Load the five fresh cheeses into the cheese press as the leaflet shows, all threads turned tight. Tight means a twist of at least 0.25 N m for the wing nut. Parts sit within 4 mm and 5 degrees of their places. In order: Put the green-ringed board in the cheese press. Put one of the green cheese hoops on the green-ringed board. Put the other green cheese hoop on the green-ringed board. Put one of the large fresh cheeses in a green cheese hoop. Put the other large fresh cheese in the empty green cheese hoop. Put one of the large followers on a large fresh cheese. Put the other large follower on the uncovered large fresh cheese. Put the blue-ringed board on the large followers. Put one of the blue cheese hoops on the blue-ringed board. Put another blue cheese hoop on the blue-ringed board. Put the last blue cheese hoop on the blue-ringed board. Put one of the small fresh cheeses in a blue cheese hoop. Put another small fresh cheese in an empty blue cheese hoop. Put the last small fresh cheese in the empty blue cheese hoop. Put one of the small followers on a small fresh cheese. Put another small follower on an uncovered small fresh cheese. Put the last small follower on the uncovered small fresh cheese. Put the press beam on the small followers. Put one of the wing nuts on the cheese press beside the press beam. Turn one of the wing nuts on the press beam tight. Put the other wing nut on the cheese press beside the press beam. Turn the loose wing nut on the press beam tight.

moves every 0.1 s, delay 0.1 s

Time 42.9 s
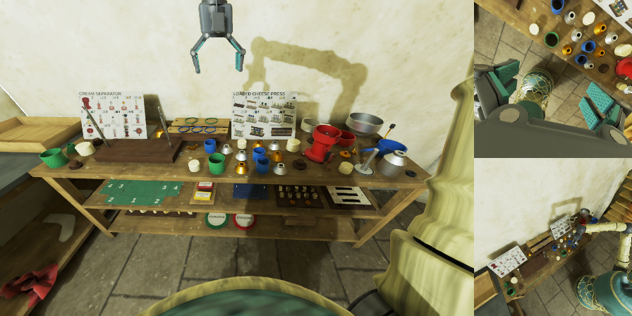C539 R486525384501600500598499522112e585475316 E487539

hold
R500498500
R500494500e500494500
R499489500e500488500
R499483499e500483500
R499479499e500481500
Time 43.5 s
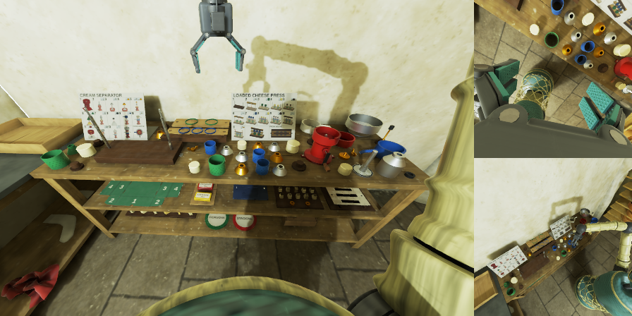C539 R486525384501600500598499522112e584475316 E487539

R500474500e499478499
R500475500e499478499
R500478499e500479500
R500480500e500479500
R500480500e500479500
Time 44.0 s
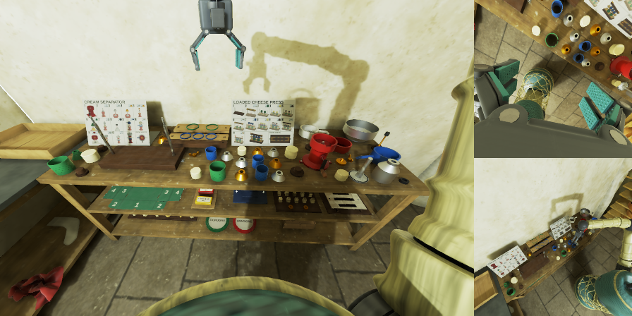C539 R486523384501600500598499522112e584475316 E487539

R499479500e500479500
R499478499e500479500
R499478500e500479500
R500480500e500479500
R500480500e500479500
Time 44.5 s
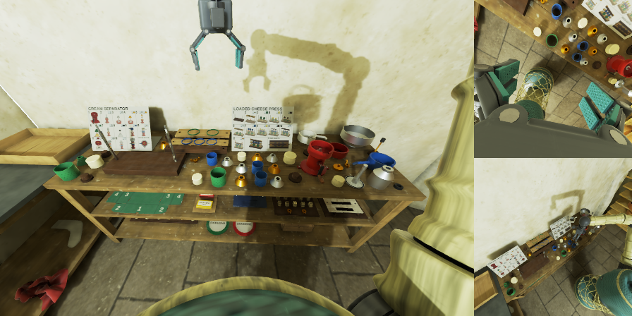C539 R485523384501600500598499522112e584475316 E487539

R500479499e500479500
R500479499e500479500
R500479500e500479500
R499479500e500479500
R499479500e500479500
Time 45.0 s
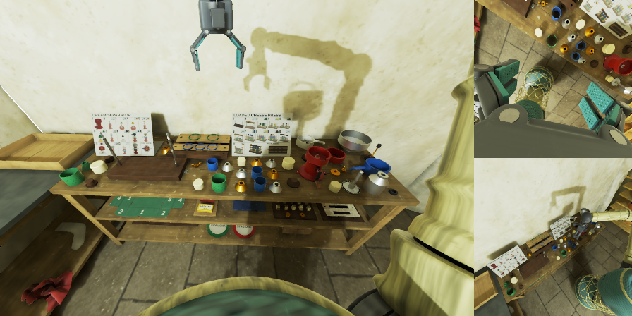C539 R486523384501600500598499522112e584475316 E487539

R499479499e500479500
R500480499e500479500
R500483500e501480501
R500487500e502483502
R500493500e501490501
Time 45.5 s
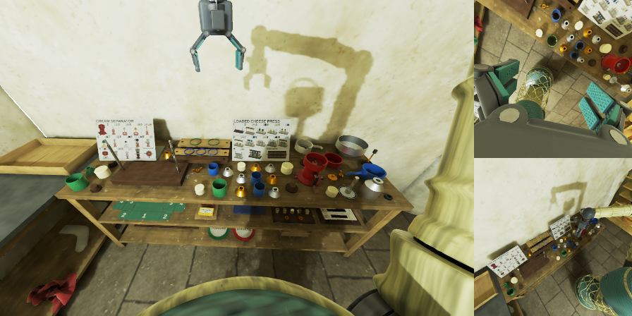C539 R486524384501600500598499522112e584475316 E487539

hold
hold
hold
hold
hold
B500500506
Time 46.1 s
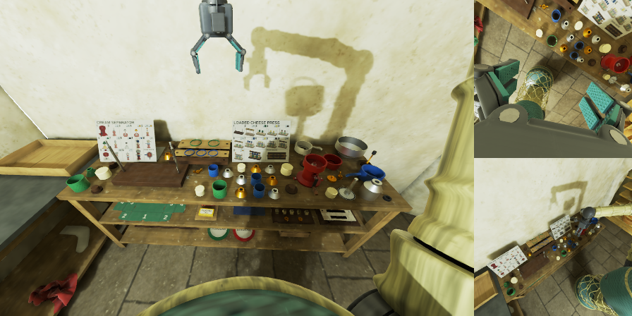C539 R486525384501600500598499522112e585474316 E487539

B500500518
B500500531
R496500500 B500500543
R496500500 B500500553
B500500562
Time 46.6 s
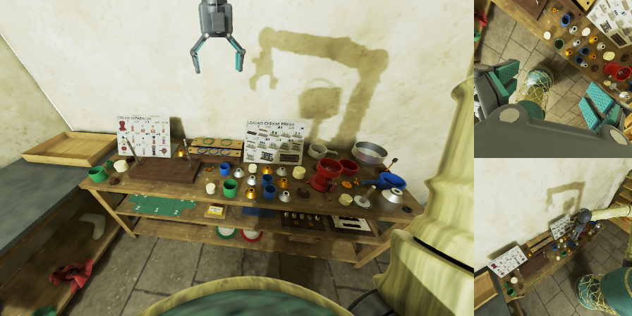C539 R485525384500600500598500522112e586474314 E487539

B500500569
R498499499 B500500575
B500500578
B500500578
B500500576
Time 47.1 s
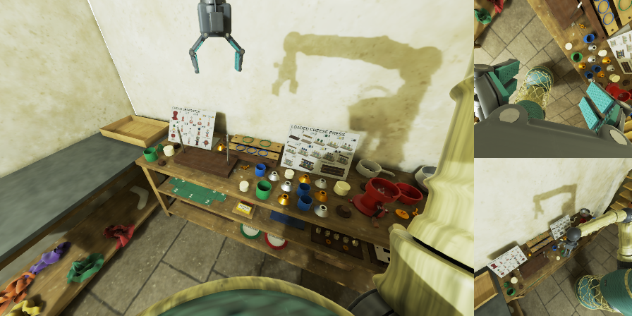C539 R485525384501600500598499522112e587474314 E487539

B500500572
B500500566
R500500500 B500500558
B500500549
B500500538
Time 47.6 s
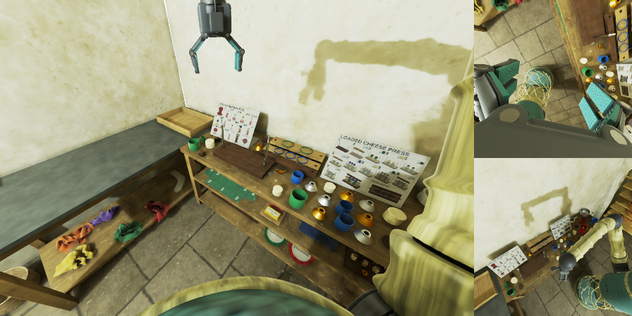C539 R485525384501600500598499522112e586474315 E487539

R502499499 B500500525
B500500512
R503499500 B503500503
R502500500 B509500500
B518500499
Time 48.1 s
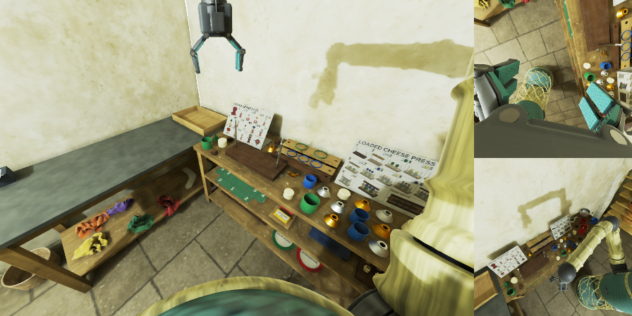C539 R486524384501600500598499522112e584474316 E487539

B527500499
B535500499
B542500499
B548500499
B554500499
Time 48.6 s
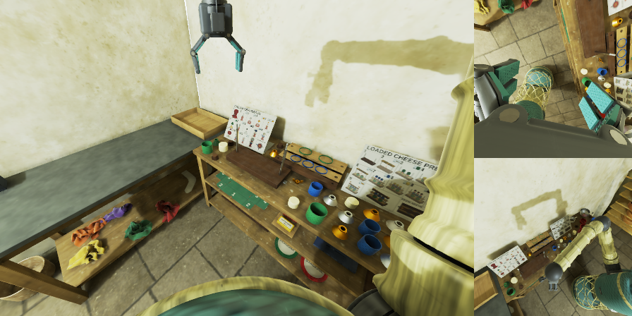C539 R486525384501600500598499522112e585474314 E487539

B559500499
B563500499
B566500499
B568500499
B568500500
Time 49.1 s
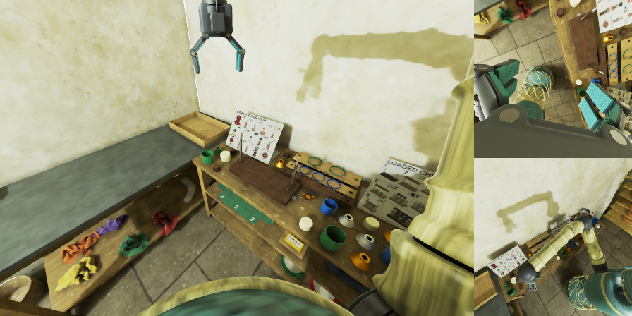C539 R486525384501600500598499522112e585474313 E487539

B567500500
B565500499
B562500499
B558500499
B552500500
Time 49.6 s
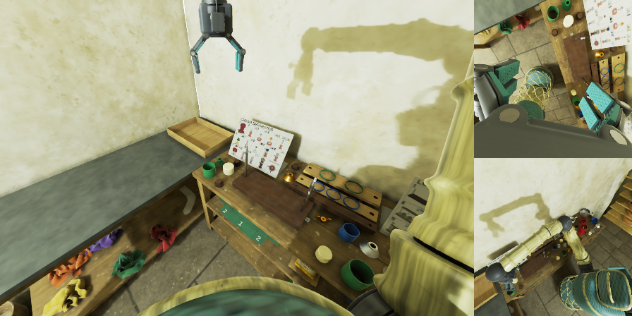C539 R486525384501600500598499522112e585474313 E487539

B546500500
B539500500
B531500499
B523500500
B515500500
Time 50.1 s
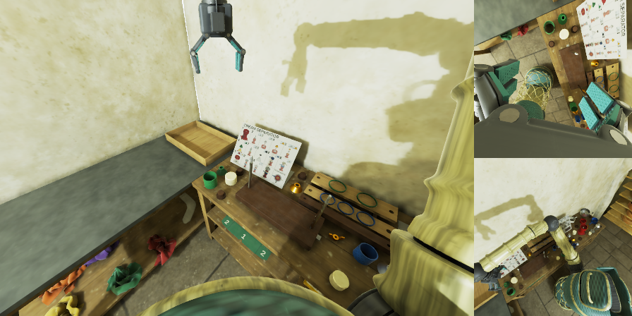C539 R486525384501600500598499522112e585474314 E487539

B506500499
B501500491
B500500476
R502499499 B500500459
R503500501 B499500446
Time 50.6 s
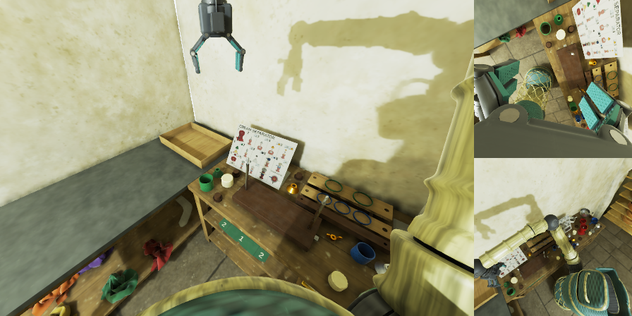C539 R486525384501600500598499522112e583474318 E487539

R503500500 B499500437
B500500432
R500499498 B500500433
B500500439
B500500450
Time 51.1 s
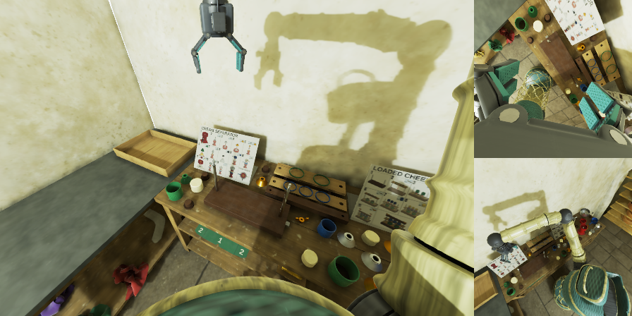C539 R486525384500600500598500522112e583474318 E487539

B500500463
R497500500 B500500480
R496500500
hold
R498500500
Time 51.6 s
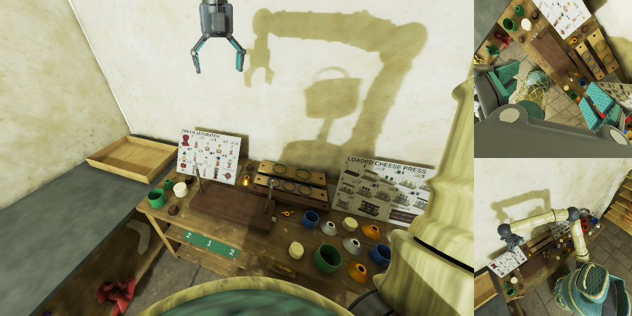C539 R486525384500600500598500522112e585474316 E487539

hold
hold
hold
hold
hold
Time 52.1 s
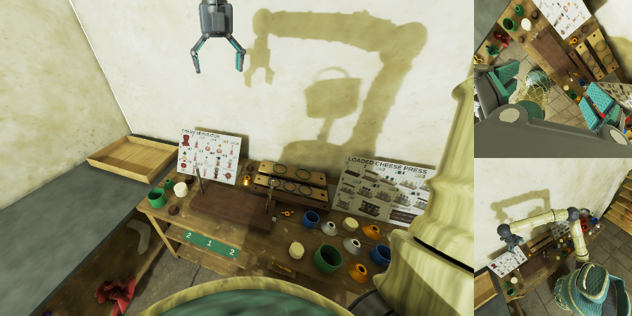C539 R486525384501600500598499522112e585474316 E487539

hold
R507509503
R514520507500498500500
R523531511500496500500
R529538514500495500500e526518510
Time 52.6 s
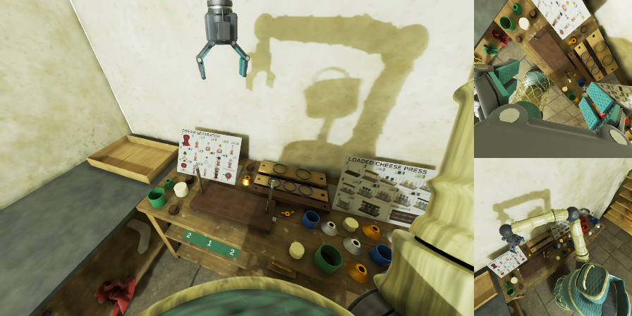C539 R490531386501600500597499524112e587476317 E487539

R531542515500494500500e529521512
R531543516500493500500e528522512
R530542516500493500500e526521510
R530542515500492500500e526522509
R531542514500491500500e525523509
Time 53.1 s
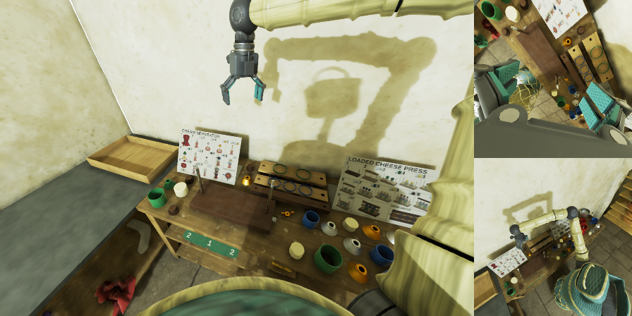C539 R506553394500600500594500535112e601486322 E487539

R531542515501491500500e525524509
R531542515501490500500e524525509
R531542515500490500500e522525508
R531542515500490500500e521526507
R530541516501490500500e520526507
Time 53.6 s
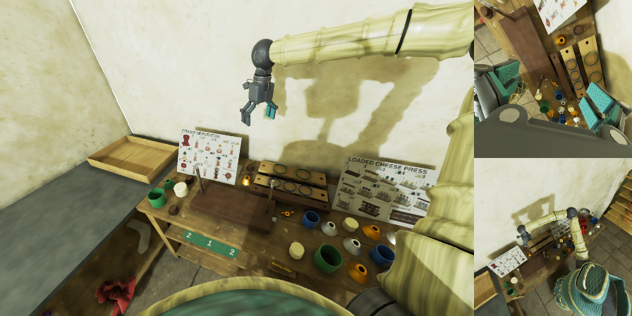C539 R523576402500600500585500552112e615499327 E487539

R531542515500489499500e520525506
R531542515500489499500e519525506
R530542515501489500500e518526505
R531542515501489500500e517526504
R531542515500490500500e516525504
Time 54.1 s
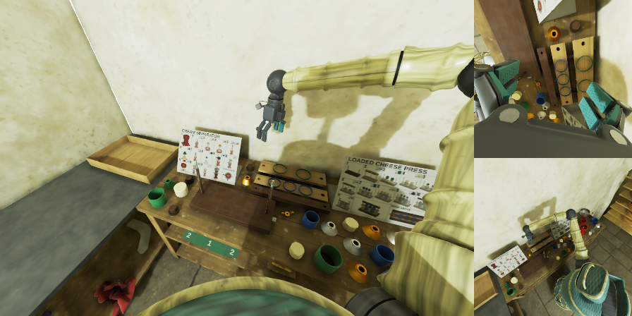C539 R540599411500600500573500569112e625514330 E487539

R531542515500490500500e515525504
R530543515501489500500e513524504
R531542514501489500500e512524503
R531541515501490500500e511525504
R531542515500491499500e510524504
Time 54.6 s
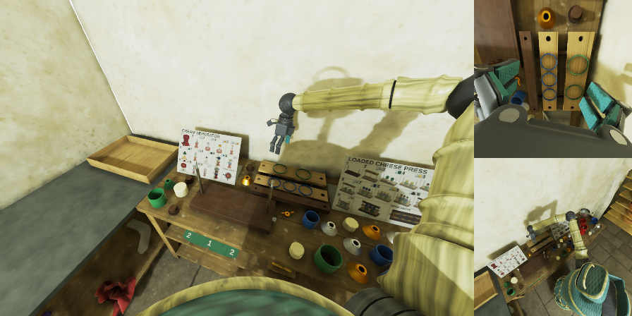C539 R557622419500600500558501582112e632527333 E487539

R530542515500491500500e507523505
R530542515501491500500e507522504
R531542514501492500500e506522504
R530541514501492500500e504522505
R530542515501493499500e503523506
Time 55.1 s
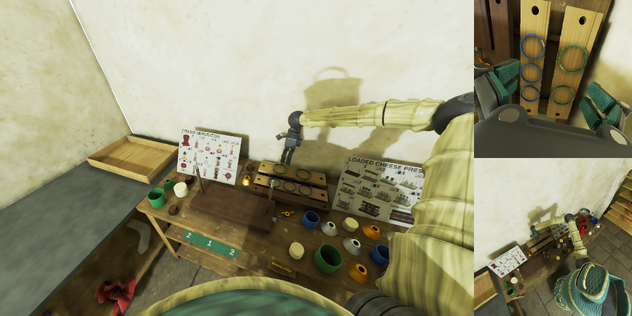C539 R574645427499600499543501590112e636540335 E487539

R529543515501494499500e502523506
R527543513501495500500e500524508
R524542511501496500500e498521508
R516535508e496516508
R506526504e496513507
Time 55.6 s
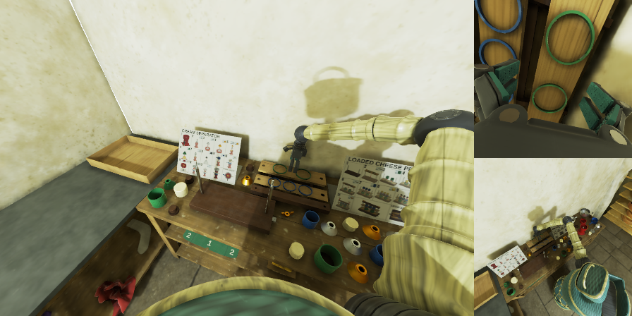C539 R588669434500600499534501594112e636552339 E487539

R500513501
hold
R499499499
hold
hold
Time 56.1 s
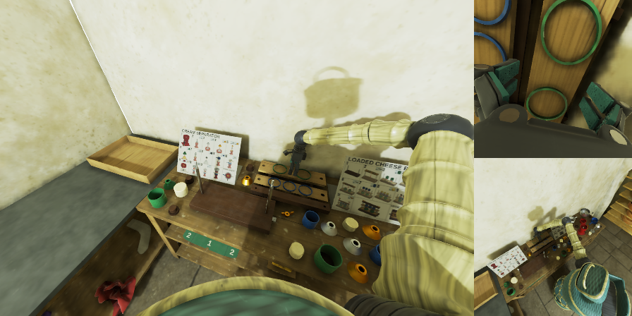C539 R589674435500600500534500594112e636556341 E487539

hold
hold
hold
R499498500
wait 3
R501507502
R502515504
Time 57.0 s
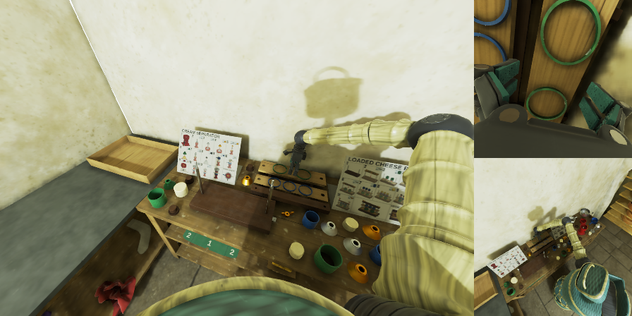C539 R589674435500600500534500594112e636556341 E487539

R501521503
R500521501
R500517500
R499512499
R499506499
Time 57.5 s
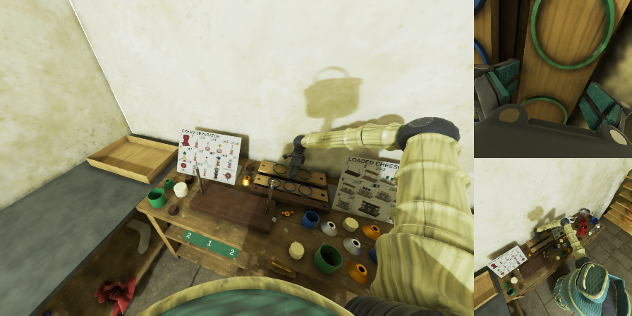C539 R590683436500600500534500594112e632560344 E487539

hold
hold
R500500500500500500481
hold
hold
R499499499
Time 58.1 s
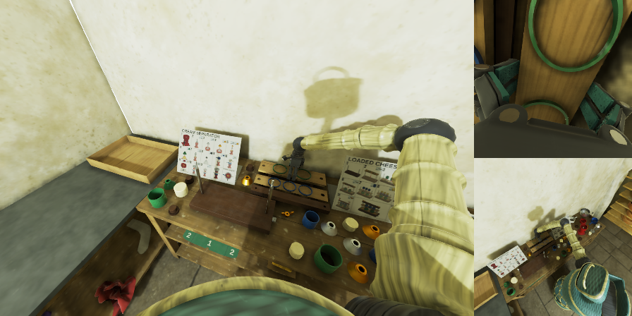C539 R590685436500600500534500594112e632561345 E487539

hold
hold
hold
hold
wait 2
R499487500e505499496
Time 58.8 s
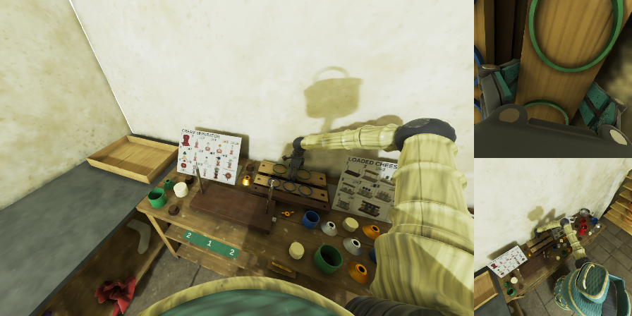C539 R590685436500600500534500594105e632561345 E487539

R499473500
R498457499
R496445497
R493440496e510477486
R489442494
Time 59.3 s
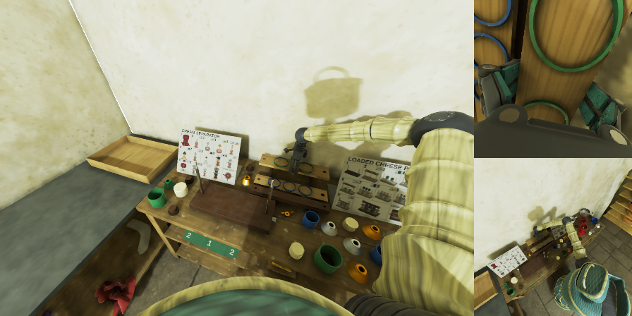C539 R589667435500600500534500594105e636554340 E487539

R484446490
R478449487
R470453483e502480491
R464458479e500483493
R460467475e497483496
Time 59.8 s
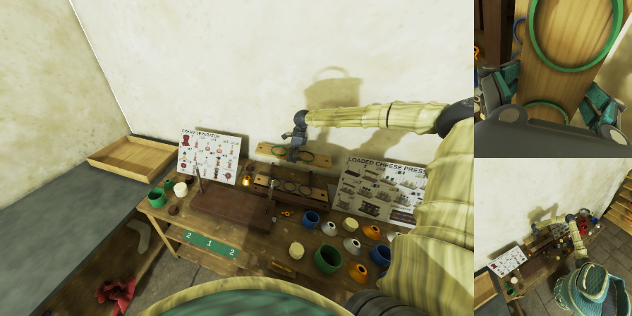C539 R578641429500600501534499594105e639542334 E487539

R457475473e493483499
R454480472e491484501
R452483471e489485503
R452483471e487485505
R452484471e484484506
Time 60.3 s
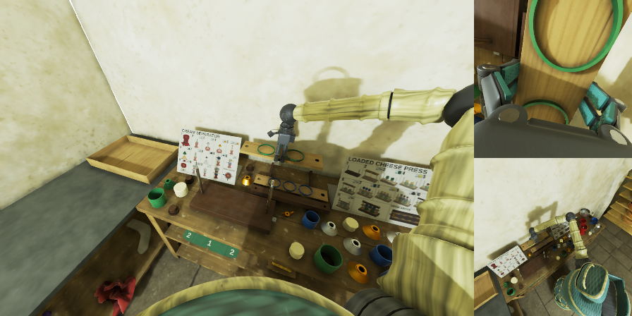C539 R555630414500600501534499594105e635533333 E487539

R453485470e483484506
R453485470e481484507
R452484471e479483508
R452484471499499501500e477483508
R453485471e475483508
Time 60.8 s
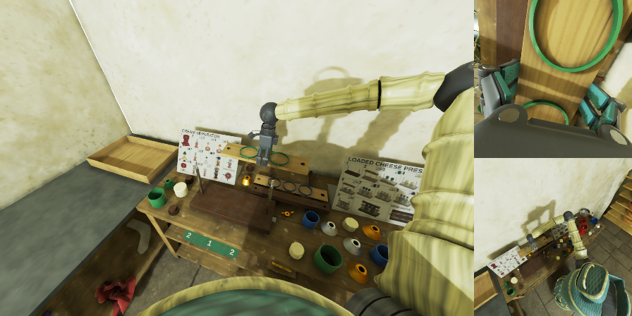C539 R530623399500600501534499594105e626524337 E487539

R453485471e473482508
R453485470e471482509
R452486470e470483509
R452489471e467484509
R455493472e467486509
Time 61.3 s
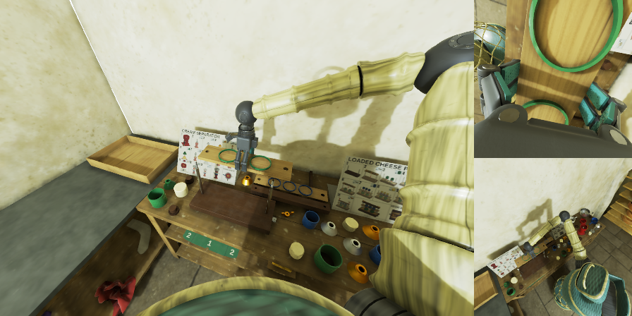C539 R506616384500600500534500594105e611514341 E487539

R467500479e474492508
R481507488e483499507
R491507495
hold
R499499499
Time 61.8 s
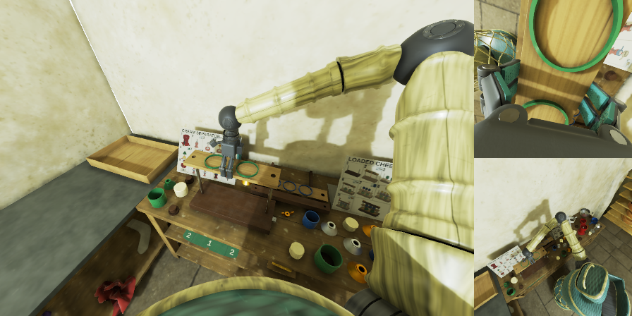C539 R493618376500600500534500594105e599511345 E487539

hold
hold
hold
hold
hold
hold
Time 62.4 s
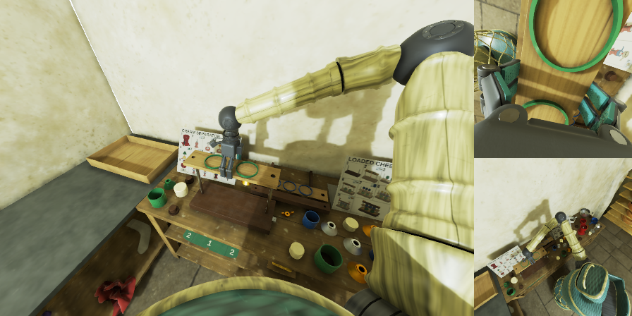C539 R493618376500600500534500594105e599511345 E487539

R500499499
hold
hold
hold
R501501500
R503504500
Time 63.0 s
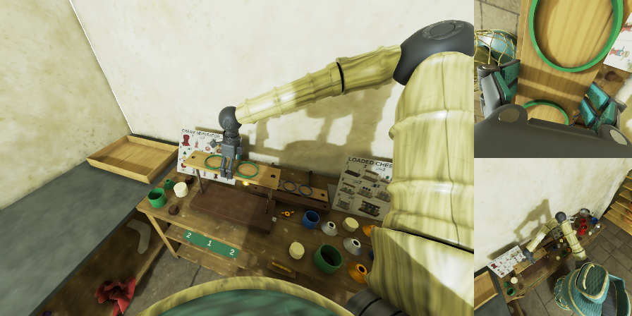C539 R494618376500600500534500594105e599511345 E487539

R503508500
R501511500
R500516500501500500500
R499518499e495508507
R499517499e495509507
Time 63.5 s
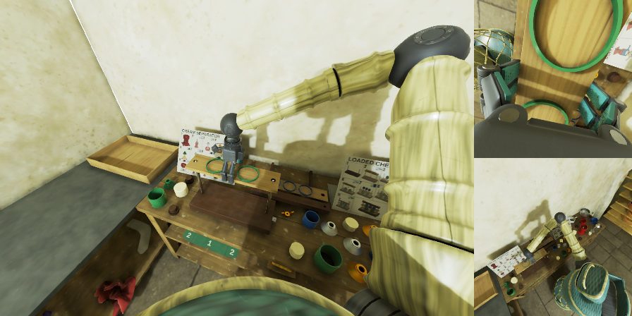C539 R495626376500600500534500594105e598513347 E487539

R500514500e496506505
R500510500e497505504
R500506499e499503502
R500502499e498501501
R500500499e500501500
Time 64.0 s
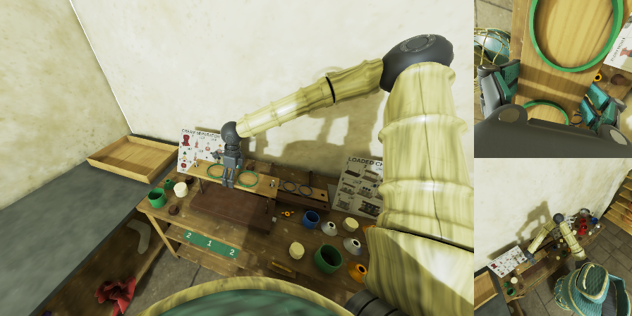C539 R495632376500600500534500594105e597516349 E487539

hold
hold
hold
R500508500
R500520500500500499500
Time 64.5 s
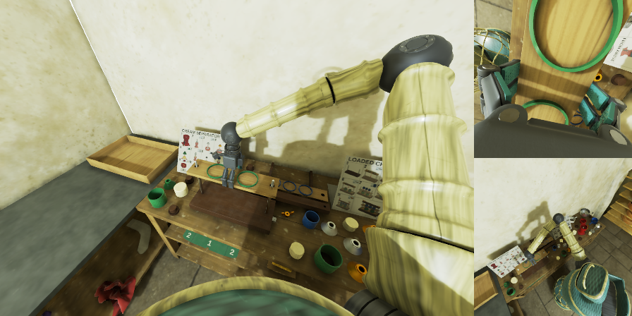C539 R495633376500600501534500594105e597516350 E487539

R500532500e489514512
R499537500e489518514
R499540499e489520514
R500540499e488520513
R500540499e488520513
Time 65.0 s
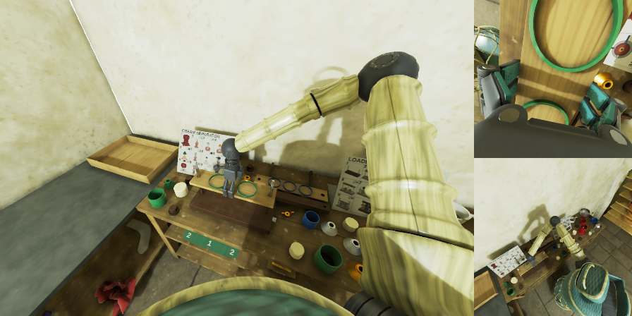C539 R494652376501600500534500594105e591524356 E487539

R500539499e487521513
R500539499e487521512
R500538500e487522511
R500531500e490519509
R500523499
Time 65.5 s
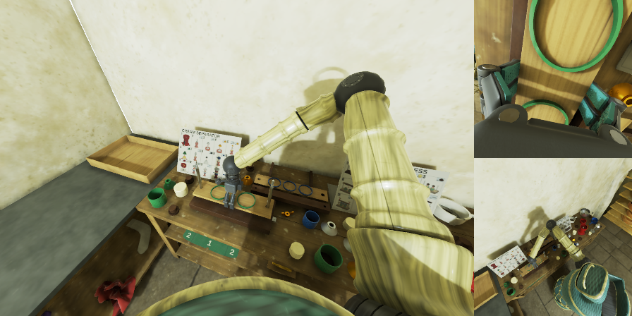C539 R495674376501600500534500594105e584535363 E487539

R500514499
R500508499
R500503500
hold
R500499500
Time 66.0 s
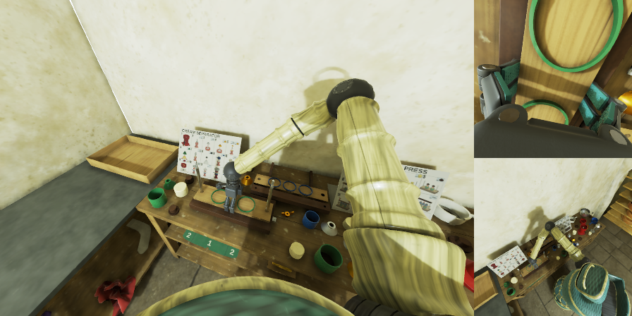C539 R495681376500600500534500594105e581540365 E487539

hold
hold
R500499499
hold
R500499498
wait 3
R499501500500501500510
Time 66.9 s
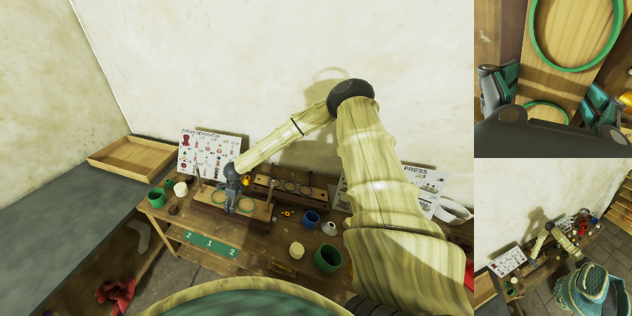C539 R495681376500600500534500594105e581540365 E487539

R499501500500501500506
hold
hold
hold
hold
hold
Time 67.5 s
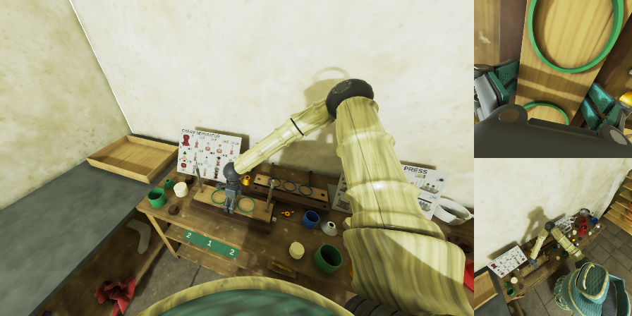C539 R494681376500600500534500594112e581540365 E487539

hold
hold
R500487500
R497474499e506486494
R481469495e494484496
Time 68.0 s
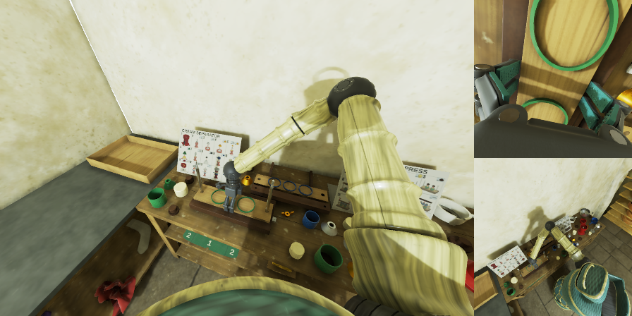C539 R494677376500600500534500594111e581539365 E487539

R464474489e476487501
R451482486e462490504
R445489485500500500497e455496506
R445493485e452500506
R446495486500500500495e452502505
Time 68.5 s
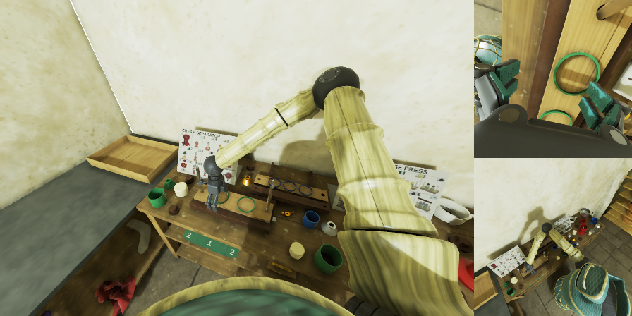C539 R473667370501600500535499594109e568533365 E487539

R445497488e452505504
R443497491e453507502
R443496496e454507500
R444497500500500501496e456509499
R444497506e458513499
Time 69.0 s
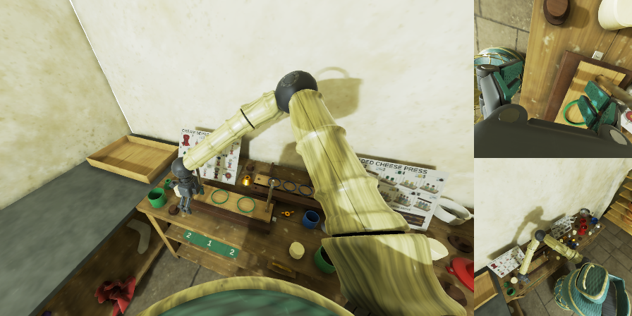C539 R443665365501600500534499594104e542536367 E487539

R445497511e459515498
R445496515e461517497
R447497519500500501497e462519496
R448497522e462520495
R449497524e462520493
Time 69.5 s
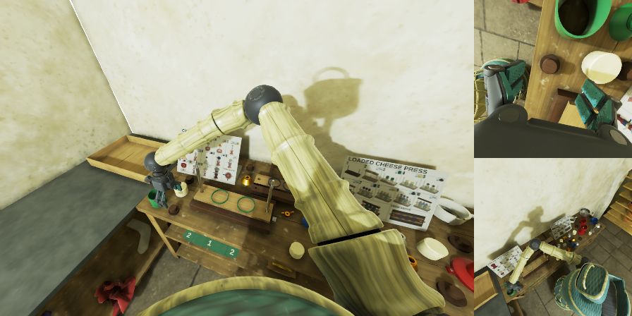C539 R413663373501600499535501594099e519544366 E487539

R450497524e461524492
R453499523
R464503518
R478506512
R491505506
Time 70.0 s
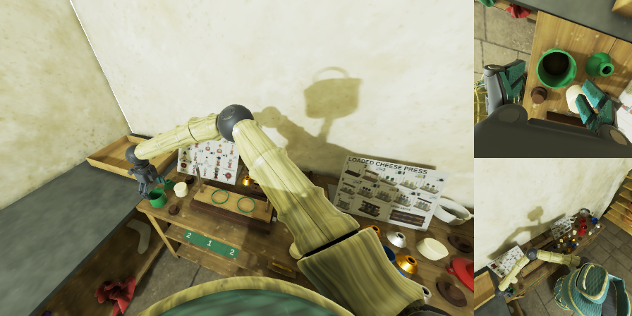C539 R390663384501600499534501594099e499557361 E487539

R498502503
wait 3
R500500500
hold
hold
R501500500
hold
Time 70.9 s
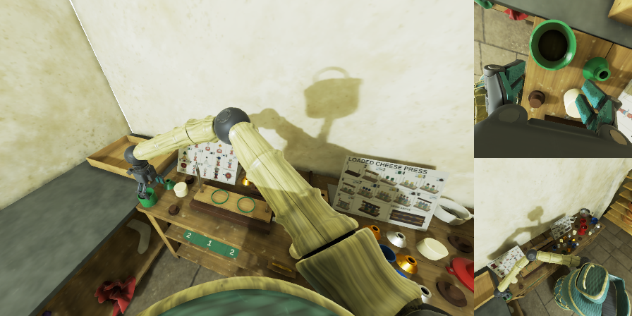C539 R388664385500600500534500594099e496559360 E487539

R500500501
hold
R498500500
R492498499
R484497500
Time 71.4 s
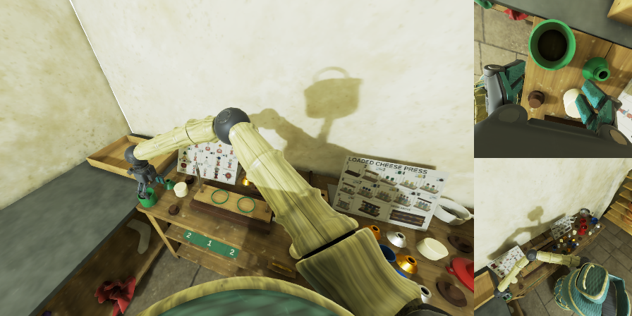C539 R388665385500600500534500594099e496559360 E487539

R474495501e479510490
R469495501e474513487
R476500501e479513489
R487505500
R495504501
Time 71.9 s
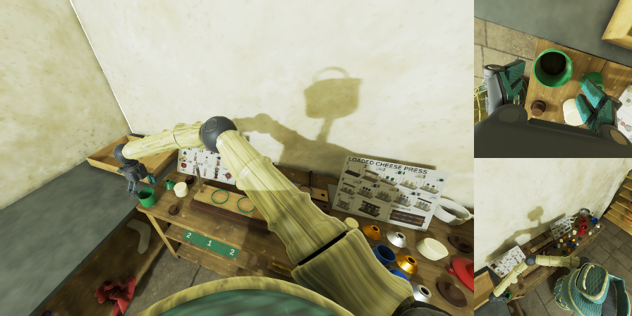C539 R376663386500600499534500594099e485564355 E487539

hold
hold
R500501499
hold
hold
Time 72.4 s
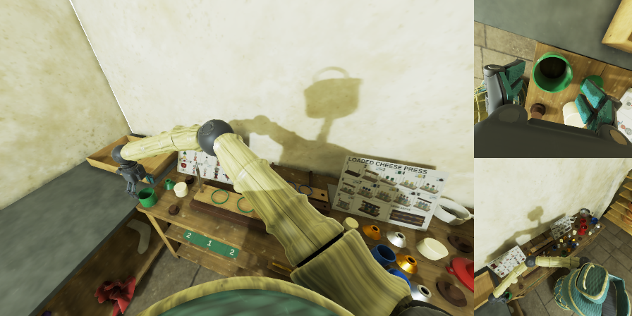C539 R375664386500600500534500594099e483566354 E487539

hold
R499509499
R499518499500499500500
R499524499
R499524500
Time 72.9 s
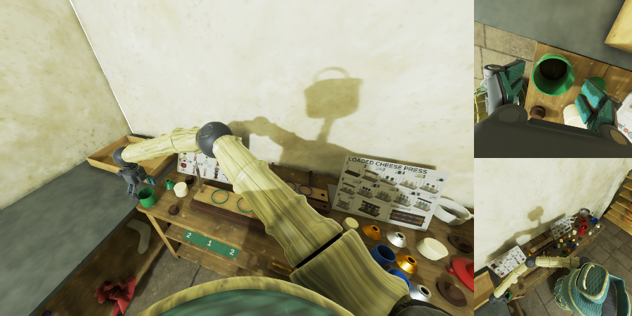C539 R374668386500600500534500594099e482568354 E487539

R500520500
R500515499e500510502
R500508500e501506502
Re502503500
hold
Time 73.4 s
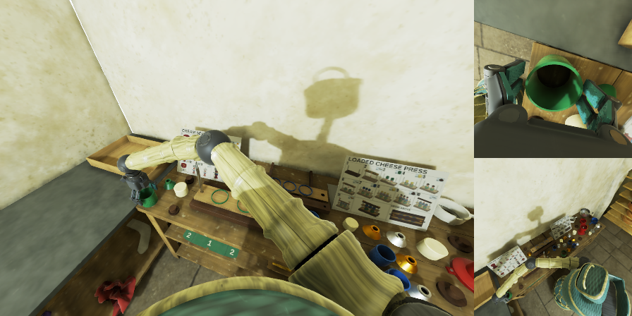C539 R374678385500600500534500594099e481575353 E487539

R500500500500500500479
hold
hold
hold
hold
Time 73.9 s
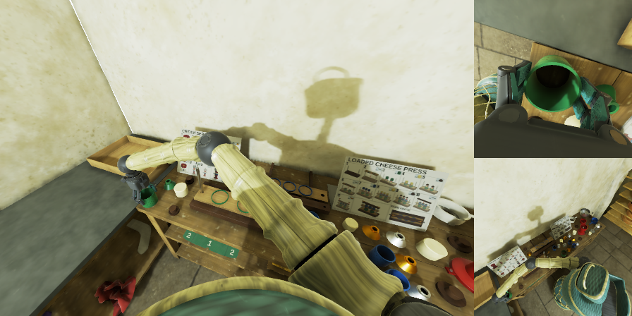C539 R374678386500600500534500594083e481575353 E487539

hold
R501488500500500500495
R502475499
R508461497
R517456494500500500500e524463510
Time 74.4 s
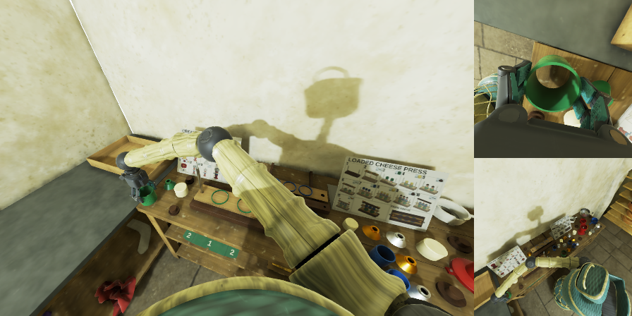C539 R375672385500600500534500594082e482571354 E487539

R530460492e536460514
R541469489e542463516
R547479487e546466515
R550487485e546471513
R551494485e546475511
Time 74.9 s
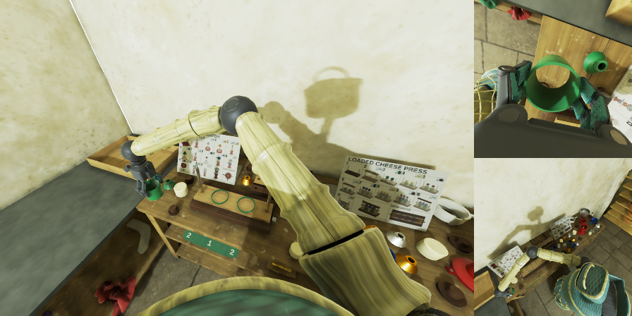C539 R394655380499600501534499594082e501550361 E487539

R552497485e544477509
R553499486e544480507
R553499487e544482506
R554500488e544483504
R554499489e545485503
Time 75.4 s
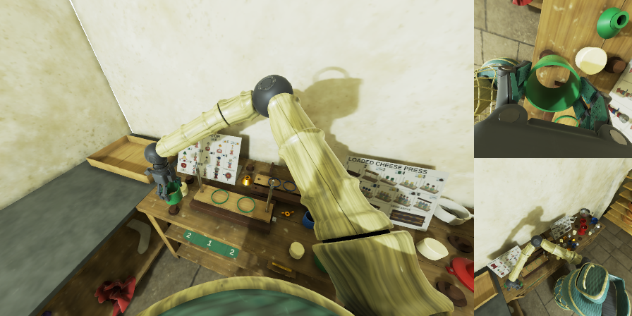C539 R422653372499600501534500594082e525538365 E487539

R554500492e545486501
R554499494e546488500
R555500498e547490499
R554500503e548492498
R552500512e548496497
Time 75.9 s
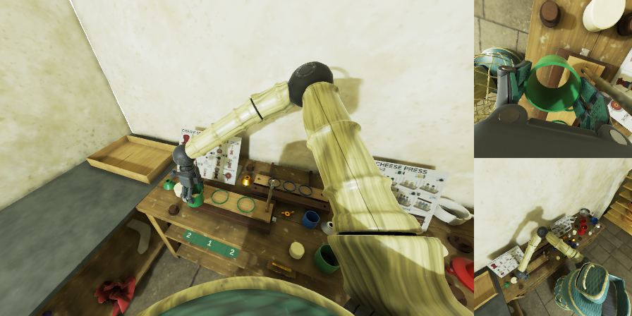C539 R451653370499600500534500594082e549530365 E487539

R549500519e546500497
R546503526e542504497
R541507528e536507498
R528513520e521510500
R514516510e507509502
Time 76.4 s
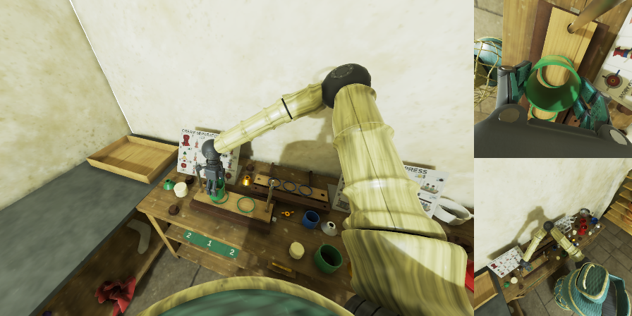C539 R475655381499600499534501594082e573531364 E487539

R504512503
R500504501
hold
R500500500
hold
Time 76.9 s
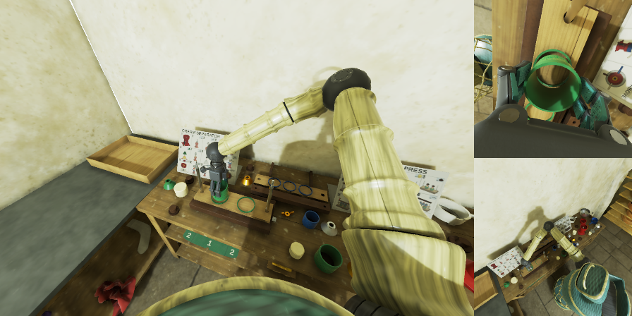C539 R477659383500600500534500594082e575534364 E487539

hold
hold
hold
R498502500
R496505500
R497507500
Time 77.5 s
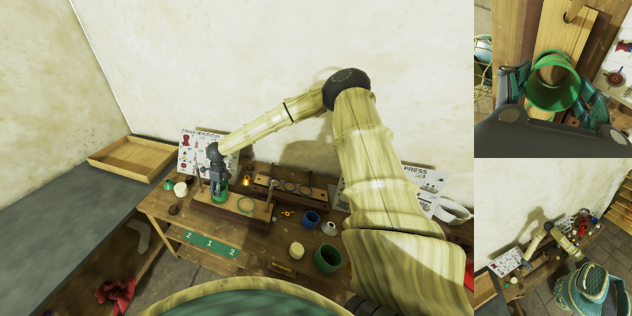C539 R477659383500600500534500594082e574534365 E487539

R498508500
R499508500
R500507500
R500504500
hold
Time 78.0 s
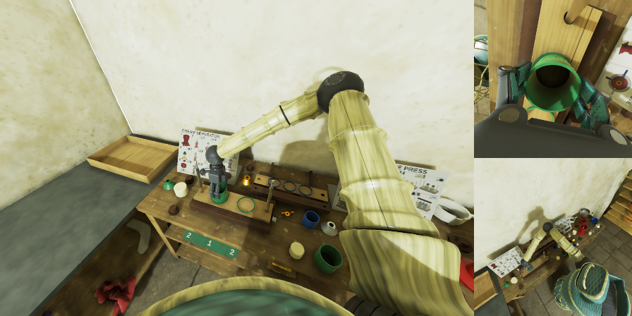C539 R476663383500600500534500594082e572536366 E487539

R500500499
hold
hold
R500500500500500500511
hold
hold
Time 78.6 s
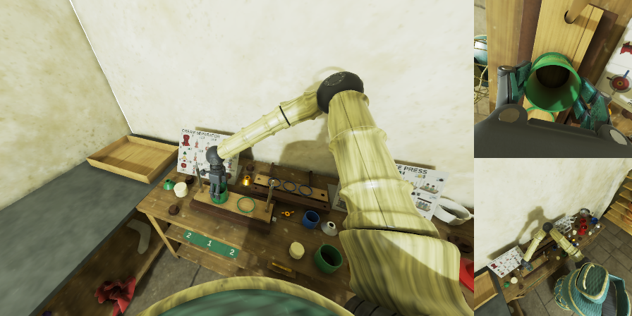C539 R476664383500600500534500594087e572536366 E487539

hold
hold
hold
R499490500e504497498
R500480498e507492496
R502472489e510483492
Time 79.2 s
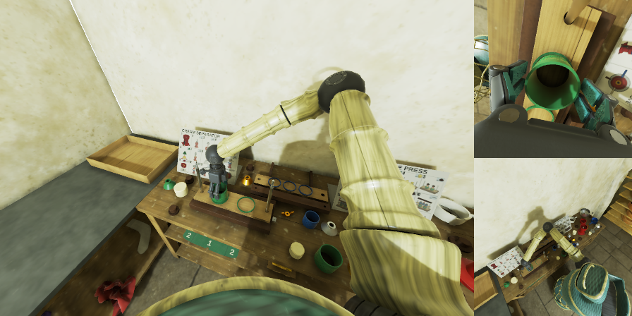C539 R476661383500600500534500594094e573535365 E487539

R503472477e510479490
R505479465e509480490
R506489456e506483492
R507497452e503486493
R507500452e500488494
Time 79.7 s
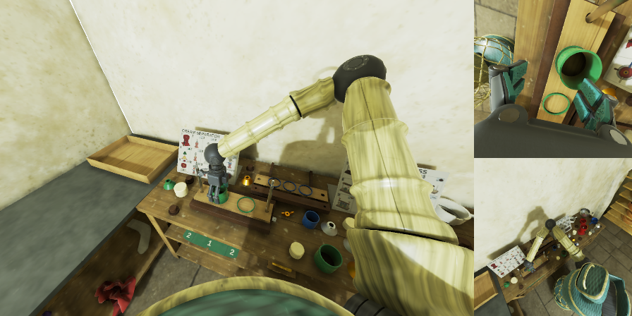C539 R478651366500600500534500594094e577526361 E487539

R507502451e498491496
R507502452e496492497
R507505453e493494499
R506509456e490497501
R504511468e489502503
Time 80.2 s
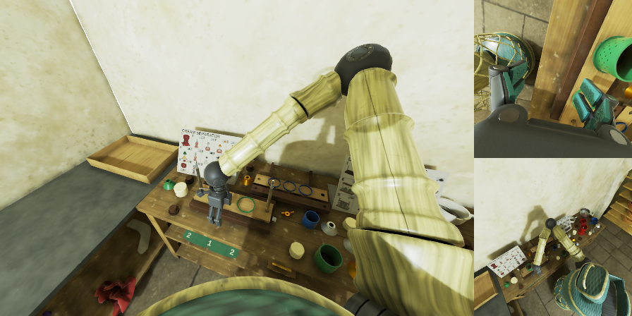C539 R482653341500600500534500594094e576521359 E487539

R503512480e491505504
R502508491e495504503
Re499503501
hold
hold
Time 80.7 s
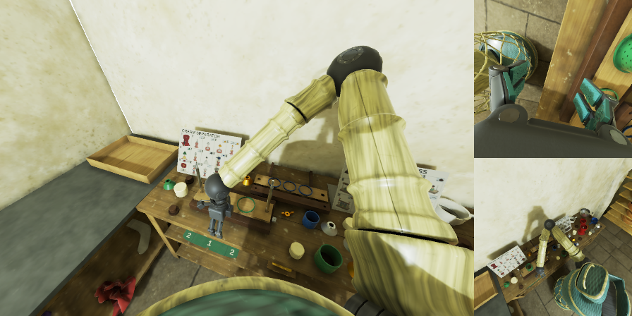C539 R484657333500600500534500594094e572521360 E487539

hold
B500500494
B500500484
B500500471
B500500460
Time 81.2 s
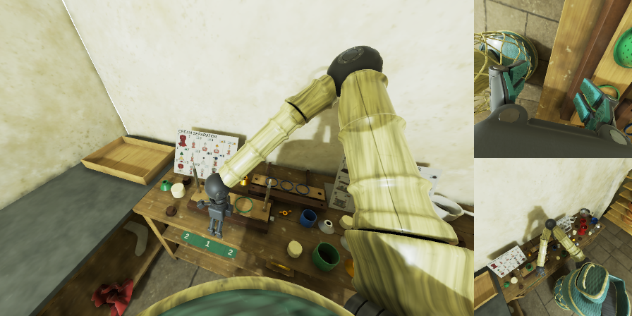C539 R484656333500600500534500594094e571521360 E487539

R501500500 B500500450
B500500442
B500500434
B500500428
R501500499 B500500423
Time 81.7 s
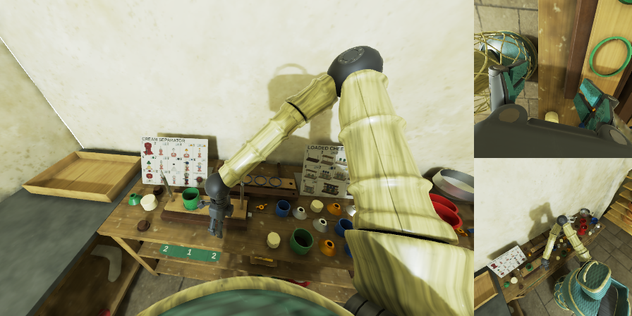C539 R484657334500600500534500594094e568522362 E487539

B500500421
B500500421
R500499500 B500500422
B500500425
B500500431
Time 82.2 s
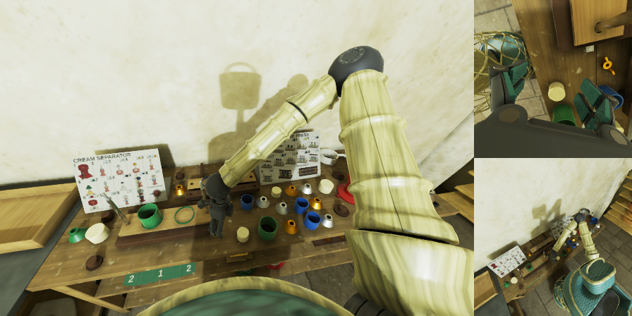C539 R484656334500600500534500594094e568522362 E487539

B500500437
R498500500 B500500445
B500500455
B500500466
B500500477
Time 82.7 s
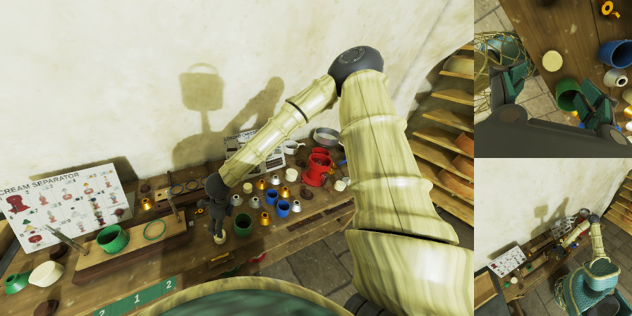C539 R484656334500600500534500594094e570522361 E487539

R499500499 B500500488
R498500499
hold
hold
hold
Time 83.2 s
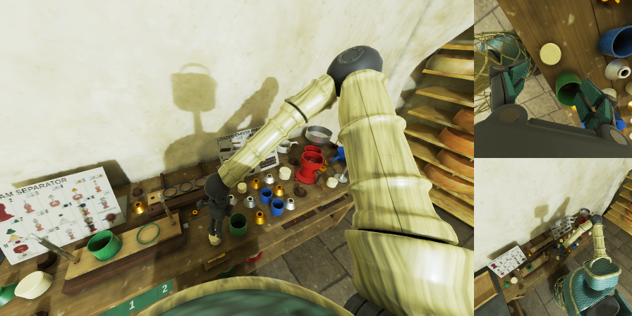C539 R483656333500600500534500594094e572521360 E487539

hold
E512504
E538512
E572523
E599531
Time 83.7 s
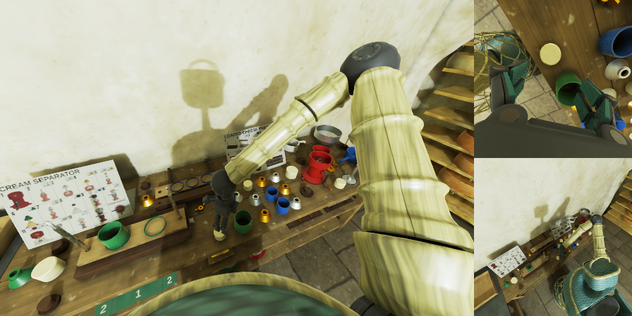C541 R492656335500600500541500591094e583521354 E492541

E611535
E602532
E575524
hold
hold
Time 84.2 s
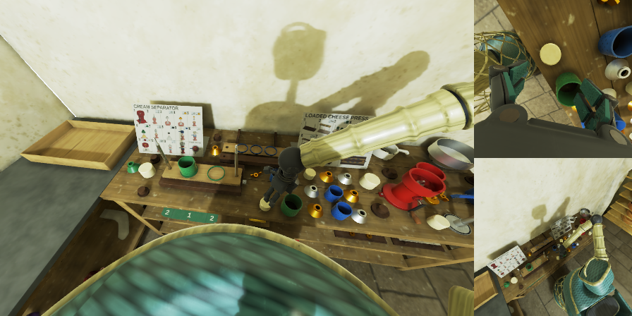C550 R545652326500600500580500560094e633517299 E521550

hold
hold
hold
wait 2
R507500500500498500500
R514500499500495500500
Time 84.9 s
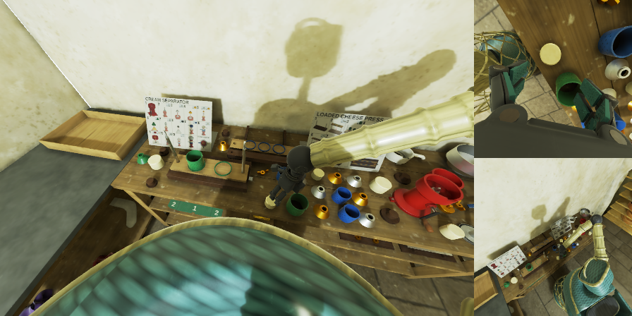C551 R549652325500600500583500556094e636517294 E523551

R516500499500490500500
R513500499500486500503
R511500500500483500500e510503491
R510501500500483499500e509503492
R511501499500483499500e507503493
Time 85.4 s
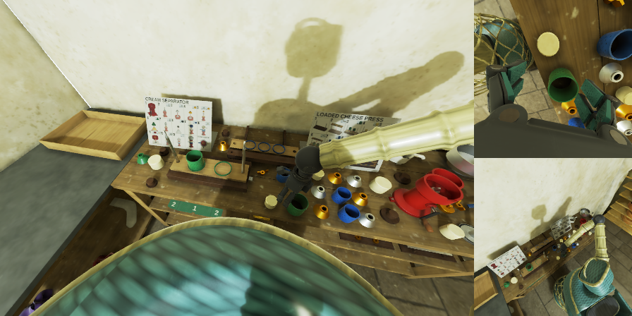C551 R556652324499600500569501572097e641517289 E523551

R510500499500483500500
R509499500500483500500
R509500500500482500500
R510501500500482500500
R512502499500483499500e509503491
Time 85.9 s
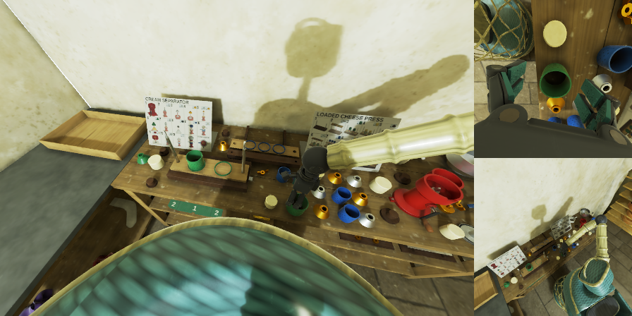C551 R561653324500600500542500591097e645518284 E523551

R518506499501486499500
R521510499501489500500
R516515499500493500500
R508518499
R501512500
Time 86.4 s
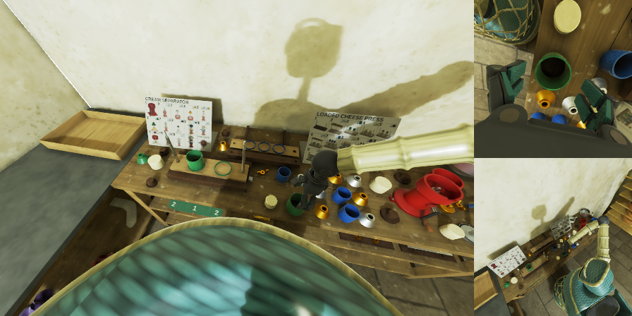C551 R570657324500600500520500598097e650521280 E523551

R499505500
hold
R501500500
R500500501
hold
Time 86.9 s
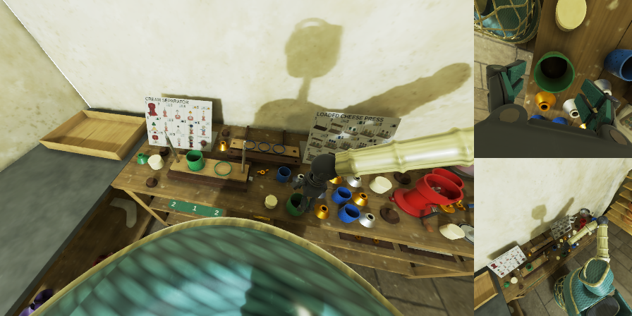C551 R570660324500600500519500598097e650523281 E523551

hold
hold
R499509501e501508505
R497518502e500515511
R497523501
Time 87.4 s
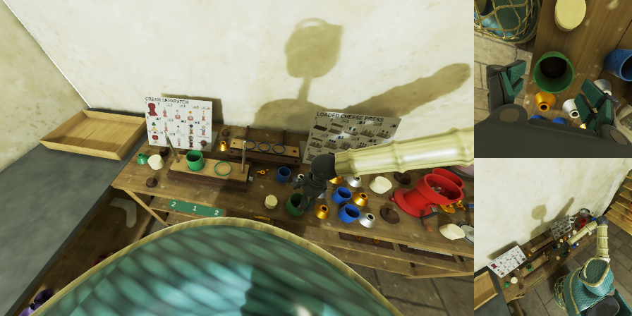C551 R570661324500600500519500598097e650524282 E523551

R499523500
R499519499
R499514500
R500508500
hold
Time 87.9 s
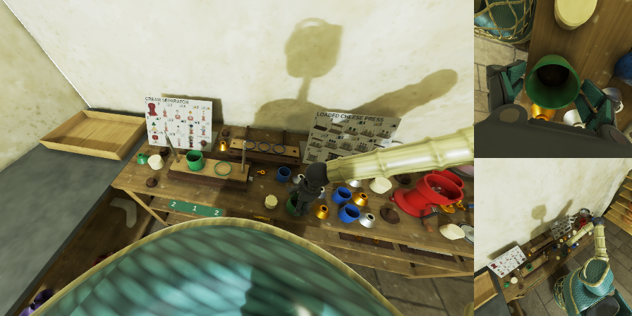C551 R569672324500600500519500598097e648531289 E523551

R500499500
R500499500500500500482
hold
hold
hold
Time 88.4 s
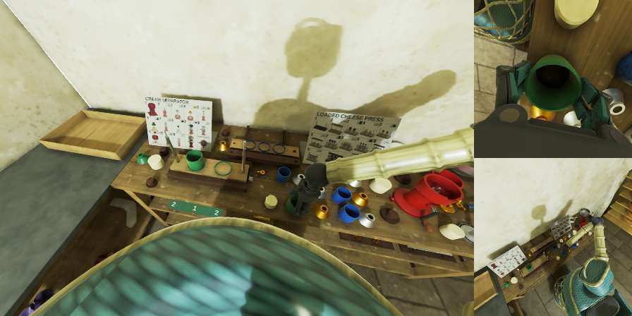C551 R570673324500600500519500598083e648532289 E523551

hold
R499500500500500500494
hold
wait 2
R499487500e503493493
R496474501e502484489
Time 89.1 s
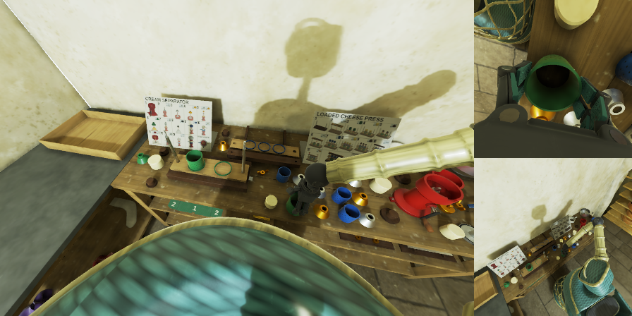C551 R569673324500600500519500598083e648532289 E523551

R485463504e493476494
R472460506e484474504
R460463509e476476514
R454470512e470481522
R451476512e467486526
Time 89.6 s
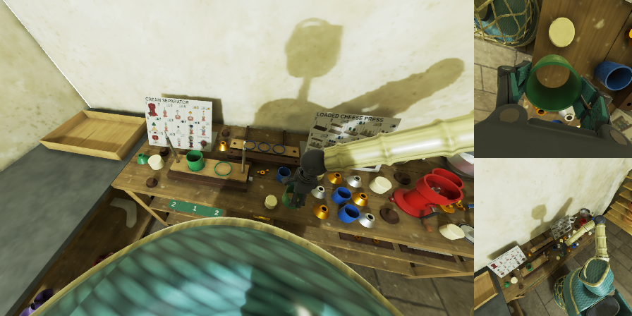C551 R559655327500600500520500598083e643521289 E523551

R449479513e465490528
R448482513e463491528
R448482514e462492527
R448482515e462493525
R448483516e460495524
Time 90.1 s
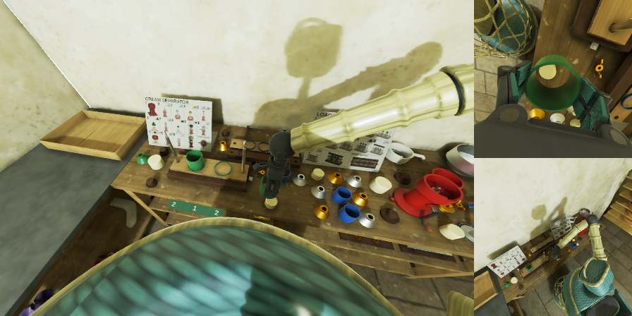C551 R532644334501600500520500598083e623514304 E523551

R449483517e462496521
R450482518e462498520
R451482521e464498518
R452482524e465499517
R455482528e466502516
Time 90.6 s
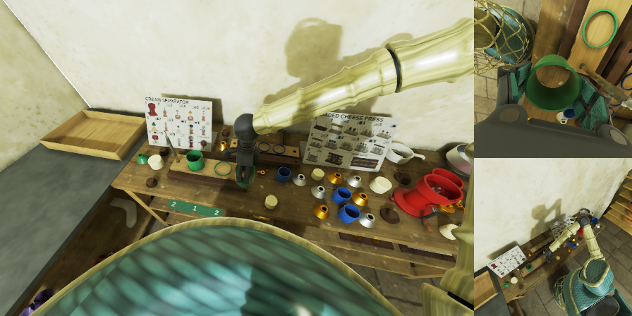C551 R505635343501600500520500598083e602512315 E523551

R459483532e468504515
R466488540e472509515
R473496544e475515516
R481516541e478523518
R487535533e480529519
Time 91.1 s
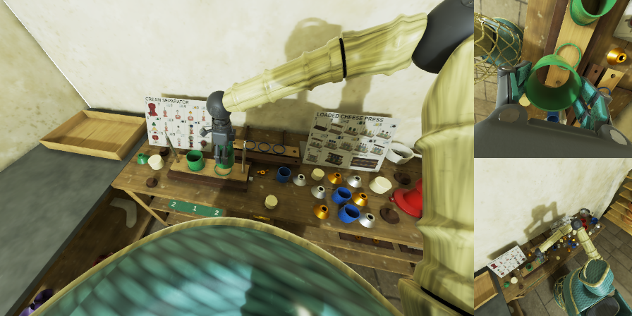C551 R485628363501600499520501598083e585516324 E523551

R492549521e483532518
R496552511e486530515
R499543504e491523510
R501530501e495515506
R502516499
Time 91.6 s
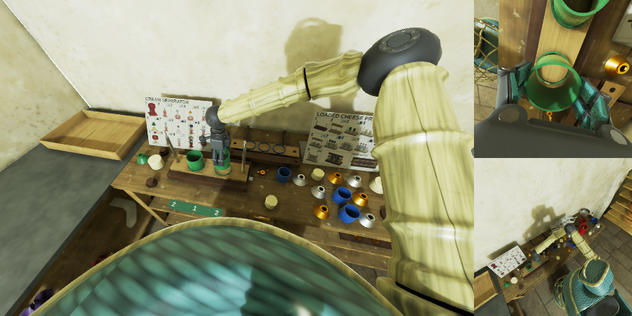C551 R480650373500600500519500598083e576531333 E523551

R501506499
hold
hold
R500500500
hold
R500500500
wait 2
R501503500
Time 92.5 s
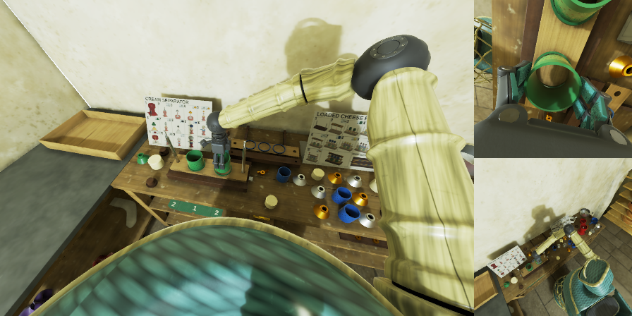C551 R480654373500600500519500598083e575533334 E523551

R501506500
R500507500
R500507500
R500507499
R500507499
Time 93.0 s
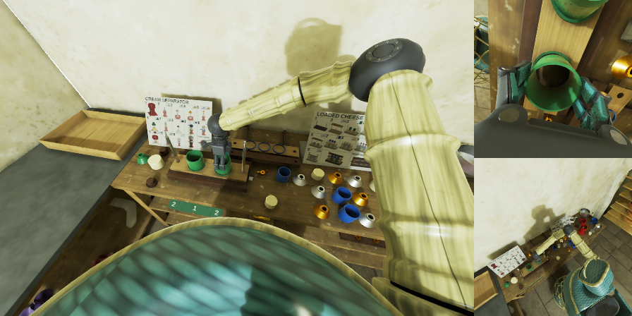C551 R481658373500600500519500598083e575535334 E523551

hold
R500502500
hold
hold
R500500500500500500511
hold
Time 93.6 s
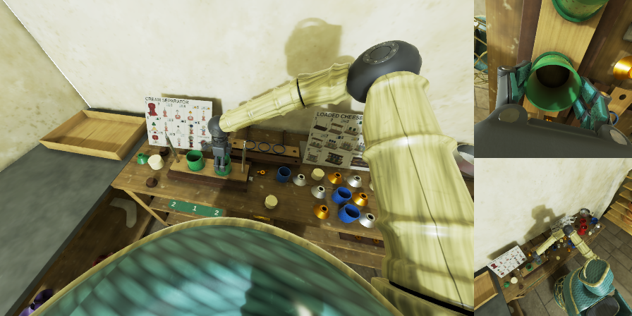C551 R481659373500600500519500598083e574536335 E523551

hold
hold
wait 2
R499488500e504496498
R500475500e507488495
R503460499e511478491
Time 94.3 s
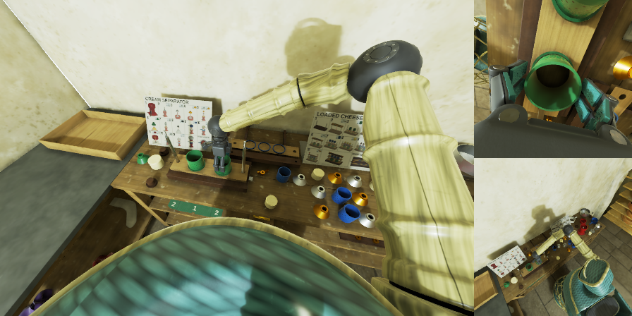C551 R481658373500600500519500598094e575535334 E523551

R507452499e515473487
R516450499e522472484
R526456497e530476482
R538466496e538480480
R548479494e543485478
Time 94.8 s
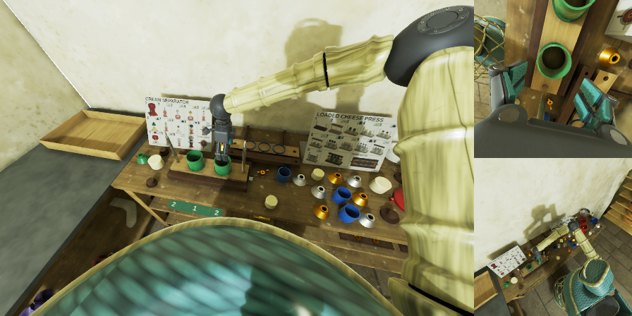C551 R487634372500600501520499598094e585522327 E523551

R553491494e544492479
R554500495e544497479
R554506495e542501480
R554508494e541503479
R554509494e540504478
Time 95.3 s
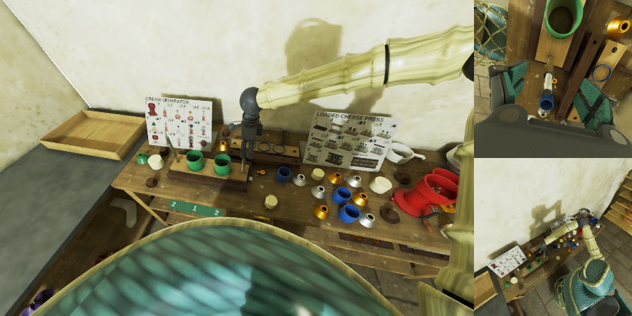C551 R515630369500600500519500598094e608518315 E523551

R554509494e539505477
R554509494e538505475
R554508495e537505474
R553508494e535506473
R553508494500501499497e533506473
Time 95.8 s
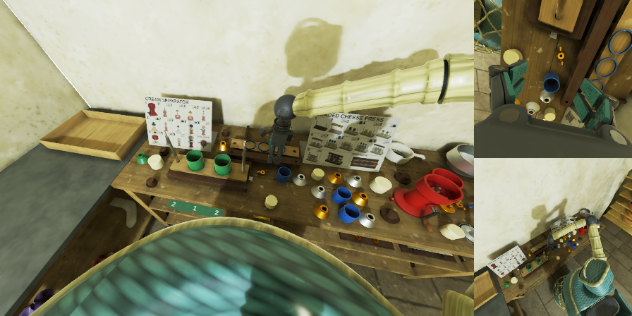C551 R544634366500600500519500598094e629521302 E523551

R554509494e532508472
R554508495500500500500e531508471
R553509494e530509470
R553508494e527510471
R553508494e526509470
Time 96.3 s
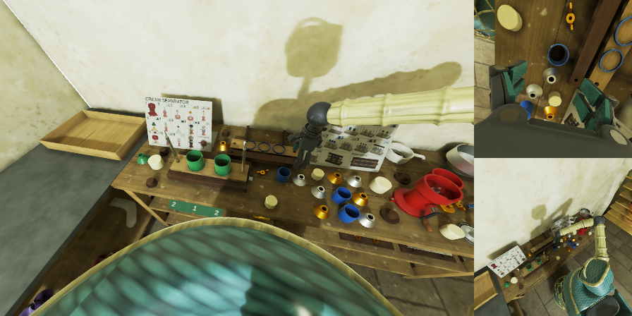C551 R573639363499600500520500598094e647525286 E523551

R554508494e524509470
R554508494e522510471
R554508494e521511471
R553508495e519511472
R553508495e517511473
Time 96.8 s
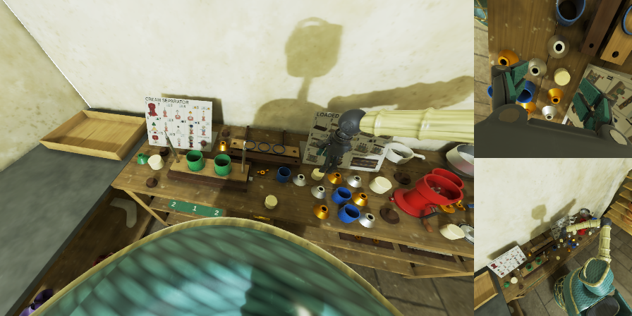C551 R602644360499600500520500598091e660531270 E523551

R553508494e516512474
R553508494e515513475
R553509494500500499500e513511476
R554508494e511511478
R553507494e510511480
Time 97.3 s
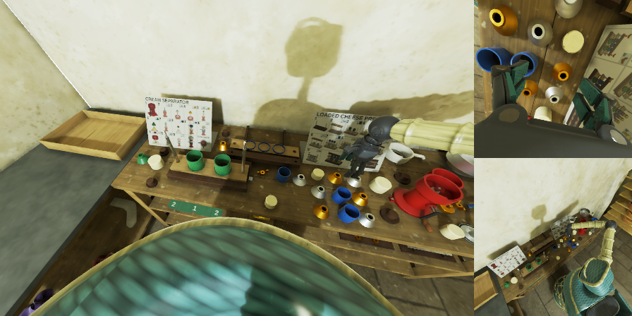C551 R631648357499600500520500598091e669538255 E523551

R553508494e509511482
R553508494e508511484
R553509494e507511486
R553509494e507513486
R552510494e506514490
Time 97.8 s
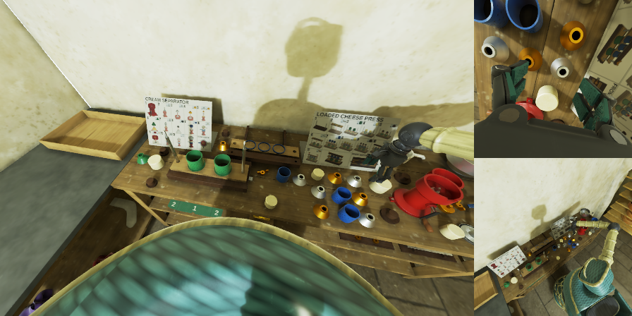C551 R660653353499600500520500598091e674544245 E523551

R551513495e504512494
R547517495e503513498
R531519497e502512501
R514518499e501510503
R503512500
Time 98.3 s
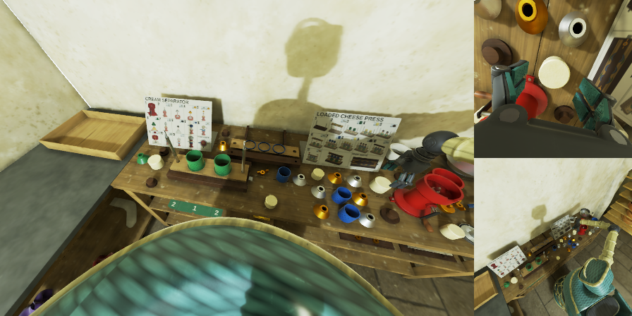C551 R684661351499600500520500598091e676551242 E523551

R501504499
R500500499
R499500500
hold
hold
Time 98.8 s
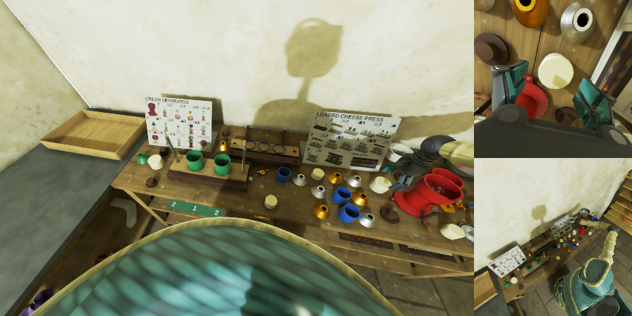C551 R686664350500600500520500598091e676552243 E523551

hold
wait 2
R499499500
R499498500
hold
hold
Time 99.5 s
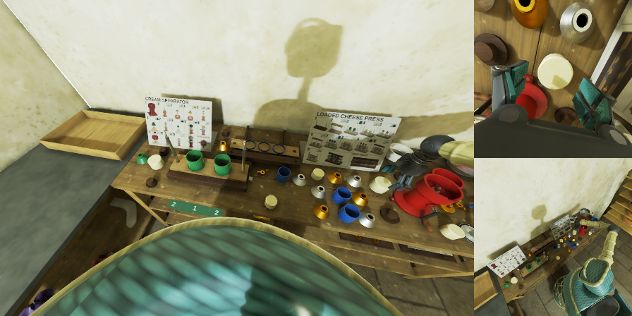C551 R686664350500600500520500598091e676552243 E523551

hold
R498506502
R496512503
R496515503
R498514503
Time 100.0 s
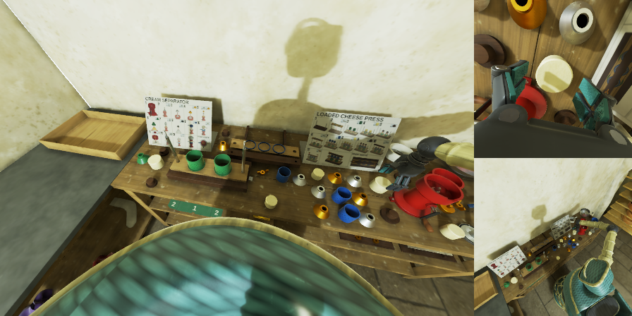C551 R685668351500600500520500598091e676553245 E523551

R499513501
R499510500
R499505500
hold
hold
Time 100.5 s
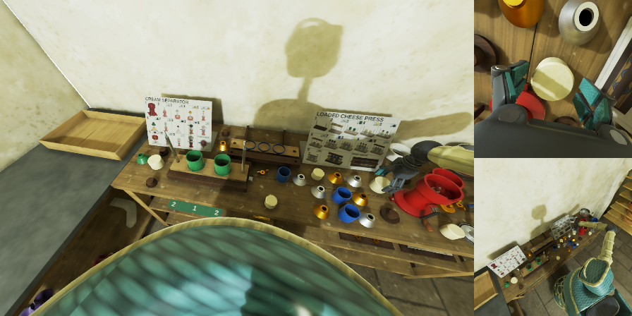C551 R685673352500600500520500598091e675555248 E523551

R499499500500500500479
hold
hold
hold
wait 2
R499488499e501496495
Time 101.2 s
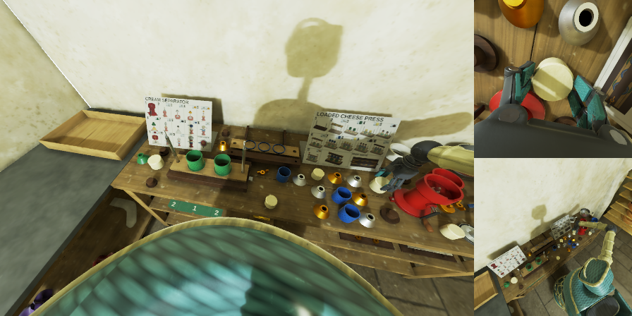C551 R685673352500600500520500598073e675555248 E523551

R497475498e502492489
R489462493e502483482
R480455487e502479477
R474452484e502478472
R472454481e502482471
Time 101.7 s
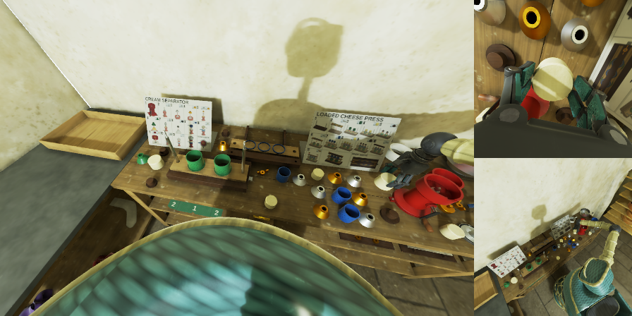C551 R679657348500600501520499598072e676549240 E523551

R471457480e502486471
R471458480
R470457480
R469457480
R469458479e499490476
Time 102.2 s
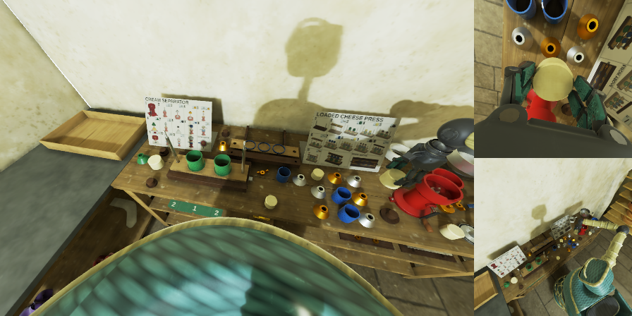C551 R664634337500600501520499598072e677541224 E523551

R469458479e499493477
R469458479e498492478
R469457480e497490480
R469457480e497491482
R469458480e497492484
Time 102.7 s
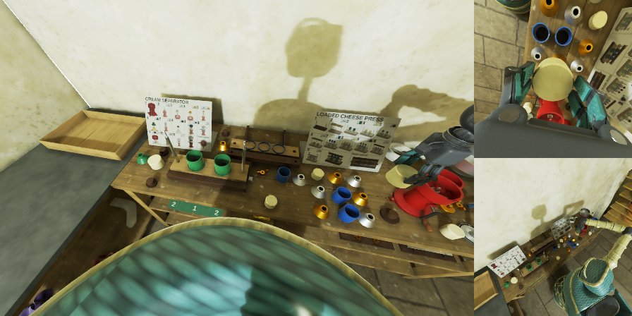C551 R648612326500600501520499598072e676536211 E523551

R469459479e497492485
R471460480e496491488
R476467484e497493490
R483476489
R491487495
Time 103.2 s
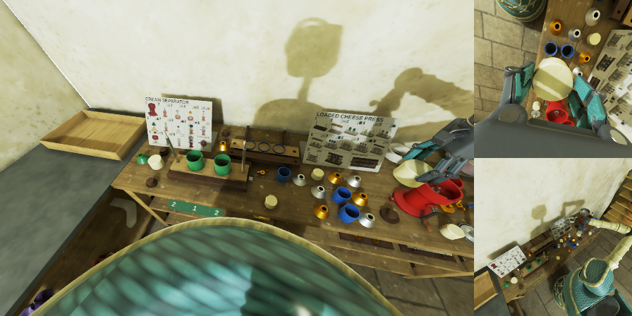C551 R634593316500600501520499598072e675532203 E523551

hold
hold
R499499500
hold
B500500504
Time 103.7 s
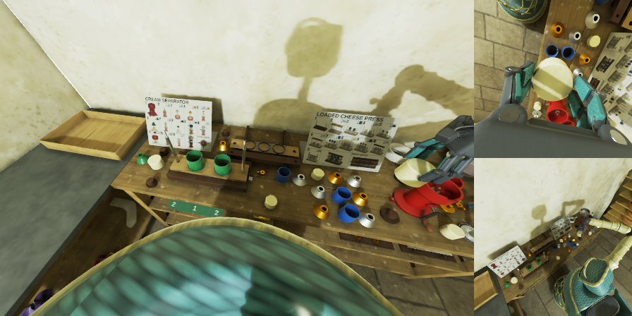C551 R633591315500600500520500598072e674531202 E523551

B500500511
B500500520
R498499502 B500500529
B500500538
B500500545
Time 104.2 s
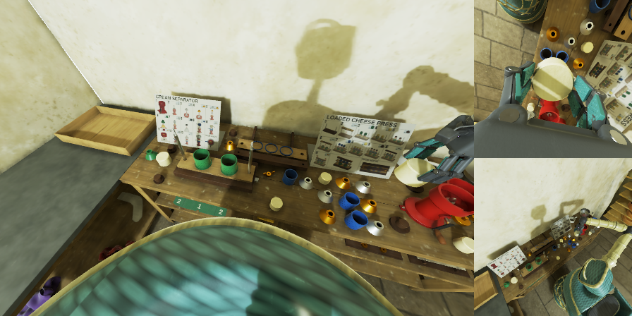C551 R633591316500600500520500598072e674531200 E523551

R499499501 B500500552
R499499501 B500500559
B500500565
R498499501 B500500569
B500500574
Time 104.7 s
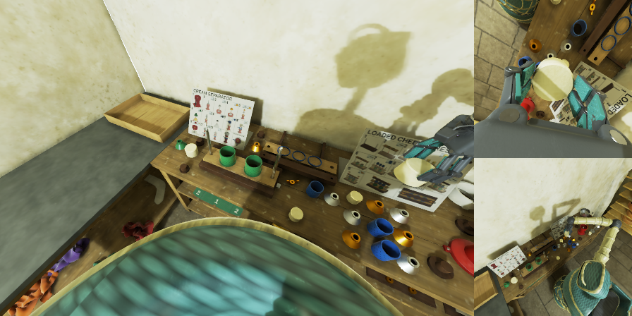C551 R633591316500600500520500598072e673531198 E523551

B500500578
B500500581
R498499501 B500500582
B500500583
B500500584
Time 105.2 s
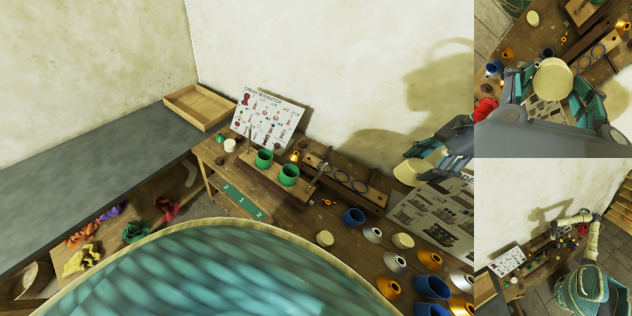C551 R633591316500600500520500598072e673531197 E523551

B500500583
B500500581
B500500578
B500500575
B500500571
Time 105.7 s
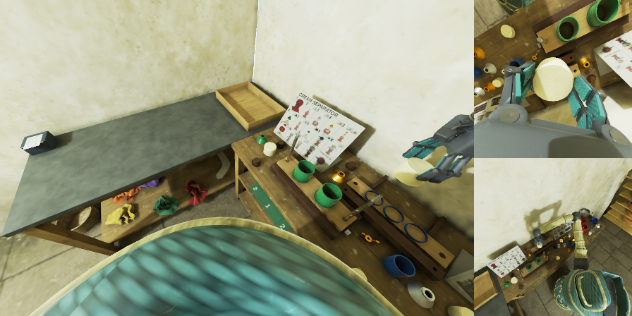C551 R633591316500600500520500598072e673530198 E523551

B500500565
R500498499 B500500559
B500500553
B500500546
B500500538
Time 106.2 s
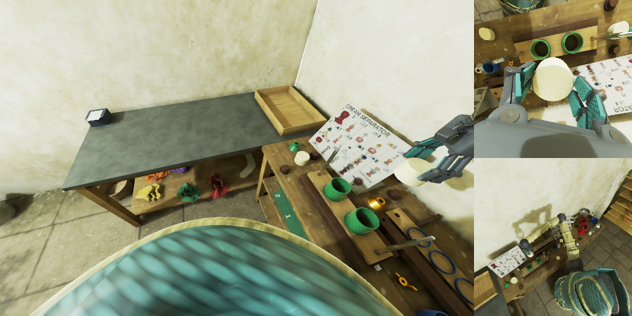C551 R633591316500600500520500598072e674531200 E523551

R499499499 B500500530
B500500522
B500500514
R500498498
hold
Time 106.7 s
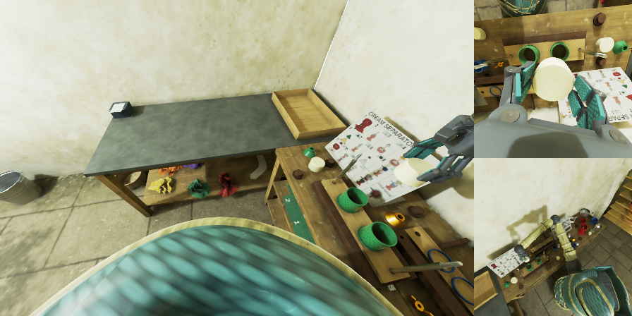C551 R633591316500600500520500598072e674531202 E523551

R500499499
hold
hold
hold
hold
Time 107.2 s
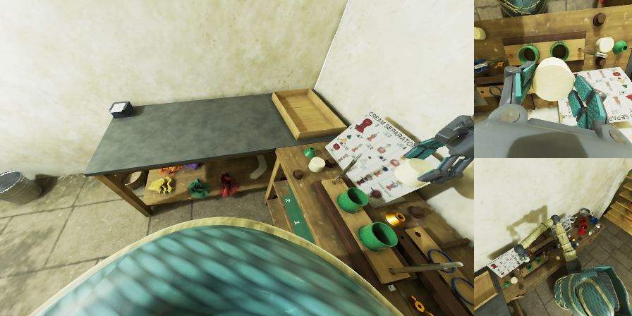C551 R633591316500600500520500598072e674531202 E523551

E497500
E482499
E455499
E421498
E390497
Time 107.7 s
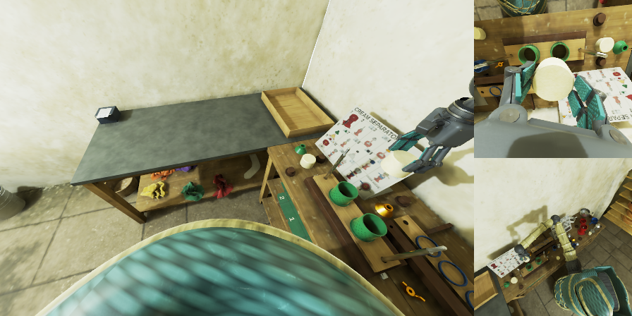C550 R623591329500600500509500600072e676531221 E517550

E366496
E354496
E353496
E365496
E388497
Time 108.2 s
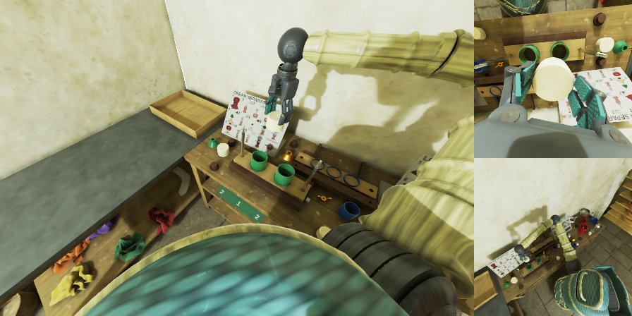C549 R527592386500600500442500581072e638531339 E476549

E421498
hold
hold
hold
hold
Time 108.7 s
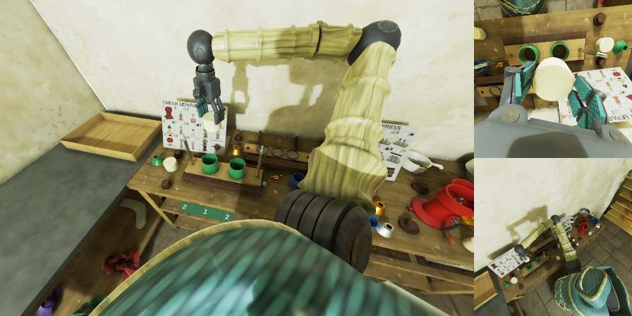C549 R473592386500600500418500557072e593532379 E456549

hold
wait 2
R505507497500502500500
R510515495500505500500
R513519494500510500500
R514520494500515500500
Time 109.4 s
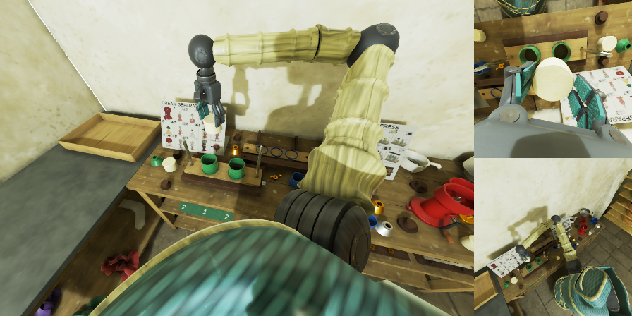C549 R475595386500600500420500559072e595534380 E456549

R513519494500517500500
R511517494500517500500
R511516494500518500500
R510516494500518500500
R510515495500518499500
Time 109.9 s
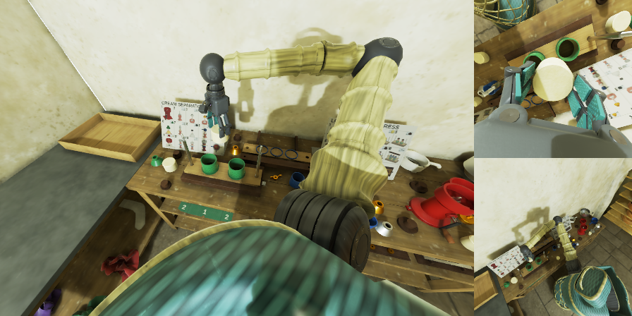C549 R481606383499600500441499581072e602541378 E456549

R509514495500517499500e509514499
R509513495500517500500e509515498
R509514495500518500500e511513497
R510514496500518500500
R509514495499517500500
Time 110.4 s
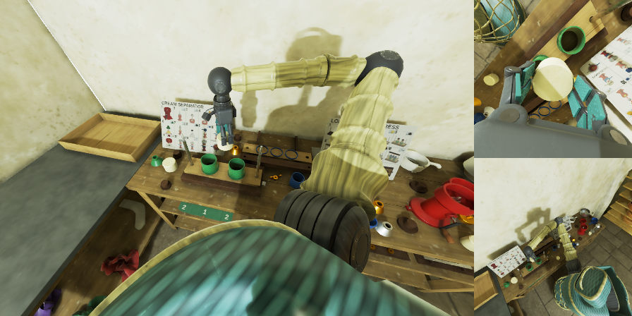C549 R486614380500600501471499596072e607548377 E456549

R509514495500517500500
R510516495500517500500
R511518495500518500500
R511520495500517499500
R513524494500515499500
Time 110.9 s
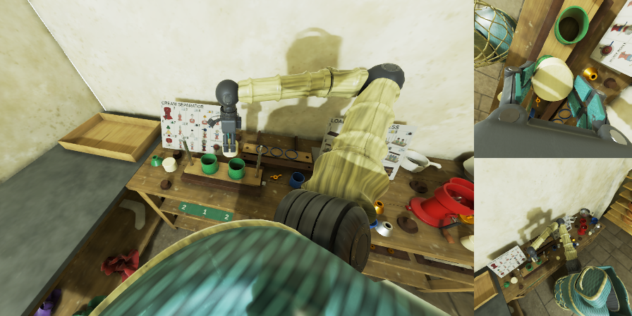C549 R492623378499600500504500600072e612556374 E456549

R514528493500513500500
R511527494500508500500
R506522496
R501512498
R499503499500500500500
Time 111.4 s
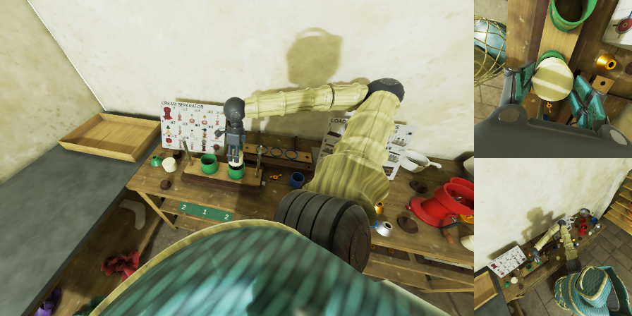C549 R498637376500600500523500597072e617565372 E456549

R500499499
hold
hold
hold
hold
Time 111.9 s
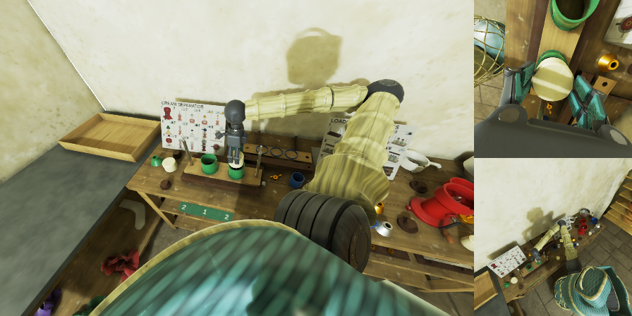C549 R498638376500600500523500597072e617566372 E456549

hold
hold
hold
R499499500
R498499499
hold
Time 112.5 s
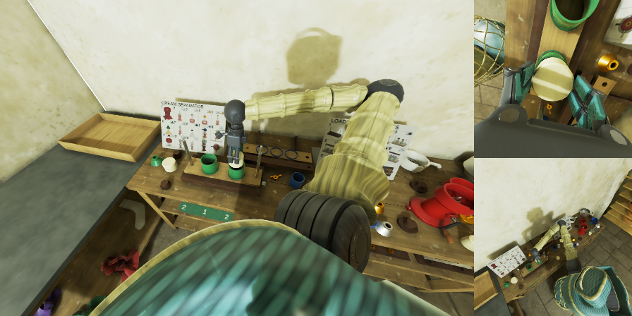C549 R498638376500600500523500597072e617565372 E456549

hold
hold
R501503499
R502507498
R502510498
R501511499
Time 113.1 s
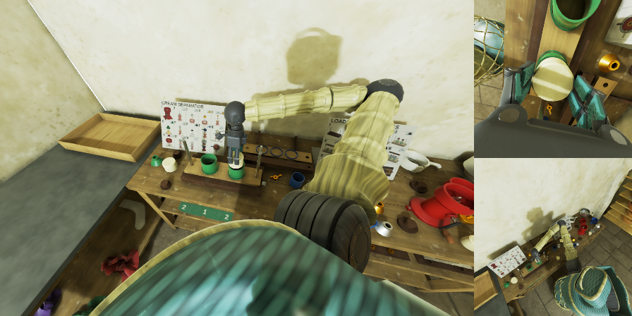C549 R498640375500600500523500597072e617566372 E456549

R500515499
R499519499
R499520499
R500517500
R500510499
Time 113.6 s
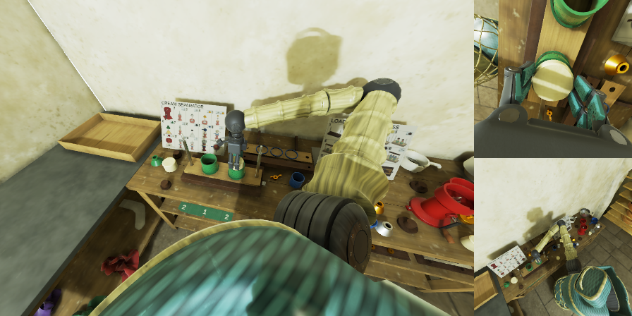C549 R498649375500600500523500597072e615565373 E456549

hold
hold
hold
hold
R500500500500500500512
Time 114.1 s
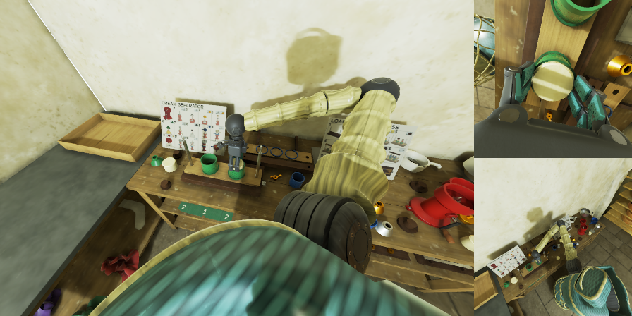C549 R498652375500600500523500597072e615565374 E456549

hold
hold
hold
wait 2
R494489501
R486479502
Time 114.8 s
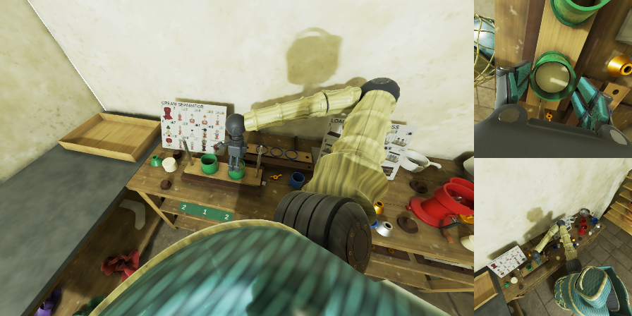C549 R498652375500600500523500597085e615565374 E456549

R472476505e469468517
R460479507e454458523
R450481509e444455525
R447483511e440459522
R446485511
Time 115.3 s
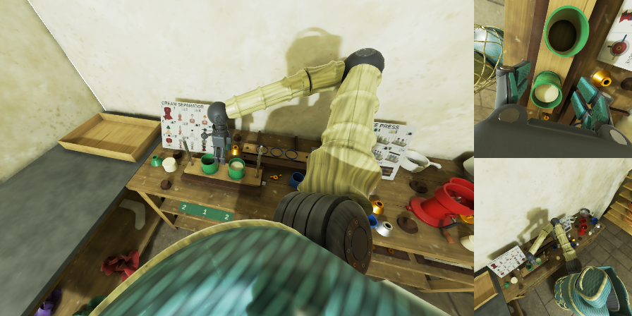C549 R479641379501600500523500597085e597548383 E456549

R446487511
R446487511
R446487511500500501503e446480508
R446487511e448486507
R446488511e449489505
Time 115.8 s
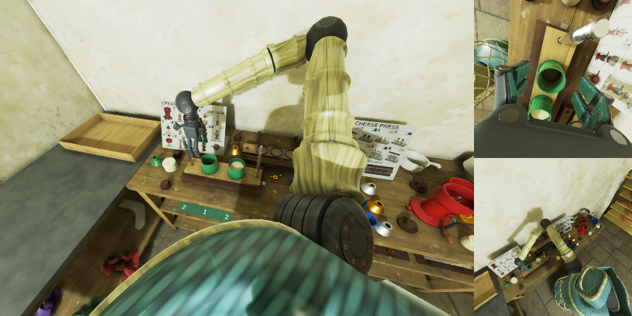C549 R451634385501600500522500597088e564531390 E456549

R446487511e449490503
R446487511e450493501
R445491511e448495500
R446498511e449501500
R449512511e450509501
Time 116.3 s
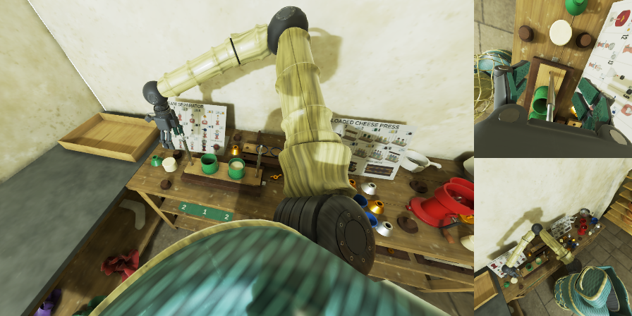C549 R421628391501600499522500597088e535526392 E456549

R454526510e452516501
R465539509e459521502
R475548507e467525503
R485553505e475528504
R492554503e481529504
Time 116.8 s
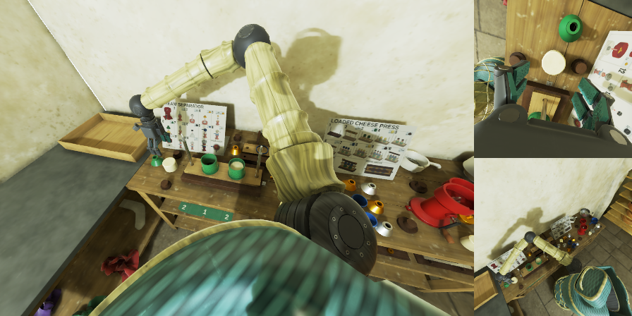C549 R401647395501600499522501597088e511535393 E456549

R498546502e487523503
R501534501e492516502
R501518501e497508501
R501507501e500505501
R501501501
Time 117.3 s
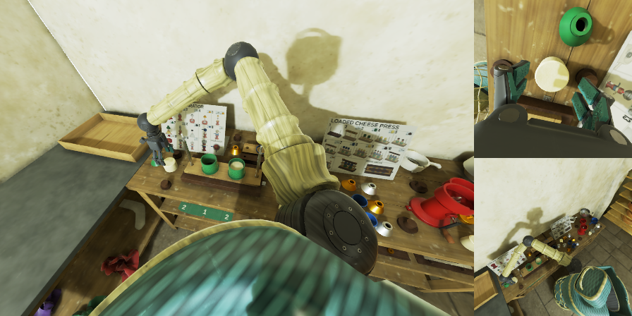C549 R400665396500600499522500597088e503546394 E456549

hold
hold
hold
R502506499
R503513498
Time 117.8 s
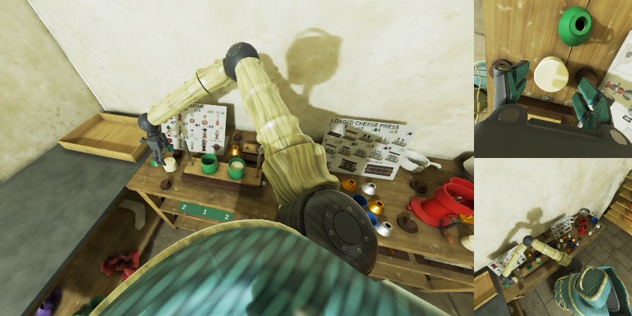C549 R400665396500600500522500597088e504546394 E456549

R503517498
R502516498
R501514499
R500511499e499507501
Re500505501
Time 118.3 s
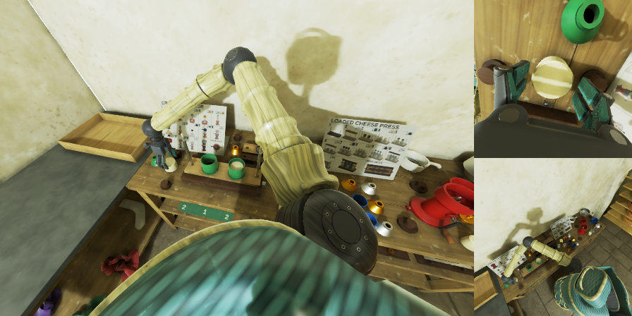C549 R401673395500600500522500597088e502549394 E456549

R500501500
hold
R500500499501500500482
hold
hold
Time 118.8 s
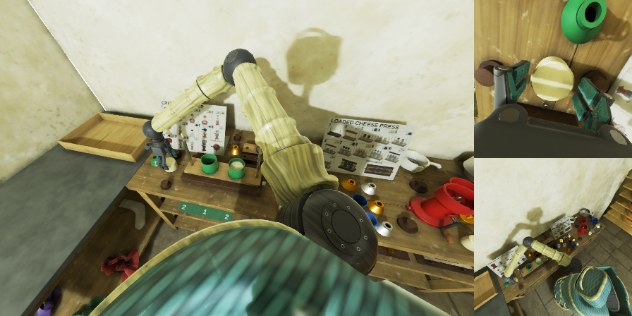C549 R401674395500600500522500597085e502551394 E456549

hold
hold
hold
R501488500
R503475501
R512462506e524482502
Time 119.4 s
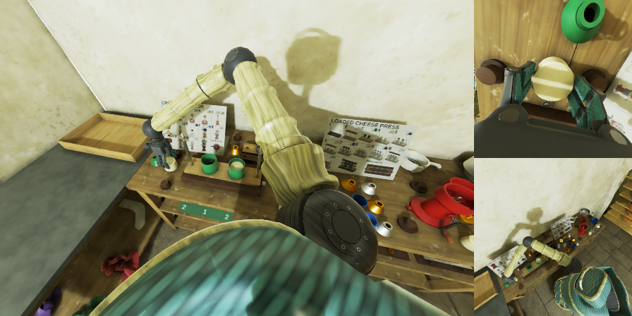C549 R402671395500600500522500597072e503550394 E456549

R523458512
R534461519
R540468521e546484503
R543474523e550491503
R545478524e550494502
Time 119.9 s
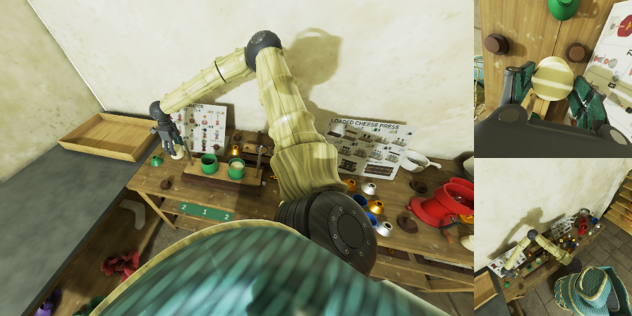C549 R417653404500600501522499597072e521539395 E456549

R547480523e550495500
R548481521e550496498
R549480515e552497496
R549479508
R547479493
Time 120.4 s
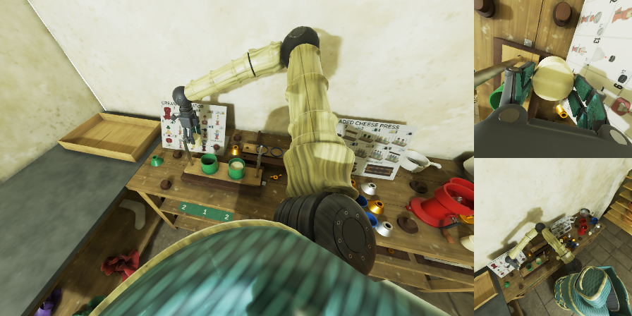C549 R442642414499600501522500597072e549537395 E456549

R542480478e549498489
R531483462e539499490
R520488452e526498492
R513493447499500499500e516497494
R510498448e511498496
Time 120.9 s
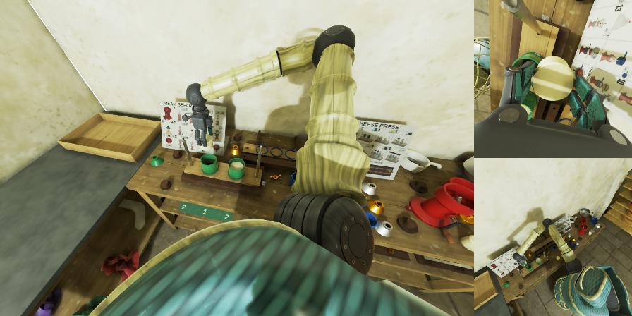C549 R460634398499600501522499597072e572536390 E456549

R507506462
R504512479
R501511491
R500504497
R500500499
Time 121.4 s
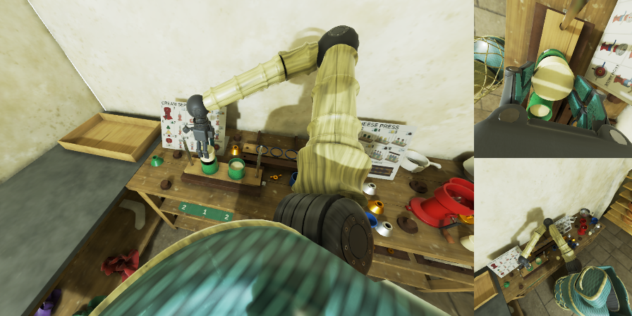C549 R462638384500600500522500597072e574536389 E456549

hold
hold
hold
R500502498
R500505497
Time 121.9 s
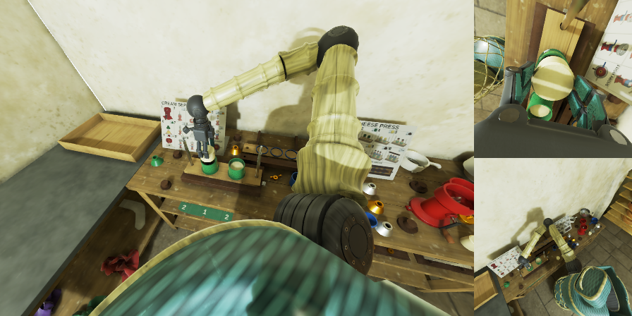C549 R462638384500600500523500597072e574536389 E456549

R499507498500500499500
R499508499
R500510499500500499500
R501512499500500498500
R500514500e492506504
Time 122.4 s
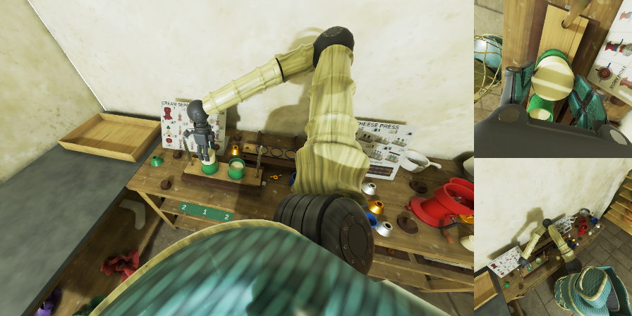C549 R462644383502600500522500597072e572536390 E456549

R499516500500500499500
R500516499
R500513499
R500508499
R500502500500500500500
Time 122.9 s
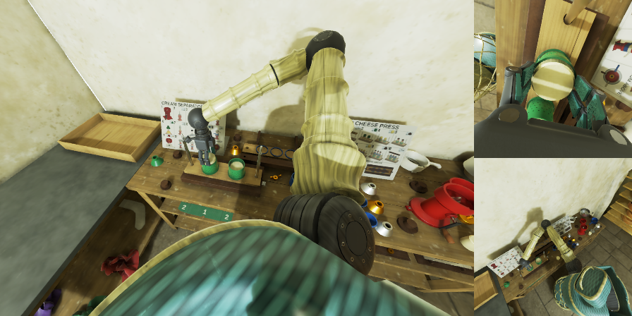C549 R462652383503600499522500597072e567539392 E456549

hold
hold
hold
R499499499500500500512
hold
hold
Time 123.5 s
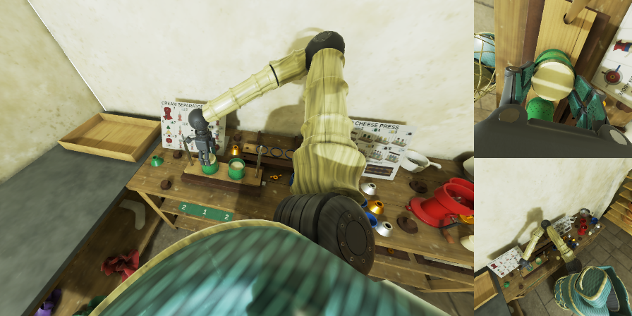C549 R463652383503600499523500597074e567539392 E456549

hold
hold
hold
R500488499
R500475499
R500460499e513490493
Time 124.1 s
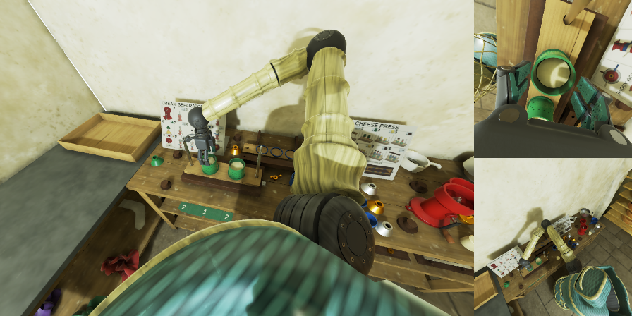C549 R463649383503600499523500597084e568538392 E456549

R500451499e515488491
R500447499e514485490
R499445499e512484490
R499445499e510483490
R499448499e508485491
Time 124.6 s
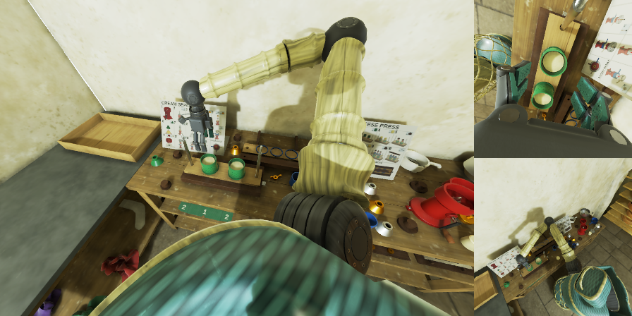C549 R463622383503600500523500597084e576531387 E456549

R500458499e506488493
R500471499e503491495
R499485500e501495498
R499495500
hold
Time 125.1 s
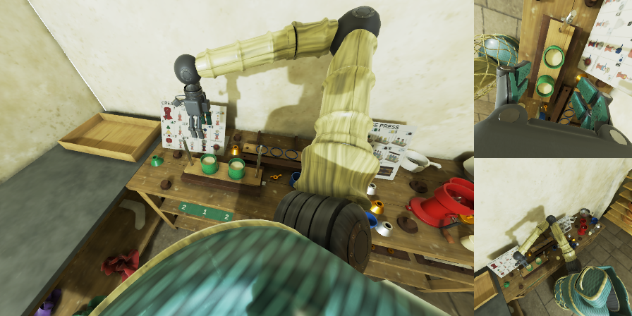C549 R462606383503600500523500597084e579526384 E456549

hold
hold
B500500496
B500500488
B500500479
R502499500 B500500471
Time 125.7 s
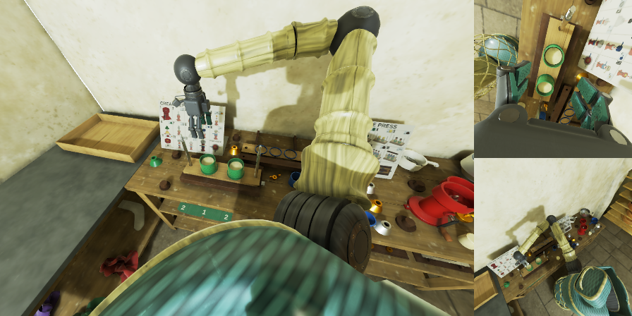C549 R463606383503600499523500597084e579526384 E456549

B500500463
B500500455
B500500448
R501500499 B500500442
B500500436
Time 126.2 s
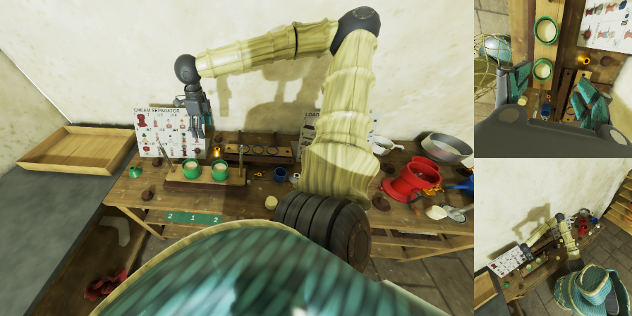C549 R463606383503600499523500597084e579526384 E456549

B500500430
B500500425
R501499499 B500500422
B500500420
B500500418
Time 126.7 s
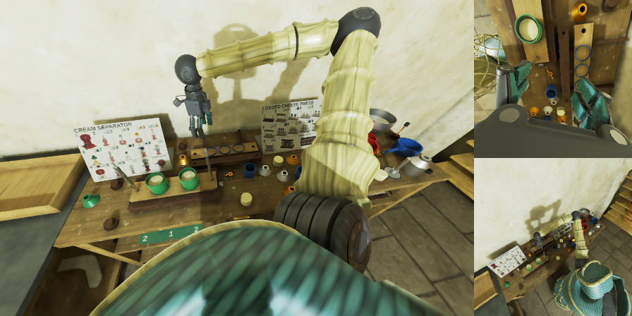C549 R463606383503600499523500597084e580526383 E456549

B500500416
B500500416
B500500417
B500500419
B500500422
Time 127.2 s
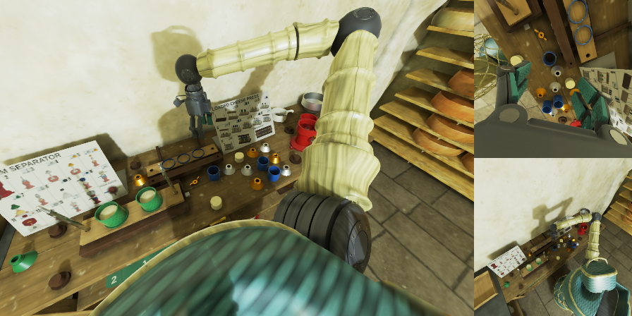C549 R463606383503600499523500597084e580526383 E456549

B500500425
B500500429
B500500435
B500500441
R498500499 B500500447
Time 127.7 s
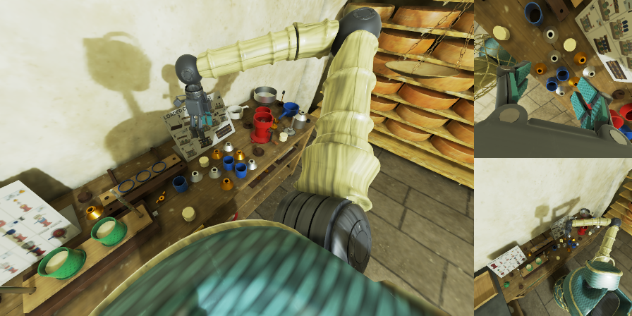C549 R463606383503600499523500597084e580526383 E456549

B500500454
B500500462
R498499499 B500500470
B500500478
B500500486
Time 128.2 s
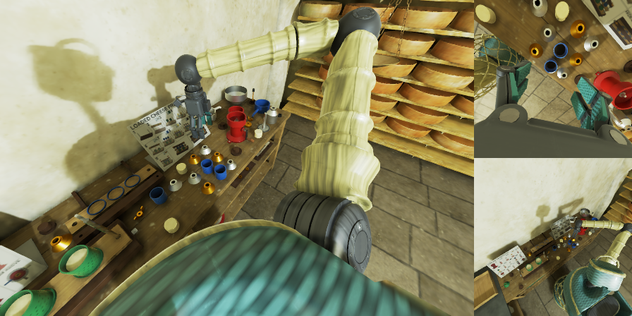C549 R463606383503600499523500597084e579526384 E456549

R498500499
hold
hold
hold
hold
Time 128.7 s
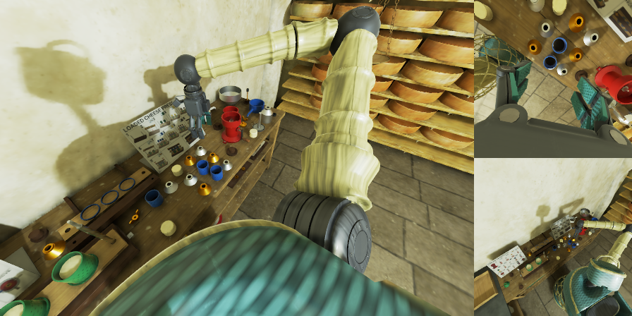C549 R463606383503600499523500597084e579526384 E456549

R504509506500498500500
R509519515500496500496
R515529523500491500500
R519535528500486501494
R520537528500483501500e518527502
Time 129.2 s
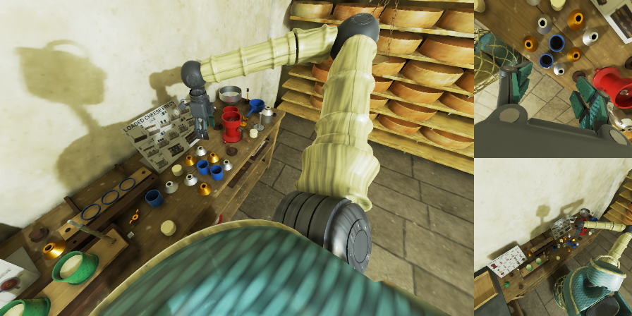C549 R466613389503600499516500599080e582530384 E456549

R518534527501481501496e516526502
R516531525501481501500e513522501
R515530523501481501496e511519500
R515529523501481500500e511518500
R516529523500481500496
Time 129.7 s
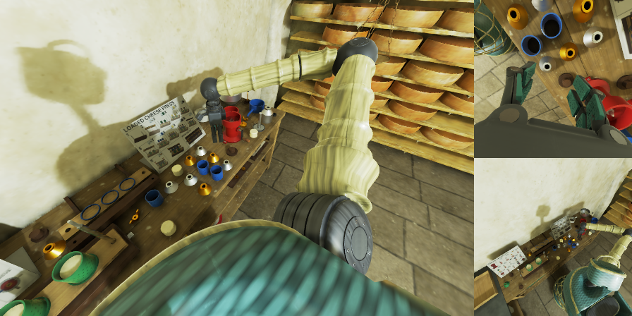C549 R476631403501600500482500598068e589543385 E456549

R516530523500482501500
R515531523500482501496
R517533526501481501500
R517536527501482501500
R518541526500485500500
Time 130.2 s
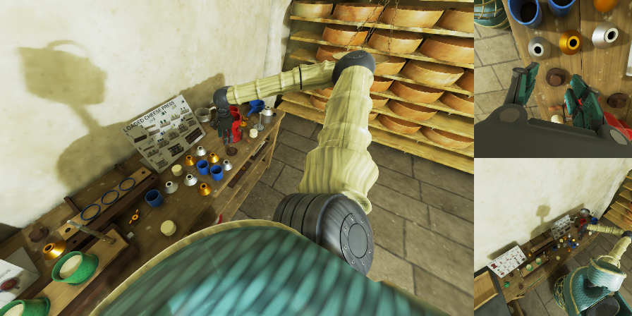C549 R484648417500600500449500586060e593550385 E456549

R517541525500489500500e497514504
R511535517501494500500e496512504
R505526507
R501513502
R499504499
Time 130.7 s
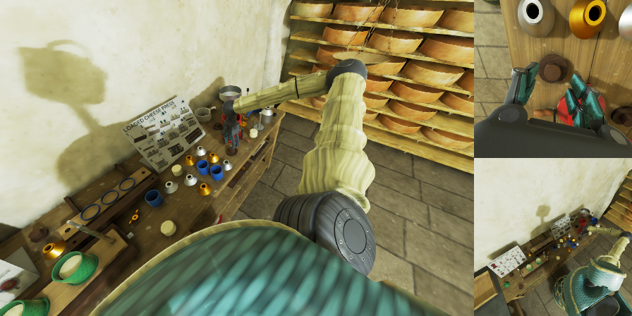C549 R491668427500600499435501576060e591556387 E456549

hold
hold
R500500500
hold
hold
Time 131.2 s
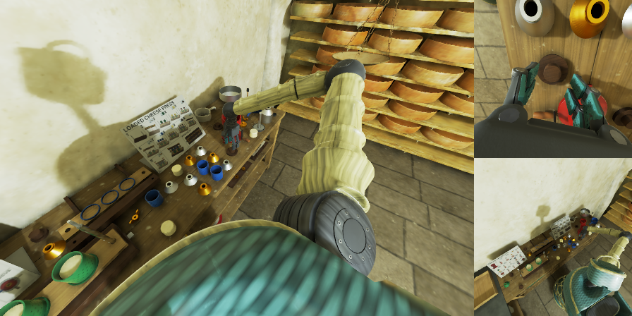C549 R491669427500600500435500576060e590556387 E456549

hold
hold
hold
R501499499
hold
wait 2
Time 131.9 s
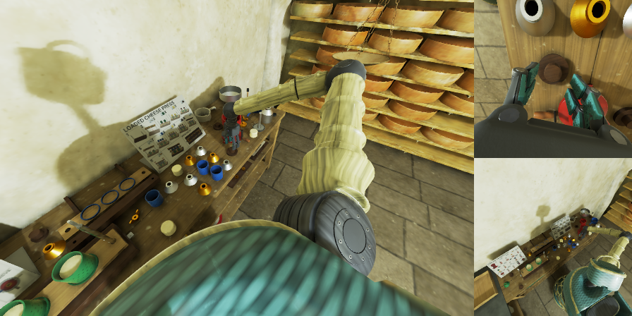C549 R492669427500600500435500576060e591556387 E456549

R499506498
R499513497
R499517497
R499516498
R499513499
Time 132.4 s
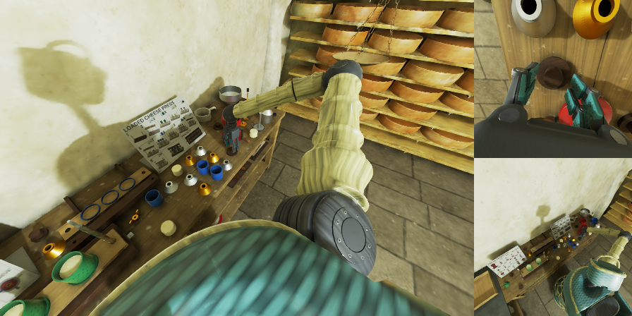C549 R491675426500600500435500576060e589557388 E456549

R500510499
R500506499
hold
hold
R500498500500500500469
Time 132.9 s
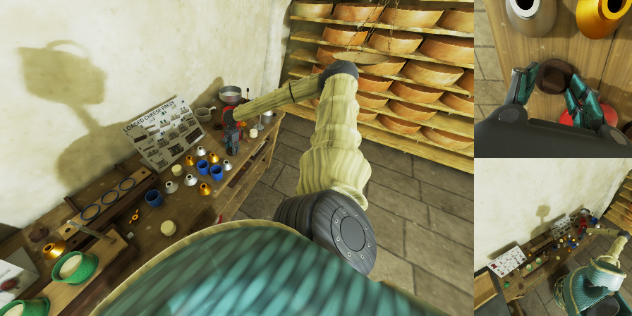C549 R491679426500600500435500576060e587558389 E456549

hold
hold
R499500499
hold
R499500499500500500492
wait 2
R500487499e507500497
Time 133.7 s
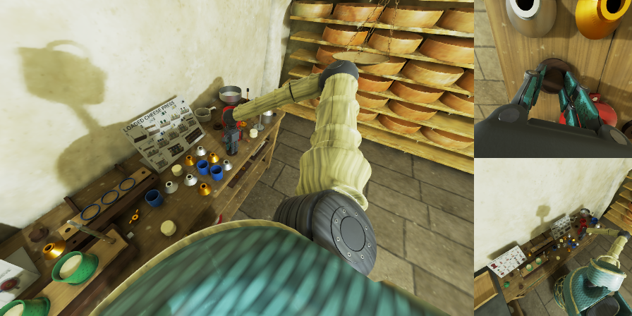C549 R491679426500600500435500576035e587557389 E456549

R499473498e513498494
R494460491500498500500e514495493
R489455482500497500500e511490493
R481457472500496500500e504487496
R475466462500496499500e496487500
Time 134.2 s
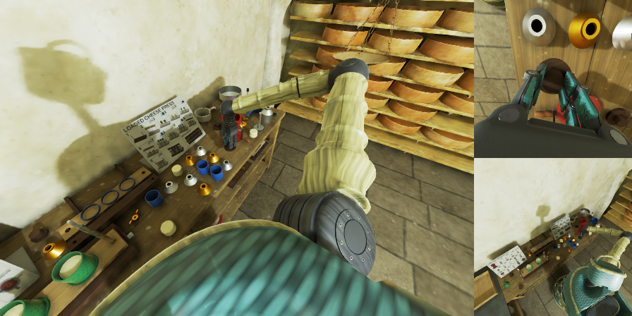C549 R488661421499600500433499574035e592555386 E456549

R472476456500496499500
R471484454499495500500
R470490452499495500500
R469493452499495500500e471487509
R467494451499494500500e468486509
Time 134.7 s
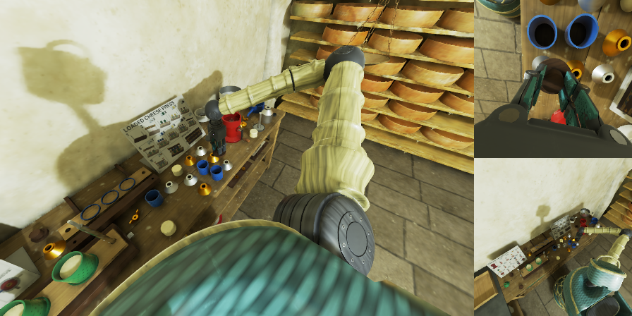C549 R473652398500600501427500568035e585547388 E456549

R467495451499494501500e465485508
R468494451500494501500e463486508
R469493451500493500500e458484507
R469494452499493500500e455484506
R468495452499494500500e453486505
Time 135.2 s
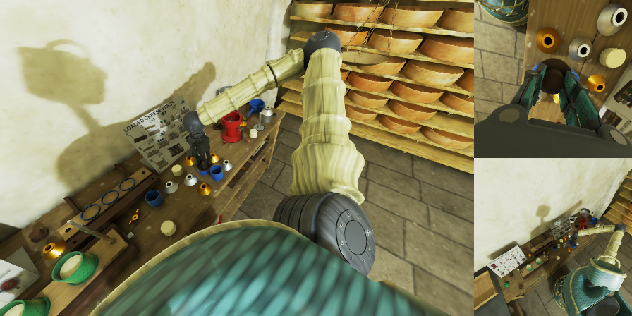C549 R456648372500600501419500559035e565539393 E456549

R468494452499493500500e451487503
R468494451499493501500e450488501
R469494451499493501500e448487498
R469494452500493500500e446488497
R468494451500493500500e443490494
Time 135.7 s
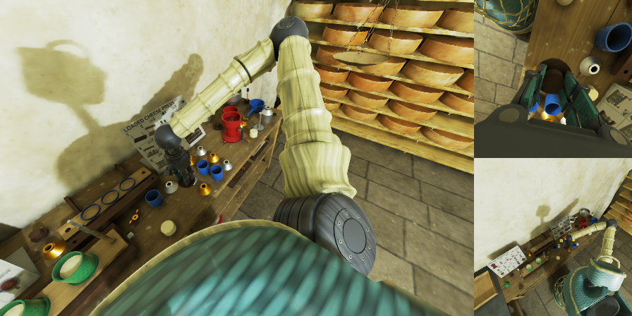C549 R440645347500600501412500548035e538531394 E456549

R468494451499493500500e445491492
R468494452499492501500e446492489
R468494453499492501500e447492487
R468494453499493500500e445494484
R467494453500493500500e445496482
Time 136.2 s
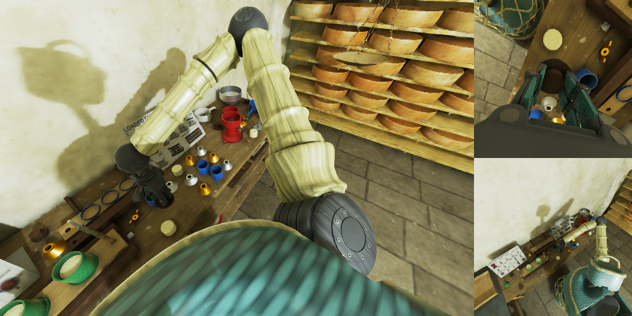C549 R423642321500600500407500536035e507526389 E456549

R466495453500493501500e447497479
R467494453499493501500e449498476
R466493454499493500500e451499475
R466493455499493500500e452501474
R465495455500493501500e454502473
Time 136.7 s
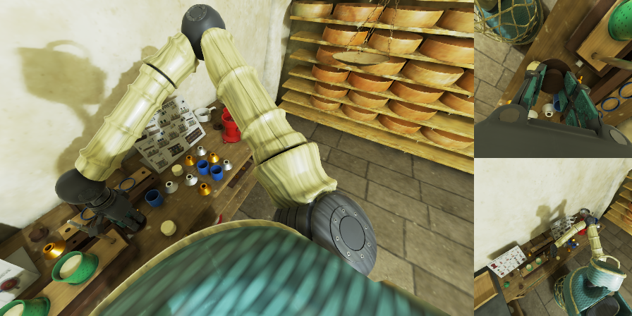C549 R405639297501600500403501523035e478524377 E456549

R464495456500493501500e456502471
R463494456500493501500e458504470
R463493457499494501500e460505469
R462494459500494500500e462506468
R461494460500494500500e463507466
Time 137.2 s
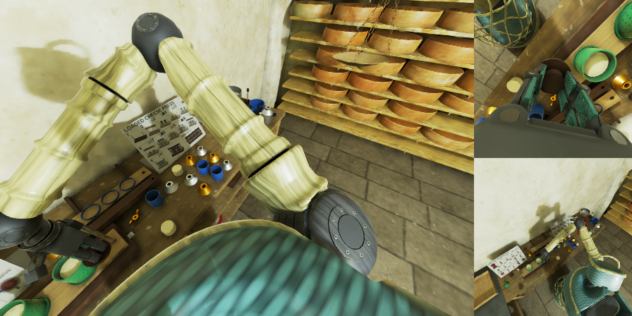C549 R386636273500600500401500511035e454526360 E456549

R459495461500495501500e465508466
R457494463500495501500e467509466
R455494465499495501500e469511466
R454495468499495501500e471512465
R453497470500496501500e472514464
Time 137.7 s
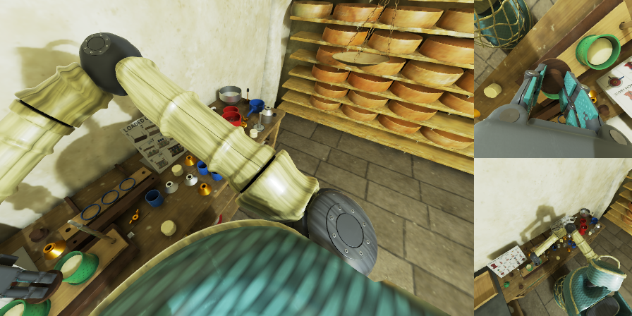C549 R363633253501600500400501501035e435531342 E456549

R453501470500496501500e473516463
R455509471500496501500e473521462
R459517475e475524464
R473522484500499502500e483521476
R487522493e491516489
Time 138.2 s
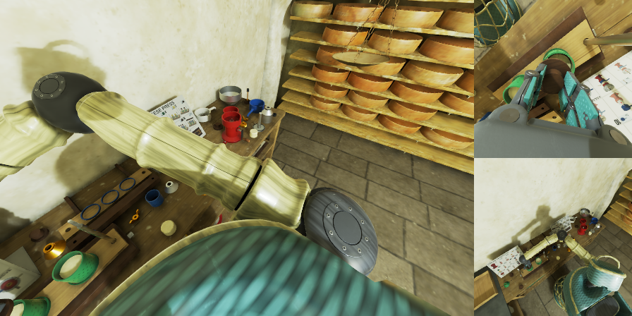C549 R340638238501600500400501495035e420541322 E456549

R497515500500500501500
R500506502
hold
R500501500
hold
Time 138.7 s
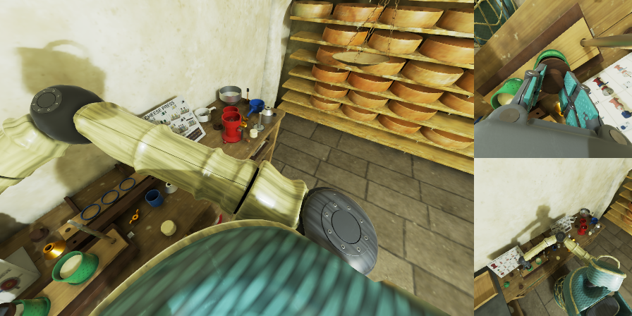C549 R338643237500600500400500495035e418546318 E456549

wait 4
R500500501
hold
hold
hold
R502503500
R503507501
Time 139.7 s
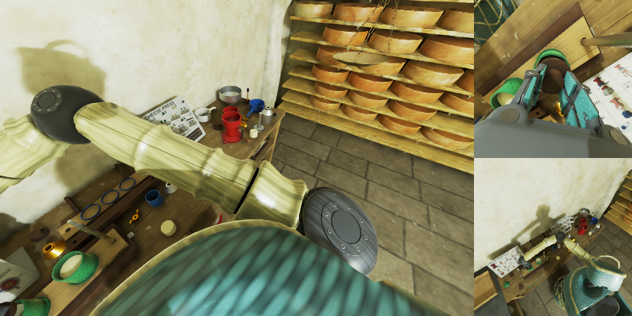C549 R338643237500600500400500495035e418546318 E456549

R503509501
R501510500
R500512499
R500513499
R500509500
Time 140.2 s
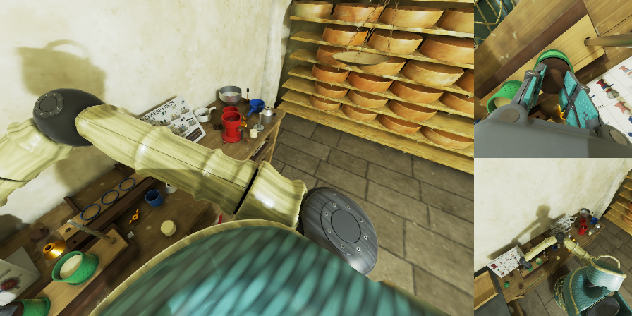C549 R339648238500600500400500495035e417548318 E456549

R500504501
hold
hold
hold
R500499500500500500512
hold
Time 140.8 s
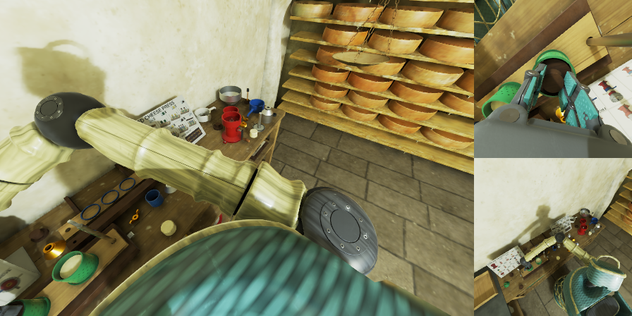C549 R339651238500600500400500495035e417549318 E456549

hold
hold
hold
hold
R501488501e502497504
R502478505
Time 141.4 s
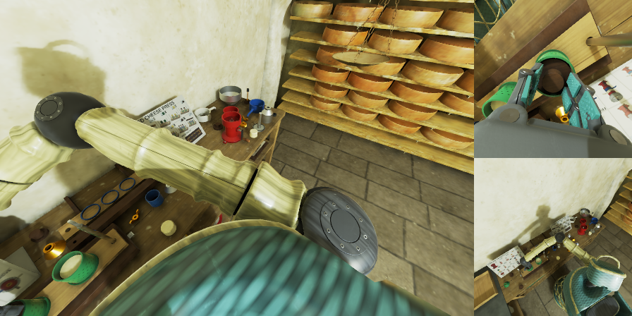C549 R339651238500600500400500495047e417549318 E456549

R504478523
R508485541500501500500e518487532
R509492553500503500500e522492540
R510497556500503500500e523495540
R510501555500503500500e523497538
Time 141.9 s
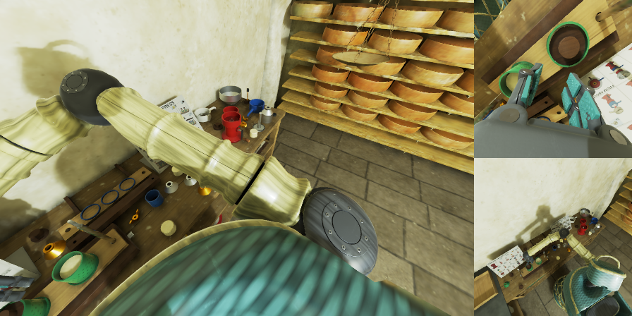C549 R342642256499600500400499497047e424543330 E456549

R511503553e523499536
R512504554500503499500e523501534
R514504554500503499503e525499533
R515504553500503500500e527498533
R517504552500504500500e528499532
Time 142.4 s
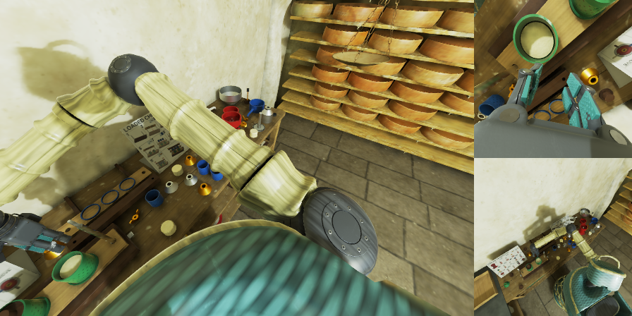C549 R349644285500600500400500502050e437542350 E456549

R519504551500504500500e529500531
R520504551501504499500e530499529
R521504551501504499500e531499528
R522504550500504500500e532499527
R522504551500504500500e533499526
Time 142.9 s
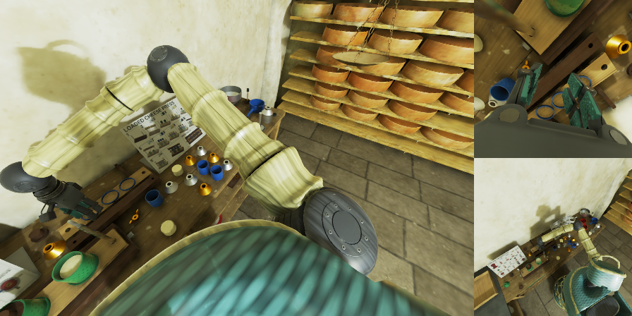C549 R359646312500600500400500509050e453542367 E456549

R523504550500504500500e534500525
R524504549500504500500e535501524
R524504549501504499500e533501521
R525504549501505499500e534502520
R525504549500505500503e535502519
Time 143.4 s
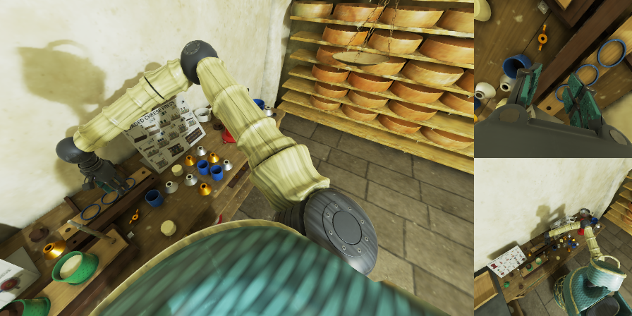C549 R372648339500600500401500517050e472542380 E456549

R526504549500504500500e535502518
R526504548500504500500e534502516
R526504547500505500500e534503515
R527504548501505499500e535504514
R527503548501504499500e533504512
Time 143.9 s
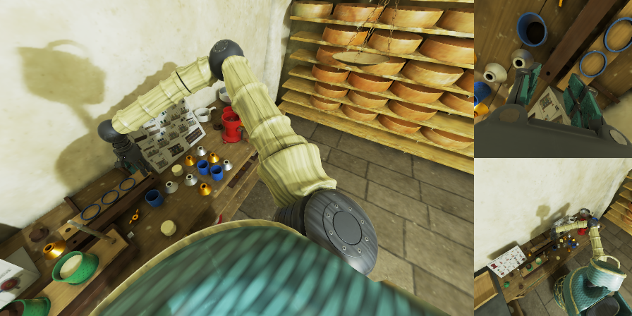C549 R386651365499600499403500526053e492544390 E456549

R528504547500504500500e533505511
R528504547500505500500e533505510
R528504547501505500500e532506509
R527504547501505500500e529504507
R528504547500504500503e528504506
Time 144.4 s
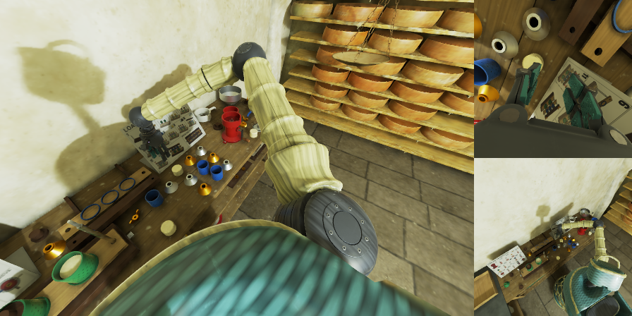C549 R401653391499600500406499534053e510547395 E456549

R529504547500504500500e529507506
R529504547500505500500e527507505
R528503546501505499500e524507504
R528503546501504499500e522506503
R528504546501504500500e521508503
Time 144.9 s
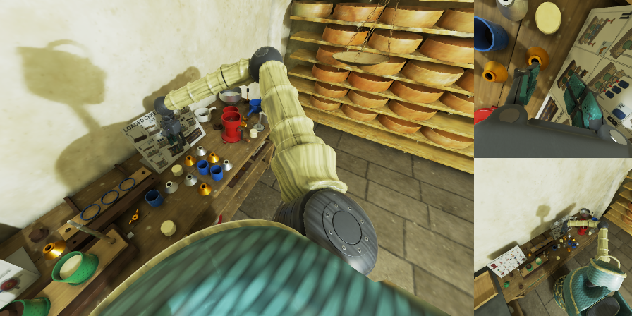C549 R416655416500600500409500542056e524550398 E456549

R529504547500504500500e520507502
R529504547500504500500e517508502
R528504547501504500500e515509502
R528504546501503500500e512510502
R528503546501503500500e511508501
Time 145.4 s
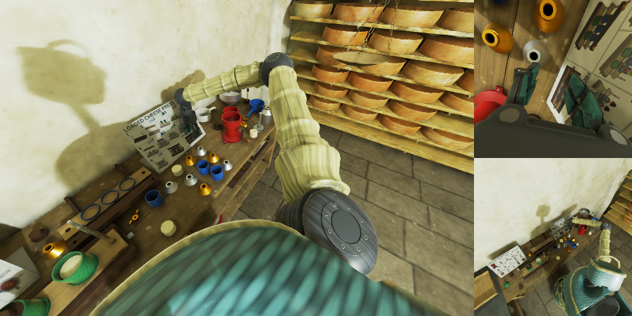C549 R432658442499600500412500548056e535555399 E456549

R529504546501504500500e509508501
R528503546501504500503e505511502
R528504546500503499503e501511501
R528504546500502499500e498512501
R528504546501502500500e497514502
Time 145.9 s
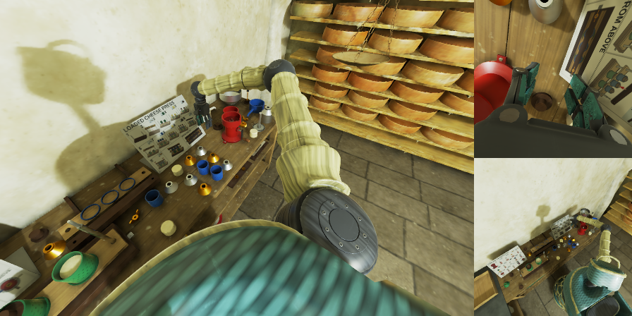C549 R447660467500600499415501553059e538560400 E456549

R528506546501503500500
R528509545
R525512542501501500500
R516516528502501500500
R507518513
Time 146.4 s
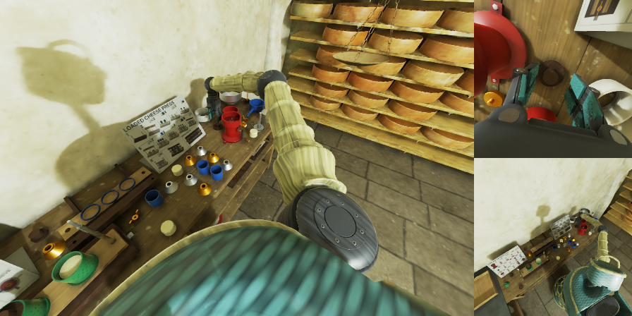C549 R462665491499600499417500556059e533569401 E456549

R502512503
R500503500
R499500499
hold
hold
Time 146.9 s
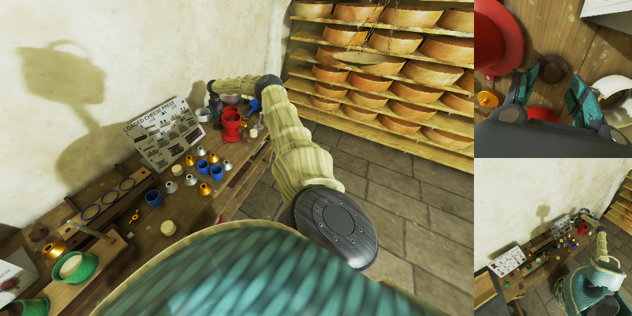C549 R463669493500600500417500556059e531573401 E456549

hold
hold
R500498498
hold
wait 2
R499506498
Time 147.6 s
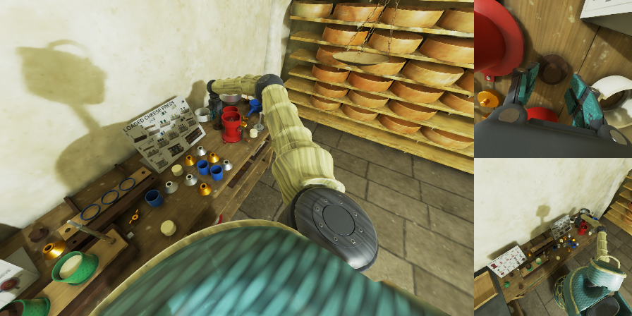C549 R463669493500600500417500556059e531572401 E456549

R499513496e500509501
R500517496
R501516498
R500512499
R499510499
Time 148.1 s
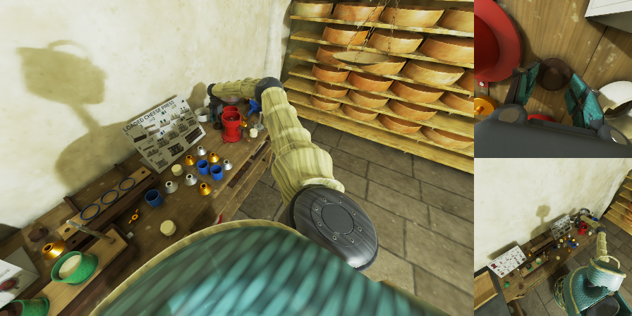C549 R463675492500600500417500556059e531575401 E456549

R499505499
hold
R501499500500500500500
R500499499500500500469
hold
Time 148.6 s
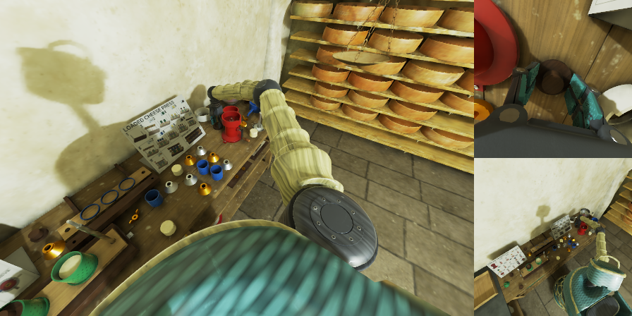C549 R463678492500600500417500556059e530577401 E456549

hold
hold
hold
R500499500
hold
R500499499500500500490
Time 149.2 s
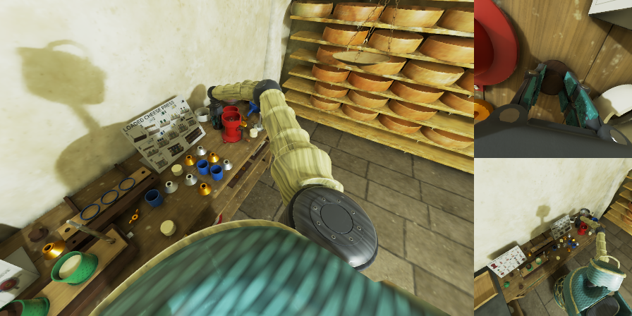C549 R463678492500600500417500556036e530577401 E456549

hold
hold
hold
R499487500
R499473499
R500458498e513478500
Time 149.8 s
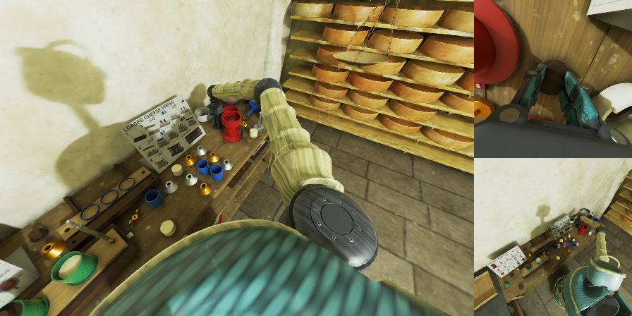C549 R463675492500600500417500556036e530576401 E456549

R501449496e516475500
R501445494e517471499
R501445491e518471498
R501446486e520470497
R503448481e523471496
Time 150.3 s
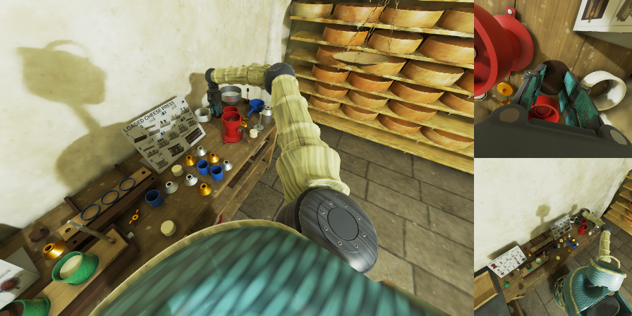C549 R463649489500600501417499556036e539563400 E456549

R504452473e529472494
R506458465e535477493
R506465458
R507472455
R505479462
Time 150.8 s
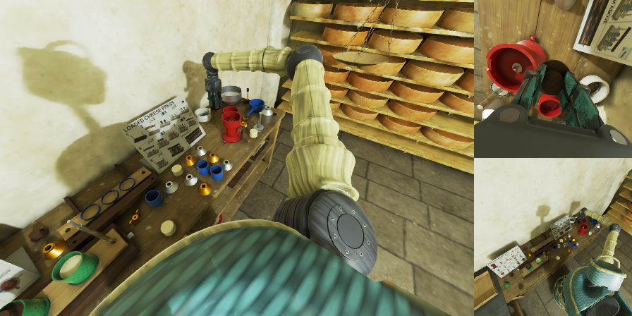C549 R466627472500600501417499556036e556549397 E456549

R504486472
R502494485
hold
hold
hold
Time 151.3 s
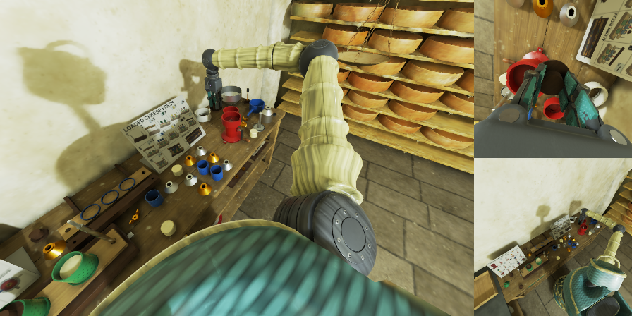C549 R468622462500600500417500556036e566545394 E456549

B500500501
B500500511
R499499499 B500500528
R496499499 B500500543
R494499498 B500500547
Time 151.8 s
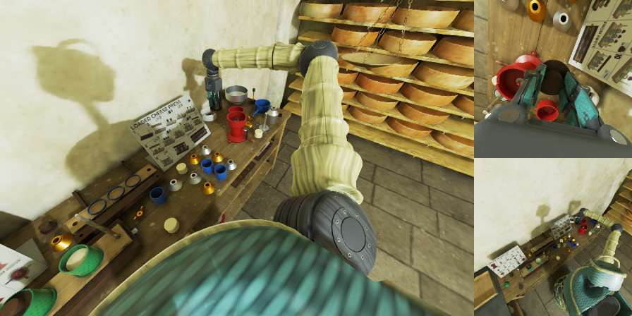C549 R467622462499600500417499556036e568545393 E456549

B500500539
B500500522
R502498498
R506500501
hold
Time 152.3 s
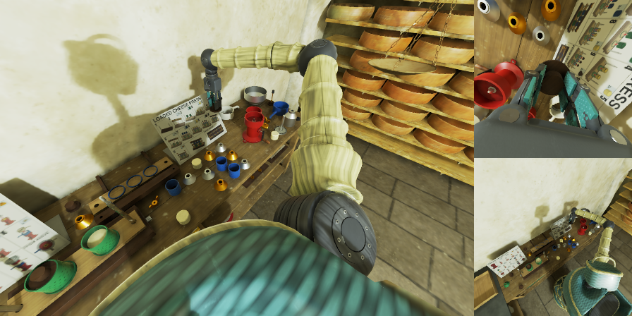C549 R467621462500600501417500556036e565545395 E456549

hold
hold
hold
hold
hold
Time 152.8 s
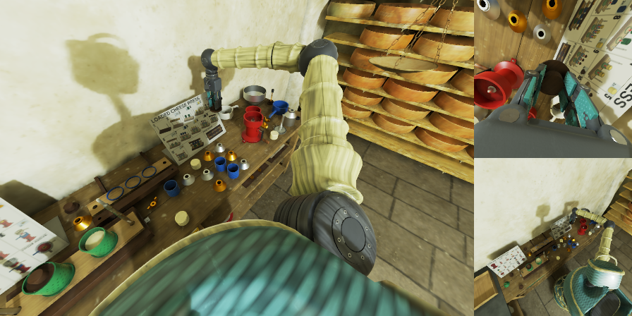C549 R467622461500600500417500556036e564545393 E456549

hold
R501500500
E510499
E534499
E568499
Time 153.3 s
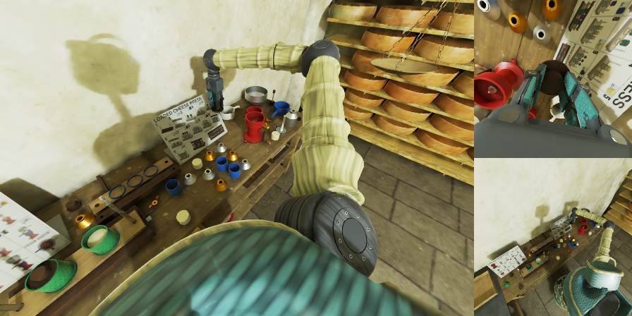C549 R472622463500600500418500558036e568545393 E457549

E601499
E626498
E638498
E637498
E621498
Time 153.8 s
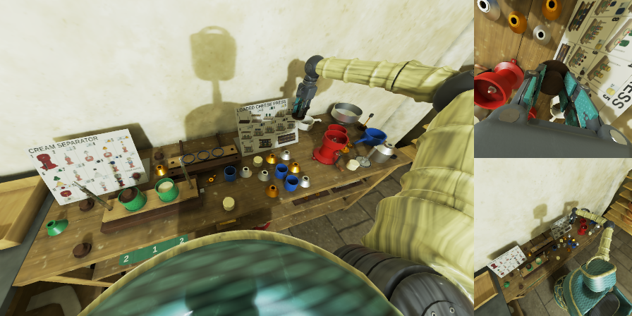C548 R604622439500600500463500593036e647545328 E490548

E593499
E556499
hold
hold
hold
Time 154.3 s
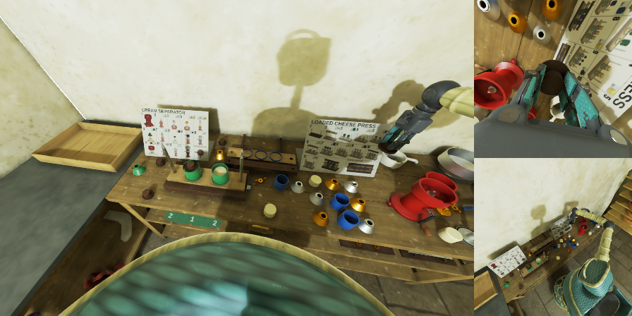C548 R677622382500600500502500600036e674545263 E513548

hold
hold
hold
R487500502
R474501505
R459502508
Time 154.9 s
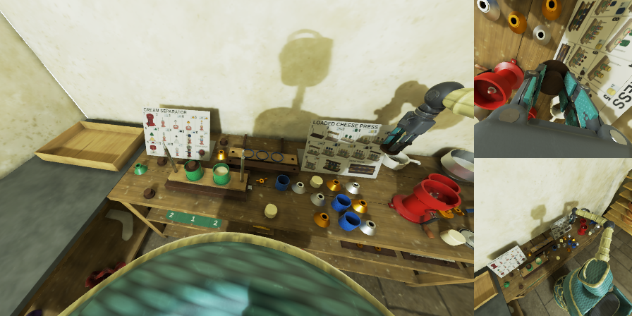C548 R676622381500600500503500600036e673545262 E514548

R449502510e494496513
R444502511500501500500e492495517
R445503511e491494518
R445503511500501501500e489493521
R445504510e489494520
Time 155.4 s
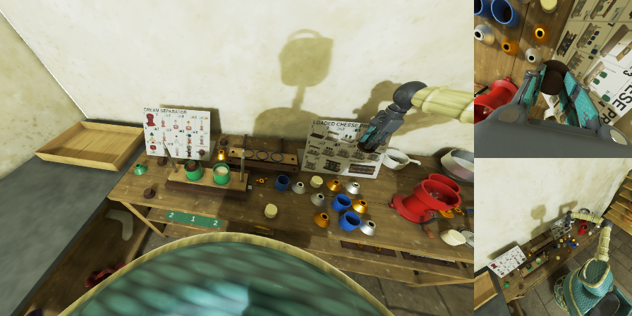C548 R651624386501600500504500600036e670542270 E514548

R445504510500501500500e487494523
R445503510500501500500e485494525
R445503511500502501500e484494526
R445503511e482494527
R445503511500501500500e481494527
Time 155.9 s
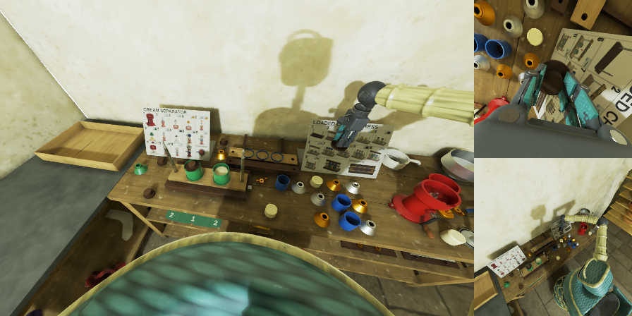C548 R622626392500600500506500600036e662538283 E514548

R445503510500501500500e479494528
R445503510e478494528
R445504510500502501500e476496529
R445504510e475497529
R445503509500501500500e473496529
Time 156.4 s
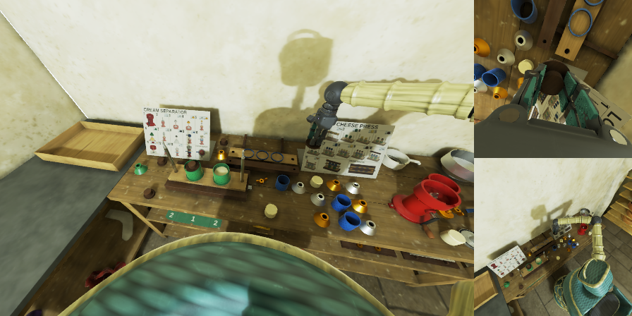C548 R593629398500600500509500600036e650535299 E514548

R444503508500501500500e472496528
R444503507500502500500e471497527
R445504505e470498526
R445504504501501501500e470498525
R445503502501501501500e469498524
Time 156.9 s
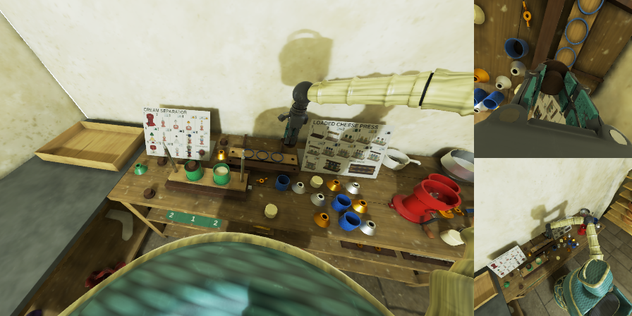C548 R563631402501600500511500599036e634533314 E514548

R444503501500502500500e467498523
R444504498e466499522
R445504496500501500500e467498520
R446503493500501501500e468498518
R446503489500501501500e468498517
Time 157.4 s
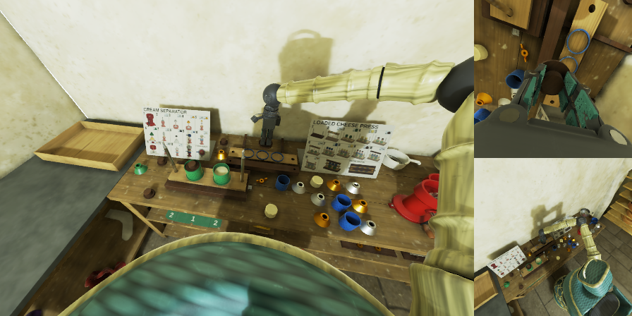C548 R533633402501600500514500599036e616532326 E514548

R447504484e468497515
R448504479500501500500e469497513
R451504473500502500500e472496510
R455503469e474493507
R457503466500501501500e475492506
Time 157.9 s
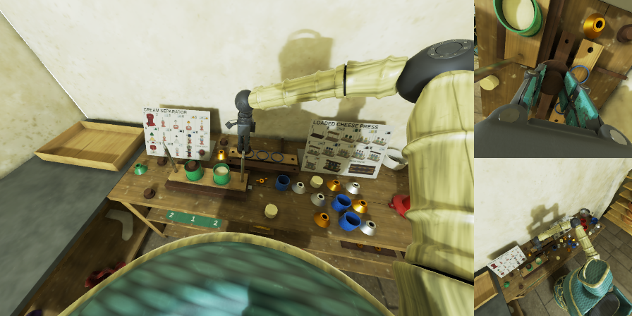C548 R505635392501600500516500599036e599530334 E514548

R457504465e473492506
R458507465e471495507
R461511467e471500508
R473515477e478504507
R485516487e486507506
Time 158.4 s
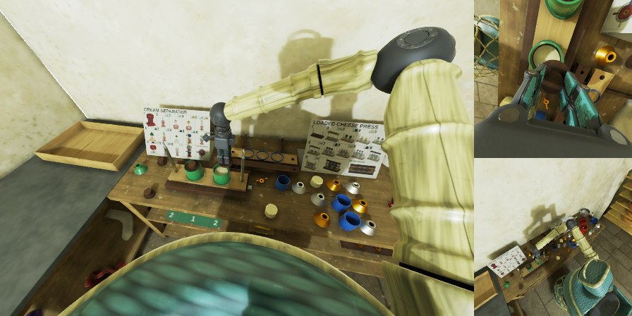C548 R483639374500600500517500599036e584527338 E514548

R494511495e495506504
R499504499e499502501
R500500500500501500500
hold
hold
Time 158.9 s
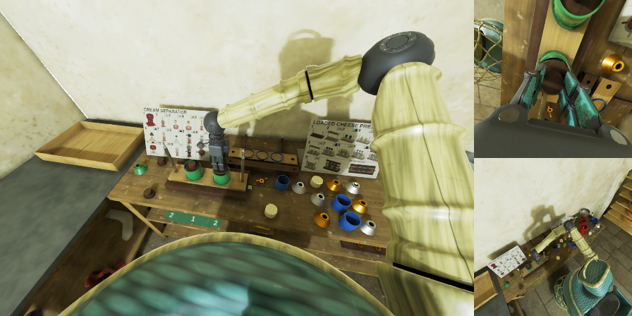C548 R479644371500600500517500598036e580529340 E514548

R500500500
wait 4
R500500500
hold
R500500500
hold
R500500500
hold
R500502501
R500505502
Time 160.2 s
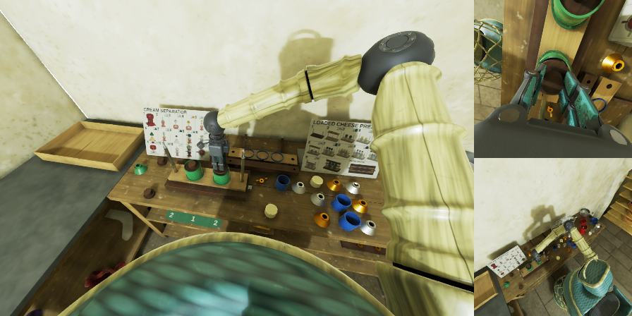C548 R479644371500600500518500598036e580529340 E514548

R499508502
R499509501
R500511500e499507503
R500513500e499510504
R500512500
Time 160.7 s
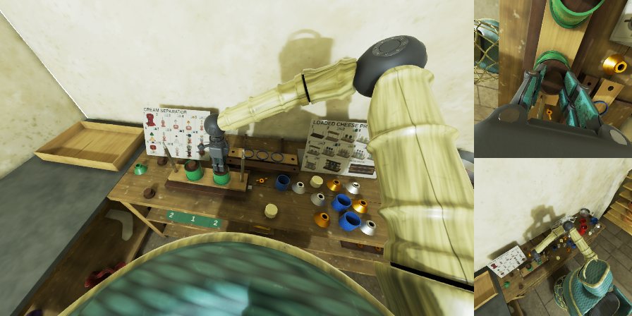C548 R479648372500600500518500598036e579531341 E514548

R500507500
hold
hold
hold
hold
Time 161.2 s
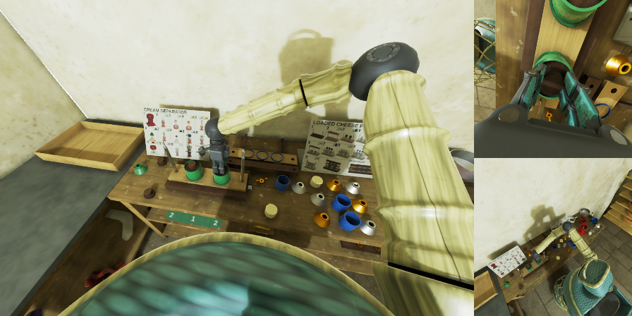C548 R479652372500600500518500598036e578533342 E514548

R500500500500500500512
hold
hold
hold
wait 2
R500489500
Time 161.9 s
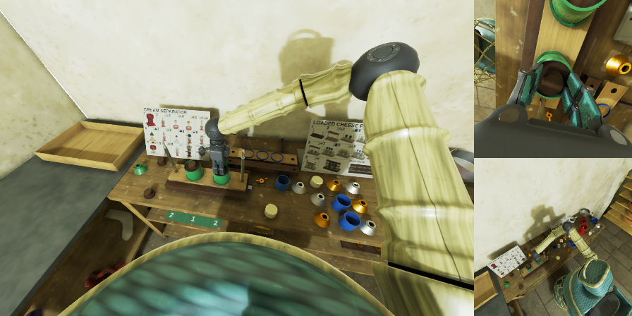C548 R479652372500600500518500598048e578533342 E514548

R503479502500500500503
R518479512e519492493
R533488523500500500509e529501493
R542498531e532507494
R543504531500500500509e530510495
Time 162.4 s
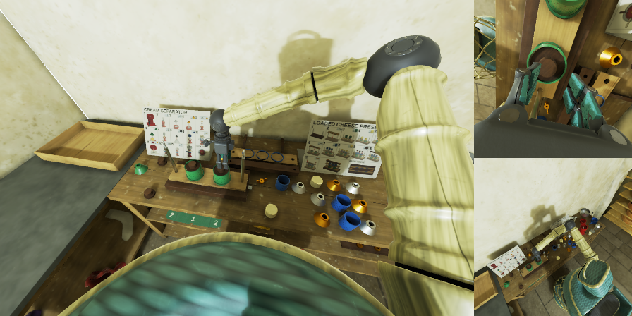C548 R486644377500600500518500598057e586530339 E514548

R542507531e527510495
R541508530500500500510e524511495
R542508531e523512495
R543510531501500499509e522514496
R542510530501500499500
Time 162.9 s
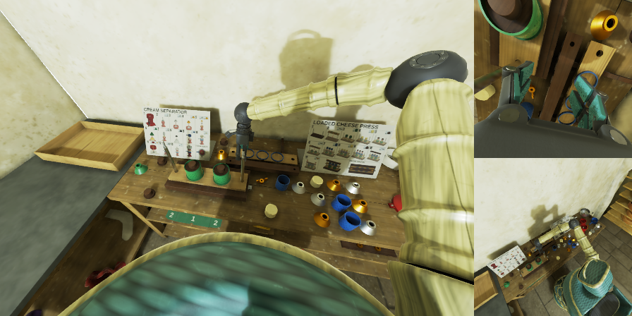C548 R509647393499600499518501598076e600536336 E514548

R541511530500500500507
R540514529
R540518529e513519499
R536525526501500499500e511522500
R530531521e507524502
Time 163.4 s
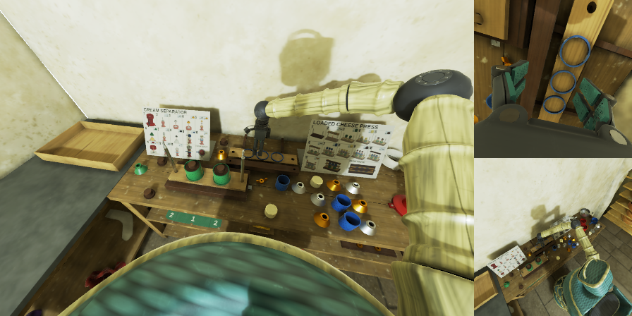C548 R531655409499600499517501598091e609545335 E514548

R517529513e502520503
R505523505e498515504
R499513500
R499505500
hold
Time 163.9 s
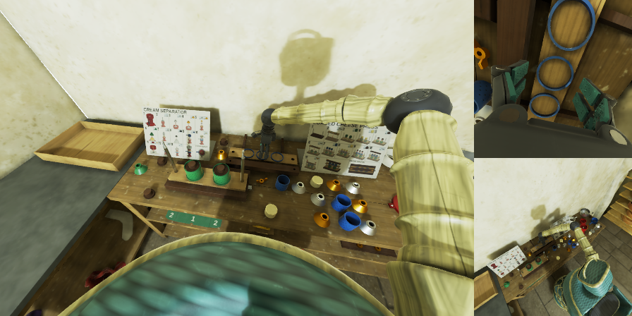C548 R539668415500600500518500598091e611555336 E514548

hold
hold
R498508501
R498517503
R498523503
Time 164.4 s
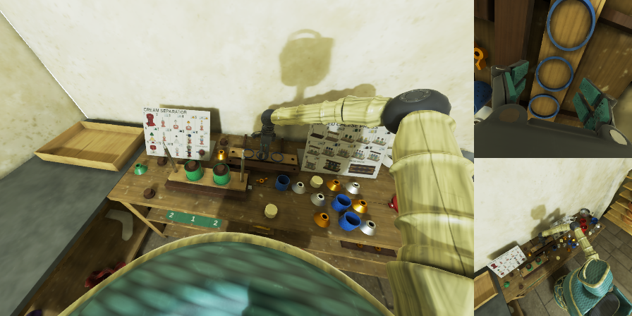C548 R539669416500600500518500598091e610555337 E514548

R499522502
R499517500e499513502
R500513499
R500507500
hold
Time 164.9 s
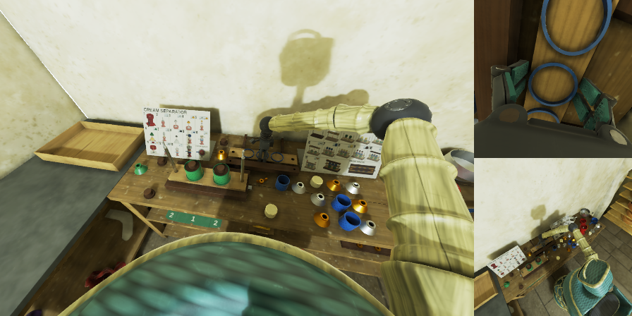C548 R539680417500600500518500598091e608562339 E514548

R499500500
R500500499500500500477
hold
hold
hold
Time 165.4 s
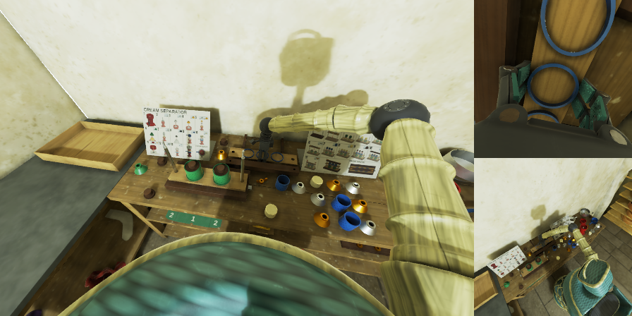C548 R539681417500600500518500598080e608562339 E514548

hold
hold
R500488500
R499474500
R497458499e504475495
R492448496e506471492
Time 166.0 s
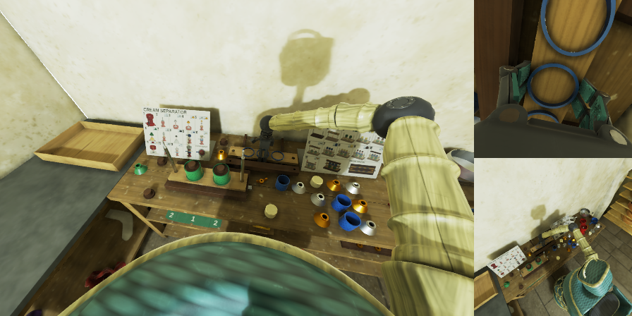C548 R539676416500600500518500598080e608559338 E514548

R486446493e502469493
R479450488e498469494
R472454485e493471496
R467458482e490472497
R463463480e486475499
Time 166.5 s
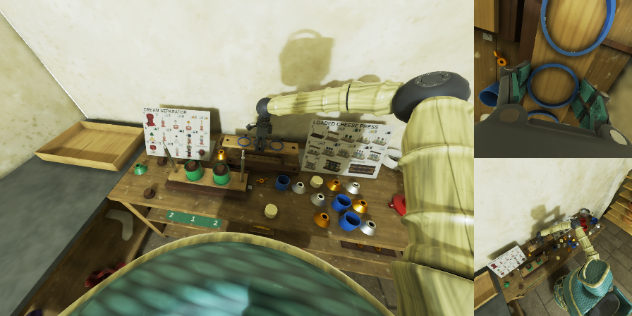C548 R530650412500600500518500598080e608543335 E514548

R460466479e484477500
R459469478e482478500
R458470478e481479500
R458471477e480480500
R458471477e479481500
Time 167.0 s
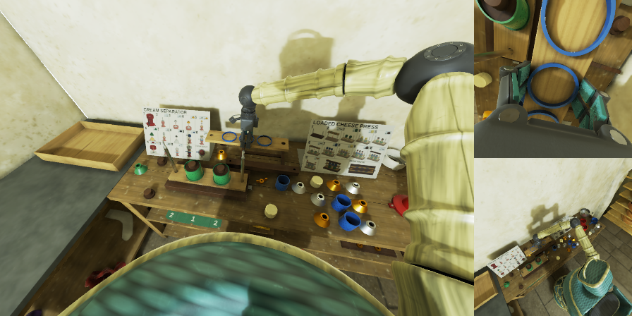C548 R509633401500600500518500598080e599530334 E514548

R458470478e478482500
R459471478
R459471478
R458471477
R457472477e474484499
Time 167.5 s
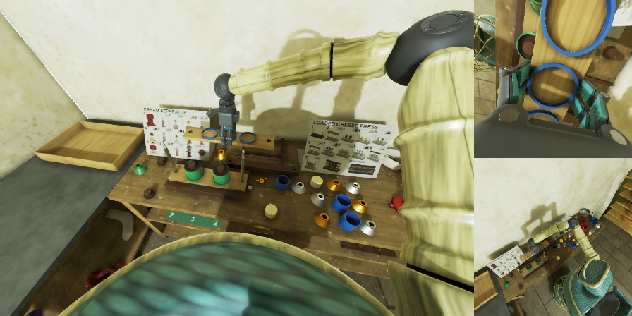C548 R487618389500600500518500598080e586520334 E514548

R457475476e473488500
R456483476e470490500
R458492477e469493501
R471505484
R487513493
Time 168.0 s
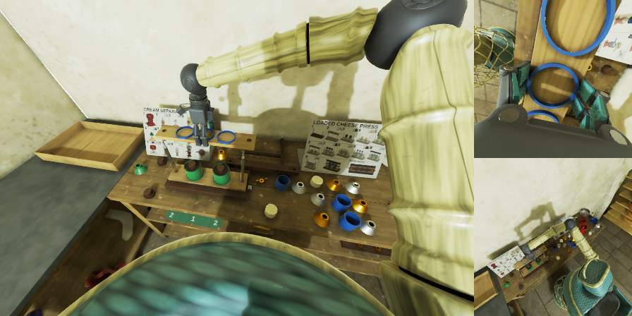C548 R464608376501600500518500598080e570513334 E514548

R497512498
R501505500500500501500
R500500500
hold
hold
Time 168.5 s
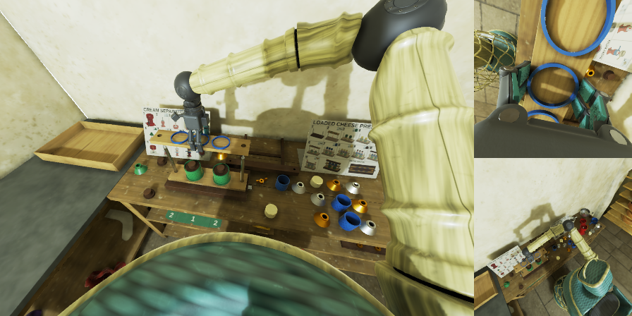C548 R461612375500600500518500598080e567514335 E514548

hold
hold
R500499499
hold
hold
R500502500
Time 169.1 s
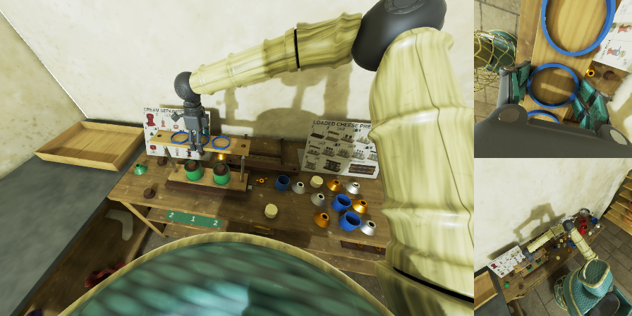C548 R461612374500600500518500598080e567514335 E514548

R500507500
R500510500
R500511499e499507504
R500515499e499509505
R500519500e497510505
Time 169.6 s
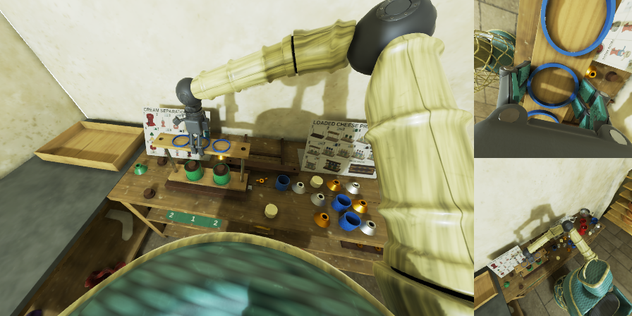C548 R461618374500600500518500598080e567517336 E514548

R500520500e496509505
R500518500e496508504
R500512500e497506503
R500507499e498504502
R500503499e499501501
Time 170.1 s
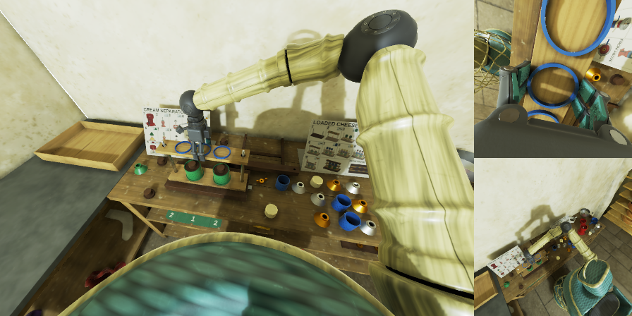C548 R461627375500600500518500598080e565521339 E514548

Re500500500
R500499500
hold
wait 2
R500509500
R500521500501500499500
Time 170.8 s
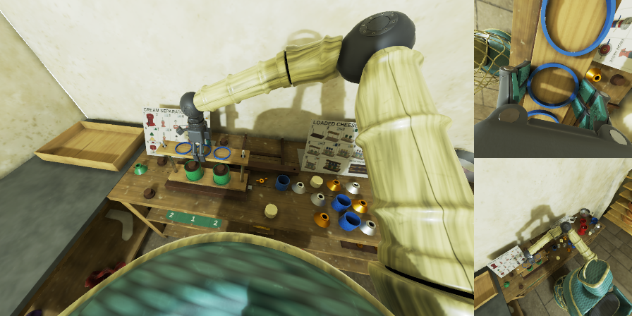C548 R461628375500600500518500598080e565522339 E514548

R500533500e493517508
R499537500
R500533499
R500524499
R500515499
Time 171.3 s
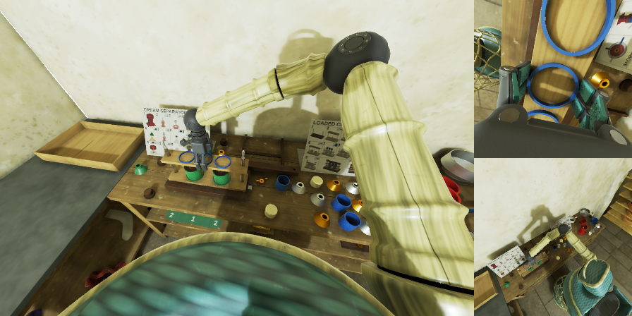C548 R461645374501600501518499598080e561530342 E514548

R500509500e500509503
R501504500e502507502
R501501500e501503501
Re499499500
hold
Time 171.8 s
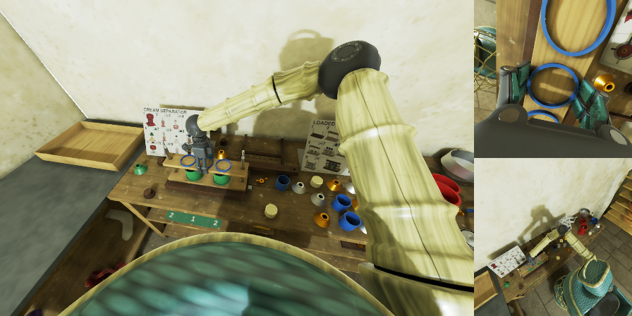C548 R461650375501600501518499598080e561533344 E514548

hold
hold
R499499499500499500500
hold
R500500499
hold
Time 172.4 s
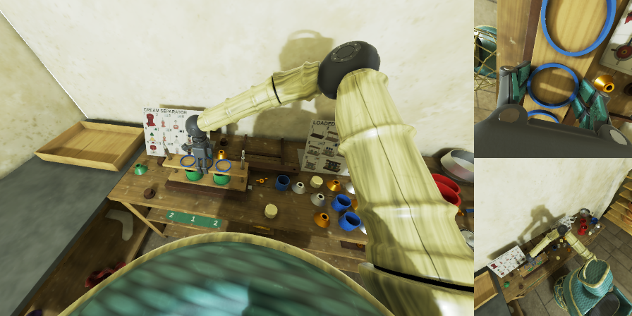C548 R461650374501600501517499599080e561533344 E514548

hold
R500499500
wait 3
R500500500500500500512
hold
R500501500
hold
hold
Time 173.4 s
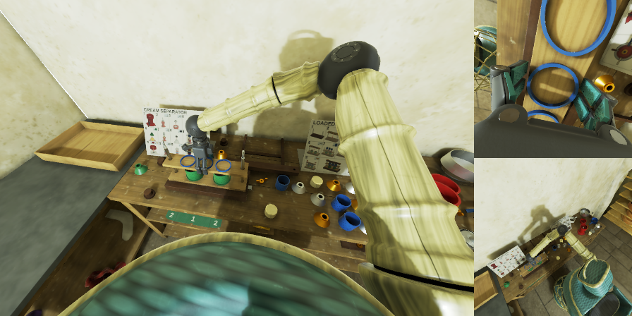C548 R461650375501600500517499599092e561533344 E514548

hold
R500488500
R501474499
R511463499e518479491
R523460497e530478489
R538466497e540479486
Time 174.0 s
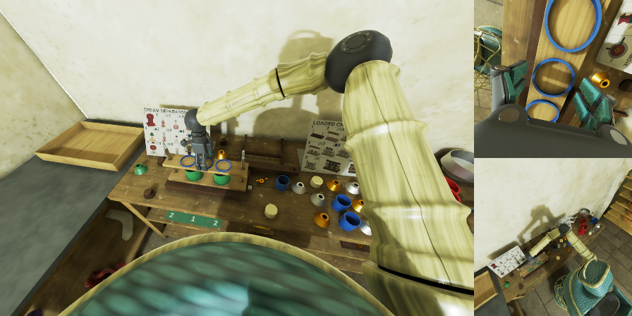C548 R463641374501600501517499599092e564528342 E514548

R547476497500500500497e545482485
R553485496e549487484
R554490496e549490483
R555494496e548492481
R555494496499501500500e547495480
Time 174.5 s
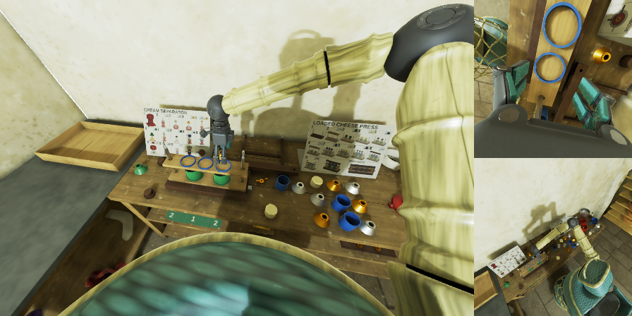C548 R487629372500600501517499599089e588519333 E514548

R555495495e547496478
R555495495499500499497e546497477
R554495496e545498475
R555495496499500499495e544499473
R555495496e544500471
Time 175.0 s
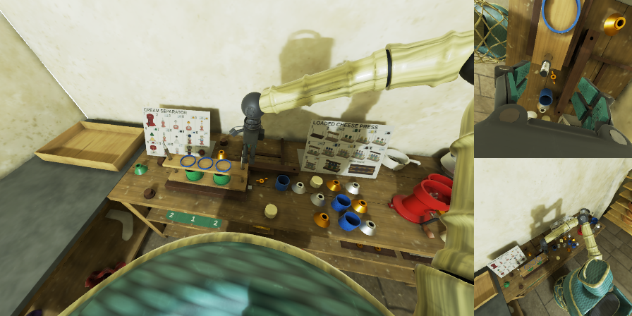C548 R516626370500600501517499599086e613517321 E514548

R554496496e542502471
R553504496e539506472
R552512496e536510474
R547525496e531515481
R539535497500501500497e524519488
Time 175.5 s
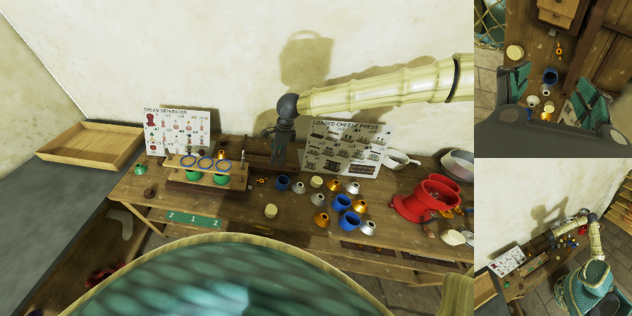C548 R545627368500600500517500599084e636519306 E514548

R529544498e516523497
R520549499e510525504
R512552499e503525511
R507551499e498524514
R503541500e497521513
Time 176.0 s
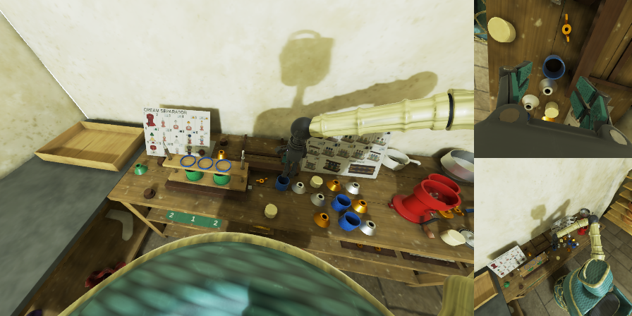C548 R560650366499600500518500598081e644532305 E514548

R501528500e497515509
R500515499e498508505
hold
R499500500
hold
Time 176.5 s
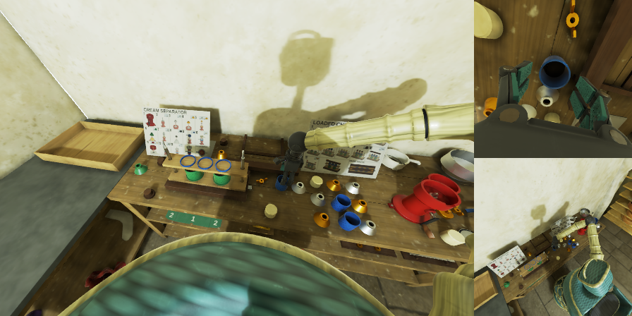C548 R561664366500600500518500598081e643539309 E514548

hold
hold
R499508501
R498517503
R498523503e495514510
R499523502e497515508
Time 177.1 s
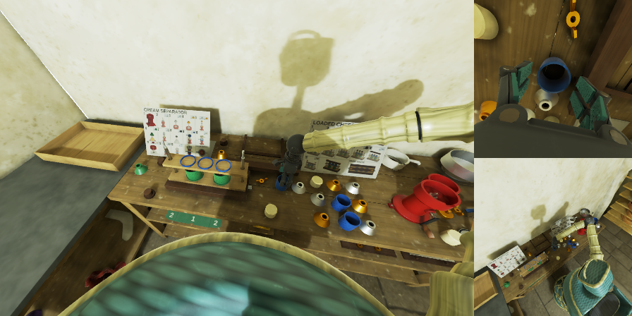C548 R560669367500600500518500598081e641541311 E514548

R500520499e498513506
R500514499e497508505
R500507500e498505503
hold
hold
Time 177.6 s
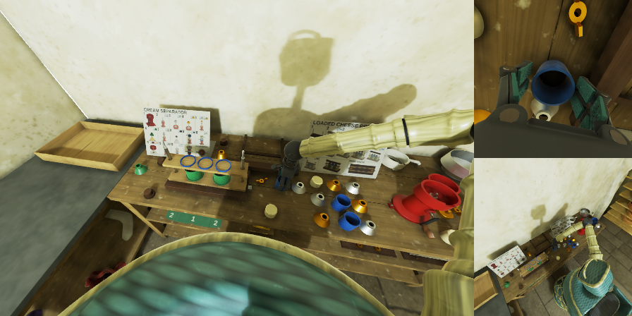C548 R560677367500600500518500598081e640546314 E514548

R500499500500499500480
R499500500
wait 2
R500500500
R500500500500501500496
hold
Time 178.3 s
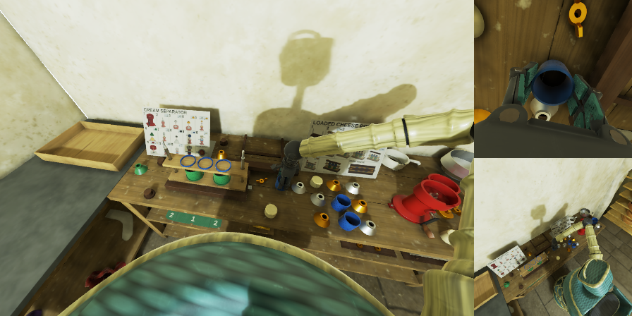C548 R560677367500600500517500599064e640546314 E514548

hold
R500488500
R498474501e502484493
R492459505e501479492
R484453510e494477497
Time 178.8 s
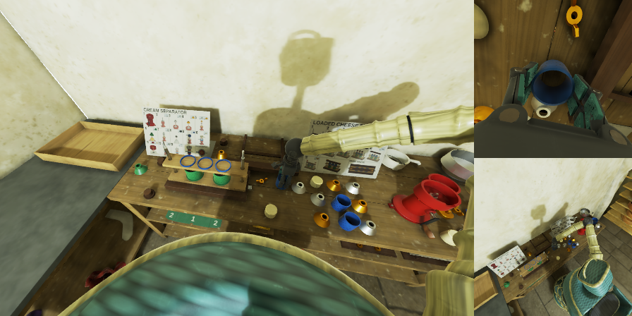C548 R560671367500600500518500598064e640543312 E514548

R474456518e483479507
R466464525e476484515
R461473529e469490522
R458479531e465494525
R456485531e463499526
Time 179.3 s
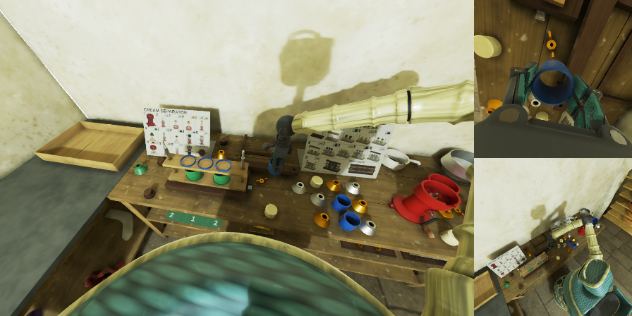C548 R546651378500600500518500598064e631533317 E514548

R454488531e461501526
R452488529e460502525
R451488526e459501523
R450489522e458501521
R448488518e458501519
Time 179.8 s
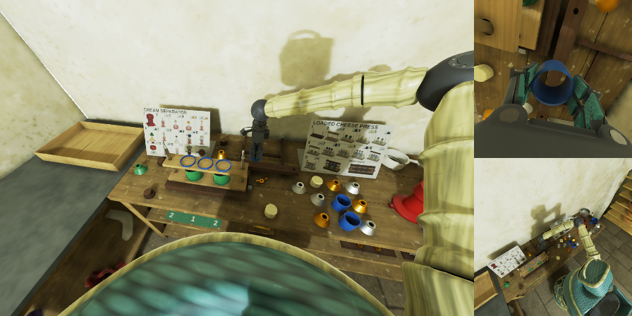C548 R521644394500600499518501598064e609534331 E514548

R447488513e458501517
R446488508e458499514
R445488501e458497512
R445487495e460496509
R446488489e462495507
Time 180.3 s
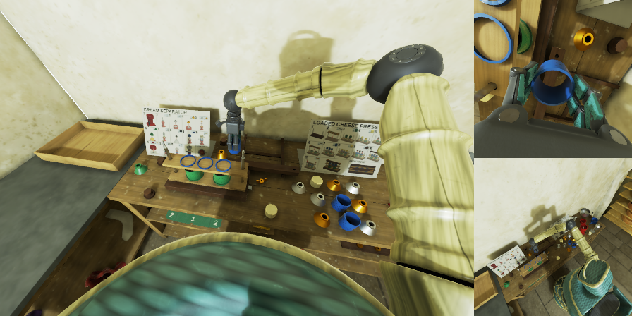C548 R493637400500600499518500598064e586534340 E514548

R448489485e463494505
R449488480e464492503
R450489477e465493502
R450490475e464494501
R450491475e463495500
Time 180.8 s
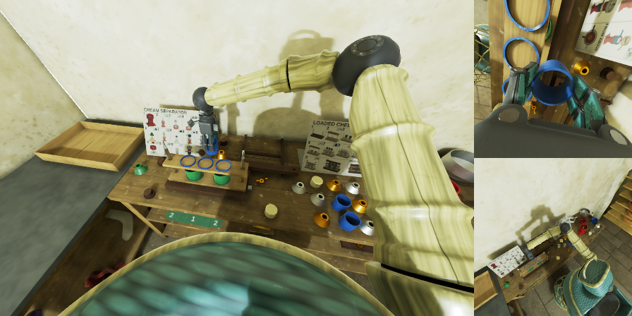C548 R465631391500600500518500598064e566530343 E514548

R450494475e463496499
R453497477e463498499
R466505483e472503500
R481511490e484507502
R493509496
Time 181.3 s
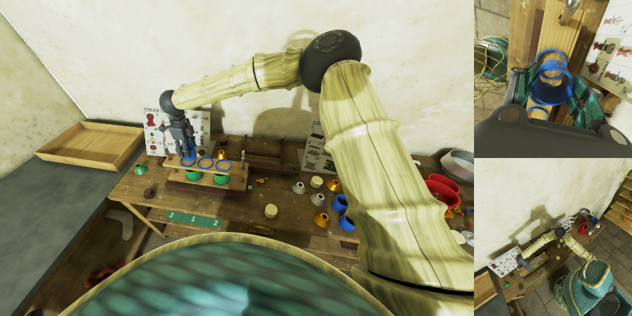C548 R441630379501600500518500598064e547529343 E514548

R498504499
hold
hold
R500500500
hold
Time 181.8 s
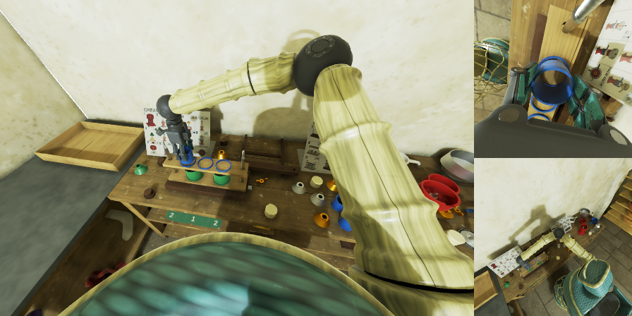C548 R438632378500600500518500598064e545531343 E514548

hold
R500504500
R501508501
R501510501
R500509501
R500506500
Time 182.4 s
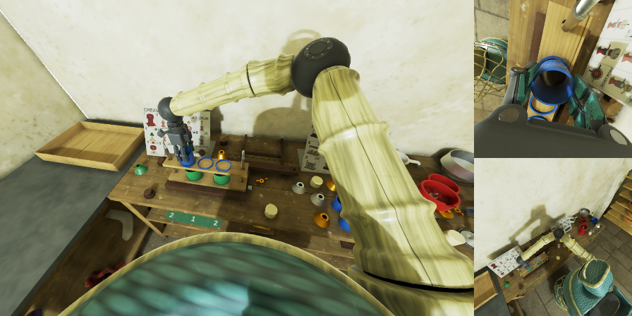C548 R439635378500600500518500598064e544532343 E514548

R500503500
hold
hold
R500501500500500500512
hold
hold
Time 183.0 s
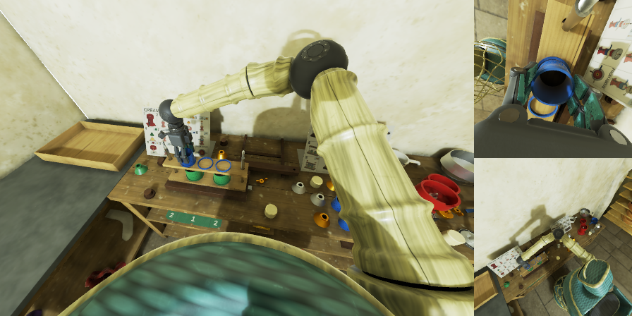C548 R439637379500600500518500598066e544533344 E514548

hold
R500499499
hold
hold
hold
R500487500
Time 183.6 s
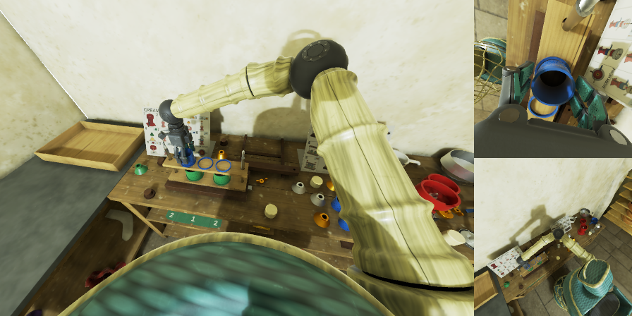C548 R439637378500600500518500598076e544533344 E514548

R502476499e507488496
R515472491500501500500e520482494
R531478482500502500500e533477492
R543489476500503500500e541477491
R548499473500505500500e543481491
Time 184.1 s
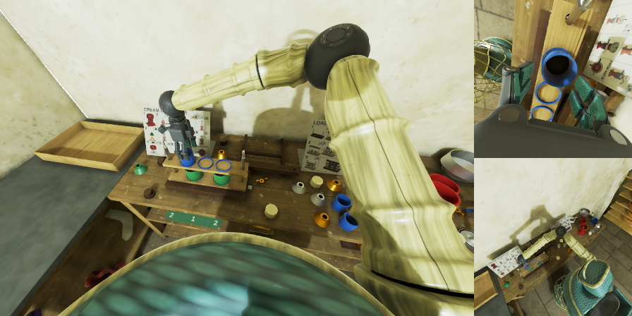C548 R445627375500600500519500598076e552525341 E514548

R548506472499506500500e543485490
R548508472499506500500e541486489
R549509472499506499500e540487488
R550509472499507499500e539488487
R549510472499508500500e539489485
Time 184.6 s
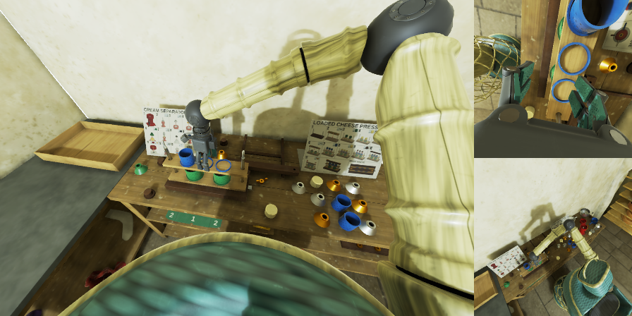C548 R470629360500600501529499596076e574516335 E514548

R549511474500508500500e539490484
R550510475499508499500e538491483
R551509475499508499500e538492482
R550509476499509499500e539493481
R550509477500509500500e539494479
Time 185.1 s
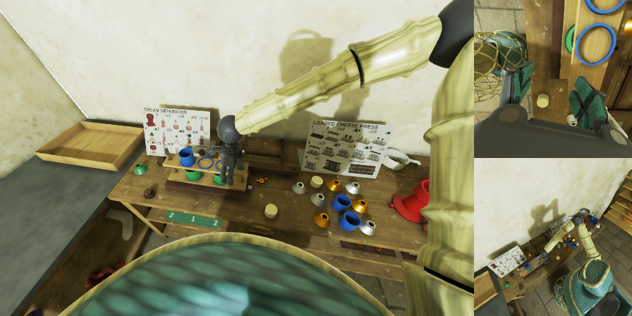C548 R497634346500600501543500590076e595510326 E514548

R551510478500509500500e539495477
R552510479499509499503e539498476
R552509480499509499500e540499474
R552509481499509499500e541500471
R552509482500509499500e541501469
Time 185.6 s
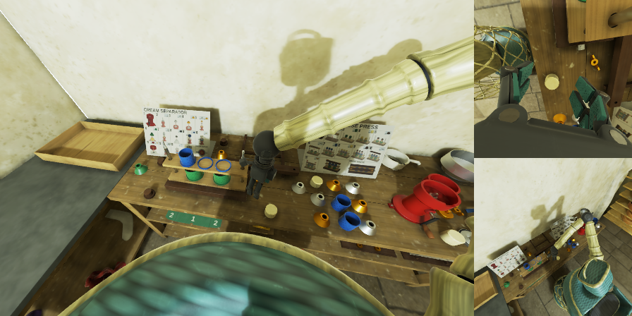C548 R524639335499600500558500582079e617508313 E514548

R553509483500510499500e542504467
R553509485500510499500e542506465
R554509487499509499500e542507461
R554509487499508499500e541509458
R554509489500508499500e540511456
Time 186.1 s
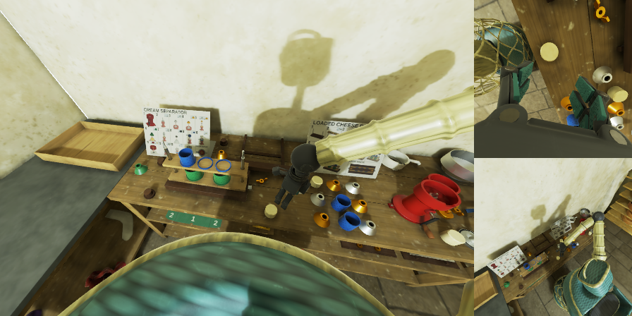C548 R553644326499600500571500570079e641511294 E514548

R555509490500509499500e538512454
R555509492500508499500e536514452
R556509493500508499500e533515450
R556509494500507499500e530517449
R556509494500507499500e527518449
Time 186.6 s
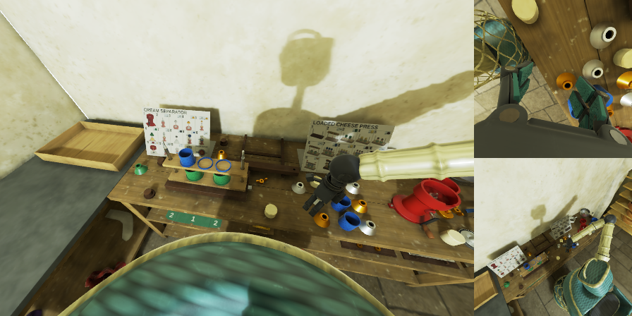C548 R582649320499600500581501559079e662519267 E514548

R556509494500507499500e523521450
R556510494499506498500e521521451
R556511494499505498500e518523453
R554514494500504499500
R550517494500503499500
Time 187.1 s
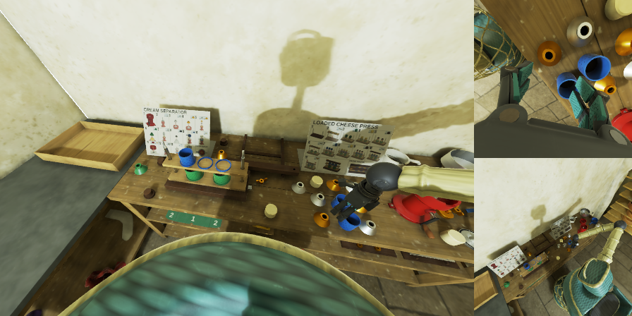C548 R611654317499600500587501549079e675531239 E514548

R535520496e507517483
R518519499500501498500e504510497
R507512501e501504504
R502504501
R500500500
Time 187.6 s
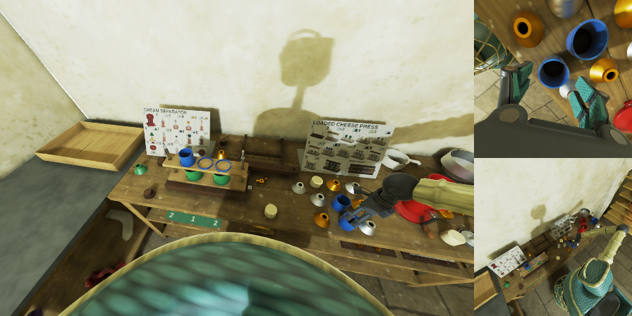C548 R626664315500600500589500546079e679539229 E514548

hold
hold
hold
hold
R499508502
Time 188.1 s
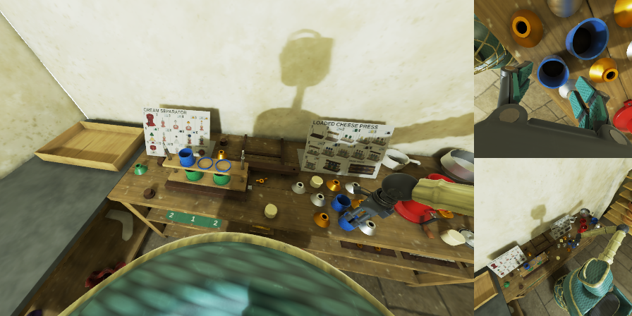C548 R627664315500600500589500546079e679539230 E514548

R498518503
R499523502
R499522501e500507515
R499518500e501508510
R499514499
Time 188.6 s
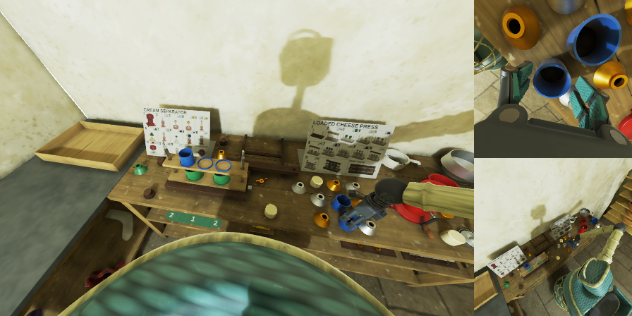C548 R626673316500600500589500546079e678540237 E514548

R500507500500500500500
hold
R499499500
R499500500500500500482
hold
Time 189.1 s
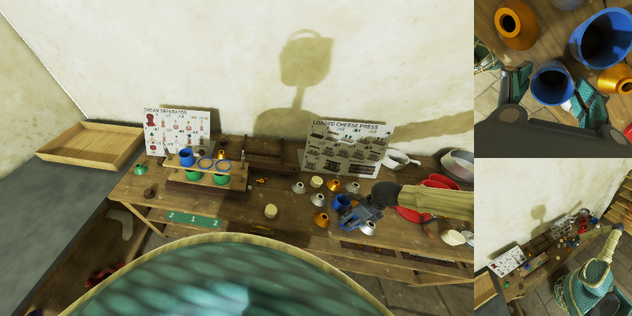C548 R626677316500600500589500546079e678542240 E514548

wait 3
R499499500500500500495
hold
hold
R500487500
R498474500e500493484
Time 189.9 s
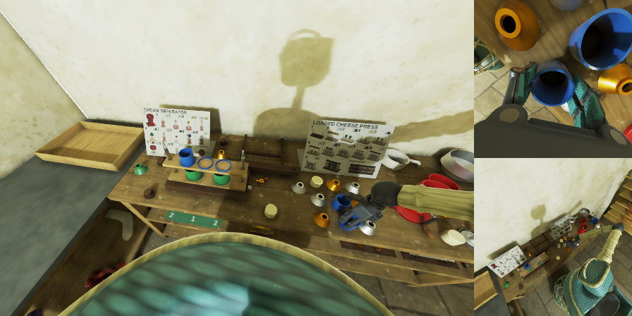C548 R626677316500600500589500546064e678542240 E514548

R491461500500498500500e499488482
R481455500500496500500e496482488
R470457502500495500500e492478502
R460464503499494500500e489475516
R452473503499493500500e486474530
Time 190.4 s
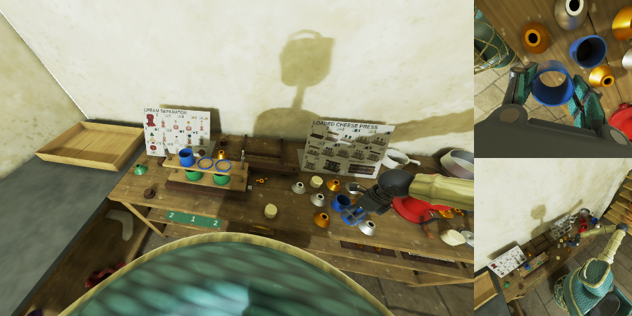C548 R619658316500600501587500550064e677534234 E514548

R448480503499492500500e484474538
R446485503500492501500e481476543
R445488503500492501500e478478546
R444490503500491501500e475480549
R444491503500490501500e472481550
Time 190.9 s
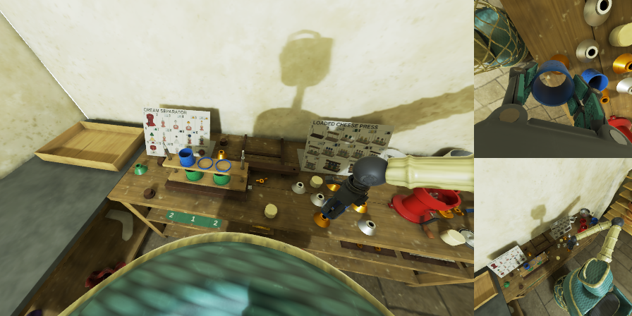C548 R592647318501600500579499562064e667520254 E514548

R444491503500490501500e469482549
R444491503500490501500e466484548
R444491503500490501500e464486547
R444491504500490501500e462487546
R445491505500490501500e460488543
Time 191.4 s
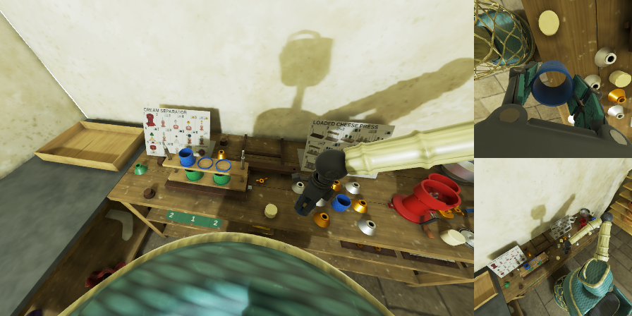C548 R563642319501600500566499575064e649510281 E514548

R445491507500489501500e458490541
R444491509500489502500e457492538
R445491510500490502500e456493535
R445490512500490501500e457496533
R446490515500490501500e458498531
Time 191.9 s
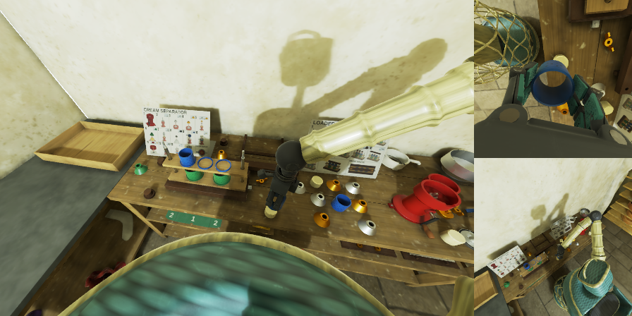C548 R534637323501600500551500586064e625503303 E514548

R447490518500490501500e459499528
R449490521500491501500e461503526
R451491525500491501500e465506524
R454491530501491501500e468508522
R460491537501492501500e473511520
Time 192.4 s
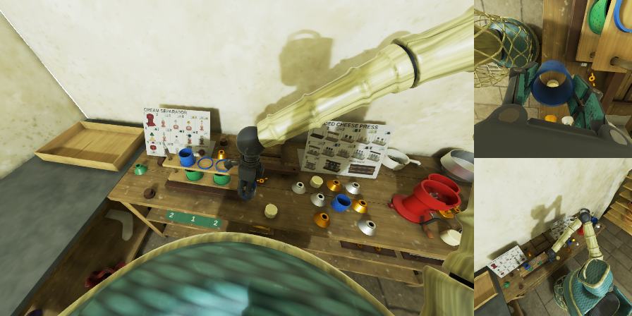C548 R507632333501600499534500594064e603504318 E514548

R466491542500493501500e477513518
R472493546500493501500e481515517
R476495549501494500500e481517517
R477498550501495500500
R479502547501496500500
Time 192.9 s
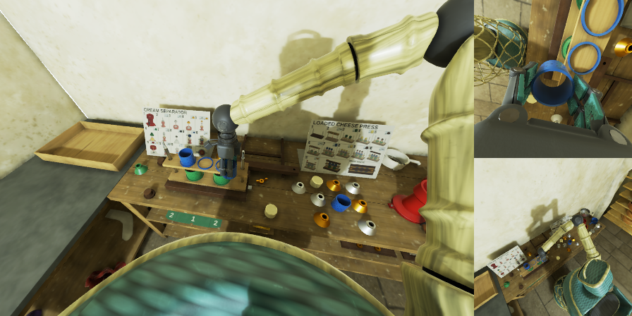C548 R490628355500600499521501598064e591511328 E514548

R485508534
R492512519e491513509
R497510508
R500505503
hold
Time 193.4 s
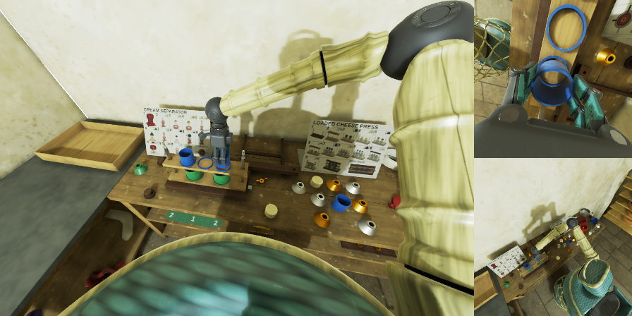C548 R483631371500600500518500598064e583518334 E514548

hold
hold
R500503500
R500507500
R500509499
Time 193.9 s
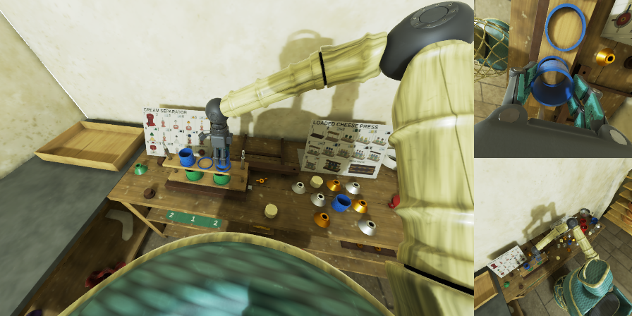C548 R483632371500600500518500598064e583519335 E514548

R500508499
R500508500
R500507500
R499505500
hold
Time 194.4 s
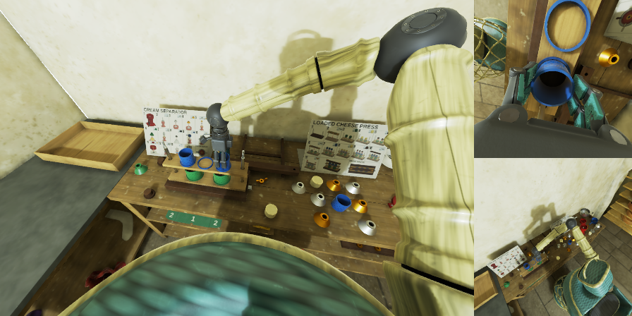C548 R483637371500600500518500598064e582520336 E514548

hold
hold
R500500500
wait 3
R500500500500500500511
hold
hold
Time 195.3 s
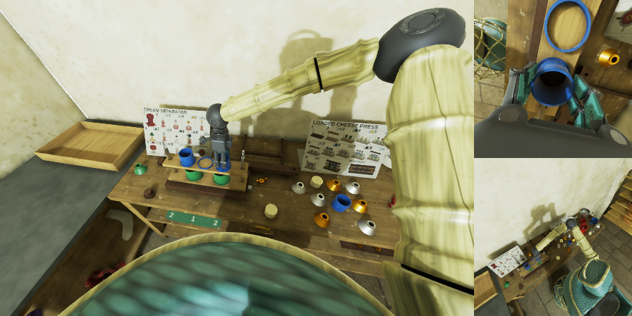C548 R483637371500600500518500598064e581520336 E514548

hold
hold
hold
R500489500
R503478499
R517474495e521486488
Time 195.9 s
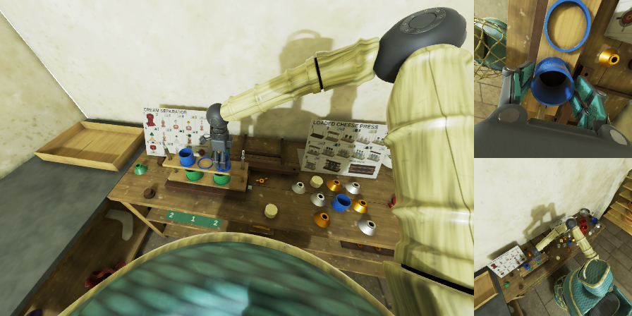C548 R483635371500600500518500598075e582520335 E514548

R532480491e535489484
R546491491e543491481
R552502489e545497481
R552508488e545500481
R552511488e543502480
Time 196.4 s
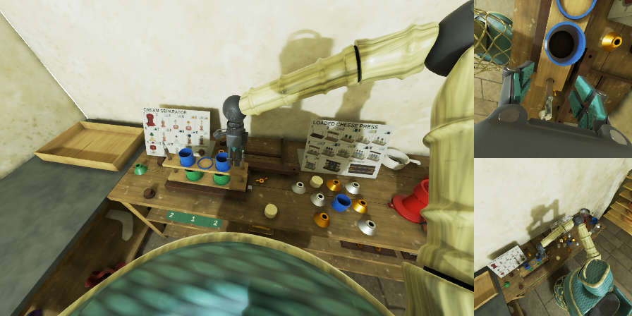C548 R500628367500600500518500598075e599514327 E514548

R552511489e542503479
R552512489500500500503e542504477
R552512488e541505476
R552512487e540506474
R552512488e539507473
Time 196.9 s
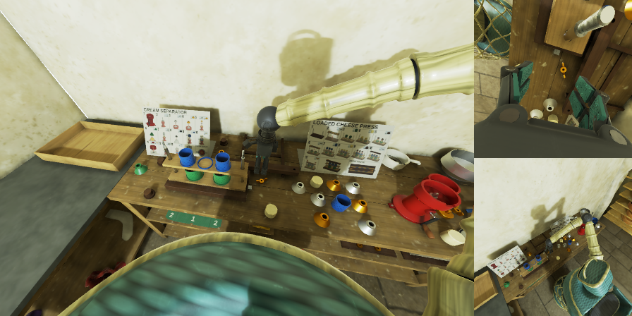C548 R529634360499600500518500598078e623516314 E514548

R552512489e538509471
R552511489e537509469
R552511488e536510468
R552511488e535511466
R552512488e533512465
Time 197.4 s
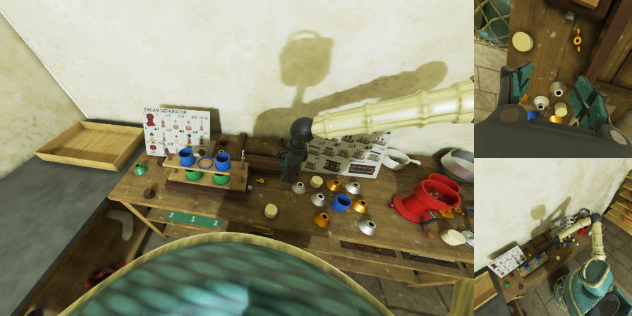C548 R557640354499600500518500598078e644521298 E514548

R552512488e531513464
R552512488e530513463
R552512488e528515462
R552511488e526515461
R552511488e525515459
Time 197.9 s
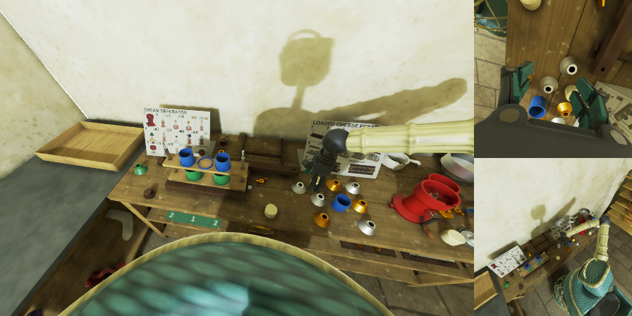C548 R585647347499600500518500598078e662529277 E514548

R552512488e523517460
R551513488e521518460
R550514489e518519463
R550517489e515520466
R546519490e512519471
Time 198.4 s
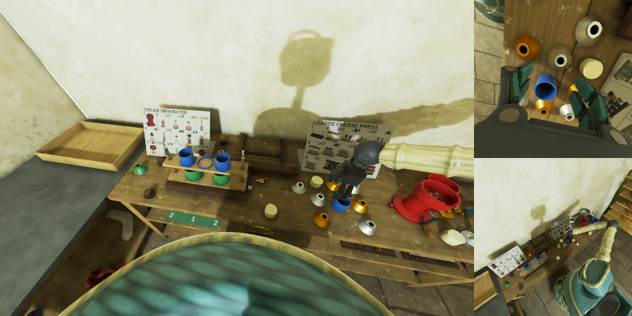C548 R613654341499600500518500598078e674538255 E514548

R531520493e507515485
R514519497e502508499
R503512500e500504504
R500505500
R499500500500500499500
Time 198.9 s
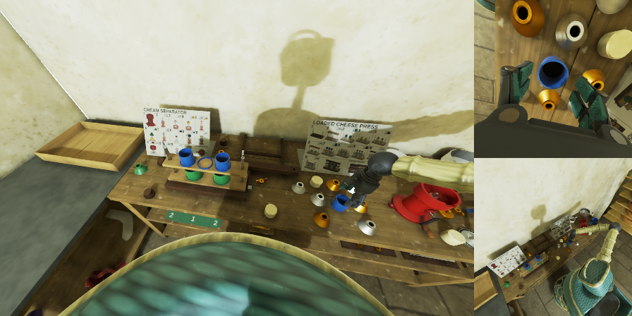C548 R627664338499600500518500598078e678545247 E514548

hold
hold
hold
hold
hold
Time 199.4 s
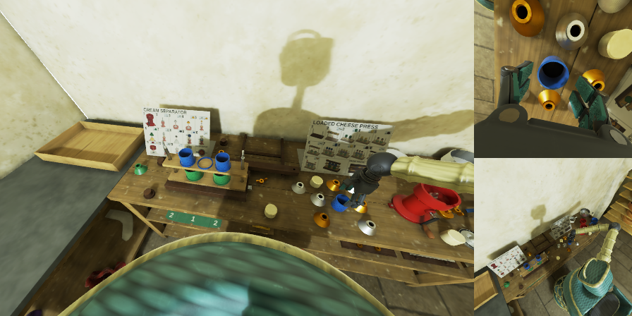C548 R627664338500600500518500598078e678545248 E514548

R499499500
hold
hold
R499508500
R498517501
R499523500
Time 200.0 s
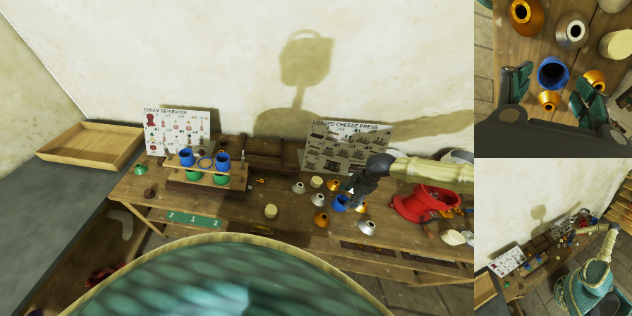C548 R627666338500600500518500598078e678545249 E514548

R499523500e499509511
R500518499
R500513500
R499507500
hold
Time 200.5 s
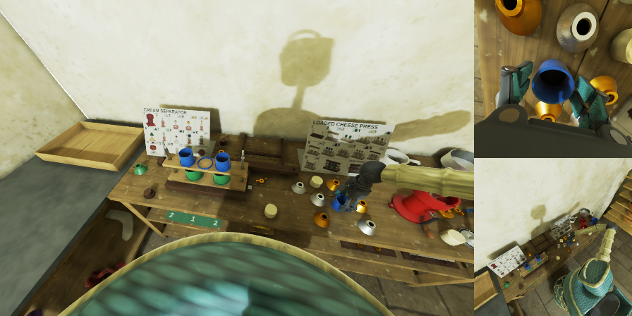C548 R626676338500600500518500598078e677548254 E514548

hold
R500499500500500500482
hold
hold
hold
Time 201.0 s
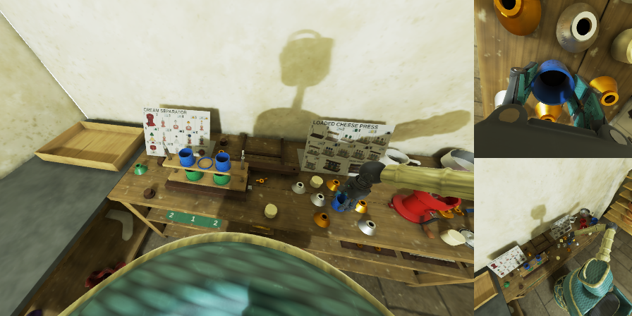C548 R627676338500600500518500598064e677548254 E514548

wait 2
R499488500
R496475500
R485464500e499487492
R473459501e497485498
R461462503e493480509
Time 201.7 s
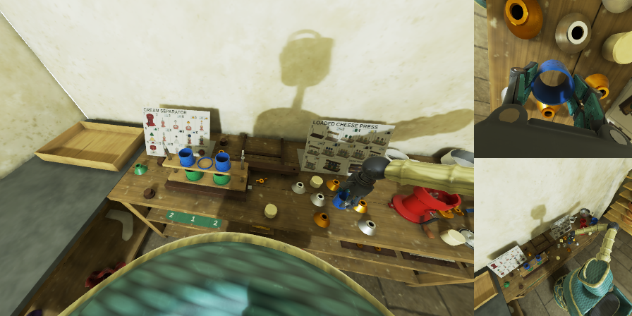C548 R624667338500600500518500598063e677545251 E514548

R454469504e489479520
R450475504e486479527
R449478503e483481531
R448480503e481480532
R447481503e479480534
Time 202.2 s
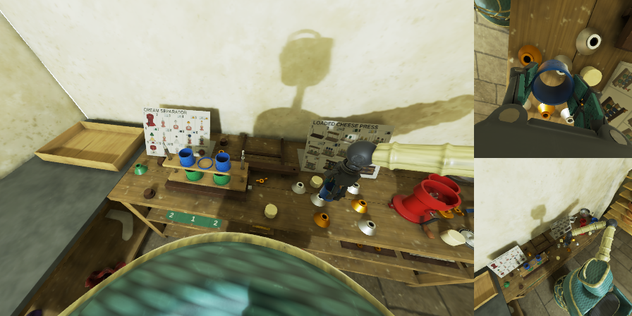C548 R601651340501600500518500598063e670534262 E514548

R446481503e477481535
R446482503e475481535
R447482503e472482534
R448482504e470482534
R447482504e469482533
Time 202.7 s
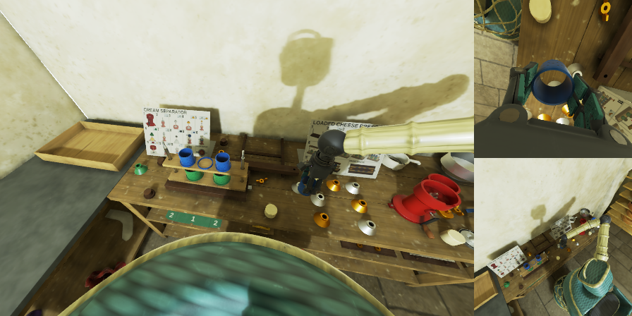C548 R573641341501600500518500598063e657523281 E514548

R447481504e467482532
R447481504e465483531
R447481504e464484530
R447482504e463486528
R448482506e462486526
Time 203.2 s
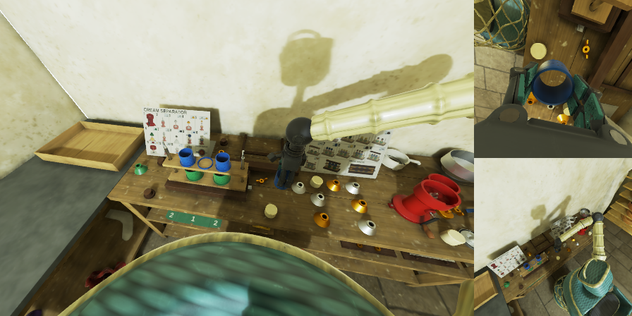C548 R544632343501600500518500598063e638513299 E514548

R448481507e461487525
R448481507e460488523
R448482508e460490522
R448482510e460491520
R449481512e459492519
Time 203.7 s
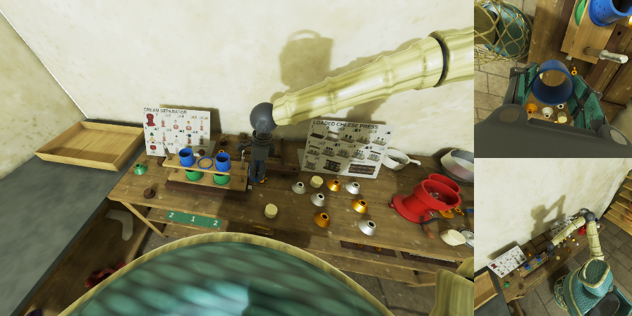C548 R517622347501600500518500598063e616506312 E514548

R450481513e460494518
R450481515e460495517
R451482517e460497515
R453483522e461500514
R454484525e462503515
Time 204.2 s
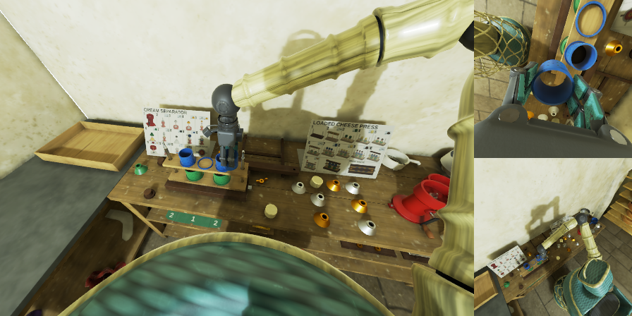C548 R490612354501600499518500598063e593503322 E514548

R456489529e461506516
R458497531e460511517
R462514529e462518518
R468530525e466523519
R479544517e474526518
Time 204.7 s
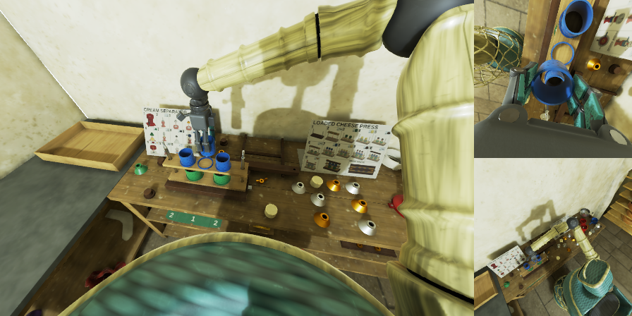C548 R467609369501600499518501598063e572508331 E514548

R489549510e482525515
R496542504e490520511
R500530501e495514507
R501516500
hold
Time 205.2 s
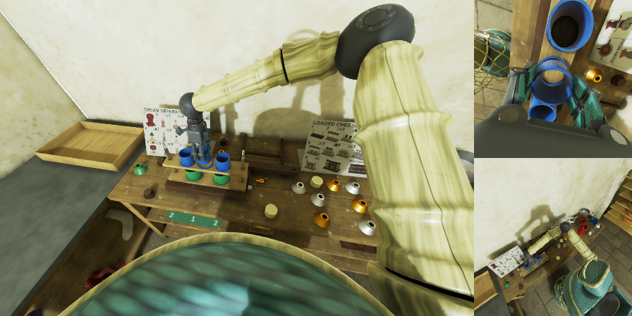C548 R460630375500600500518500598063e562520339 E514548

hold
R500500499
R500501500
hold
hold
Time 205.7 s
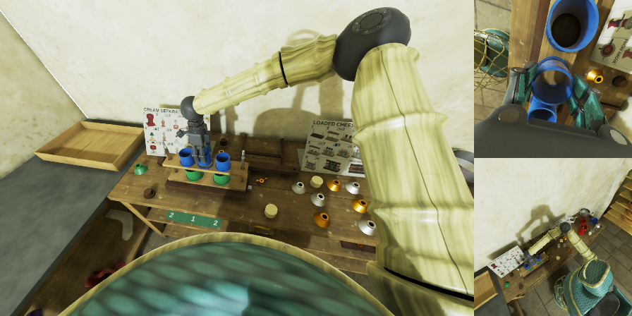C548 R460632375500600500518500598063e562521339 E514548

hold
hold
hold
R501500499
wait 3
R501504500
R502508500
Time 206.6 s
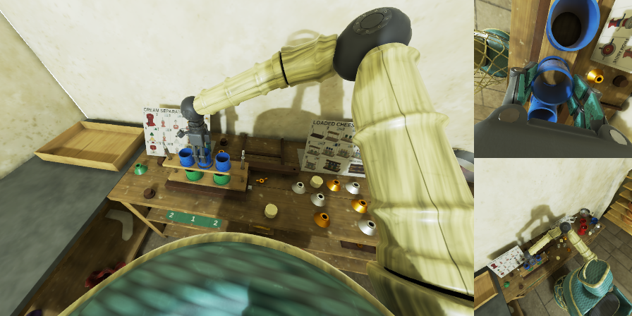C548 R461632374500600500518500598063e562520339 E514548

R501510500
R500509500
R500506500
R501504500
hold
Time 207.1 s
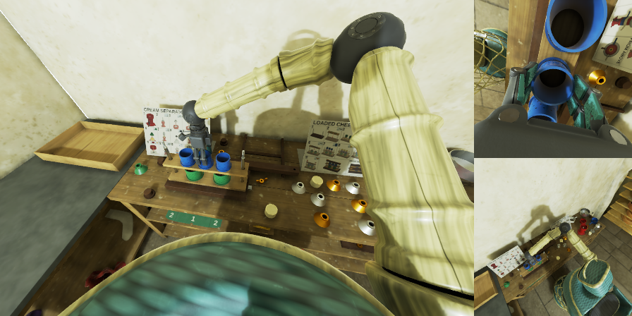C548 R461636374500600500518500598064e562522340 E514548

hold
hold
R500501499500500500512
hold
R500500500
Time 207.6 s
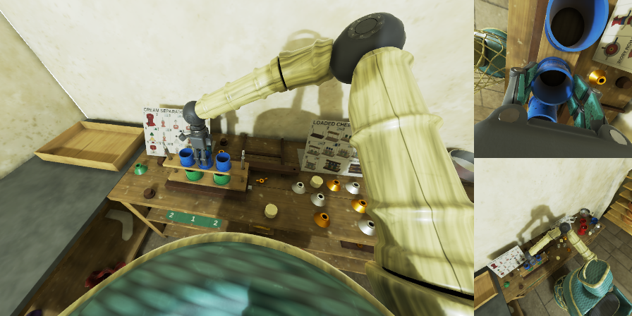C548 R461636374500600500518500598068e562522340 E514548

hold
hold
hold
R500488500e503496498
R500475498e506489495
R502463492e510480490
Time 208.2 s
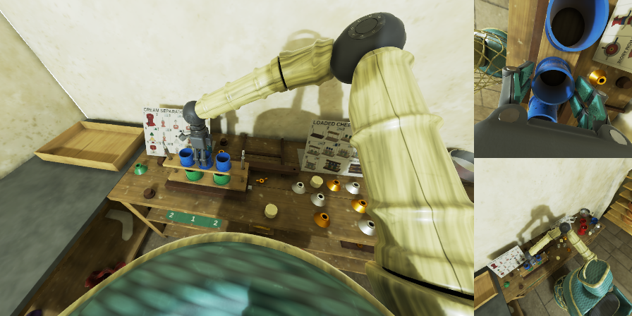C548 R461635374500600500518500598076e562522339 E514548

R505461483e514476487
R511475468e517476486
R516494457e517480487
R522509455e519486489
R528517458e521491491
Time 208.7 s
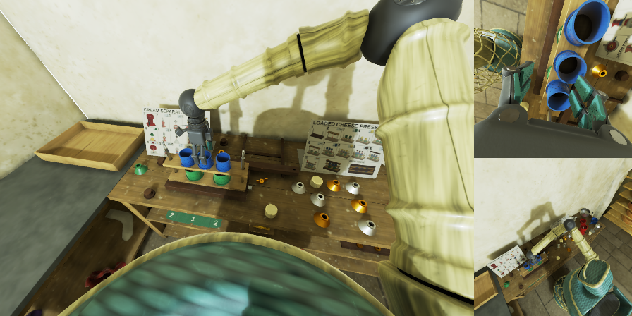C548 R465621362500600500518500598076e569510333 E514548

R535521465e526494492
R541521471499500500497e529497492
R545521476e532498491
R546521480e533501491
R546521483e534503491
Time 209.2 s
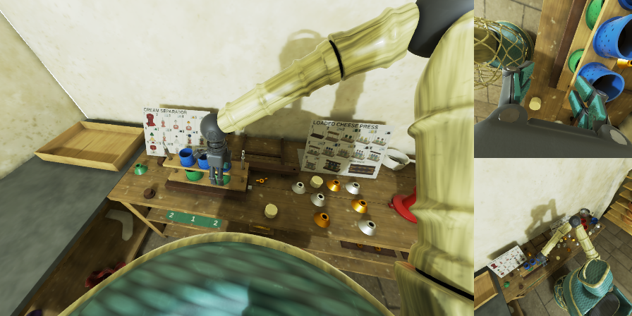C548 R485631344500600500518500598076e583507328 E514548

R547520485e535504490
R549520487e535504489
R549520488e535505488
R548521488e535506487
R548522488e534508487
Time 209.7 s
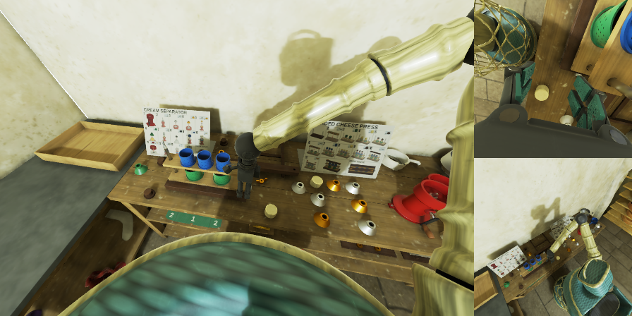C548 R510643336499600500518500598073e603509322 E514548

R547524489500500499500e533510488
R544527490e530513490
R538533491e524518495
R532537492e518522501
R519533495e508521507
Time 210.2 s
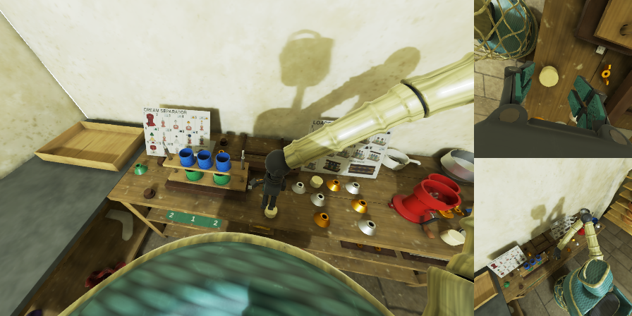C548 R534657330499600500518500598073e620516316 E514548

R507525498e500517510
R501513500
R500505500
hold
hold
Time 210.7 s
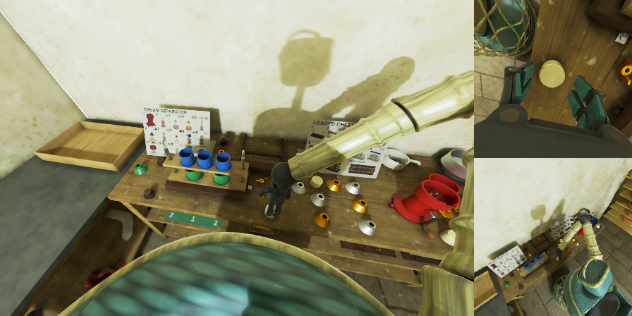C548 R540668329500600500518500598073e622523319 E514548

R499500500
hold
hold
hold
R500506499
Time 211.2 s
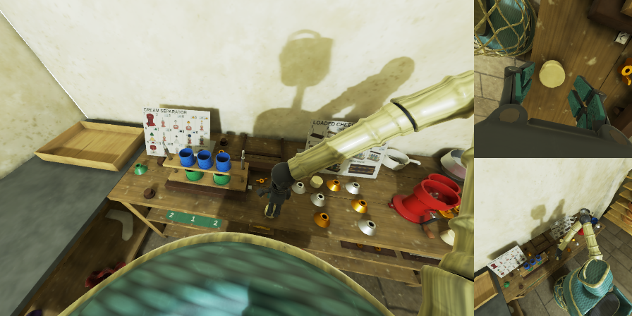C548 R539668329500600500518500598073e622523319 E514548

R501513499
R501516499
R500515499
R500513500e500512506
R500510500e501511504
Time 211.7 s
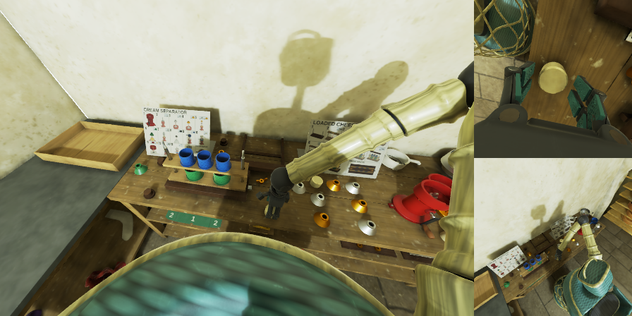C548 R540675329500600500518500598073e621528322 E514548

R500506500
hold
hold
R500499500500500500480
hold
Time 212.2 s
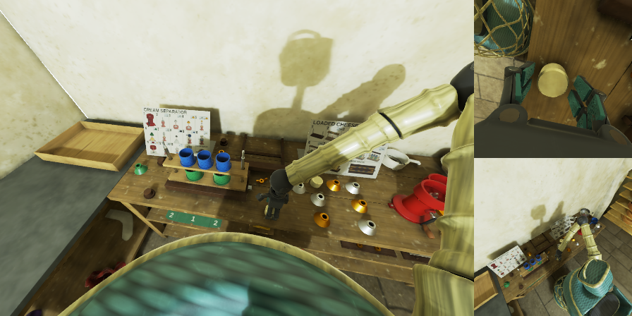C548 R540677329500600500518500598072e621531323 E514548

R500500500
hold
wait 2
R499488500
R497475500
R487463503e495472490
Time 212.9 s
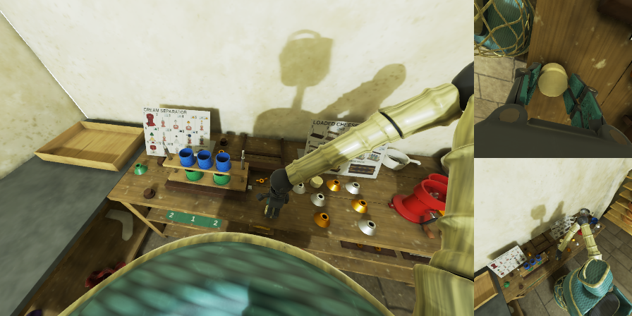C548 R540675328500600500518500598054e621529322 E514548

R475458505e488472493
R464460508e478475500
R457466509e472480506
R453472510e466486511
R451475511e465490512
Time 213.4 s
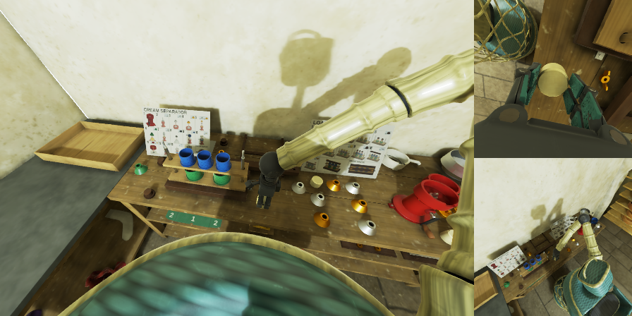C548 R526656332500600500518500598054e612515321 E514548

R450477512e465492512
R450478512e465493512
R451478512e465495511
R451478512e466496510
R451478513e466497509
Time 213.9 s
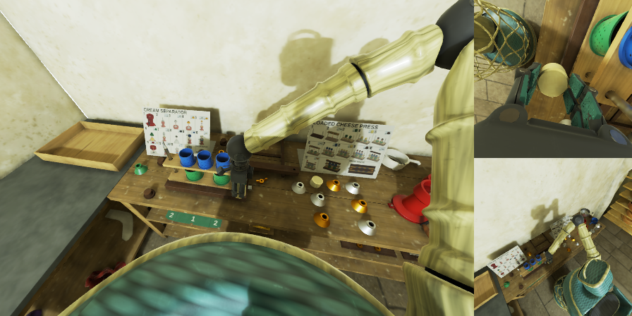C548 R499643338501600500518500598054e593511327 E514548

R451478514e466498508
R452479516e467499508
R453479517e467501507
R453478519e467501506
R453478520e467503506
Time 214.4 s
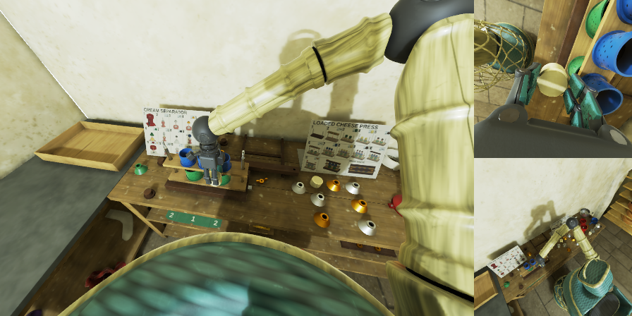C548 R474632346501600500518500598054e574510332 E514548

R455477523e468504506
R458478526e469505506
R462479532e472508506
R467481538e474510506
R472485542e475513506
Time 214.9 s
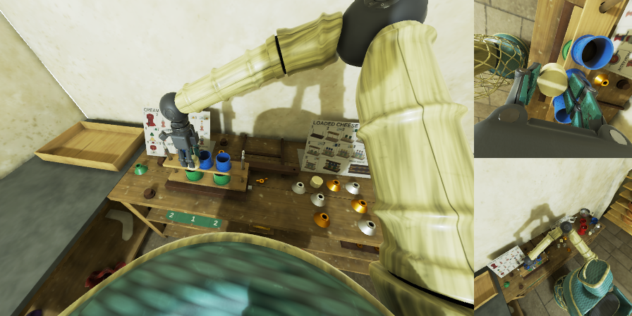C548 R450620360501600499518500598054e557513335 E514548

R476489543e476514506
R483500531e482514506
R491509518e489512505
R497510507
hold
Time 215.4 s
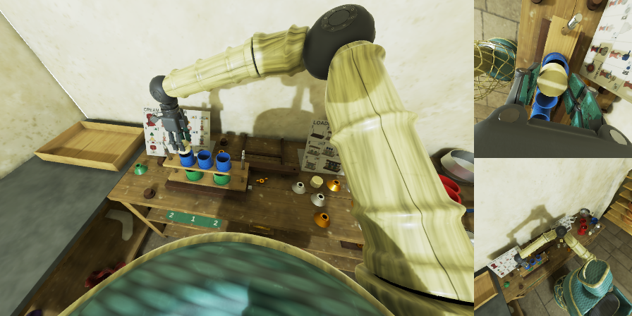C548 R439617378500600499518501598054e546520339 E514548

R500501500
hold
hold
hold
hold
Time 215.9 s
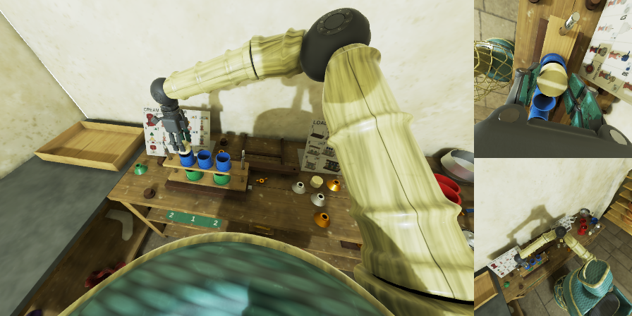C548 R439618378500600500518500598054e545521339 E514548

R500503500
R500507501
R499509501
R499509500
R500511499
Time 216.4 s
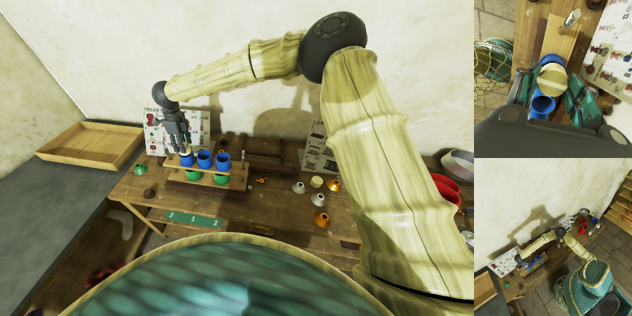C548 R439621379500600500518500598054e545522339 E514548

R500514499
R500516500e499509504
R500515501e500510504
R500510500
hold
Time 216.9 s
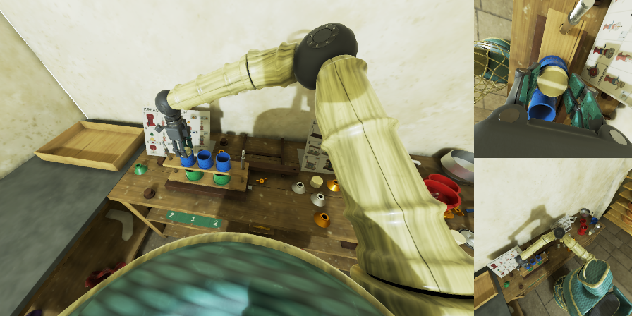C548 R439629379500600500518500598054e544526341 E514548

hold
R500499500
hold
hold
R500500500500500500512
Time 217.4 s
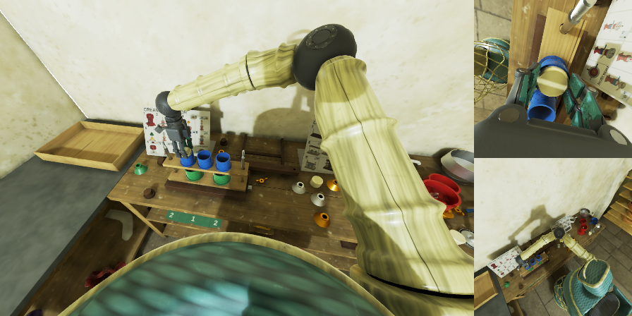C548 R438630379500600500518500598054e543526341 E514548

hold
hold
hold
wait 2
R501487499
R505474500
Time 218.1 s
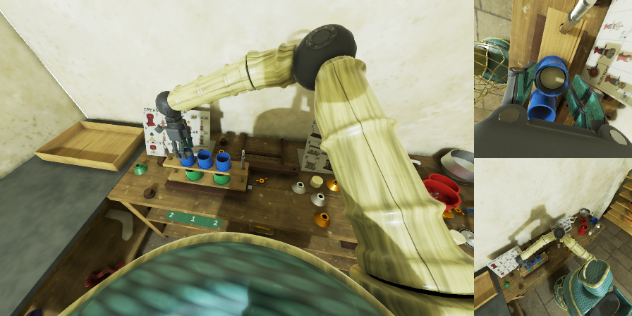C548 R438630379500600500518500598066e543526341 E514548

R518465503e521482494
R532466505e533483494
R545478509e542486494
R552494510e545494496
R554506510e546500497
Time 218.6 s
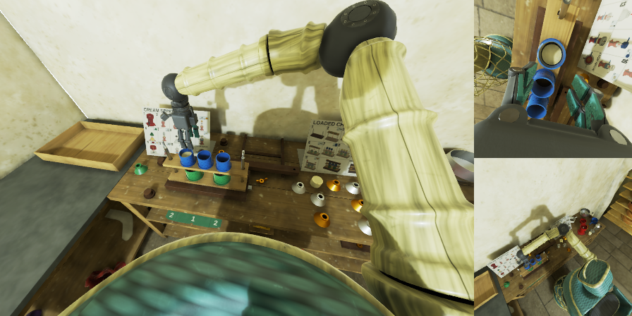C548 R451615381500600500518500598066e556518338 E514548

R554512510e544502496
R554515509e542504496
R553516508e542506495
R553516508e541506493
R553516507e540506492
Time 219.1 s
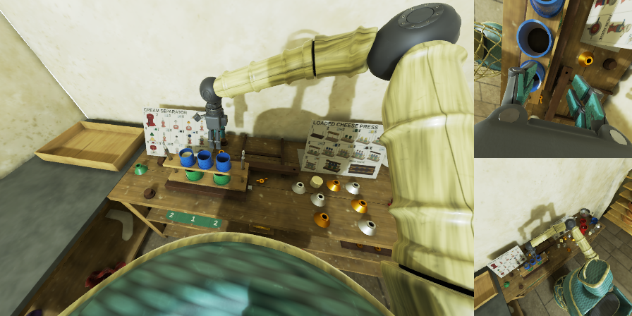C548 R480621386500600500518500598066e580519336 E514548

R554516506e540506490
R554516504e540507489
R554516503e540507487
R554516502500500500503e539507486
R554517500e538508485
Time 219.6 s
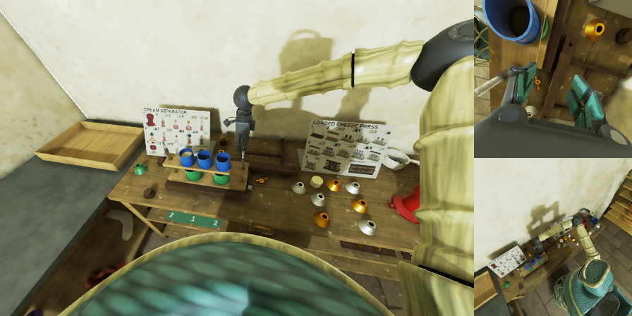C548 R509630389500600500518500598066e602523330 E514548

R554516499e538508484
R554516497500500499500e537509483
R554516496e536509481
R553517494e535508479
R553516493e534508478
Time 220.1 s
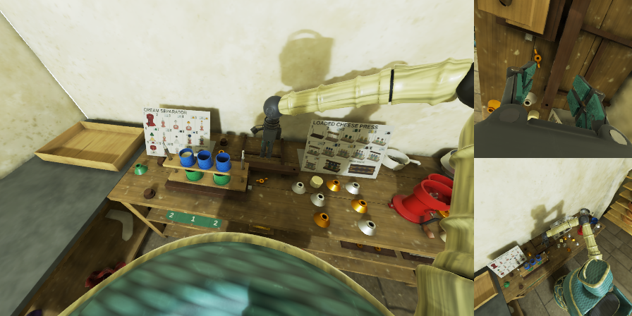C548 R538639388500600500518500598069e623528321 E514548

R552516490e535509476
R553516489e535509474
R553515487e533509473
R552516486e532509472
R551516485e531510471
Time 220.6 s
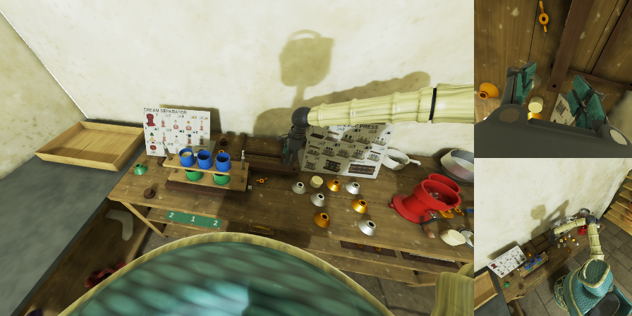C548 R567648382500600500518500598069e642533307 E514548

R552516485e529509470
R551517485e528511470
R551518486e527514470
R550521486e524514472
R545523487e520515476
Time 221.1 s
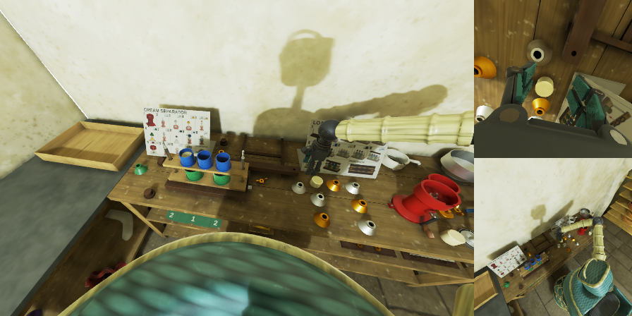C548 R595657375499600500518500598069e658539291 E514548

R530523491
R515522495
R504513499
R500505500
hold
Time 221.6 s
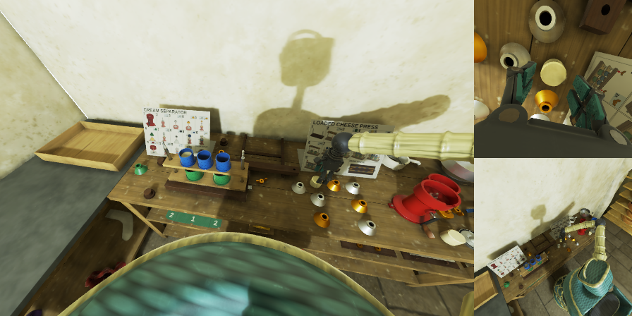C548 R609668370500600500518500598069e663545284 E514548

hold
hold
hold
hold
hold
hold
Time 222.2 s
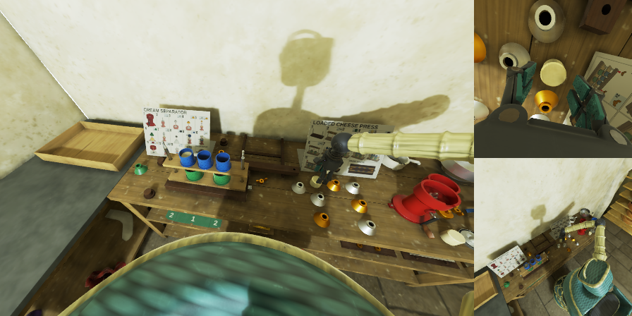C548 R609668370500600500518500598069e663545285 E514548

hold
R498506500
R498512500
R498515501
R499515501
R500513500e500508503
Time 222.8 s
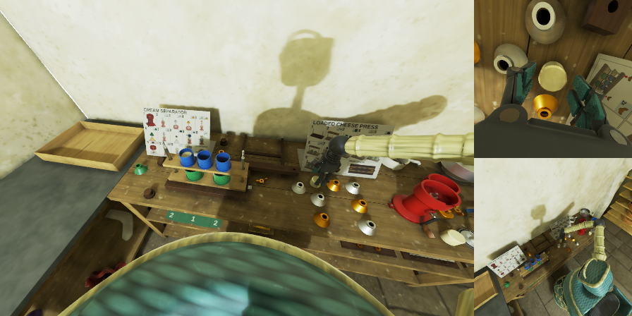C548 R608673371500600500518500598069e662547287 E514548

R500510500e502508500
Re501504500
R499501500
hold
R499499500500500500483
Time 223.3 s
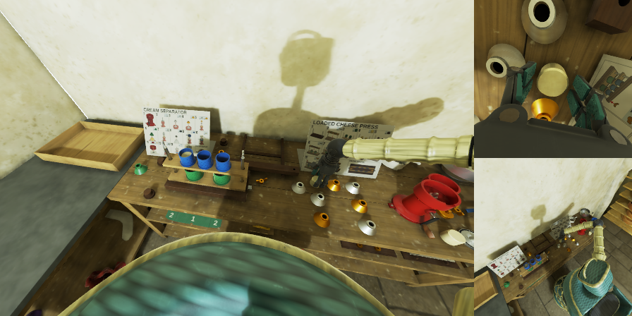C548 R608677371500600500518500598069e662550288 E514548

hold
R500500500
hold
hold
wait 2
R499488500
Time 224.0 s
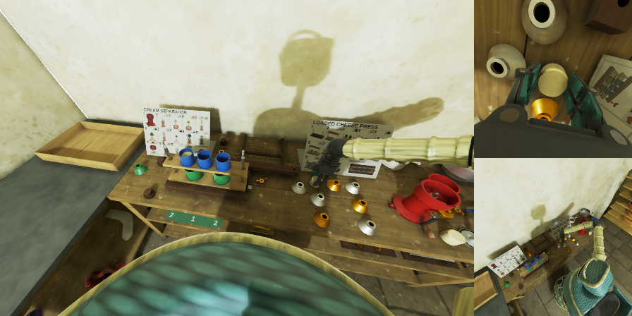C548 R608677371500600500518500598054e662550288 E514548

R497475501
R487463504e498482496
R474459507e493481503
R463462510e486481513
R457468513e481482520
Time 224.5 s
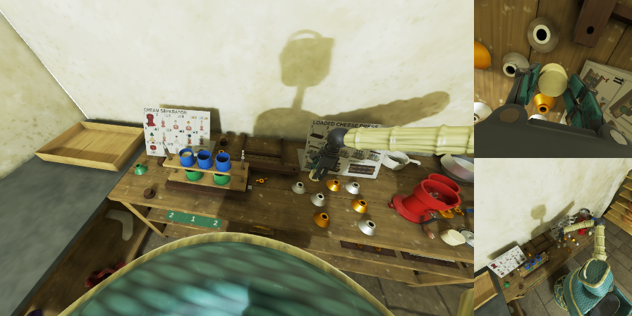C548 R601661373500600500518500598054e661543288 E514548

R453474514e477484525
R451477514e474485527
R450479514e473487527
R449480514e472488527
R449481512e471488526
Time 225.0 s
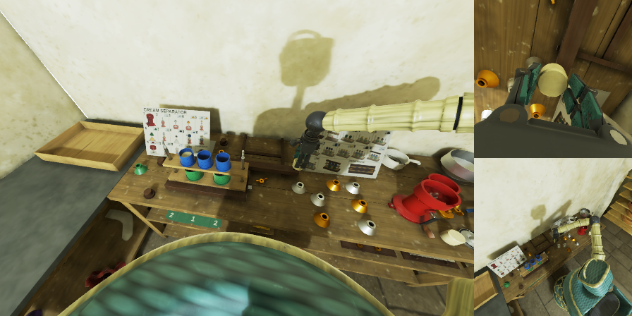C548 R576648380500600500518500598054e648534300 E514548

R449481511e470488525
R450481510e469490524
R449480509e469489522
R449481506e468489521
R449480505e467488519
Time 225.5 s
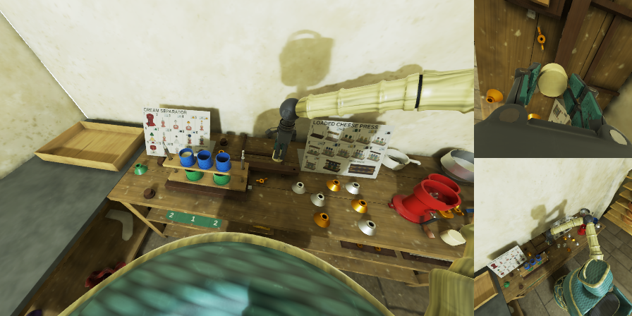C548 R548638386500600500518500598054e632528314 E514548

R448480504e467489518
R448480502e466489517
R448480499e466489515
R449480498e466490514
R449480496e466489512
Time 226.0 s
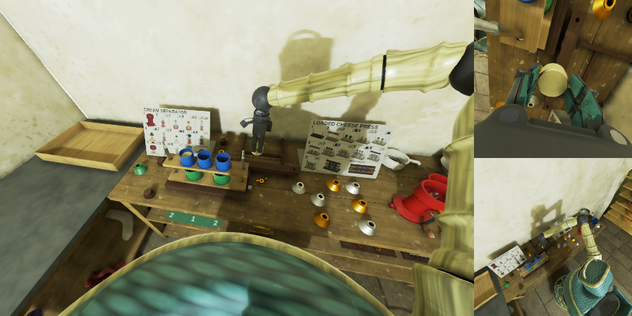C548 R521628387500600500518500598054e613522324 E514548

R449481493e465489511
R449481491e465488509
R449481490e465489508
R449481488e465490507
R450482487e464490506
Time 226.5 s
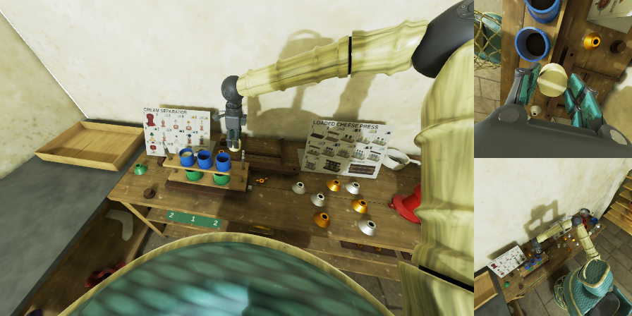C548 R494617383500600500518500598054e594515330 E514548

R449483487e463491506
R449486487e462494506
R449495487e460498507
R453504489e461503508
R469514493
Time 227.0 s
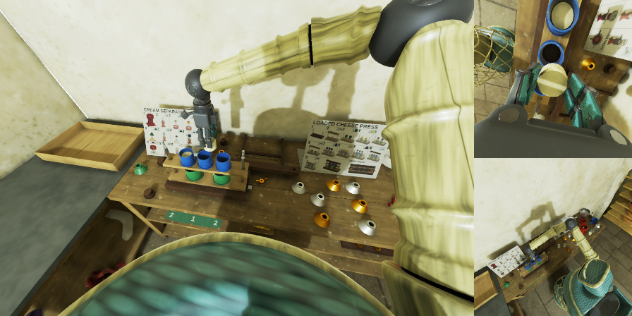C548 R466612376501600500518500598054e573512333 E514548

R486519497
R498514499
hold
R500500499
hold
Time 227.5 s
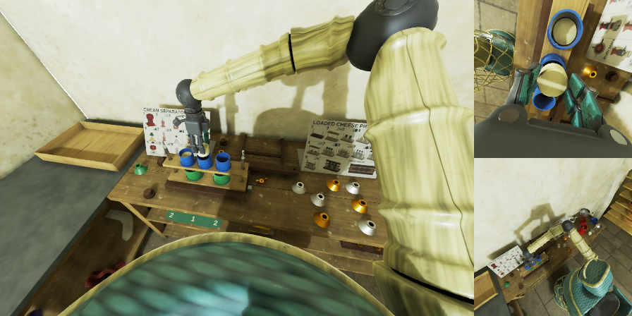C548 R461618375500600500518500598054e565514336 E514548

hold
hold
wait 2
R500500500
R501500500
hold
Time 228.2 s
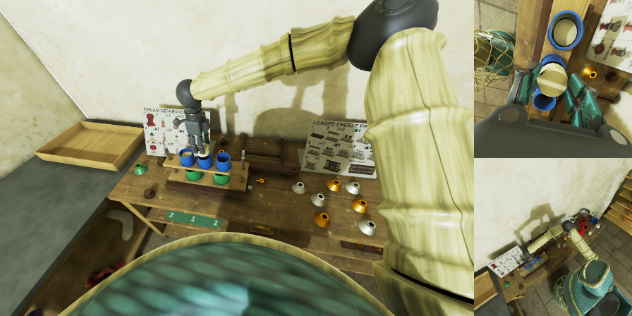C548 R461618374500600500518500598054e565514336 E514548

hold
hold
R500504500
R500507500
R500509500
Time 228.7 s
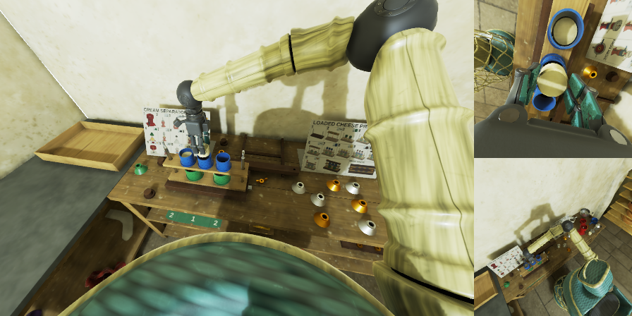C548 R461619375500600500518500598054e565515336 E514548

R500509500
R500513499e499508504
R500515499e499509505
R500516500e498508504
R500515501e497507503
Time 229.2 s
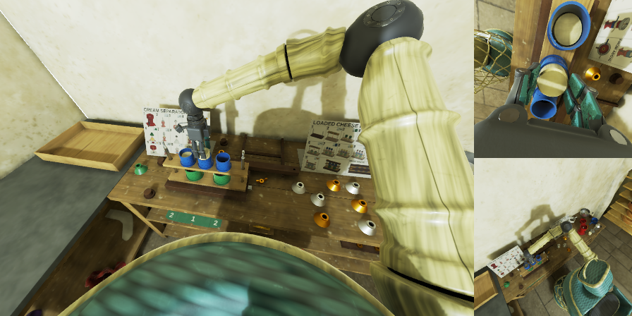C548 R461626374500600500518500598054e564518338 E514548

R499510500e498505502
R500503500e500502501
hold
hold
hold
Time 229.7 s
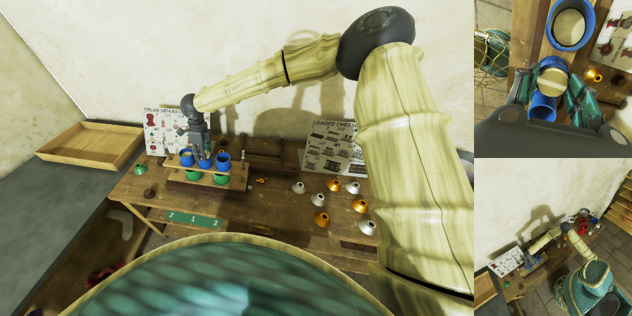C548 R461630375500600500518500598054e563520339 E514548

R500500500500500500511
hold
hold
hold
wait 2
R500491499
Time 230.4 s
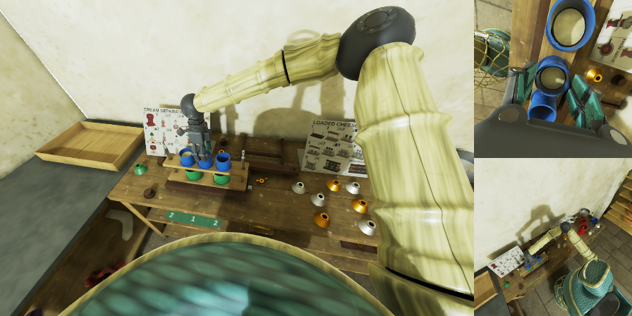C548 R461630375500600500518500598066e563520339 E514548

R500481499
R499469500e505486493
R499462500e507485492
R500459500e507482490
R500461499e505483490
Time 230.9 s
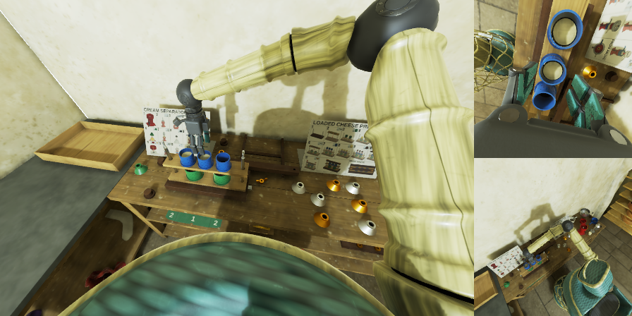C548 R461616375500600500518500598066e565515336 E514548

R500468500e504487492
R500478500
R500490500
hold
hold
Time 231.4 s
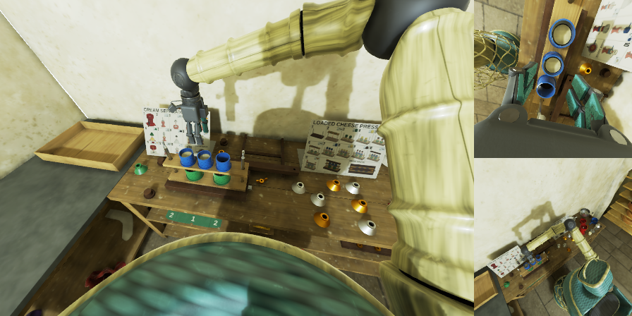C548 R461603374500600500518500598066e567508332 E514548

hold
R500499500 B500500498
B500500492
B500500482
B500500473
R502500500 B500500464
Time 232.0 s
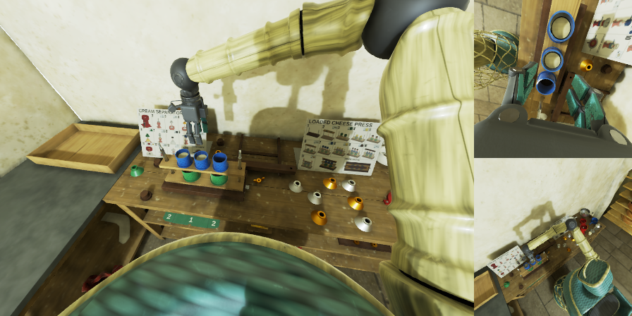C548 R461603374500600500518500598066e566508333 E514548

B500500456
B500500448
B500500441
B500500434
R501500500 B500500429
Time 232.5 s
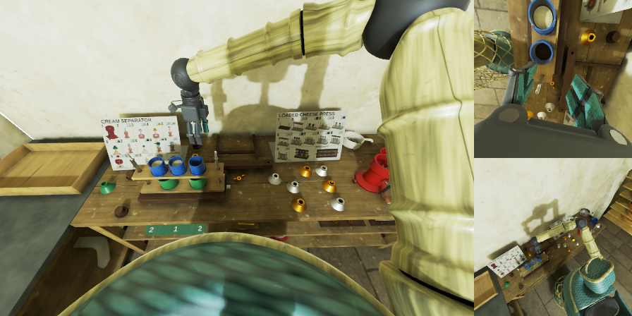C548 R461603374500600500518500598066e564508334 E514548

B500500425
B500500421
R500499499 B500500419
B500500417
B500500417
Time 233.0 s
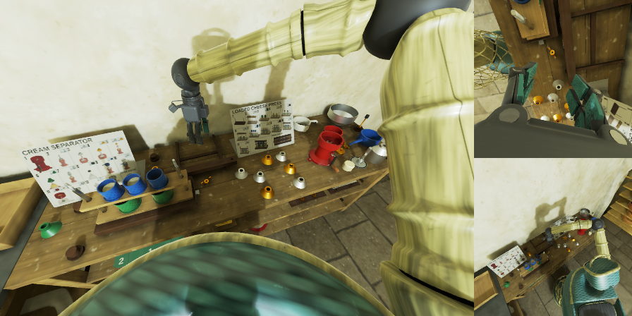C548 R461603375500600500518500598066e564508334 E514548

B500500418
B500500420
B500500423
B500500427
B500500432
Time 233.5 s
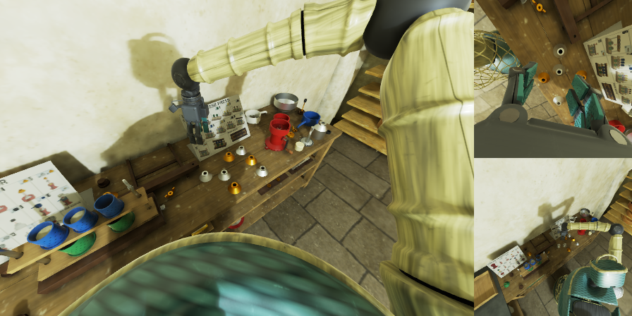C548 R461603375500600500518500598066e564508334 E514548

B500500438
B500500445
B500500452
R499500500 B500500460
B500500469
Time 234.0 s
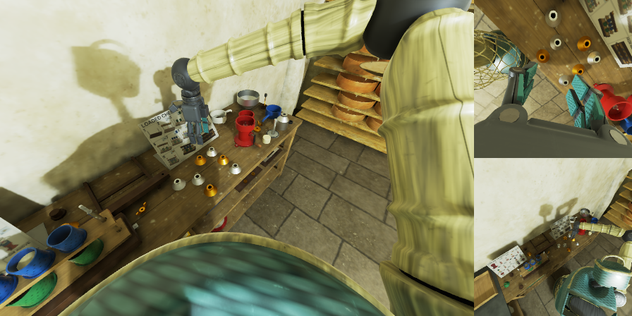C548 R461603375500600500518500598066e566508333 E514548

R498500500 B500500479
B500500488
R498500499 B502500495
B512500499
B527500501
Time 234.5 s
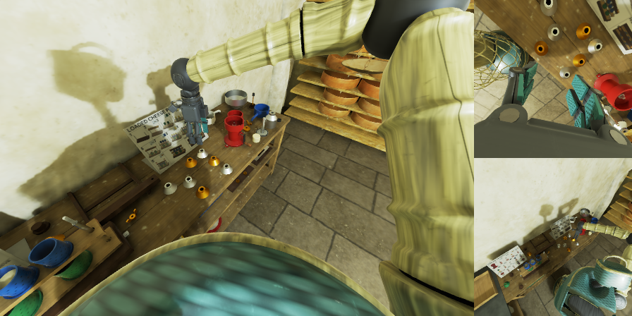C548 R461603374500600500518500598066e567508332 E514548

B540500501
B546500500
B547500500
B541500500
B529500500
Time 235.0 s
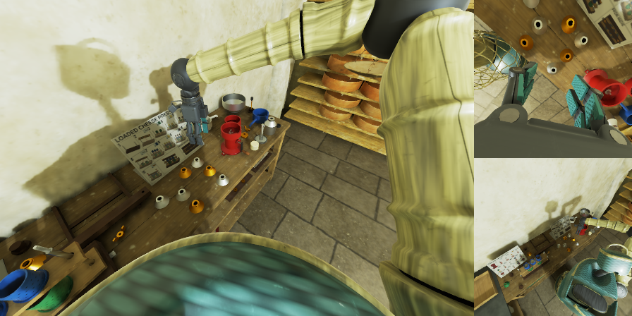C548 R461603374500600500518500598066e566508329 E514548

B514500501
B504500508
B500500523
R498499499 B500500540
R497502502 B500500554
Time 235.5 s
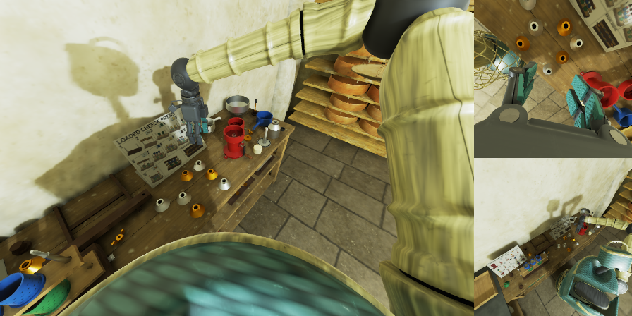C548 R461603375500600500518500598066e569508332 E514548

B500500563
B500500567
B499500565
R500500500 B499500557
B500500545
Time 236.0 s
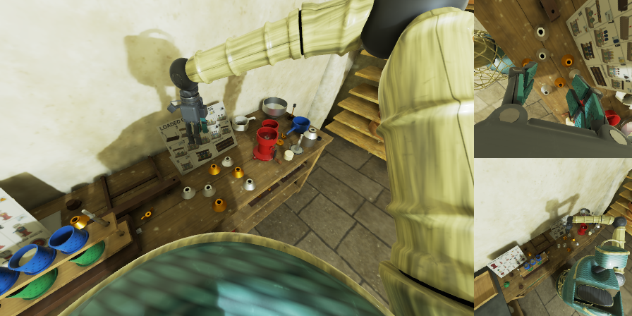C548 R460603374500600500518500598066e569508330 E514548

R501499500 B500500529
R502499500
R503499500
hold
hold
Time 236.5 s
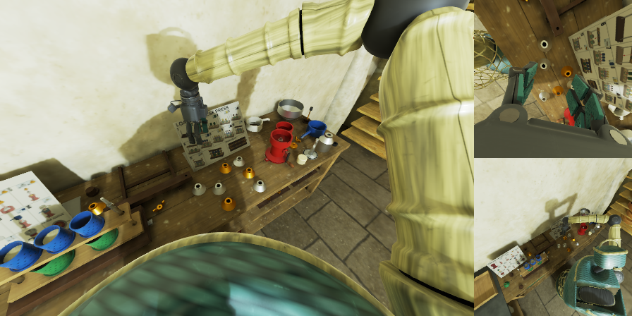C548 R461603375500600500518500598066e566508332 E514548

hold
hold
hold
hold
hold
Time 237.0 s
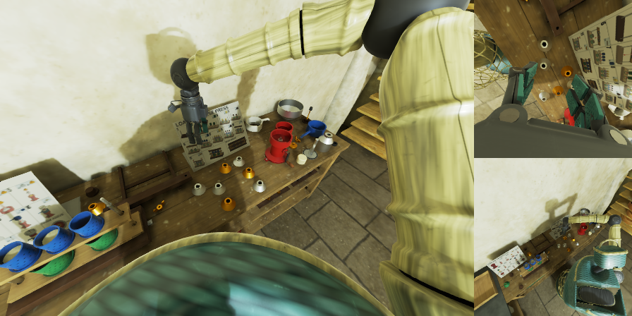C548 R461603374500600500518500598066e567508332 E514548

R501499500
R509494502500499500500
R519491505500498500500
R534495509500496500500e529501496
R546502512500494500500e538507497
R551509514500493500500e543510496
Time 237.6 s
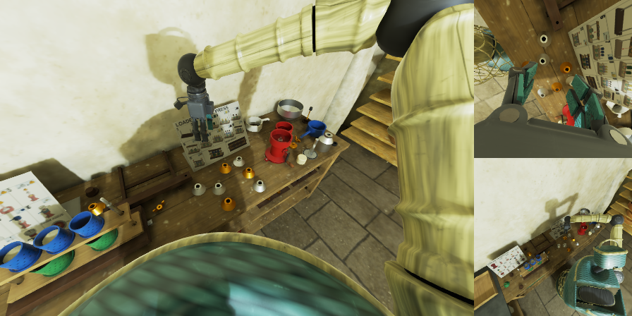C548 R469601377500600500514500599066e574507331 E514548

R551511515500492500500e542512496
R550512514500490500500e540513495
R550513514500489500500e539514494
R551515514500489499500e538515493
R551514514500489499500e536515492
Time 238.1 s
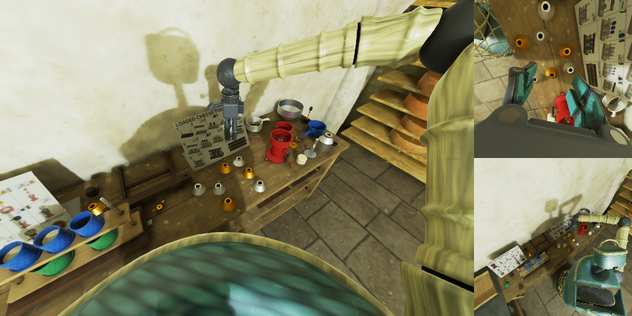C548 R496607384499600500498500600066e597514328 E514548

R550514513500488500500e536516491
R550513514500488500503e535516490
R550514514500488499500e533516490
R550514514500487499500e531516489
R550514514500487499500e531516488
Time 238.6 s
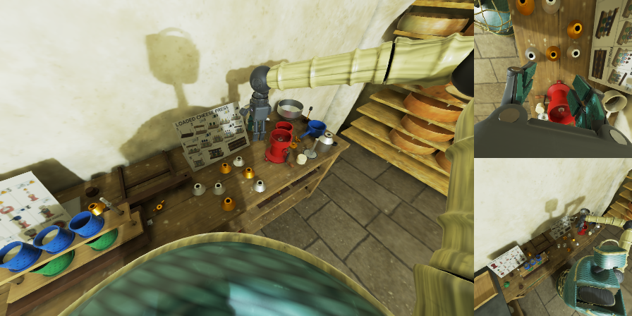C548 R523614392500600500476500597069e616523323 E514548

R550514514501487500500e530517488
R550514513501487500500e528516487
R550513514500487499500e525515487
R550514514500487499500e523518489
R550514514500487500500e523515487
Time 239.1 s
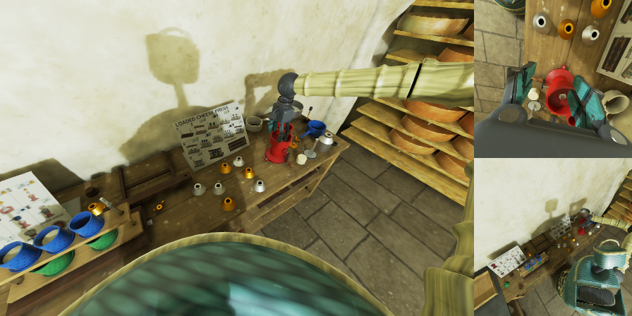C548 R550622399500600500452500588069e631532316 E514548

R550514514500488500500e521516488
R550514513500488499500e519516489
R548517513501488499500e517516490
R547521513501489500503e515516491
R543528512500490500500e512519494
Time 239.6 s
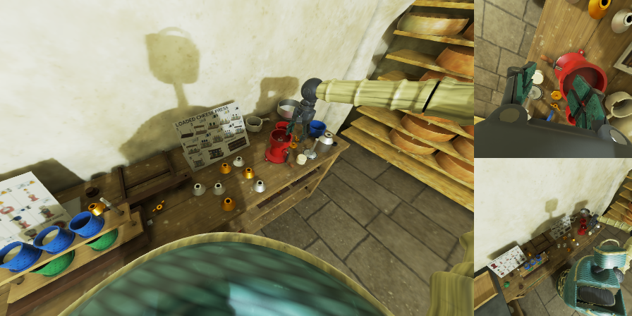C548 R577630407500600500433500574069e642541310 E514548

R539534511500490499500e509523498
R532541509501491499500e507525500
R525545507501492499500e505525501
R516548504500494500500e501526505
R509549503500496500500e498525507
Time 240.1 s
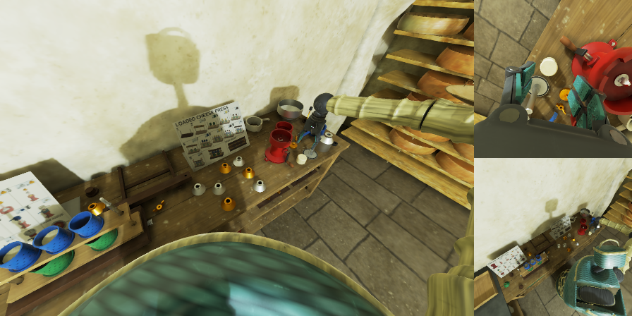C548 R597649412500600500421500562072e647554309 E514548

R504541502501498499500e497521507
R501528500
R500513499
R499504499
hold
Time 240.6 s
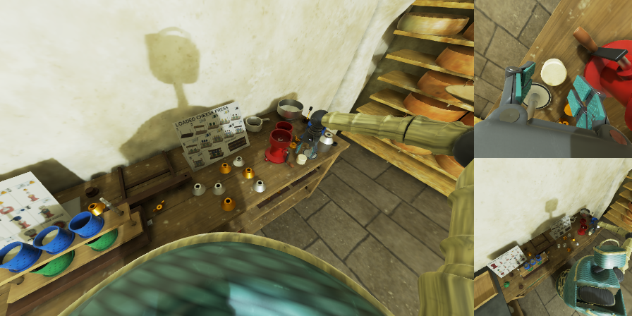C548 R600668413500600500419500558072e646563312 E514548

R499500500
hold
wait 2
R499506500
R498512500
R498516500
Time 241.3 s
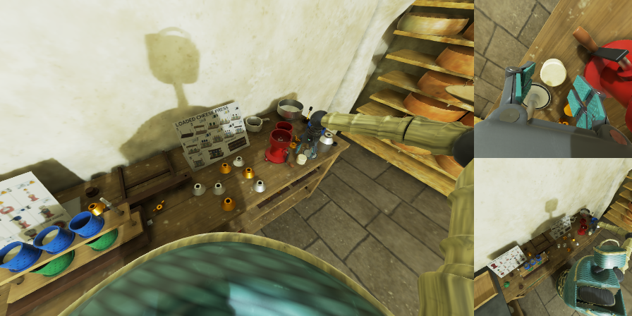C548 R600669413500600500419500558072e646563312 E514548

R498515500
R499513499e499509502
R499510499e500509501
R500506500
hold
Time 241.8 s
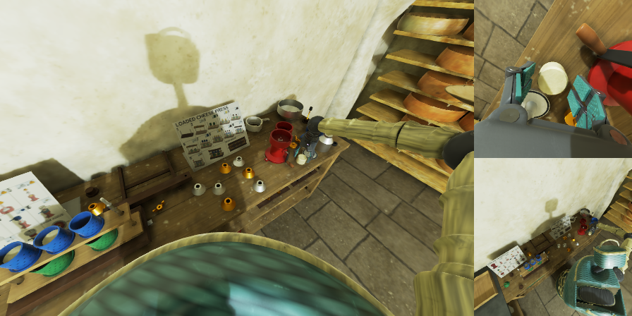C548 R599676413500600500419500558072e645568314 E514548

hold
R499499499500500500481
hold
hold
hold
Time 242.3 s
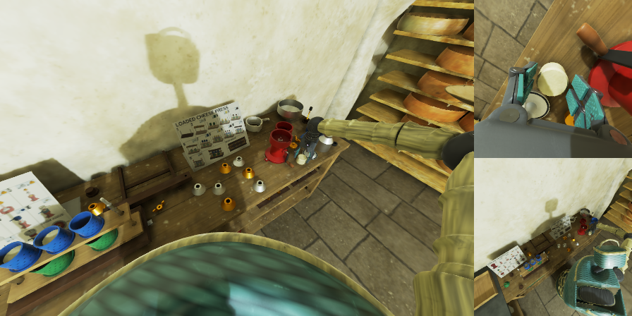C548 R599677412500600500419500558056e645568314 E514548

hold
hold
R500489500
R499476500
R498461498e505480493
R497452495e507477490
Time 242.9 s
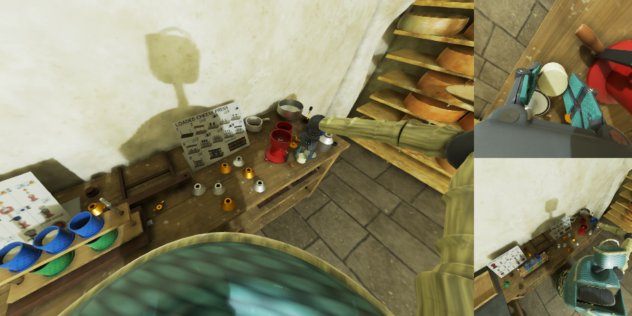C548 R599673412500600500419500558054e645565313 E514548

R496448492e509474486
R493448488e508473486
R491450484e508474485
R489452480e508475484
R487454476e508475483
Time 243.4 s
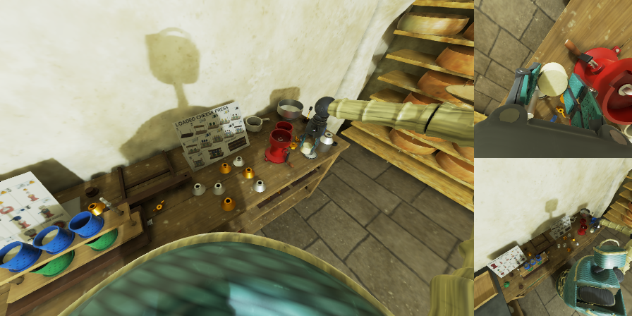C548 R596646407500600501419500558054e650551306 E514548

R485456474e508476482
R484458471e508477481
R483461469e508480481
R482462467
R482462467
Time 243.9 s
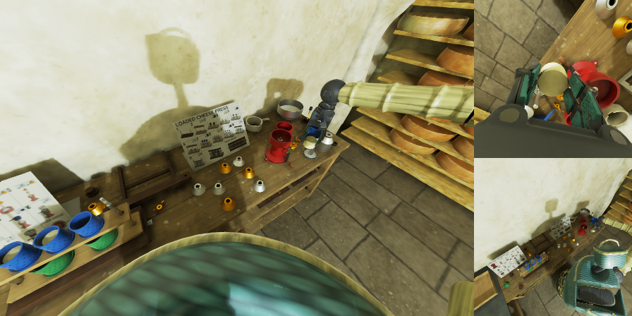C548 R589624393500600501419500558054e654539295 E514548

R482462467e506482481
R481463466e506484481
R481463467e504484483
R483464469
R486471475
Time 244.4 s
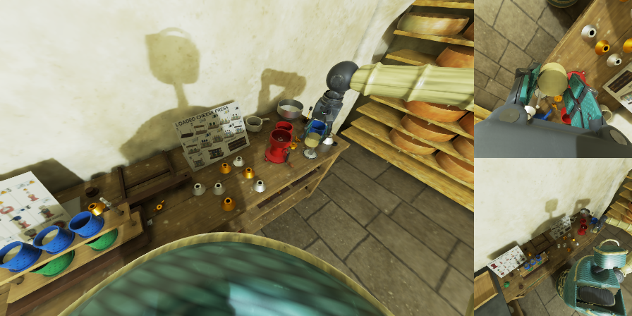C548 R579604375501600501419500558054e657529285 E514548

R490480482
R494490491
R498497498499500501500
hold
hold
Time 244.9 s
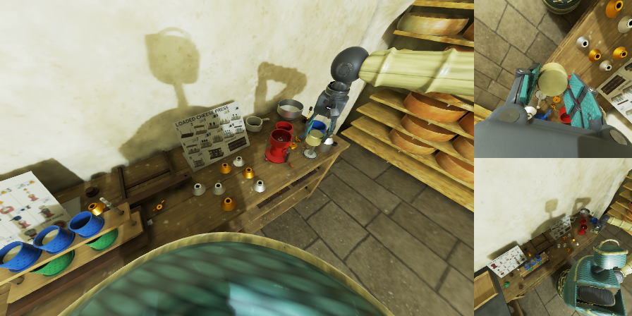C548 R575595367500600500419500558054e658524281 E514548

hold
B500500503
B500500509
B500500516
B500500523
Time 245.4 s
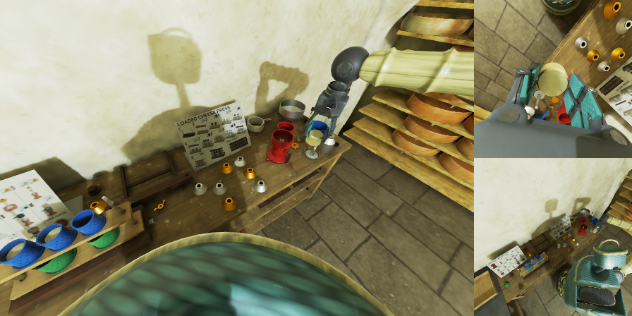C548 R575595367500600500419500558054e658524280 E514548

R498499500 B500500530
B500500536
B500500542
B500500547
R499500501 B500500553
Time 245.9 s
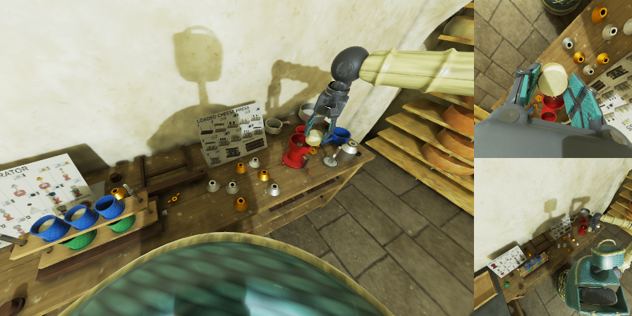C548 R575595367500600500419500558054e659524278 E514548

R498500501500499500500 B500500558
B500500563
B500500567
B500500572
B500500575
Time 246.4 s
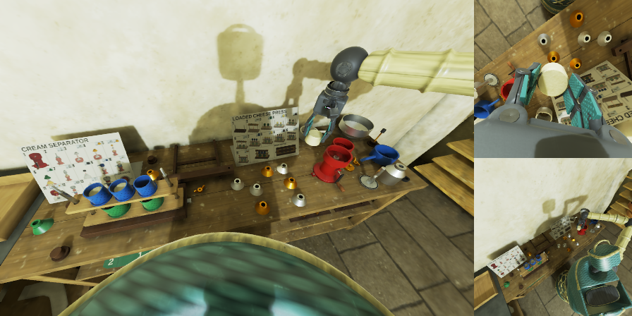C548 R575595367499600500418500558054e659524277 E514548

B500500578
B500500581
B500500583
R498499500 B500500584
B500500585
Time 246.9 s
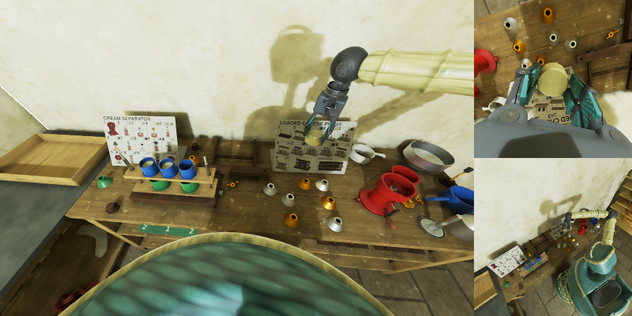C548 R575595367499600500418500558054e659524276 E514548

B500500586
B500500586
B500500586
B500500585
B500500583
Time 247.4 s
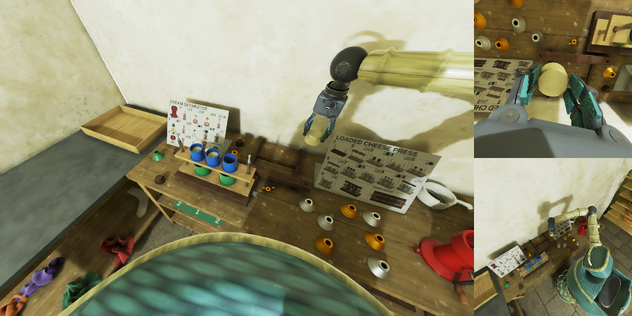C548 R574595368500600500418500558054e659524276 E514548

B500500580
B500500577
R500499499 B500500575
B500500572
B500500567
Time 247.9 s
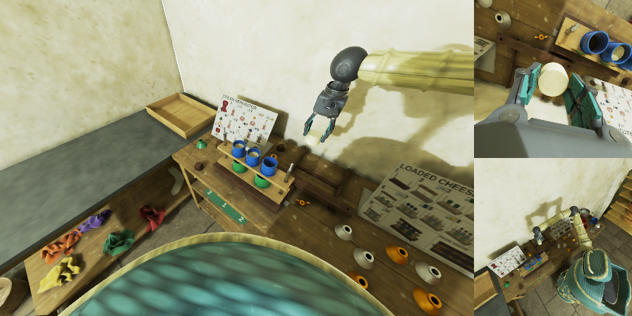C548 R575595367500600500418500558054e659524277 E514548

B500500562
B500500558
R500499499 B500500553
B500500547
B500500541
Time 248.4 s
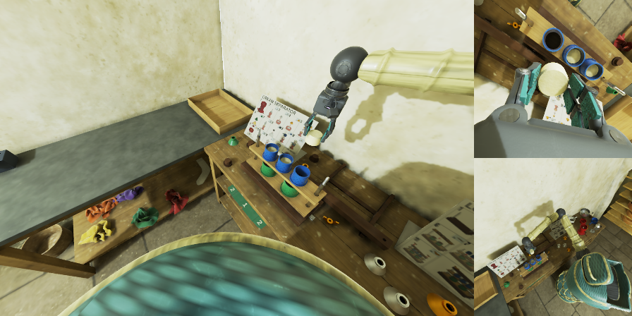C548 R575595367500600500418500558054e659524278 E514548

R500499499 B500500535
B500500529
B500500523
R501499499 B500500516
B500500509
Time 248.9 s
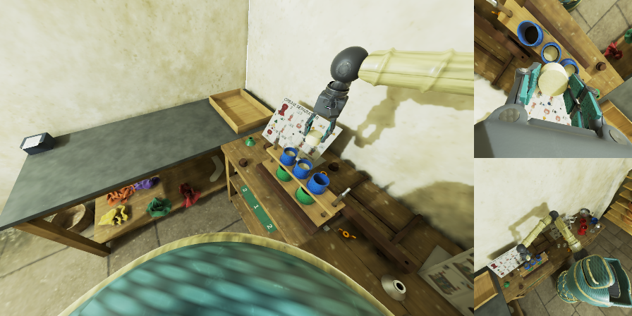C548 R575595367500600500418500558054e658524280 E514548

hold
hold
R500500500
hold
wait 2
R502503494500503500500
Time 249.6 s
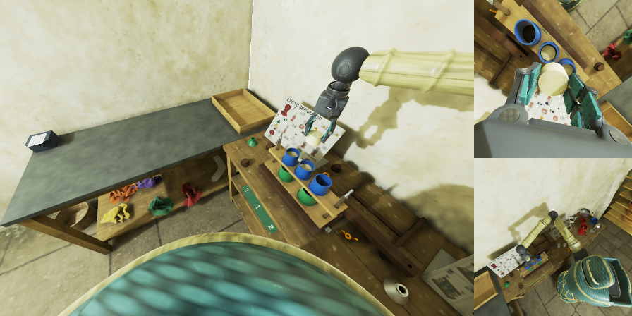C548 R575595367500600500418500558054e658524280 E514548

R504506488500506500500
R504507486500511500500
R503506489500516500500
R503506491500519500500
R503505491500519500500e504501493
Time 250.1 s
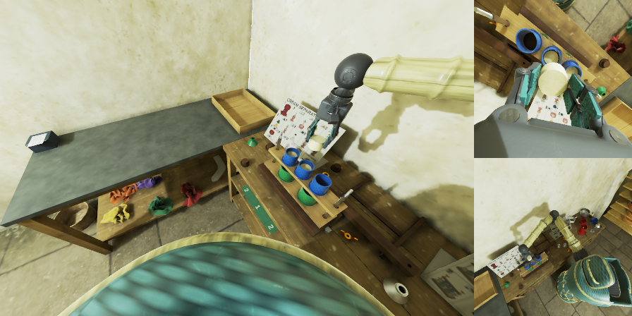C548 R577598362499600500428499570054e660524277 E514548

R503503491500519500500e503501494
R503504492500519500500e502499494
R502504493500519500500e502498494
R501503493499519500500e502498495
R502503493499519500500e501498495
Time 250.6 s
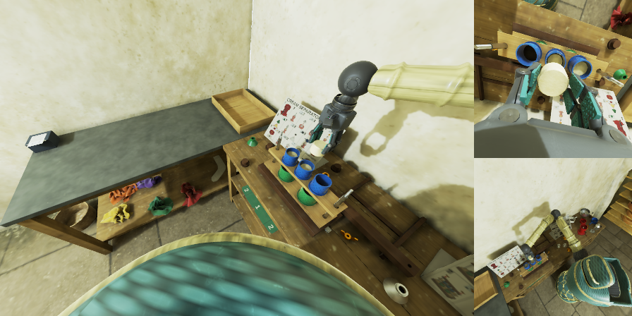C548 R579601358499600501458499591054e662524272 E514548

R502504493500519500500e501498494
R502503493500519500500e502498494
R502502494500519500500e502498494
R502503494500519499500e501498495
R501504493500519499500
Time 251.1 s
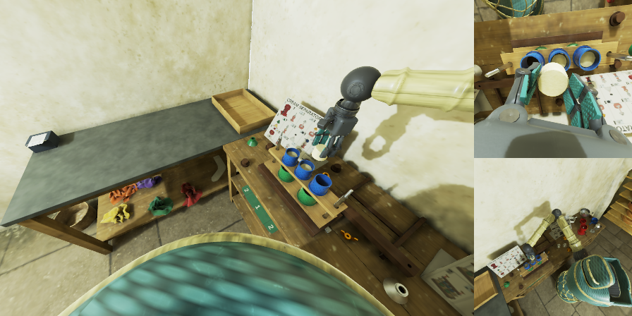C548 R580603354499600500492500600054e663523269 E514548

R501503493500519500500
R502503494500519500500
R502503494499519500500
R502503494499519500500e503500495
R502504493500519500500
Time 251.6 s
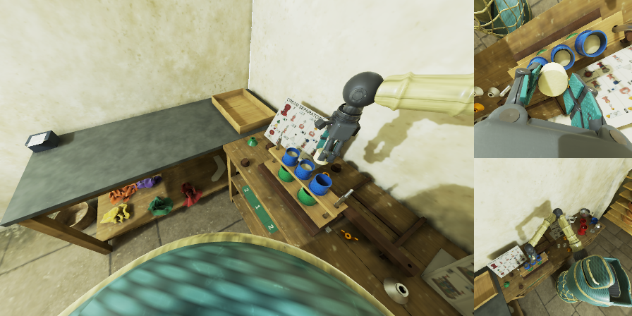C548 R581605351500600500528500596054e663521267 E514548

R502504493500519500500
R502504493500519500500
R502504493500519500500
R502505493500519500500e503501494
R502504492500518500500e503502495
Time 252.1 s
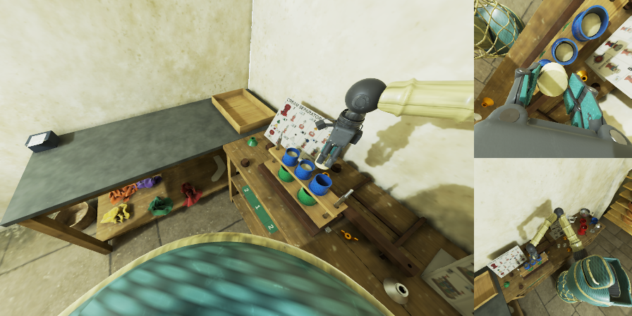C548 R583607347500600500560500580054e664521263 E514548

R503505492500518500500e503501494
R503506492500519500500e502500494
R503509489499518500500e503502493
R504513487499516500500
R504518488500509500500
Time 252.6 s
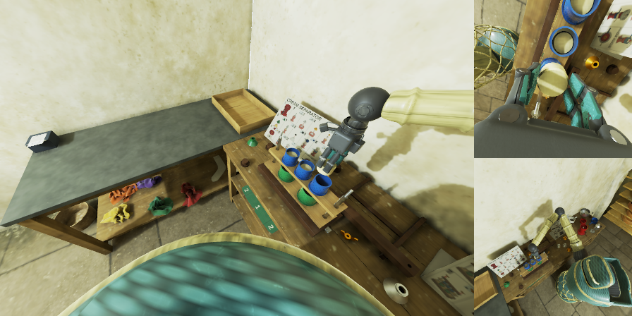C548 R585611343500600500584500555054e666522260 E514548

R503519491500503500500
R501514495
hold
R499500500
hold
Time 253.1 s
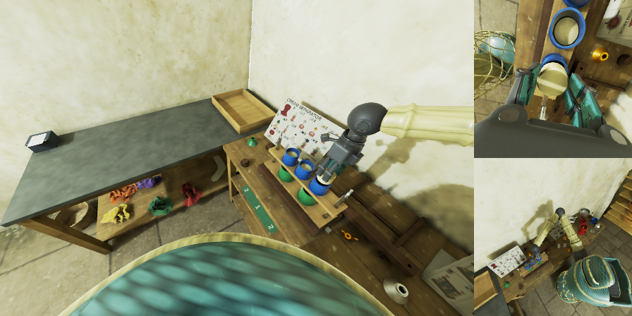C548 R586619339500600500588500547054e668524258 E514548

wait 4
R499499500
hold
hold
R500503501
R501506502
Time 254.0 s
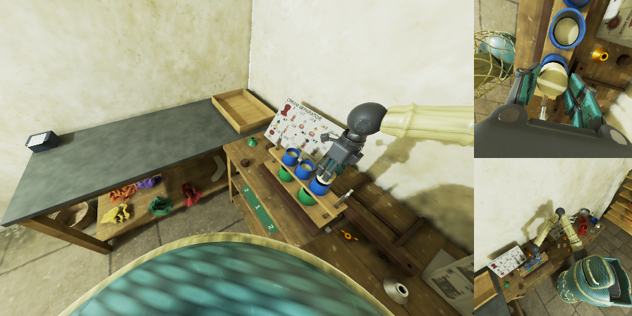C548 R586619339500600500588500547054e667524259 E514548

R501508502
R500509501e502507503
R499512500
R499514499
R499515500
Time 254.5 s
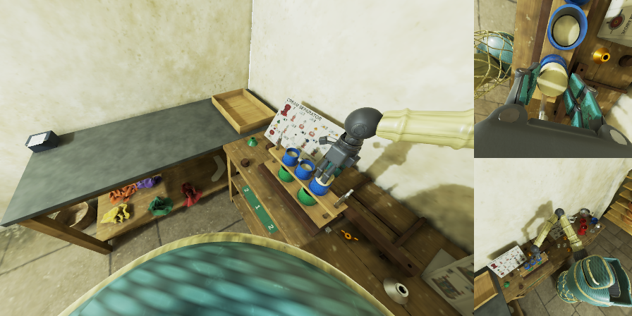C548 R586623339500600500588500547054e668526261 E514548

R499514500
R499509500
hold
hold
hold
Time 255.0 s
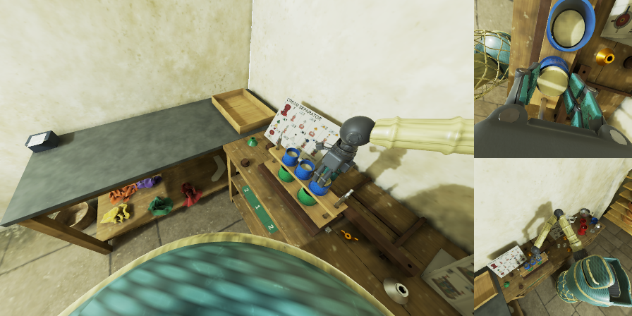C548 R586629339500600500588500547054e668528263 E514548

R499500500500500500512
hold
hold
hold
hold
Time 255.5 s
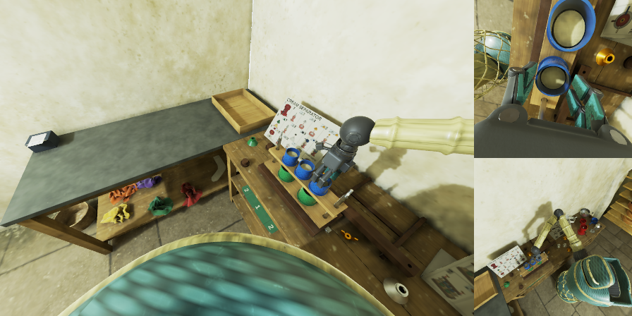C548 R586629339500600500588500547066e668528263 E514548

hold
R501488502
R502478508e499494496
R507479524e496494505
R512488540e492496517
R515500550e489499525
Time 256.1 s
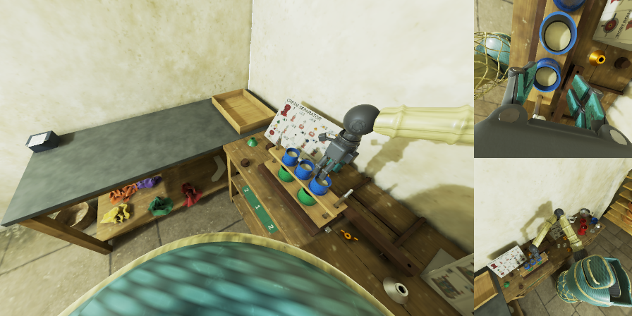C548 R589622347500600500588500547066e667526263 E514548

R515510551501500500497e488504530
R515515550e488507531
R514517549501500499500e487508533
R511519550e485510535
R508520551e483512537
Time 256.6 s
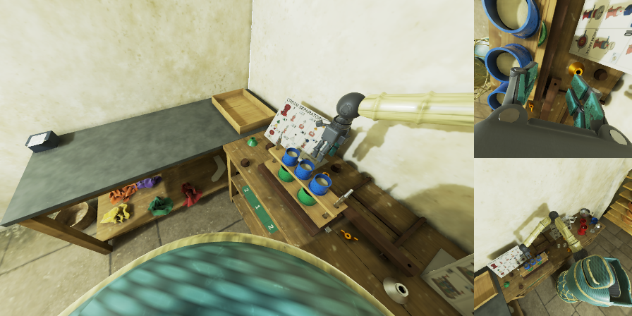C548 R596628373500600499588501547063e660528279 E514548

R503521551e481513538
R498521550e478514539
R491521549e475515540
R486522548501500500497e473517540
R479522546e470517540
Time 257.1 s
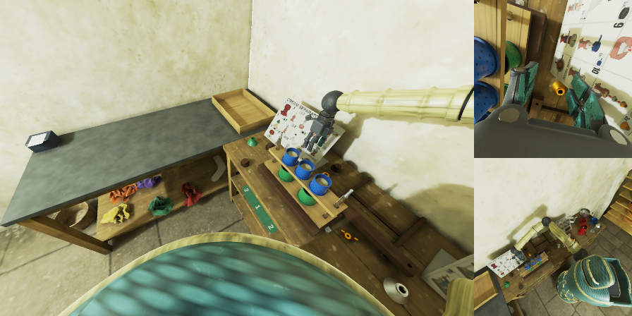C548 R596639400500600499588501547063e649535300 E514548

R473522543e468517538
R468521539502500499500e466517537
R464520536e465518535
R460519534e462517534
R458519532e461519532
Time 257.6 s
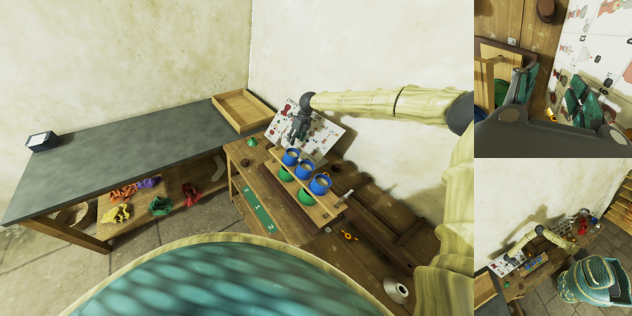C548 R580650422500600499588500547060e632545321 E514548

R458520531e460520530
R459521530e459523529
R460523530e458524526
R464526527e460527523
R476526518e472523515
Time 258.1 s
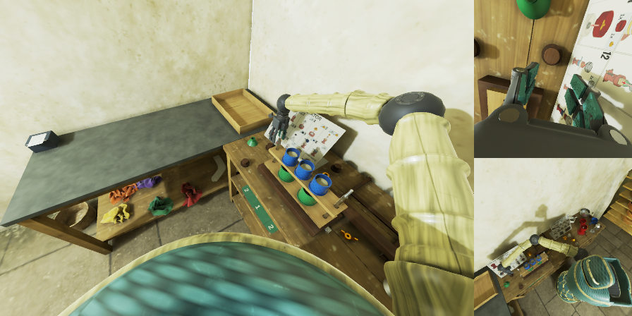C548 R559662438500600500588500547060e610557337 E514548

R488522508e485518509
R496513502
R499506499
R499501500
hold
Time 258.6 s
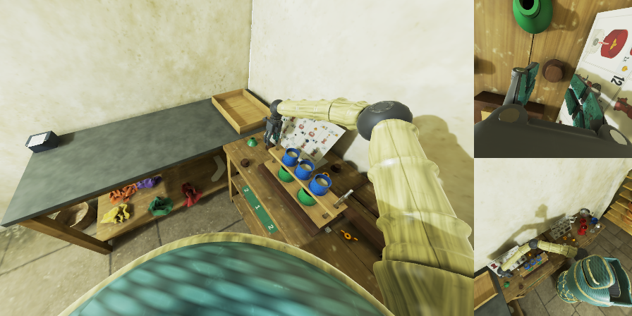C548 R554670442500600500588500547060e601565342 E514548

hold
hold
hold
R501507501
R501514501
R501518501
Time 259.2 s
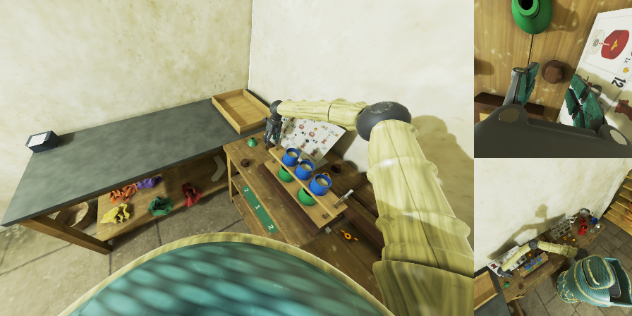C548 R555672442500600500588500547060e601566342 E514548

R501517501
R500515500
R500511500500500500500
R500506500
hold
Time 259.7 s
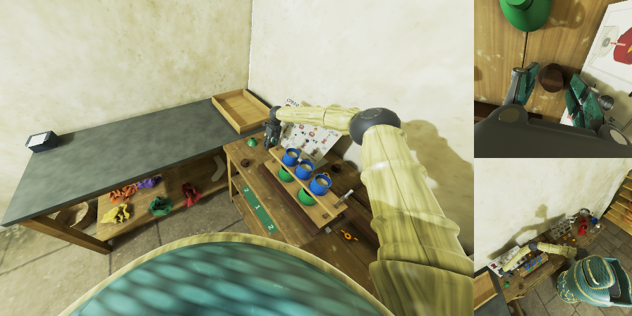C548 R555680443500600500588500547060e599571343 E514548

hold
R500500499500500500469
hold
hold
hold
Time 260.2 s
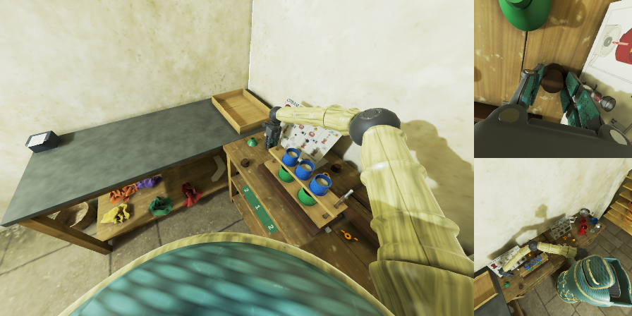C548 R555680442500600500588500547035e599571343 E514548

hold
hold
R500499500500500500492
hold
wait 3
R499488500e503495499
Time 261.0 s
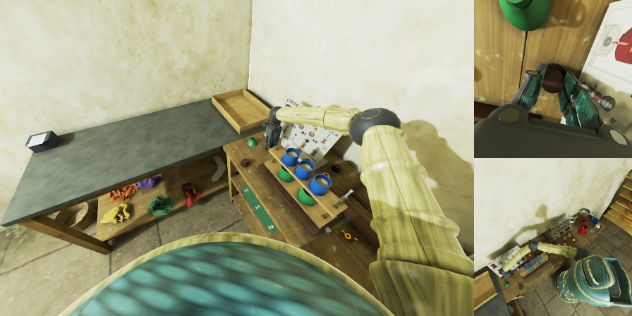C548 R555680442500600500588500547035e599571343 E514548

R501474498e508484496
R507460493e516473492
R512454485e524466487
R519453478e532463481
R523457473e535464477
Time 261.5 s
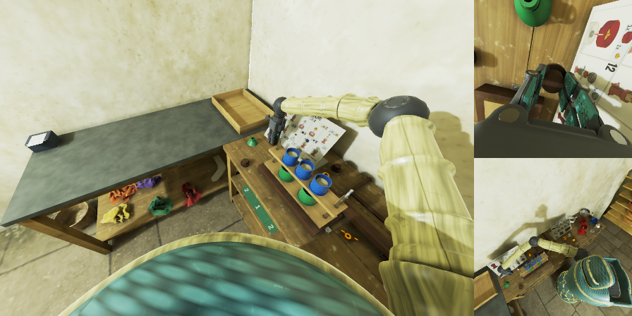C548 R558662438500600501588499547035e606560339 E514548

R527462469e537466473
R528464467e537469471
R525465464e536471469
R521464462e533471468
R515464459e530471467
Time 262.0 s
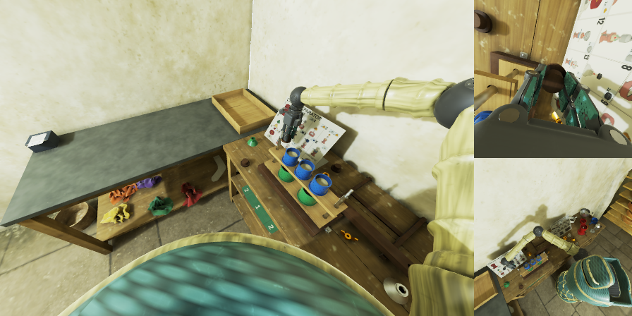C548 R572642421500600501588499547035e625542325 E514548

R508463458e526472468
R500463457e521472469
R494464457e517473471
R488467457e513475473
R484469457e511477475
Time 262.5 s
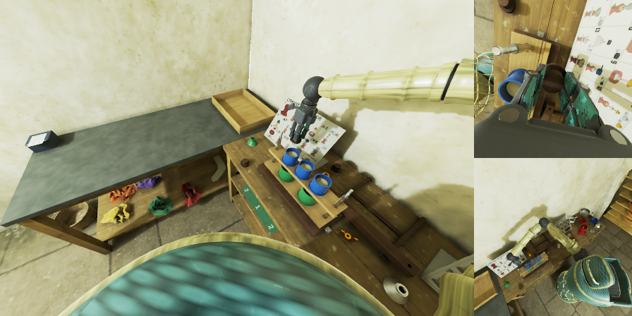C548 R573623398500600501588499547035e639527307 E514548

R481477455e510481477
R482487456e508485481
R487504470e505495491
R494516487
R498516497
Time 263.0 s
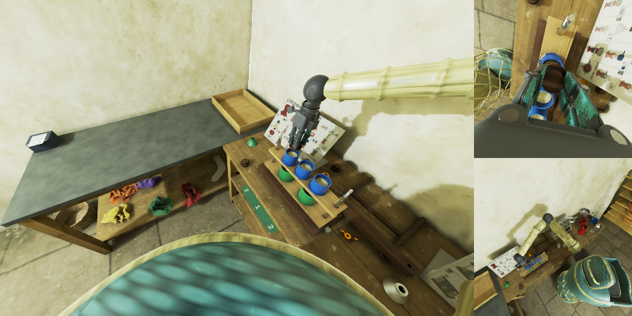C548 R566617379500600501588499547035e643518297 E514548

hold
hold
R499499499
hold
hold
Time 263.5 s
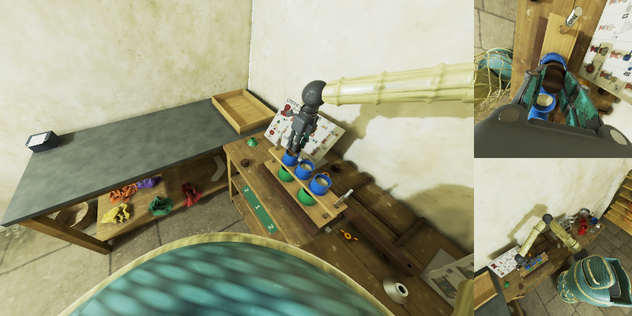C548 R566620379500600500588500547035e643519298 E514548

hold
hold
R499503500
R499507500
R500509500
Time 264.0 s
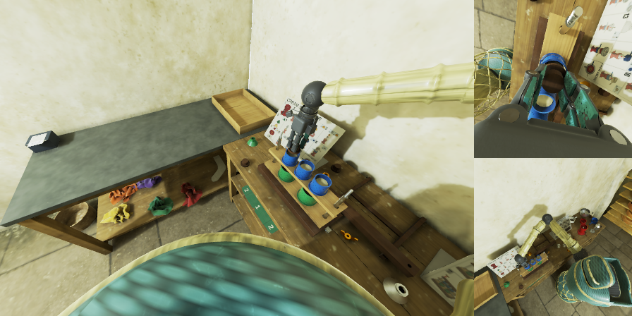C548 R565621379500600500588500547035e643519298 E514548

R500508500
R499507500
R499508500
R499511500e501507503
R499512500e502508503
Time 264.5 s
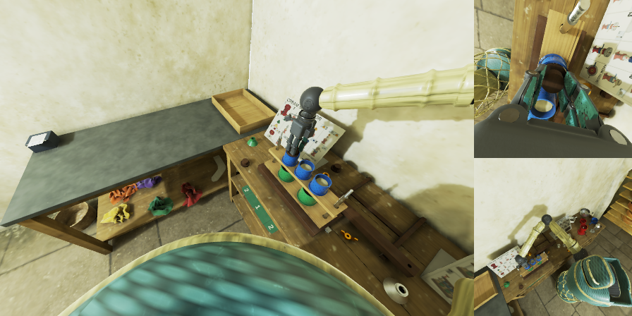C548 R565626379500600500588500547035e643521299 E514548

R500508500
hold
R499500500
hold
hold
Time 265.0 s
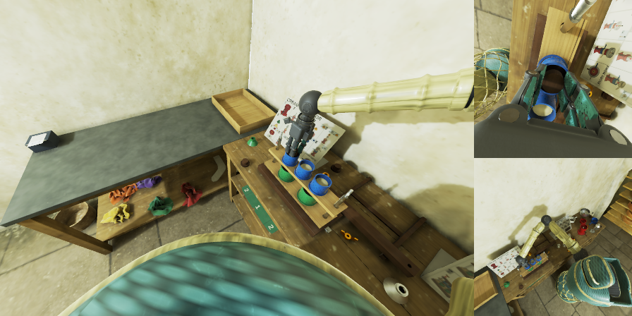C548 R565629379500600500588500547035e643523300 E514548

hold
hold
hold
R500501500
hold
hold
R500500500
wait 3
R499500500500500500512
hold
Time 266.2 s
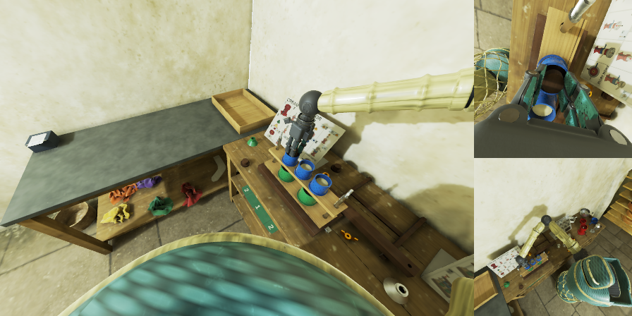C548 R565629379500600500588500547035e643523300 E514548

hold
hold
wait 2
R500488500
R503478499
R518476497e512494482
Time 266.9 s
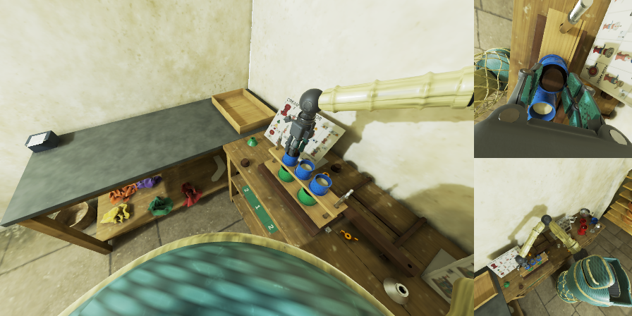C548 R566626379500600500588500547047e643522300 E514548

R534483495500500500503e522501474
R546499495e526509473
R550514494e525514475
R549522494e524517477
R547525495e521517480
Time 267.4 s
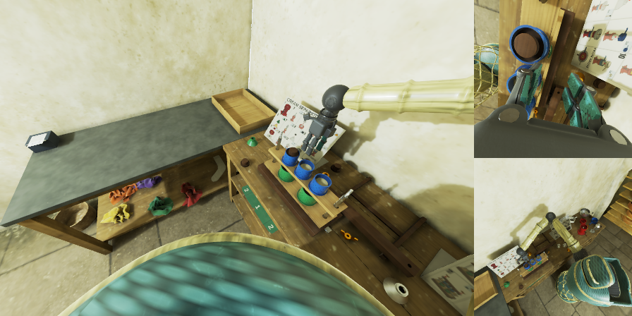C548 R586624376500600500588500547050e653524288 E514548

R547526496e519518482
R547527497500500499504e518520483
R546527498e517519483
R546526499500500500504e515518484
R546526501e512518488
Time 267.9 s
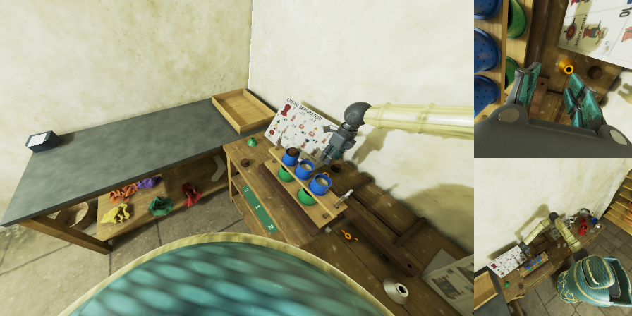C548 R611639375500600500588500547055e664534277 E514548

R546527504e509518493
R544527509e506517498
R543527515501500499503e503517504
R539525523e498517514
R534524531e493517523
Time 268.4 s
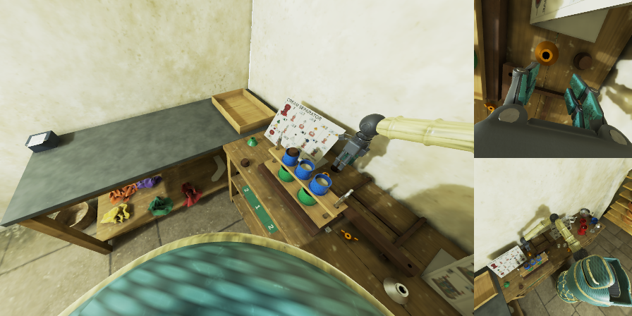C548 R636653379499600500588501547058e668544275 E514548

R528526535e489518529
R523527534e488521530
R514525523
R506522511
R500512503
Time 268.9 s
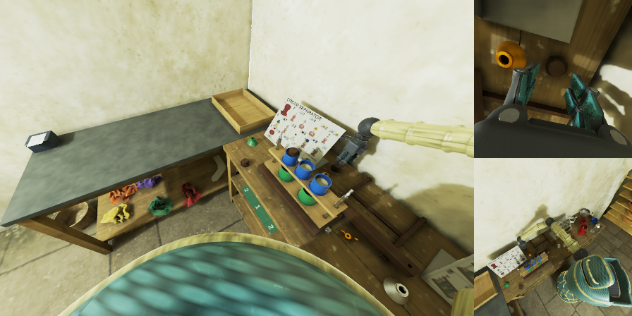C548 R649667394499600499588501547058e663554287 E514548

R498504501
hold
R499500500
hold
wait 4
R499499500
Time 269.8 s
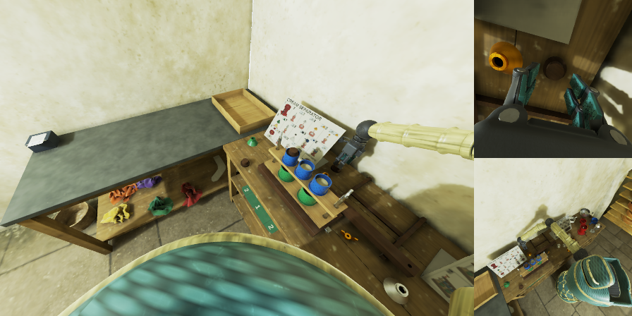C548 R649670395500600500588500547058e663555289 E514548

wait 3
R499505503
R498512505
R498517505
R499517504
R499514501e499510504
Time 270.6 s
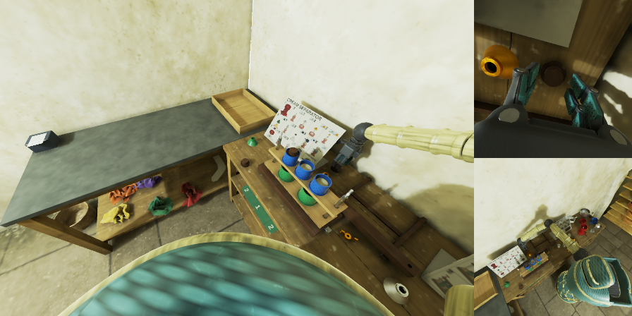C548 R648675396500600500588500547058e661558292 E514548

R499510500
R500506500
hold
R499499500
R499499499500500500470
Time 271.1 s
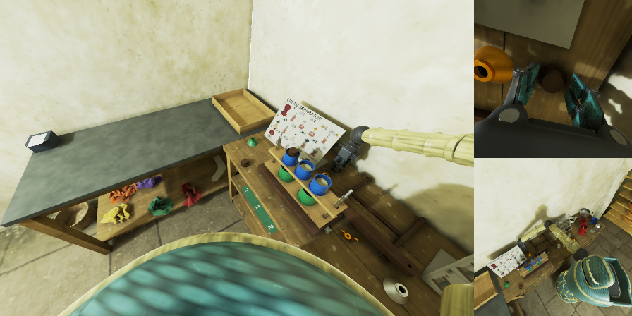C548 R648679397500600500588500547058e661561293 E514548

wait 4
R499499500500500500492
hold
hold
R499488500
R498475499
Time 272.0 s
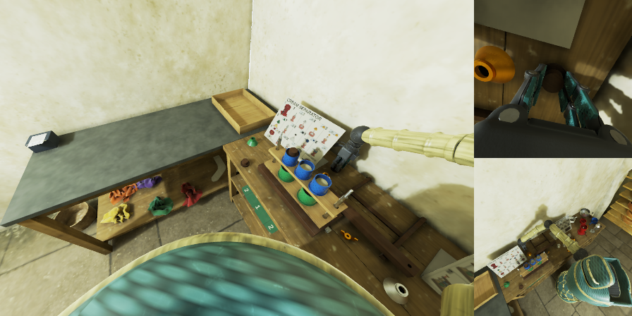C548 R648679397500600500588500547035e661561293 E514548

R492462493e506480486
R484456485e508476481
R478456479e509475477
R473460475
R470464472
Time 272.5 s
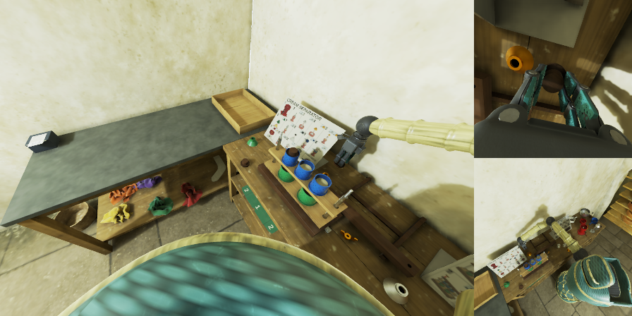C548 R642661391500600501588499547035e664550285 E514548

R468466470
R466468469e506482478
R465469468e506485478
R466470468e505486479
R466470469e503485481
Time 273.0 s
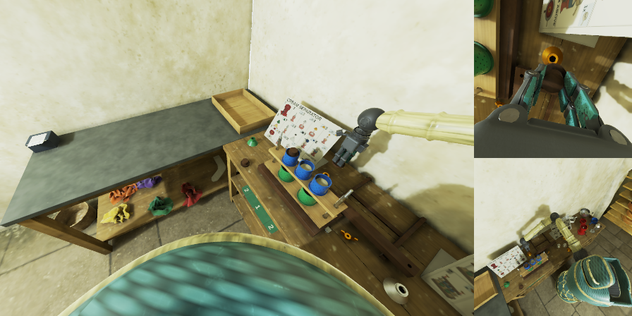C548 R626643376500600501588499547035e668539272 E514548

R466470469e502485483
R466470468e502486483
R466470468e501487484
R465470469e500487486
R465471468e499487487
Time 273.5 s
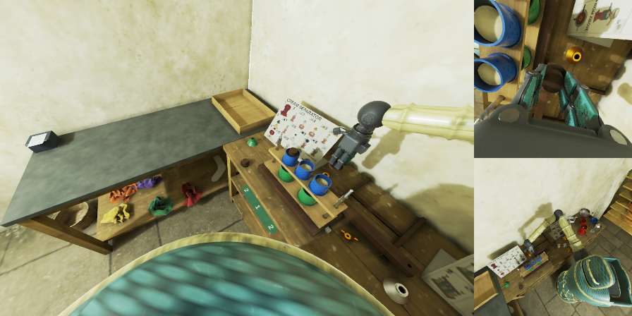C548 R608627359500600501588499547035e669531262 E514548

R464474467e498486489
R463482466e497488493
R465491468e497491497
R476505478e498498502
R489515490e498502506
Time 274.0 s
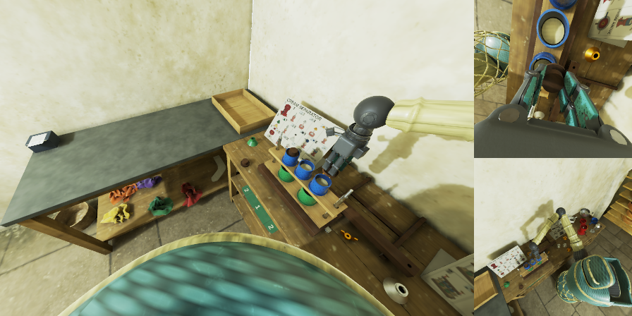C548 R590616342501600501588499547035e668524257 E514548

R497514498e500504505
R499506500e501503502
hold
R498500499
hold
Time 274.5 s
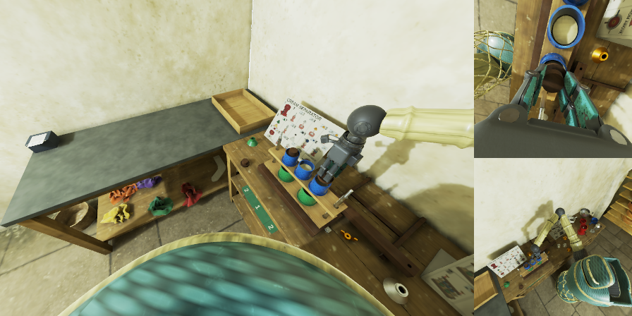C548 R587620339500600500588500547035e668525259 E514548

hold
hold
hold
R499503500
R499508501
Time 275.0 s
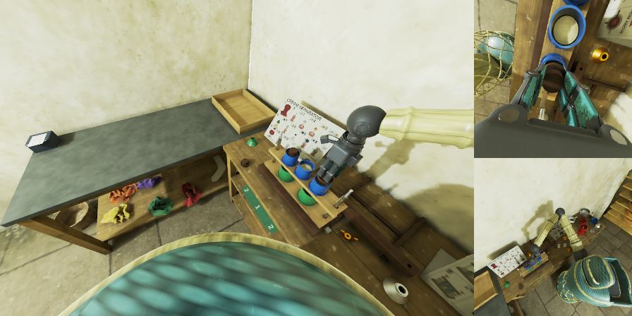C548 R587621339500600500588500547035e668525259 E514548

R500510501
R500511500
R499512500
R499513500
R499509500
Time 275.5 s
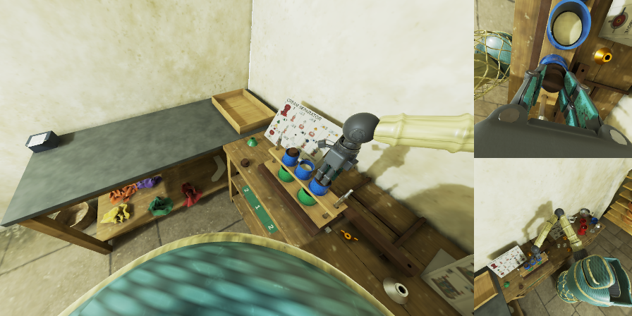C548 R586627339500600500588500547035e668526261 E514548

R500504500
hold
hold
hold
R499500500500500500512
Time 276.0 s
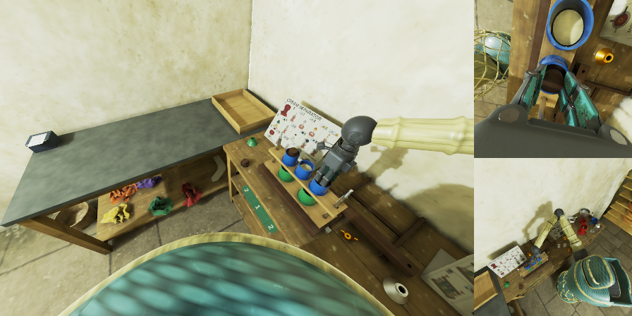C548 R587629339500600500588500547035e668527262 E514548

hold
hold
hold
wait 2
R499488500e500498496
R496476501e499494495
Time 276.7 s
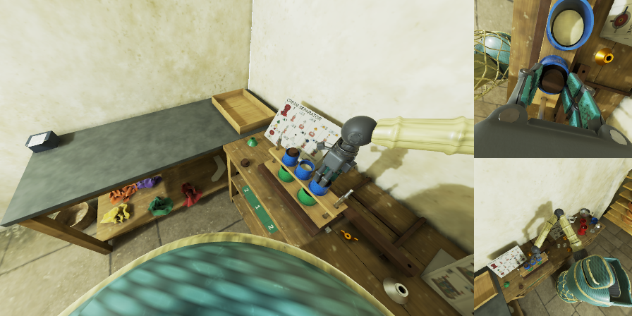C548 R587628339500600500588500547047e668527262 E514548

R482473506e490486509
R465480513500500500503e478479529
R454496519e470481545
R450510520e467487552
R451518519e466494554
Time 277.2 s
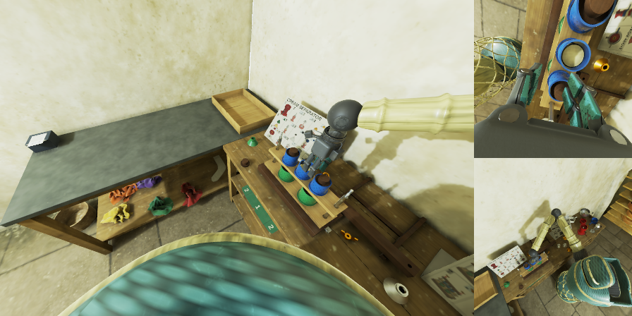C548 R572620345500600500588500547050e660519271 E514548

R453521518e465498552
R454523521e463502551
R455524523500500500503e463506549
R457525527e463510547
R460525530e463513544
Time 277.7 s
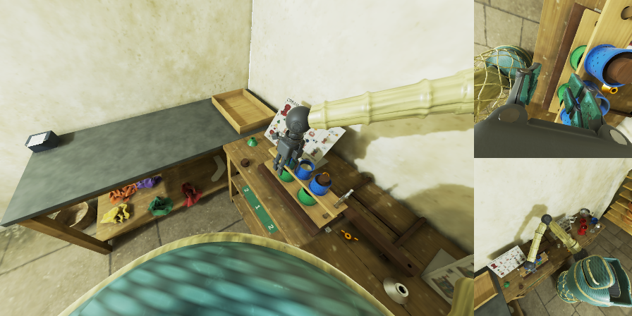C548 R547632356501600499588499547053e641518300 E514548

R463525533e464515541
R465525536501500501503e465518538
R468524539e466520534
R471524541e466523532
R475524543e469524529
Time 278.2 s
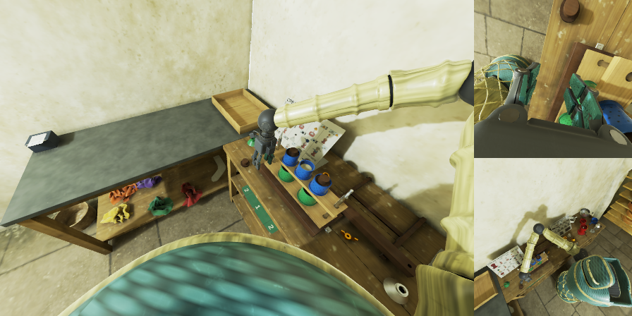C548 R528645375500600499588500547056e620526322 E514548

R477524544e469526527
R478525545e469528525
R479526545501500500503e469531524
R480528544
R482530539
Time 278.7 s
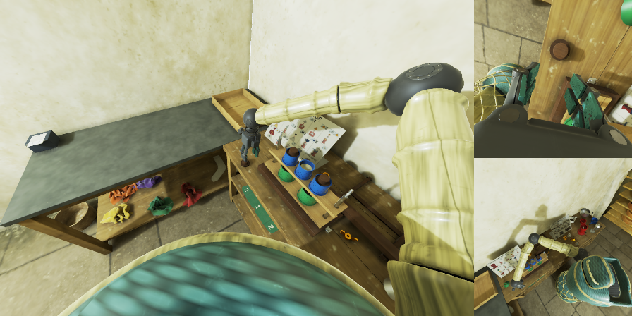C548 R515658398500600499588500547059e603541336 E514548

R489528526
R496523513e491520507
R500514505e497511503
Re500505501
R500500501
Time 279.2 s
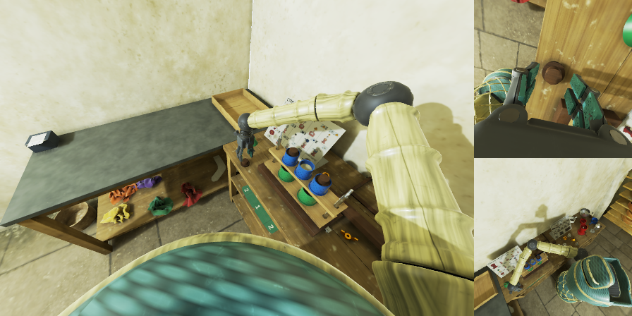C548 R511669408500600499588500547059e593553343 E514548

hold
hold
hold
R500500500
R500501500
R501501500
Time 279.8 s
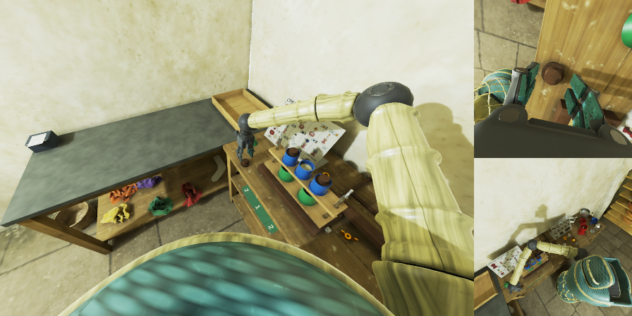C548 R511670408500600500588500547059e593553343 E514548

hold
hold
hold
R501507498
R503514497
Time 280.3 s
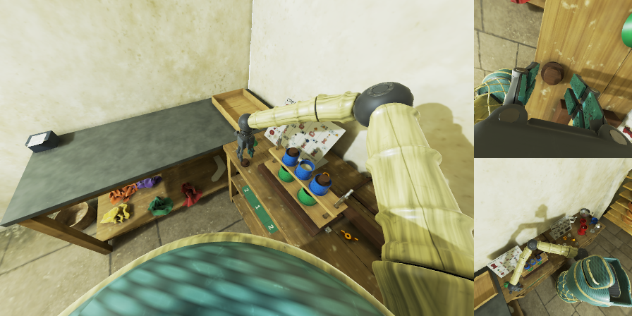C548 R511670408500600500588500547059e593553343 E514548

R503518497
R501517498
R500515499
R500511500
R500506500
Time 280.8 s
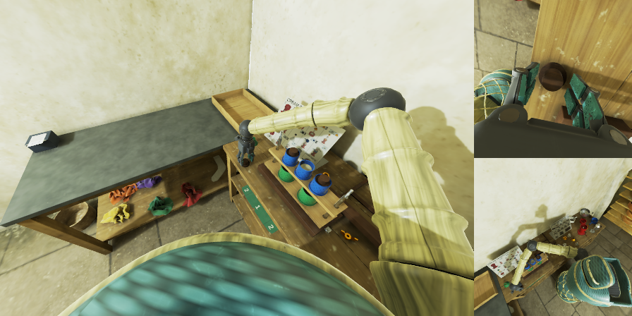C548 R512679407500600500588500547059e593557344 E514548

hold
hold
R500499500500500500469
hold
hold
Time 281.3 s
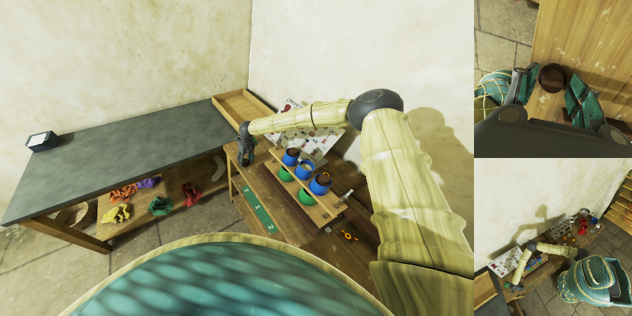C548 R512680407500600500588500547053e592558344 E514548

hold
hold
hold
R500500500500500500492
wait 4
R500488500e504495498
R501474499e508485495
R504460494e512475492
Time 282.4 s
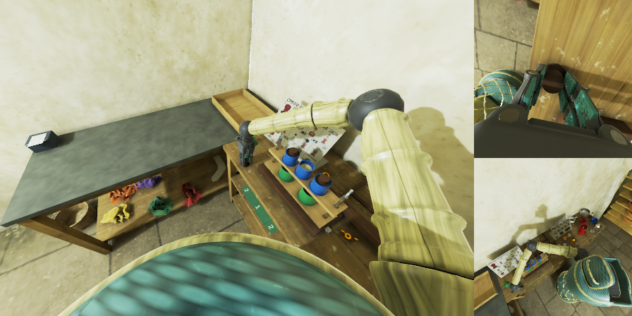C548 R512678407500600500588500547035e593557344 E514548

R507452488e517468488
R513452480e523466484
R518456473e528465480
R522461468e531467477
R524465465e533470474
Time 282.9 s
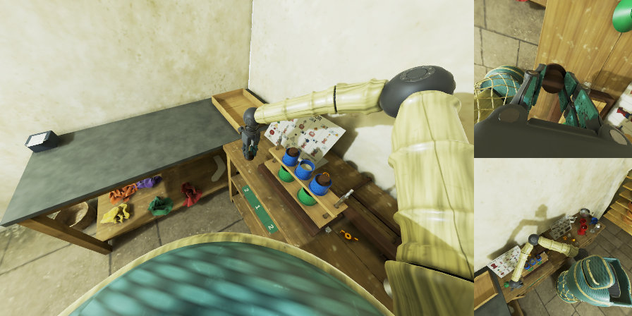C548 R518655399500600501588500547035e603541336 E514548

R526470461e534473472
R528473460e535475470
R530474460e536478468
R530475460e535480466
R532475461e535482464
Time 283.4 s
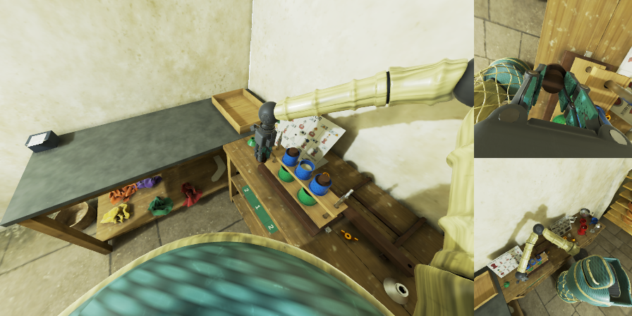C548 R532639379500600501588500547035e622526321 E514548

R534476463e536484461
R536475466e537487459
R539475470e537490456
R543476478e537494455
R547478486e534499456
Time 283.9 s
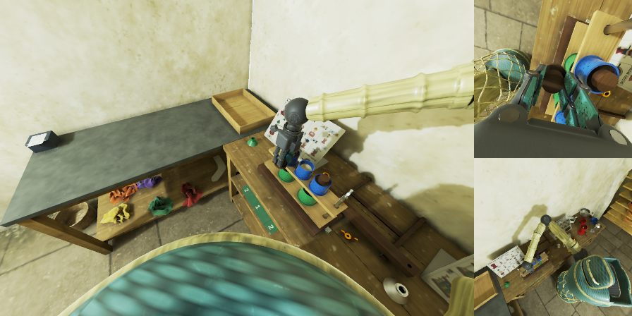C548 R550626361500600501588500547035e641518299 E514548

R550481496e531503460
R549488503e526507467
R536500505
R520510504
R508510502
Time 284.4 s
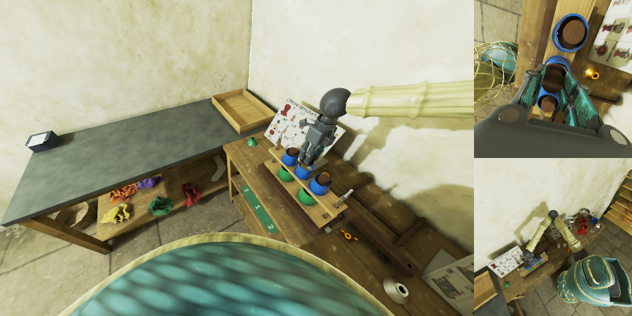C548 R574618358499600500588501547035e656520280 E514548

R502505501
hold
hold
R500500500
hold
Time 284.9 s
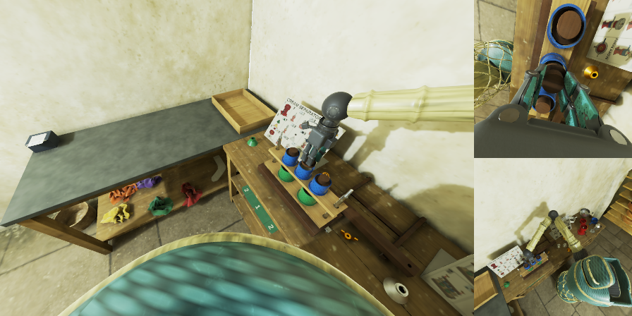C548 R576621359500600500588500547035e656521280 E514548

hold
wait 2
R499504500
R498508500
R498509500
R499510500
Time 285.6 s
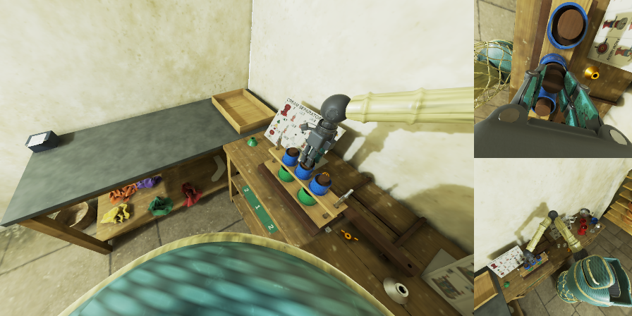C548 R576623359500600500588500547035e656521281 E514548

R499512499e502507503
R499513499
R500509500
R500504500
hold
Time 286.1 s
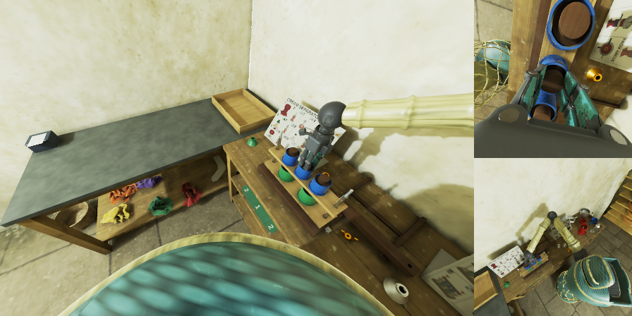C548 R576629359500600500588500547035e656524283 E514548

hold
hold
R500500500500500500512
hold
hold
hold
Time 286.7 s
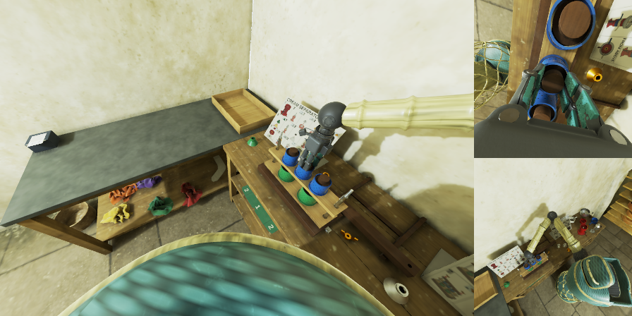C548 R576629359500600500588500547047e657524283 E514548

hold
hold
R499489500
R501477499
R512471491e511494476
R524473481500500500503e520500463
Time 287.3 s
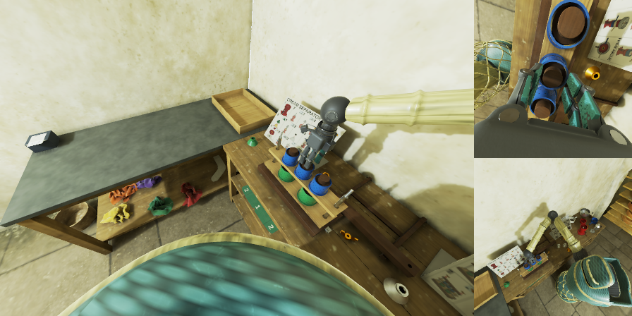C548 R577623358500600500588500547047e657522281 E514548

R535485473e525507455
R540497471e527514452
R541507470e527521452
R541510470500500500504e525524451
R541513469e523527450
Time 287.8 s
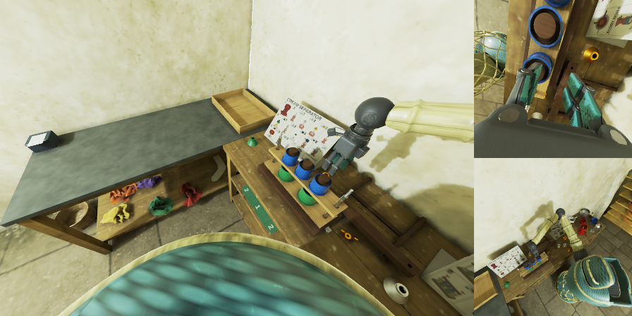C548 R596619344500600500588500547053e669527257 E514548

R541514469499500499500e520529452
R540515470e519533450
R540516470499500499505e516537449
R539518470e513539449
R537523471e510543452
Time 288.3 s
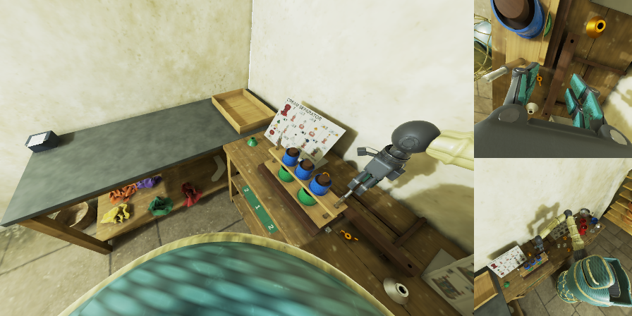C548 R618627327499600500588500547059e680545230 E514548

R534529475e507542457
R531535478500500499503
R525541482
R519546485
R513549490
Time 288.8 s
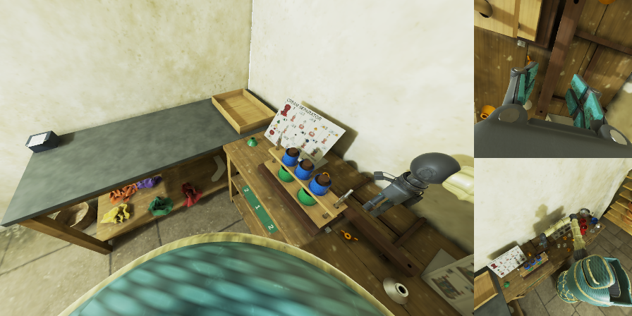C548 R634645316499600501588500547062e683567208 E514548

R508547494
R504537497
R501525499
R499513500
R499505500
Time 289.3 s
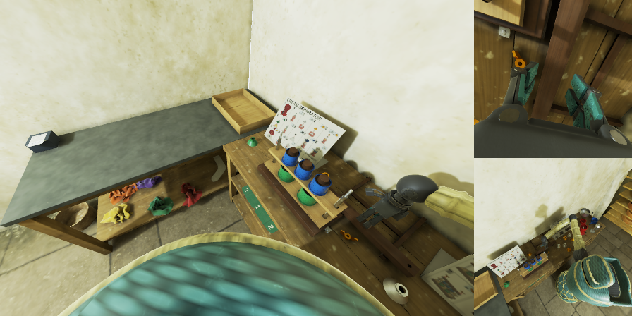C548 R637665313500600500588500547062e683569208 E514548

R499500500500500500500
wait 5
R499499500
hold
hold
hold
R499509500
R499518500
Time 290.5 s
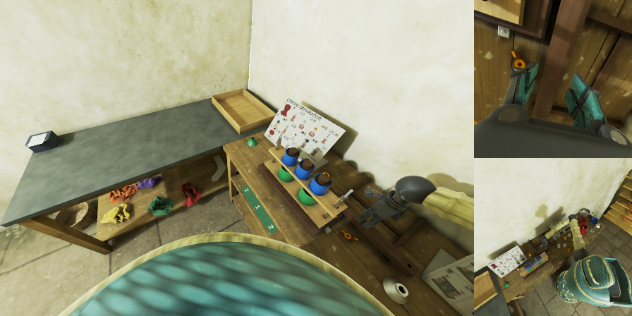C548 R637665313500600500588500547062e683569209 E514548

R499523500
R500523500
R500519500
R499513500
R499507500
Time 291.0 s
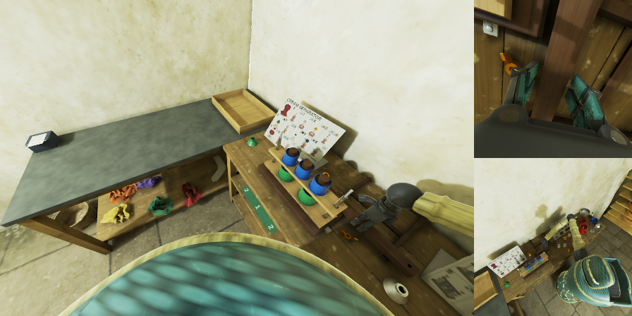C548 R637676313500600500588500547062e683567215 E514548

hold
hold
R499499500500500500471
hold
hold
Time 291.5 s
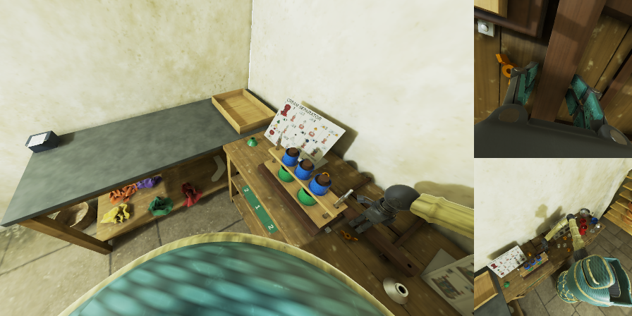C548 R637678313500600500588500547058e683566216 E514548

hold
hold
hold
R500487500
R500473500
R497457502
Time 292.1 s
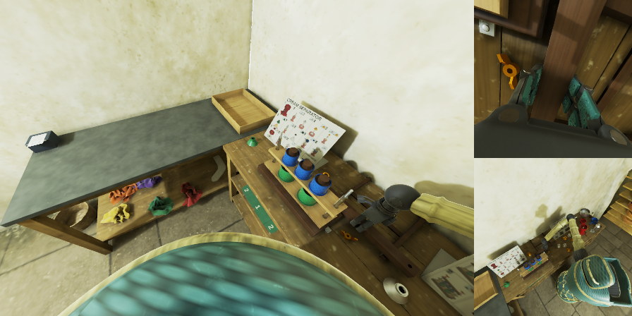C548 R637676313500600500588500547045e683567215 E514548

R495446503
R490442507
R485444511
R480448516e500480517
R474451519e498471528
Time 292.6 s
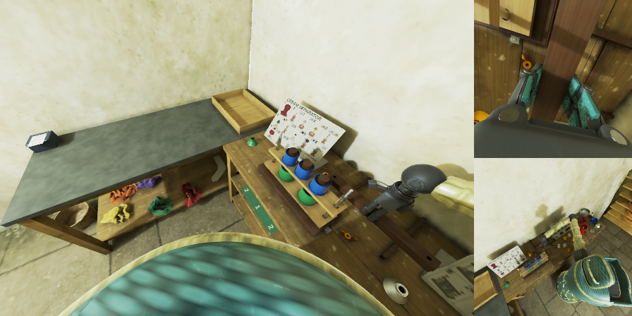C548 R634650316500600500588500547045e683566209 E514548

R469456522e496461536
R466459526e494459540
R462464528
R461467530
R460469530
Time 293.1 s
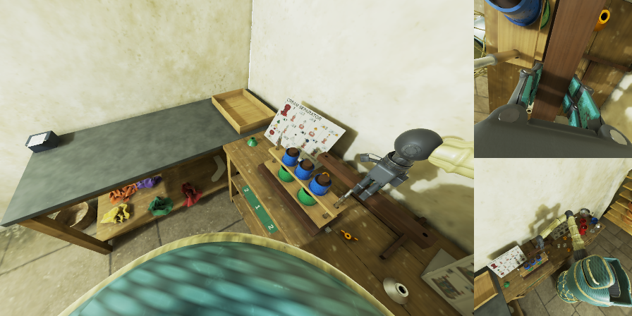C548 R618628328500600500588500547045e681546228 E514548

R459470530
R459470530e479466545
R459470530e478470543
R458472530e476471542
R458474531e473472542
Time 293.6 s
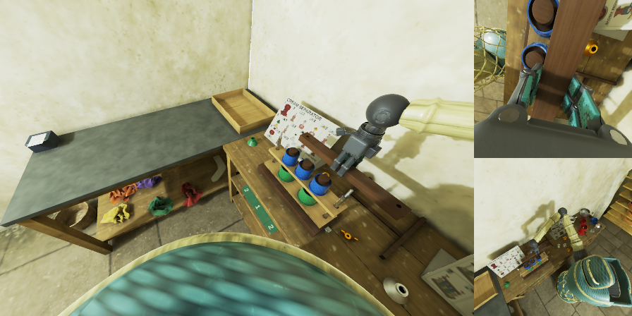C548 R597613343501600499588500547045e670526253 E514548

R457481532e471476543
R458490531e471482543
R471504521
R486514510
R496512503
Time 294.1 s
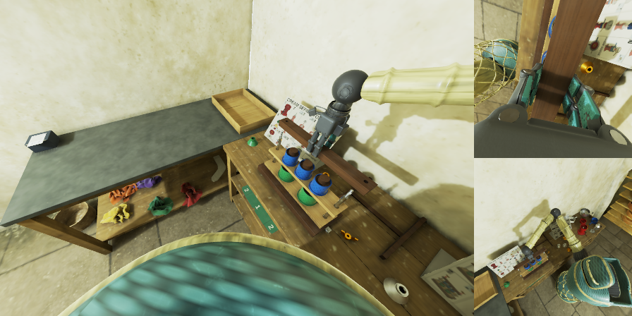C548 R577607358501600499588500547045e657515275 E514548

hold
R499500500
hold
hold
R500499500
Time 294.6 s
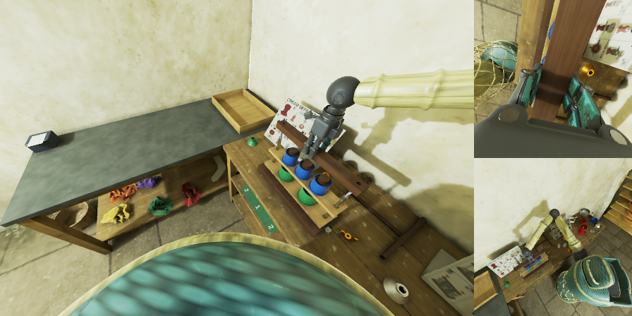C548 R575610359500600500588500547045e656516277 E514548

hold
hold
R499499500
R500501500
R500503500
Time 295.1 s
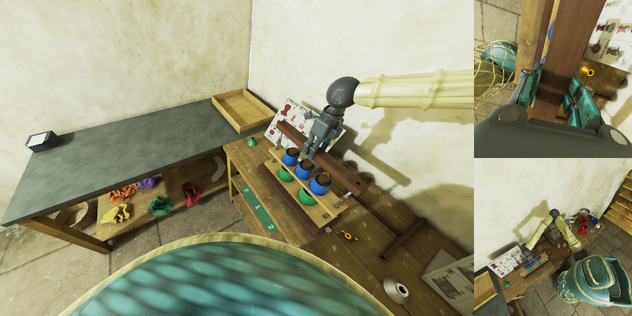C548 R575610359500600500588500547045e655516277 E514548

R500504500
R500504499500499501500
R500503499
R500501500500500500500
R499500500
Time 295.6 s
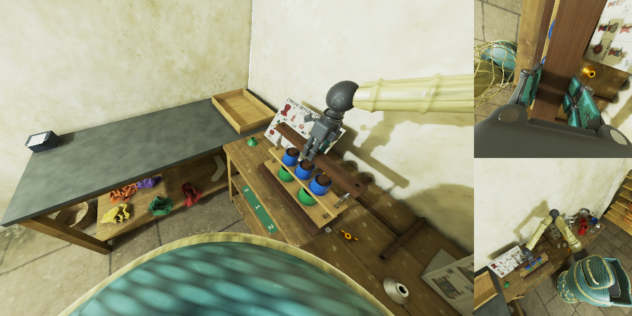C548 R576613359499600500588501548045e656517277 E514548

R499500500
R499501500
R500501500
R500501500
R499501500
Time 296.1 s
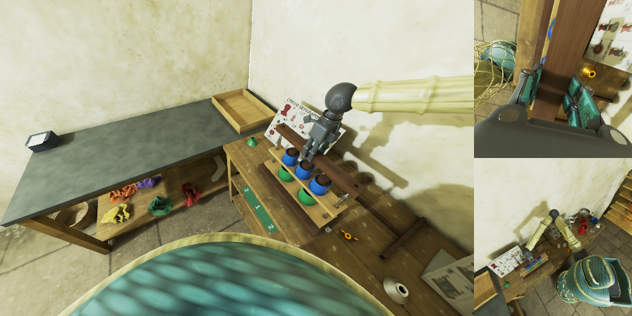C548 R576615359499600500588501548045e656517278 E514548

R499502499
R499503499
R499504500
R499504500
R500504500
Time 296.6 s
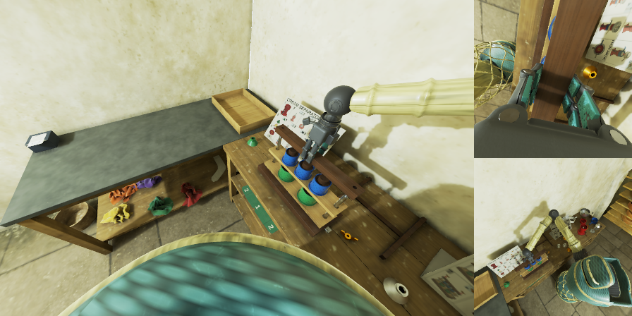C548 R576617359499600500588501548045e655518279 E514548

R500504500
R499504500
R499505500
R499505499
R500504499
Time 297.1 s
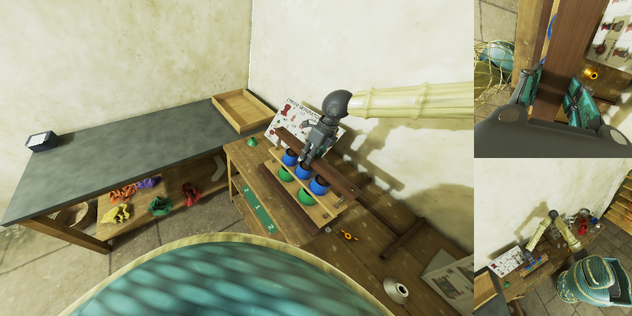C548 R576620359499600500588501548045e655519280 E514548

R500503500
R499504500
R499504500
R499504500
R499504500
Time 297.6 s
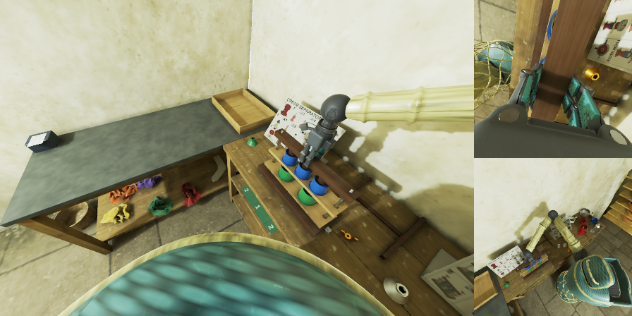C548 R576623359499600500588501548045e655520281 E514548

R500503500
R500501500
hold
hold
R500499500
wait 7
R499500500500500500512
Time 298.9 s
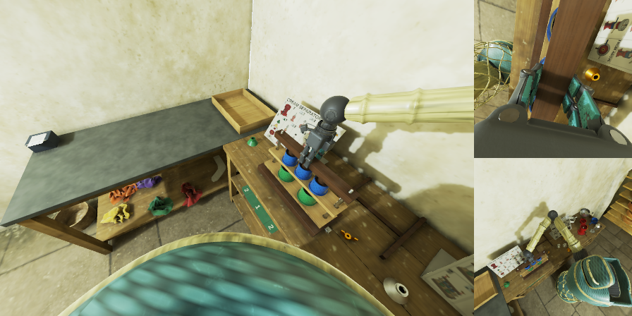C548 R576624359499600500588501548045e655520281 E514548

hold
R499501499
hold
R500501500
hold
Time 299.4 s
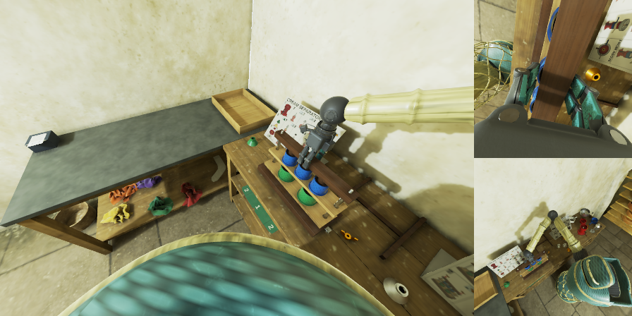C548 R576625359499600500588501548057e655520282 E514548

hold
R499488500
R501475497
R509469486500499500500e510492474
R519471473500498500500e520499460
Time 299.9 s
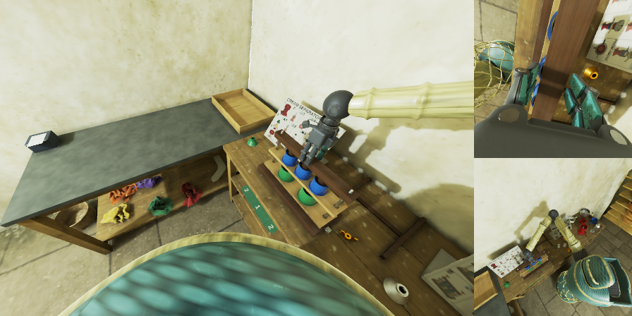C548 R576618358499600500588501548057e655518279 E514548

R528478463500497500500e526506451
R533486458500496500497e528512446
R533492457500494500500e528519444
R533494456499494499496e527524442
R533494455499494499500e525530441
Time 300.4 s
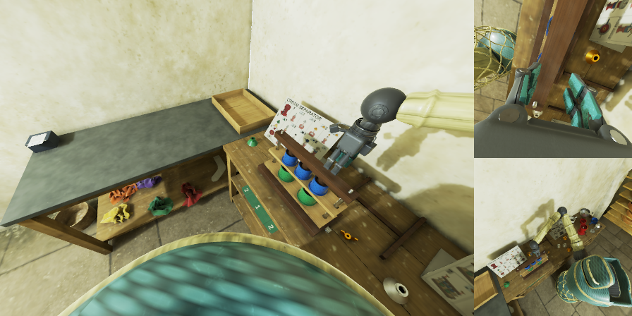C548 R592609338499600501584500555053e669522253 E514548

R533496455499493499500e523536440
R533502456499493499500e521544441
R532511458499493499496
R529524462499493499500
R525535467499493499500
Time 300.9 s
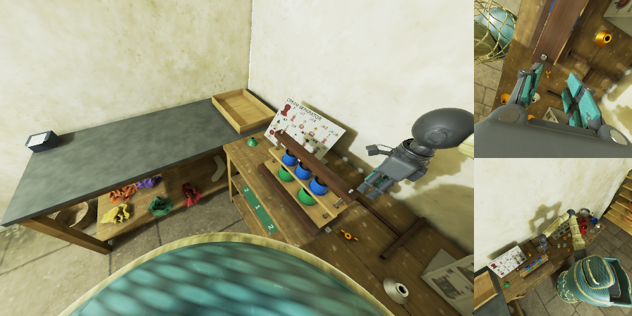C548 R609611315499600501576500565048e680544221 E514548

R519544474499493499500
R515549480499493499497
R511552485499493499500
R507554489500494499500
R505554492500495500500
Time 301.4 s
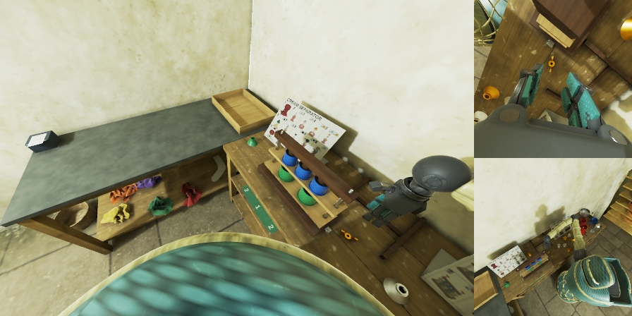C548 R618635304500600500567500574045e683569203 E514548

R504554494500495500500
R503554497500496499500
R501551498501497499500
R500540499
R499528499
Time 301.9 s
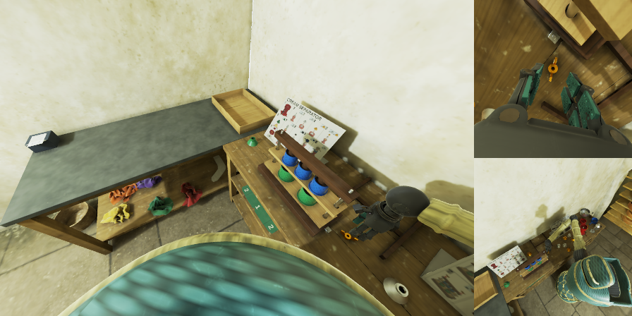C548 R620664301500600500562500579045e683572204 E514548

R499514500
R500505501500500500500
hold
hold
R499500500
hold
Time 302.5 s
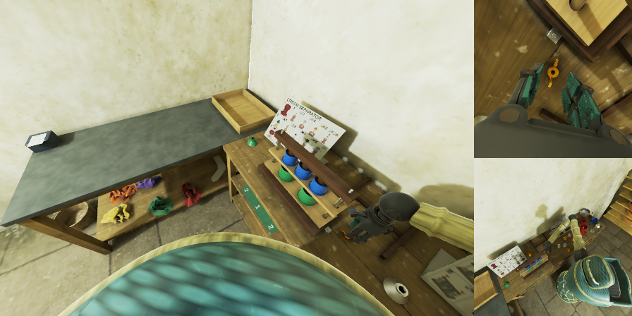C548 R620670301500600500562500579045e683570208 E514548

hold
hold
R499509500500499500500
R499519500500498500500
R499524500500498500500
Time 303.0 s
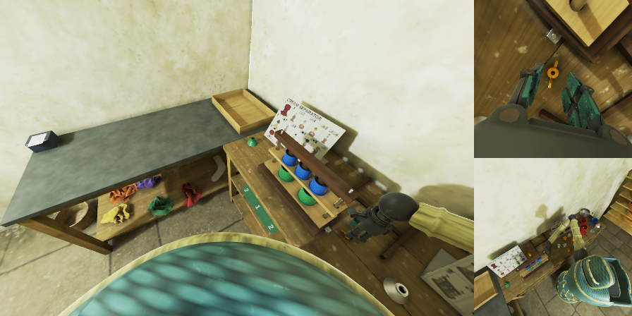C548 R620671302500600500561500579045e683569210 E514548

R499524501e501494518
R500520500e500498515
R500515500e500499511
R499508500e500500506
hold
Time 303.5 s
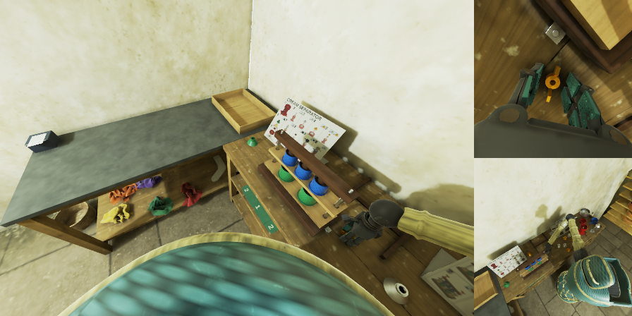C548 R620683301500600500560500580045e684566218 E514548

hold
R500499500500500500467
hold
hold
hold
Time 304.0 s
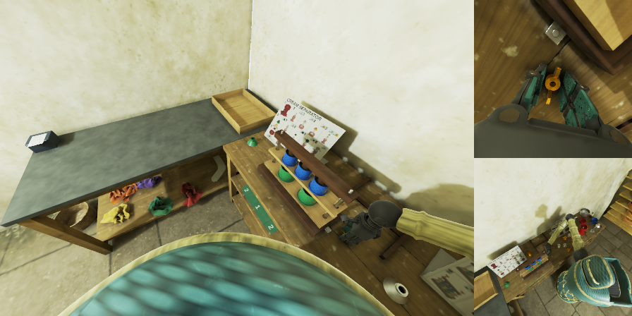C548 R620684301500600500560500580022e684566219 E514548

hold
hold
R499488500
R499475500500499500500
R499461500500497500500
R499451501500494500500
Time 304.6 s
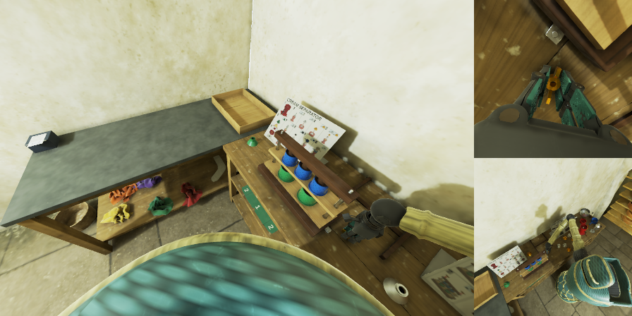C548 R620679301500600500560500580021e683567214 E514548

R499447504499491500500
R499446506499489499500
R499446509499488499500
R498447512500488500500
R498449518500487500500
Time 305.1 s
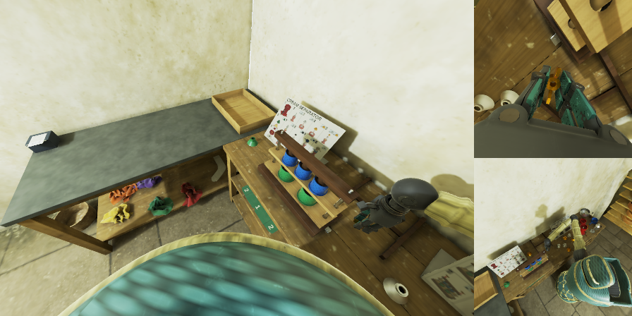C548 R620651304500600500545500589021e683571204 E514548

R498452524499485500500
R497461534499484500500e498457536
R495470543500485500500
R490478547500484500500
R484482548501484500500
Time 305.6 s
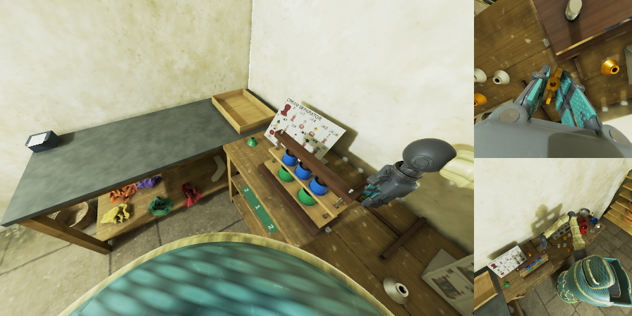C548 R619629319500600500520500598021e682551219 E514548

R476485547501483500500
R471485544501483500500e482468555
R468485541501483500500e481474551
R466485539501483501500e480478548
R464484537501483501500e477478547
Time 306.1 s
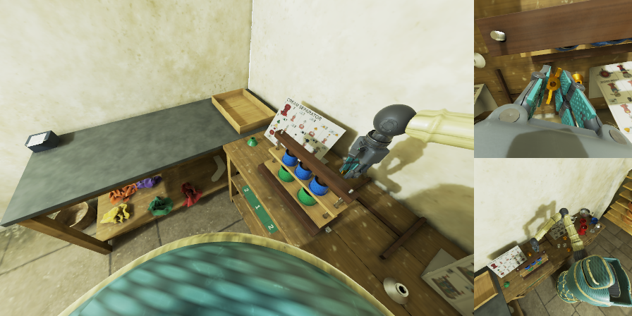C548 R606620343501600499489501599021e673530249 E514548

R462485536501484500500e476481546
R460485535501484500500e475484544
R460485534501484500500e474486542
R460485534501485500500e473488540
R460485533500486501500e472490539
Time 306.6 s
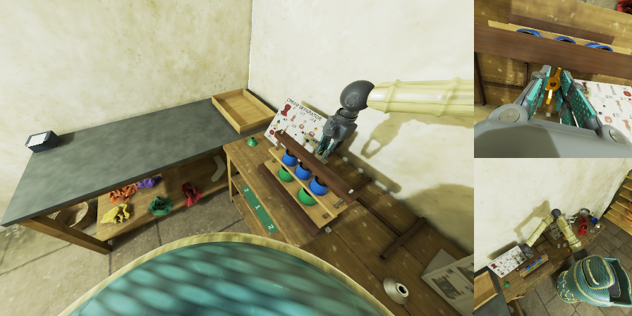C548 R586612362501600500459501591021e659520274 E514548

R460485532500487501500e471492538
R459486532501487500500e470493537
R459488533501488500500e468495537
R459491533501490500500e467497536
R460498533501491500500e467501536
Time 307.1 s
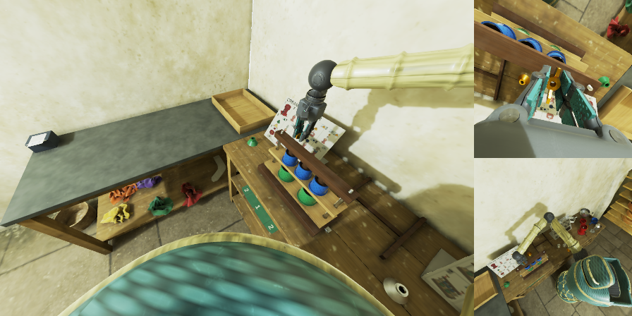C548 R564605380500600500438501579021e643515295 E514548

R463507530501493500500e470506534
R476515520500496501500e479508525
R489519509e491508513
R498512502e498506505
R500505500e501503501
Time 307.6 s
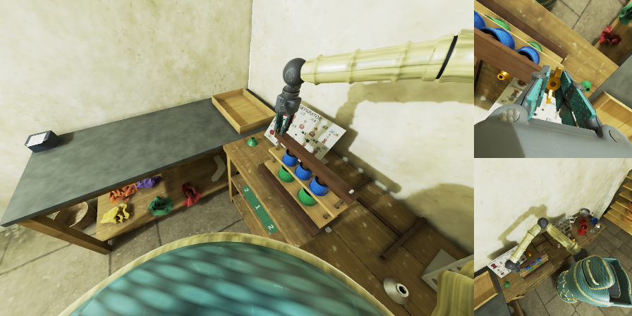C548 R549610393500600499430501572021e630518310 E514548

Re501500500
hold
hold
hold
hold
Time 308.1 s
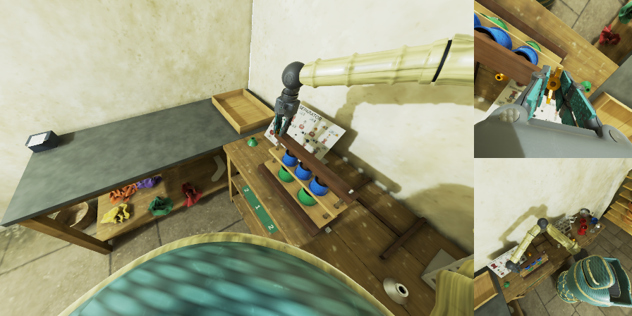C548 R549611393500600500430500572021e630519311 E514548

hold
R504501506
R509502512
R512503515
R512504515
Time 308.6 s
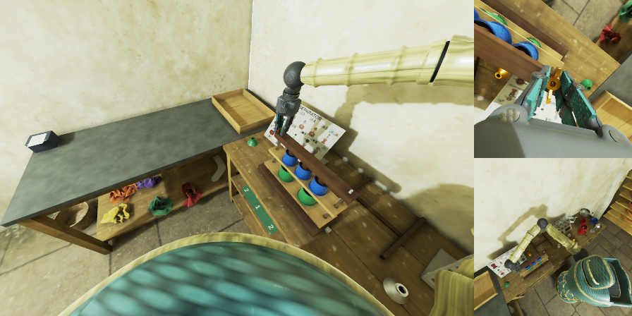C548 R551612396500600500430500572021e629519311 E514548

R507506510501500499500e501507503
R502508504
R500508500
R500507500500504500500
R500505500500522500500
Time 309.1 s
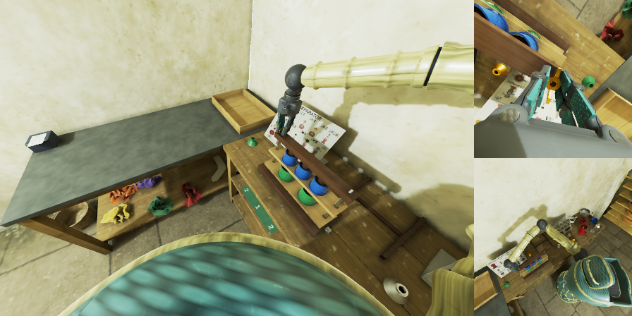C548 R554615400500600500431500572021e630522313 E514548

R501502499500541500500e493489499
R501502499500552500500
R501502499500556500500e488483498
R501502499500556500500
R500502499500554500500e485481499
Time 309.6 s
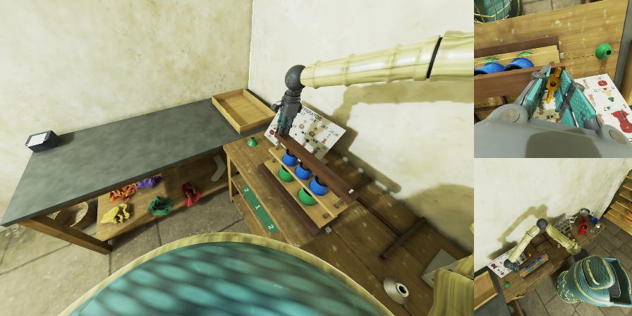C548 R554615400500600500505500600021e625516312 E514548

R501502499500536500500
R501502499500514500500
hold
hold
R501498499499501500510
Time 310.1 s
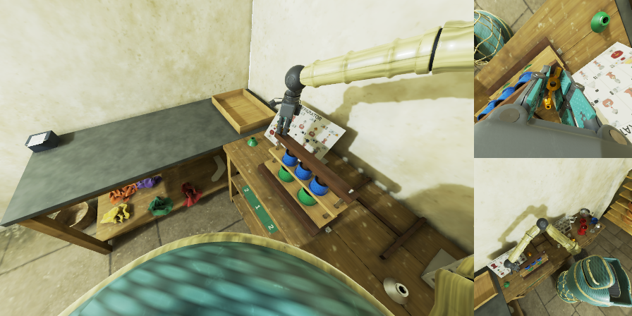C548 R554616400500600501545499589021e621510312 E514548

R500493499499501500508
R500484499
R499480496500500500469
R499485486
R499495478e510492486
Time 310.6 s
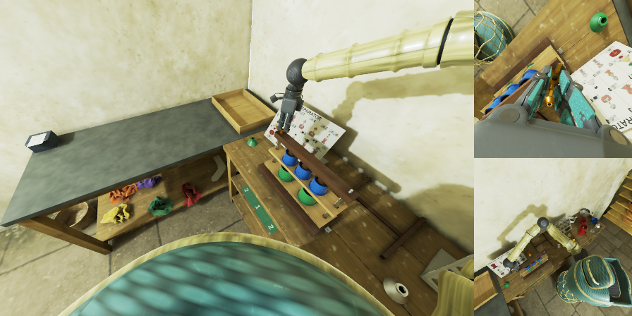C548 R554610399500600500546500589009e621508310 E514548

R492503479e505497494
R485507492e494500504
R476509510e482504516
R472508523e476508523
R481504530e478510523
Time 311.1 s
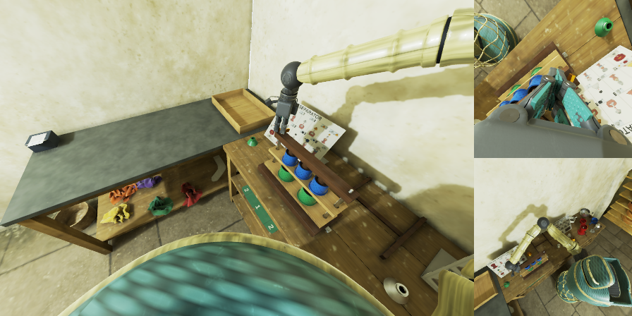C548 R547611395500600500546500589000e620506310 E514548

R495502530e486512518
R511500526e497510509
R523500519e507509501
R533500508e518505492
R538500496e525502485
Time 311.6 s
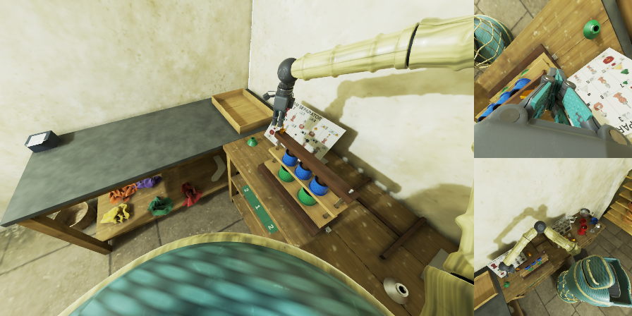C548 R550613408500600499546501589000e614511317 E514548

R538500483e528497478
R532500474e528495475
R518499470e522492476
R504499469e515491481
R489500473e504490489
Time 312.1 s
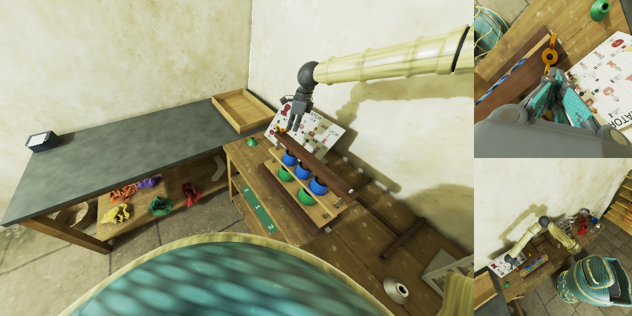C548 R564613398500600500546500589000e627510307 E514548

R476500481e493491499
R466500493e483494510
R460500504e476497518
R462500516e472501523
R468500525e472506524
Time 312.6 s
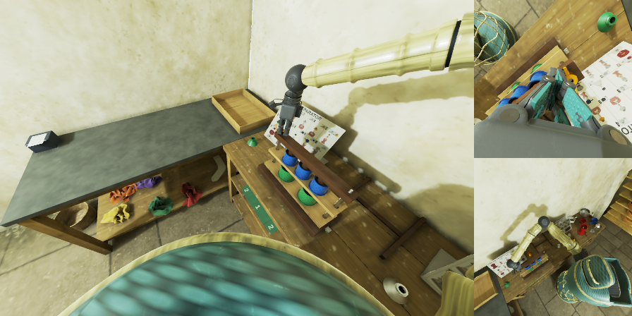C548 R550613393500600500546500589000e623507308 E514548

R482500530e478509521
R495500531e487511516
R510500527e498511509
R523500519e508509501
R534500507e518505491
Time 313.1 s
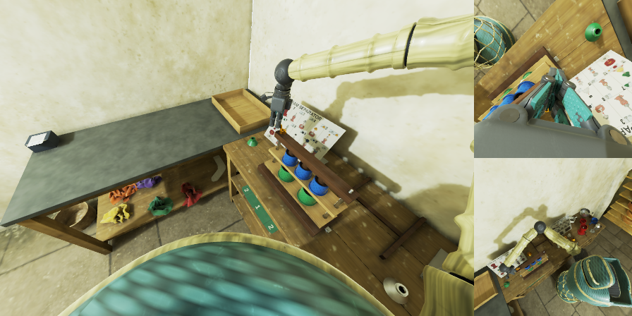C548 R547613407500600499546501589000e613511318 E514548

R539500495e525501484
R537500483e528497478
R531500475e528495475
R518500470e522493477
R504499469e515491481
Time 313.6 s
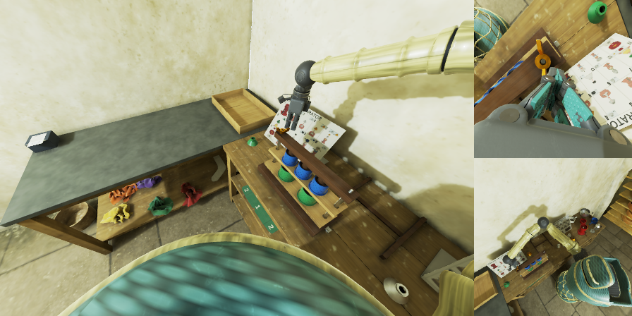C548 R564613401500600500546500589000e625511309 E514548

R488500473e504490490
R476500481e493491499
R466500493e482494510
R461500504e476498518
R462500517e472501523
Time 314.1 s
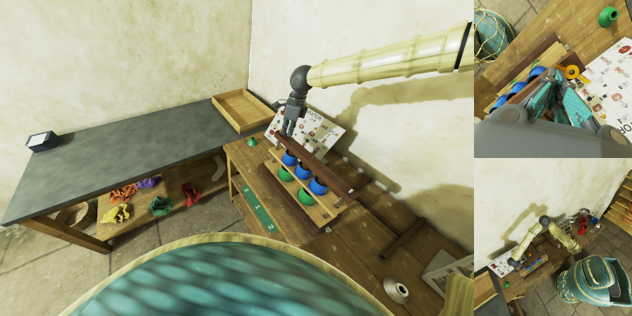C548 R554613391500600500546500589000e626507306 E514548

R468500525e472505524
R482501530e479509521
R496500531e487511516
R511500526e498511509
R523500519e508509501
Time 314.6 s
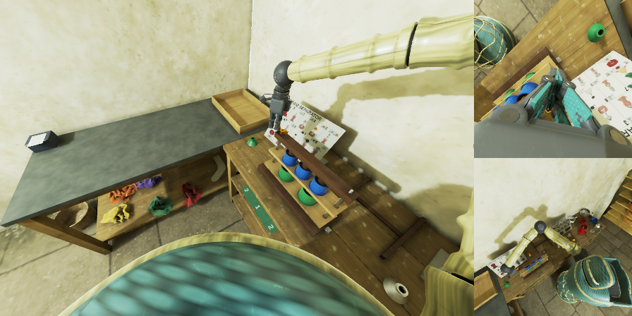C548 R544613405500600499546501589000e613510317 E514548

R534500507e518505491
R539500495e525502484
R537500483e528497478
R531500474e527493475
R517500469e522492476
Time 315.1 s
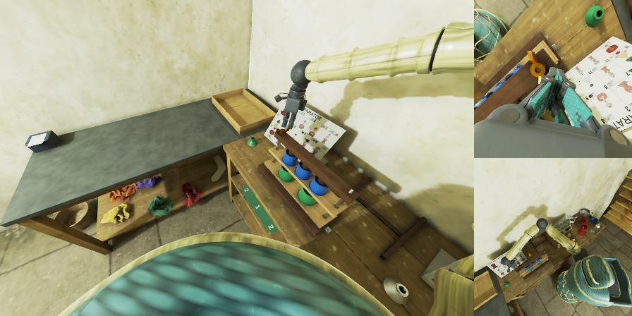C548 R562614404500600500546500589000e622513312 E514548

R503499469e515491481
R488500474e504491490
R476500482e493491499
R466500493e482494510
R460499504e475497518
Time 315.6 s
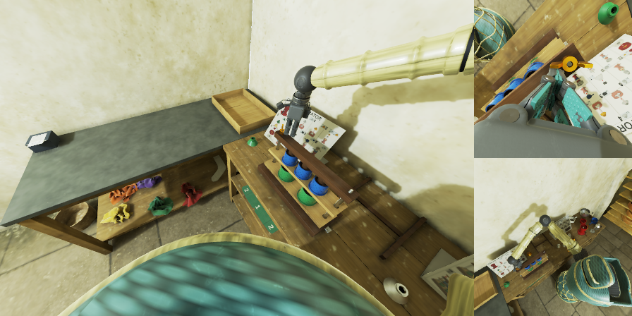C548 R558614391500600500546500589000e628508305 E514548

R462500517e472501523
R469500526e473506524
R482501530e479510521
R496500531e487511516
R511500526e498510508
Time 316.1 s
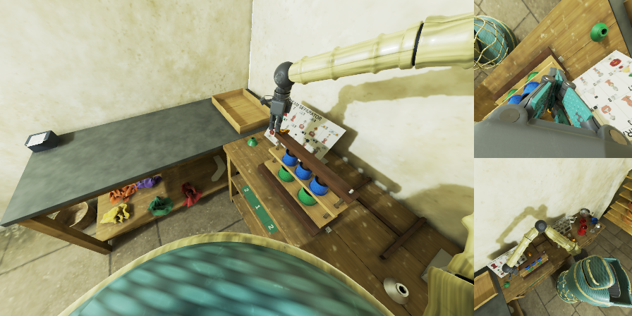C548 R544614402500600499546501589000e615509315 E514548

R524500519e508508500
R534500506e519505491
R539500495e526501484
R537500483e528497478
R530499476e527495476
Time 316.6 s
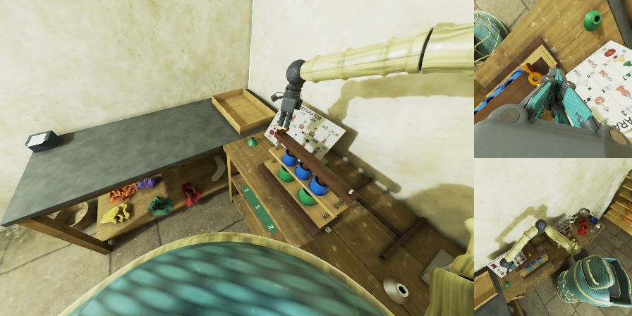C548 R558614407500600500546500589000e620513315 E514548

R516492482
R502485493500500499540
R479487498500500499540
R463492497500500500540e482493509
R470497497500500500525
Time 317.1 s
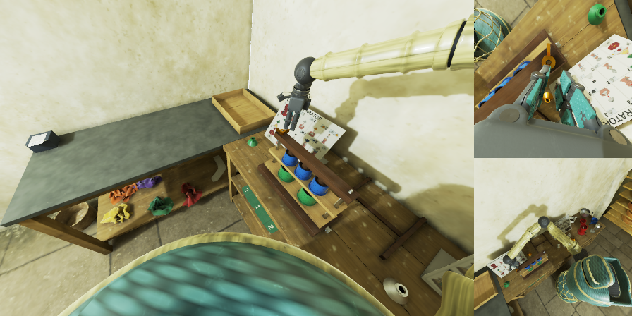C548 R559609400500600500546500589035e625509308 E514548

hold
R500500500
hold
R499500500
hold
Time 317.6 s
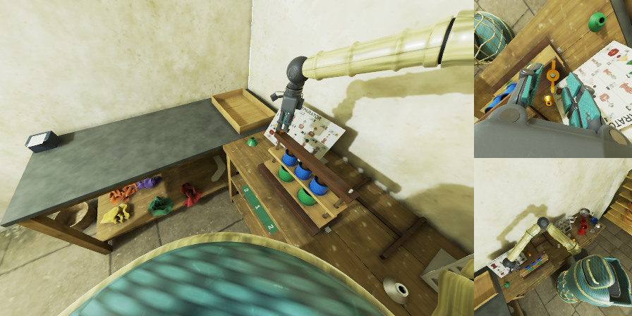C548 R554609400500600500546500589046e621508310 E514548

hold
hold
hold
R500500499
hold
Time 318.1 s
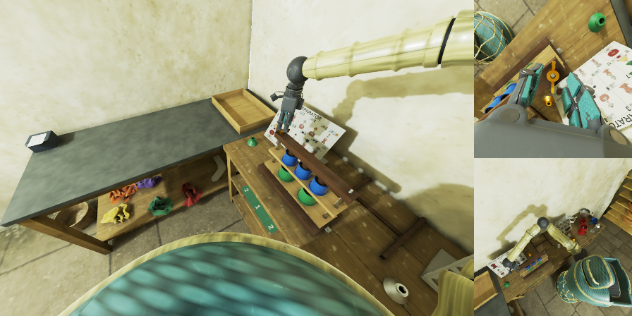C548 R554609400500600500546500589046e622508310 E514548

hold
hold
hold
R500504500500494500500
R500508500500488500500
R499510501500485500500
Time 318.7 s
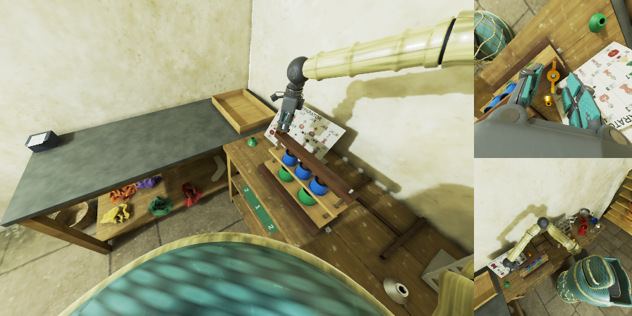C548 R554610400500600500543500590046e622509310 E514548

R499510501500485500500
R499513500500489500500
R499514499500495500500e502510505
R499509500500498500500
hold
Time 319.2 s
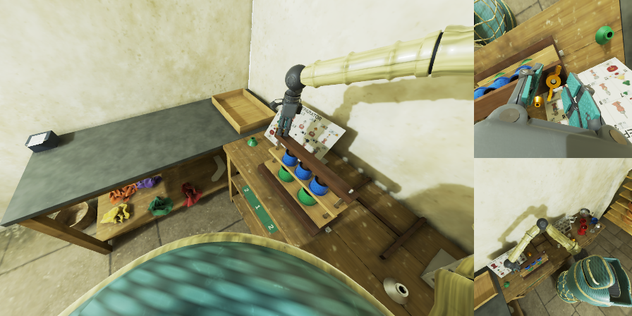C548 R554616400500600500523500597046e623513312 E514548

R500500500
R500500499500500499467
R500500500
hold
hold
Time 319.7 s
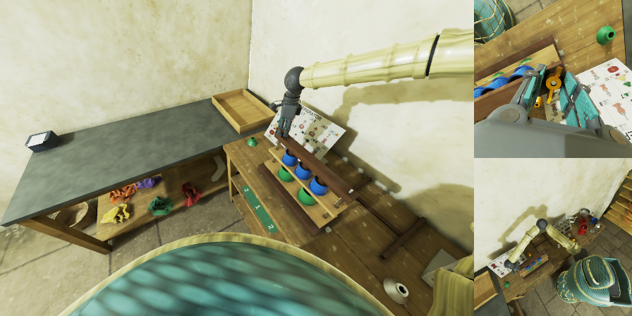C548 R554617400501600500522500598025e623514313 E514548

hold
hold
R500500500500522500500
R500500500500544500490e489484498
R500500500500553500500
R500500500500553500500e483480497
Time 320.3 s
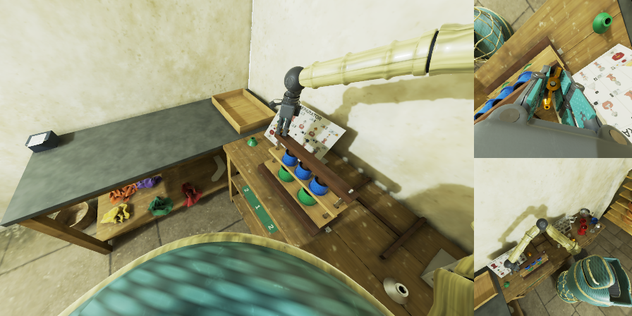C548 R554617400500600500551500586021e621511313 E514548

R500500500500553500500
R500500500500553500500e478478497
R500500500500553500500
R500500500500553500500e474479498
R500499500500553500500
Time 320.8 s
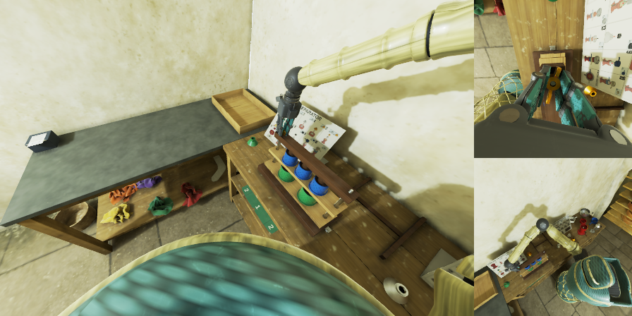C548 R554617400500600500600500505021e609499311 E514548

R500499500500550500500e471480498
R500499500500537499500
R500499500500522499500
R500499500500515500500
R500499500500514500500e492496500
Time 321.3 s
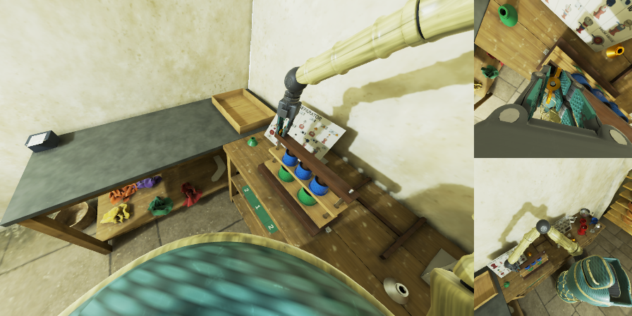C548 R554617400500600500576500435021e597491311 E514548

R500499500500514500500
R500499500500514500500
R500499500500514500500
R500499500500514500500
R500499500500511500500
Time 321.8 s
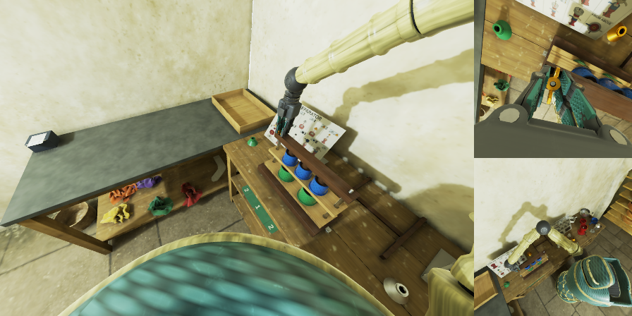C548 R554617400500600500557500418021e592488310 E514548

R500499500500508500500e496498500
R500500500500499500500
hold
hold
hold
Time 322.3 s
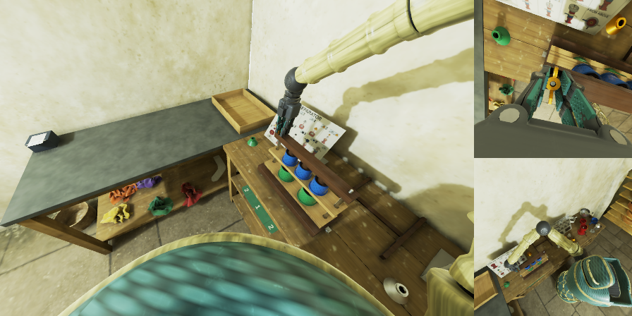C548 R554617400500600500551500414021e591488310 E514548

hold
R500500500500505500500
R500500500500509500500
R500500500500508500500
hold
hold
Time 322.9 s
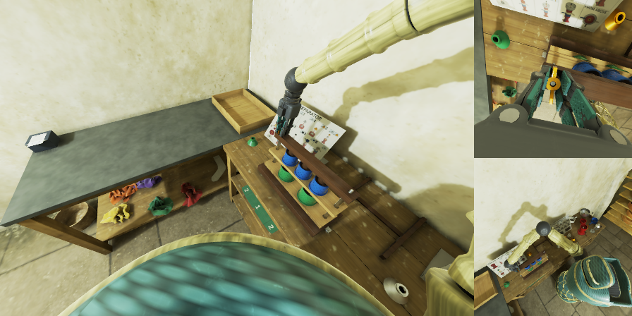C548 R554617400500600500545500411022e590487310 E514548

R500500500500502500524
hold
hold
hold
hold
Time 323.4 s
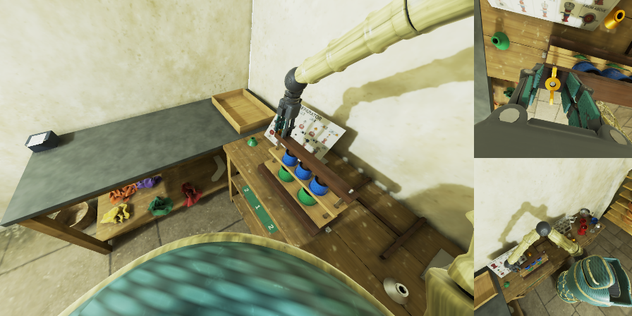C548 R554617400500600500543500410046e589487310 E514548

hold
hold
R499489500
R499477498
R496467488
R492467476
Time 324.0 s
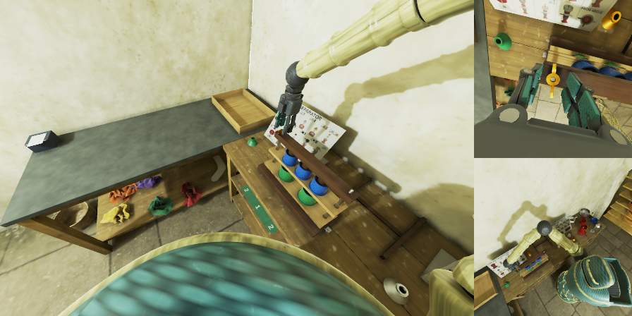C548 R554611399500600500543500410046e589485308 E514548

R488476465e501476471
R487490458e501479473
R489498463e499483478
R492499473e498488485
R495500486
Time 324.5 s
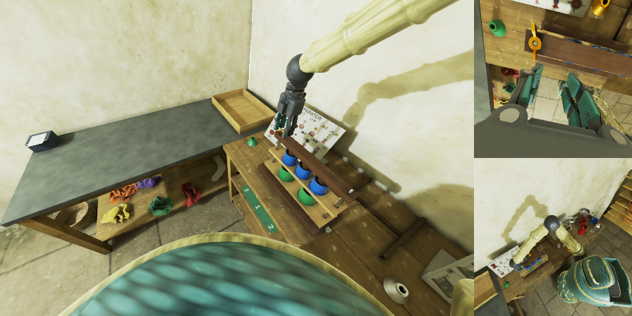C548 R548602381500600501543501410046e588473294 E514548

hold
hold
R500500500
hold
hold
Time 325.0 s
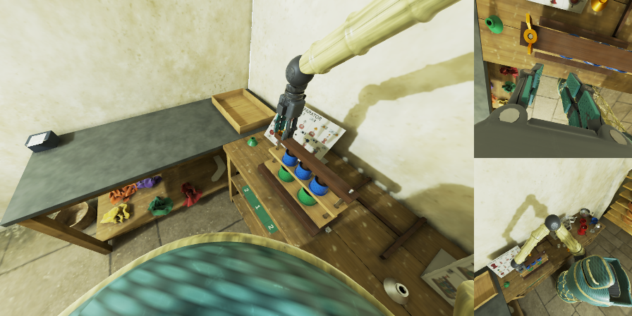C548 R548603379500600500543500410046e588471292 E514548

R499499500
hold
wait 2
B500500498
B500500493
B500500485
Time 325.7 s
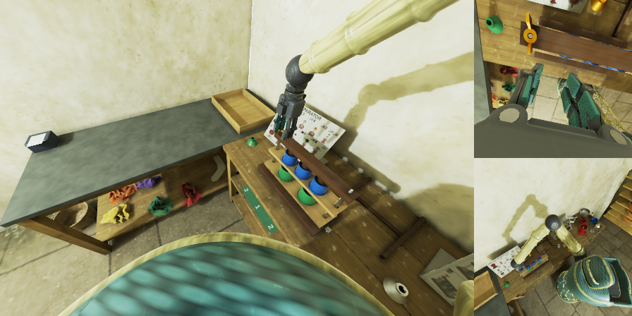C548 R547602379500600500543500410046e588471292 E514548

R500500499 B500500477
R501500499 B500500470
B500500462
B500500455
B500500449
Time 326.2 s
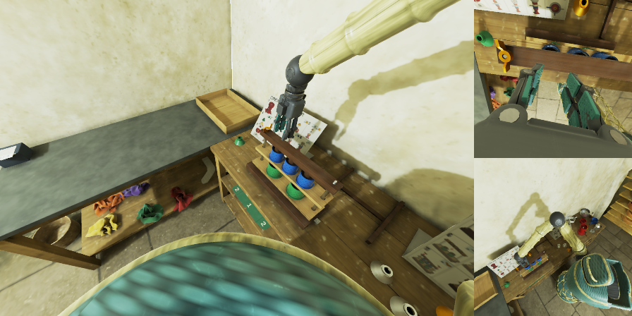C548 R548603379500600500543500410046e587471294 E514548

R501499499 B500500443
B500500436
B500500431
R500500499 B500500427
B500500424
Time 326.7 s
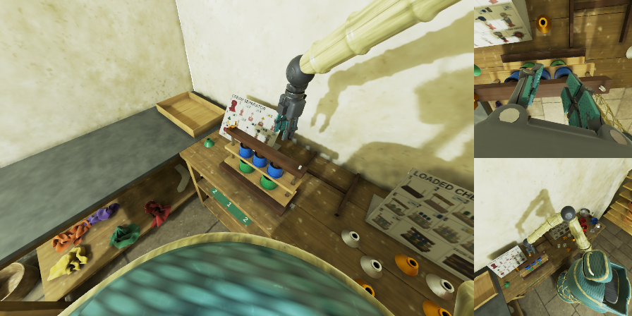C548 R548602378500600500543500410046e586471295 E514548

B500500421
B500500418
B500500417
B500500416
B500500416
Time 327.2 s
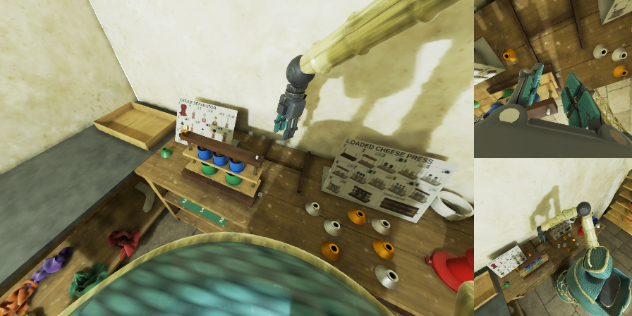C548 R548602378500600500543500410046e586471295 E514548

R500499500 B500500416
B500500418
B500500420
B500500423
B500500426
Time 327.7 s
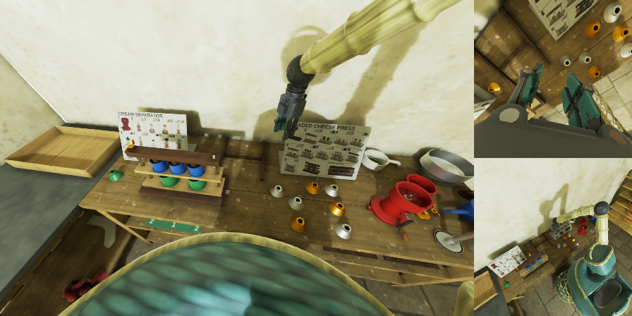C548 R548602378500600500543500410046e586471295 E514548

B500500430
R499500500 B500500435
B500500441
B500500447
B500500454
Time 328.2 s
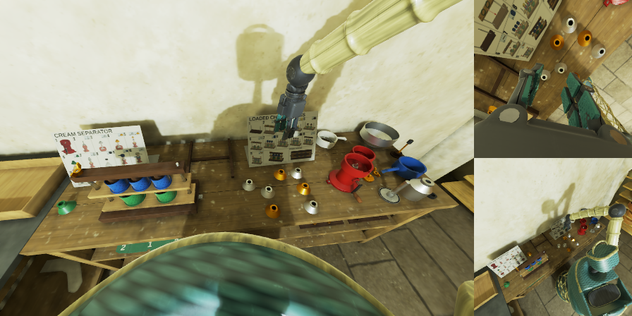C548 R548602379500600500543500410046e587471294 E514548

R499500500 B500500461
R498500500 B500500468
B500500475
B500500483
R498500501 B500500491
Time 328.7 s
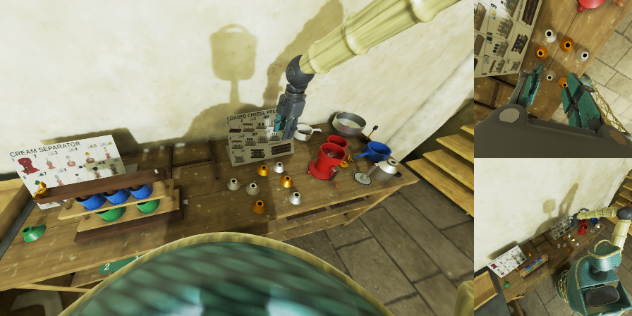C548 R548602379500600500543500410046e587471293 E514548

hold
R499500500
hold
hold
hold
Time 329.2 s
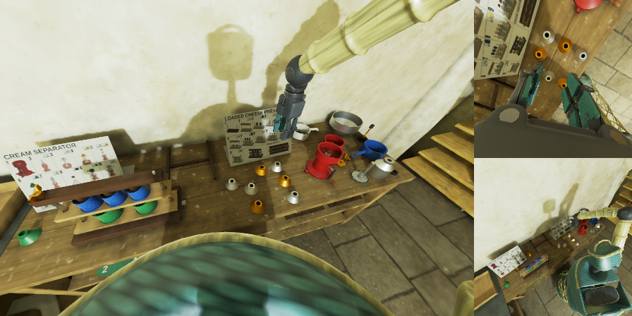C548 R547602379500600500543500410046e588471292 E514548

hold
E502500
E519501
E548501
E582501
E606502
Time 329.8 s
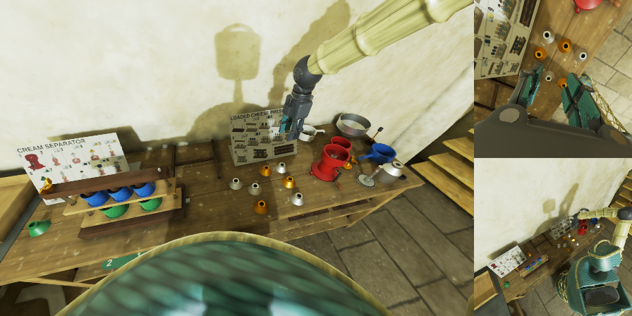C548 R557602375500600500536500407046e592471286 E517548

E613502
E600502
E569501
hold
hold
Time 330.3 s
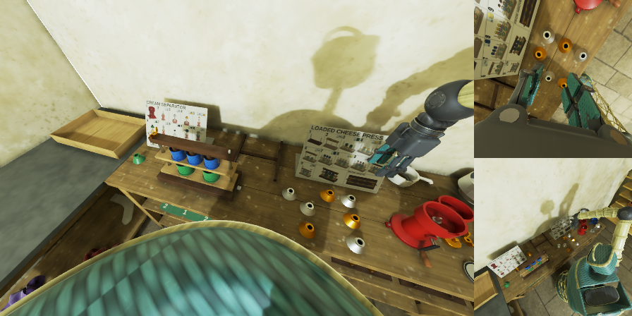C548 R623602326500600500485500401046e608471232 E548548

hold
hold
hold
hold
R510503496500499500500
R522507492500498500500
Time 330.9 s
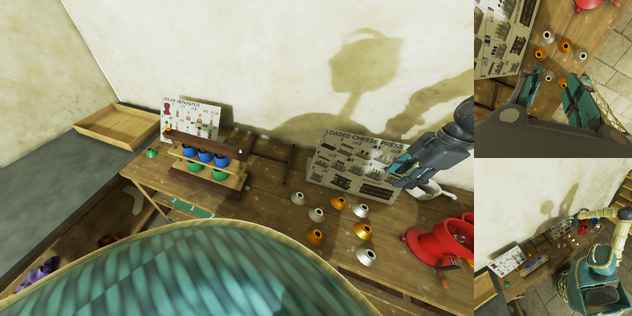C548 R628602319500600500480500402046e608471226 E551548

R534512488500496500500
R543515485500493500500e529518487
R547516484500491500500e533521484
R548517483500489500497e532522484
R548516483500488499500e530522484
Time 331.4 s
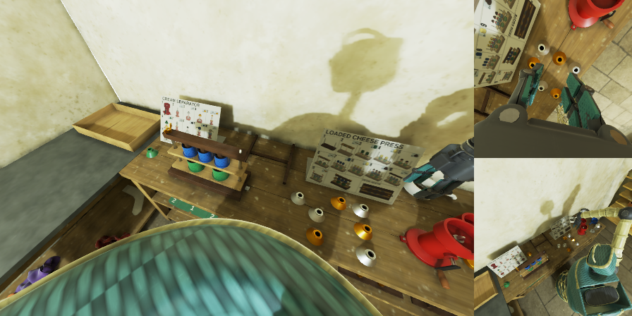C548 R646609313499600500489500401046e620478220 E551548

R547517483500488499500e529524483
R547517483500487499500e528525484
R548516483500486499500e526525484
R548516483500485499500e525526484
R547516483500485499500e524527485
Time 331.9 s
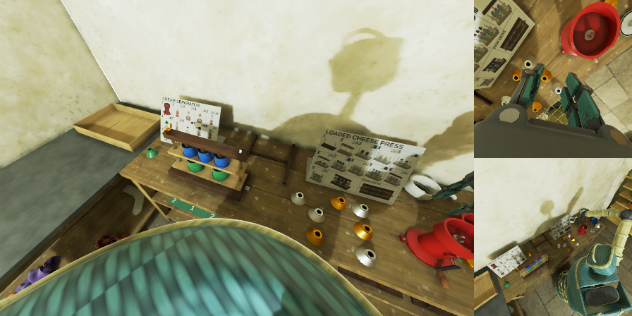C548 R672617304500600500514500401043e636492211 E551548

R547516484500485499497e523528486
R547516484500485499500e522529487
R547517483500485500500
R547516483500485500500
R547516484500485499500
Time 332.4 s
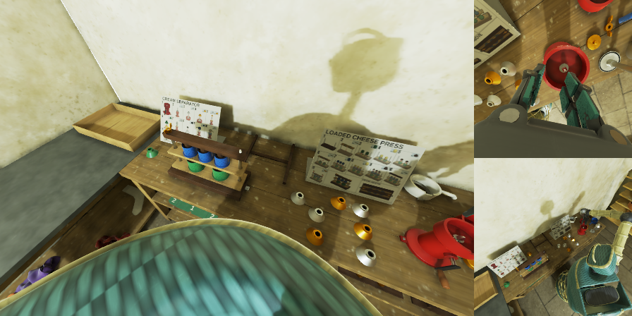C548 R698626295499600500541500409040e648508203 E551548

R546516484500485499500e517530492
R546516484500486499497e516531493
R547516483500487499500e514531496
R547517484500487499500e513533499
R546518484500488499500
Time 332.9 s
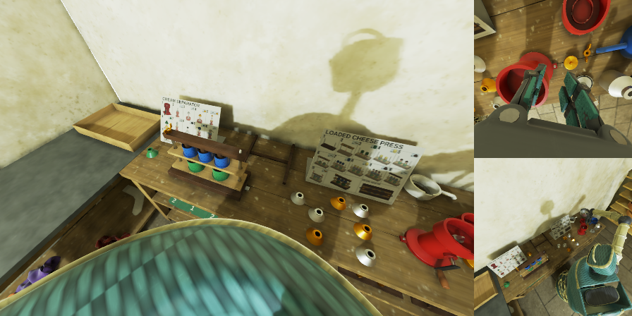C548 R723635286499600500564500423037e657525200 E551548

R545521484500489499500
R543524486501491499500
R538530488501493499500
R531534490500494499500
R518531495
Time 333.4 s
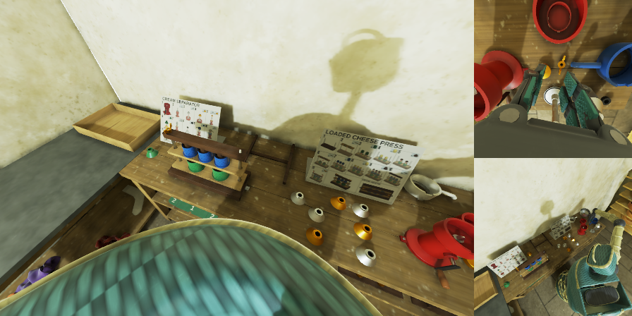C548 R747648277499600500577501436037e663544204 E551548

R506524500
R500512501
R499503501
R499500501
hold
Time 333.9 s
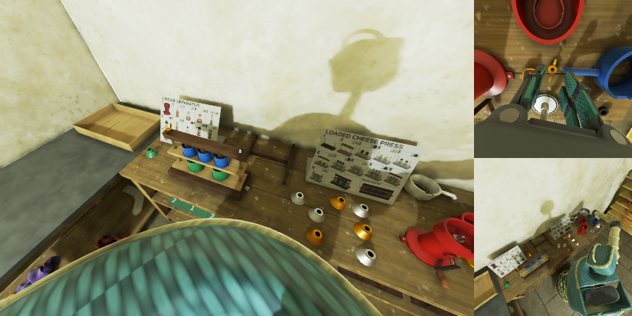C548 R752659275500600500579500439037e665553207 E551548

hold
hold
R497505499500498499500
R496510497500496499497e502505492
R497512497500492500500e502508494
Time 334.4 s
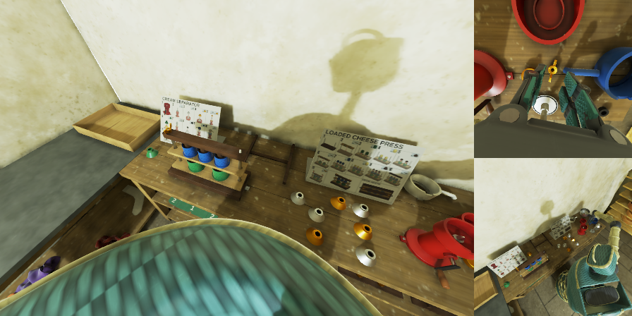C548 R752660275500600500580500440037e665553207 E551548

R498510497500487500500e502507496
R498508500500484500500
R499507501500485500500
R499510500500490500500
R499513500
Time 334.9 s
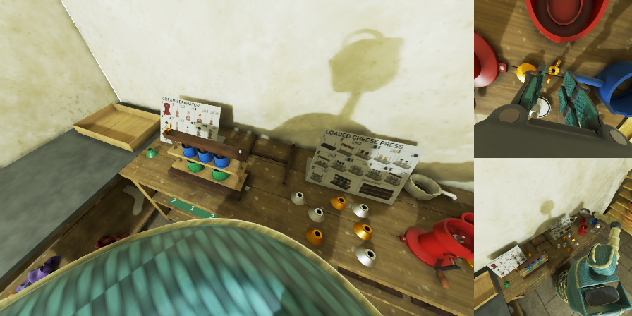C548 R751665274500600500591500459034e666557205 E551548

R500510500500499500500
R500503501
hold
hold
R499500500
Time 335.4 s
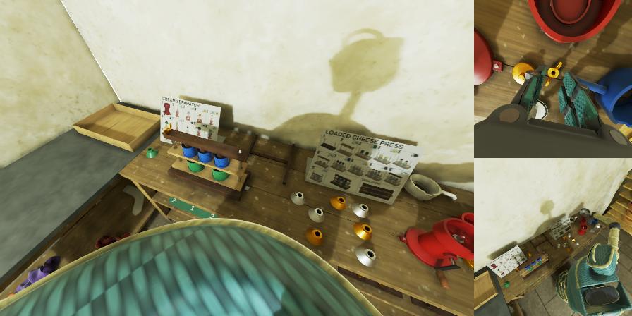C548 R751669274500600500593500462034e666560206 E551548

hold
hold
hold
R499507500
R499516500500499500500
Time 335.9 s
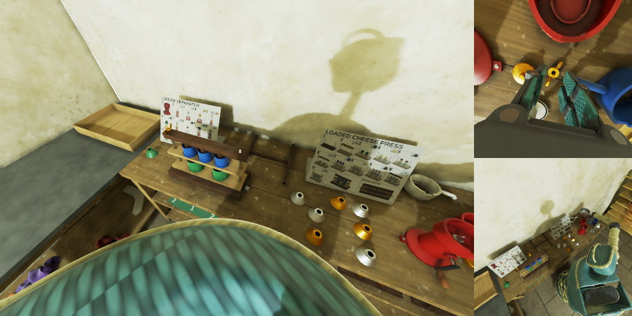C548 R751670274500600500593500462034e666560206 E551548

R500521500
R500519500
R499516500
R499514500
R500512500500500499500
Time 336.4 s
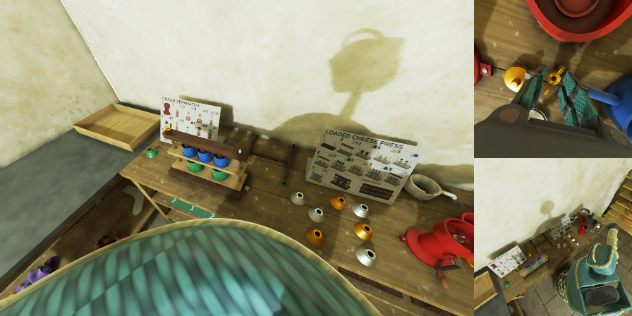C548 R750679274500600500593500463034e666566208 E551548

R500512500
R499507500
hold
hold
R500499501500500500478
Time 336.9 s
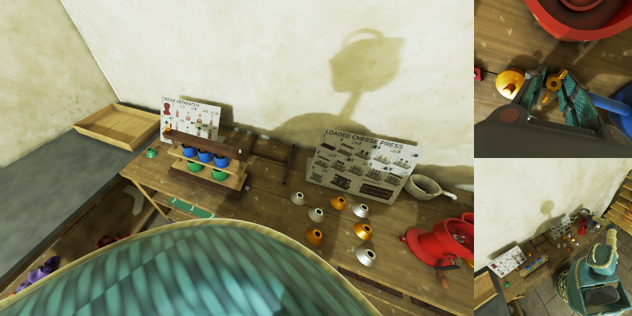C548 R751684274500600500593500463034e666569209 E551548

hold
hold
hold
hold
hold
R499487500e501494493
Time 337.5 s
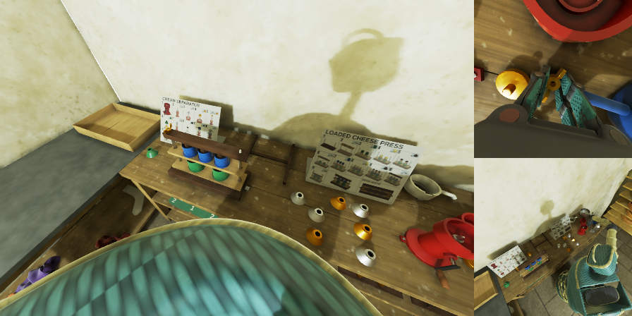C548 R751684274500600500593500463022e666569210 E551548

R499474500e500483491
R499457500500498500500e499471491
R496448501500496500500e499467488
R494443503500494500500e498465486
R489445503499491501500e496466486
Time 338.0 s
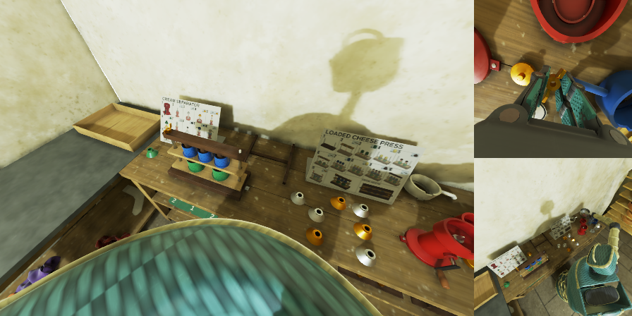C548 R750668274501600500594499466022e666558205 E551548

R483447505499489501500
R476451509500488500500
R467456512500488500500
R460463513500487501500
R454474515499486501500e492474486
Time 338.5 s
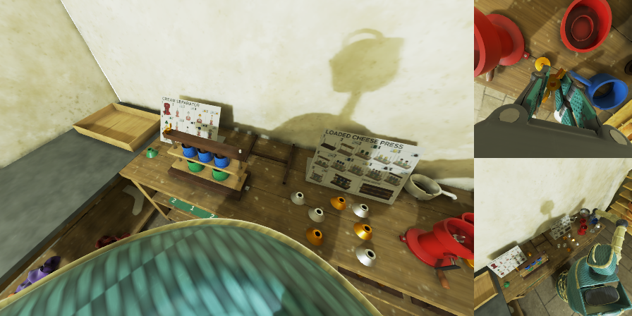C548 R740641278501600500599499485022e662538197 E551548

R451483517499485501500
R448489518500484501500
R447492519500483501500
R446494519500483501500e495487497
R446495519500483501500e496489498
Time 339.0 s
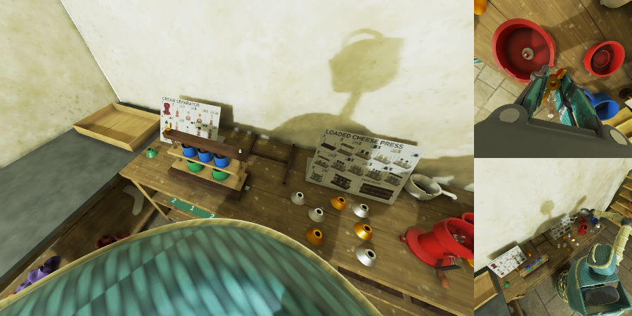C548 R714632286501600500599499513022e658525191 E551548

R447495518500482501500e495488500
R447494518500481501500e495489503
R447494518500481500500e495490505
R447494518500482500500e495490507
R448495518500482501500e496492510
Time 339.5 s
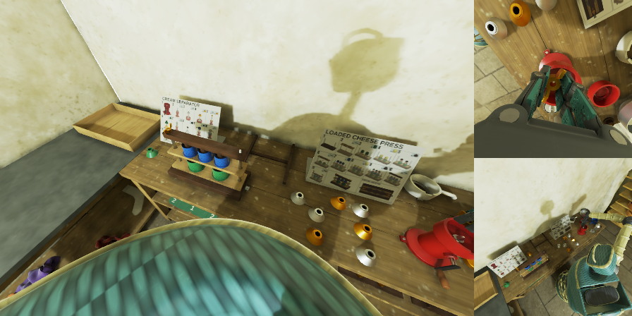C548 R686629296501600500589499545022e655519192 E551548

R450494518500481501500e496492511
R451494518500481501500e496493512
R451494517500481500500e495493514
R451495516500481500500e495493516
R451495516500482501500e495494517
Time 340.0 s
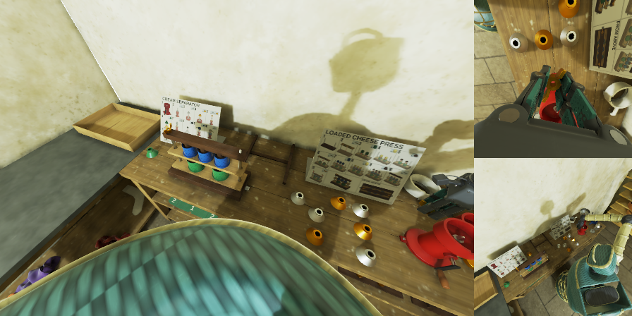C548 R659627305501600500568499573022e653514198 E551548

R451495517500482501500e495495519
R452495516500481500500e494495520
R452494516500481500500e494495521
R452494516500482501500e494496522
R452495517500482501500e493496525
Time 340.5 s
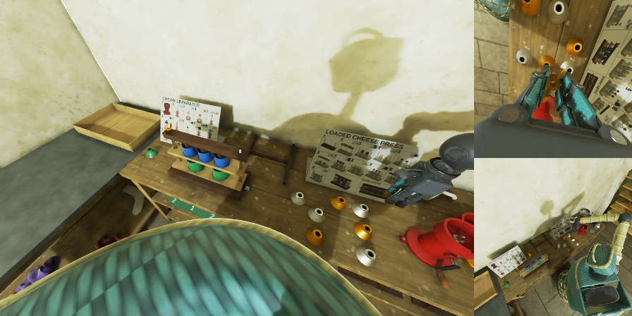C548 R633624314501600500539500592022e649510208 E551548

R452495517500481501500e491496526
R451495517500481500500e491497527
R450494517500481500500e490497528
R450494517500481501500e489497529
R449494517500482501500e488498530
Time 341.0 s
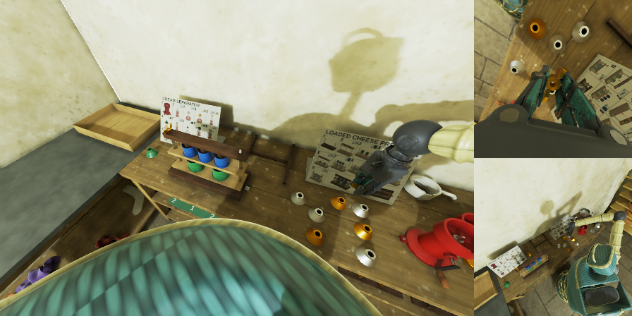C548 R607621323501600500505500600022e644508223 E551548

R449495517500482500500e486499532
R448495517500482500500e485499533
R447494518500482501500e483500534
R447494518500482501500e482500534
R447494517500482501500e480501535
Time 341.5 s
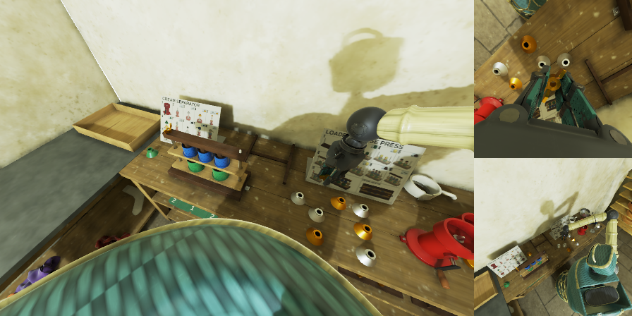C548 R579618332501600500471501596022e636507241 E551548

R448494517501483500500e479501534
R448494518501484500500e477502535
R447495518500485501500e475503535
R447495518500485501500e474504534
R448494518500485500500e473504534
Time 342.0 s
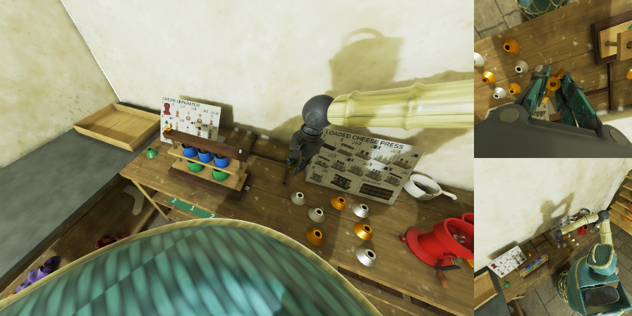C548 R551615341501600500443501582022e624507260 E551548

R448494517500486500500e471504533
R448494517501488501500e468504532
R447495517501489501500e468505530
R447494517500489500500e466506530
R448495517500490500500e464507530
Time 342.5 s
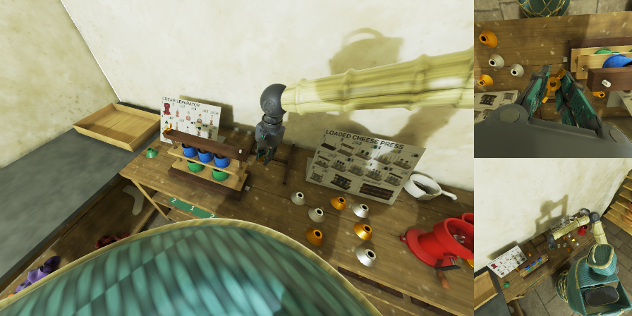C548 R523613351500600500424500565022e607509278 E551548

R450495517501492501500e465506526
R460497513e471504520
R473499508500499500500e479503513
R487499504
R496500502
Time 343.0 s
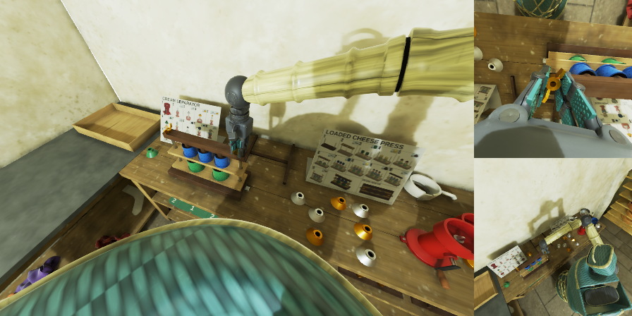C549 R500611358501600500417501556022e591512291 E551548

hold
R500500500
hold
hold
hold
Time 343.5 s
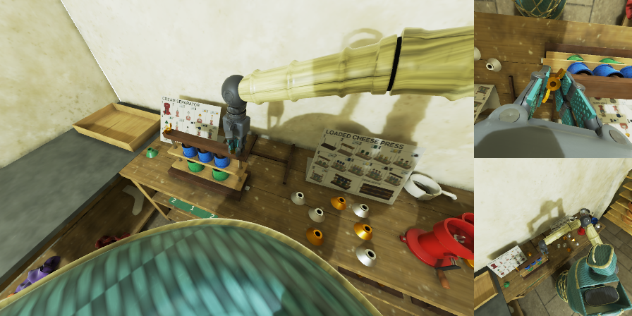C548 R499611359501600500417501556022e589512292 E551548

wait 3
R501499499
hold
hold
R500500500
hold
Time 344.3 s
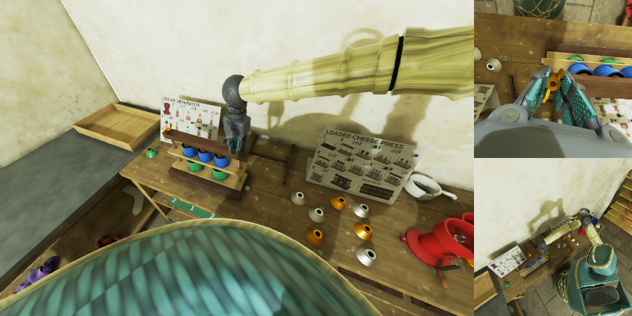C548 R499611359501600500417501556022e589512291 E551548

R503501504
R508502511
R510505514
R508508511
R505510505
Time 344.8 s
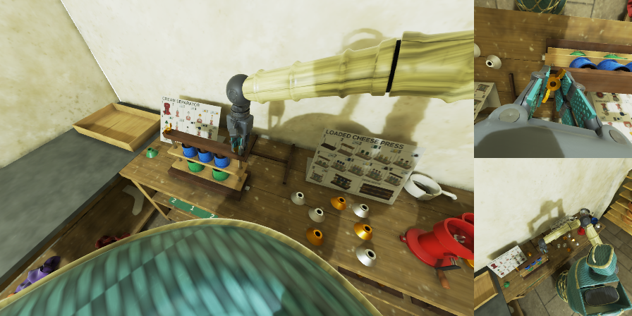C549 R502612363500600499417501556022e590514292 E551548

R502509502501500500500
R501509501501512500500e498499501
R501509501500534500500e489489499
R500505500499548500500e482480496
R500501499500550499500e479476495
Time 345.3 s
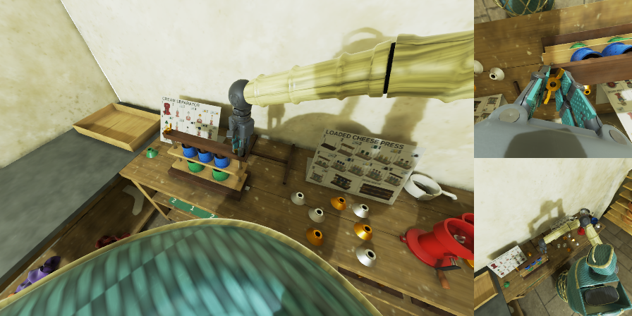C549 R503616364499600500439500579022e589513292 E551548

R500501499500548499500e487486497
R501501500500547499500e494494499
R501501500500546500500e501502501
R501501500500533500500e501502501
R501501500499515500500
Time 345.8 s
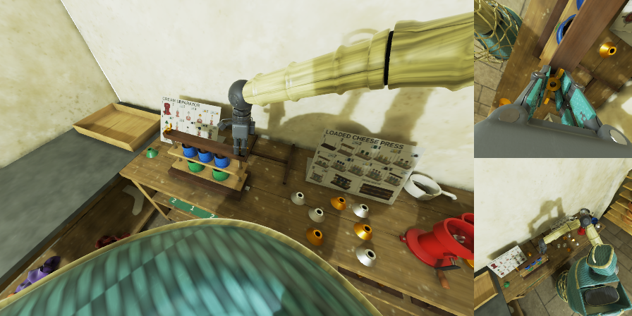C548 R503616364500600500520500598021e584507291 E551548

hold
hold
R501497499500500500510
R501492499500500500508
R500483499
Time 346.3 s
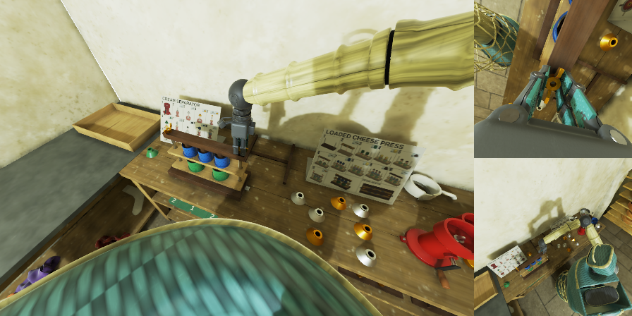C549 R503615364500600500526500596030e584507291 E551548

R499479498e502494495
R499486498e508504499
Re514516504
Re515522507
Re515523507
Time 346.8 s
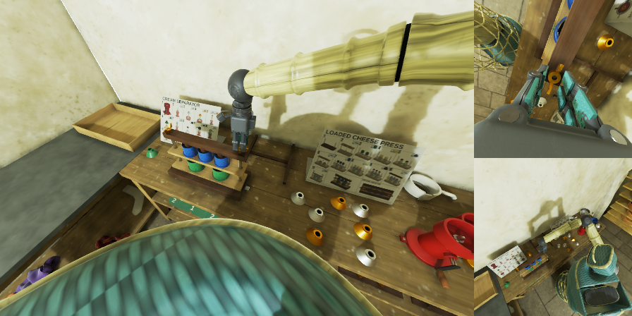C548 R503609364500600500526500597029e588508290 E551548

Re514524507
Re513525507
R500500500500500499471e513525507
R503500492e513515501
R505499480e515502492
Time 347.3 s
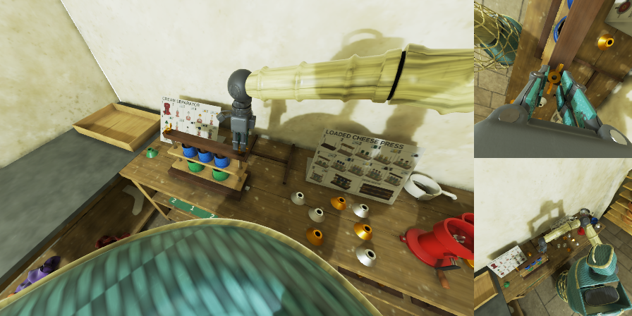C549 R503609363500600500526500596015e595521293 E551548

R499501478e512504495
R490506485e502509504
R479510501e488510512
R469509514e474508518
R472505523e471508519
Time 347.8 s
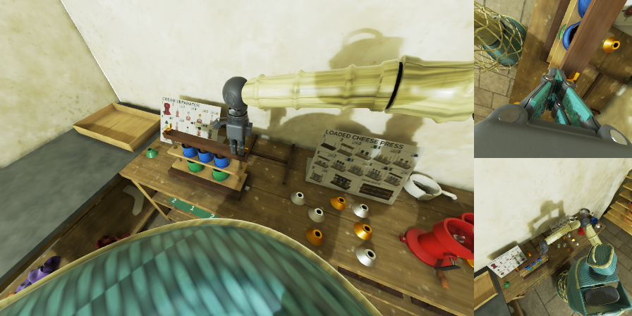C549 R498611358501600500526500597000e597524294 E551548

R483502528
R501500528
R515500525e502508502
R528500518e516507495
R537500508e525503489
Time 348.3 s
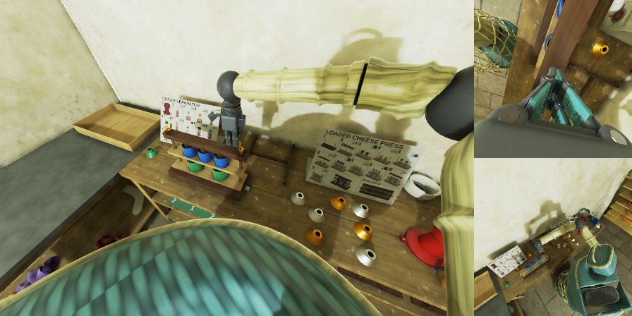C549 R496612371501600500526500596000e589528300 E551548

R540499495e530498484
R538500484e533496480
R528500475e529494480
R516500471e523493482
R499500472
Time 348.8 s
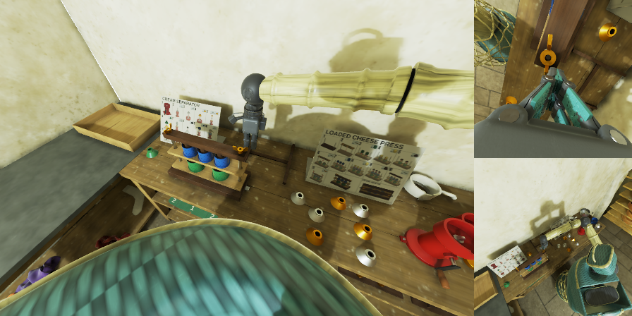C548 R514612365500600501526499596000e603528292 E551548

R485500474
R471500483e487495506
R462500493e478500514
R460500505e471502519
R462500515e468504520
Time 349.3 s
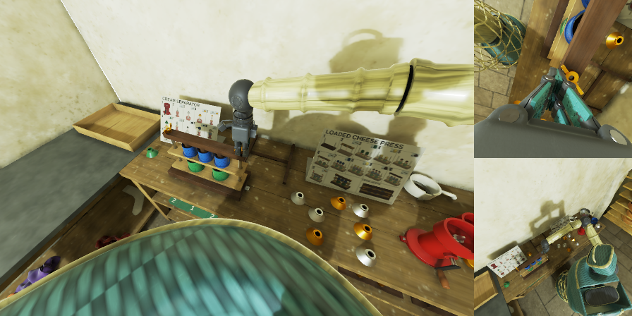C548 R502612356501600500526499597000e601525292 E551548

R472501524
R484501529
R501500528500500501500
R515500525e503510503
R529500518e516508496
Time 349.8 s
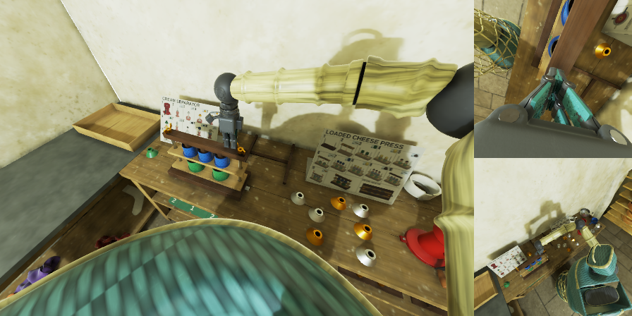C549 R494613369501600499526501596000e588527300 E551548

R538500507e525503489
R540499495e531498483
R537499484e533496480
R527500475e529494480
R515500471e522493483
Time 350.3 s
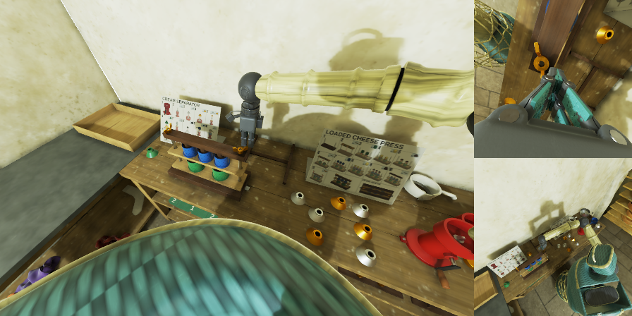C548 R512613368500600500526500596000e600529294 E551548

R499500472e510492490
R485500475e498492497
R471500483e487495506
R462500492e476498514
R460500505e470501519
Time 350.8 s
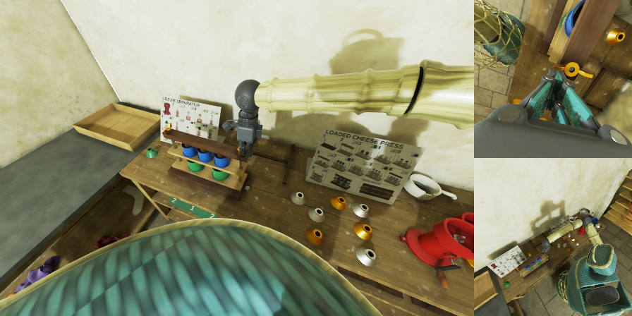C548 R506613356500600500526500596000e604525290 E551548

R462501516e466504521
R472500524e471507518
R485500529e479509514
R501500528e491509508
R515500525e502507502
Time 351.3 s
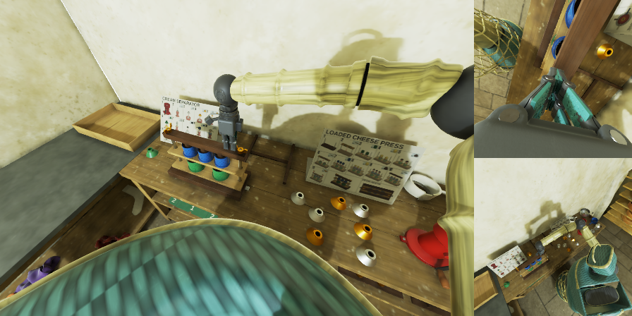C548 R492613367500600499526501597000e589527300 E551548

R529501517e515505495
R538500507e524502489
R540499494e530498484
R537499484e533496480
R527500476e529494480
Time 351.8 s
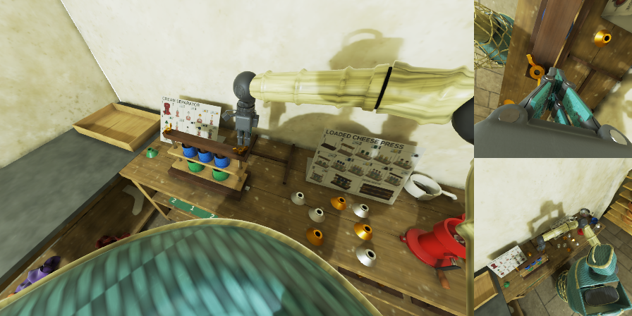C549 R509613370500600500526500596000e597529296 E551548

R515501471e522493483
R499500471e510492490
R484500474e498491497
R471500483e486495507
R462500494e476498514
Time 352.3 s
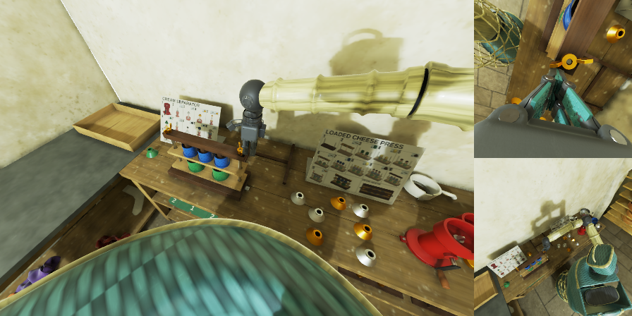C548 R510613357500600500526500596000e605525289 E551548

R460500506e469501519
R462500516e468505520
R472500524e471507518
R485501529e479509514
R502500528e491508508
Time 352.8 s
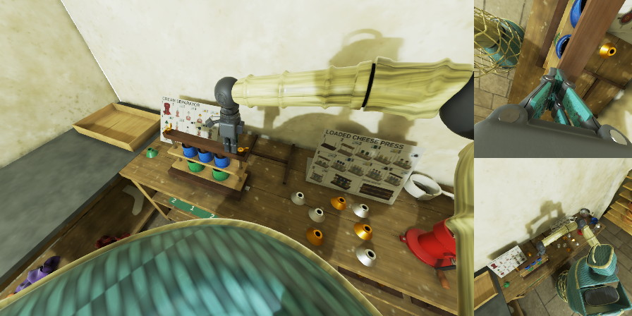C548 R492613364501600499526500597000e591526298 E551548

R516500525e502507502
R529500517e515505495
R538500506e525502489
R540500494e531498483
R538500484e532495480
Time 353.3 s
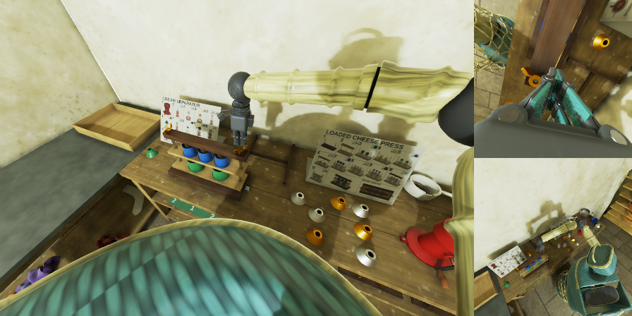C549 R505614372500600500526500596000e594530298 E551548

R525494485e522493484
R509486492500500499540e509492491
R486486494500500499540e494492500
R467492490500500500540e482492507
R469497490499500500522e482494508
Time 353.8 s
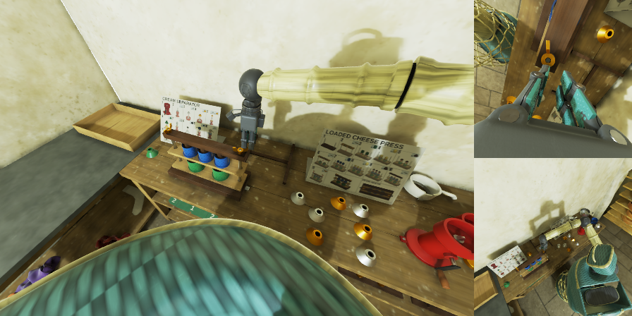C548 R509609366500600500526500596037e602526292 E551548

R485499495e491498504
R498500499500500500500
R501500500
hold
hold
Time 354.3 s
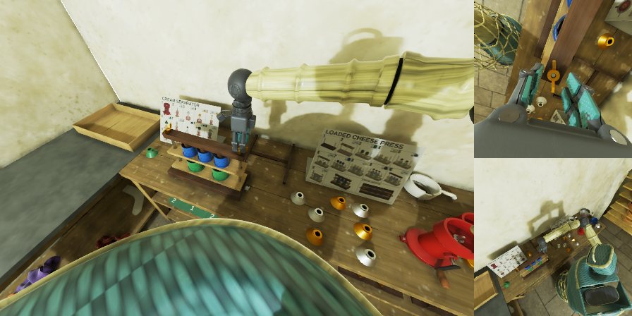C548 R503608364500600500526500596046e597524294 E551548

hold
hold
R500504500500494500500
R499508500500488500500
R499510500500485500500e503512504
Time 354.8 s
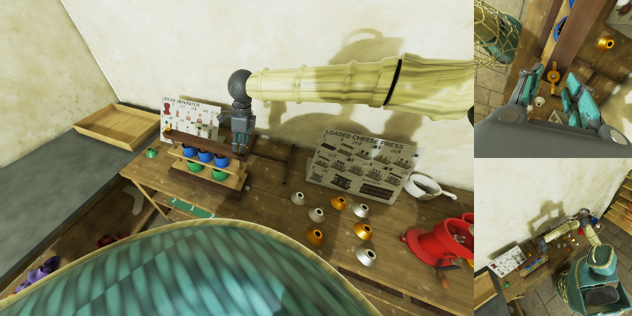C548 R503610364500600500520500598046e597525294 E551548

R500510500500485500500e504513504
R499513500500490500500e502511504
R499514501500495500500e500510504
R498510500e500506502
hold
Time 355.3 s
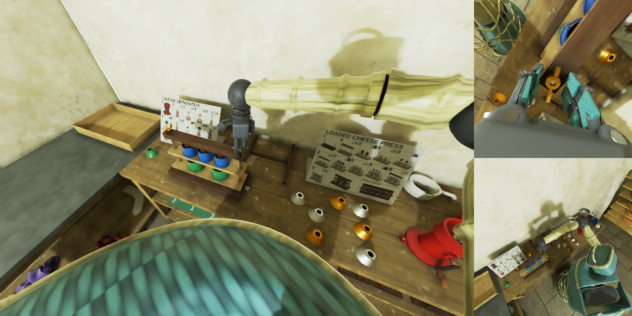C548 R503616365500600500502500600046e598531296 E551548

hold
R500499500500500500467
hold
hold
hold
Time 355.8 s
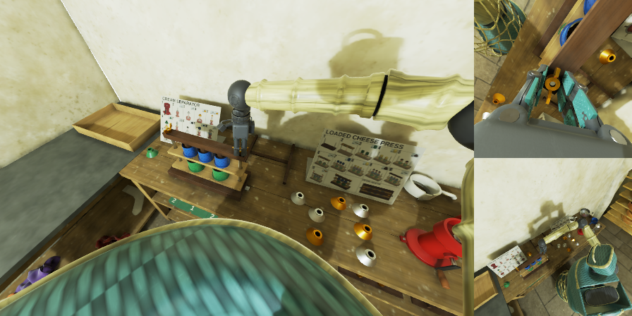C549 R503616364500600500502500600022e598532297 E551548

hold
hold
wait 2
R499500500500520500500
R499500500500541500500e493483497
R499500500500549500500e492481496
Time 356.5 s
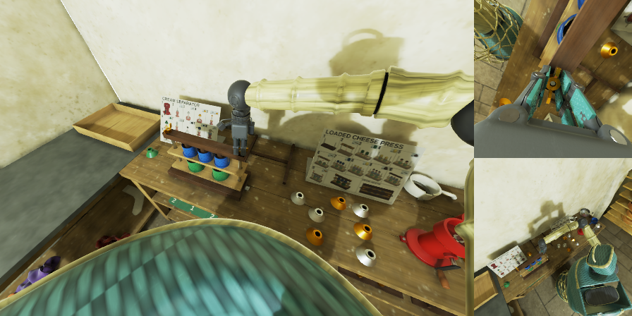C548 R502616365500600500522500598021e597530296 E551548

R499500500500550500500e490480496
R499500500500550500500
R499500500500550500500e487477495
R499500500500549500500e487479495
R499499500500549500500e485478495
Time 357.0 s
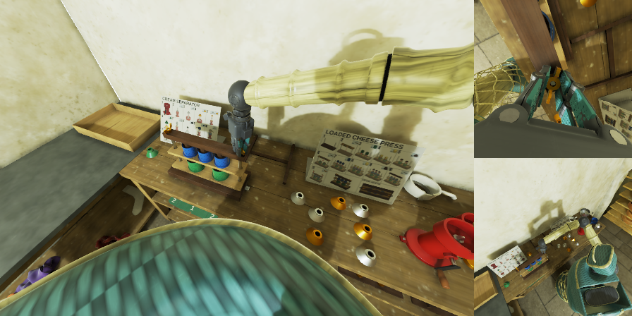C548 R503616365500600500591500541021e592519294 E551548

R499499500500550500500
R499499500500550500500e480475494
R498499500500548500500e491490498
R498499500500545500500e495496500
R499499500500535500500e499500501
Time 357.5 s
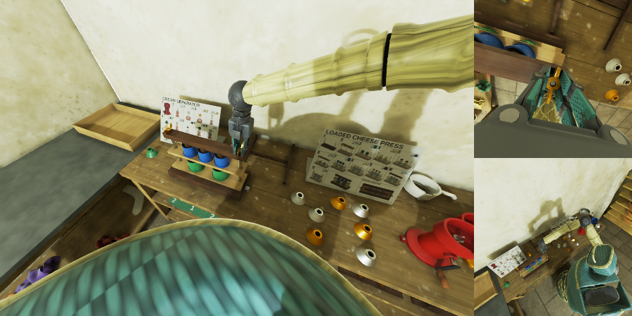C548 R503617364500600500589500454021e584508292 E551548

R499499500500523500500e505507502
R498499500500516500500e505507502
R499499501500514501500
R498499500500513501500
R498499500500513500500
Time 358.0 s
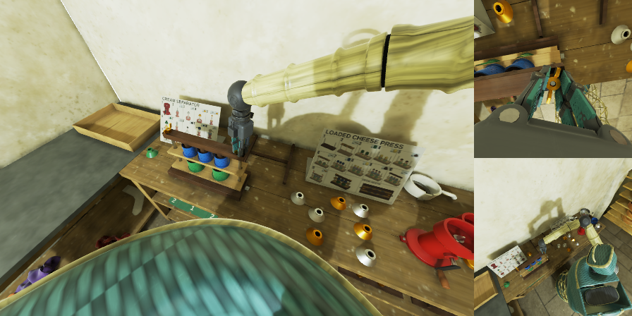C548 R503617364500600500564500423021e584509292 E551548

R498499500500514500500e500500500
R498499500500514500500e508510503
R499499501500514501500
R499499501500514501500e501500500
R498499501500511500500
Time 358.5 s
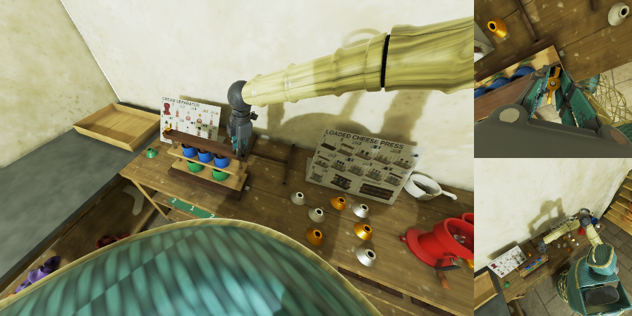C548 R503617364500600500543500410021e584509292 E551548

R498499501500508500500
R499499501501506501500
R499499501501505501500
R499499501500505500500
R500500500500500500500
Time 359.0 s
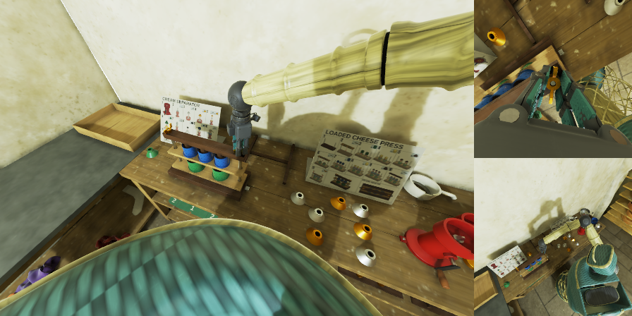C548 R503617364500600500531500405021e583507292 E551548

hold
hold
hold
hold
R499500500500504500500
R499500500500509500500e503503501
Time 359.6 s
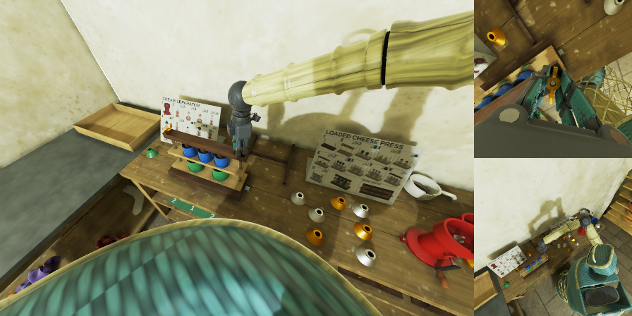C548 R503617364500600500531500405021e583507291 E551548

R499500500500509500500
hold
hold
R500500500500501500524
hold
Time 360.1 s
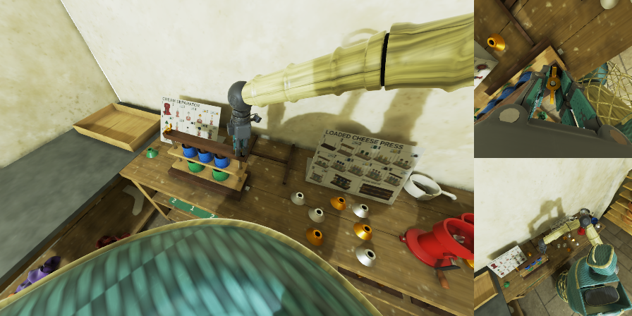C548 R503617364501600500523500403022e583508292 E551548

hold
hold
hold
hold
R500488500e503498497
R499474499500500500512e504492492
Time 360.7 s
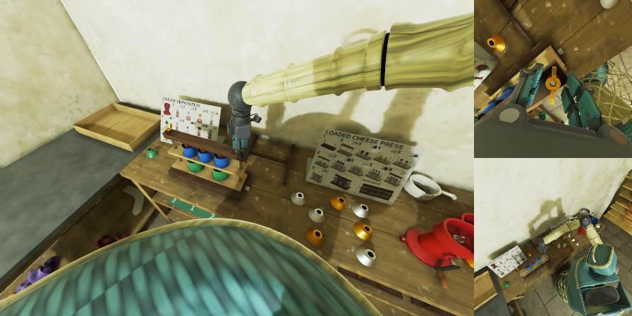C549 R503617364501600500523500403046e583508292 E551548

R499461493e505482485
R499455484500500500529e506476480
R498457472e509473475
R497465463500500500509e510475474
R497474466e509480478
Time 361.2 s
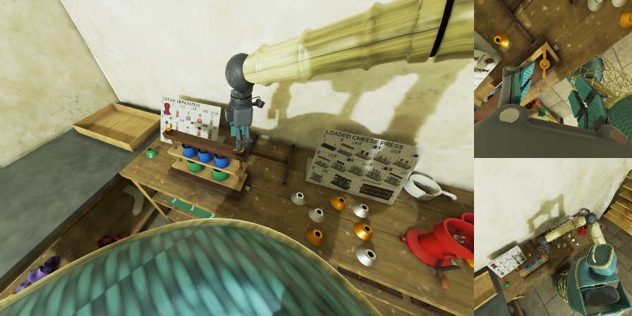C548 R502596356501600501522500403078e587498283 E551548

R497482475
R498491487
hold
R500501500
hold
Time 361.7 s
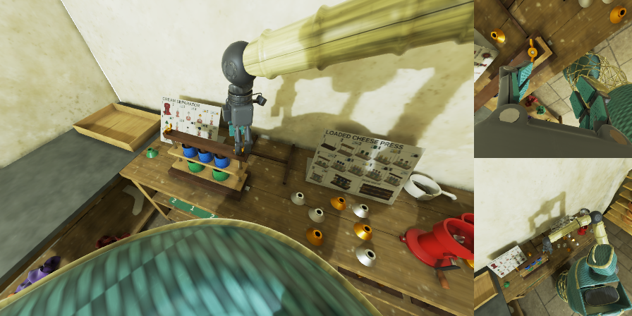C548 R501589347500600501522501403080e589491275 E551548

hold
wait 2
R499500500
R499500500
hold
hold
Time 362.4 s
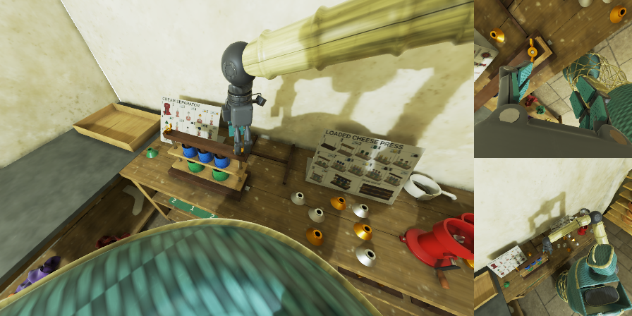C548 R501590347500600500522500403080e589491276 E551548

hold
hold
R500500500
hold
hold
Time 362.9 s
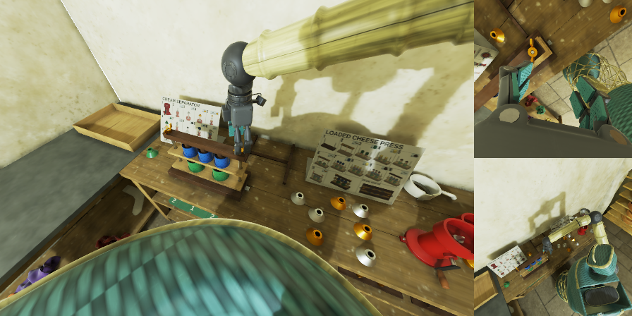C548 R501590347500600500522500403080e589491276 E551548

hold
hold
hold
hold
hold
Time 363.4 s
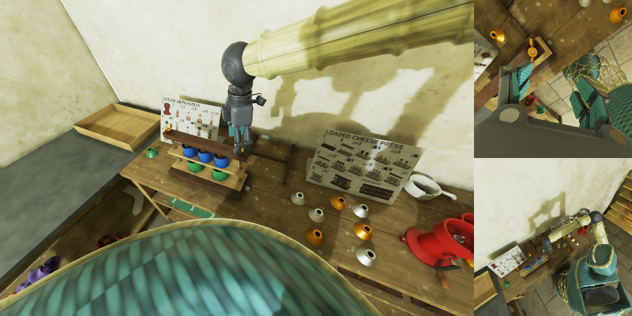C548 R501590347500600500522500403080e589491276 E551548

done
